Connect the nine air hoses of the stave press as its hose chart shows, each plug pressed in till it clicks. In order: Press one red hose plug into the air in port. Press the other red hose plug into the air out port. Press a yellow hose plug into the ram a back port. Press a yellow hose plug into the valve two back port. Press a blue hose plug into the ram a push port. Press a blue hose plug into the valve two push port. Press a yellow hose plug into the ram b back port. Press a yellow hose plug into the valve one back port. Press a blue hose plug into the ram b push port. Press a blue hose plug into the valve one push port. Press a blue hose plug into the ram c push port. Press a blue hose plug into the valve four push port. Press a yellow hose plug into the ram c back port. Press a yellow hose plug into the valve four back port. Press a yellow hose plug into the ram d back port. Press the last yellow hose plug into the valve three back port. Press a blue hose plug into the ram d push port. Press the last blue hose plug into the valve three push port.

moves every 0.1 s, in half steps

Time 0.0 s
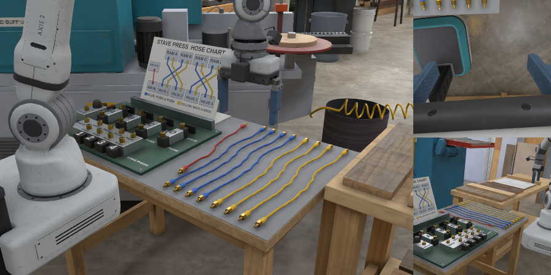C525 R525586452500600500582500442110e440491455

hold
R500502500
R500512500e500512500
R500524500e500524500
R500536500e500538500
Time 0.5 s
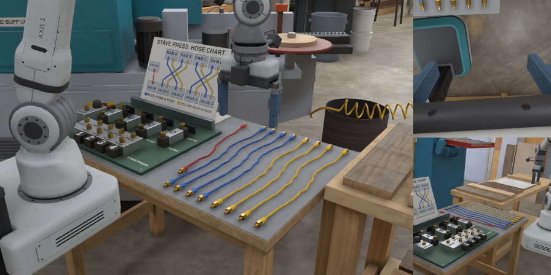C525 R525589452500600500582500442110e440493455

R500544500e500542500
R500554500e503546500
R500554500e503546500
R500550500e503546500
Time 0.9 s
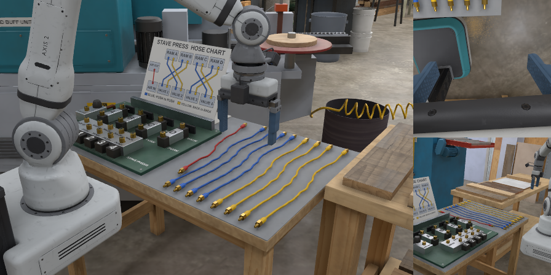C525 R525599452500600500582500442110e441502455

R500544500e500544500
R500540500e500544500
R500542500e500544500
R500542500e497544500
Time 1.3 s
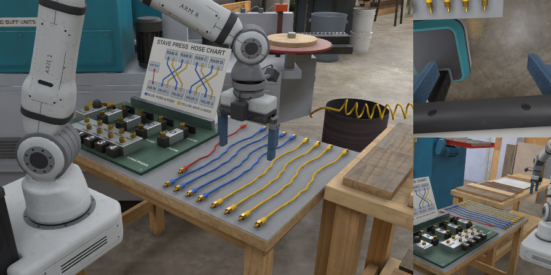C525 R525608452500600500582500442110e441510455

R500544500e500544500
R500544500e500544500
R500544500e500544500
R500544500e500544500
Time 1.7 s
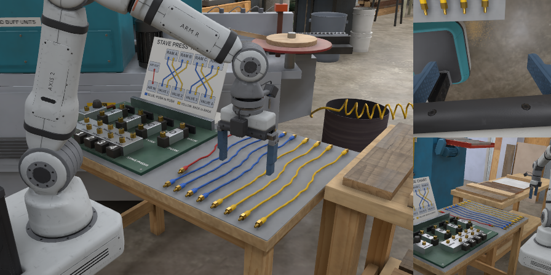C525 R525617452500600500582500442110e441519455

R500542500e500544500
R500544500e500544500
R500542500e500544500
R500542500e500544500
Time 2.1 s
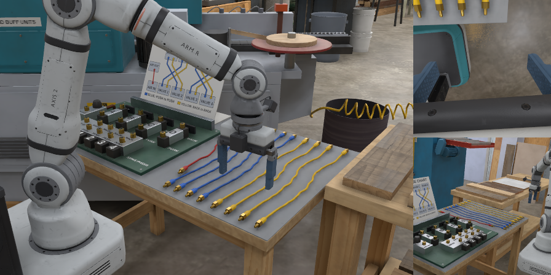C525 R525625452500600500582500442110e441528455

R500540500e497544500
R500538500e497544500
R500528500e494540500
R500514500
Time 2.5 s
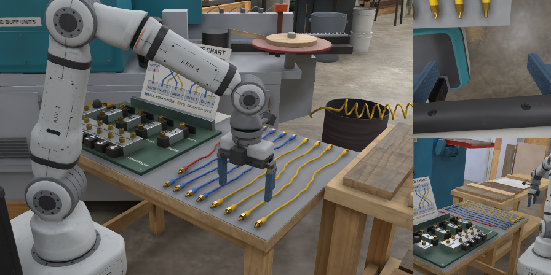C525 R525633452500600500582500442110e440537455

hold
hold
hold
hold
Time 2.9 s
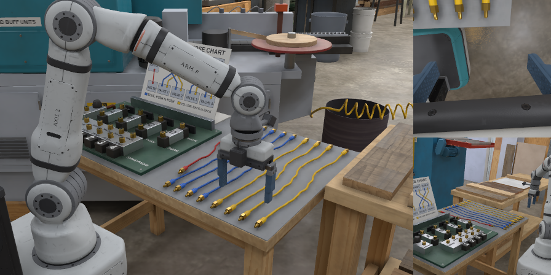C525 R525633452500600500582500442110e440537455

R499500501500500500460
R494498516499500501460
R486494533497500503460
R473488565489500506460
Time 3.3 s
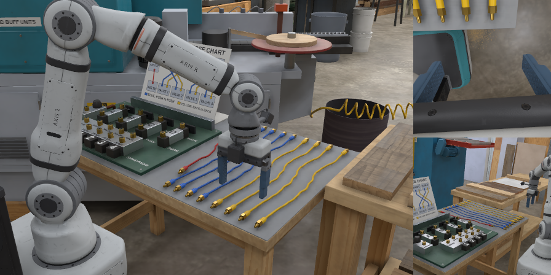C525 R523632456499600499582500442093e439537456

R461484592482498511460
R452480614477498517460
R450480620474498519460
R450486622470500521460
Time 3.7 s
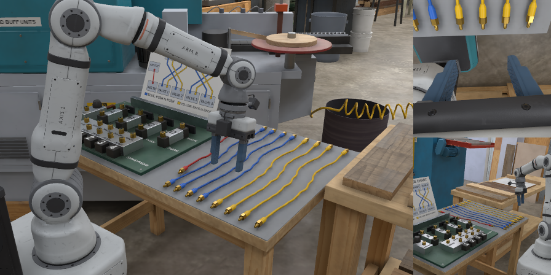C525 R514628478489598482582499443057e438537462

R450494625470500521467
R450504625471498522500
R450514622473498521500
R451524624471500522500
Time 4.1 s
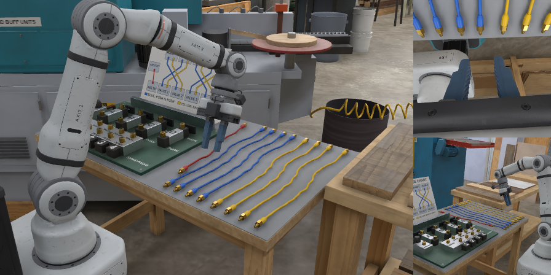C525 R504630503476589462583498444028e446541475

R453532622471500522500
R454540621471498522500
R454546618473498521500
R456550612473500521500
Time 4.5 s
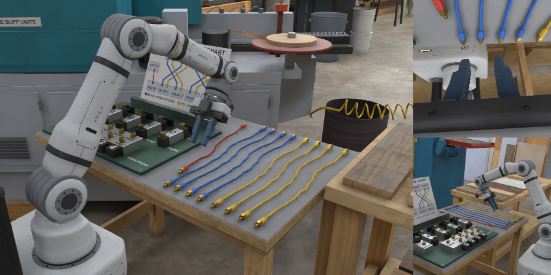C525 R495637527465576445584499445028e456552496

R459554601474500519500
R467560571481500515500
R476562538488500510500
R488550510
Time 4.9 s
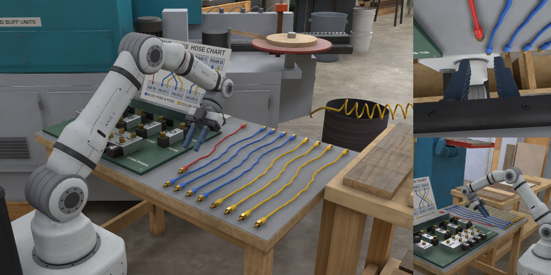C525 R489648539459564436584500446028e461566513

R494534500
R497516497
R500506497
hold
hold
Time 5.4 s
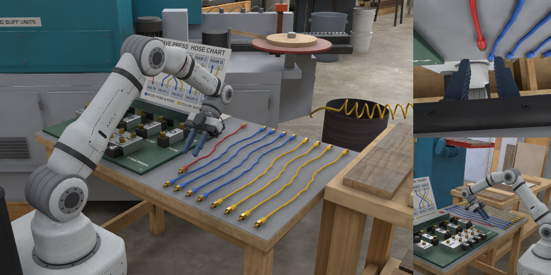C525 R489652539458564436584500445028e462568514

R494504492
R485510484500498500500
R475522471500494500500
R472532466500494500500
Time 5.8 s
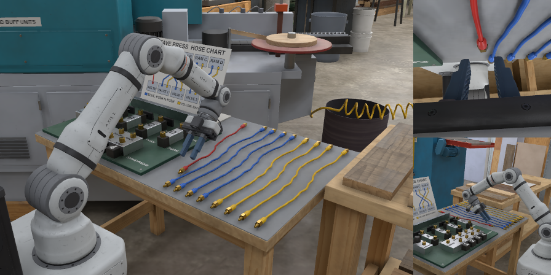C525 R486654536459564435585500447028e461566513

R481534474500496500500
R492532488
R499524499
R500514500
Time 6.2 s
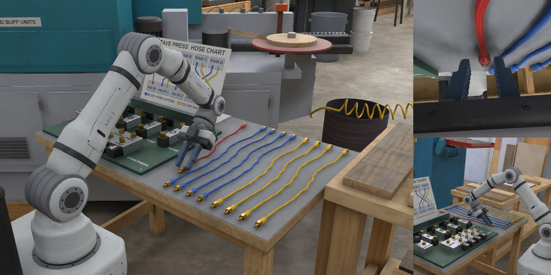C525 R484660533460564434586500448028e461566514

R500504500
R500502500
R500500500500500500471
hold
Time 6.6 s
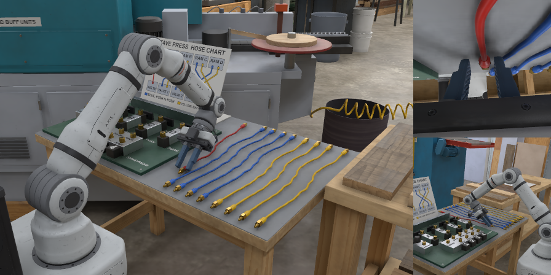C525 R484661533460564434586500448028e461567514

R500500500
hold
hold
hold
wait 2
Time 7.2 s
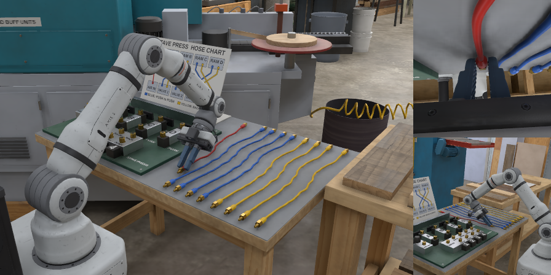C525 R484661533460564434586500448014e461567514

R500488500
R499472499
R493446496
R481430491501500499500
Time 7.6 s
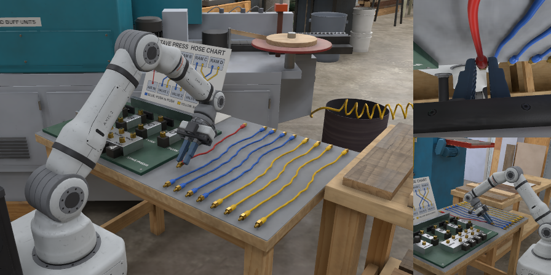C525 R483654532461564435586500448014e459564512

R449430475504500496500
R416442458507500495500
R395456446511500494500
R386466444514502491500
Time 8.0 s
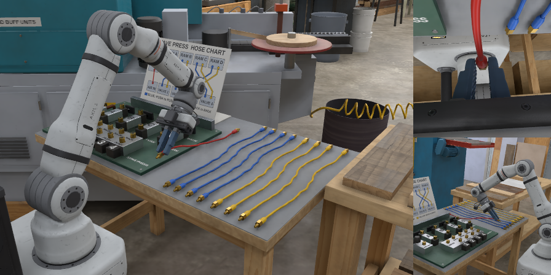C525 R466643524463570438586499449014e447550500

R379472448517502488500
R375474456519502488500
R373476467521502486500
R372478477521502486500
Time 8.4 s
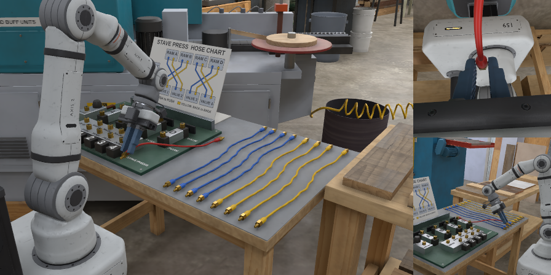C525 R441639516470580449585498448014e428538481

R368480487522502485500
R367482494524502486500
R367484503525502485500
R368486514526504483500
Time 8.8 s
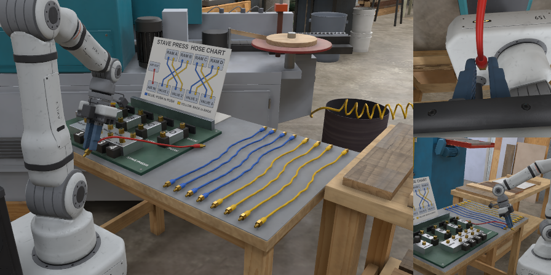C525 R419636515478589460585497447014e416535460

R371486533529504483500
R379484554529504483500
R396484583532502483500
R415484610535502480500
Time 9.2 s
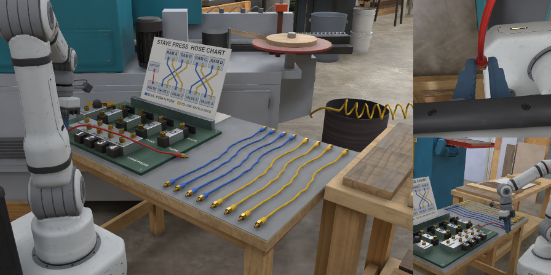C525 R393632527492598482583497445014e416534455

R443484630537502477500
R466484643540504474500
R483486651544504473500
R492486653546502471500
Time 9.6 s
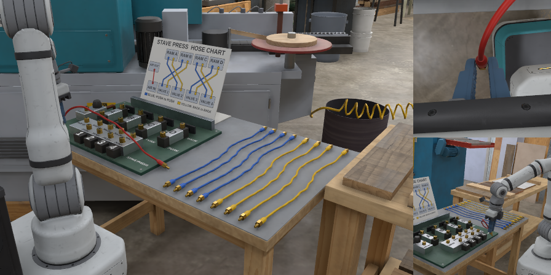C525 R387629554510599508581497442014e411535467

R496488652548502468500
R495490650548502468500
R496496643548502468500
R498504635544502470500
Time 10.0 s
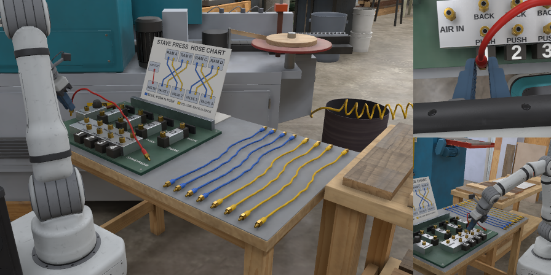C525 R386628583530588537580498439014e404538481

R506516617536502476500
R511526600526502483500
R516530580517500491500
R514530565510500495500
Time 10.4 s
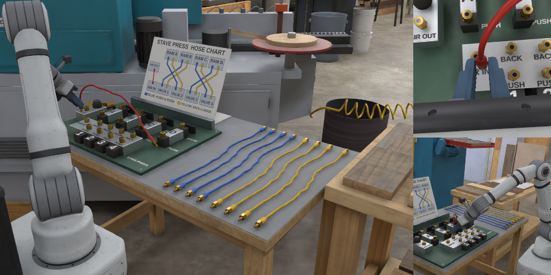C525 R389633601539578549579500438014e398544495

R510522545
R507514528
R503504514
hold
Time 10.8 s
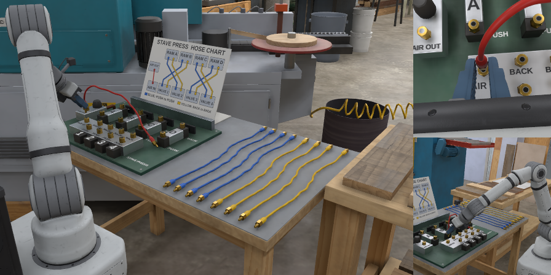C525 R390635606539577550579500438014e397547500

hold
R500500500
hold
hold
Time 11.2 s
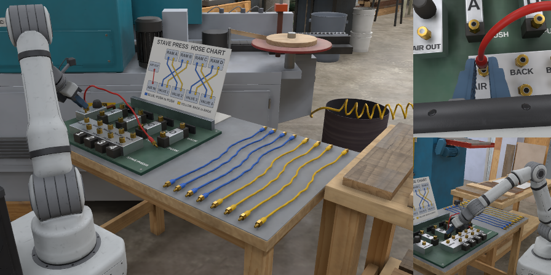C525 R390636606539577550579500438014e397547501

hold
hold
hold
hold
R499504499501500499500
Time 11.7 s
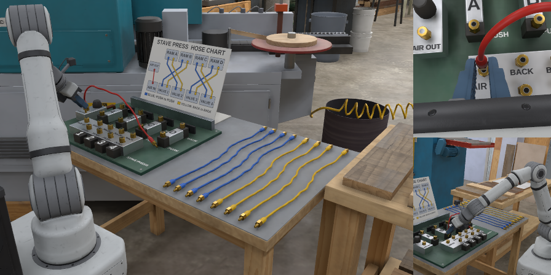C525 R390636606539577550579500438014e397547501

R499508499
R499512499
R500512497501500499500
R500512497
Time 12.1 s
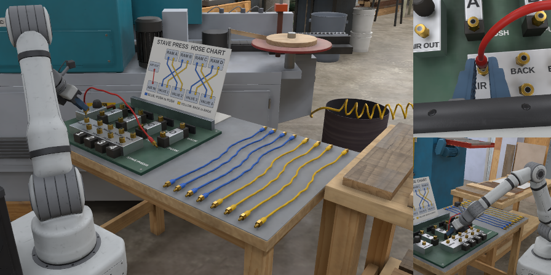C525 R390638606540576551579500438014e397547501

R499510499501500499500
R500510500
R500510500
R500512500
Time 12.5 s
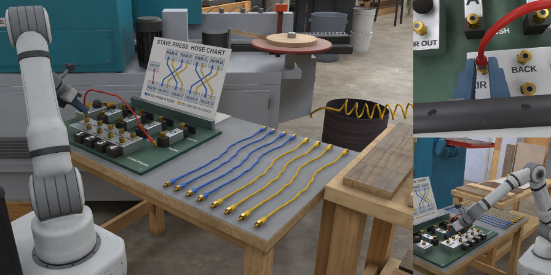C525 R389640606541576551579500438014e396548502

R500512500
R500512500
R500512500
R500514500
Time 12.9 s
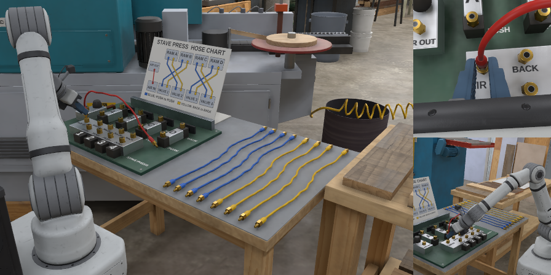C525 R390642606541575552579500438014e396548503

R500518500
R500518500
R500520500
R500524500
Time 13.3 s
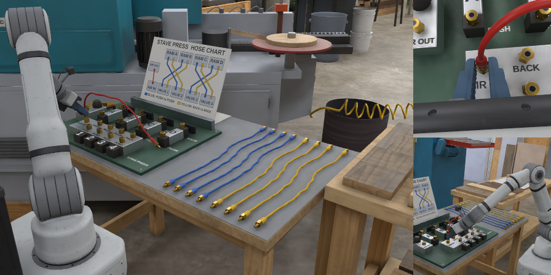C525 R390643606541574552579500438014e395549503

R500528500
R500530500
R500528500
R500532500
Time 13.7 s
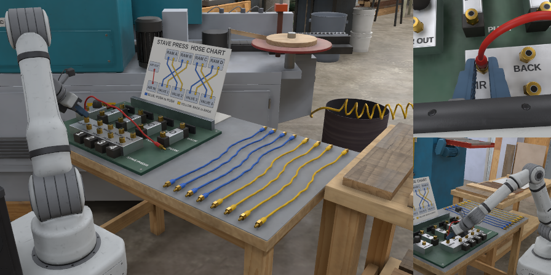C525 R390644606542574553579500438015e395549504

R499502501497500500500
hold
hold
hold
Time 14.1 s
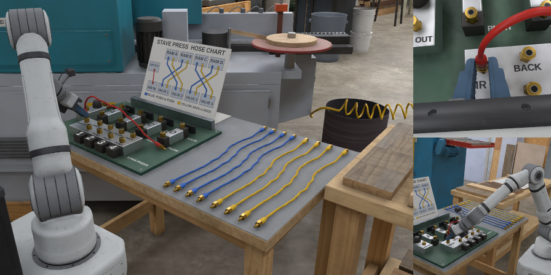C525 R390644606542575552578499438014e395549504

hold
hold
hold
hold
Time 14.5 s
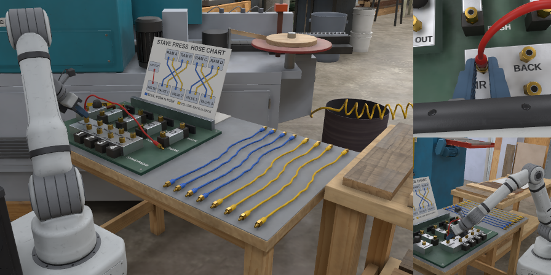C525 R390644606542575552578499438014e395549504

hold
hold
hold
R500496500499498501500
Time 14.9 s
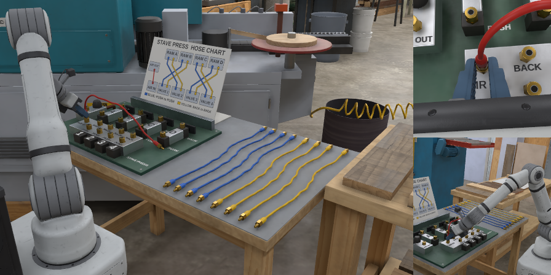C525 R390644606542575552578499438014e395549504

R500494500
hold
R499494499500500500514
hold
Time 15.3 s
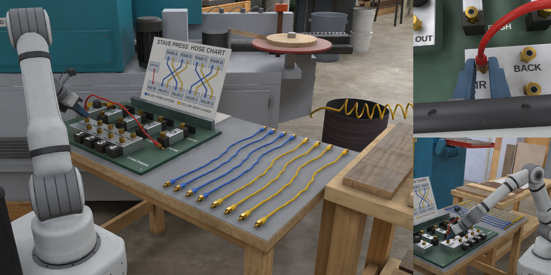C525 R390644606540576551579500439020e395549504

hold
hold
hold
R497494492
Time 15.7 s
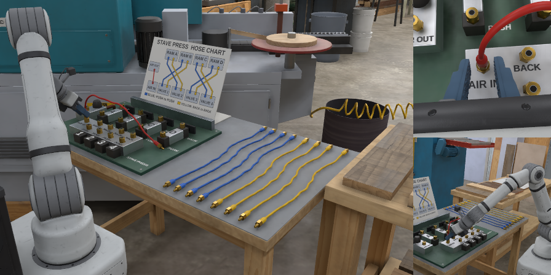C525 R389644606540576551579499439028e395549504

R489486482
R477468466
R473452453499498499500
R489438438489488498500
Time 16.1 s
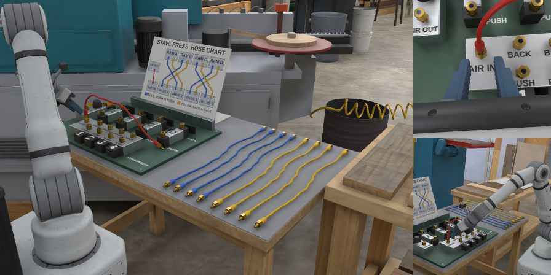C525 R385637598540576551580499440028e396546498

R517432431477476498500
R544432435469466498500
R557438438466460499500
R564442442462458497500
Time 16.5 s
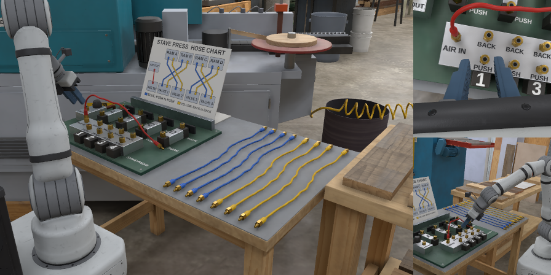C525 R394624585530585543592487462028e405538482

R566442444462458497500
R570448445462458497500
R577456449463458496500
R587470453463458496500
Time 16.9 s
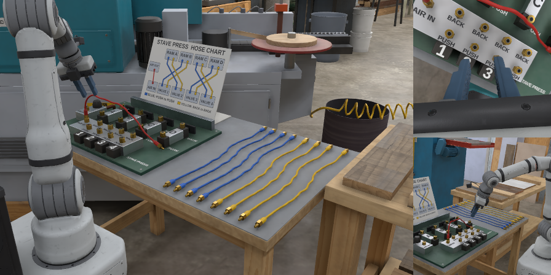C525 R408614575522594528598479494028e412536471

R590482458463458496532
R598498465462460497500
R599508472462460497500
R600522480463458496500
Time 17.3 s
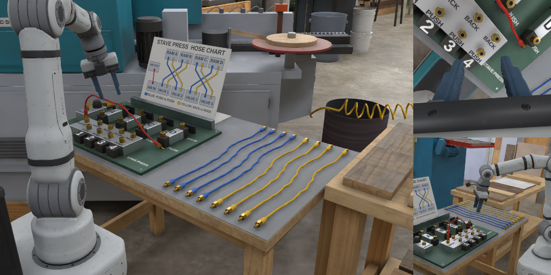C525 R424613568518598511595480523045e415536471

R598530485463458496500
R596538488462458494500
R596542490462458494500
R593546491463458496500
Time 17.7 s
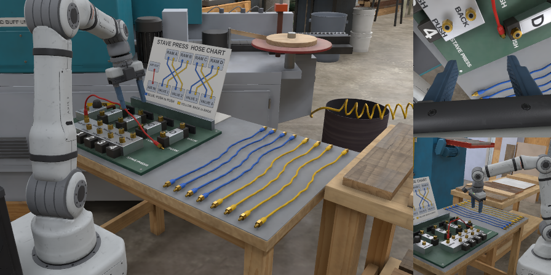C525 R446621565520597489581489558060e419538482

R587550491466460496500
R565558492473468497500
R541560494481478497500
R518548495
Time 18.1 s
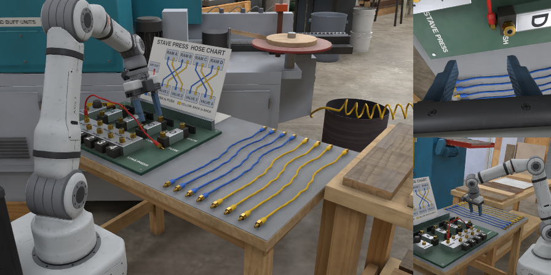C525 R458632564525594477568500574060e424542493

R507532498497496497500
R501514499
R500504500500500500500
hold
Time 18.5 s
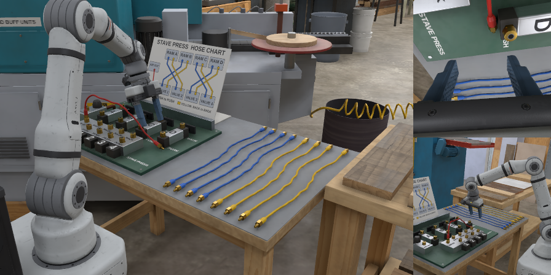C525 R458635564526594477567500574060e424543495

hold
hold
R495506509501500501464
R488512519503498503500
R477524536505498507500
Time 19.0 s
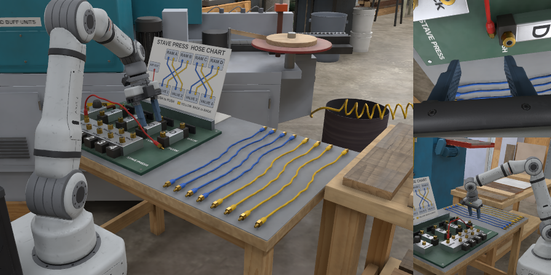C525 R457637566525594478567500574049e424543496

R471532549507496510500
R468542552509496511500
R471546546509498508500
R480542528506500505500
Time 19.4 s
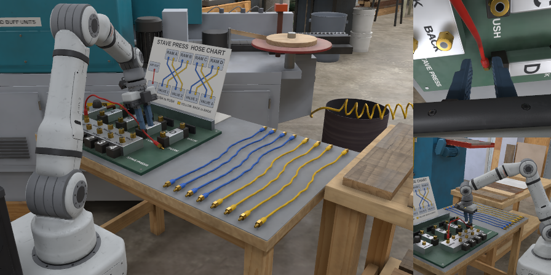C525 R451644575519597483566500576024e424547503

R486534515
R493520505
R496514502
hold
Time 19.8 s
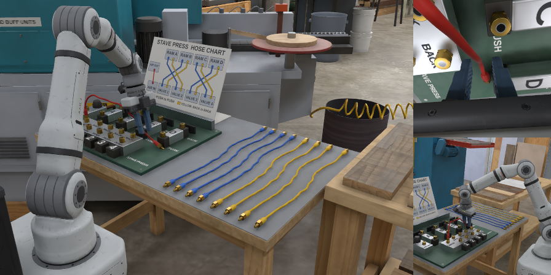C525 R449650577518597484566500575024e424548506

hold
hold
R500498500500498500476
hold
R500500500500500500500
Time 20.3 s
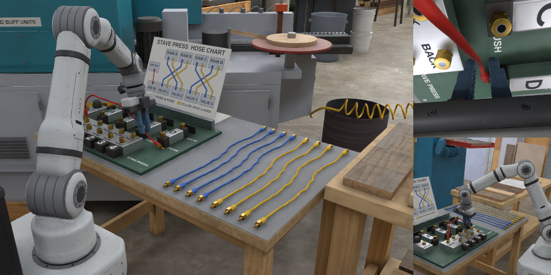C525 R449649577518597484565500576016e424548506

hold
hold
hold
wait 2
R501494499500502500500
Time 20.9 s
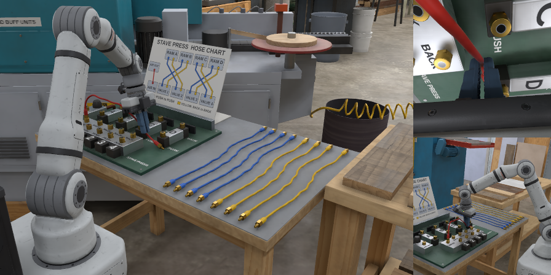C525 R449650577518597484565500576005e424548506

R503488494500504500500
R502480486500508500500
R501476479500510500500
R499484469500516500500
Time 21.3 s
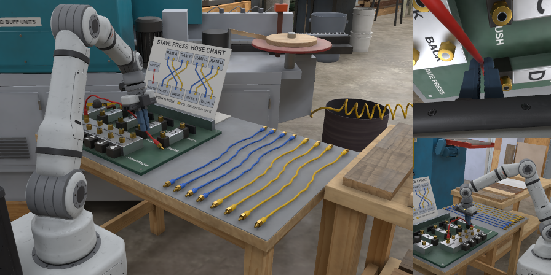C525 R450646575518597484569500573005e424547503

R496496463500518500500
R496510469499514501500
R499514483
R501512493
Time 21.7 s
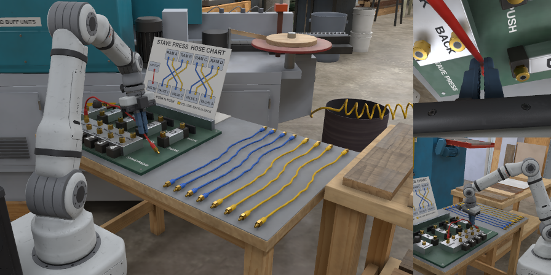C525 R449647569516597482575500566005e424545500

R500508497500500500523
hold
hold
hold
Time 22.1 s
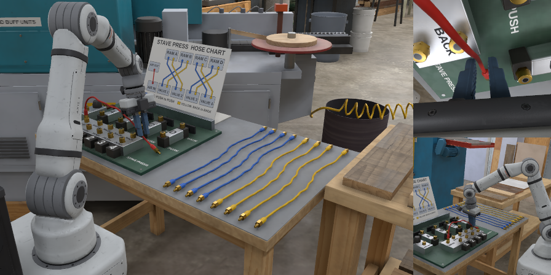C525 R449648569515597482575500566019e424545500

hold
hold
hold
R503498497497498497500
R505498491495494493500
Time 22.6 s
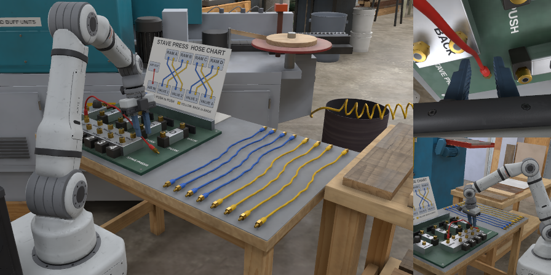C525 R449648569516597481575500566028e424545500

R509496484490490488500
R513494477485486484500
R515494475482484484500
R513494477484484485500
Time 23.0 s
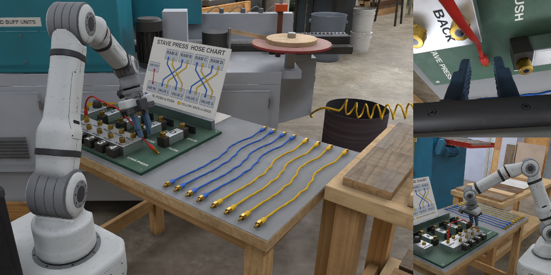C525 R452647565527593475569500573028e423545501

R511494483488488489500
R507496490494494492500
R504498496496498496500
R501498499499498499500
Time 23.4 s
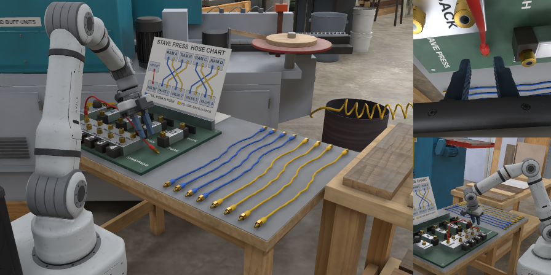C525 R453646562534590471565500576028e422545501

R500500500
hold
hold
R507506495500498500500
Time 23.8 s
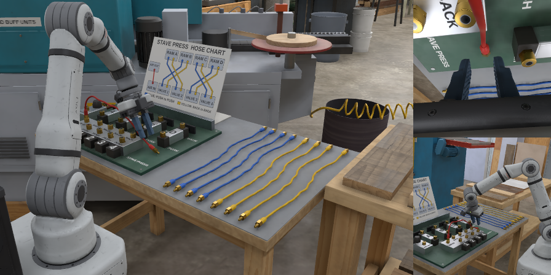C525 R453646562534590471564500577028e422545501

R515512489500496500500
R525526485500494500500
R528536485500492500500
R518540489500494500500
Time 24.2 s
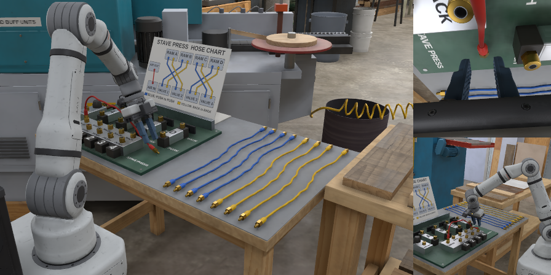C525 R457651560535590473561500579028e423545501

R506532497
R496522502
R497512503
R499504501
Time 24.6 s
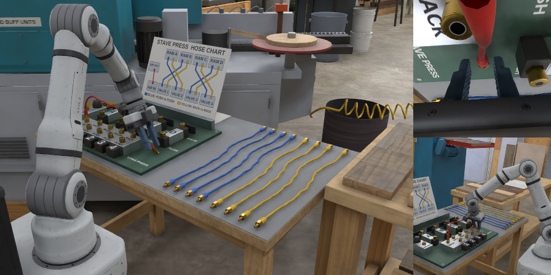C525 R458656560536590473560500580028e424547503

hold
R500500500500500500472
hold
hold
hold
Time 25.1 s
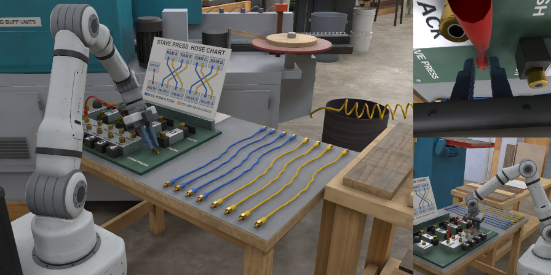C525 R458656560536590473560500580018e424547504

hold
hold
hold
hold
R499490499
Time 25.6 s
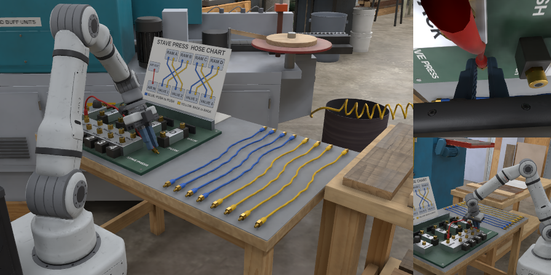C525 R458656560536589473560500580013e424547503

R500476500
R497450503501498501500
R493432510502498504500
R477422536505494513500
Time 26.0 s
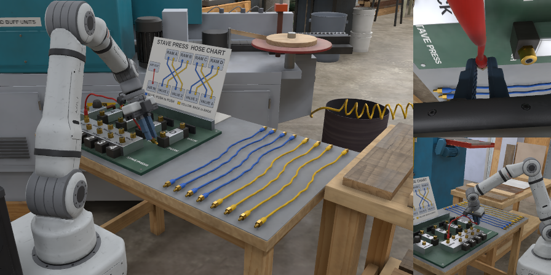C525 R457646561534591475559500581013e423544499

R459426565508492521500
R444434590513488531500
R436440602516486536500
R434444607516484539500
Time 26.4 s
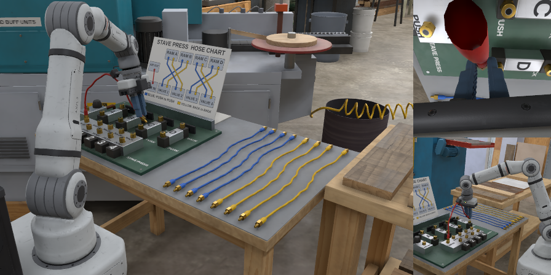C525 R447634576519597483553504585013e422545500

R432448609516484539500
R432450609517484540500
R429452609517484540500
R425460611517484540500
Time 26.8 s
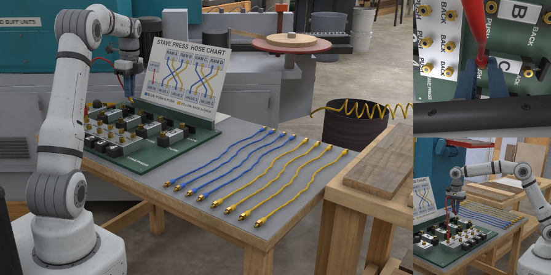C525 R432622600491599496539508592013e423551510

R417470611516484542500
R409484604517484543500
R402500597517484543500
R399518586517486540500
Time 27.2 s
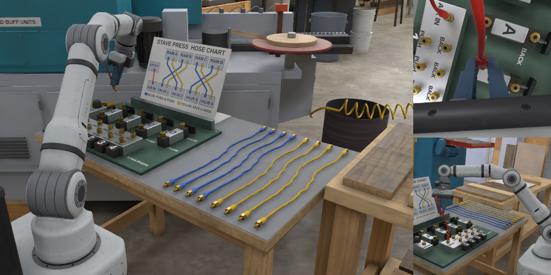C525 R414619620463593504526507596013e424562525

R398534575516486539500
R402542559516488536500
R411546549515488533500
R421546536512492528500
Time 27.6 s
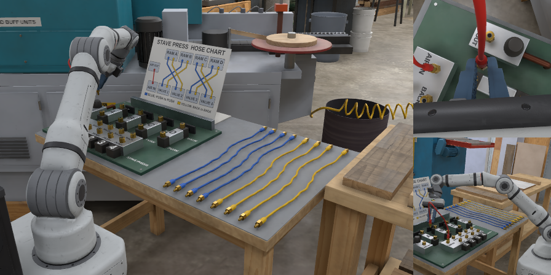C525 R395627632442581508516502599013e422572534

R430546528508494521500
R440542521505496513500
R450536516
R464524510
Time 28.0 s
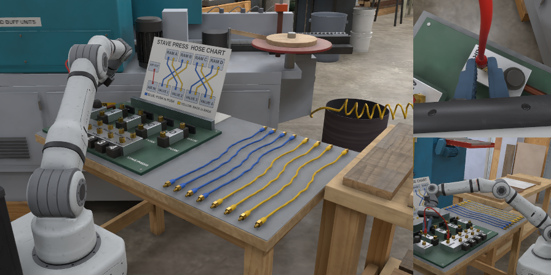C525 R383635636436576509513500599013e418578539

R478514507
hold
hold
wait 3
R500502500
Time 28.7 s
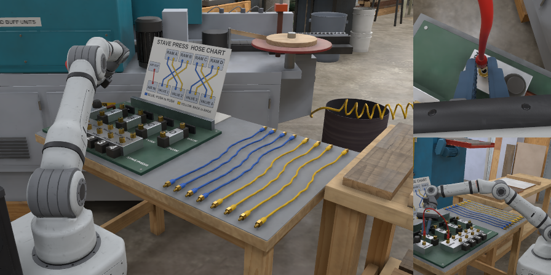C525 R382636637436576509514500599013e417579539

R503506500501500501500
R503510500
R506512500
R503512500
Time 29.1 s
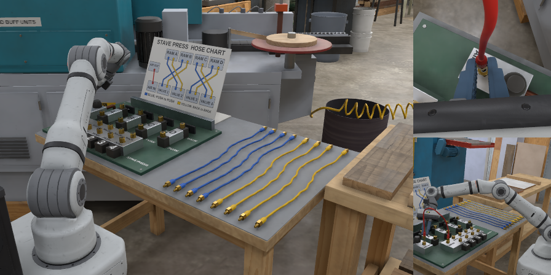C525 R382638637435576509514500599013e417579540

R503512500
R500512500
R500512500
R500512500
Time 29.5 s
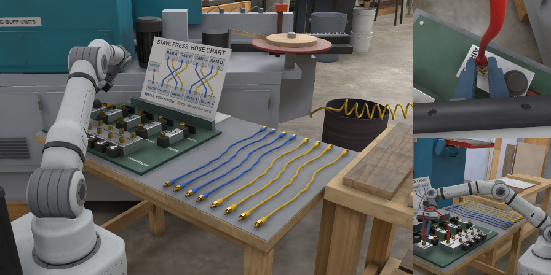C525 R383641637435576509514500599013e417580540

R500510500
R500514500
R500516500
R500518500
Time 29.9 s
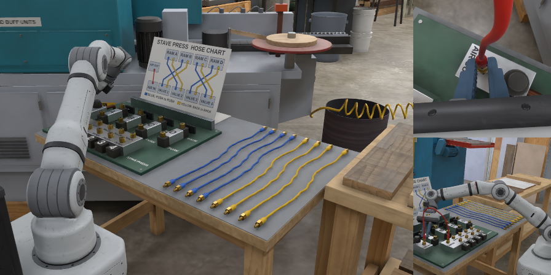C525 R383642637435575510514499599013e418580540

R500518500
R500522500499500499500
R500526500
R500530500
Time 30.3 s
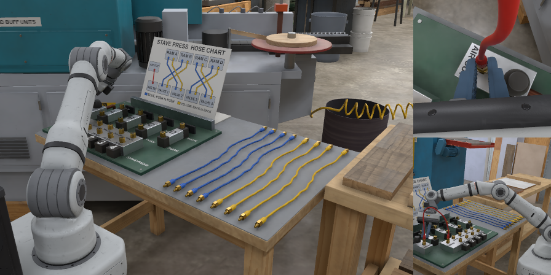C525 R383643637434574510514499599013e418580540

R499532499
R500530500
R500534500
R500502503500500500500
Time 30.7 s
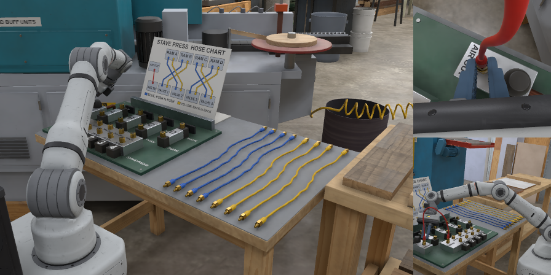C525 R383644637434574510514499599013e418581541

R499502501497500497500
hold
hold
hold
hold
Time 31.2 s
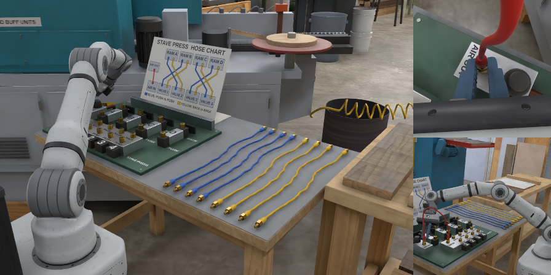C525 R382644637434575509514500599013e418581541

R500502500500500497500
R500500500
hold
R500500500500500500515
hold
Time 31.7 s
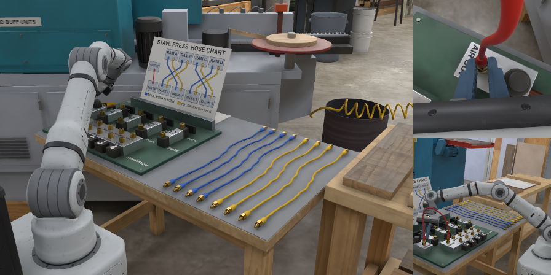C525 R382644637435575509514500599013e418581540

hold
hold
hold
hold
R501498499
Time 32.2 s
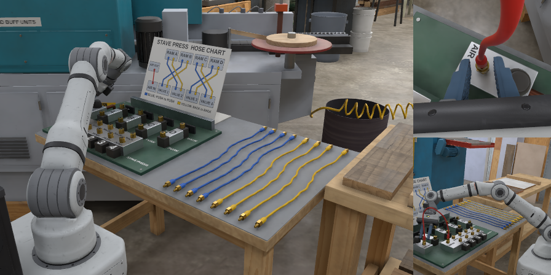C525 R382644637435575509514500599028e418581540

R510490498
R522478496
R541456494
R558440491
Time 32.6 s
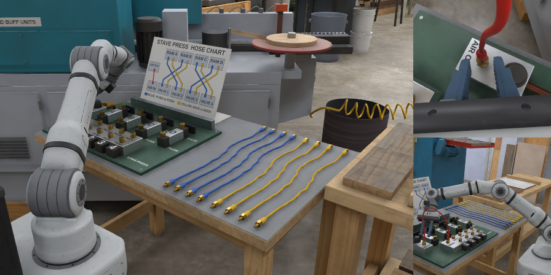C525 R385641636435575509514499599028e420579539

R572426490
R580426484499502499500
R589436468491506498500
R596452447484514494500
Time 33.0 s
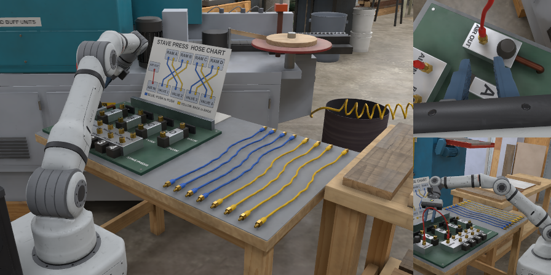C525 R402626633436576509516501599028e426574535

R602476425474522490500
R602494410466530487500
R605506401460536485500
R606508399458536483500
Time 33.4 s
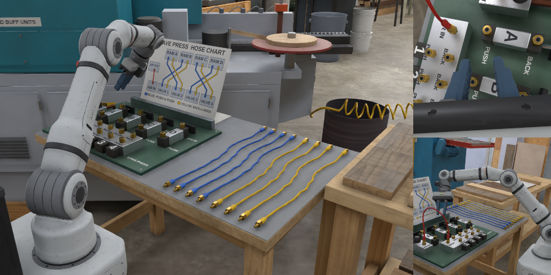C525 R420623619442581505532517593028e433563524

R606506399457536482500
R606506399457536482500
R605508398457536482500
R602510395458536483500
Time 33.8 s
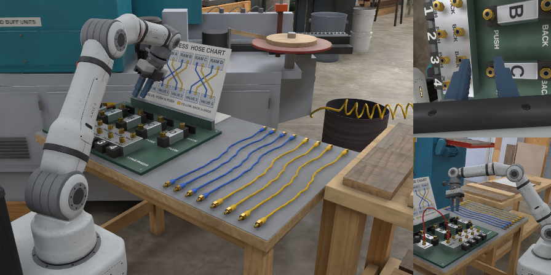C525 R441624599452587495557536574028e438557515

R599512396458538483500
R596514390457538482500
R593514387457536482500
R589518386458536483500
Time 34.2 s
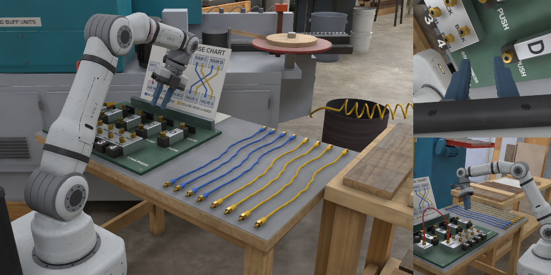C525 R463627574459589479579546541028e443553507

R585520385458536483500
R582524382457536482500
R577524381457536482500
R576524379458536483500
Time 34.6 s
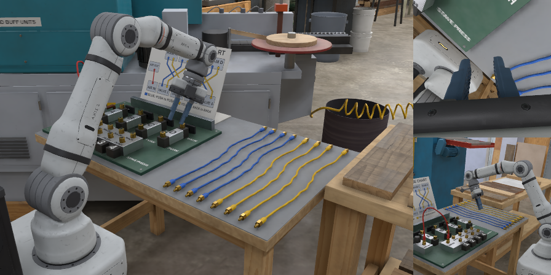C525 R479631551461585465590543506028e449552501

R576524379458536483500
R577526381458536483500
R577526381458534483500
R576524379458534483500
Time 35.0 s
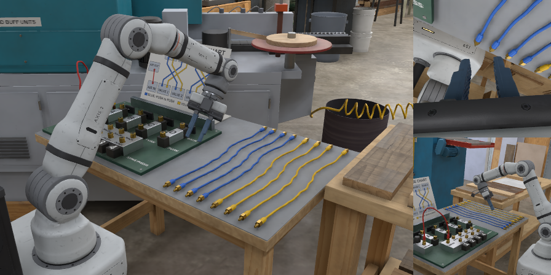C525 R494636527460578452591530473028e457553496

R576524382458534483500
R575526384461534483500
R572530387464532486500
R565534394468528487500
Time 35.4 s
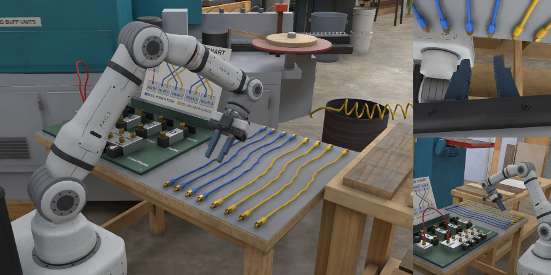C525 R509641504455568443584510446028e467557492

R545546419478518491500
R525554447487508493500
R506548473494502497500
R501534487
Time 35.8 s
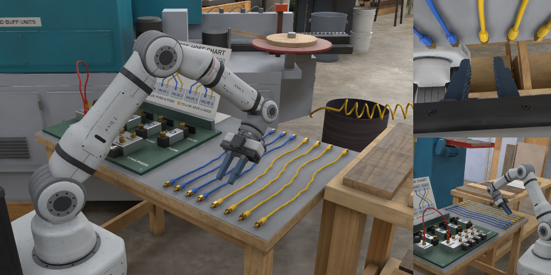C525 R515649492452564440579501438028e475561490

hold
R500506500
hold
hold
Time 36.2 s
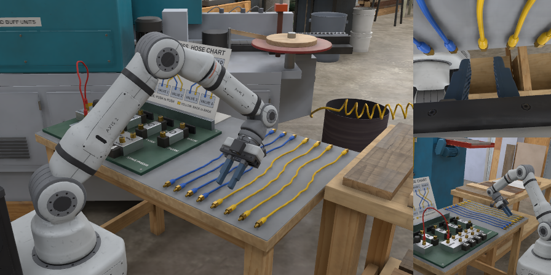C525 R515652492452564440579501438028e476562490

hold
R494502492
R487508482
R477520468499502499500
R474530463
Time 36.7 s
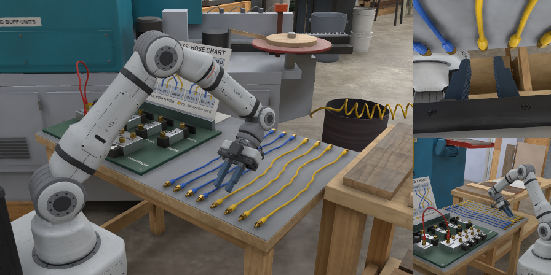C525 R512654488452564440579500438028e475561489

R482534472
R492530488
R499524499
R500514500
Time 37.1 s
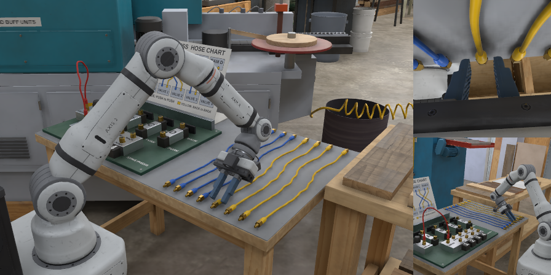C525 R510660485452564440578500438028e476561488

R500506500
hold
hold
R500500500501500499472
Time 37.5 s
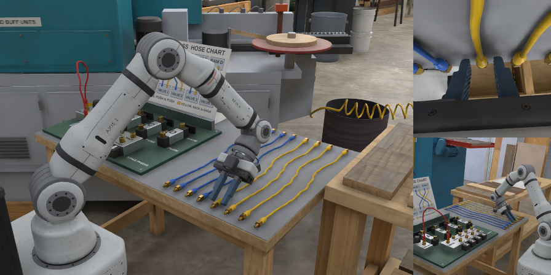C525 R510661485452564440578500438028e476562488

hold
hold
hold
hold
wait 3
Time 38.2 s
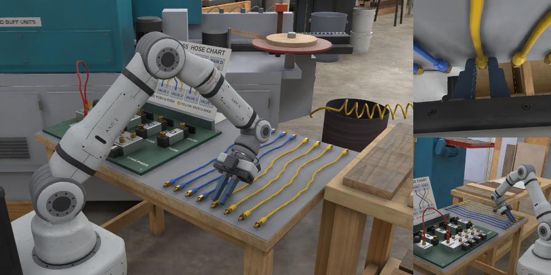C525 R510661485453565440578500438014e476562488

R500486500
R499472501
R493446505
R481428512503500500500
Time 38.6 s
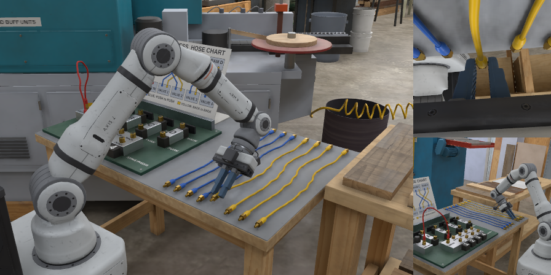C525 R509654486453565440578500438014e474559487

R450426530508498497500
R418438547513496495500
R396452562518494492500
R389460567525494490500
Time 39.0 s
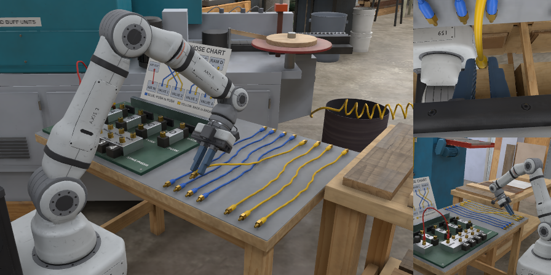C525 R493642495458572445581502441014e458548484

R385464568529492489500
R384466570529492489500
R384466570529492489500
R384466570529494489500
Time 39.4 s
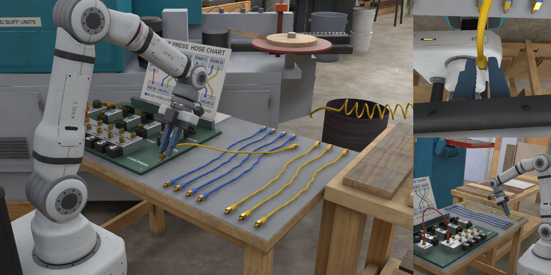C525 R470635509468585459584506447014e436539477

R384466570531494490500
R386468574531494490500
R387470578532492489500
R387472584531492487500
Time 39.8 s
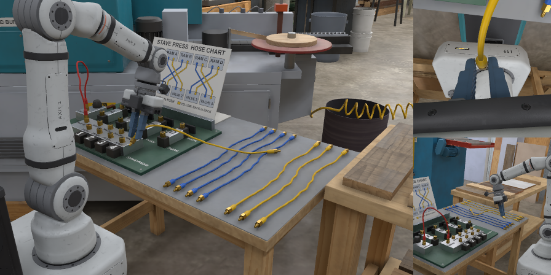C525 R447629524477594476588509453014e421535466

R390474589532492489500
R395478596531492490500
R399484600532492489500
R404486607532492489500
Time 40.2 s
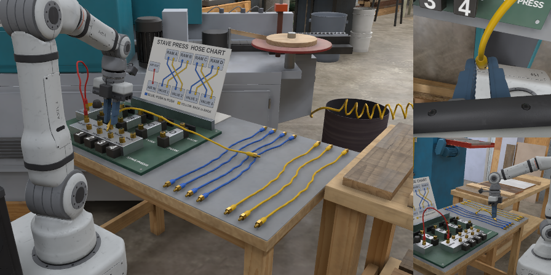C525 R427625542487599494591510460014e417535461

R413490615532492489500
R424492626532492489500
R445496637533490487500
R465496644535490486500
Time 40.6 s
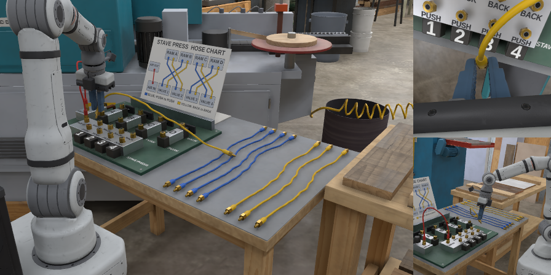C525 R413624567495599515594509468014e416535469

R490498649535490486500
R509498652536490487500
R527500650536490487500
R537500649535492486500
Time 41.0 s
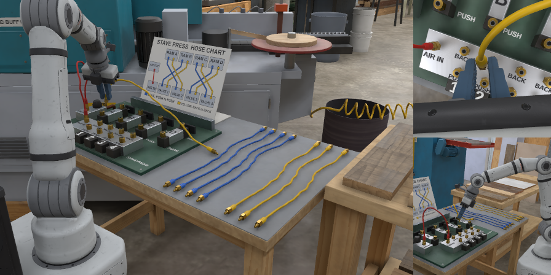C525 R415623596502593536597507477014e415539485

R543502645536492484500
R541504644535490486500
R530514636532490486500
R518524625528492488500
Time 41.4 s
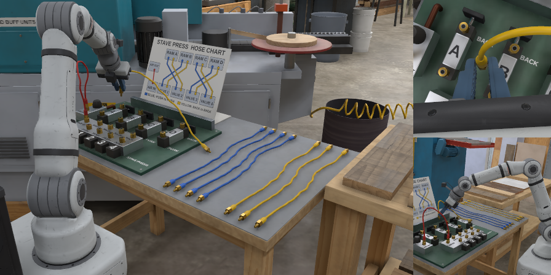C525 R422625623507583555599503484014e416545501

R494536604522496491500
R479542584515498495500
R472544566508498497500
R474542552
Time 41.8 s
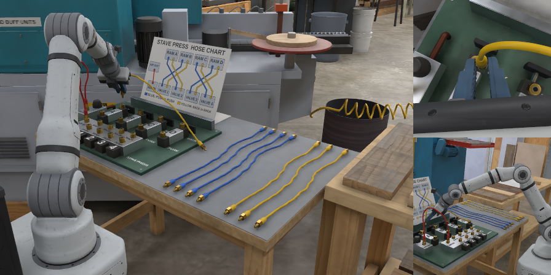C525 R418633639509578563599500486014e414553515

R480530536
R488518522
R495506512
R497502503
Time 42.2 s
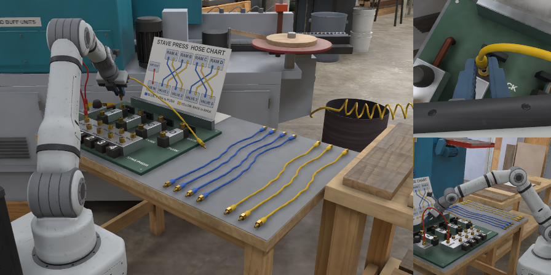C525 R416636644509577563599500486014e413557520

R500500500501500499500
hold
hold
hold
R499500499
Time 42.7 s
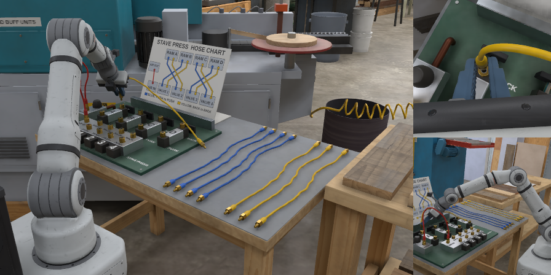C525 R416636643509577563599500486014e413557520

R500506497
R500508497
R501510496503500500500
R500510497
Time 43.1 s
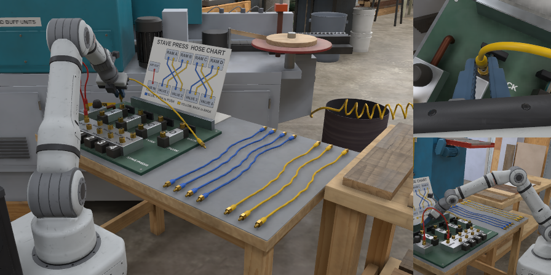C525 R416638643509576564599500486014e413557520

R500510497
R500512500
R500512500
R500512500
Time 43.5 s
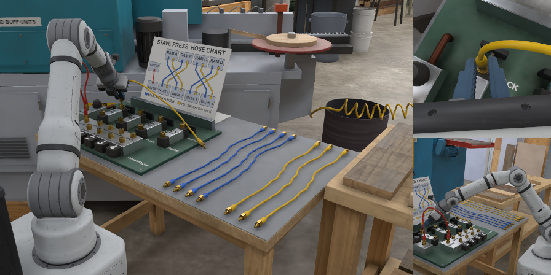C525 R416640643509576564599500486014e413558520

R499510499
R499512499
R499516499
R500518500
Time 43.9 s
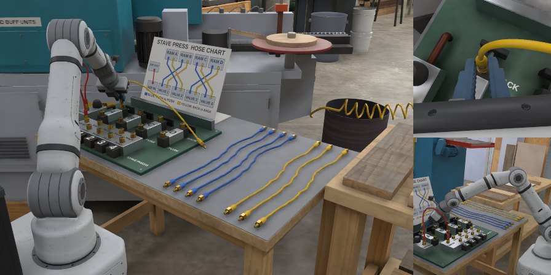C525 R416642643509575565599500486014e413558521

R500522500
R499520499
R499524499
R500528500
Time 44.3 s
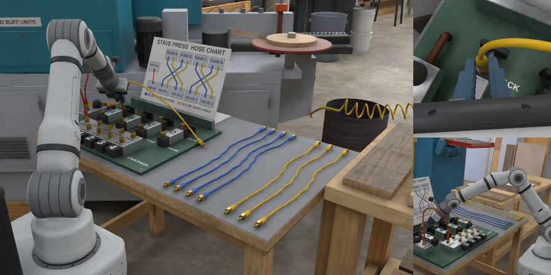C525 R416642643509575566599500486014e413558521

R500532500
R500536500
R500534500
R499534499
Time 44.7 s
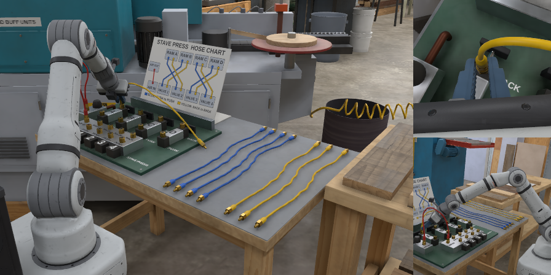C525 R416644643509574567599500486014e413559521

hold
R500504503500500500500
hold
hold
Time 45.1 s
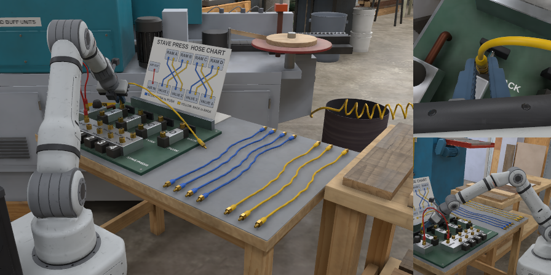C525 R416644643509574567599500486014e413558521

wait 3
R500502503
R500500503
hold
R500500503500500500514
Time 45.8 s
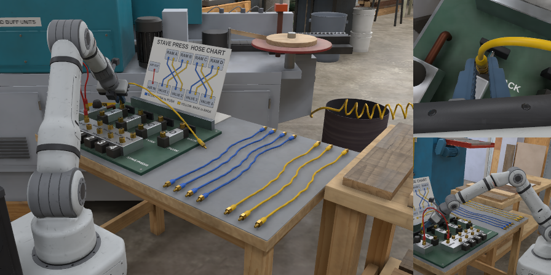C525 R416644643509574567599500486014e413558521

hold
hold
hold
R500498497
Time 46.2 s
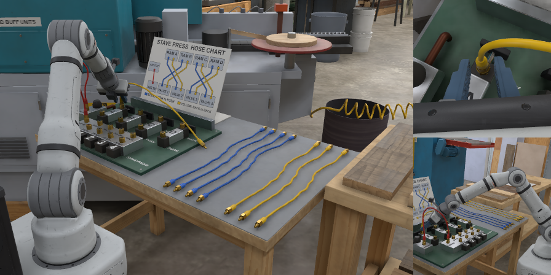C525 R416644643509574567599500486028e413559521

R498492490
R496484478
R495468455
R500452435499498499500
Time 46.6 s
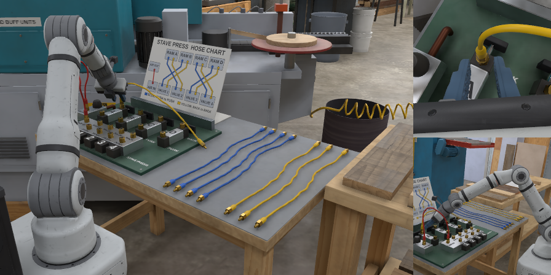C525 R415639637509574567599500486028e413555517

R516438417494496497500
R539434408489492498500
R560434403481488497500
R572432401476484494500
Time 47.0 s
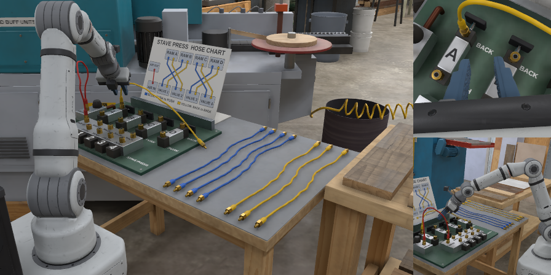C525 R423626619507579561600497492028e416545500

R578436401471482493500
R585442402470480491500
R597456404466478490500
R607470411464476489532
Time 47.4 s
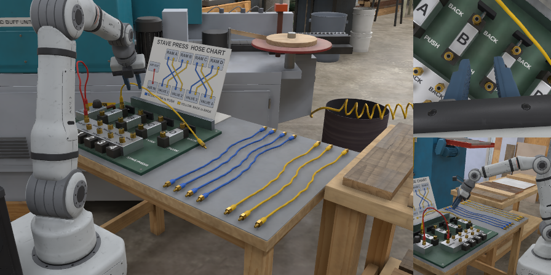C525 R438617602505588547599491506028e420539486

R618490419460472487500
R624508427457470488500
R628530438454470488500
R627542448453470486500
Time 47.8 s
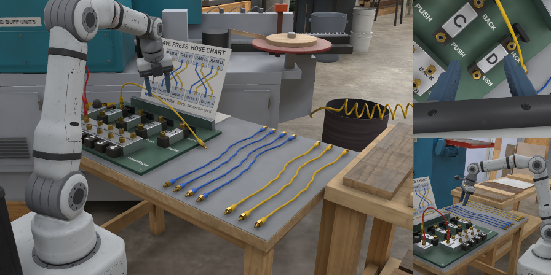C525 R462617587506597522595488528053e427541489

R621548457451468485500
R617550461451466485500
R609554464453468486500
R601558468456470486500
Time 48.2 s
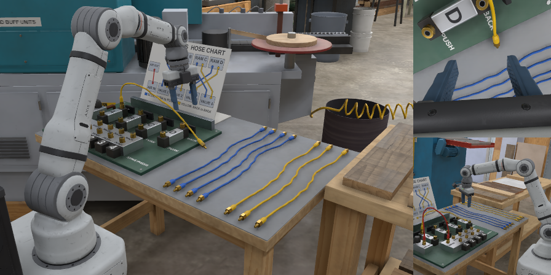C525 R487628578514598489584494554060e437548502

R574564476464476489500
R547566484476482491500
R521554492487492493500
R508536497494496497500
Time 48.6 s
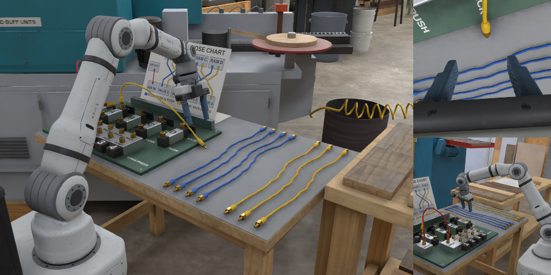C525 R495639575521595477578498563060e443555510

R501516499
hold
R500500500
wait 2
R503508500499500499468
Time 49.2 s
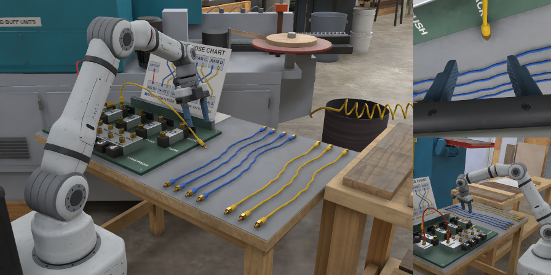C525 R496641575521595476577498563060e443556511

R506520500497498497500
R510540501493496496500
R513556501490492493500
R511564502490494493500
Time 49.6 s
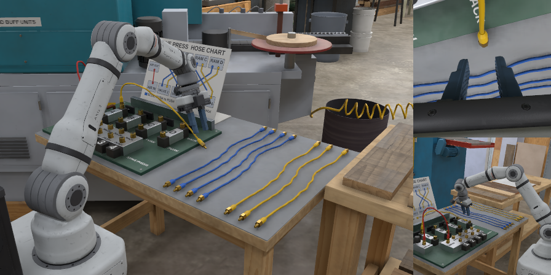C525 R498650576525593472575499566028e444559515

R506558503493494496500
R502544504
R499532504
R496518504
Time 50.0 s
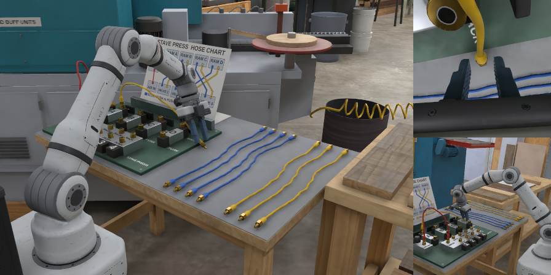C525 R498658576527592470574500567028e446563519

R497510503
R499504501
hold
R500500500500500500472
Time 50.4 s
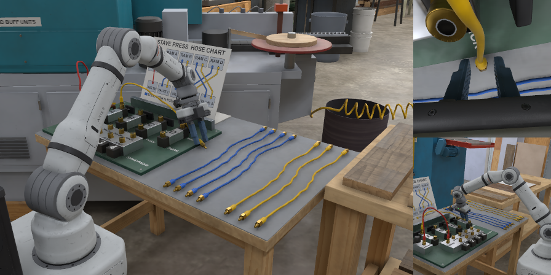C525 R498659577527592470574500567028e446563520

hold
hold
hold
hold
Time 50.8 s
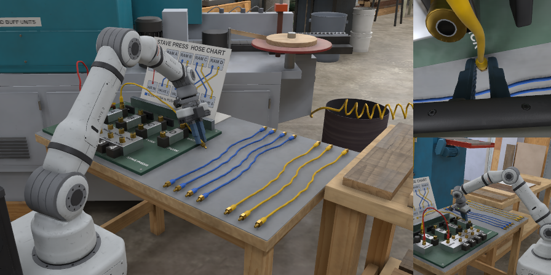C525 R498659577527592470574500567014e446563520

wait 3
R499488499
R499474499
R494448500503502500500
R487432502506506500500
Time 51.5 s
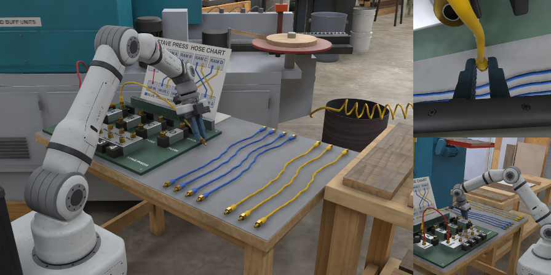C525 R497655577527592471574500567014e445562518

R462426503517516502500
R437434507528526505500
R415444509537534507500
R407454509540536507500
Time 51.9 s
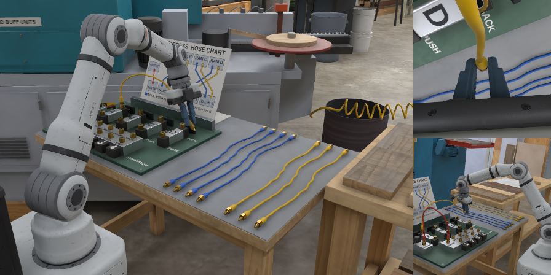C525 R486641578521596483584491554014e438552508

R405462508541536508500
R404464507541536508500
R404464507540536507500
R404466507540534507500
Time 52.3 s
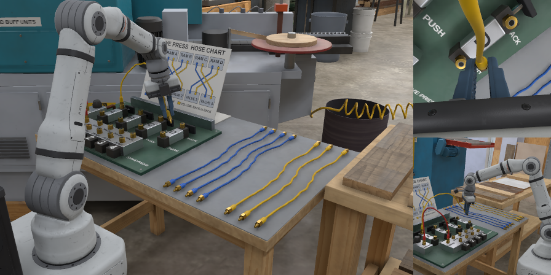C525 R467634580516599507595483527014e429543494

R405466505540534507500
R405466502541534508500
R404470504541536508500
R404476507540534510500
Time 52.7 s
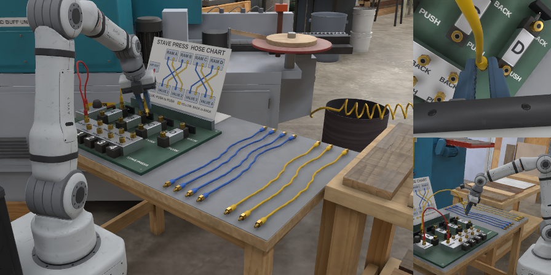C525 R448628580516594531599484499014e420537479

R407490512539534508500
R414502516536532506500
R426516519533528506500
R437522521527524506500
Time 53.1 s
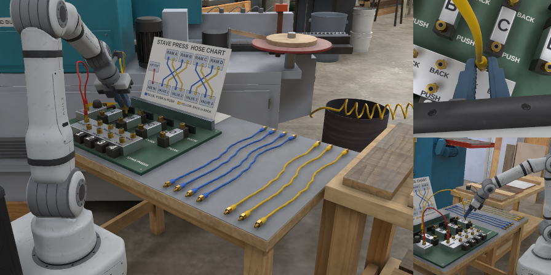C525 R431627583521585549596491474014e416536472

R447528519524522506500
R451530520520518505500
R454532520516512504500
R458530521509506502500
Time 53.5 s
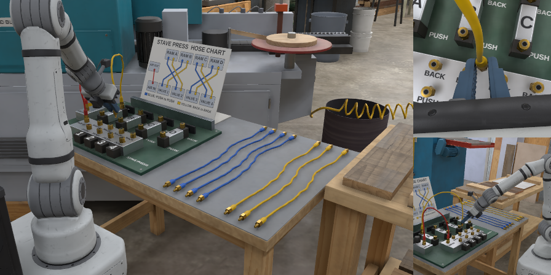C525 R421633587525578558592499462014e413537476

R468524517504504501500
R479514511
hold
hold
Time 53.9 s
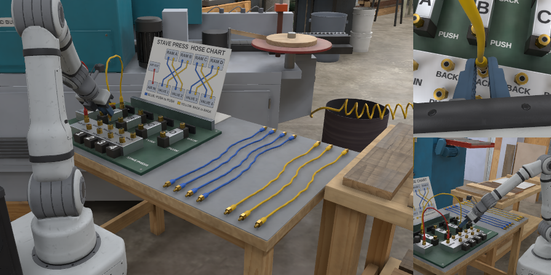C525 R416637590525577559592500460014e412538481

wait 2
R500500500
R500502500
R499506499
R499508499
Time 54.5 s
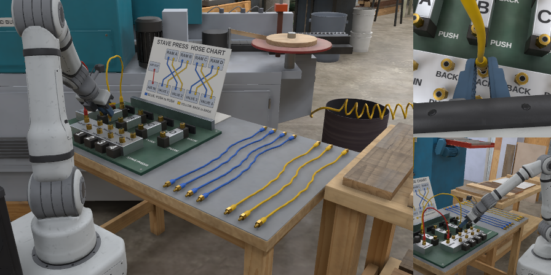C525 R416637590525577559592500460014e412538481

R497510497
R499510499
R500512497
R501512499
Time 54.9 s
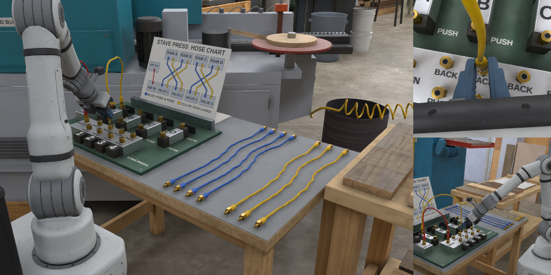C525 R416639589525577559592500460014e412538482

R500512500
R500510500
R500510500
R500512500
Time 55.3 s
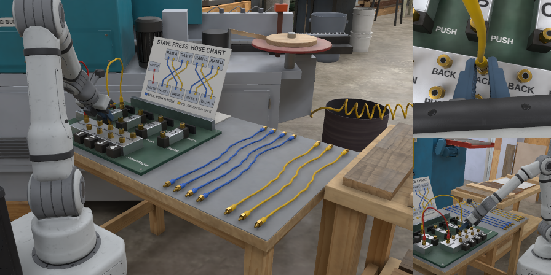C525 R416641589525577559592500460014e411538483

R500516500500500500500
R500518500
R500518500
R500522500
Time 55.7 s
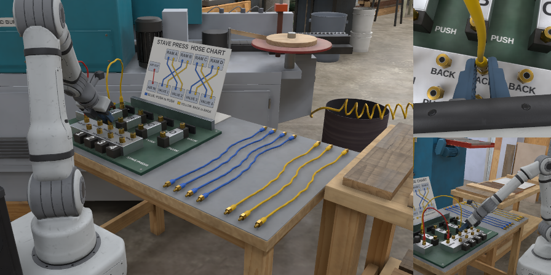C525 R416642589526576560592500460014e411538484

R500524500
R501526499
R500528500
R500528500
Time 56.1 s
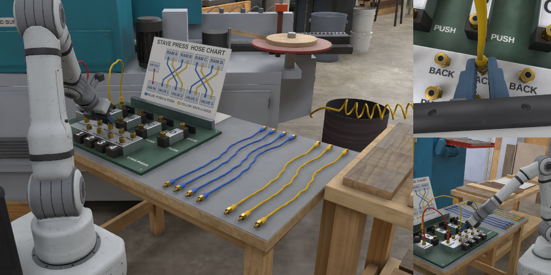C525 R416644589526575561592500460013e411539485

R500532500
R500502503497500500500
R500502503496500502500
hold
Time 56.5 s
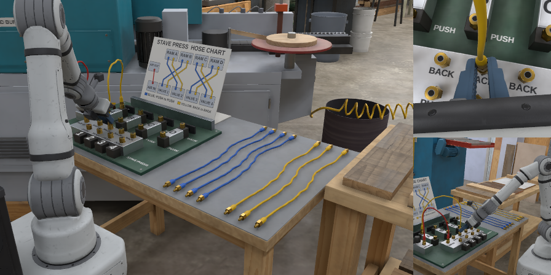C525 R416644589526575561592500460013e411539485

hold
hold
hold
R500502500497500500500
R500500500
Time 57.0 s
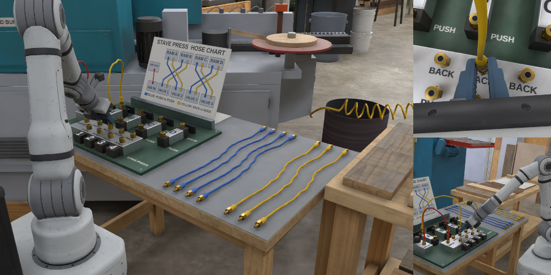C525 R416644589526576560592500460013e411539485

hold
R500500500499500501515
hold
hold
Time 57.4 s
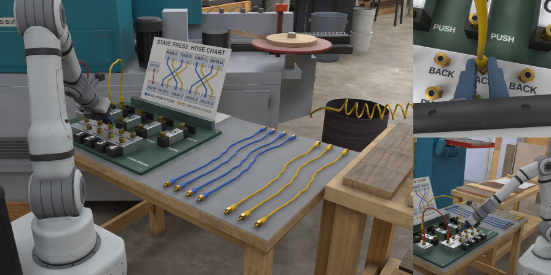C525 R416644589526576559592500460014e411539485

hold
hold
hold
R500498497
R497494492
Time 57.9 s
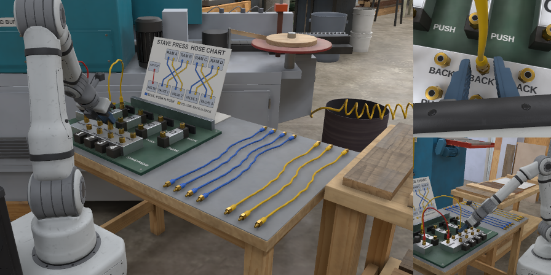C525 R416644589526577559592500460028e411539485

R494486480
R486470462
R482458446499500501500
R491456430490500505500
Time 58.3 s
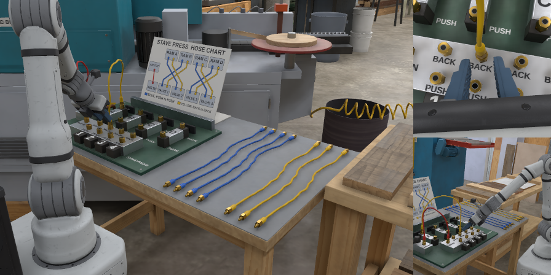C525 R414640584526576559592500460028e412537476

R507462422483502509500
R521472418474504514500
R531480417467506518500
R539484411459506524500
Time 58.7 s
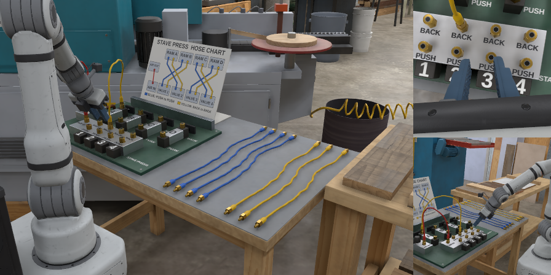C525 R417633567520587546591501458028e415535461

R547484402456506527500
R557486400453508527500
R565492403452508529500
R576498412452508529500
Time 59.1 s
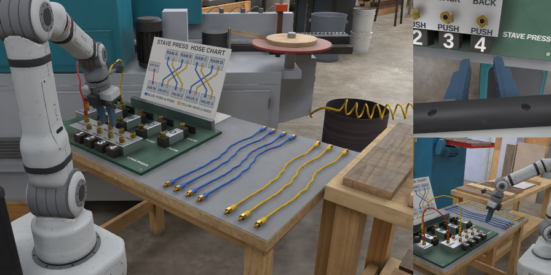C525 R426630550506598521588504453028e415534453

R586504422452506529500
R596514431450506527500
R602520439450508527500
R608524447450508527500
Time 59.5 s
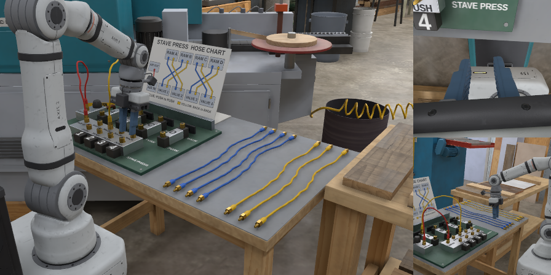C525 R443631534486598489585506448028e420535466

R610528455450508527500
R613532460452506526500
R610534460452506526500
R607538460453506525500
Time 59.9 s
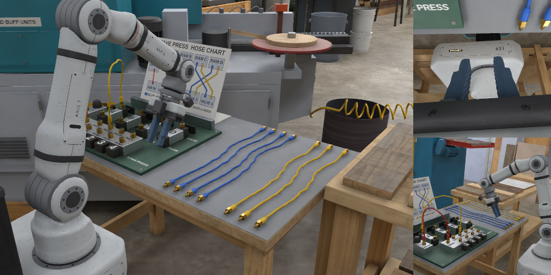C525 R466637525465583457581504442028e438542486

R599544463456506524500
R568552470467504518500
R537554477479502511500
R511544485489500503500
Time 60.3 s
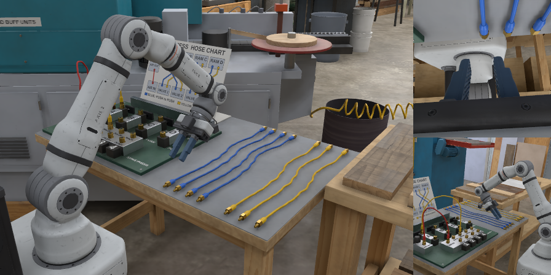C525 R480647519453566441579501439028e456554499

R502530491
R500516497
R501506499
hold
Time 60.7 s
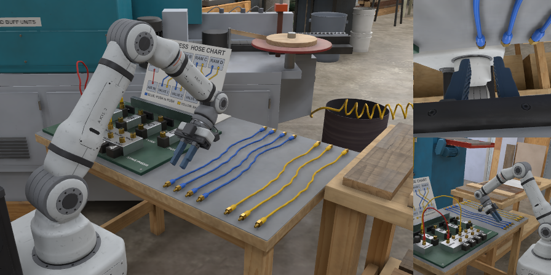C525 R481651518453564439579500439028e458556501

hold
hold
R494504492500502500500
R485512484
R475526471500502500500
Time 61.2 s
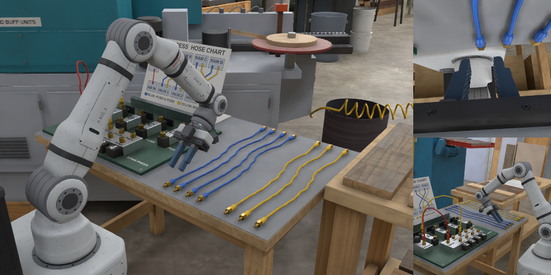C525 R479653516453564440578500438028e458555500

R470536467500502500500
R479538475
R491532489
R499524499
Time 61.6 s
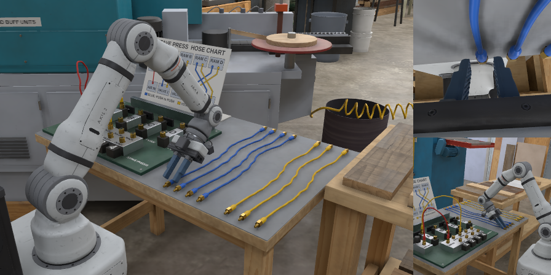C525 R476660512452564440578500437028e458555500

R500514500
R500506500
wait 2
R500500500500500500472
hold
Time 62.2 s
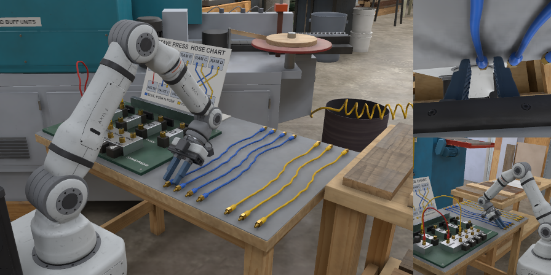C525 R476661512452564440578500437028e459556501

hold
hold
hold
hold
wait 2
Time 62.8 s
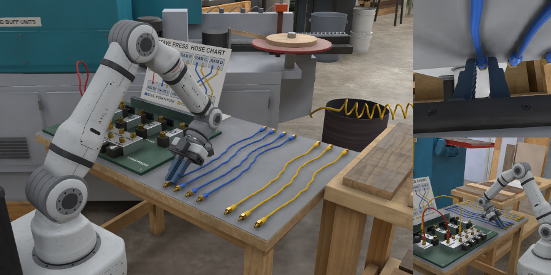C525 R476661512452564440578500437014e459556501

R499486499
R499472499
R494446503503500500500
R485426508507498498500
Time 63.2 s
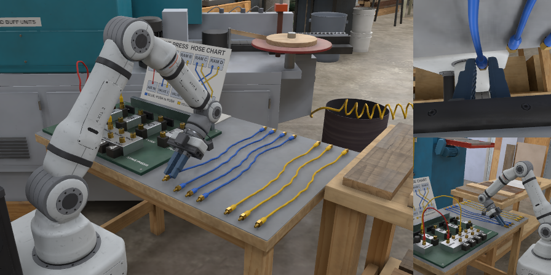C525 R475654512452565441578500437014e456554499

R458416519518496492500
R430420528531492487500
R410428539540488483500
R400434544547486481500
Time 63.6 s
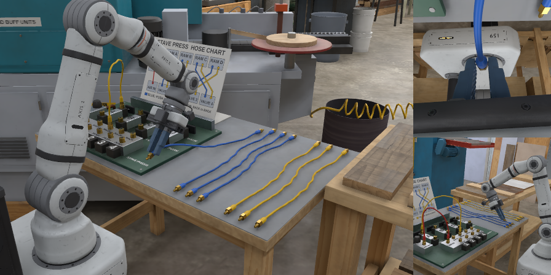C525 R461639518463581454582505444014e439542486

R393440551552486480500
R390446557552486480500
R391454568552486480500
R393460581552488480500
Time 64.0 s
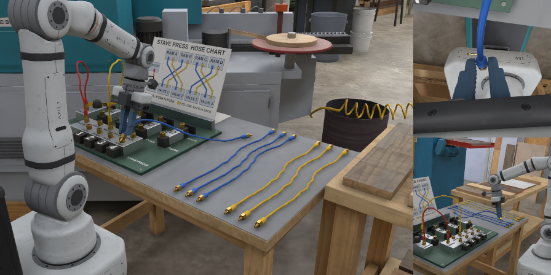C525 R439628530480596482589510455014e419535465

R395468591550488481500
R398476599549488482500
R404484607547486481500
R410488615546486483500
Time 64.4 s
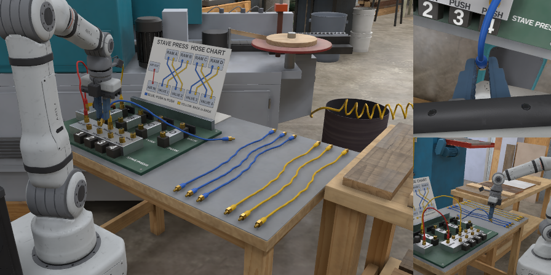C525 R420624550494599513594510467014e415534455

R419492624545488484500
R429494630543488486500
R442498637542490484500
R456500642539490484500
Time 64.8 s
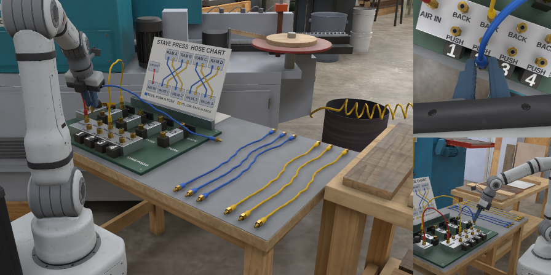C525 R407623575503592539597507477014e415535464

R472504645535490486500
R482506644531490487500
R487514635528492490500
R489524624525494490500
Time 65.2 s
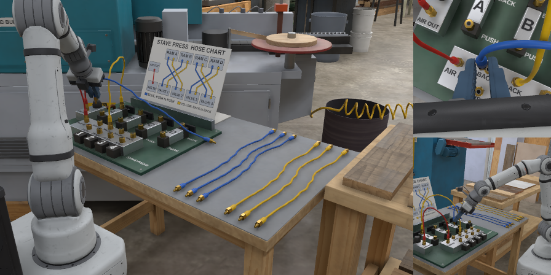C525 R403624599507583555598503483014e411538483

R490536605518496492500
R491544590513496495500
R493546572508498497500
R495542558
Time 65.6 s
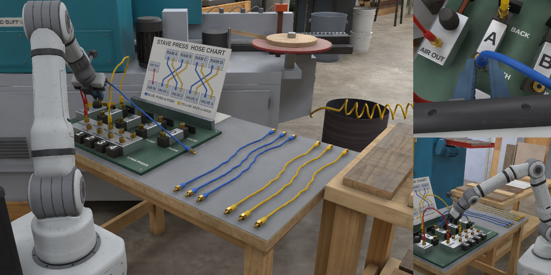C525 R401632619508577563599501485014e409544499

R496532540
R498520526
R499508513
hold
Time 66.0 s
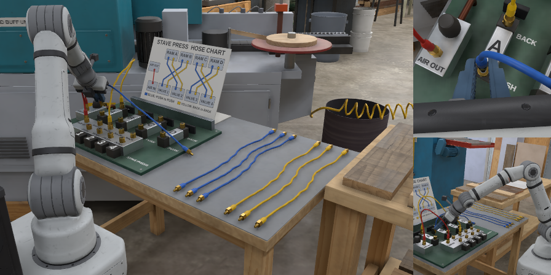C525 R400636624509577564599501485014e408548505

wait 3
R500504500
R500508497
R500512497500500497500
R499512499
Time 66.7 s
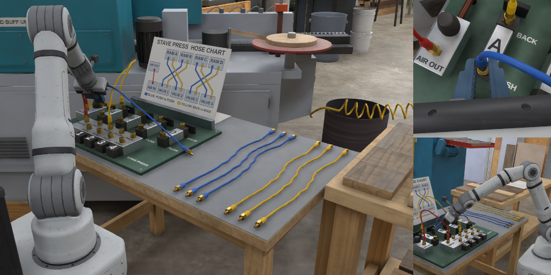C525 R400637623509577564599501485014e408548505

R499512499
R499512499
R499510499
R500512500
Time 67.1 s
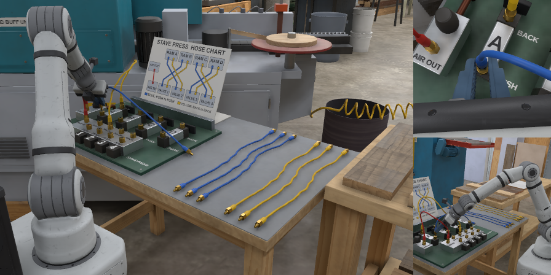C525 R400639623509577564599500485014e407548506

R500512500
R500512500
R500512500
R500514500
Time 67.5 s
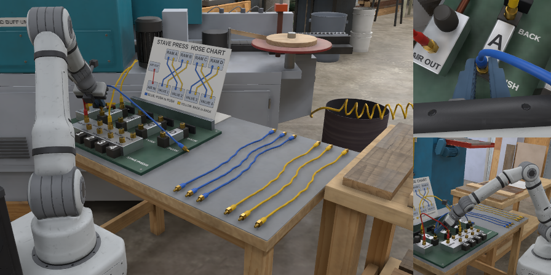C525 R400641623509576564599500485014e407549507

R500518500
R500520500
R500520500
R500524500
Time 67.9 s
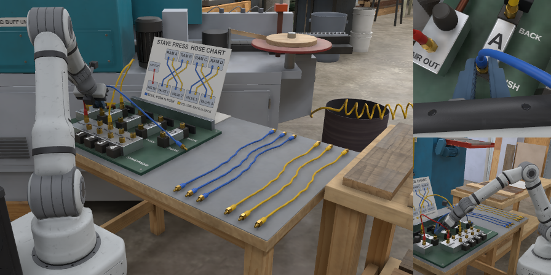C525 R400642623509576565599500485014e407549508

R500528500
R500530500
R500534500
R501530499
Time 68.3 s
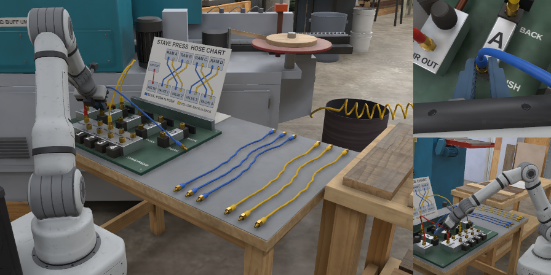C525 R400644623509575565599500485014e407549508

R501534499
R500502503500500500500
R501502501496500499500
hold
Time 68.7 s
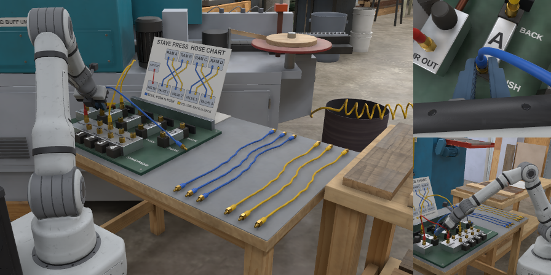C525 R400644623509575565599500486014e407549508

hold
hold
hold
R501502499497500500500
hold
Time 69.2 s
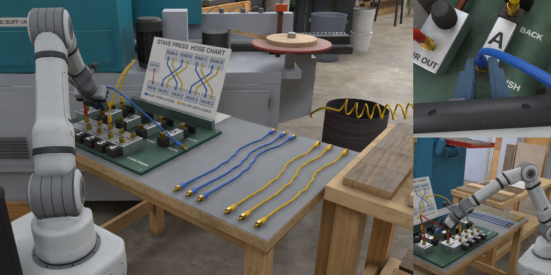C525 R400644623509576565599500486014e407549508

R501500499
hold
R501500499499500499514
hold
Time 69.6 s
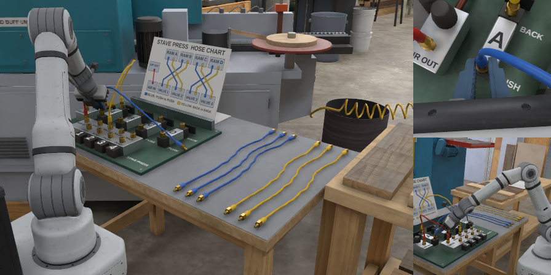C525 R400644623509576564599500486014e407549508

hold
hold
R499498499
R498492490
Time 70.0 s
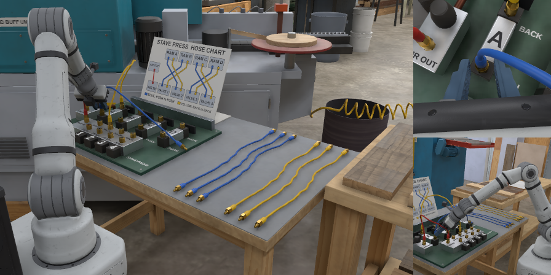C525 R400644623509576564599500486028e407549508

R498484479
R493468458
R488454437496498499500
R478444415487492496500
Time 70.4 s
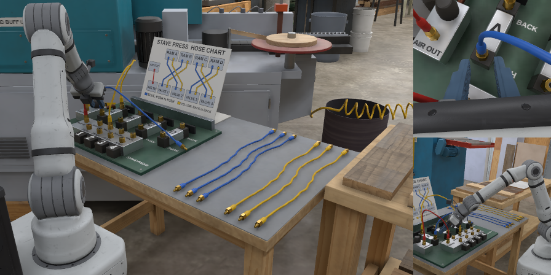C525 R399638616509577564599499486028e407545500

R469442401477482492500
R460446393467472489500
R459448388461466486500
R475452382458462486500
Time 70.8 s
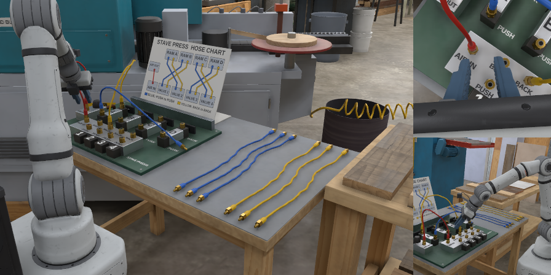C525 R392627595506587549600491503028e409539484

R502454377458460486500
R548464383461458486500
R585478399465458484500
R614492420468458484500
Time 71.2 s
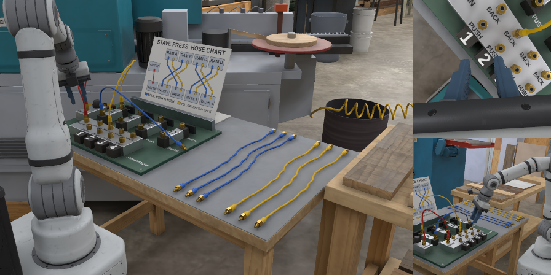C525 R399620572505596527593486534028e413535470

R628498438468460484532
R638506456471460484500
R642510470471460484500
R644512483472460483500
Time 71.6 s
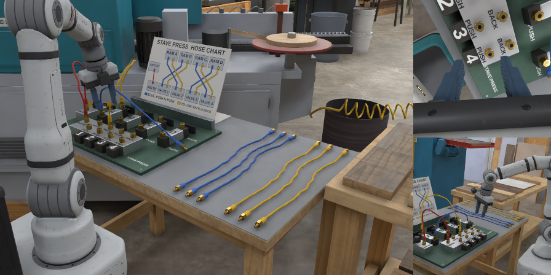C525 R425620563509599511578486561049e416535468

R646514496472460480500
R646516504471458479500
R645518511469458477500
R641524516468462476500
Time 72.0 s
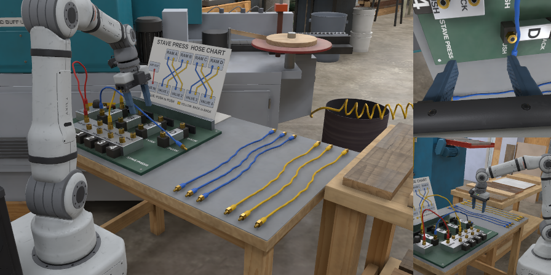C525 R453623563521598496557491582060e421537479

R629530513469466474500
R598544509477474481500
R560552503487484488500
R530546500493492493500
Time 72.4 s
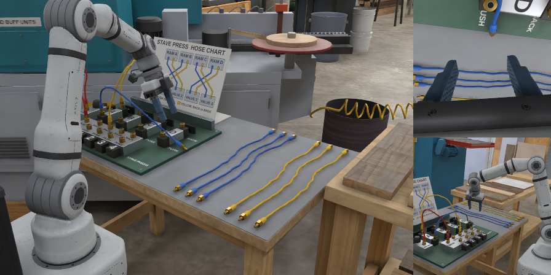C525 R473631564534593485540500592060e427542491

R511532500
R503516500
R501506499
hold
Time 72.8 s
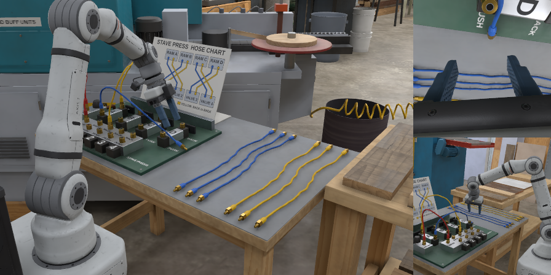C525 R474636564536592484539501592060e427543494

hold
R506510503500502500468
R511522502501504501500
R524544506501508501500
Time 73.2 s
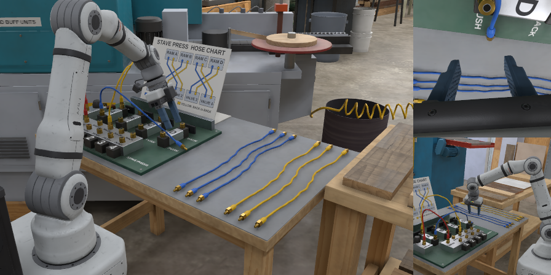C525 R476638565535592484541500591049e428543495

R533560506501510501500
R531572507501510501500
R521568506501508501500
R506554505
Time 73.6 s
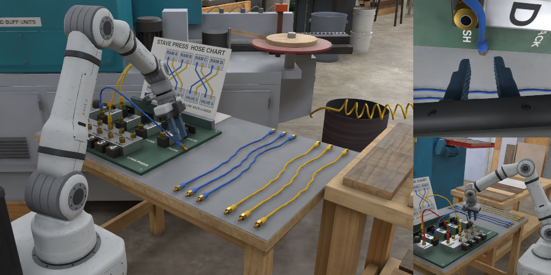C525 R481652566533593482547500589028e433548502

R497538506501502499500
R494522503
R496512502
hold
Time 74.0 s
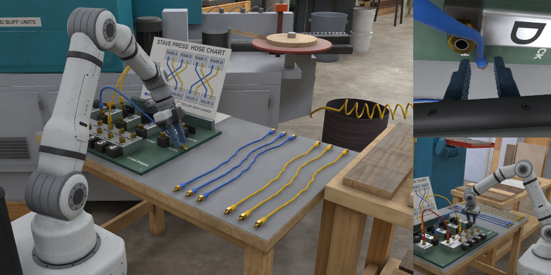C525 R480656567534592483547499588028e434549505

hold
hold
R500500500500500500472
hold
hold
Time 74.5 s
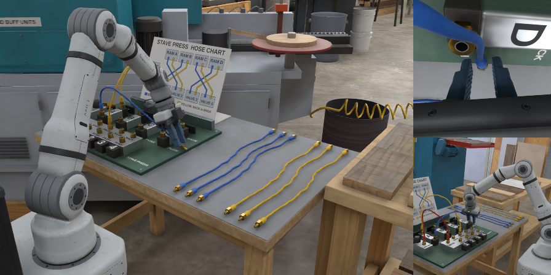C525 R480656567534592483547499588024e434549505

hold
hold
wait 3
R500486500
R500470500
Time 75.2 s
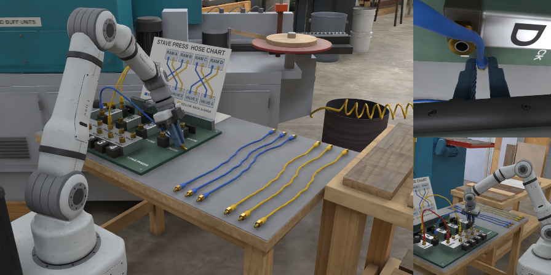C525 R480656567534592483547499588014e434549505

R494444500503504503500
R483426504509510505500
R461424504520524508500
R438438508530536512500
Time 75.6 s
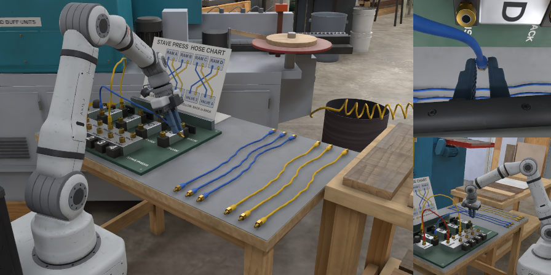C525 R477643567530594486553495584014e431545498

R425454510536540514500
R421464509536542514500
R420468507535542516500
R420468507536542517500
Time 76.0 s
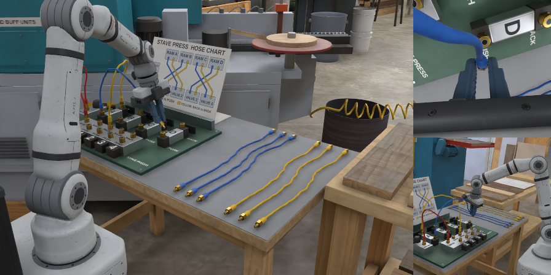C525 R462635569520598503576483563014e425540486

R420468507537540515500
R420468505537542515500
R418470503537542515500
R420472505536542517500
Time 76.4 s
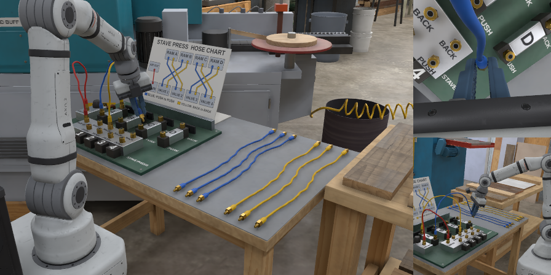C525 R445629570514596524592479533014e419536473

R418478506537540515500
R417484510536540514500
R420496513536540514500
R427506517533538514500
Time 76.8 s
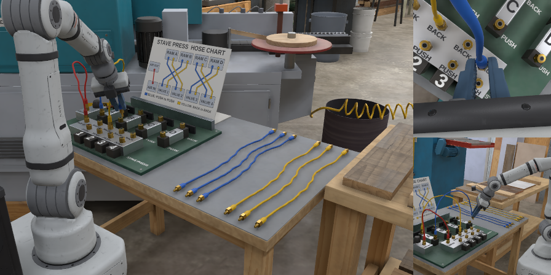C525 R431626572514590541598483505014e416535463

R438518517530534514500
R447522516527530512500
R455526516523526510500
R458528519519522509500
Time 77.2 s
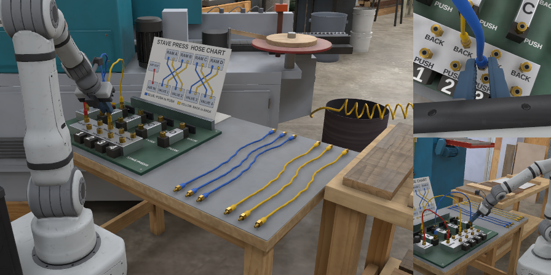C525 R419629575518581555598492480014e415535463

R457530520514516508500
R457530520512512505500
R465522517
R478514512
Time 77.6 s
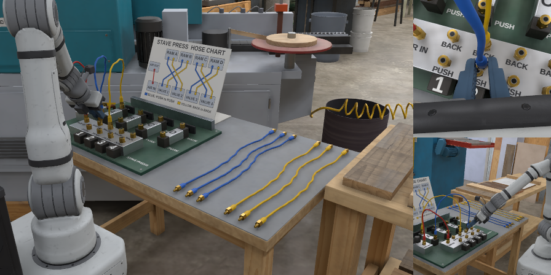C525 R410635579521577561595499469014e413536470

R492506506
R497502503
R500500500
hold
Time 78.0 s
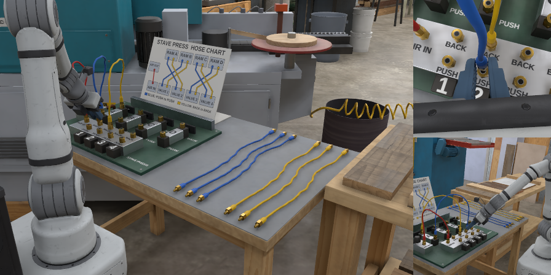C525 R409636580520577561595499469014e412536472

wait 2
R500500500
R500506497
R500510497
R498512496
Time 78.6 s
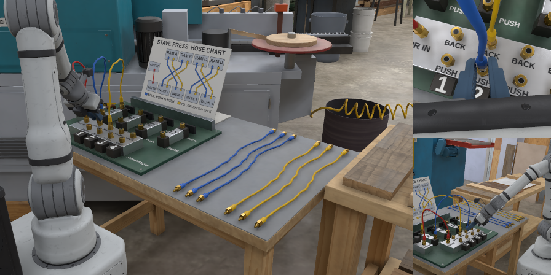C525 R409638580520577561595499469014e412536472

R499512499
R499512499
R500512500
R501512499
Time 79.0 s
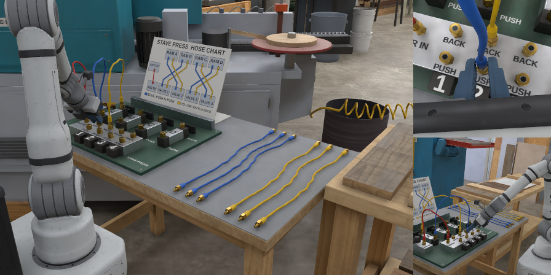C525 R408640580520577561595499469014e412536474

R501512499
R500510500
R500512500
R501514499
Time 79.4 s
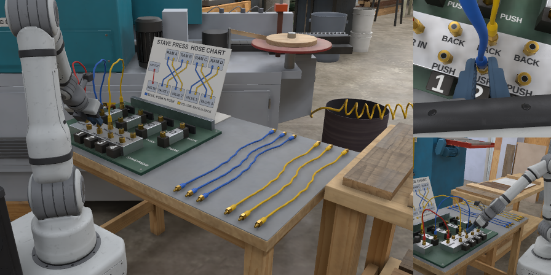C525 R408642580520576562595500469014e411536475

R501518499
R501518499
R500520500
R500524500
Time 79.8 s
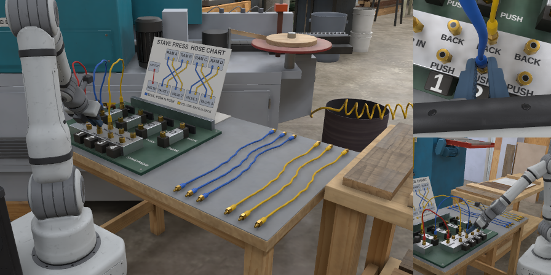C525 R408643580521575562595500469013e411536476

R500526500
R500528500
R500500500499500501500
hold
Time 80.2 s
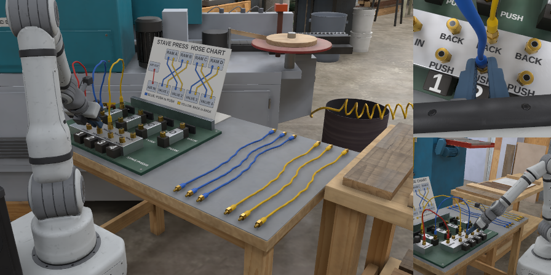C525 R408644580521576562595500469013e411537476

R500500500497500500500
hold
hold
hold
R500500500499500501500
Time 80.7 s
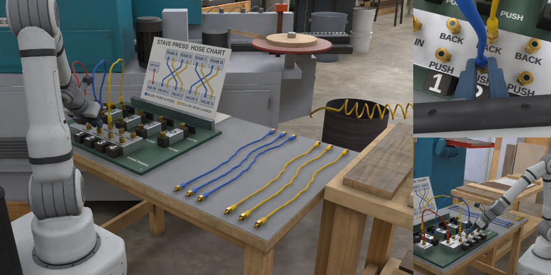C525 R408644580521576562595499469013e411537476

R500498500
hold
R500498500499500499515
hold
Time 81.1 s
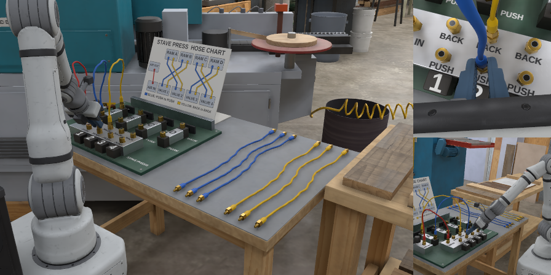C525 R408644580520576561595500469013e411537476

R500498500500500500500
hold
R500500497
R498494490
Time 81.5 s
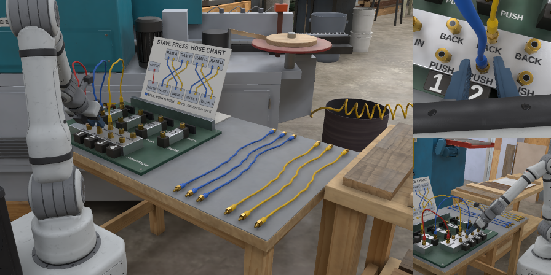C525 R408643580520576561595500469028e411537476

R495484479
R490468458
R492456438499500501500
R520462426492502503500
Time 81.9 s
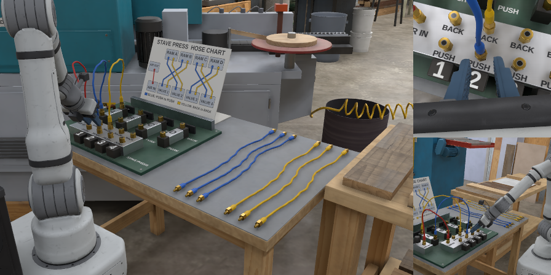C525 R407638572520576561595500469028e413535466

R554478424485504508500
R575494433476504511500
R580500440474504514500
R584504441471506514500
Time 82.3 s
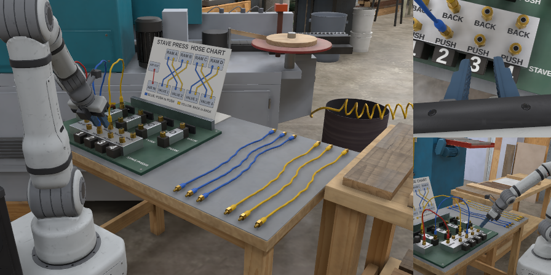C525 R419635558516585550594502467028e416535452

R592506438468508517500
R603506429464508518500
R613506425461508521500
R617506420458508521500
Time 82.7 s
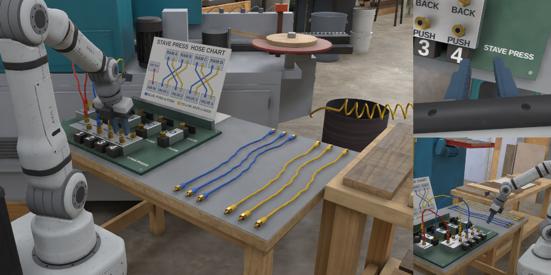C525 R439636545506596528592506461028e414535450

R617508420458508521500
R618508419457510520500
R621508419457510520500
R621508419457508520500
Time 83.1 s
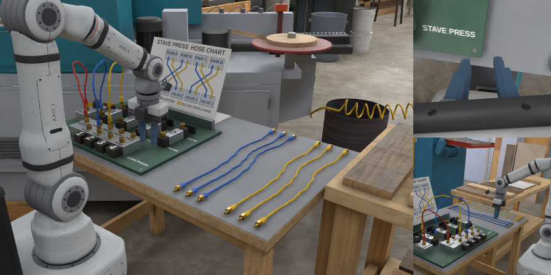C525 R459637531494600505589508455028e419535462

R620510420457508520500
R620508417455508519500
R620508417455508519500
R620508417457508520500
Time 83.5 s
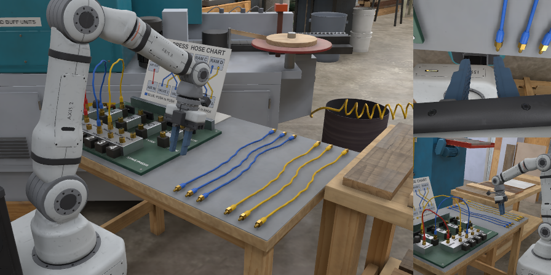C525 R485639513477594475585507448028e437539475

R618508419457508520500
R618508419457508520500
R618510419457508520500
R616514419458508519500
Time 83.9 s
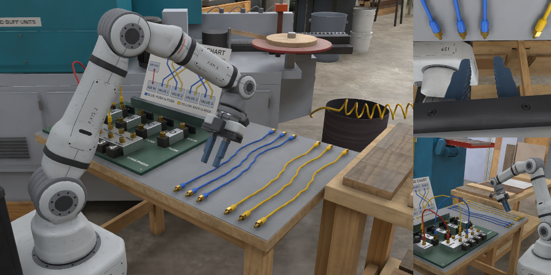C525 R505640500463581455581505442028e460549483

R606520424462506517500
R575534439474504511500
R546546456483502506500
R519544474490500502500
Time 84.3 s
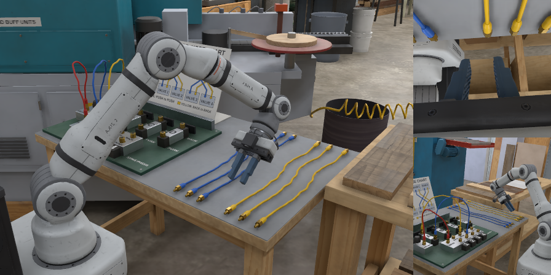C525 R523646485452565441578501438028e478562486

R507532487
R498516496
hold
hold
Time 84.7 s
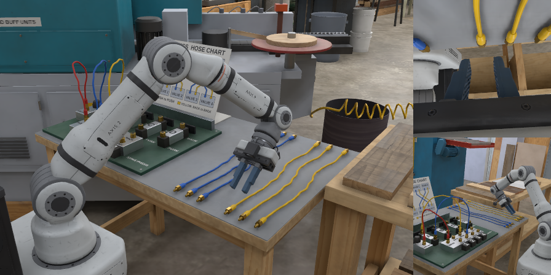C525 R524650484452564440579500438028e480564486

R500500500
hold
R497504494
R491508489
R482520478
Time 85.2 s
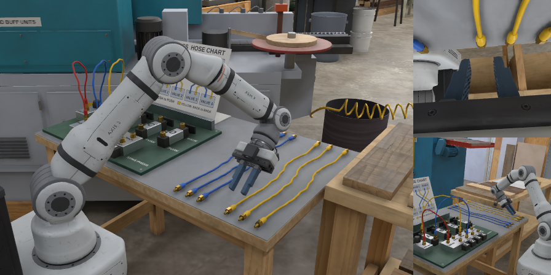C525 R523651483453564440579500438028e480564486

R475532468
R476540470
R487538482
R496530496
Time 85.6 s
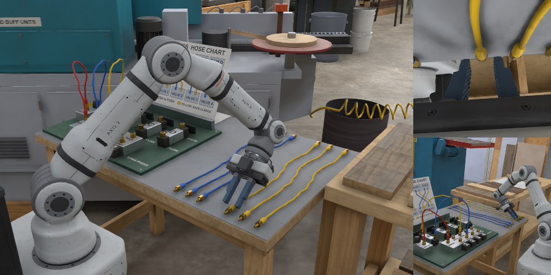C525 R519659478453564440579500438028e480563484

R500518500
R500508500
hold
hold
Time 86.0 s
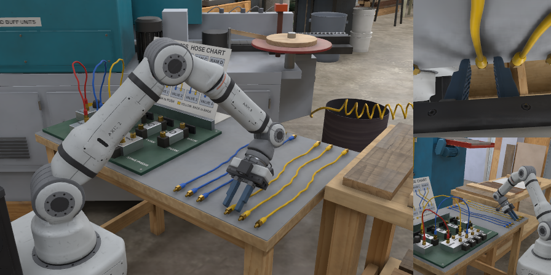C525 R519661478453564440579500438028e481564485

R500500500500502500472
hold
hold
hold
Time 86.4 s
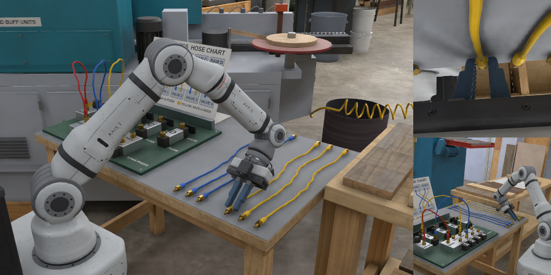C525 R519661478452564440578500437014e481565485

hold
hold
R499488499
R499474501
R496450504501498499500
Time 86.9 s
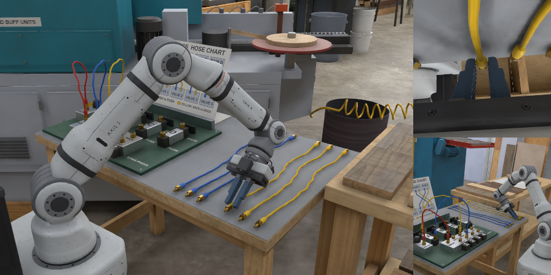C525 R519658478452564440578500438014e480563484

R492432514504498498500
R473430541508496497500
R453440571515494495500
R437454595524492492500
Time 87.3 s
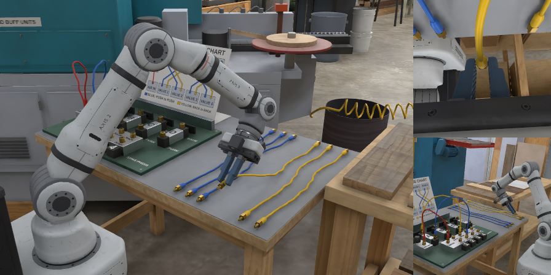C525 R512645488456570443580502441014e470556484

R431462605532490492500
R429468609536488490500
R427470612538488489500
R425470611538488489500
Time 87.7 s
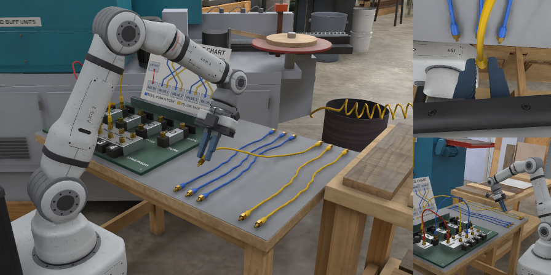C525 R498639509467585459586509449014e454547484

R425470611538488489500
R427470612538488489500
R428470613538488489500
R431472616538486489500
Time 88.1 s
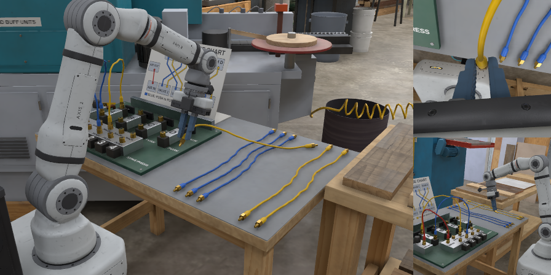C525 R485633529476594476590512458014e440541482

R434474619539486490500
R437478624539486490500
R440478627541488488500
R444482631541488488500
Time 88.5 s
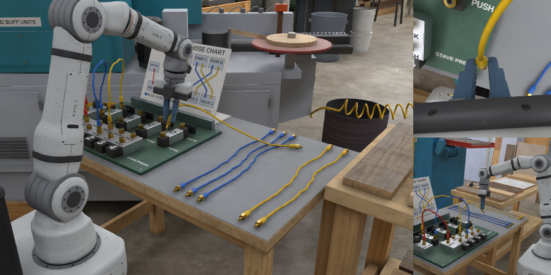C525 R471628556486599502595514472014e433539481

R449484632542486487500
R454488635542486487500
R457490638542486487500
R459490636542486487500
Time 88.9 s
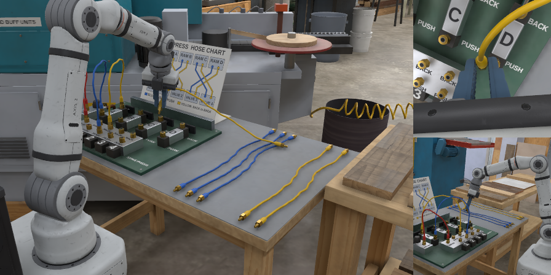C525 R462626582493596527598511486014e429540485

R459492636542484487500
R457494635542486487500
R456502628541486488500
R451514612536488490500
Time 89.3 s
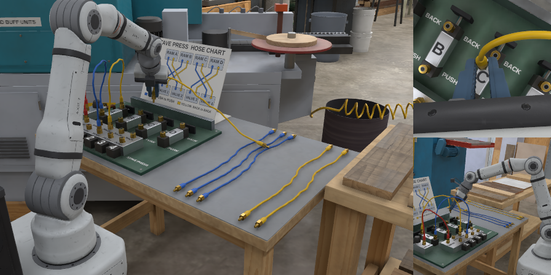C525 R453625608496586551600505498014e428543494

R446524591531490490500
R443534570524492492500
R444540555517494494500
R451540542
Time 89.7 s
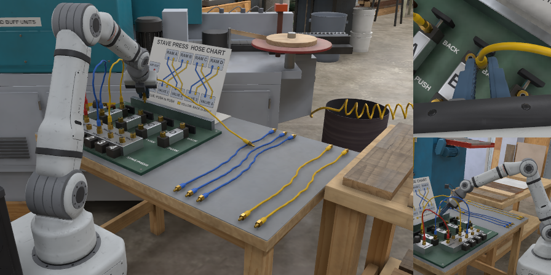C525 R443631620498578562600501503014e426546502

R459534533504498498500
R471522522
R482516513501500501500
R490506507
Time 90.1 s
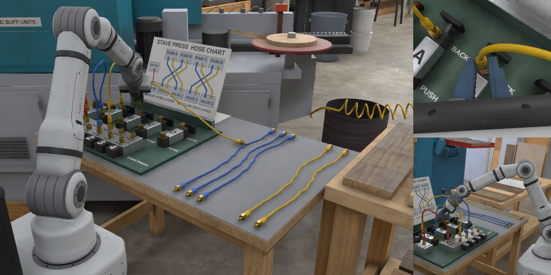C525 R436636626497577564600501504014e424549507

R497502503
hold
hold
hold
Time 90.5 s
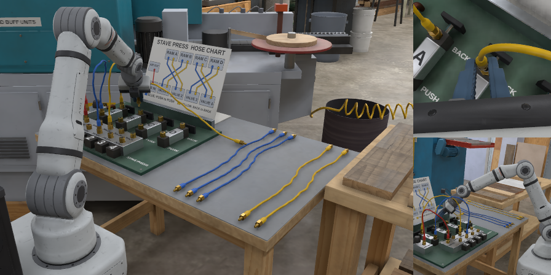C525 R436636626497577564600501504014e424549507

hold
hold
hold
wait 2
R503504500
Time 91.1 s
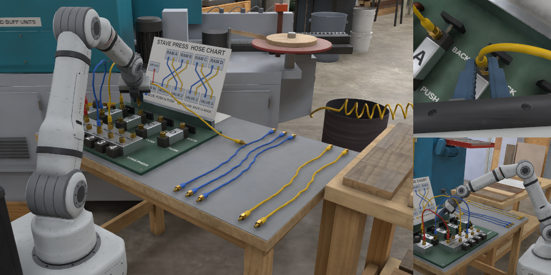C525 R436636626497577564600501504014e424549507

R504508498501500499500
R506512500
R504510498
R503510500
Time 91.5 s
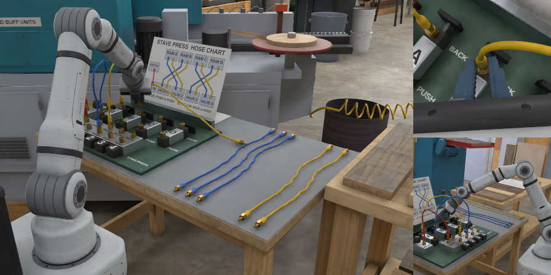C525 R437638626498577564600500504014e424549508

R501510499
R500512500
R500512500
R500510500
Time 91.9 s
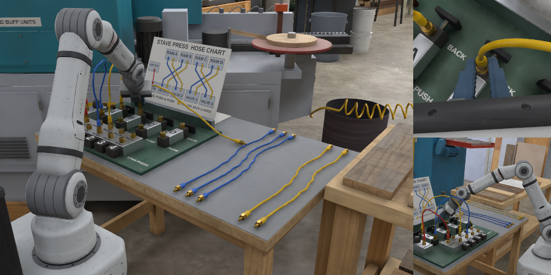C525 R437641626497577564600500504014e425550509

R501512499
R501514499
R501518499
R501522499
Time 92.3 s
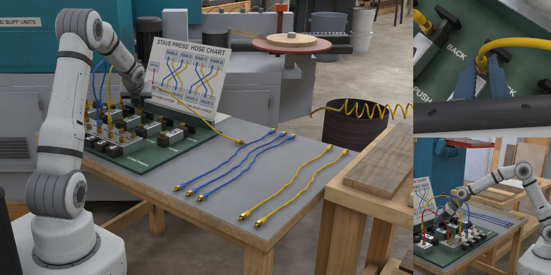C525 R437642626497576565600500504014e425550509

R501520499
R501524499
R500528500
R500532500
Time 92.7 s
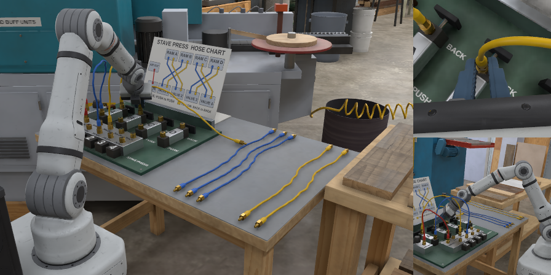C525 R437643626498575566600500504014e425550509

R500534500
R501532499
R501536499
R500502503499500499500
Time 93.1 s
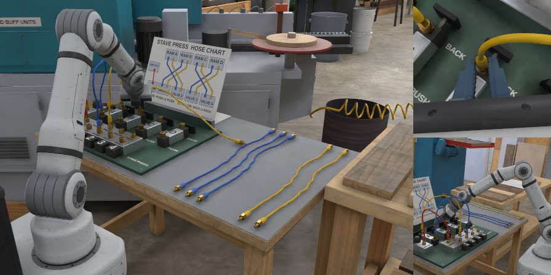C525 R437644626498575567600500504015e425551510

R501502501494500500500
hold
hold
hold
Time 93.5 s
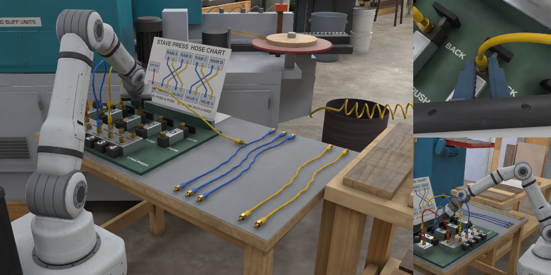C525 R437644626497576565600500504014e425551510

hold
hold
hold
hold
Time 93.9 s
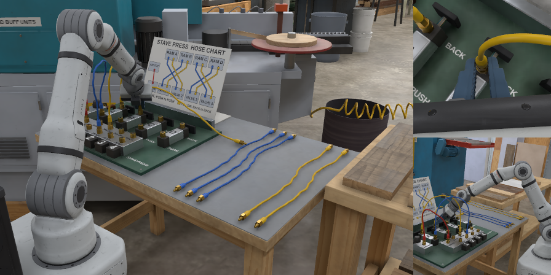C525 R437644626497576565600500504014e425551510

hold
hold
hold
hold
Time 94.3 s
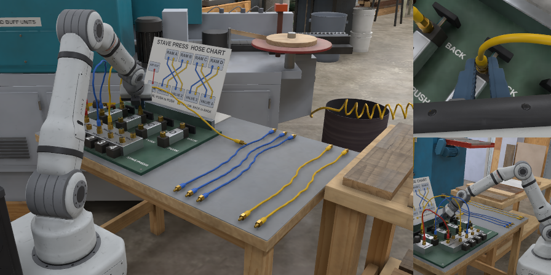C525 R437644626497576565600500504014e425551510

R501500499499500499500
hold
R501498499
R501498499499500499514
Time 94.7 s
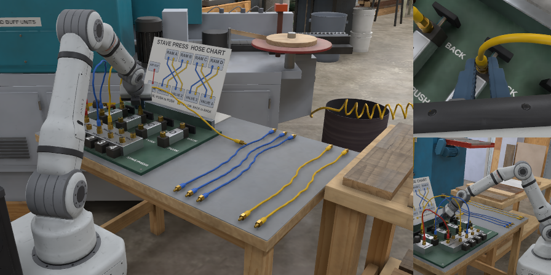C525 R437644626498576565600500504014e425551510

hold
hold
R501498499500500500500
hold
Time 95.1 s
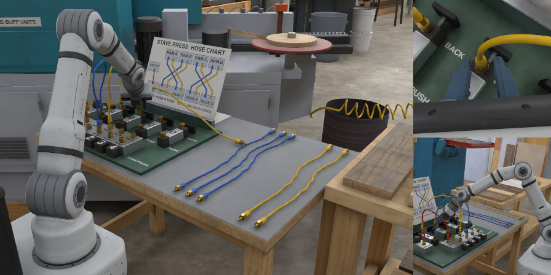C525 R438643626498577564600500504028e425551510

hold
R500500497
R500494489
R502484477
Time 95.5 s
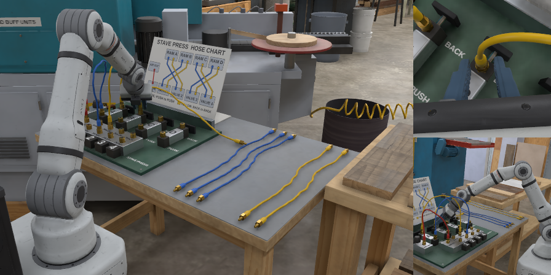C525 R437643625498577564600500504028e425550509

R505466456
R513454439496498499500
R534454431481492494500
R561464434466484487500
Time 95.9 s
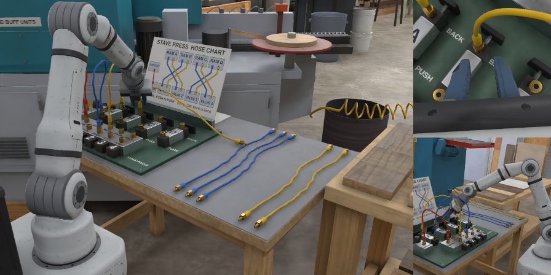C525 R440635614498579561600498506028e424545499

R583476440455480481500
R593482444452476478500
R598484447452474478500
R604486446452472478500
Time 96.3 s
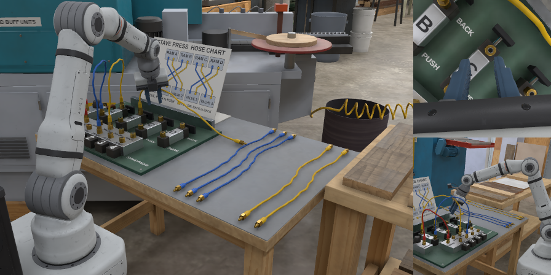C525 R457631603502594534597489524028e429545499

R611486445452470478500
R618488446454468476532
R625492452457468476500
R629496461457466476500
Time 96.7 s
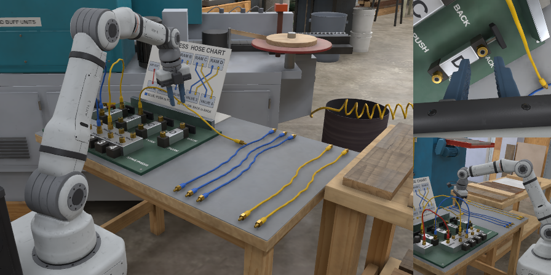C525 R480629592513599506587486547028e437550506

R628500471458468475500
R627506481456468473500
R620510494456470471500
R613514504458472469500
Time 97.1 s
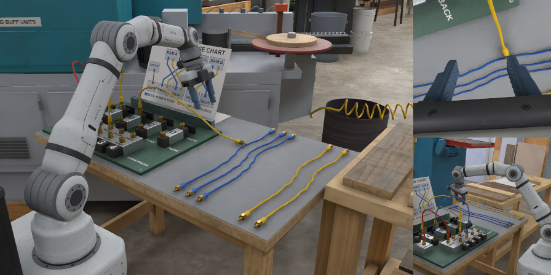C525 R505629588530594482572490569060e445560516

R605520507456474468500
R595526506458476469500
R575540504465480473500
R552550499474486478500
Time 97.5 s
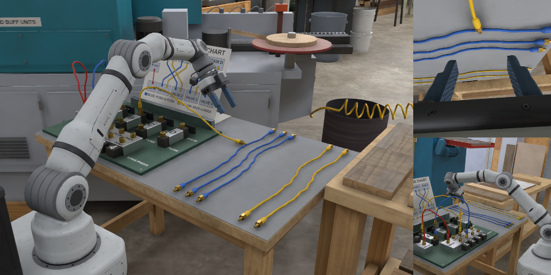C525 R523634589551579465559498581060e451574528

R530546497485492486500
R513534498
R504516498
hold
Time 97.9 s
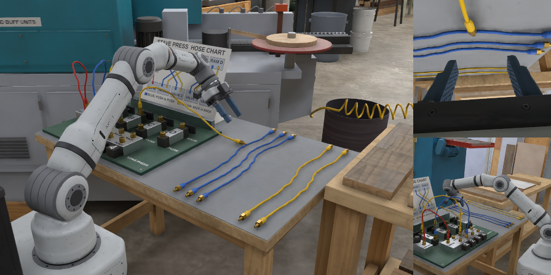C525 R527641588557573462556500583060e452578530

hold
hold
R503508494500498500468
R507518487499496499500
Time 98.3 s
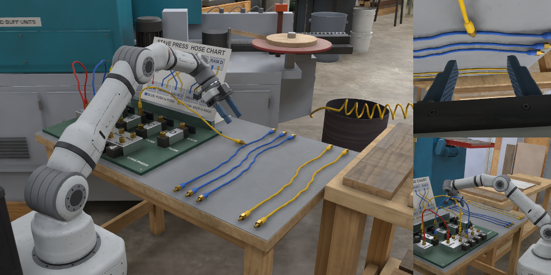C525 R527642588557573462555500583060e453578530

R513536474497492497500
R518550465497490497500
R518560465497490497500
R513558474499492499500
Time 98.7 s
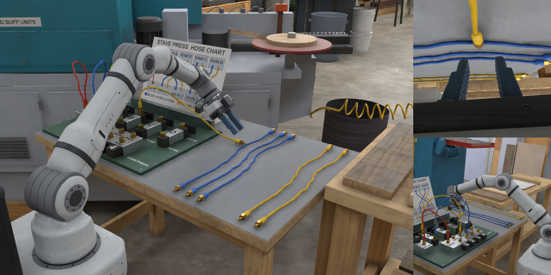C525 R531653582561571465550500587028e454575527

R504548487
R500534494500498500500
R499520499
R499512501
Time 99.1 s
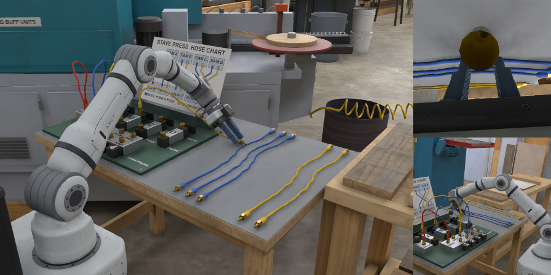C525 R531659581562571465549500587028e454577528

R500506500
R500502500
hold
R500498500500500500472
hold
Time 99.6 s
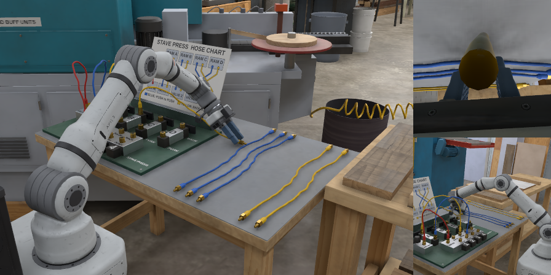C525 R531659581562571465549500587028e455577528

hold
hold
hold
hold
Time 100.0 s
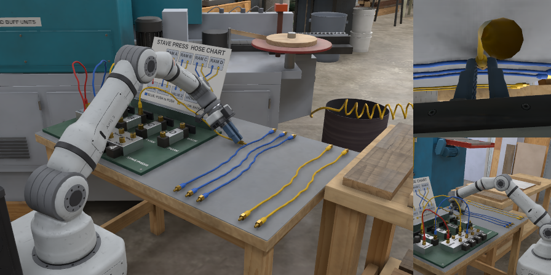C525 R531659581562571465549500587013e455577528

hold
hold
hold
R500488500
R499472499
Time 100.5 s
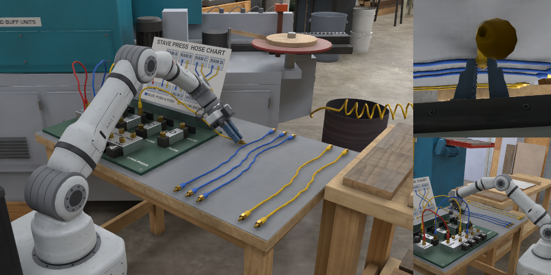C525 R531658581562571465549501587013e454577528

R494446497
R483426495504504501500
R453418484511510502500
R421420471519516503500
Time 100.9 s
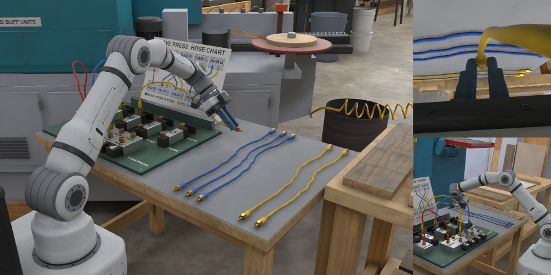C525 R525644579560573467552497585013e451569523

R396428459527524503500
R388434456533530506500
R382440454537534507500
R382440454537534507500
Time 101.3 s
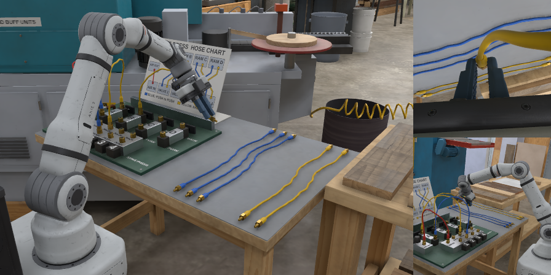C525 R503631570551582474568480571013e439553508

R383440452537534507500
R383440452537534507500
R383440452537534507500
R381440455536532508500
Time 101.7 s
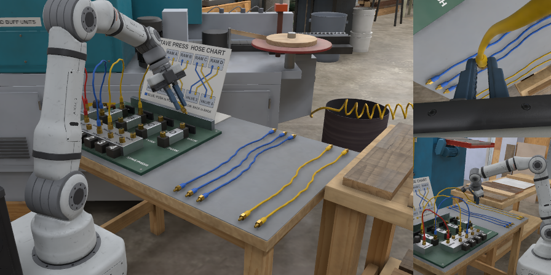C525 R480620561543589485582468547013e427541488

R378444464537532510500
R374448471539534508500
R369452485537534507500
R367456497537534507500
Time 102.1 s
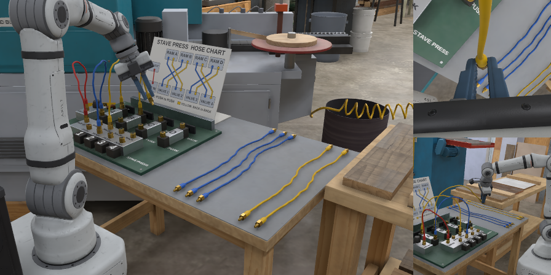C525 R458610556538592498590463522013e418535468

R365464514539534508500
R365470525539534508500
R366478537539532508500
R367484546540532507500
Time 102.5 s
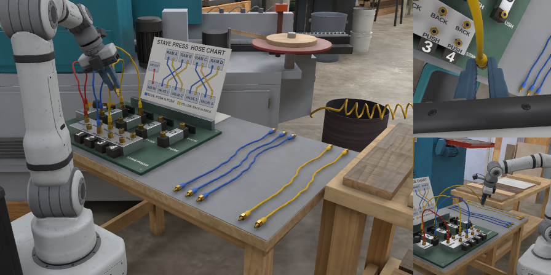C525 R428604561536592516593466488013e415535460

R368490552540534507500
R369496559539534508500
R375510567539534508500
R387526572541532508500
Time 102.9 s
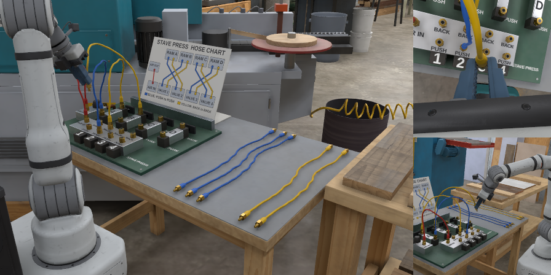C525 R403604572537587531588477458013e412535466

R420554578540532507500
R455578578537530507500
R493590572533528506500
R512588563528522505500
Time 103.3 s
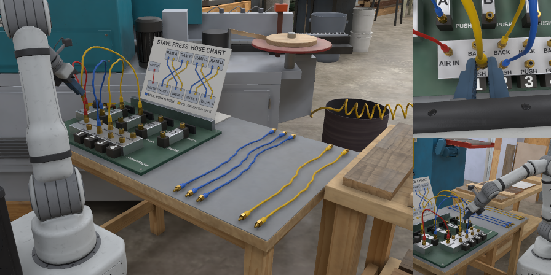C525 R395616586541581542579491439013e405538480

R528578553521516503500
R532572545516512504500
R531564540
R527554533506504500500
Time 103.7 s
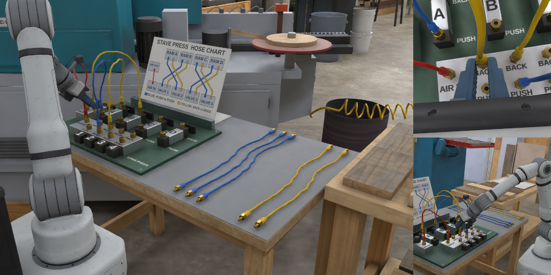C525 R401631595544576547573500432013e403541490

R518538525
R511524515
R505510507
hold
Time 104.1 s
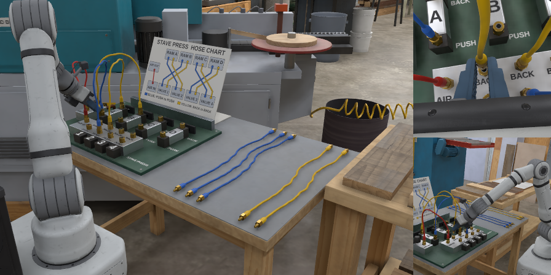C525 R404637599545576548573501431013e402543495

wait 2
R500502500
R500504500
R499508499
R499510499
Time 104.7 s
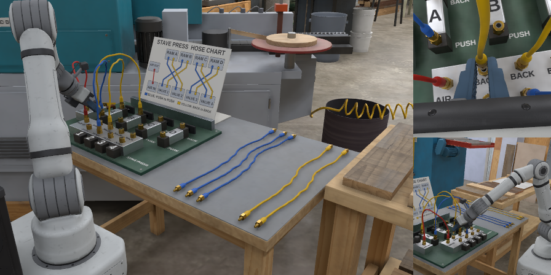C525 R404637598545576548573500431013e402544496

R499510499
R499510499
R499510499
R500512500
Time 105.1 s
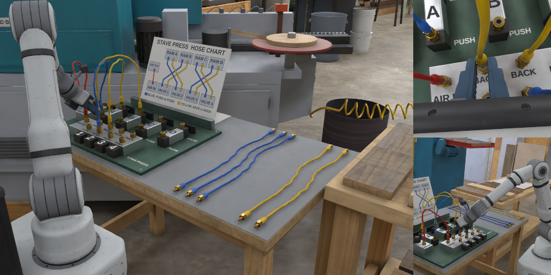C525 R404640598545576548573500431013e402544497

R500512500
R501512499
R501512499
R500516500
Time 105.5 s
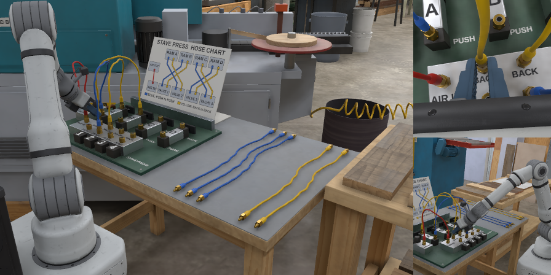C525 R404641598545575548573501432013e401544497

R500518500499500501500
R500518500
R500520500
R500524500
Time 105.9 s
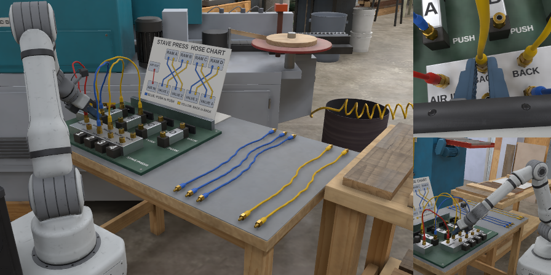C525 R404642598545575549573501432013e401545498

R500528500
R501530501
R499500501500500500500
R500502500499500501500
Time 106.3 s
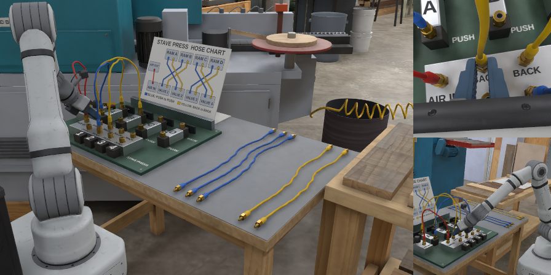C525 R404644598545574549573501431013e401545499

hold
hold
hold
hold
R500500500497498503500
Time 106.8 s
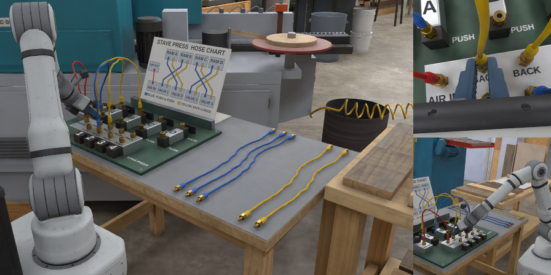C525 R404644598545575549573501431013e401545498

R500498500
R500498500499500501500
R500498500499500499515
hold
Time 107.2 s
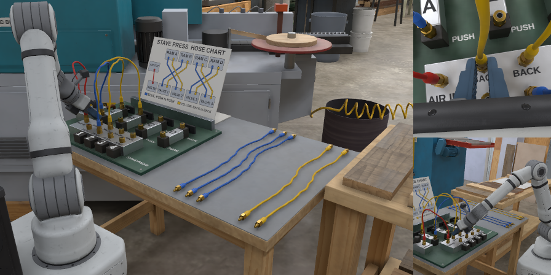C525 R404644598544576548573501432013e401545498

R500498500500500500500
hold
R499500499
R494494492
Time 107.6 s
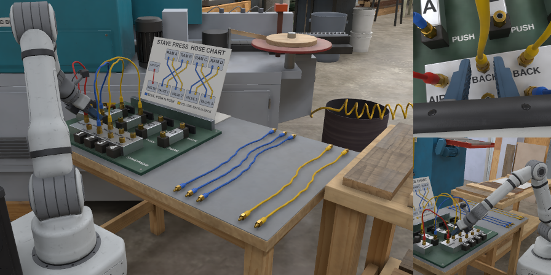C525 R404643598544576548573501432028e401545498

R485484484
R472468466
R458456448499500501500
R450456419490500507500
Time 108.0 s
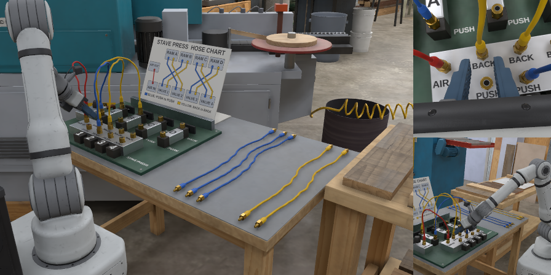C525 R400639594544576549573501432028e401542492

R453464394481500515500
R475476374470498524500
R503482367464498530500
R544488375462498533500
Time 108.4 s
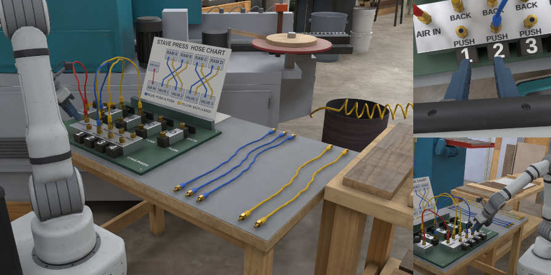C525 R393632569532588535574500433028e407536474

R578490389462498533500
R602494404462498533500
R611494412460498531500
R616496422460498531500
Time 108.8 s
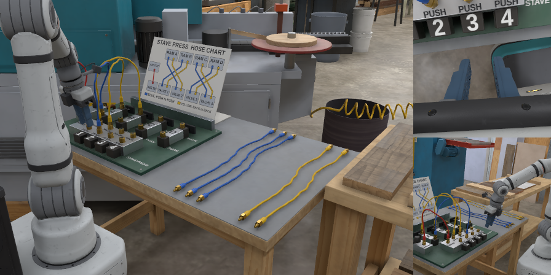C525 R408631551513598515575500434028e415534458

R617498426462498530500
R622502430462500530500
R622506433463498528500
R625510438464498530500
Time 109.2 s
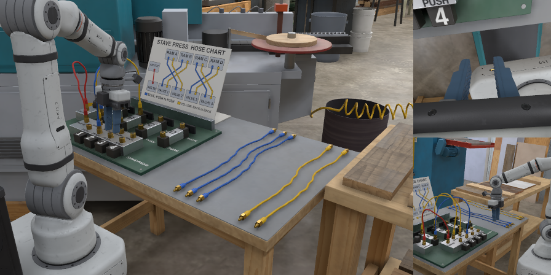C525 R434631535490599486576499436028e417535461

R626516443462498530500
R630520448462498530500
R630526451463498528500
R630528454463498528500
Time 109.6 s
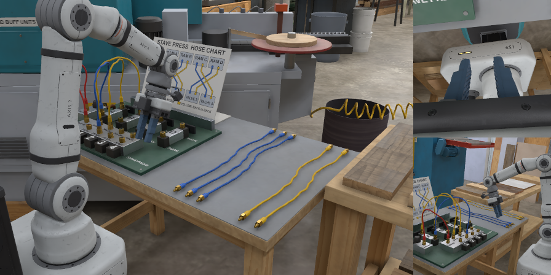C525 R459634524470588463577500437028e430538478

R629532458463496528500
R626536461464496527500
R615542461468498525500
R584550465477498517500
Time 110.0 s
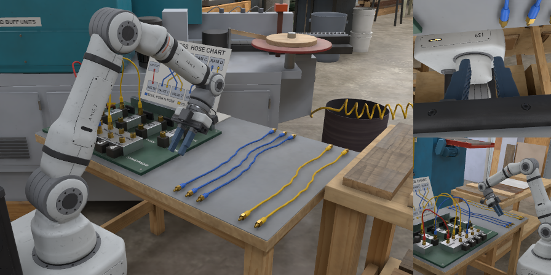C525 R483641516455570444578501438028e453550494

R548558474486498509500
R519548482493498505500
R507534490
R501518496
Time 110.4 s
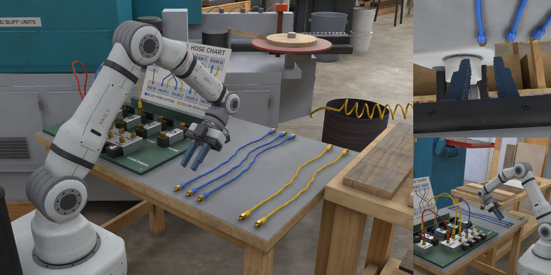C525 R489650513452564439579501439028e462557499

hold
R500500500
hold
hold
R494504492
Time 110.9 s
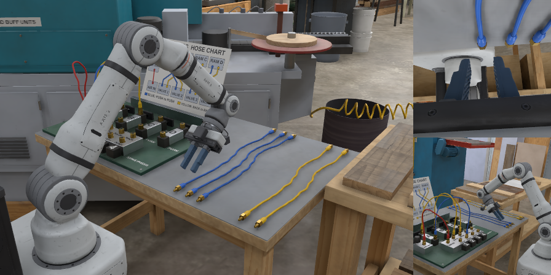C525 R489651513453564439579500439028e462557499

R487512482501502499500
R476524470
R472534463500502497500
R479538473
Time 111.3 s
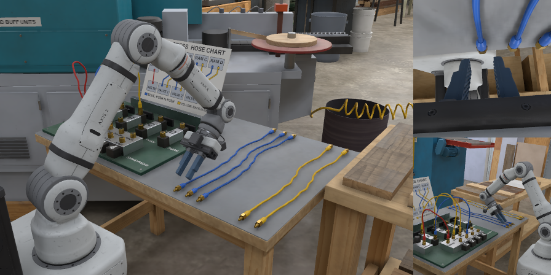C525 R485655508453565440578500438028e461555497

R490534488
R499524499
R500514500
R500506500
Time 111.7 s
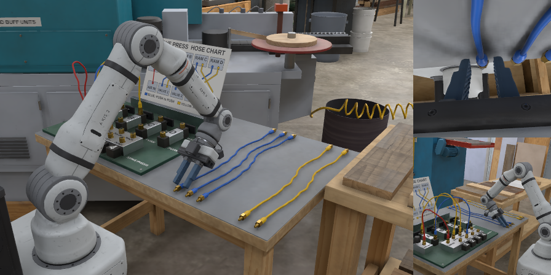C525 R484660506453565440578499438028e462557498

hold
hold
R500500500500500500472
hold
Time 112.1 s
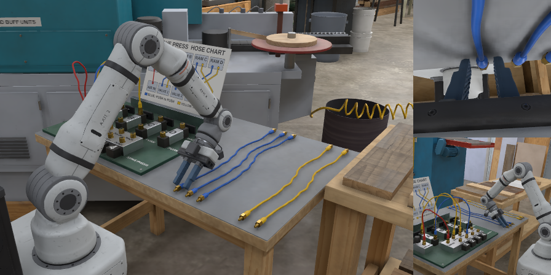C525 R484661506453565440578499438027e462557498

hold
R500498500
hold
hold
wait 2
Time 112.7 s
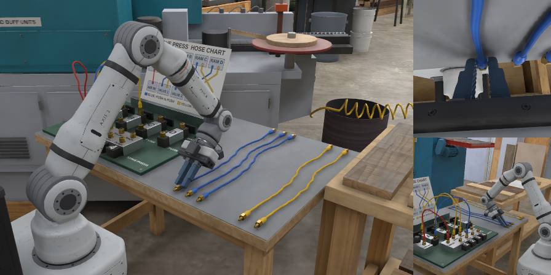C525 R484661506453565440578499438014e462557498

R500488500
R500472500501500501500
R494446503506498500500
R488428508513494498500
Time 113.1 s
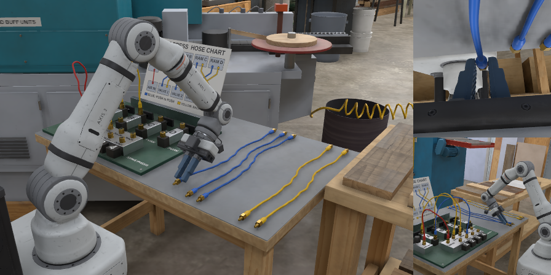C525 R483656506453565441578500438014e460554496

R470422518527486495500
R454432529539480493500
R445444533548474492500
R443454535549472494500
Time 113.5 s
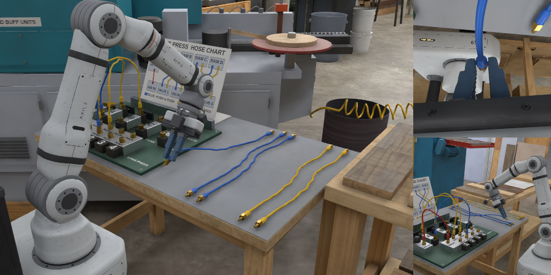C525 R474641512465582455587512453014e443543484

R441458538548470492500
R438458544546468494500
R436460555545464495500
R436464566544462497500
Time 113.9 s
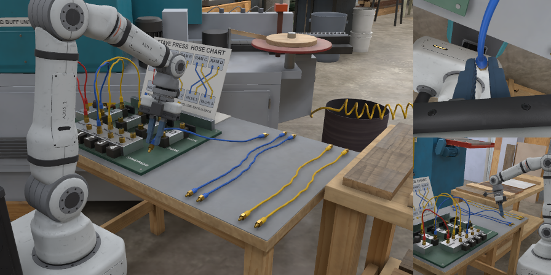C525 R462633522477595477596518480014e427536470

R438468582540460498500
R443472594538458500500
R451478607538456503500
R455480616538456506500
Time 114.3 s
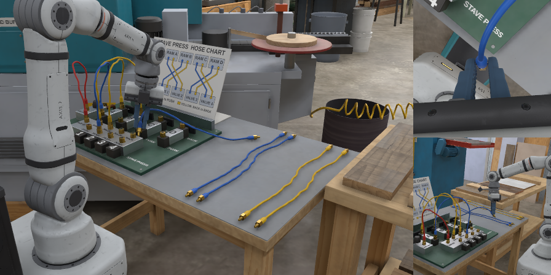C525 R452628538481598494598519509014e421535467

R461486625539456508500
R467488630539458508500
R471492631541460511500
R471492631543464512500
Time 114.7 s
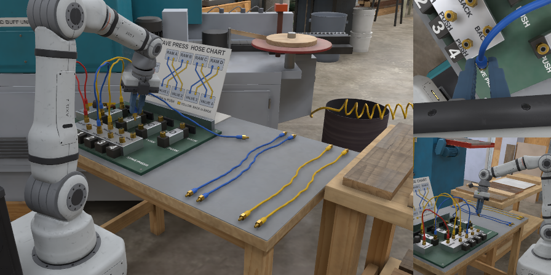C525 R444625566473595515587517546014e424537476

R471494634546466512500
R469498634547468514500
R461508625544472514500
R456520609539478514500
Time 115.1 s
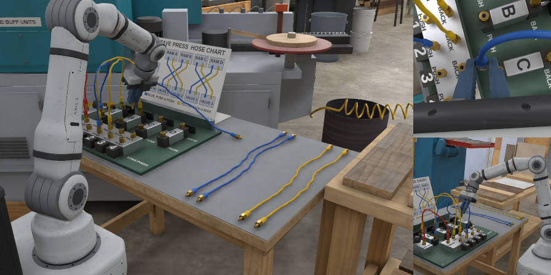C525 R436625591460585535574507567014e428541488

R447532587532484510500
R445542566524488509500
R448544547516494506500
R456540539
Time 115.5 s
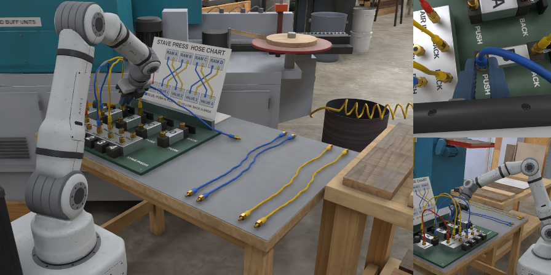C525 R426633604453576544569501573014e429545498

R467528527503500500500
R479516516
R492508506
hold
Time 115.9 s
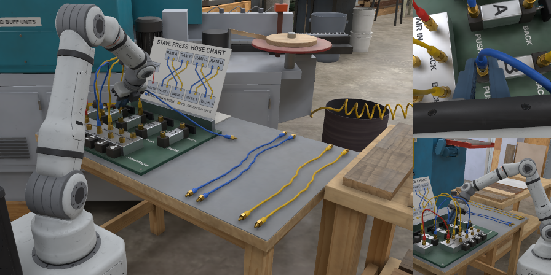C525 R422636607453576544569500573014e428547502

hold
hold
R500500500
R500504500
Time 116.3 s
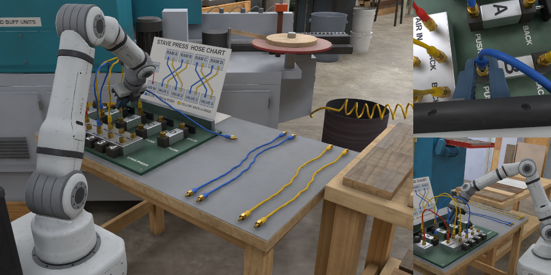C525 R422636607453576544569500573014e428547502

R499508499501500501500
R500512497
R500512497
R500512497
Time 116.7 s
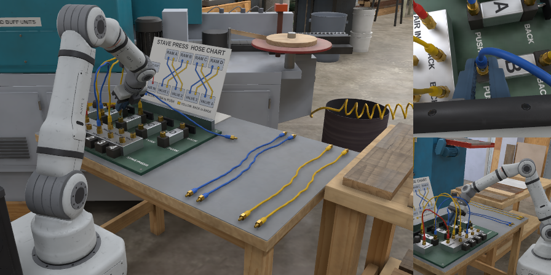C525 R422638606453576545569500573014e428547503

R499512499
R500512500
R500512500
R500510500
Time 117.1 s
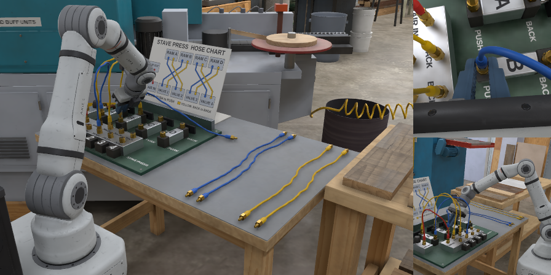C525 R422641606453576545569500573014e429548504

R500510500
R500514500
R500516500
R500520500
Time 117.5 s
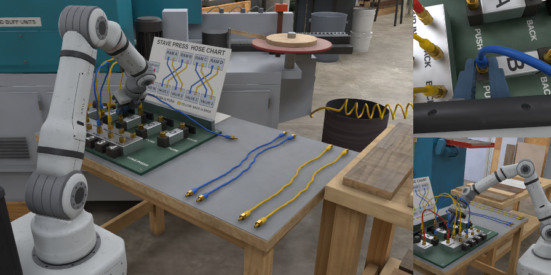C525 R422642606452575545569500573014e429548505

R500518500
R500522500
R500526500
R500530500
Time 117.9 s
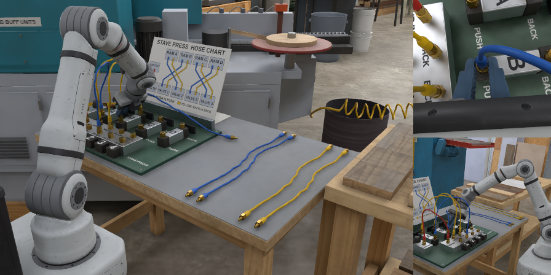C525 R422644606452575546569500573014e429548505

R500526500
R500530500497500497500
R500502503500500500500
R500502500497500497500
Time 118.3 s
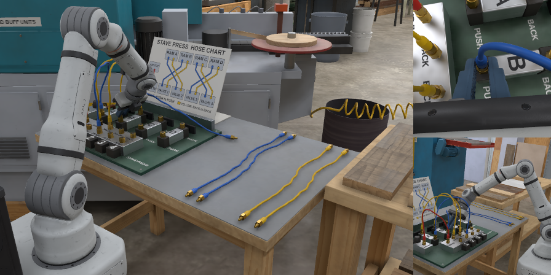C525 R422644606451574546569500573014e429549505

R500500500
hold
hold
hold
R500498500499500499500
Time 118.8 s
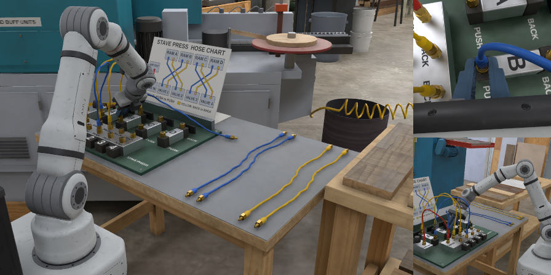C525 R422644606452575546569499573014e429548505

hold
R500496500499500499500
R501498499499500499514
hold
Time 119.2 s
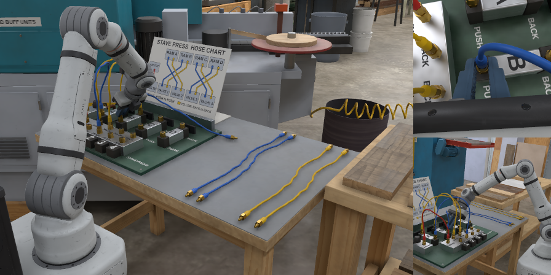C525 R422644606453576545569500573014e429548505

R501498499500500500500
hold
hold
hold
R500498500
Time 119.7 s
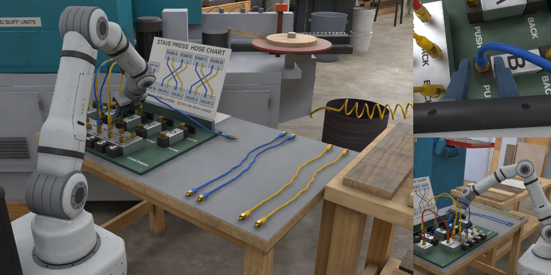C525 R422644606453576545569500573028e429548505

R505492494
R515482484
R533468468
R551458454499500499500
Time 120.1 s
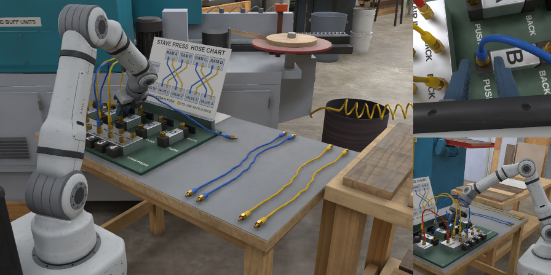C525 R425640603453576545569500573028e429547502

R574454438495498493500
R592460427491494483500
R606470418485492475500
R616476416480490468500
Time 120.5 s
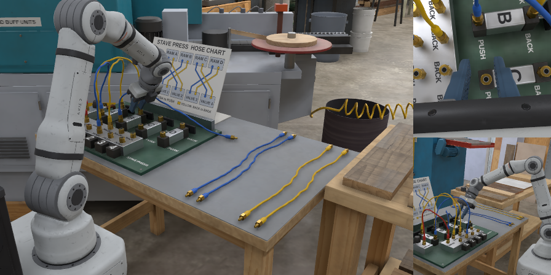C525 R442632589459582540566497575028e431542491

R624480421477488460500
R630482432474488454500
R634488458471486452500
R637494482470486450532
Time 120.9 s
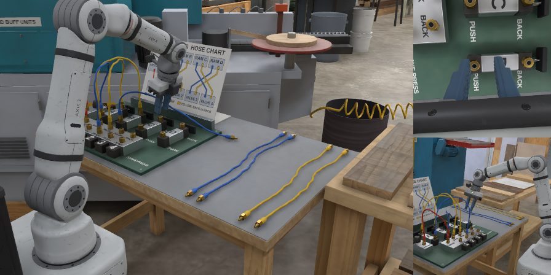C525 R467629576482596523558492581028e434541487

R629504510470486450500
R619506531470486450500
R605510548470486450500
R597512557471486449500
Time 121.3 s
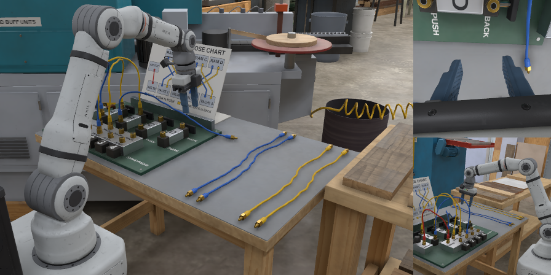C525 R491629580513599502548492588053e440548500

R589512557471484449500
R583512558471484449500
R579516556471486449500
R574524552474486452500
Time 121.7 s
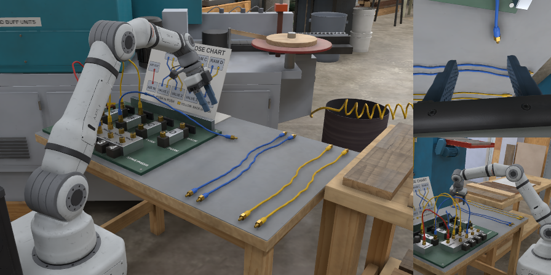C525 R508632591546588486537496593060e443560517

R561538540479488458500
R545548525485490469500
R525546512492494482500
R512532505497496492500
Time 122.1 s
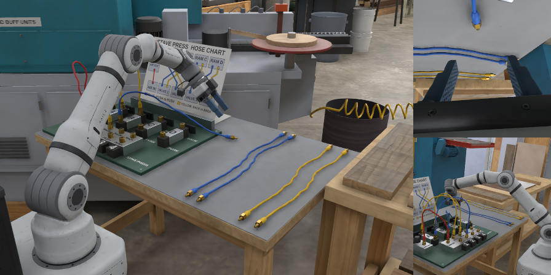C525 R518639596563575480530500595060e445570526

R503516500
hold
hold
R499500501
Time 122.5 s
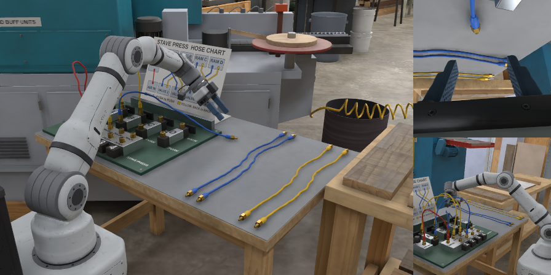C525 R518642596565573480529500596060e445570527

hold
hold
R503508497502500504468
R508518494503500508500
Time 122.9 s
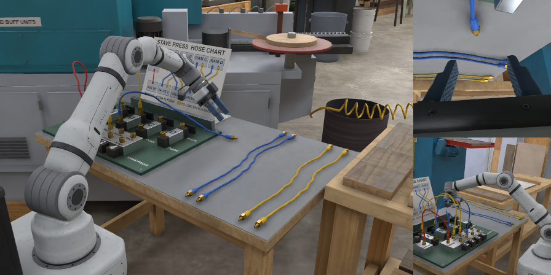C525 R519643596564574481529500596060e446571527

R518536487504500517500
R522552482507500522500
R525564482508500524500
R519564485506500520500
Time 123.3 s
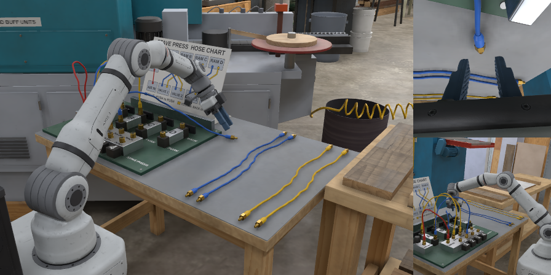C525 R523653593553583484529500596028e451572526

R511552491503500514500
R504536496
R499520499
R497512500
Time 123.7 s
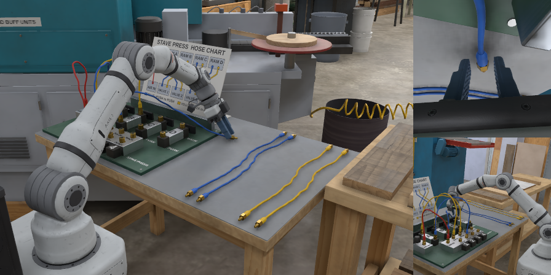C525 R524660593549586485529500596028e454574526

hold
hold
R500500500500500500472
hold
hold
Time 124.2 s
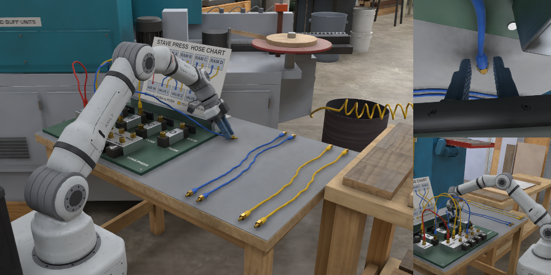C525 R524661593549586485529500596027e454575527

hold
hold
hold
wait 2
R500486500
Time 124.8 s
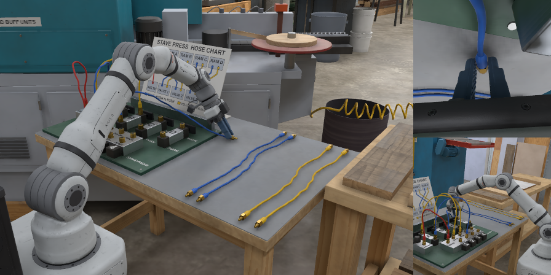C525 R524661593549586485529500596014e454575527

R499472499
R494444495501500499500
R484426488504504498500
R455416472513512501500
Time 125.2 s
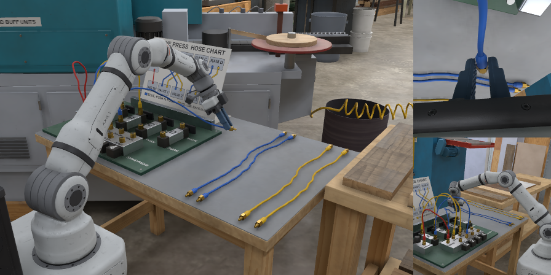C525 R522649591549586486531498595014e452570523

R426422456521520503500
R403432440530530506500
R395438433536536506500
R395444431540540507500
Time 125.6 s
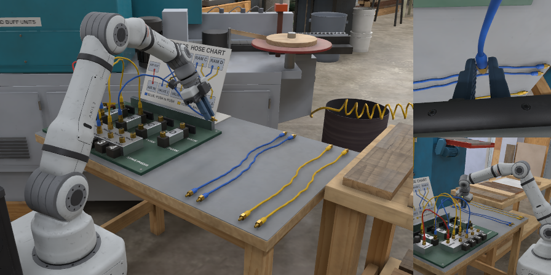C525 R503636580545589495550479584014e440552507

R392442431540540507500
R395442431540540507500
R394442429540540507500
R397442429540540507500
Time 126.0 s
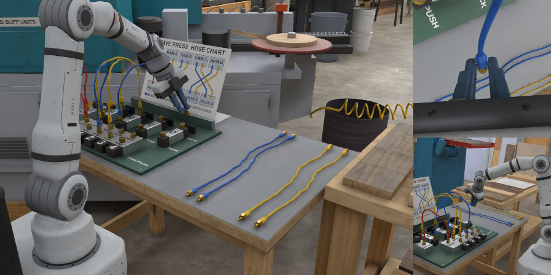C525 R485626568542590507568463563014e427539483

R395442431540540507500
R390444437540540507500
R386446444540538507500
R379450457540538507500
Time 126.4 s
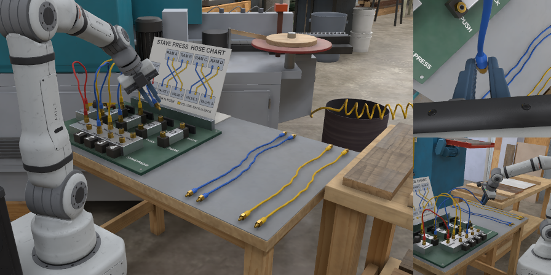C525 R460614553543587523584452526014e416534457

R374454471540540507500
R369460491540540507500
R367466508540540507500
R367474527541540505500
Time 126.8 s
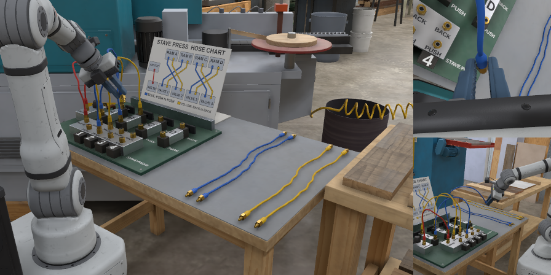C525 R434606552548581534588453488014e416535443

R369480539541540505500
R370486549541538505500
R371490555543538507500
R374498560543540507500
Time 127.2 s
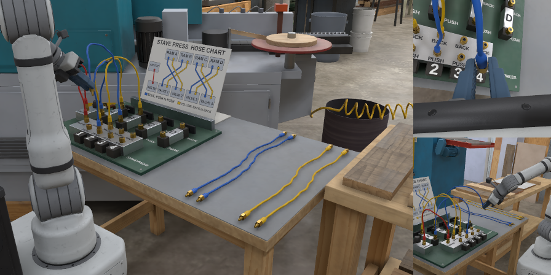C525 R409603561556572542581465453014e416534454

R382512568543540507500
R407538580541540505500
R437562586541538505500
R471582579537534504500
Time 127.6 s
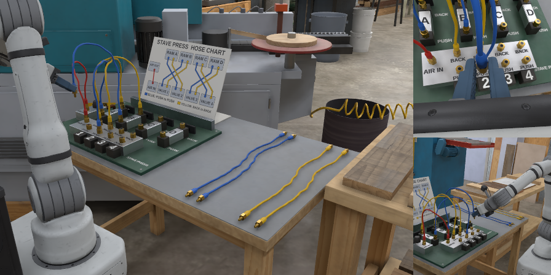C525 R392612576565562544565485426014e402537476

R494590565533528503500
R512588549524522503500
R519584539517514502500
R521572527510508501500
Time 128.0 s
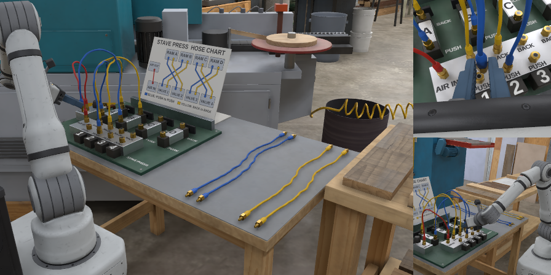C525 R395629586570556543554498416014e393544492

R518562522
R513544515
R509528511
R503512506
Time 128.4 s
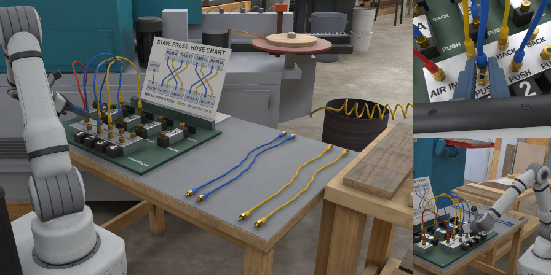C525 R397637589571556544553499415014e391547499

hold
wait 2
R499502499
R499506499
R499508501503500500500
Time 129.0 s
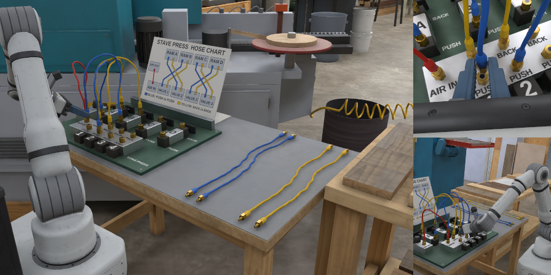C525 R397637589571556544553499415014e391548499

R497508503
R499508501
R499510499
R500512500
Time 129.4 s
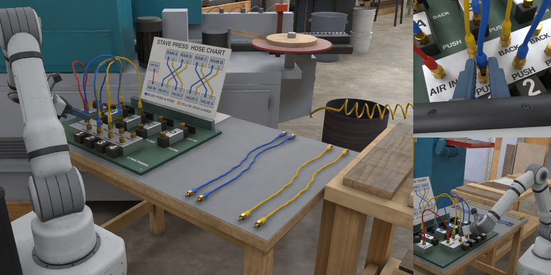C525 R396639589571555544553500415014e390548500

R500512500
R500512500
R501512499
R500514500
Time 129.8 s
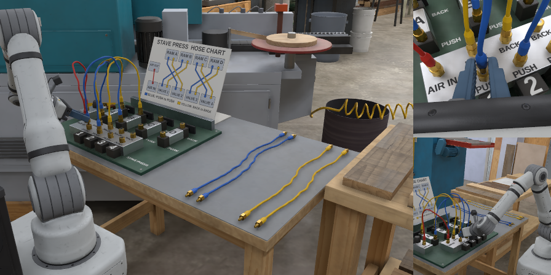C525 R396641589571555545553500415014e389549501

R500516500
R500518500
R500516500
R500520500
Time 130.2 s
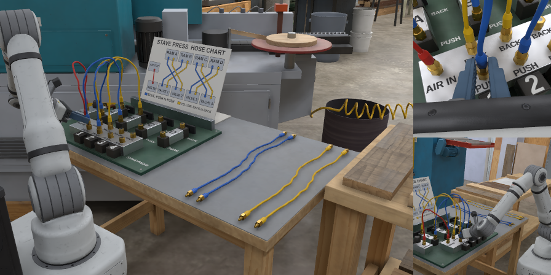C525 R396643589571554545553500415014e389550503

R500524500
R501528501
R500524500
R500528500
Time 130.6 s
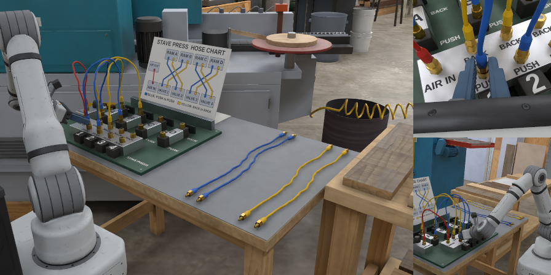C525 R396644589572553545553500415014e388551503

R501502501499500501500
R501502501496500504500
hold
R500500500499500501500
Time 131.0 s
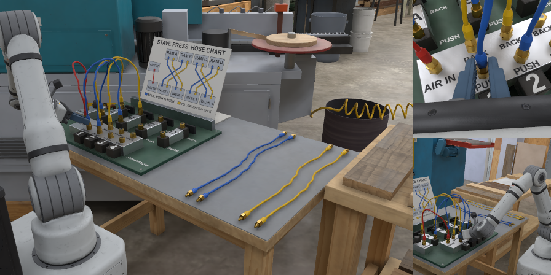C525 R396644589571555545553500415014e389550503

hold
hold
R501500499499500501500
R501498499
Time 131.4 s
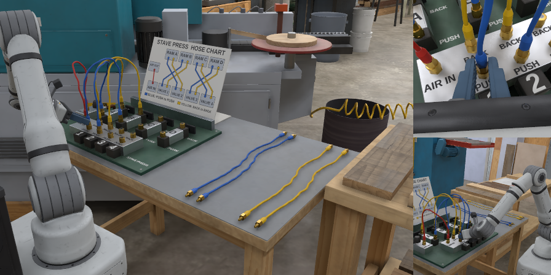C525 R396644589571555544553500415014e389550503

hold
R501498499499500501514
hold
hold
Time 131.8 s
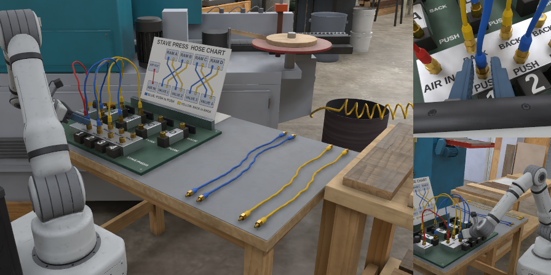C525 R397644589570556544553500415025e389550502

hold
R497498500
R493494496
R483486489
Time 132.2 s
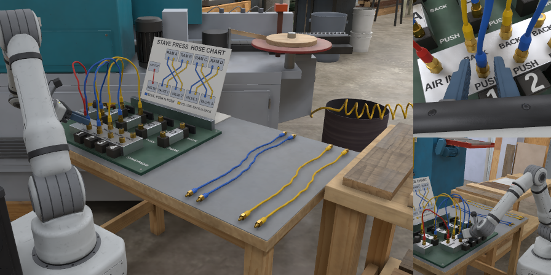C525 R396643589570556544553500415028e389550502

R468470479
R459458462
R472454436493498507500
R502458412485498516500
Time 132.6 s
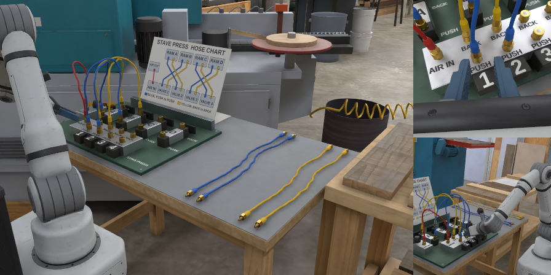C525 R389635579568559543554499416028e389546495

R544468405476496526500
R577480411469494534500
R599490417465494538500
R604492419463494540500
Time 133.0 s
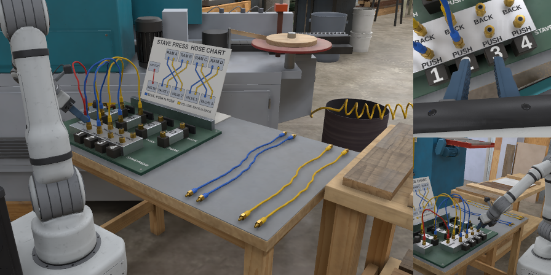C525 R405632562551580531558495419028e406537474

R605494425465494538500
R606494429465494538500
R605496431465496538500
R605498431466494537500
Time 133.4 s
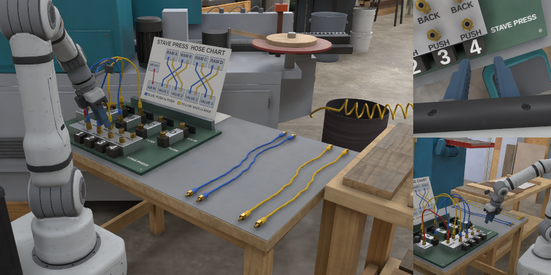C525 R426631547526596512563493423028e415534458

R606502432466494537500
R606504435465494535500
R609508438463494537500
R611512436463494537500
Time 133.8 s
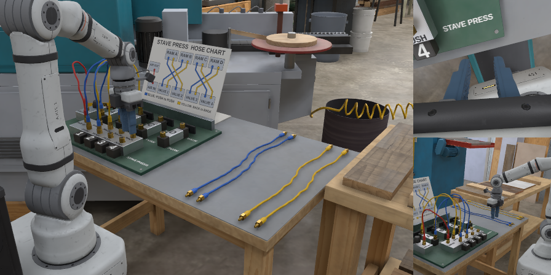C525 R447632534500599490569493428028e417535460

R613516436463494537500
R612520437463492537500
R614524439463492537500
R614526439463492537500
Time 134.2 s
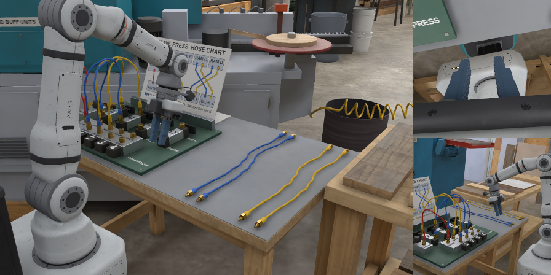C525 R469635522476591467574495433028e430537475

R614526442463492537500
R614528442463492537500
R608532442463494534500
R595538444467494530500
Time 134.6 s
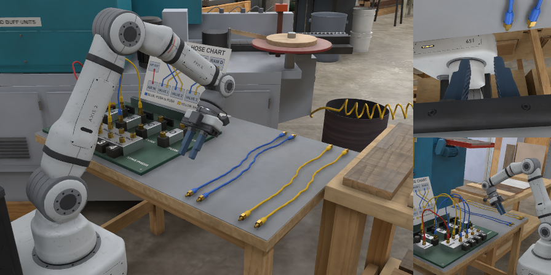C525 R490641511456573447577500436028e453548489

R566548458477494519500
R536554470486496512500
R512544484
R502530491
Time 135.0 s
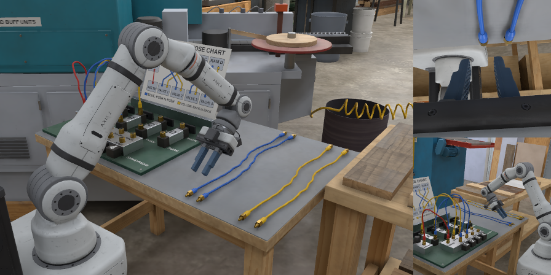C525 R497650505452564441578501438028e466557495

R499514499
hold
hold
hold
R495504490
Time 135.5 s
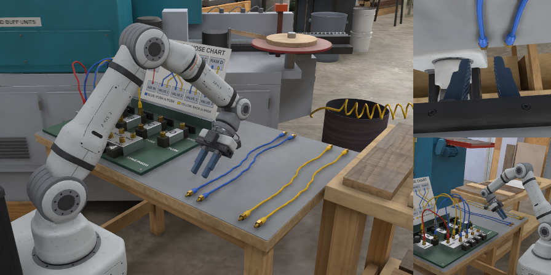C525 R497651505452564440578500438028e466558495

R488512481
R479524470
R476534464497500500500
R483536474
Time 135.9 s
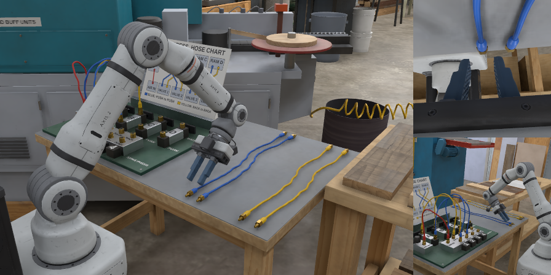C525 R494655501452564440578500438028e466557494

R492532488
R499522499
R500514500
R500506500
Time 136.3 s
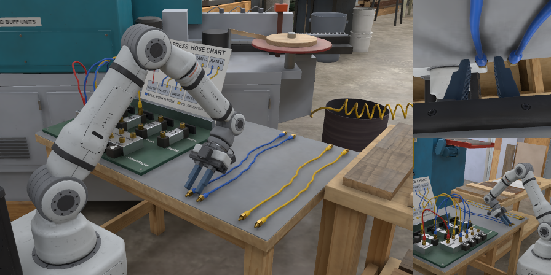C525 R492661499452564439578500438028e467558495

hold
R500500500
R500500500501500499472
hold
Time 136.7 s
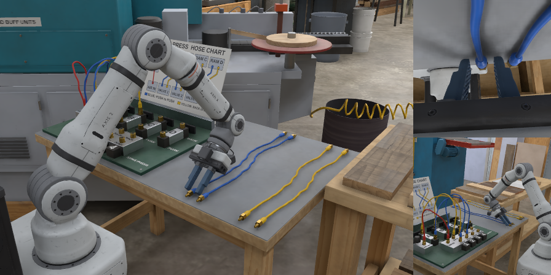C525 R492661499453564440578499438028e467558495

hold
hold
hold
hold
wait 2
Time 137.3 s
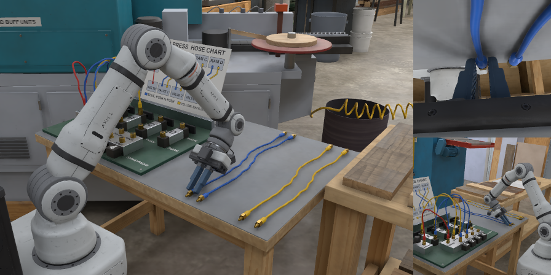C525 R492661499453564440578499438014e467558495

R500488500
R500472500
R499446507503500500500
R494428519508496500500
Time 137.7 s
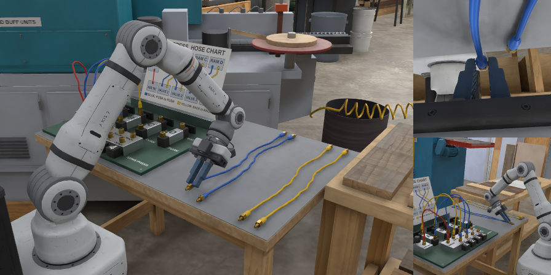C525 R492656499453565440578500438014e465556493

R482424546521490495500
R469432575535484492500
R461442595545480490500
R460452602549480491500
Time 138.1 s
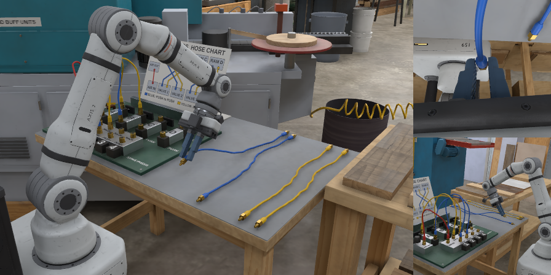C525 R486641515464581453586509449014e451547488

R459458604552480491500
R457460602553478489500
R455462602553478489500
R453464601552478488500
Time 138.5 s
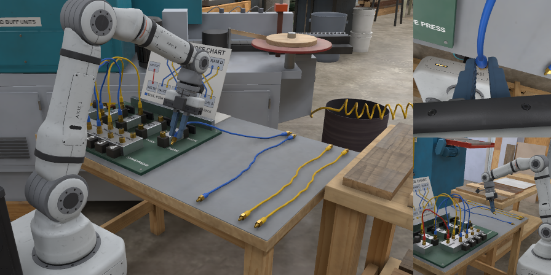C525 R478633535475595480593518468014e439541483

R452468600552480488500
R449468597553480489500
R443472594553478489500
R441478593553478489500
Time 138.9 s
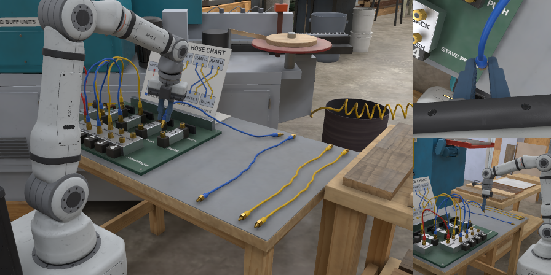C525 R467627554484598511598517489014e429537476

R437484592553478489500
R437492589553478489500
R436504588553478489500
R437516586553478489500
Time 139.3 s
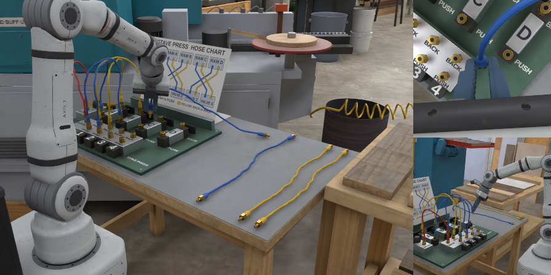C525 R454626572487589543599511509014e424536471

R445530580548480490500
R455540573541484491500
R467542559527490495500
R474538549514496497500
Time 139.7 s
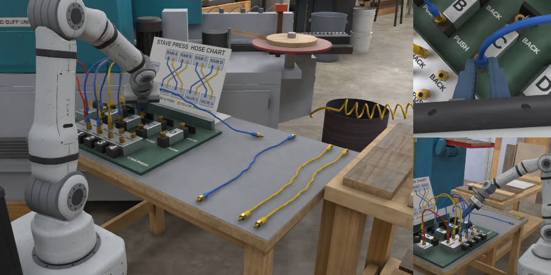C525 R446633586486578561598502520014e424537476

R482528535
R490520523
R496508510
hold
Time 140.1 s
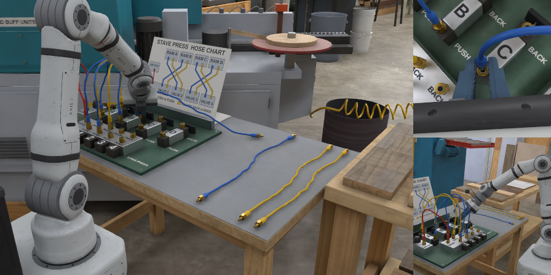C525 R444637590486577562598501520014e425538482

hold
hold
R500502500501500499500
R500506497
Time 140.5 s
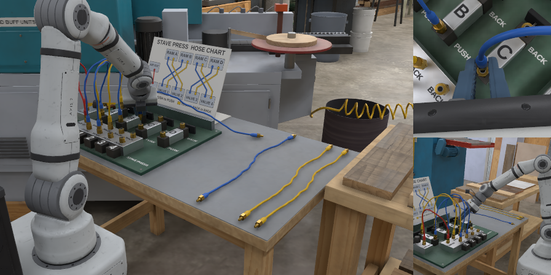C525 R444637590486577563598501520014e425538482

R498510496504500498500
R498512496
R498512496
R499510499
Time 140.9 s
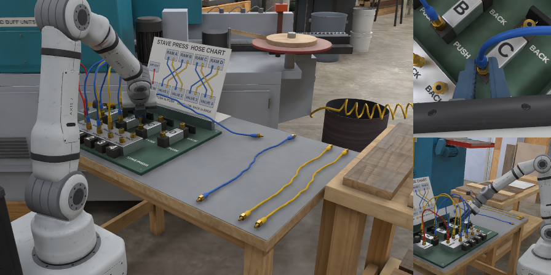C525 R443639589487576564598500520014e425538482

R500510500
R500512500
R500512500
R500512500
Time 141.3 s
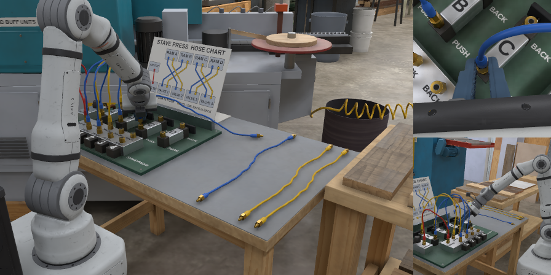C525 R443641589487576564598500520014e426539483

R500512500
R500514500
R500518500
R500520500
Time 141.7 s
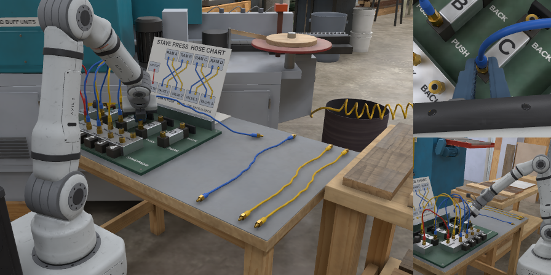C525 R443642589487575565598500520014e426539484

R500520500499500499500
R500524500
R500528500
R500530500
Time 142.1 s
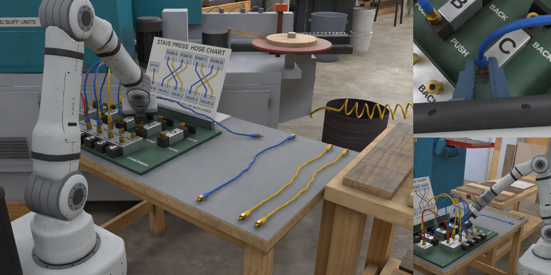C525 R443644589487574566598499520014e426539485

R500528500
R500532500
R501502501497500500500
hold
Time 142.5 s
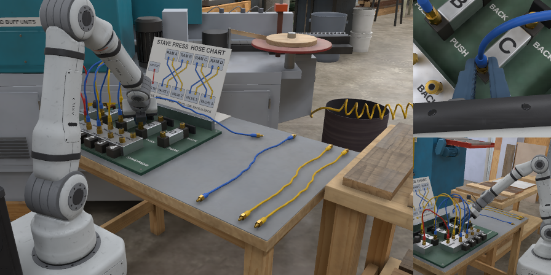C525 R443644589486574565598500520014e426540485

hold
hold
hold
hold
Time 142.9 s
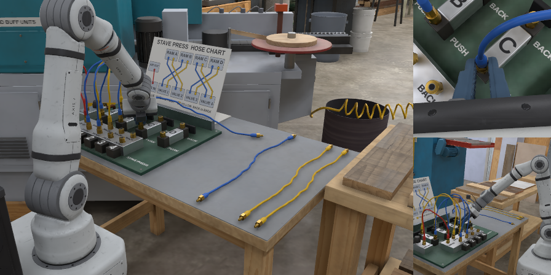C525 R443644589486575565598500521014e426540485

R500496500499500499500
hold
R500494500499500499500
R500494500500500500514
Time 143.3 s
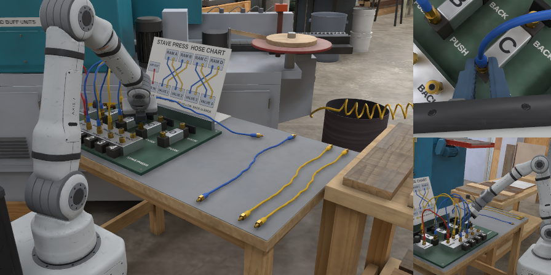C525 R443644589487576564598500521014e426540485

hold
hold
hold
hold
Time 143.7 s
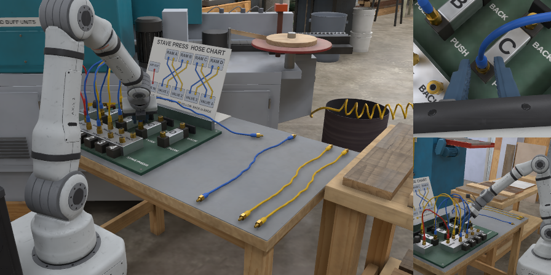C525 R443644589487576564598500521028e426539485

hold
R500500497
R502494489
R506484479
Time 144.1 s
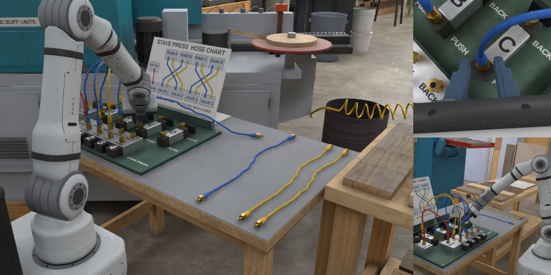C525 R444643588487576564598500520028e426539484

R511468459
R520456443497498497500
R543450436490490491500
R568454441481482480500
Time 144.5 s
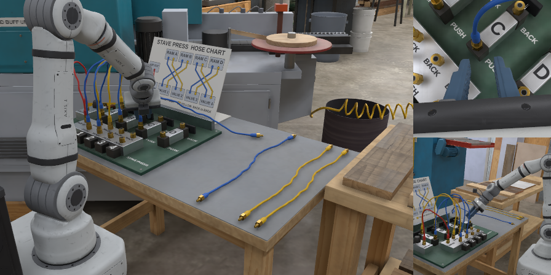C525 R449634577487578561597496525028e423536473

R589466451472474471500
R599472461466472466500
R605480477465470465500
R610486493466470463500
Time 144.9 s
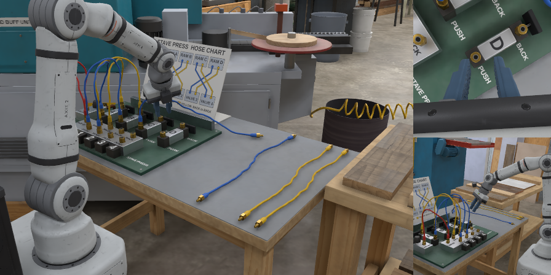C525 R469629570497591541588483545028e426536473

R611492507466470463500
R608496518464470462500
R607500528464468462500
R606504535466468463532
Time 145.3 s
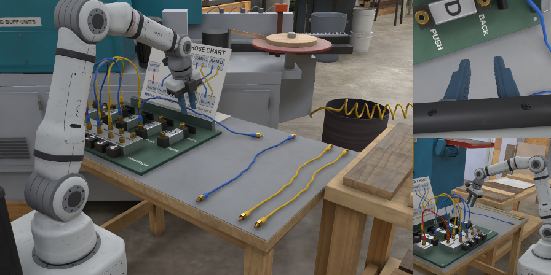C525 R490628574514597520570476567028e434541486

R605508540466470463500
R601510544466470463500
R601510547466468463500
R601508547466468463500
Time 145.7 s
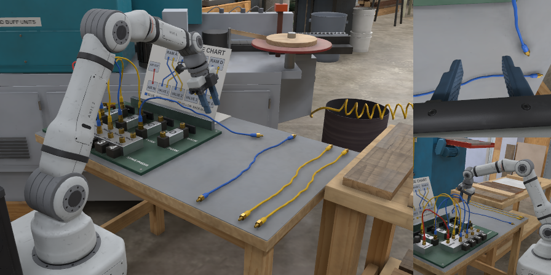C525 R508629581532595504552479583048e443550502

R602510545467468462500
R602510545467468462500
R601516544467468462500
R597522543467470465500
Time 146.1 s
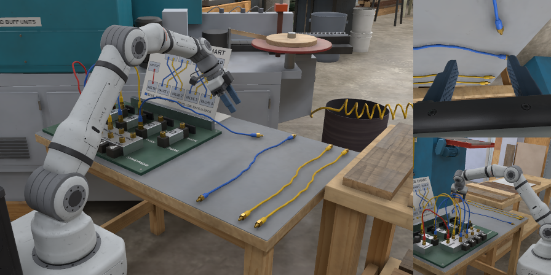C525 R530632590557582492526491596060e450562515

R575536534475476471500
R553548522484482479500
R529544510491490489500
R513532504
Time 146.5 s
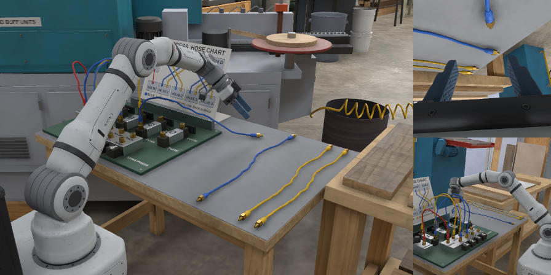C525 R540639594567574490515500599060e455571523

R504516501
hold
hold
hold
R504508501500498497468
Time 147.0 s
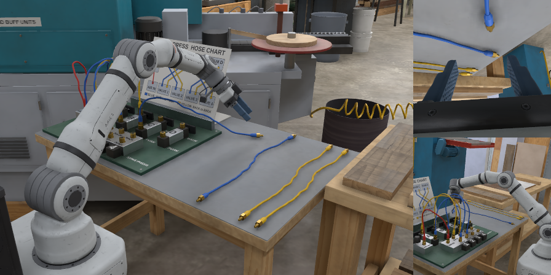C525 R540641594567573490515500599060e455572523

R510520504500496494500
R520542508500490492500
R527556512500488489500
R530564512500488489500
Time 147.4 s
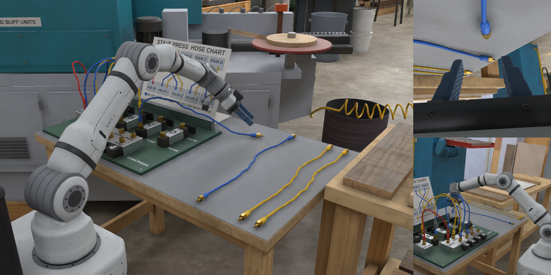C525 R544648595572570493510499600042e457575525

R523564510498490490500
R514550505
R504536501
R500520500
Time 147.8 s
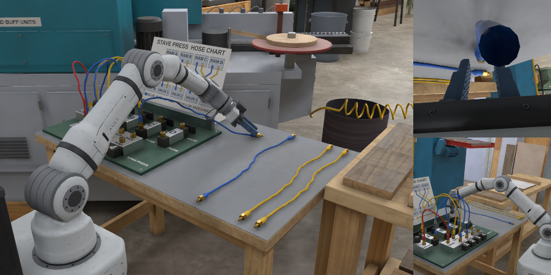C525 R547658597575566496505500600028e459580528

R499512499
R499504501
hold
R500500500500498500472
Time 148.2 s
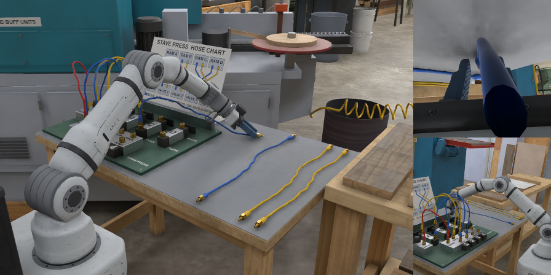C525 R547660597575566496505500600028e459581528

hold
hold
hold
hold
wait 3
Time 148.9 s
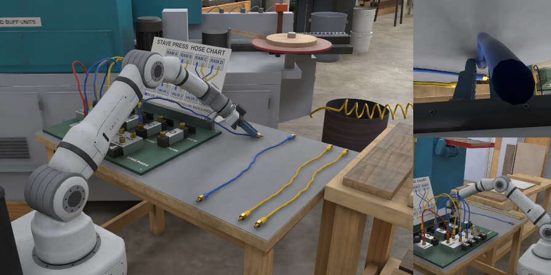C525 R547660597575566497505500600014e459580528

R500488500
R499474499
R494446497503502500500
R481430494506506503500
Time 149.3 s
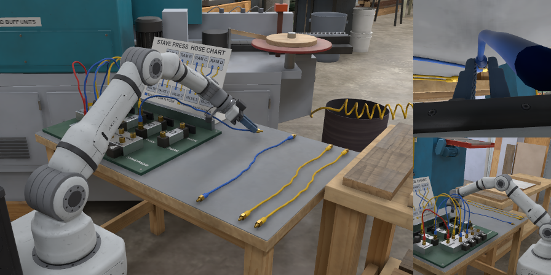C525 R547653596575566497505499600014e458578527

R453428484517518508500
R428444472526528513500
R414460467533534517500
R411470464535536518500
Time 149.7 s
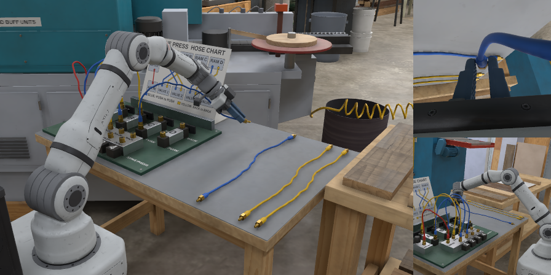C525 R533643591568573497524482595014e451566520

R411476464536538520500
R411478464538540521500
R411478464538540521500
R412478462536538520500
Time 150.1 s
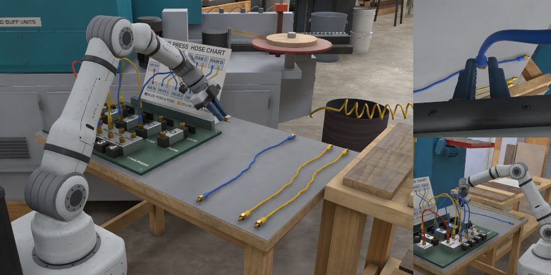C525 R515639584557582500551464578014e443555510

R414478461536538520500
R414478461538538521500
R414478461538538521500
R415476460536538520500
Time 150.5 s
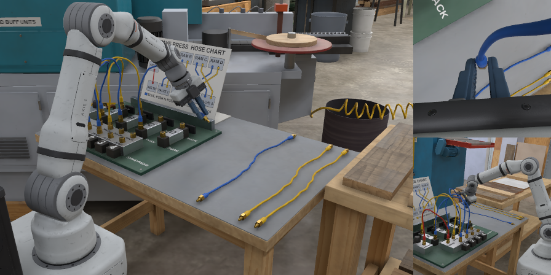C525 R498634576547588509573456551014e435545497

R415478460536538520500
R413478458536538520500
R415478457536536520500
R418478457536536520500
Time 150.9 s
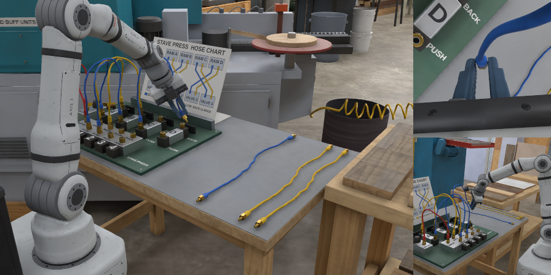C525 R483630569540590519587456523014e426538481

R416478455538538521500
R415480457538538521500
R413480455538538518500
R413484458538536518500
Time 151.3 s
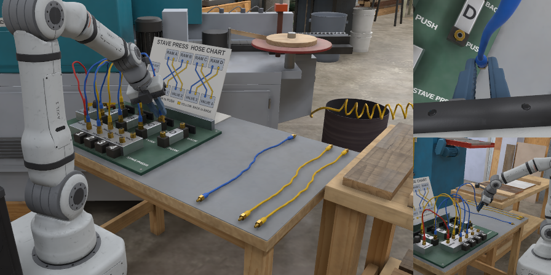C525 R464626559535587535594469484014e418535462

R412492465536536520500
R413502477536536520500
R419516491532532519500
R427524503529528516500
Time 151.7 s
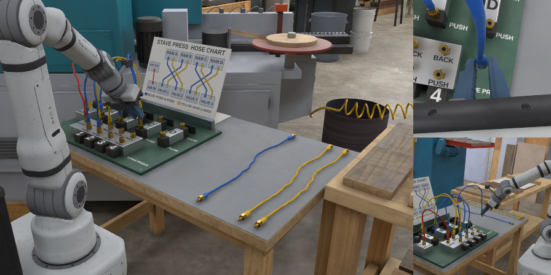C525 R447627555534581547590487457014e414535448

R437534515525524515500
R440538524520520511500
R446538526514514508500
R453532525507508504500
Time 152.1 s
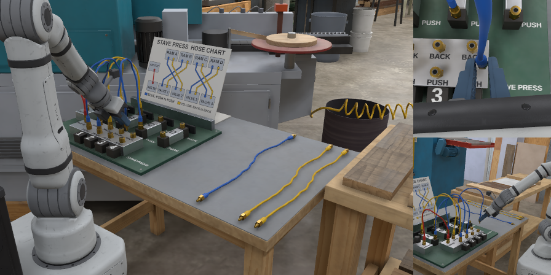C525 R436634560535577553584499446014e415535452

R465524517503504503500
R478516512
hold
hold
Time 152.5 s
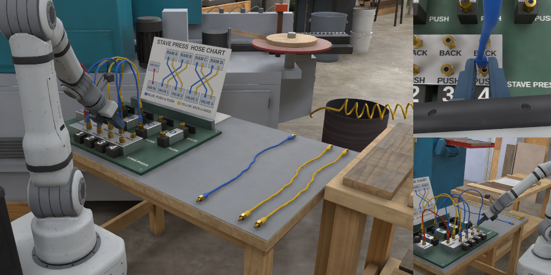C525 R432637562535577553583499445014e415534458

R500500500
hold
hold
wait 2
R500504497
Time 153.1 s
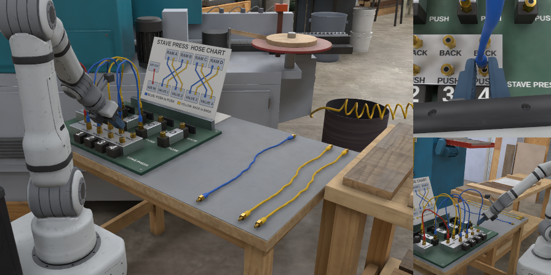C525 R432637562535577553583500445014e415534458

R498508496
R500510494
R498510496
R500510497
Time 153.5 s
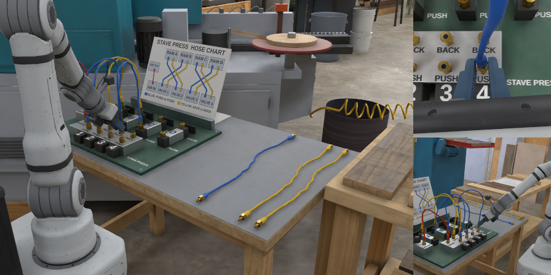C525 R431639561535577553583500445014e415534458

R499512499
R500512500
R500510500
R500510500
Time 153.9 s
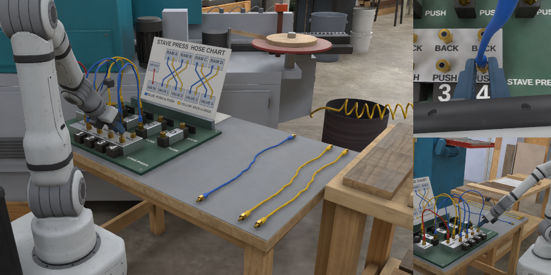C525 R431641561535577553583500445014e415535460

R500512500
R500516500499500501500
R500518500
R500518500
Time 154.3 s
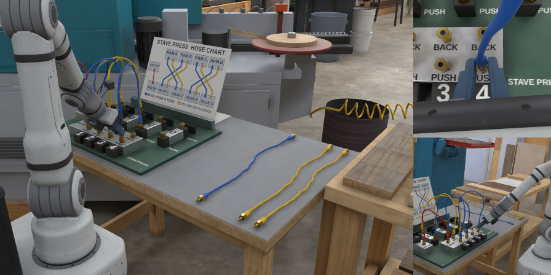C525 R431642561535577553583500445014e415535461

R500520500
R500524500
R500526500
R500524500
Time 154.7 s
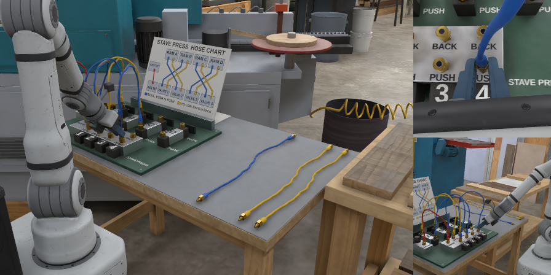C525 R431644561536576554583500445014e415535463

R499528499
R500500503499500501500
R500498500496500502500
hold
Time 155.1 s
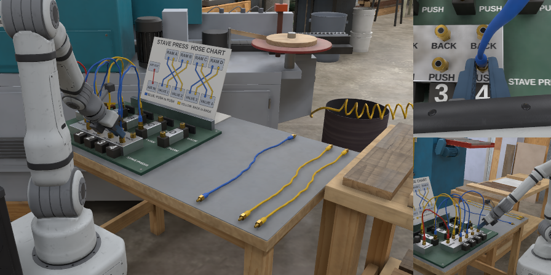C525 R431644561535577553583500445014e415535463

hold
hold
hold
R500496500499500501500
R500494500
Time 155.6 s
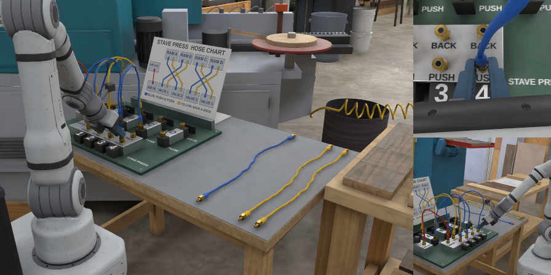C525 R431644561535577553583500445014e415535463

hold
R500494497501500499514
hold
hold
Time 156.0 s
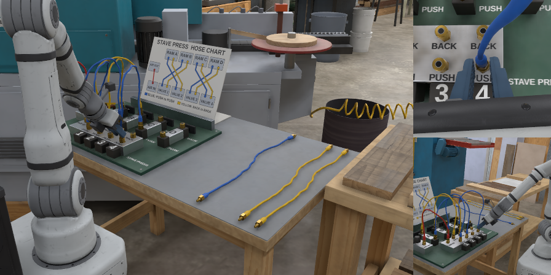C525 R432644561535578552583500445023e415535463

hold
hold
hold
R499500499
R495494493
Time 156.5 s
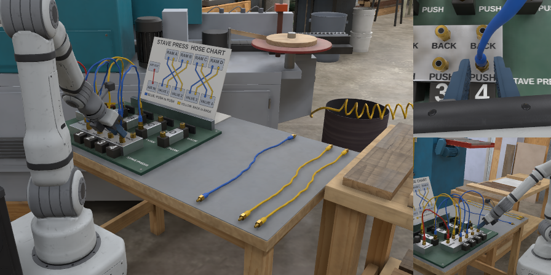C525 R431644561535577553583500445028e415535462

R489486485
R479468467
R473454453499500501500
R478436444493500505500
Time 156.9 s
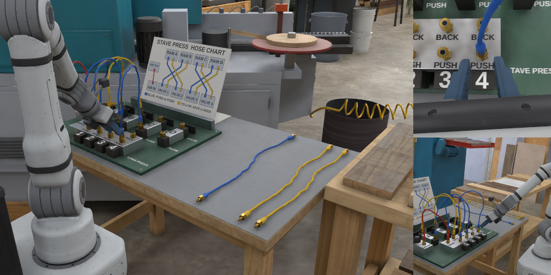C525 R429640556535577553583500445028e416535452

R489430444485500511500
R502424448477502517500
R514424450470502521500
R536434443463502526500
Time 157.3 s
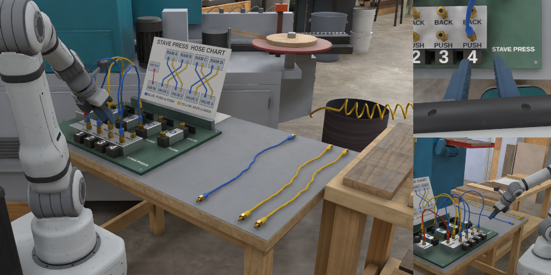C525 R428624544528587541583500444028e417537434

R558448437459502530500
R579468432457502531500
R591490434457502531500
R604510435459502530500
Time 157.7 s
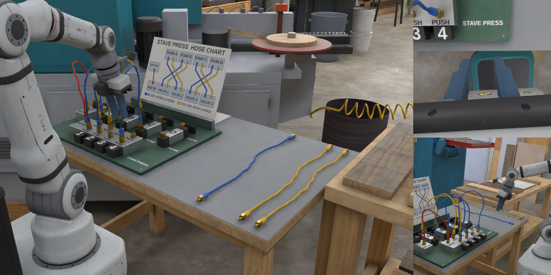C525 R441616531508599515582502443028e409537436

R612520435457504529500
R615528434459504527500
R616532436459502527500
R616534436460502526500
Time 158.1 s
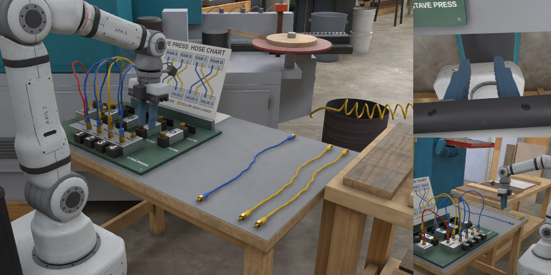C525 R463621518488599488581503442028e415534456

R616534436461502524500
R615534435466502523500
R615534435467502521500
R616534436468502520500
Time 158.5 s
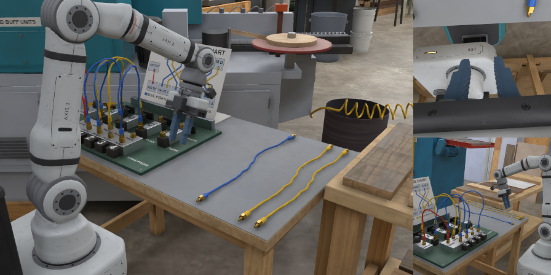C525 R485627506472590467580503440028e435538472

R616534436470500518500
R615534435471500517500
R615534435474500517500
R615536435475500515500
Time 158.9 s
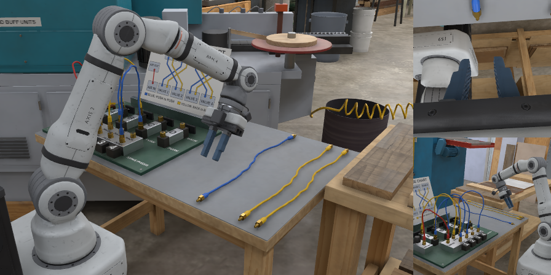C525 R507634494461578451579501439028e458547481

R613536433476500514500
R609538435478500512500
R599544439482500511500
R569552452489500506500
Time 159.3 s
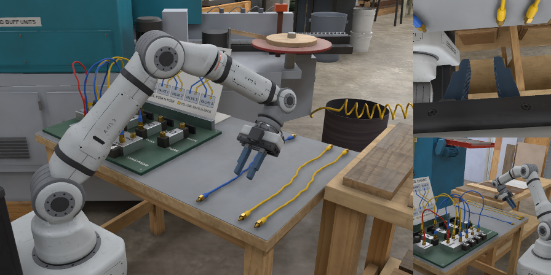C525 R529641482454566441579501438028e479562483

R537556466494500503500
R512546481
R504534490
R498516496
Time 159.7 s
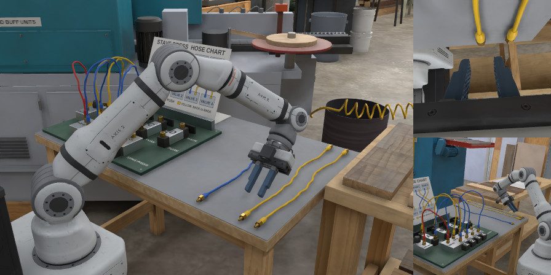C525 R533650477453564440579500438028e485568483

hold
hold
hold
R494506492
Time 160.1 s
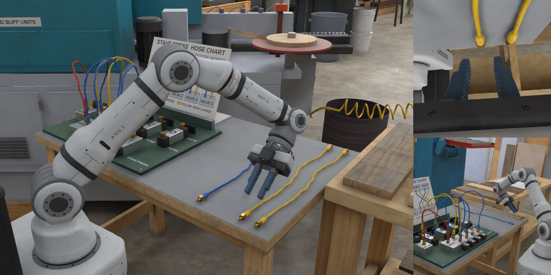C525 R533650477453564440579500438028e485568483

R485514484
R476526473
R472536469499502499500
R479538475
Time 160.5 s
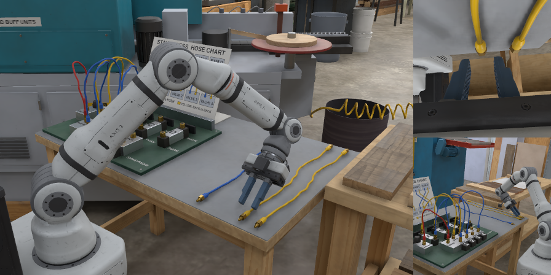C525 R528656471453564440578499438028e484566481

R490534488
R499524499
R500514500
R500506500
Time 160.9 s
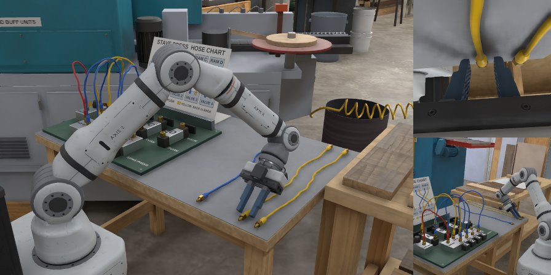C525 R528661471453564440578499438028e485567481

hold
hold
R500500500500500500472
hold
hold
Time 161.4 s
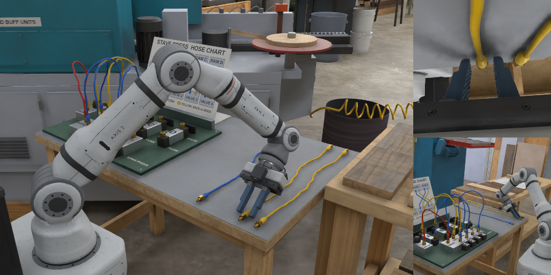C525 R528661471453564440578499438023e486568481

hold
hold
hold
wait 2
R500486500
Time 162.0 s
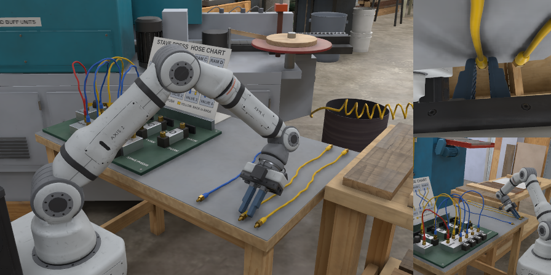C525 R528661471453564440578499438014e486568481

R500472500
R496446504501500501500
R486430515504498501500
R459428541513494498500
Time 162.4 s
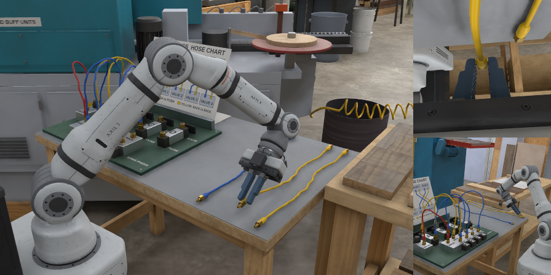C525 R526650473453565441579501439014e481563480

R433442566521490495500
R416456585530486495500
R410464594535484494500
R405468597538484494500
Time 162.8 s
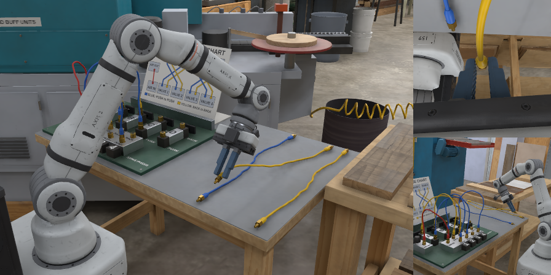C525 R509641490462578451585509448014e464550481

R402468597541482494500
R402470597541482494500
R402470597541482494500
R403470599541482494500
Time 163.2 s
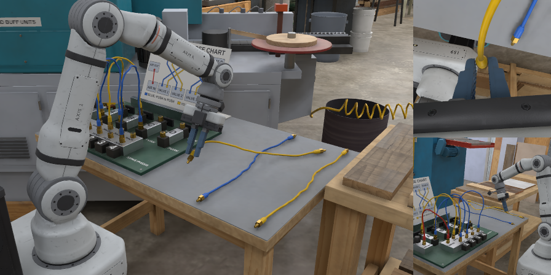C525 R490635509471591469591517463014e444541477

R405470600542482493500
R411470608542482493500
R421472618544482494500
R437474627546480494500
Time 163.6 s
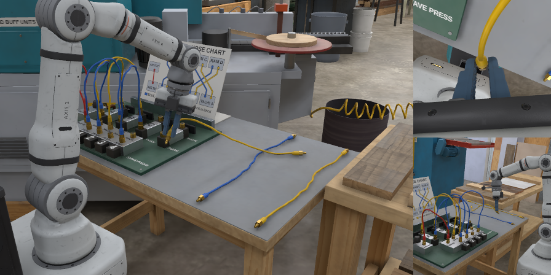C525 R475630528478597489596519478014e430537472

R453476636546480494500
R473478644545480493500
R490484649546480491500
R509488650548478492500
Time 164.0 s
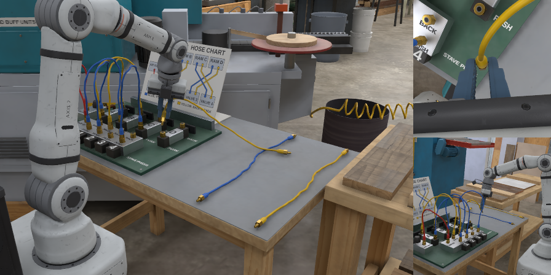C525 R468626559483597520599517501014e428537474

R519488651549478491500
R526492649548478492500
R521496645548480492500
R507506631545482493500
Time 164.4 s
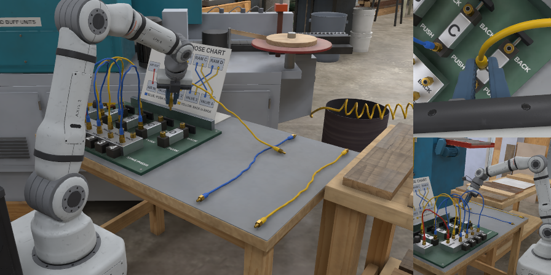C525 R472625587482587546598509520014e434541486

R488520617539484493500
R465532591531488493500
R455542567521492495500
R451540547513496498500
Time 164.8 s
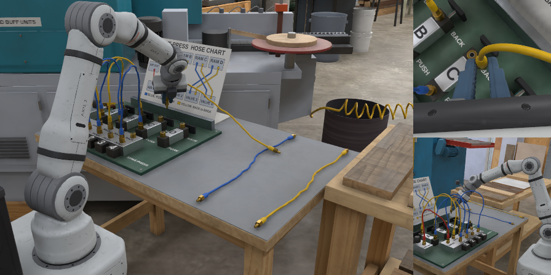C525 R465631604482578560596501528014e436545494

R458536537
R468526525503498500500
R478516515
R490508507
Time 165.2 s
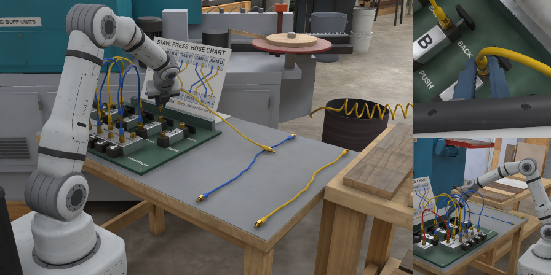C525 R459636609481577561596500529014e435546499

hold
hold
hold
hold
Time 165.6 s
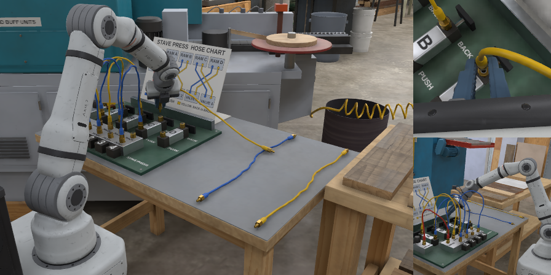C525 R459636609481577561596500529014e435547499

hold
R500502497
R500506497
R500510497500500497500
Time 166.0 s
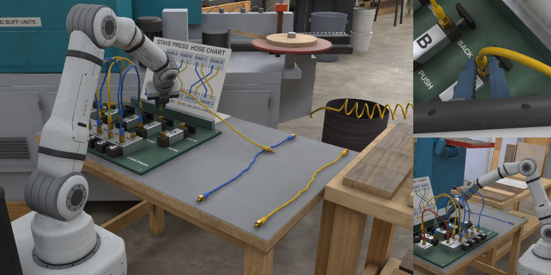C525 R459637609481577561596500529014e436547499

R501512499
R500512497
R501512499
R500512500
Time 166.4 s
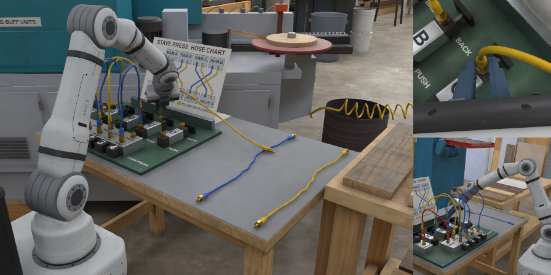C525 R459639608482577561596499529014e436547500

R500512500
R499512499
R499510499
R501512499
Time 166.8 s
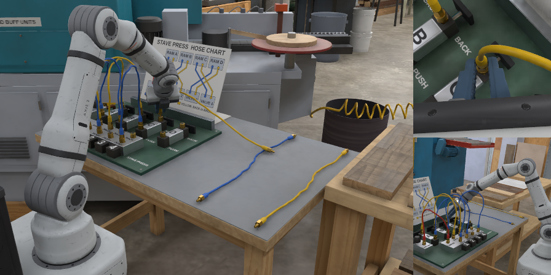C525 R459641609482577562596499529014e436547501

R501514499
R501518499
R500520500
R501520499
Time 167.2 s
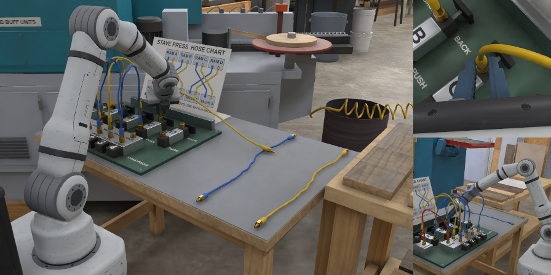C525 R459642608482576562596499529014e437548501

R500524500
R500528500
R500532500
R500528500
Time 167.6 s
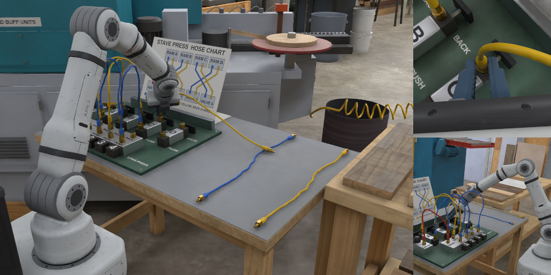C525 R459644609482576563596499529014e437548502

R500502500497500500500
hold
hold
hold
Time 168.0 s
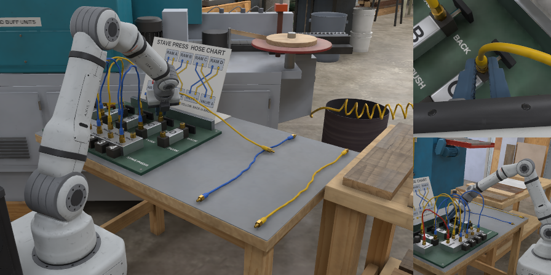C525 R459644609481576562596499529014e437548502

hold
hold
R500500500497500500500
R500498500
hold
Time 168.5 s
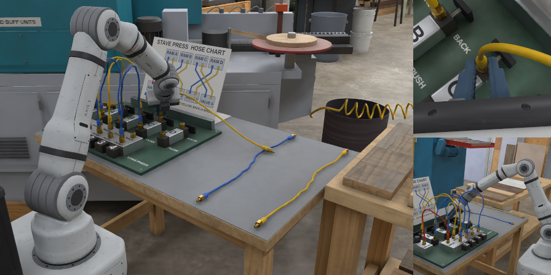C525 R459644609481577561596500529014e437548502

R500498500500500500514
hold
hold
hold
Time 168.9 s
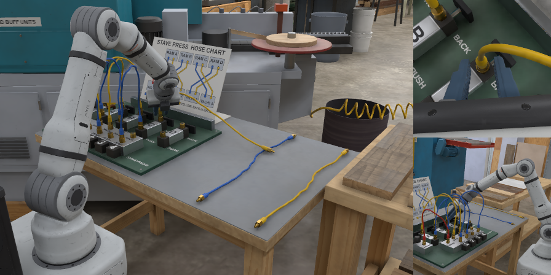C525 R459643609481577561596500529028e437548502

R500498497
R504492490
R508484477
R514468458
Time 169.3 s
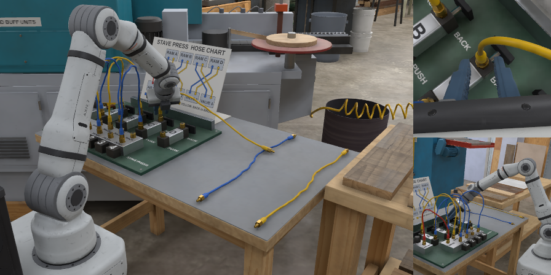C525 R460641606481577561596500529028e436547500

R524456438499500499500
R549448423493496493500
R573452415482492487500
R596458417474488481500
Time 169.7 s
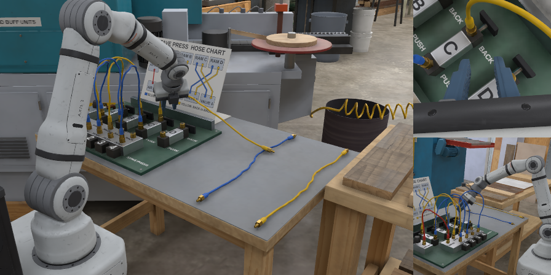C525 R468633593483580557595497532028e435542489

R608464418465486476500
R622474427461482472500
R628482438456482468532
R628494455453480468500
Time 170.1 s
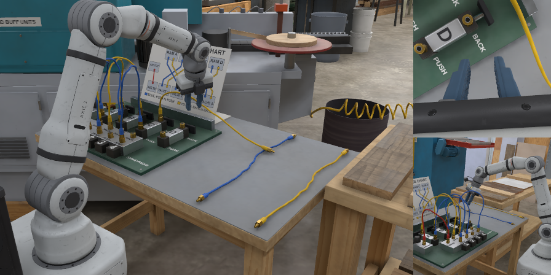C525 R491627578494594534589490544029e440543488

R623502470453480468500
R618510481455480466500
R611512488455480466500
R603512494455480466500
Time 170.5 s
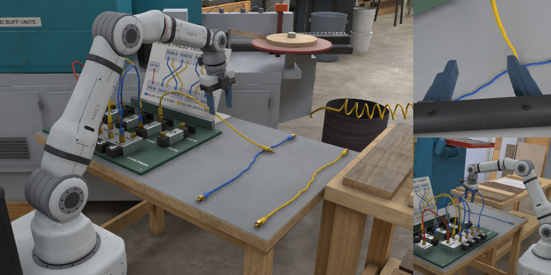C525 R514628573512599505580487559060e450551499

R600514497455480466500
R595514498456480465500
R589516498456478465500
R585520499455478466500
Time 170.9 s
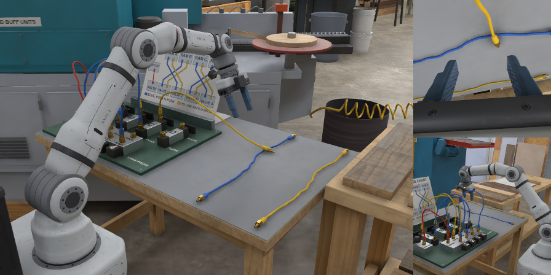C525 R535631572538589476566492574060e457562511

R581526498456480468500
R566538496463482472500
R548548495472486477500
R525546496482492487500
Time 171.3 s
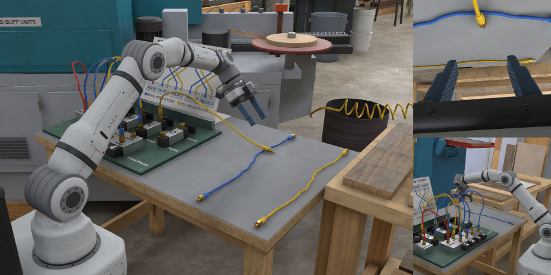C525 R547637571554576463558499581060e461572520

R511534500
R503516500
hold
hold
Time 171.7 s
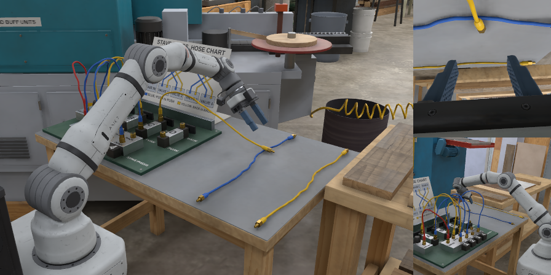C525 R548641571556573461557500582060e462575521

hold
R504508496501496501468
R510518493503494503500
R521536486503488506500
R528552485506484508500
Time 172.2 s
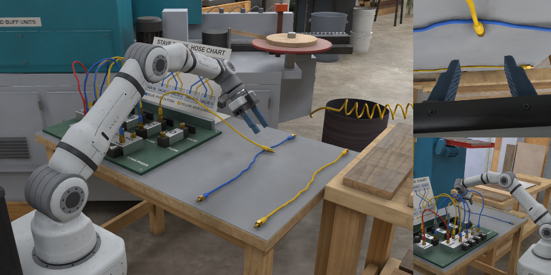C525 R549644570556574463555500584053e463574520

R528564485506482508500
R521560489505486507500
R511548494
R501534499501496501500
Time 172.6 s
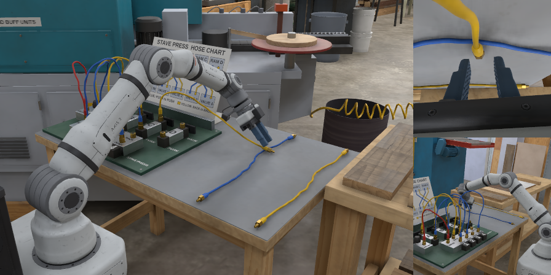C525 R555657567556578471545500589028e467575518

R497520500
R499510501
R500506500
hold
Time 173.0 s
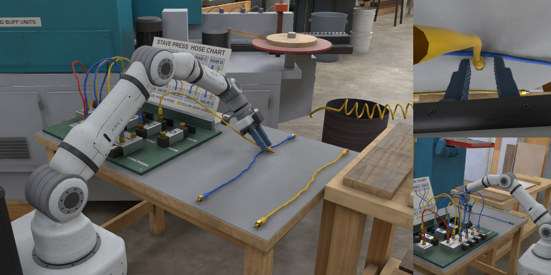C525 R554660567556578472545500590028e467576519

hold
R500498500500500500472
hold
hold
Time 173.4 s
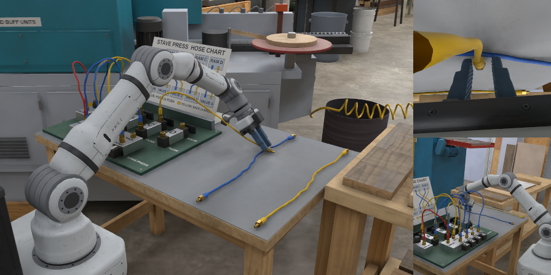C525 R554660567556578472545500590019e467576519

hold
hold
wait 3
R500488500
R499472499
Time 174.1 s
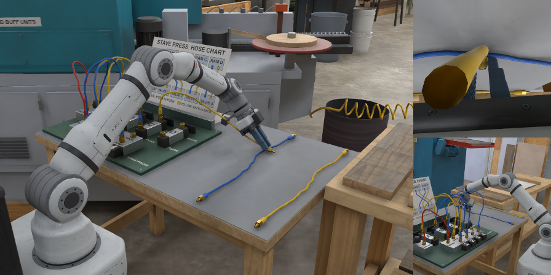C525 R554660567556578472545500590014e467576519

R493446499501502501500
R480428498504502504500
R445426495510504512500
R405436488517508523500
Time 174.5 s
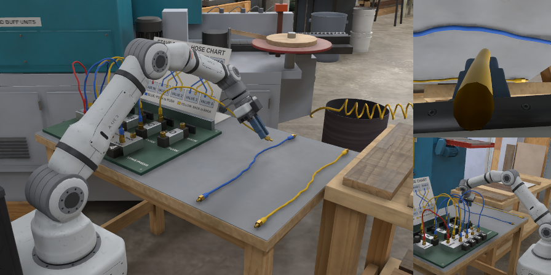C525 R550647567553581474546498589014e463568515

R376450484521510530500
R365460481525510534500
R360466480528512537500
R359466482527512539500
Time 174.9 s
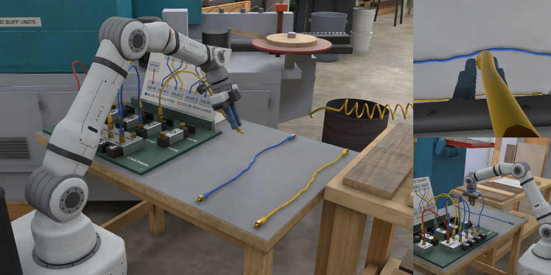C525 R524639563533593486552494585014e451553502

R359466482527512539500
R358466480527512539500
R358466477529512540500
R358468477528512540500
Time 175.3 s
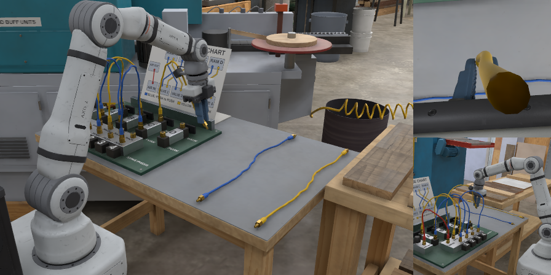C525 R500633560511599501560493580014e439543488

R358470477529510540500
R358470477529510540500
R359472482527512539500
R364478489527512539500
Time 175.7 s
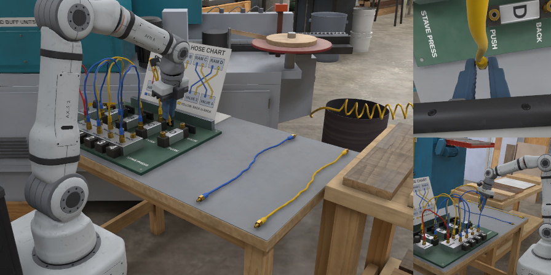C525 R468626556484596523568494573014e427536472

R376496508525510534500
R396516530524508533500
R423534548519508526500
R444542557516506521500
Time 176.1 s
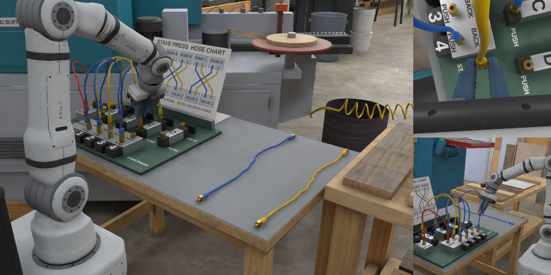C525 R447628560466586539573498568014e423535467

R460542555510504512500
R471538549505502507500
R480528536
R487516523
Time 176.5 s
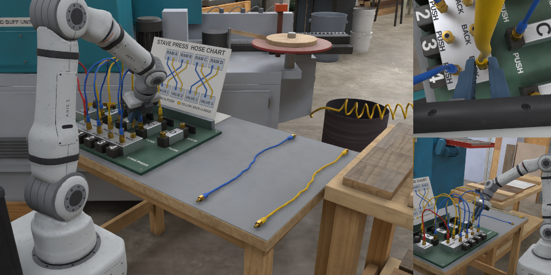C525 R441635570462582543575499567014e426537476

R493508510
hold
hold
hold
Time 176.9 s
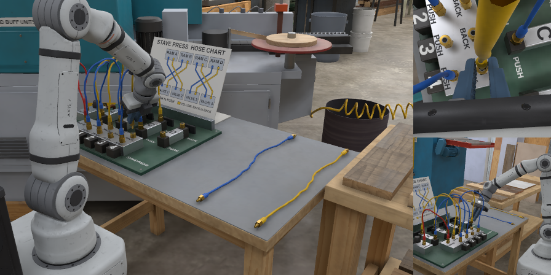C525 R440636571462582543575499567014e426537477

hold
R500504497
R500508497
R501512496501500501500
R500512497
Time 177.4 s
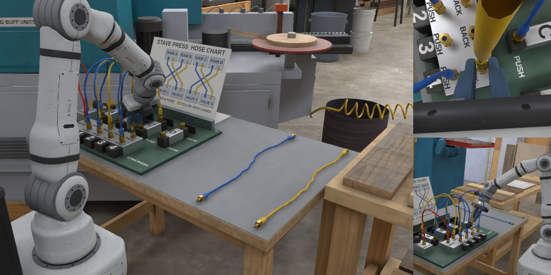C525 R440638571462582544575499566014e427537477

R500510497
R499510499
R499510499
R500512500
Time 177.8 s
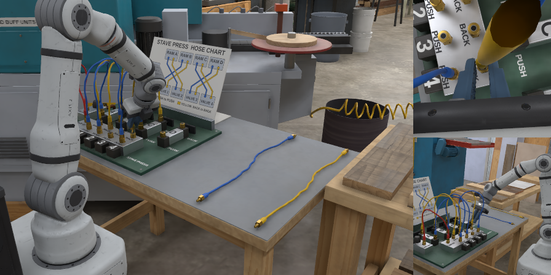C525 R440640570462581544575499567014e427538478

R500512500
R501512499
R500514500
R500516500
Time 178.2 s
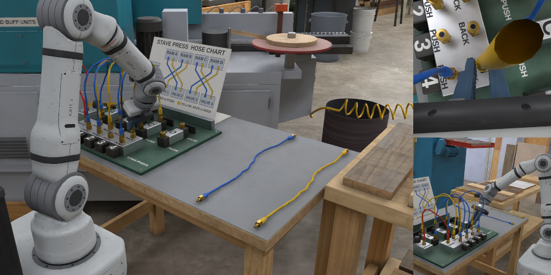C525 R440641570461581545575499566014e428538479

R500518500
R500518500
R500522500
R500524500
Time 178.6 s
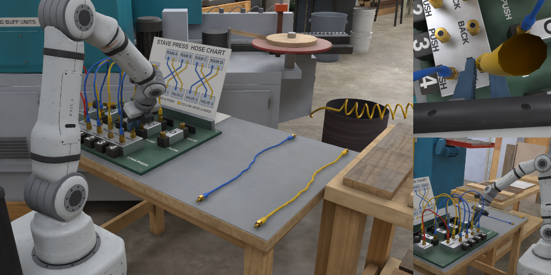C525 R440643570461580545575499567014e428538480

R500526500
R500526500
R500530500
R500500500497500497500
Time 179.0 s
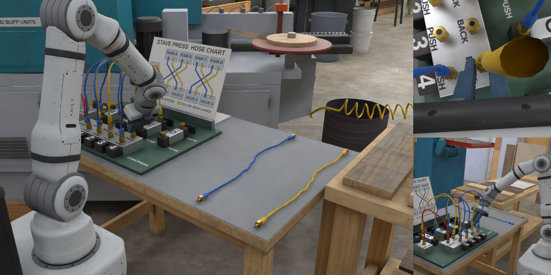C525 R440644570461580545575499567015e429539481

hold
hold
hold
hold
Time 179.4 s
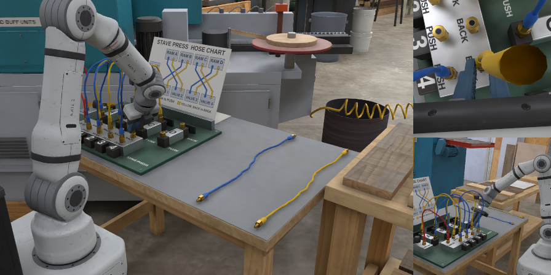C525 R440644570462581544575499567014e428538481

hold
R500494500500500500500
R500492500
hold
R501492499501500501514
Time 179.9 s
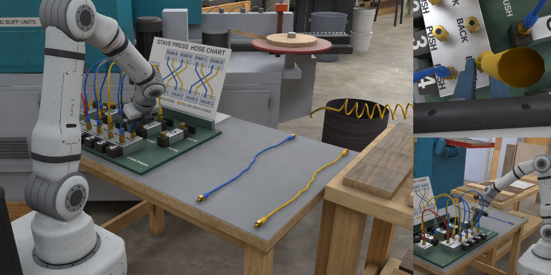C525 R440644570462582543575499567014e428538481

hold
hold
R500496497
hold
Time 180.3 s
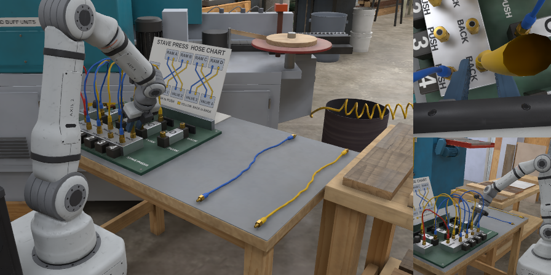C525 R440643570462581544575499567028e428538480

hold
R501500499
R507494493
R515484484
R528468466
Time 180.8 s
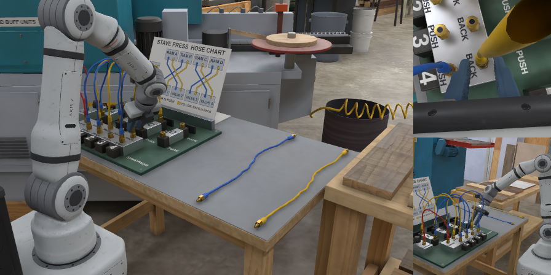C525 R441642569462581544575499567028e428538479

R546456453497502500500
R574454443487508499500
R598460441476516500500
R615470440463524499500
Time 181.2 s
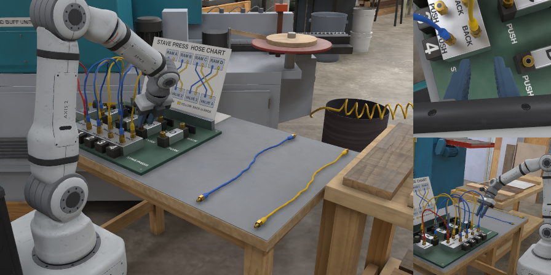C525 R454633559464584540578504562028e427536472

R622474441455530499500
R624478443450532498500
R625480441450534498500
R623484434450534498500
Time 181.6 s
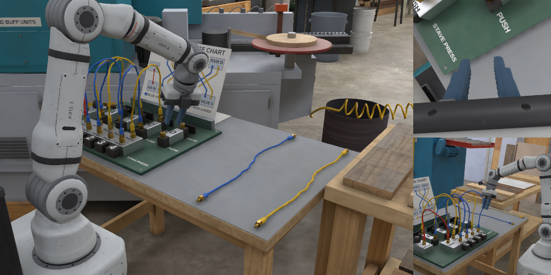C525 R479628547471594519589520541028e435538475

R620488429450534498500
R616496422450532498500
R610502413450532498500
R602510404450534498500
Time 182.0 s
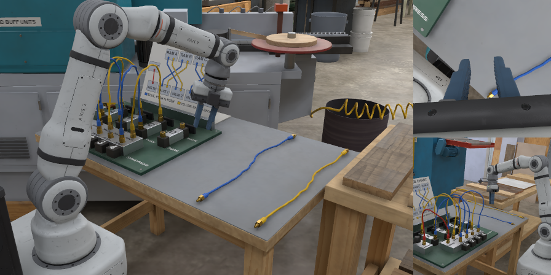C525 R501627531473596494595528512028e447543481

R595516397450534498500
R586522392450532498500
R580528389450532498500
R576532385450532498500
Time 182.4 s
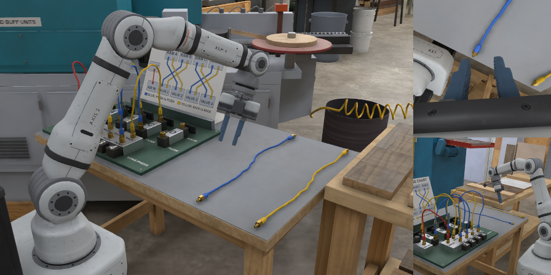C525 R519631510469590469595525480028e461550483

R575532384450532498500
R573532385450532498500
R570534385450532498500
R569538387453530498500
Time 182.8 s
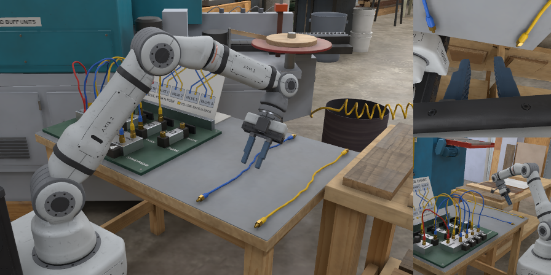C525 R533637488461577449587513453028e476560483

R562542394457528499500
R545550419469520498500
R525556447482512499500
R506548473
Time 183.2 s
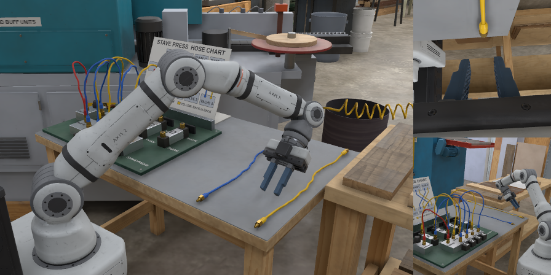C525 R543646471453565441579501439028e489571480

R500534489
R497516497
R500506500499500499500
hold
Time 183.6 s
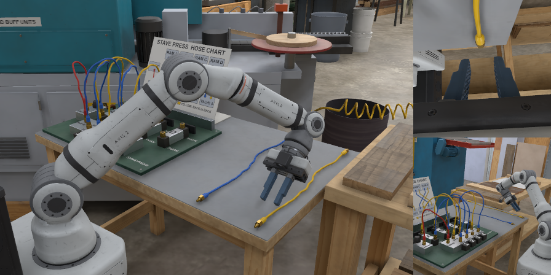C525 R542650469453564440579500438028e490572480

hold
hold
R493504493
R485512484
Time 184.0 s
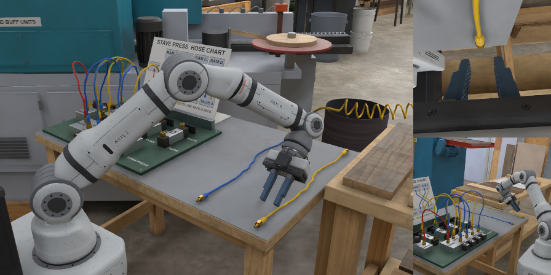C525 R542651469453564440579500438028e490572480

R475526471500502500500
R470536467500504500500
R478540477
R490534491
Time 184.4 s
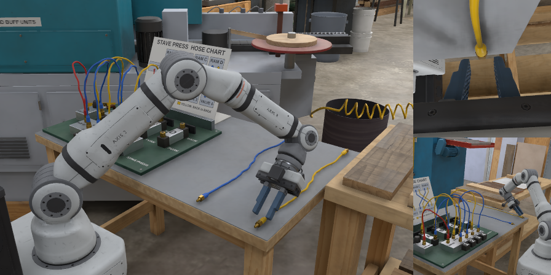C525 R537658464452564441577500437028e490571477

R499524499
R500514500
hold
R500502500
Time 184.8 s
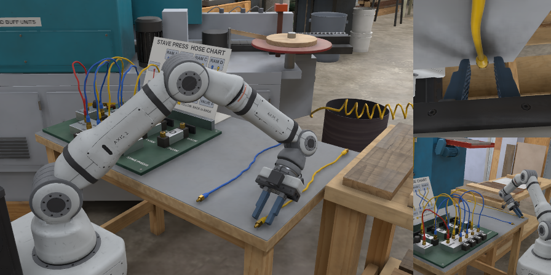C525 R537661464452564441577500437028e491572478

hold
R500500500500500500472
R500500500
hold
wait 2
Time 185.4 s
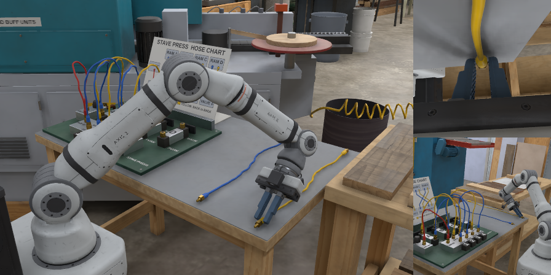C525 R537661464452564441577500437015e491572478

hold
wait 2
R500488500
R500474500
R497450503503500500500
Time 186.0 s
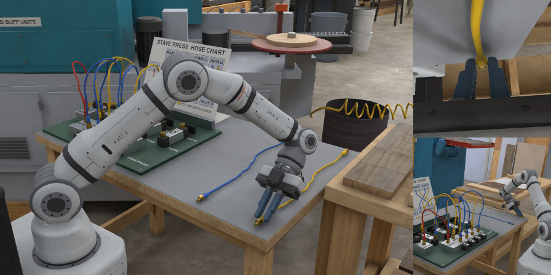C525 R537659464452564441577500437014e490571477

R491432513506498500500
R473430541513494498500
R452440570521490495500
R436454593531486493500
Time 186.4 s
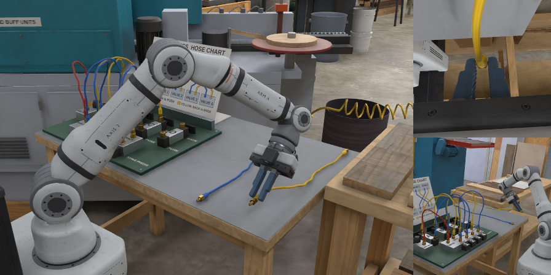C525 R532646471455570444580504440014e481562478

R428462602538484491500
R425468608542482490500
R424468609545482490500
R424468609545482490500
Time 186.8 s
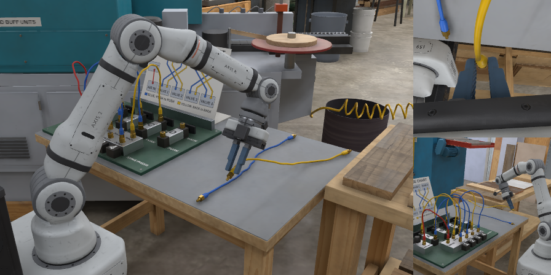C525 R518639492467585460587512453014e462549479

R424468609546482491500
R422470611546482491500
R422470611548482490500
R425470613548480490500
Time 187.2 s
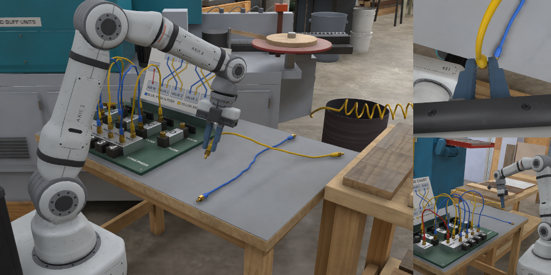C525 R502633513477596485593518469014e445541475

R431470619548480490500
R440472627548480490500
R452474632549480488500
R469478637551478489500
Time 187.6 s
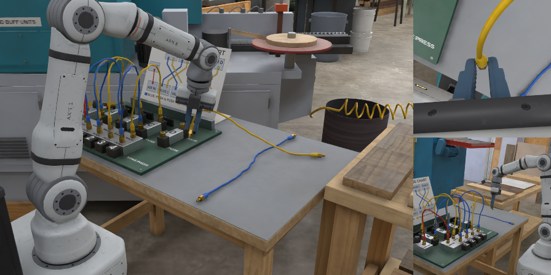C525 R490628538485598513598517489014e434538473

R484482641552478488500
R500488642552478488500
R505492636549480488500
R499506625545482490500
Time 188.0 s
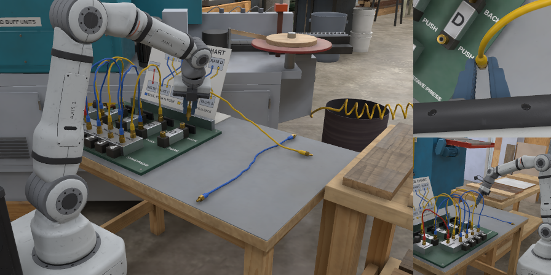C525 R488625565488590542599510509014e436539477

R490520611542484490500
R478534591532486492500
R475540575524490495500
R474540560514496497500
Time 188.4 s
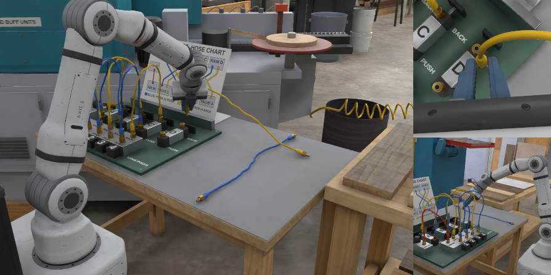C525 R484630584487579560598501520014e439542485

R478534548507498498500
R484524535
R490516523
hold
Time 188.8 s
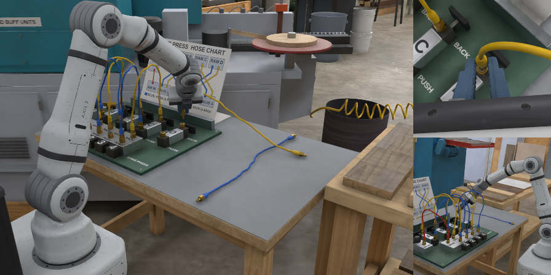C525 R481636592487577562598500521014e441544490

hold
hold
R500500500501500499500
hold
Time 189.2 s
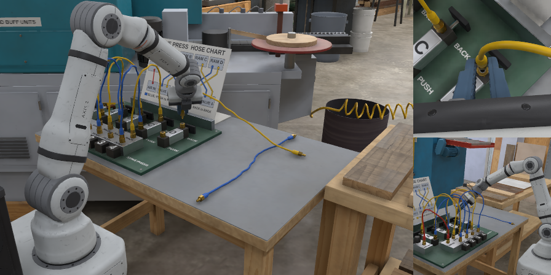C525 R481636592487577562598500521014e441544491

hold
hold
R500500500
R499504499
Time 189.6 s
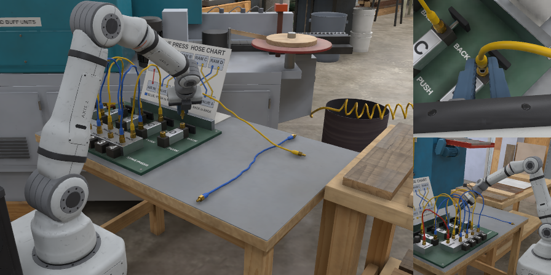C525 R481636592487577563598500521014e441544491

R500508497
R498512496
R498512496503500500500
R500512497
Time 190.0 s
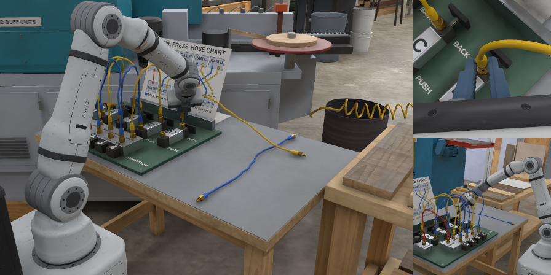C525 R480638591487577563598500520014e441544491

R501510499
R500510500
R500512500
R500512500
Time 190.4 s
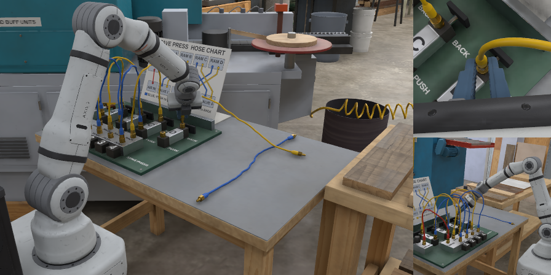C525 R480640591487576564598499521014e442545492

R500512500
R500514500
R500516500
R500518500
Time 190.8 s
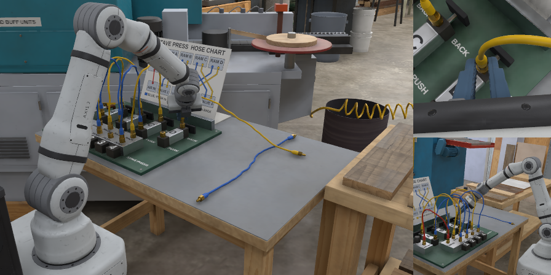C525 R480642591487576564598499521014e442545492

R500518500
R500522500
R500526500
R500528500
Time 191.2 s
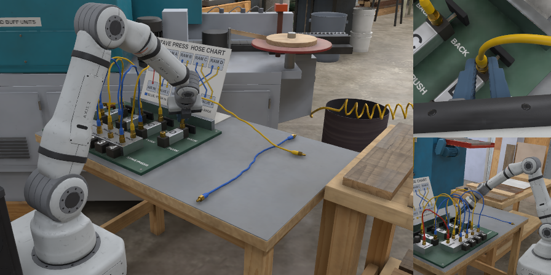C525 R480643591487575565598499521014e443546493

R501526501
R501502501497500500500
hold
hold
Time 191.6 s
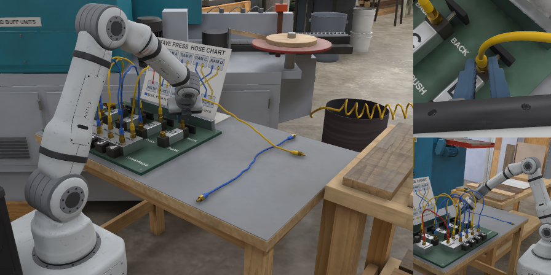C525 R480644591487575565598500521014e443546493

hold
hold
hold
R500500500497502497500
R500498500
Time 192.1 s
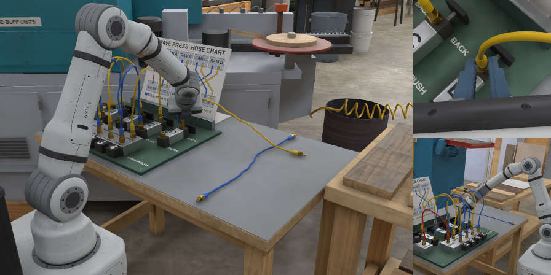C525 R480644591487575564598500521014e443546493

hold
R500498500499500501514
hold
hold
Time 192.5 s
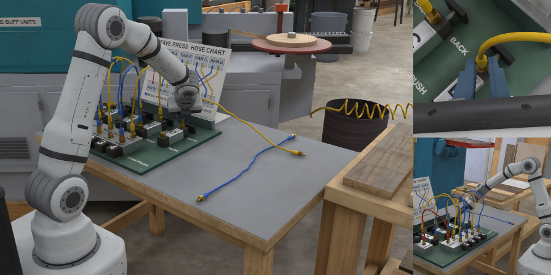C525 R480644591487576563598500520017e443546493

hold
R500500500
hold
R501500499
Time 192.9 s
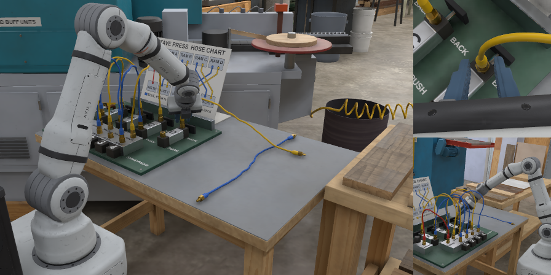C525 R480643591488576563598499520028e442545493

R502492491
R503484479
R510466457
R520456440497498497500
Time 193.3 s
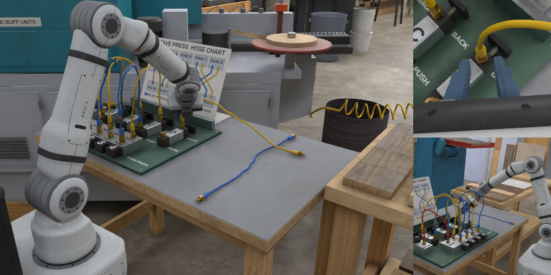C525 R481640587488576563598499520028e441544489

R544450429485490489500
R568454429474484481500
R588462434464480475500
R597468439459478471500
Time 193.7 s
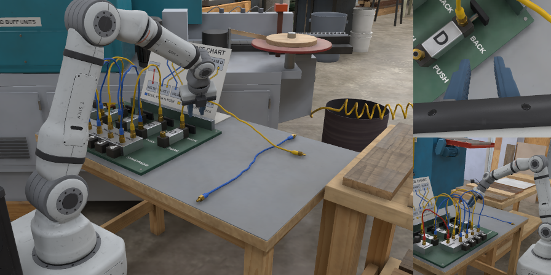C525 R495630572492588547594491532028e441541483

R601476449456476468500
R607482457456476468500
R610490466456476468500
R614496474456476468532
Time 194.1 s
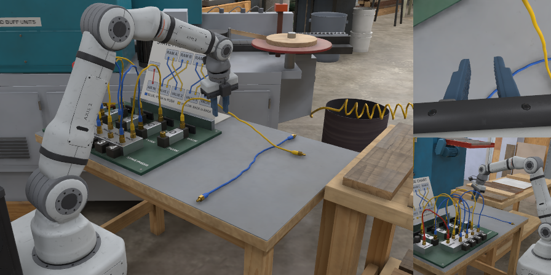C525 R516627563507598520585484550028e447545488

R615502484456476468500
R616506490456476468500
R616510495456476468500
R616514501456476468500
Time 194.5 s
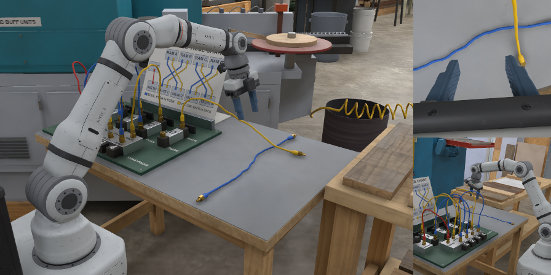C525 R539628561526596494572485568060e458554499

R616516504458476466500
R615518505458476466500
R615522505458474466500
R609530506458476469500
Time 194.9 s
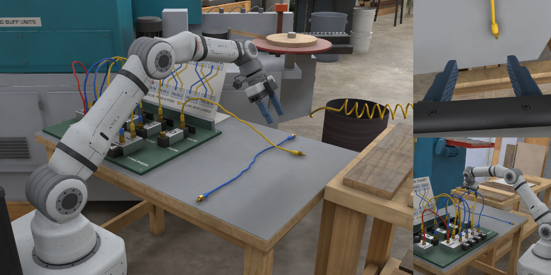C525 R559631562546586476558492581060e468569510

R586542504466480474500
R557550501477486481500
R528546499488492489500
R514534499
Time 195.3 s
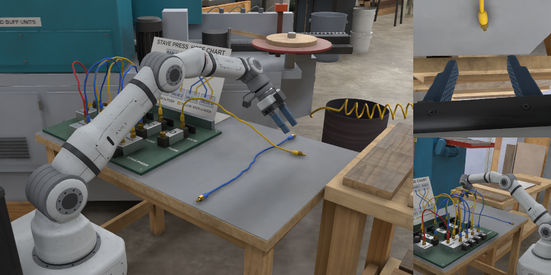C525 R572639562559574467549500587060e473579516

R504516498
hold
hold
hold
R506512500500498500468
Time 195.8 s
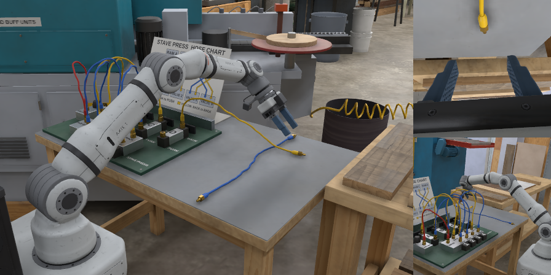C525 R573642562559573467549499587060e474580516

R514526497
R525550493500496503500
R529562492502496504500
R520560494502496504500
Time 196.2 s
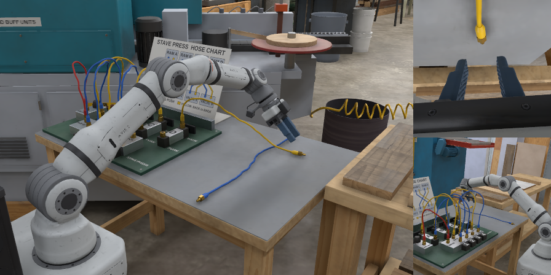C525 R577650561559574468547500588031e477584517

R508546497
R497528500
R497516500
R499506501
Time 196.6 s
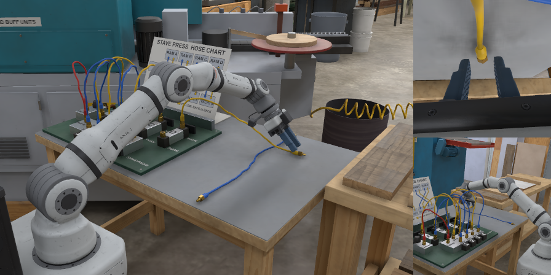C525 R578657560558575469547500588028e479586517

hold
R500500500500500500472
hold
hold
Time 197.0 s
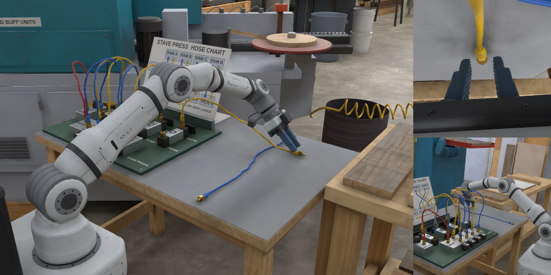C525 R577657560559575469547500589022e479586517

hold
hold
hold
hold
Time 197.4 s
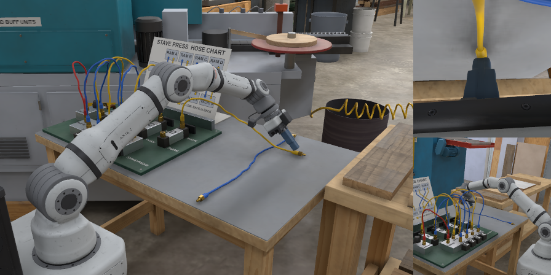C525 R577657560559575469547500589000e479586517

hold
R500498500500500500528
hold
hold
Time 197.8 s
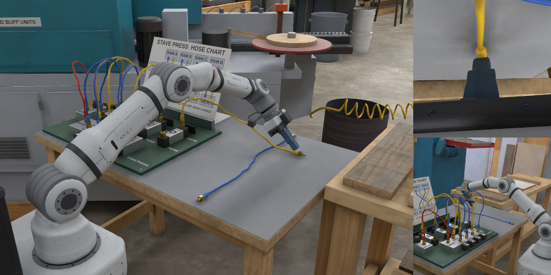C525 R577657560559575469547500589000e479586517

hold
hold
hold
hold
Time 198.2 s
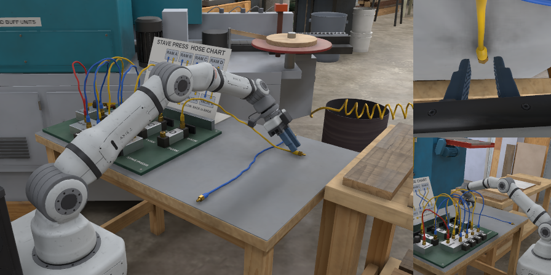C525 R577657560559575469547500589028e479586517

hold
R500496500
R501490499
R500474500
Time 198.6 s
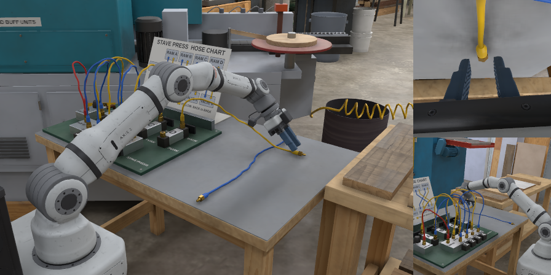C525 R578656560559575469547500589028e479586517

R497458500
R489448506
R476450511
R474460514
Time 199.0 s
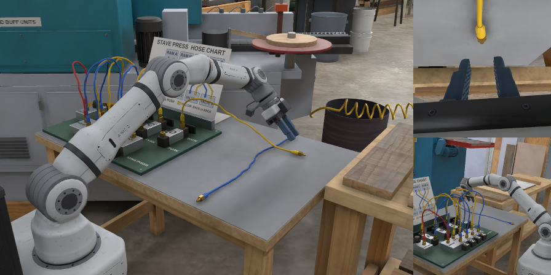C525 R575646562559575469546500589028e476583516

R479472511
R490486505
hold
hold
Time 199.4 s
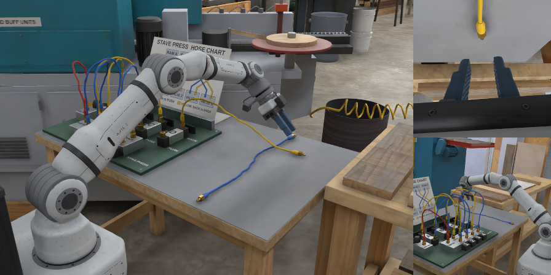C525 R573644563559575469547500589028e474581516

R500500500
hold
R500500500
R506510497500500497500
R512526492495500493500
R524550486492500488500
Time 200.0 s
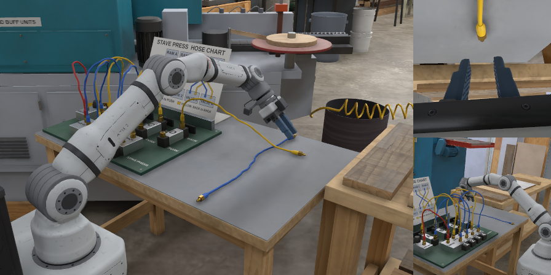C525 R574647562561573468547500588028e475581517

R531566485491500483500
R525564488494500486500
R511550494
R501528499
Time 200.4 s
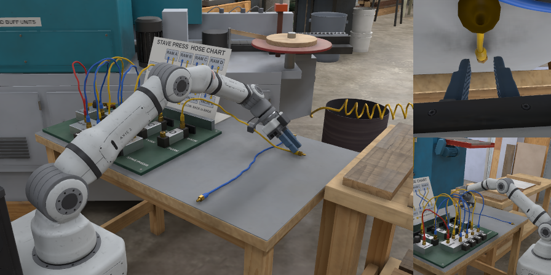C525 R578659560566567465547500588028e478587519

R499518499
R500508500
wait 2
R500498500500500500472
hold
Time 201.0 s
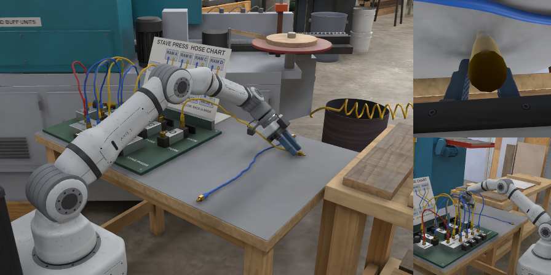C525 R578660560566567465547500588028e478588519

hold
hold
hold
hold
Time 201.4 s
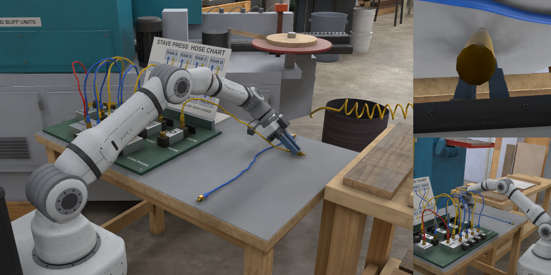C525 R578660560566567465547500588013e478588519

hold
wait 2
R499488499
R499474499
R493446499
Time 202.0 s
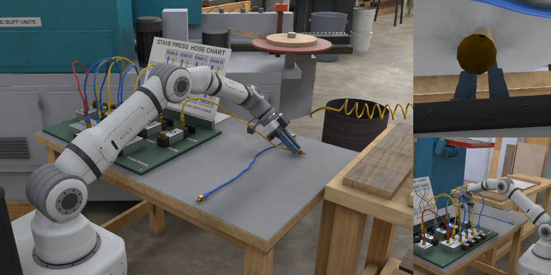C525 R578658560566567465547500588013e478587519

R481428497503502500500
R446422491510508501500
R407434485517516502500
R380446482526522502500
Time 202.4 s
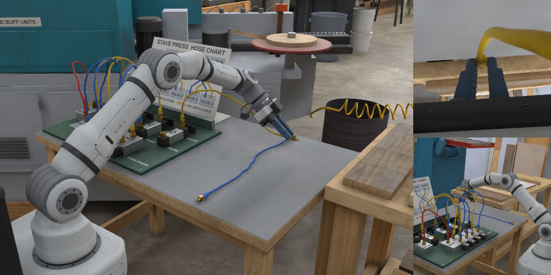C525 R569644559564569466551495586013e470574514

R370454478531528502500
R367458476534530504500
R366460477536532506500
R366460477536532506500
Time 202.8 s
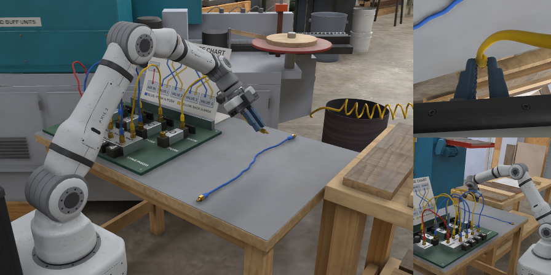C525 R543636554557577472566477572013e455556504

R366460477537532504500
R367458476537532504500
R367458476537532504500
R369460474534530504500
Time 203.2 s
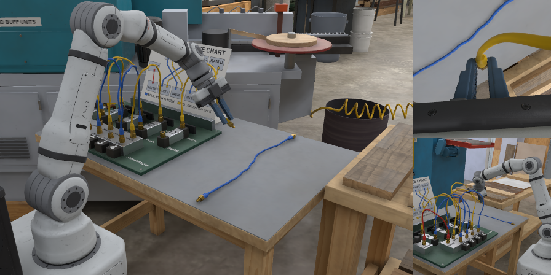C525 R517628550551584481579463548013e438543490

R369460474534530504500
R369460474536532506500
R369458474537532504500
R370460473537530504500
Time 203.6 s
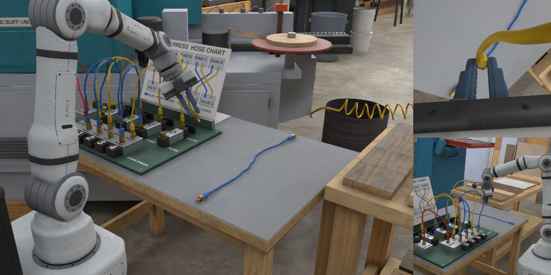C525 R491620545546588492587456521013e424536472

R370460473534530504500
R369460474534530504500
R369462477534530504500
R368462481536530506500
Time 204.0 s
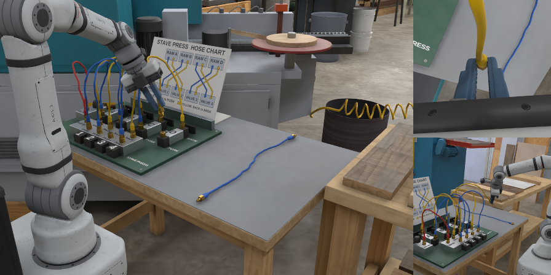C525 R465612539545589505589456492013e414535451

R366464488536530506500
R366466501537530504500
R366468515537532504500
R370476535536532506500
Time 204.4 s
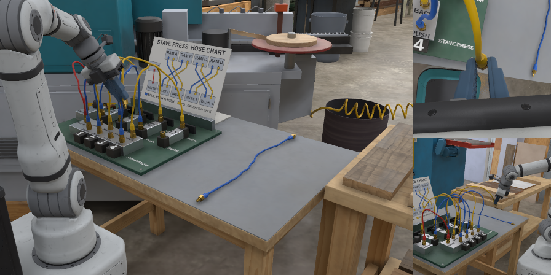C525 R438605539545587518585463463013e416536437

R378486556536530506500
R399510581537530504500
R425534599538530503500
R463562605537530504500
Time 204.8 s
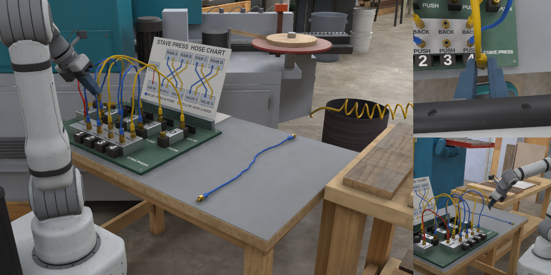C525 R418606553548583529575477438013e417535450

R497576598535528503500
R520580581530524503500
R527578568526520502500
R531574555520514502500
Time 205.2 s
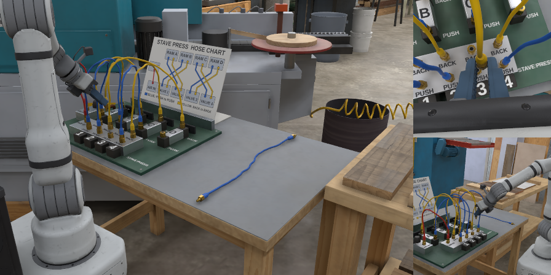C525 R419619568552577536565491424013e412535468

R532570548513508501500
R530562541507504501500
R527554536
R519538523503502500500
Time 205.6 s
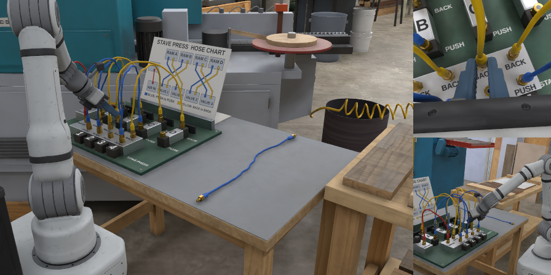C525 R426634578554575539560498420013e410538480

R512524514
R505510507
hold
hold
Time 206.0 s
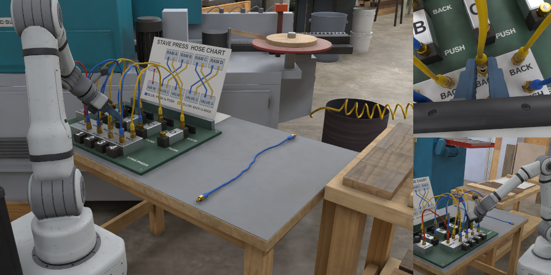C525 R427637580554574539560498420013e410538483

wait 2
R500502500
R500504500
R499508499
R499508499
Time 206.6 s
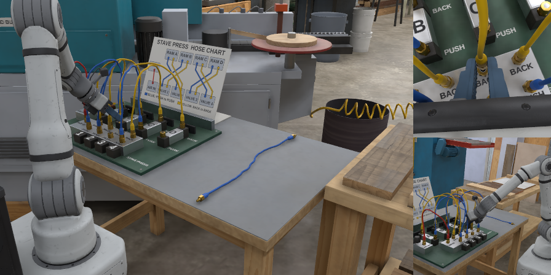C525 R427638580554574539560498420013e410539484

R499510499501498499500
R500510500
R500512500500500500500
R500512500
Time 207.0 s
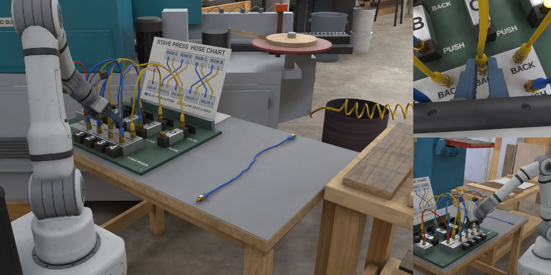C525 R427640580554574539560499420013e409539485

R500512500
R500512497
R501512499
R501516499
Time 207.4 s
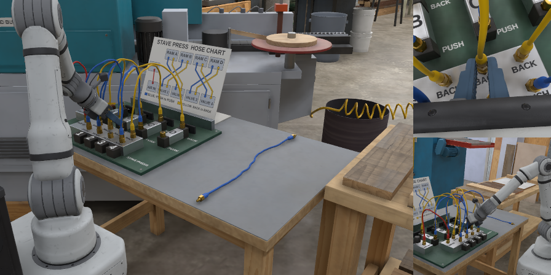C525 R427641580554574540560499420013e409539486

R501518499
R501518499
R501520499
R501524499
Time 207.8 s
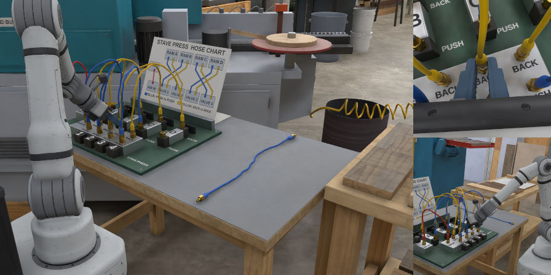C525 R427643580555573541560499420013e409539487

R501528499
R503526500
R500500500499500501500
hold
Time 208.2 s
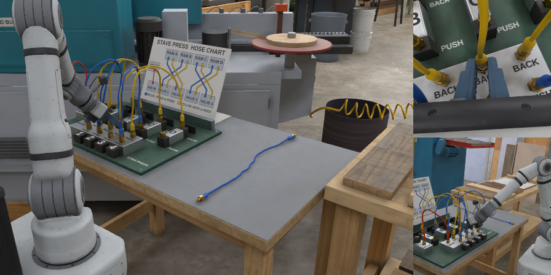C525 R427644580555573541560499420013e409540487

hold
R500500500499500501500
hold
hold
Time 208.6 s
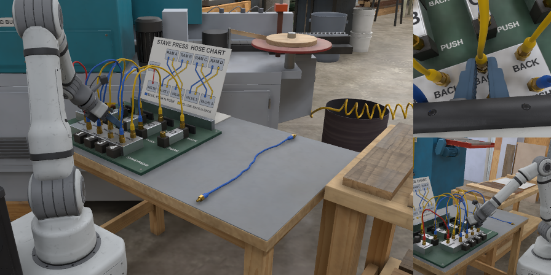C525 R427644580555573540560499420013e409540487

R501500499499500501500
R501498499
hold
R501498499499500499515
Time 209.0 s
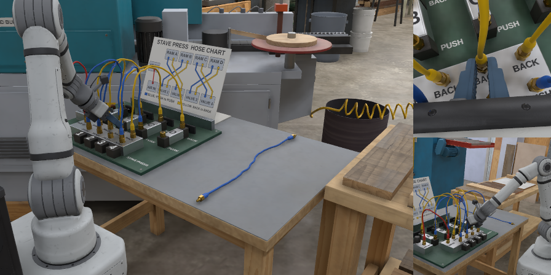C525 R427644580554574540560499420013e409540487

hold
hold
hold
hold
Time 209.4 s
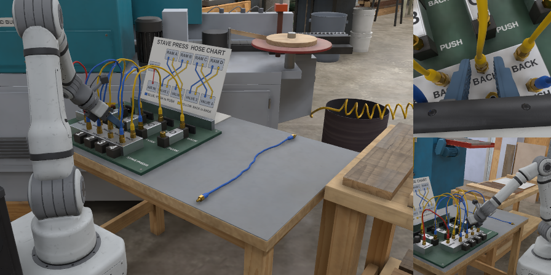C525 R427643579554574540560498420028e409540487

hold
R497498500
R493494496
R484484488
R469470474
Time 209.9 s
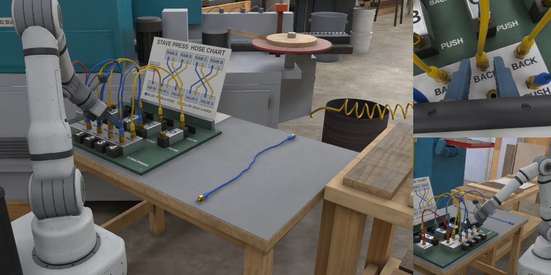C525 R426642579555574540560498420028e409539486

R459456456497500503500
R464454426491500510500
R482458399484498518500
R502468377474496528500
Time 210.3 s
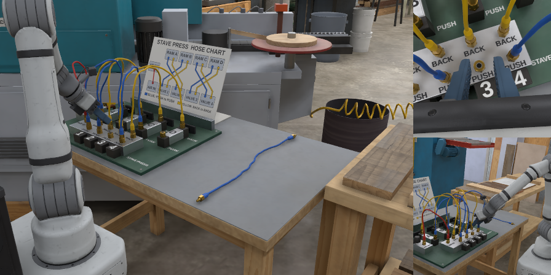C525 R419634565550579536561498421028e411536470

R516474368466494534500
R536482367463494537500
R550486372463494537500
R566494390465496535500
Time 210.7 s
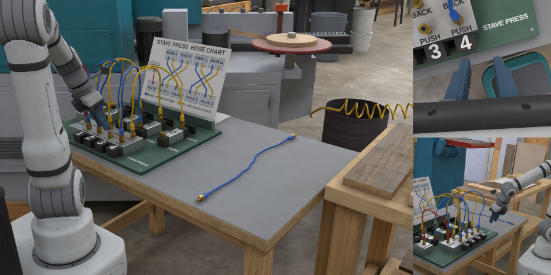C525 R424630543531593521565495424028e416535445

R578500409466496534500
R592508427466496531500
R601512438467494532500
R608516448467494532500
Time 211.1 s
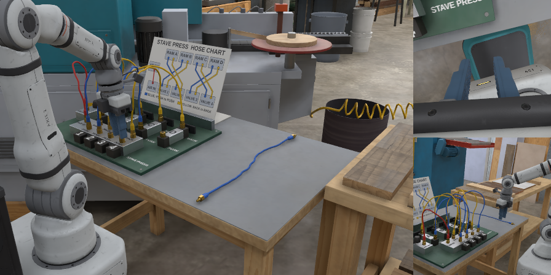C525 R442630524505600497569494428028e412535445

R617520453465494533500
R623522455465496533500
R627524457465494533500
R627524457465494533500
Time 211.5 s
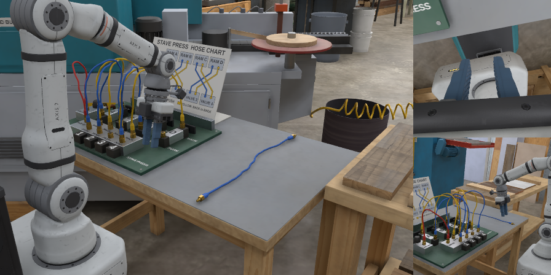C525 R465634515483595475573495432028e423535466

R624524457463494534500
R624524457463494534500
R624524457466494534500
R620528456467494532500
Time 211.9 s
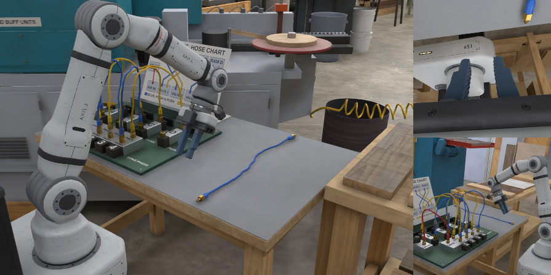C525 R489638507463580453577498436028e449544484

R609534459469494528500
R578546466477496519500
R544554476486496512500
R516546482
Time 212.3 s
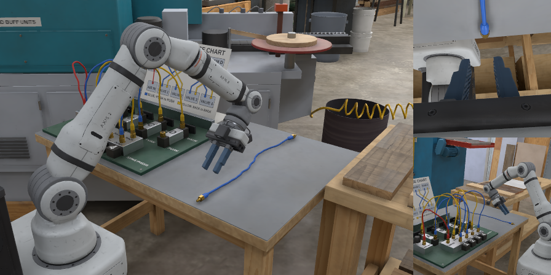C525 R505645501454566441579500438028e468557492

R504532490
hold
hold
R500500500
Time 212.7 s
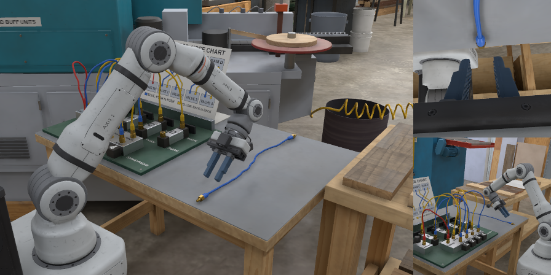C525 R506651499454565439579500439028e470559493

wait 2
R494506492500502500500
R487514482
R475526468499502501500
R470536464499502501500
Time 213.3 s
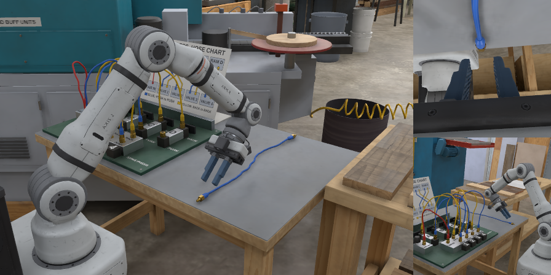C525 R503653496453564440579500438028e470558492

R478538474
R490534488500502500500
R497524497
R500516500
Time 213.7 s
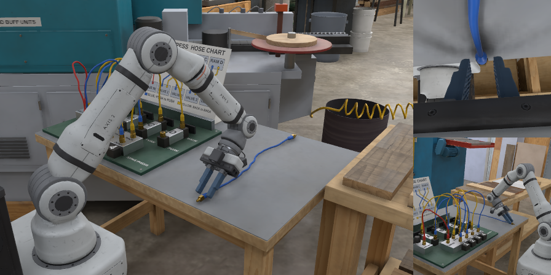C525 R500660493452564440578500437028e471559492

hold
hold
hold
R499500499500500500472
hold
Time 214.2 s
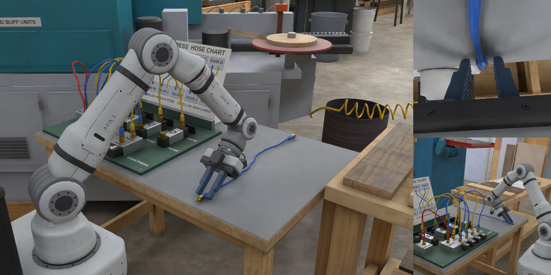C525 R500661492452564440578500437028e472560492

hold
hold
hold
hold
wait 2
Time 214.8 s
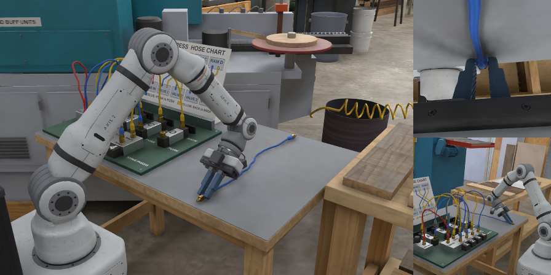C525 R500661492452564440578500437014e472560492

R500488500
R499472501
R496446504504498498500
R486428509508496497500
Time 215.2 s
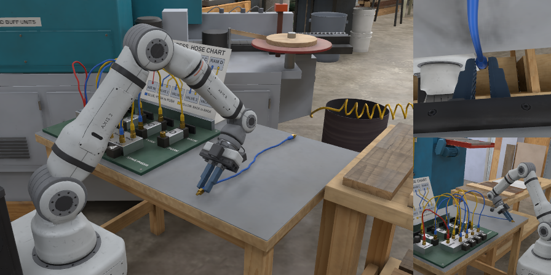C525 R500654493453565441578501438014e469557490

R464422524521490495500
R439426539535484492500
R423436551545480490500
R416444556549480488500
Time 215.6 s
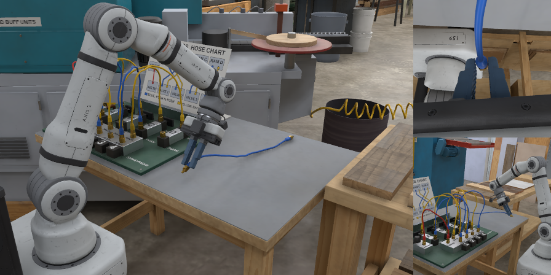C525 R488640501463581454585509448014e450544482

R419452561551480489500
R425454570551478489500
R438458579552478491500
R453462590553478489500
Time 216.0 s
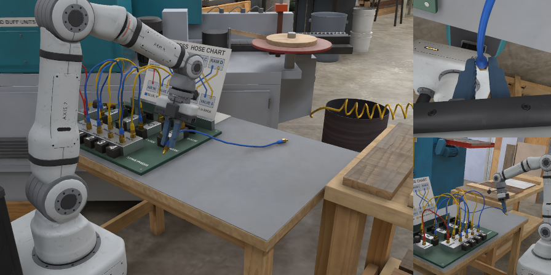C525 R474631515475595479593517467014e430536470

R470470597553478489500
R486474601552478488500
R500482600551478489500
R508484600552478488500
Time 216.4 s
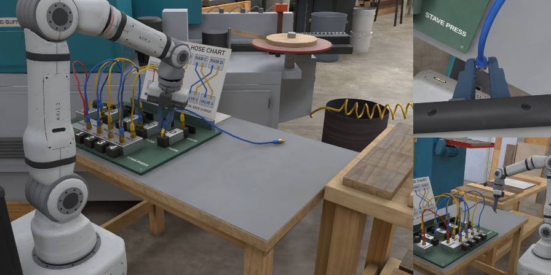C525 R471627535483598510598518488014e423535465

R512490599552478488500
R511494600552478488500
R504506599553478489500
R494516595553480489500
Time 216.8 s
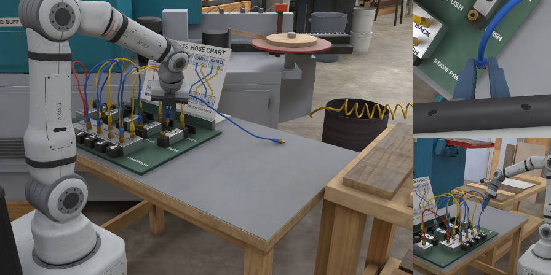C525 R472626554487590541599511509014e424535466

R482530587549480488500
R473540576542484490500
R473544562528490493500
R476538549517494496500
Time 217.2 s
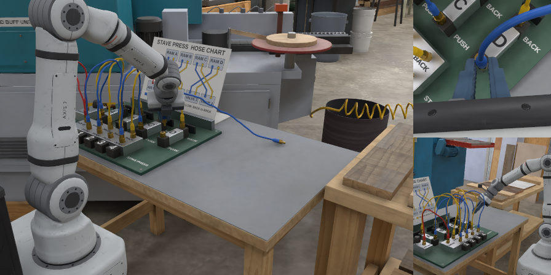C525 R467633567487579560598502519014e427536470

R483528536
R490518523
R496506510
hold
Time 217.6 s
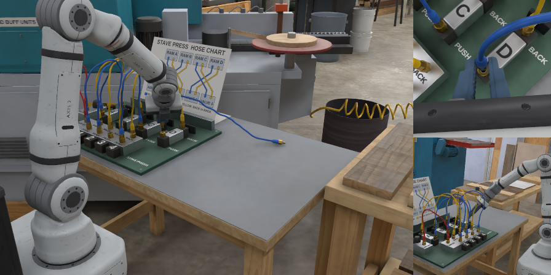C525 R465637572486577562598500521014e429537475

R499500501
hold
R500500500
hold
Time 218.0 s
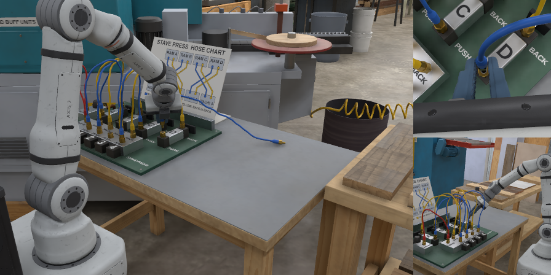C525 R465637573486577562598501521014e429537475

hold
R500502500
R501506499501500499500
R500510497
R500512494
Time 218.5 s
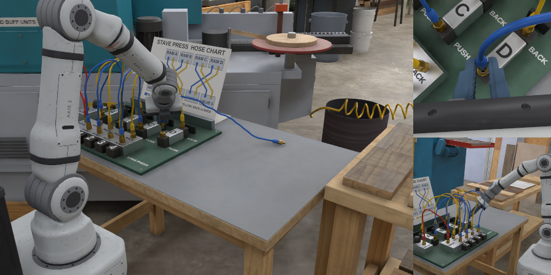C525 R465638572487577563598500521014e429537475

R500512497
R501512499
R500512500
R500510500
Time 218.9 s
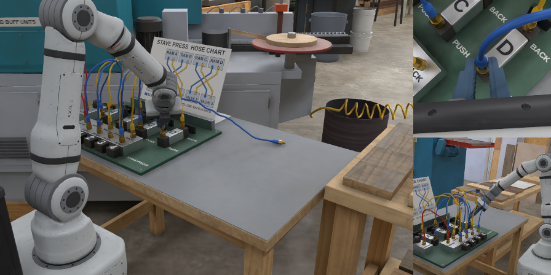C525 R465640572487577562598500521014e430538476

R500510500
R500510500
R501512499
R501516499
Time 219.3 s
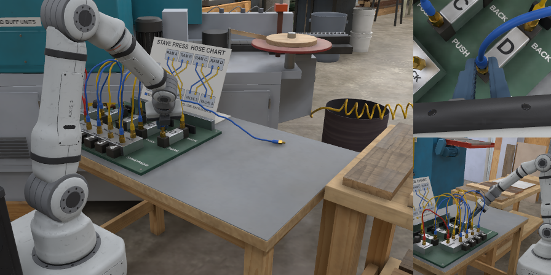C525 R465642572487576563598500521014e431538477

R500518500
R500518500
R500522500
R500524500
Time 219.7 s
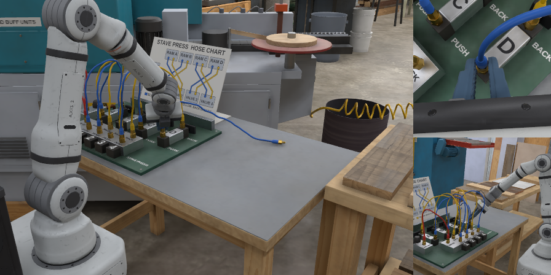C525 R465643572487576564598500521014e431538478

R500528500
R500524500
R500500500497500500500
hold
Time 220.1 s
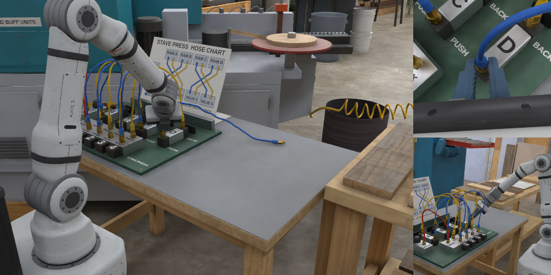C525 R465644572486576564598500521014e432538478

hold
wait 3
R501498499
hold
hold
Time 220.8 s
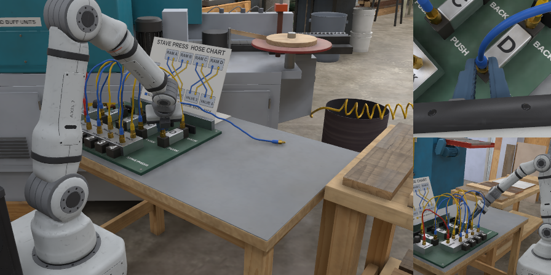C525 R465644572486576563598500521014e431538478

R501498499500500500514
hold
hold
hold
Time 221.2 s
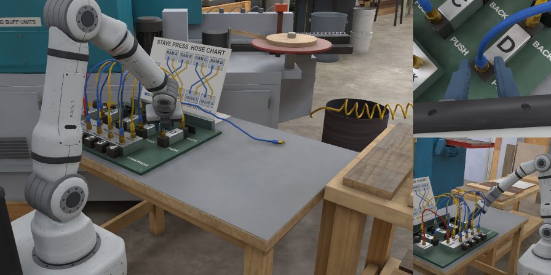C525 R465644572486576563598500521028e431538478

R499498499
R501492490
R503484479
R514468458499500499500
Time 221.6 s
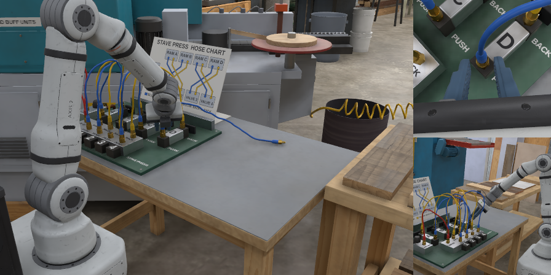C525 R465642569486576563598500521028e430538476

R525454447497498497500
R552446453490490488500
R581452471481480477500
R599460490472472469500
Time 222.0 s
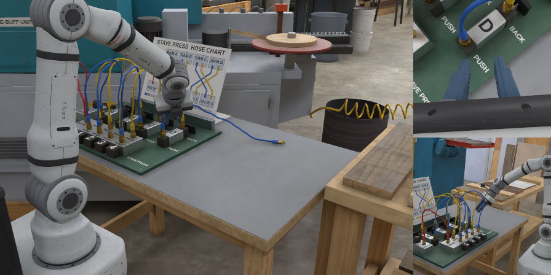C525 R477632561490583555595492530028e428536470

R602468502467470465500
R602476510466468463500
R604484517467468465500
R606490521467468465500
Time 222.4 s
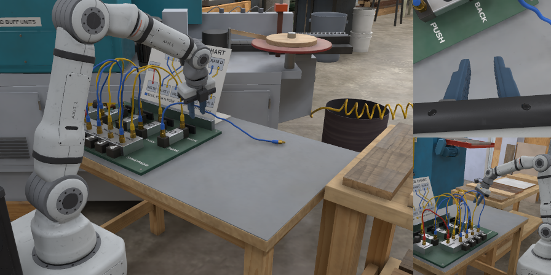C525 R497627563501594534582480553028e436539478

R603494524469468463500
R602500528467468462500
R600504533467468462532
R601508536469466463500
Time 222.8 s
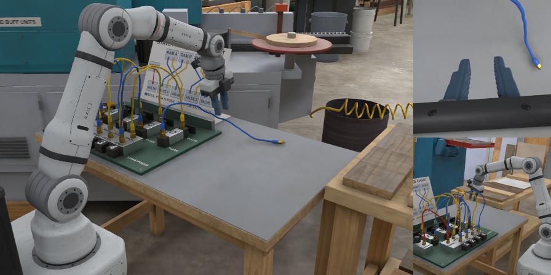C525 R518627568520597515563476574031e445545490

R599510537469466463500
R599512537469466463500
R598514539467468462500
R598516539469468463500
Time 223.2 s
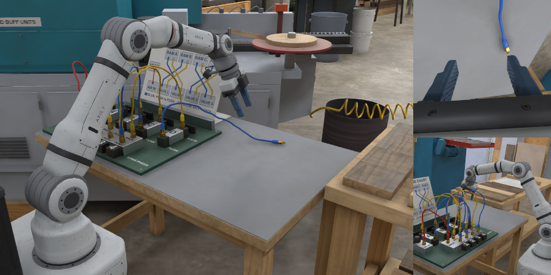C525 R537629575541591501539482590060e454555503

R598516539469468463500
R598520539469466463500
R592526536469466463500
R573540530476474470500
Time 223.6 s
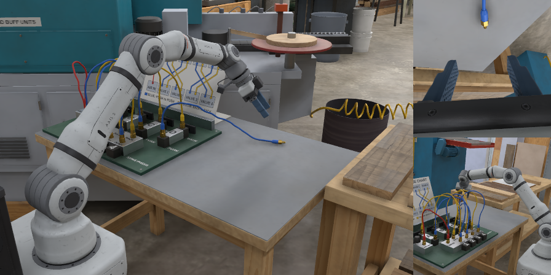C525 R556633581562578494515496599060e462567513

R552550521485482478500
R529546510492490488500
R513534504
R503518500499498499500
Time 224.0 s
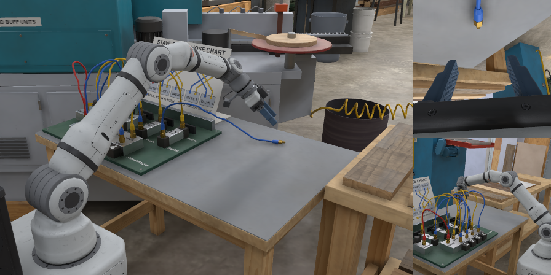C525 R561641583568573494509500600060e465573517

hold
hold
hold
R501508501500502497468
R504518501500504494500
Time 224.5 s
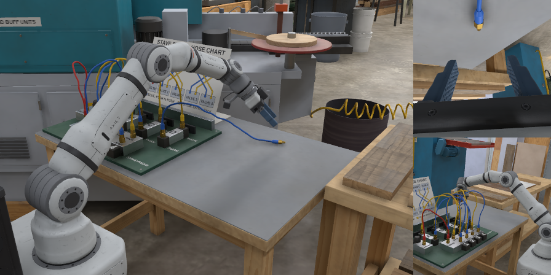C525 R562642583568573494509500600059e465573518

R510540498498506490500
R514554497499510486500
R514566497499510486500
R511562497498508487500
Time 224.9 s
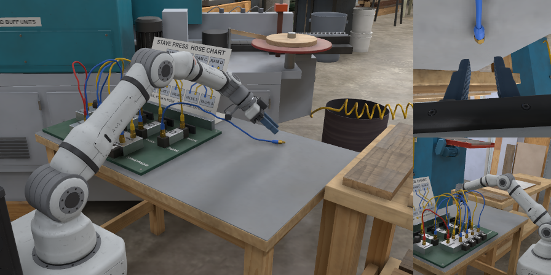C525 R564652583574567489515500599028e467579522

R506548497498506493500
R501532499
R500518500
R501512499
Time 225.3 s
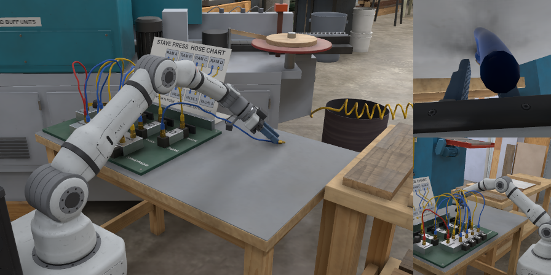C525 R565659583575564487517500598028e468583524

hold
R500500500
R500498500500500500472
hold
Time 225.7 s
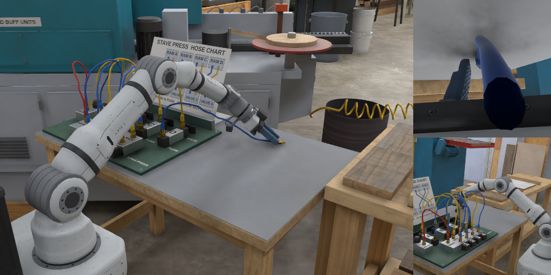C525 R565660583575564487517500598027e468584524

hold
hold
hold
hold
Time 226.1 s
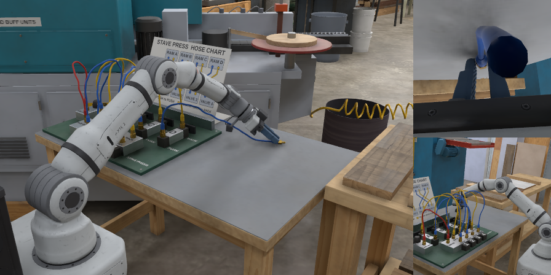C525 R565660583575565487517500598014e468584524

hold
hold
R499486499
R497472500
R491444498503500500500
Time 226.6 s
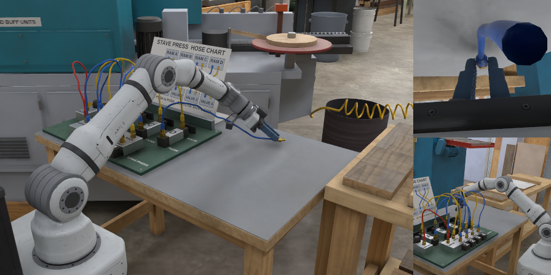C525 R565657583575565487517500598014e468582524

R480428492504504501500
R448422479512510505500
R412432468520518511500
R386444458529528516500
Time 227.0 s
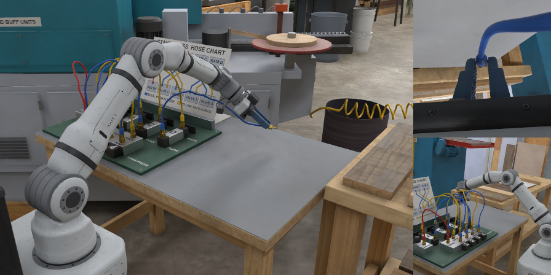C525 R553642578571569488525491596014e461570517

R376452454533534520500
R375458453538538521500
R375456453538540521500
R373456451536542520500
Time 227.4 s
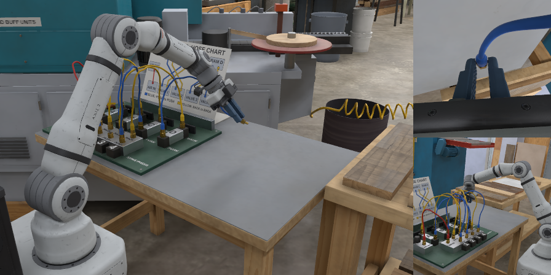C525 R528634569559580490551473582014e448553505

R373458451535542518500
R372458450535542516500
R373456448535542516500
R373456448533542514500
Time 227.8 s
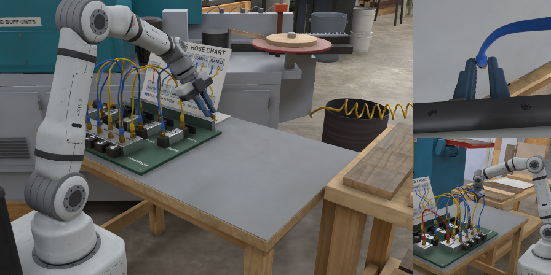C525 R506626560550587495571463559014e434542488

R375458447533542514500
R375458447532542513500
R375458447530542512500
R376458448529542510500
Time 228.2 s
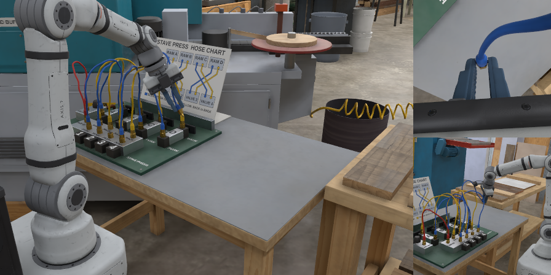C525 R478617548541591503588459524014e421535468

R376460448530542509500
R375462453531542507500
R371462460531542507500
R370462473531540507500
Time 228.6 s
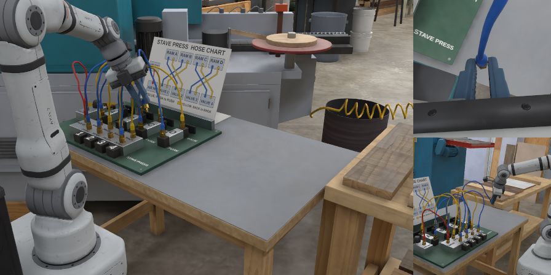C525 R453609540540591511592461489014e413535446

R366464486533540506500
R367468508533540506500
R368476531534540504500
R373494552537540504500
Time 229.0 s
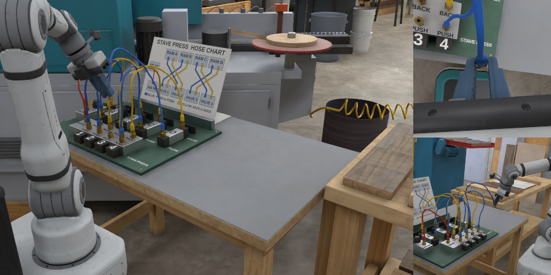C525 R427603542542588521585470457014e418536438

R382514566538540503500
R411548573541538503500
R443578573540536501500
R480594566535532503500
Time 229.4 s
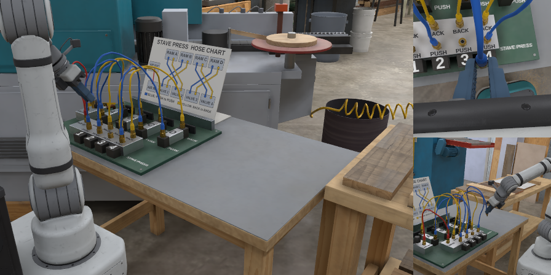C525 R412612554548582531572483433014e416534453

R505590559531526502500
R522582553526518502500
R529574546518512501500
R530564541510506501500
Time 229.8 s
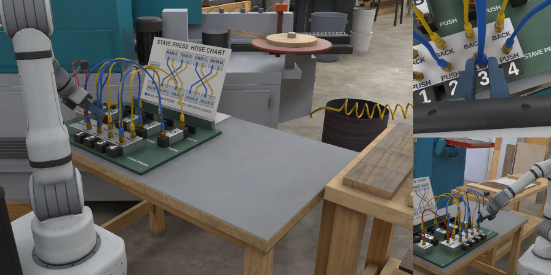C525 R416630565552577538561497421014e411535467

R527554536
R518538525
R512524517
hold
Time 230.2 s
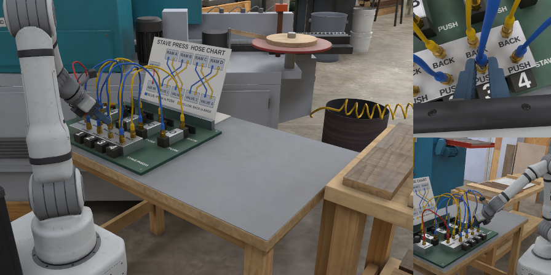C525 R420637570552576538561498421014e410537475

R503504503500502500500
hold
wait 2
R500500500
R499504501
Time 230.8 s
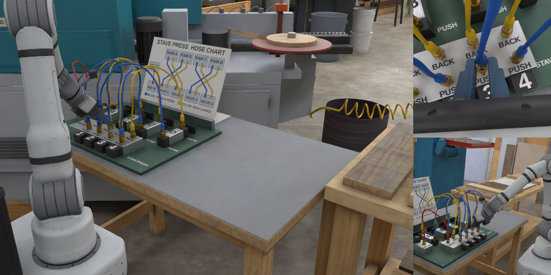C525 R420637570553576538560498420014e409537476

R497508500503500500500
R496510502
R497510500
R499510501
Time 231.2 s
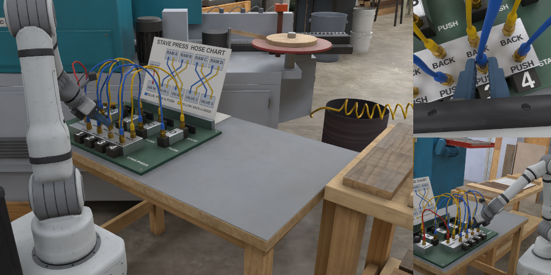C525 R419639570553576539560499420014e409537478

R500512500
R500512500
R501512499
R500510500
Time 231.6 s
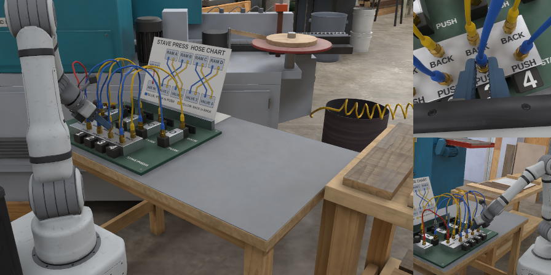C525 R419641570553576538560499420014e409537479

R500512500
R500514500
R500518500
R500518500
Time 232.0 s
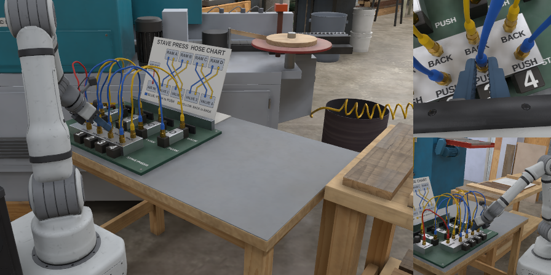C525 R419642570553575539560499420014e408538480

R500520500
R500524500
R500526500
R500524500
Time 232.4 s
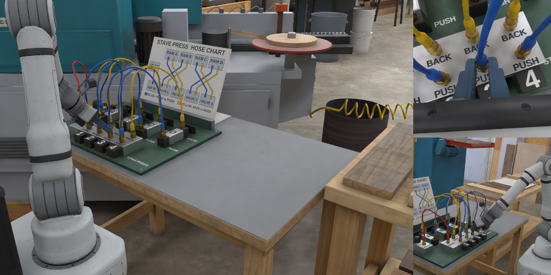C525 R419644570554574540560500420014e408538481

R500528500
R500500503499500501500
R499498501497498503500
hold
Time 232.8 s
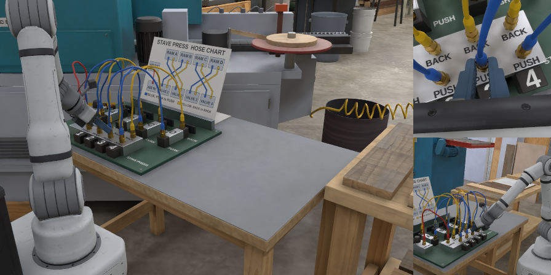C525 R419644570553575539560499420014e408538481

R500496500
R500496500500500500500
hold
R500496500500500500500
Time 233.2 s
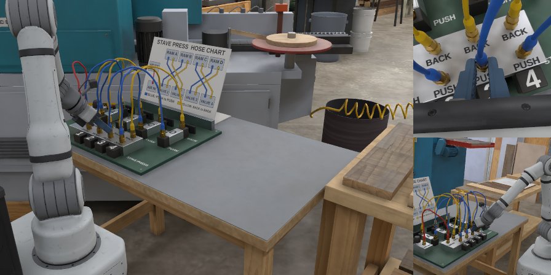C525 R419644570553576539560499420014e408538481

R500496500499500501500
R500494500
hold
R499494499501500499514
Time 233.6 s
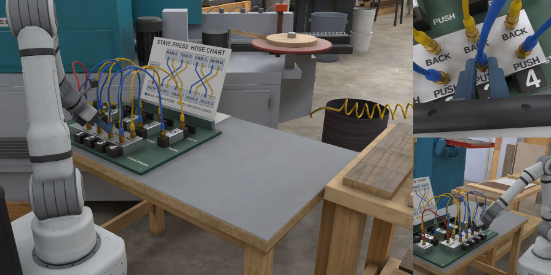C525 R419644570552577538560499420014e408538481

hold
hold
hold
R500500500
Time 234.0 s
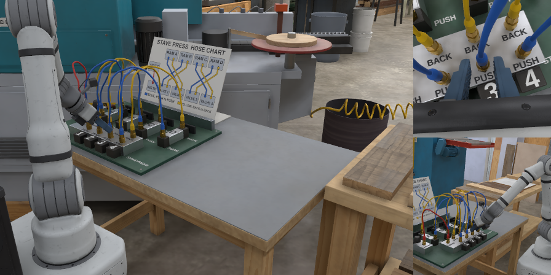C525 R419644570552576539560499420028e408538481

R493494493
R482484487
R466466472
R463450458
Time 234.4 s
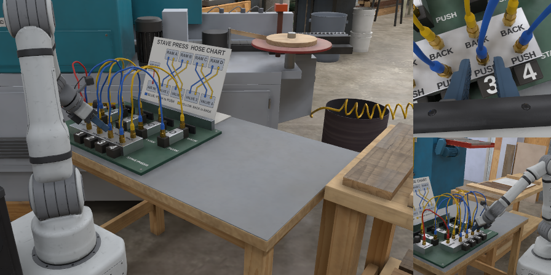C525 R417642568552576539560499420028e408537477

R483432436496500504500
R515422422492500512500
R547418413489500515500
R564424412488500516500
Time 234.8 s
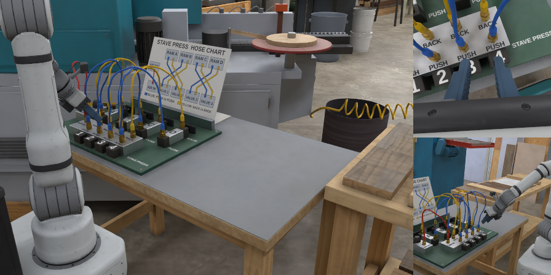C525 R417626553548580536560500420028e416534455

R579436418486500515500
R587446423488502516517
R592460433488502513500
R594472440489500512500
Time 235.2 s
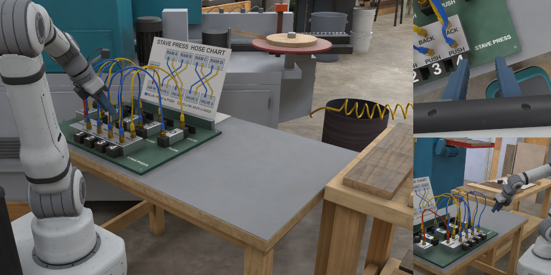C525 R433615538538588529560500420036e417537432

R597484448489500512500
R597492454491502513500
R597498459491502510500
R595502462491500510500
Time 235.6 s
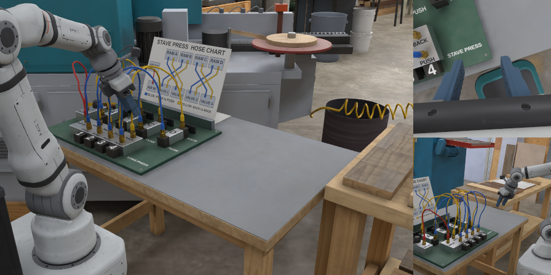C525 R452613528530592523561500420045e407539428

R596504464491500510500
R595504465491502510500
R586504468493502507500
R575504471496500504500
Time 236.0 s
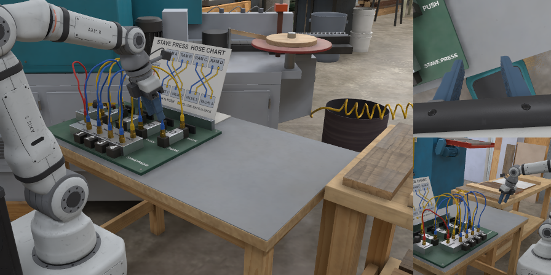C525 R467613522524595518561500420045e402537438

R556502478496500502500
R538502486
R520502494
hold
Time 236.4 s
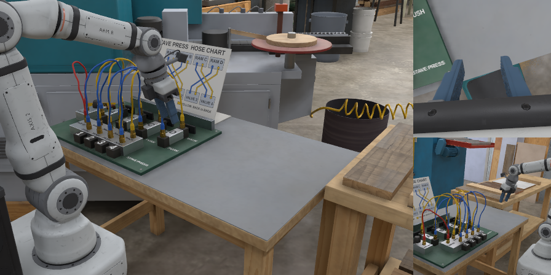C525 R477614518522596517561500420045e403536442

hold
hold
hold
hold
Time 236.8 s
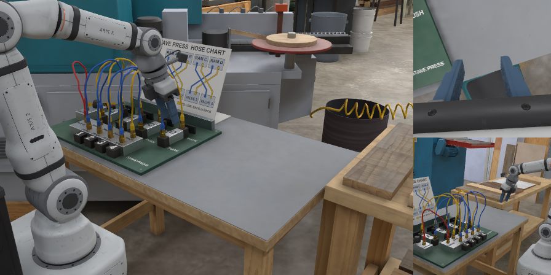C525 R478614518523596516561499420045e403536443

hold
hold
hold
hold
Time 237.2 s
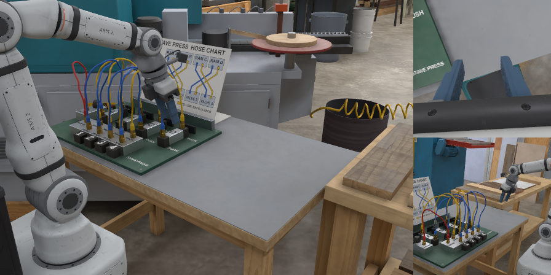C525 R478614518523596516561499420045e403536442

done
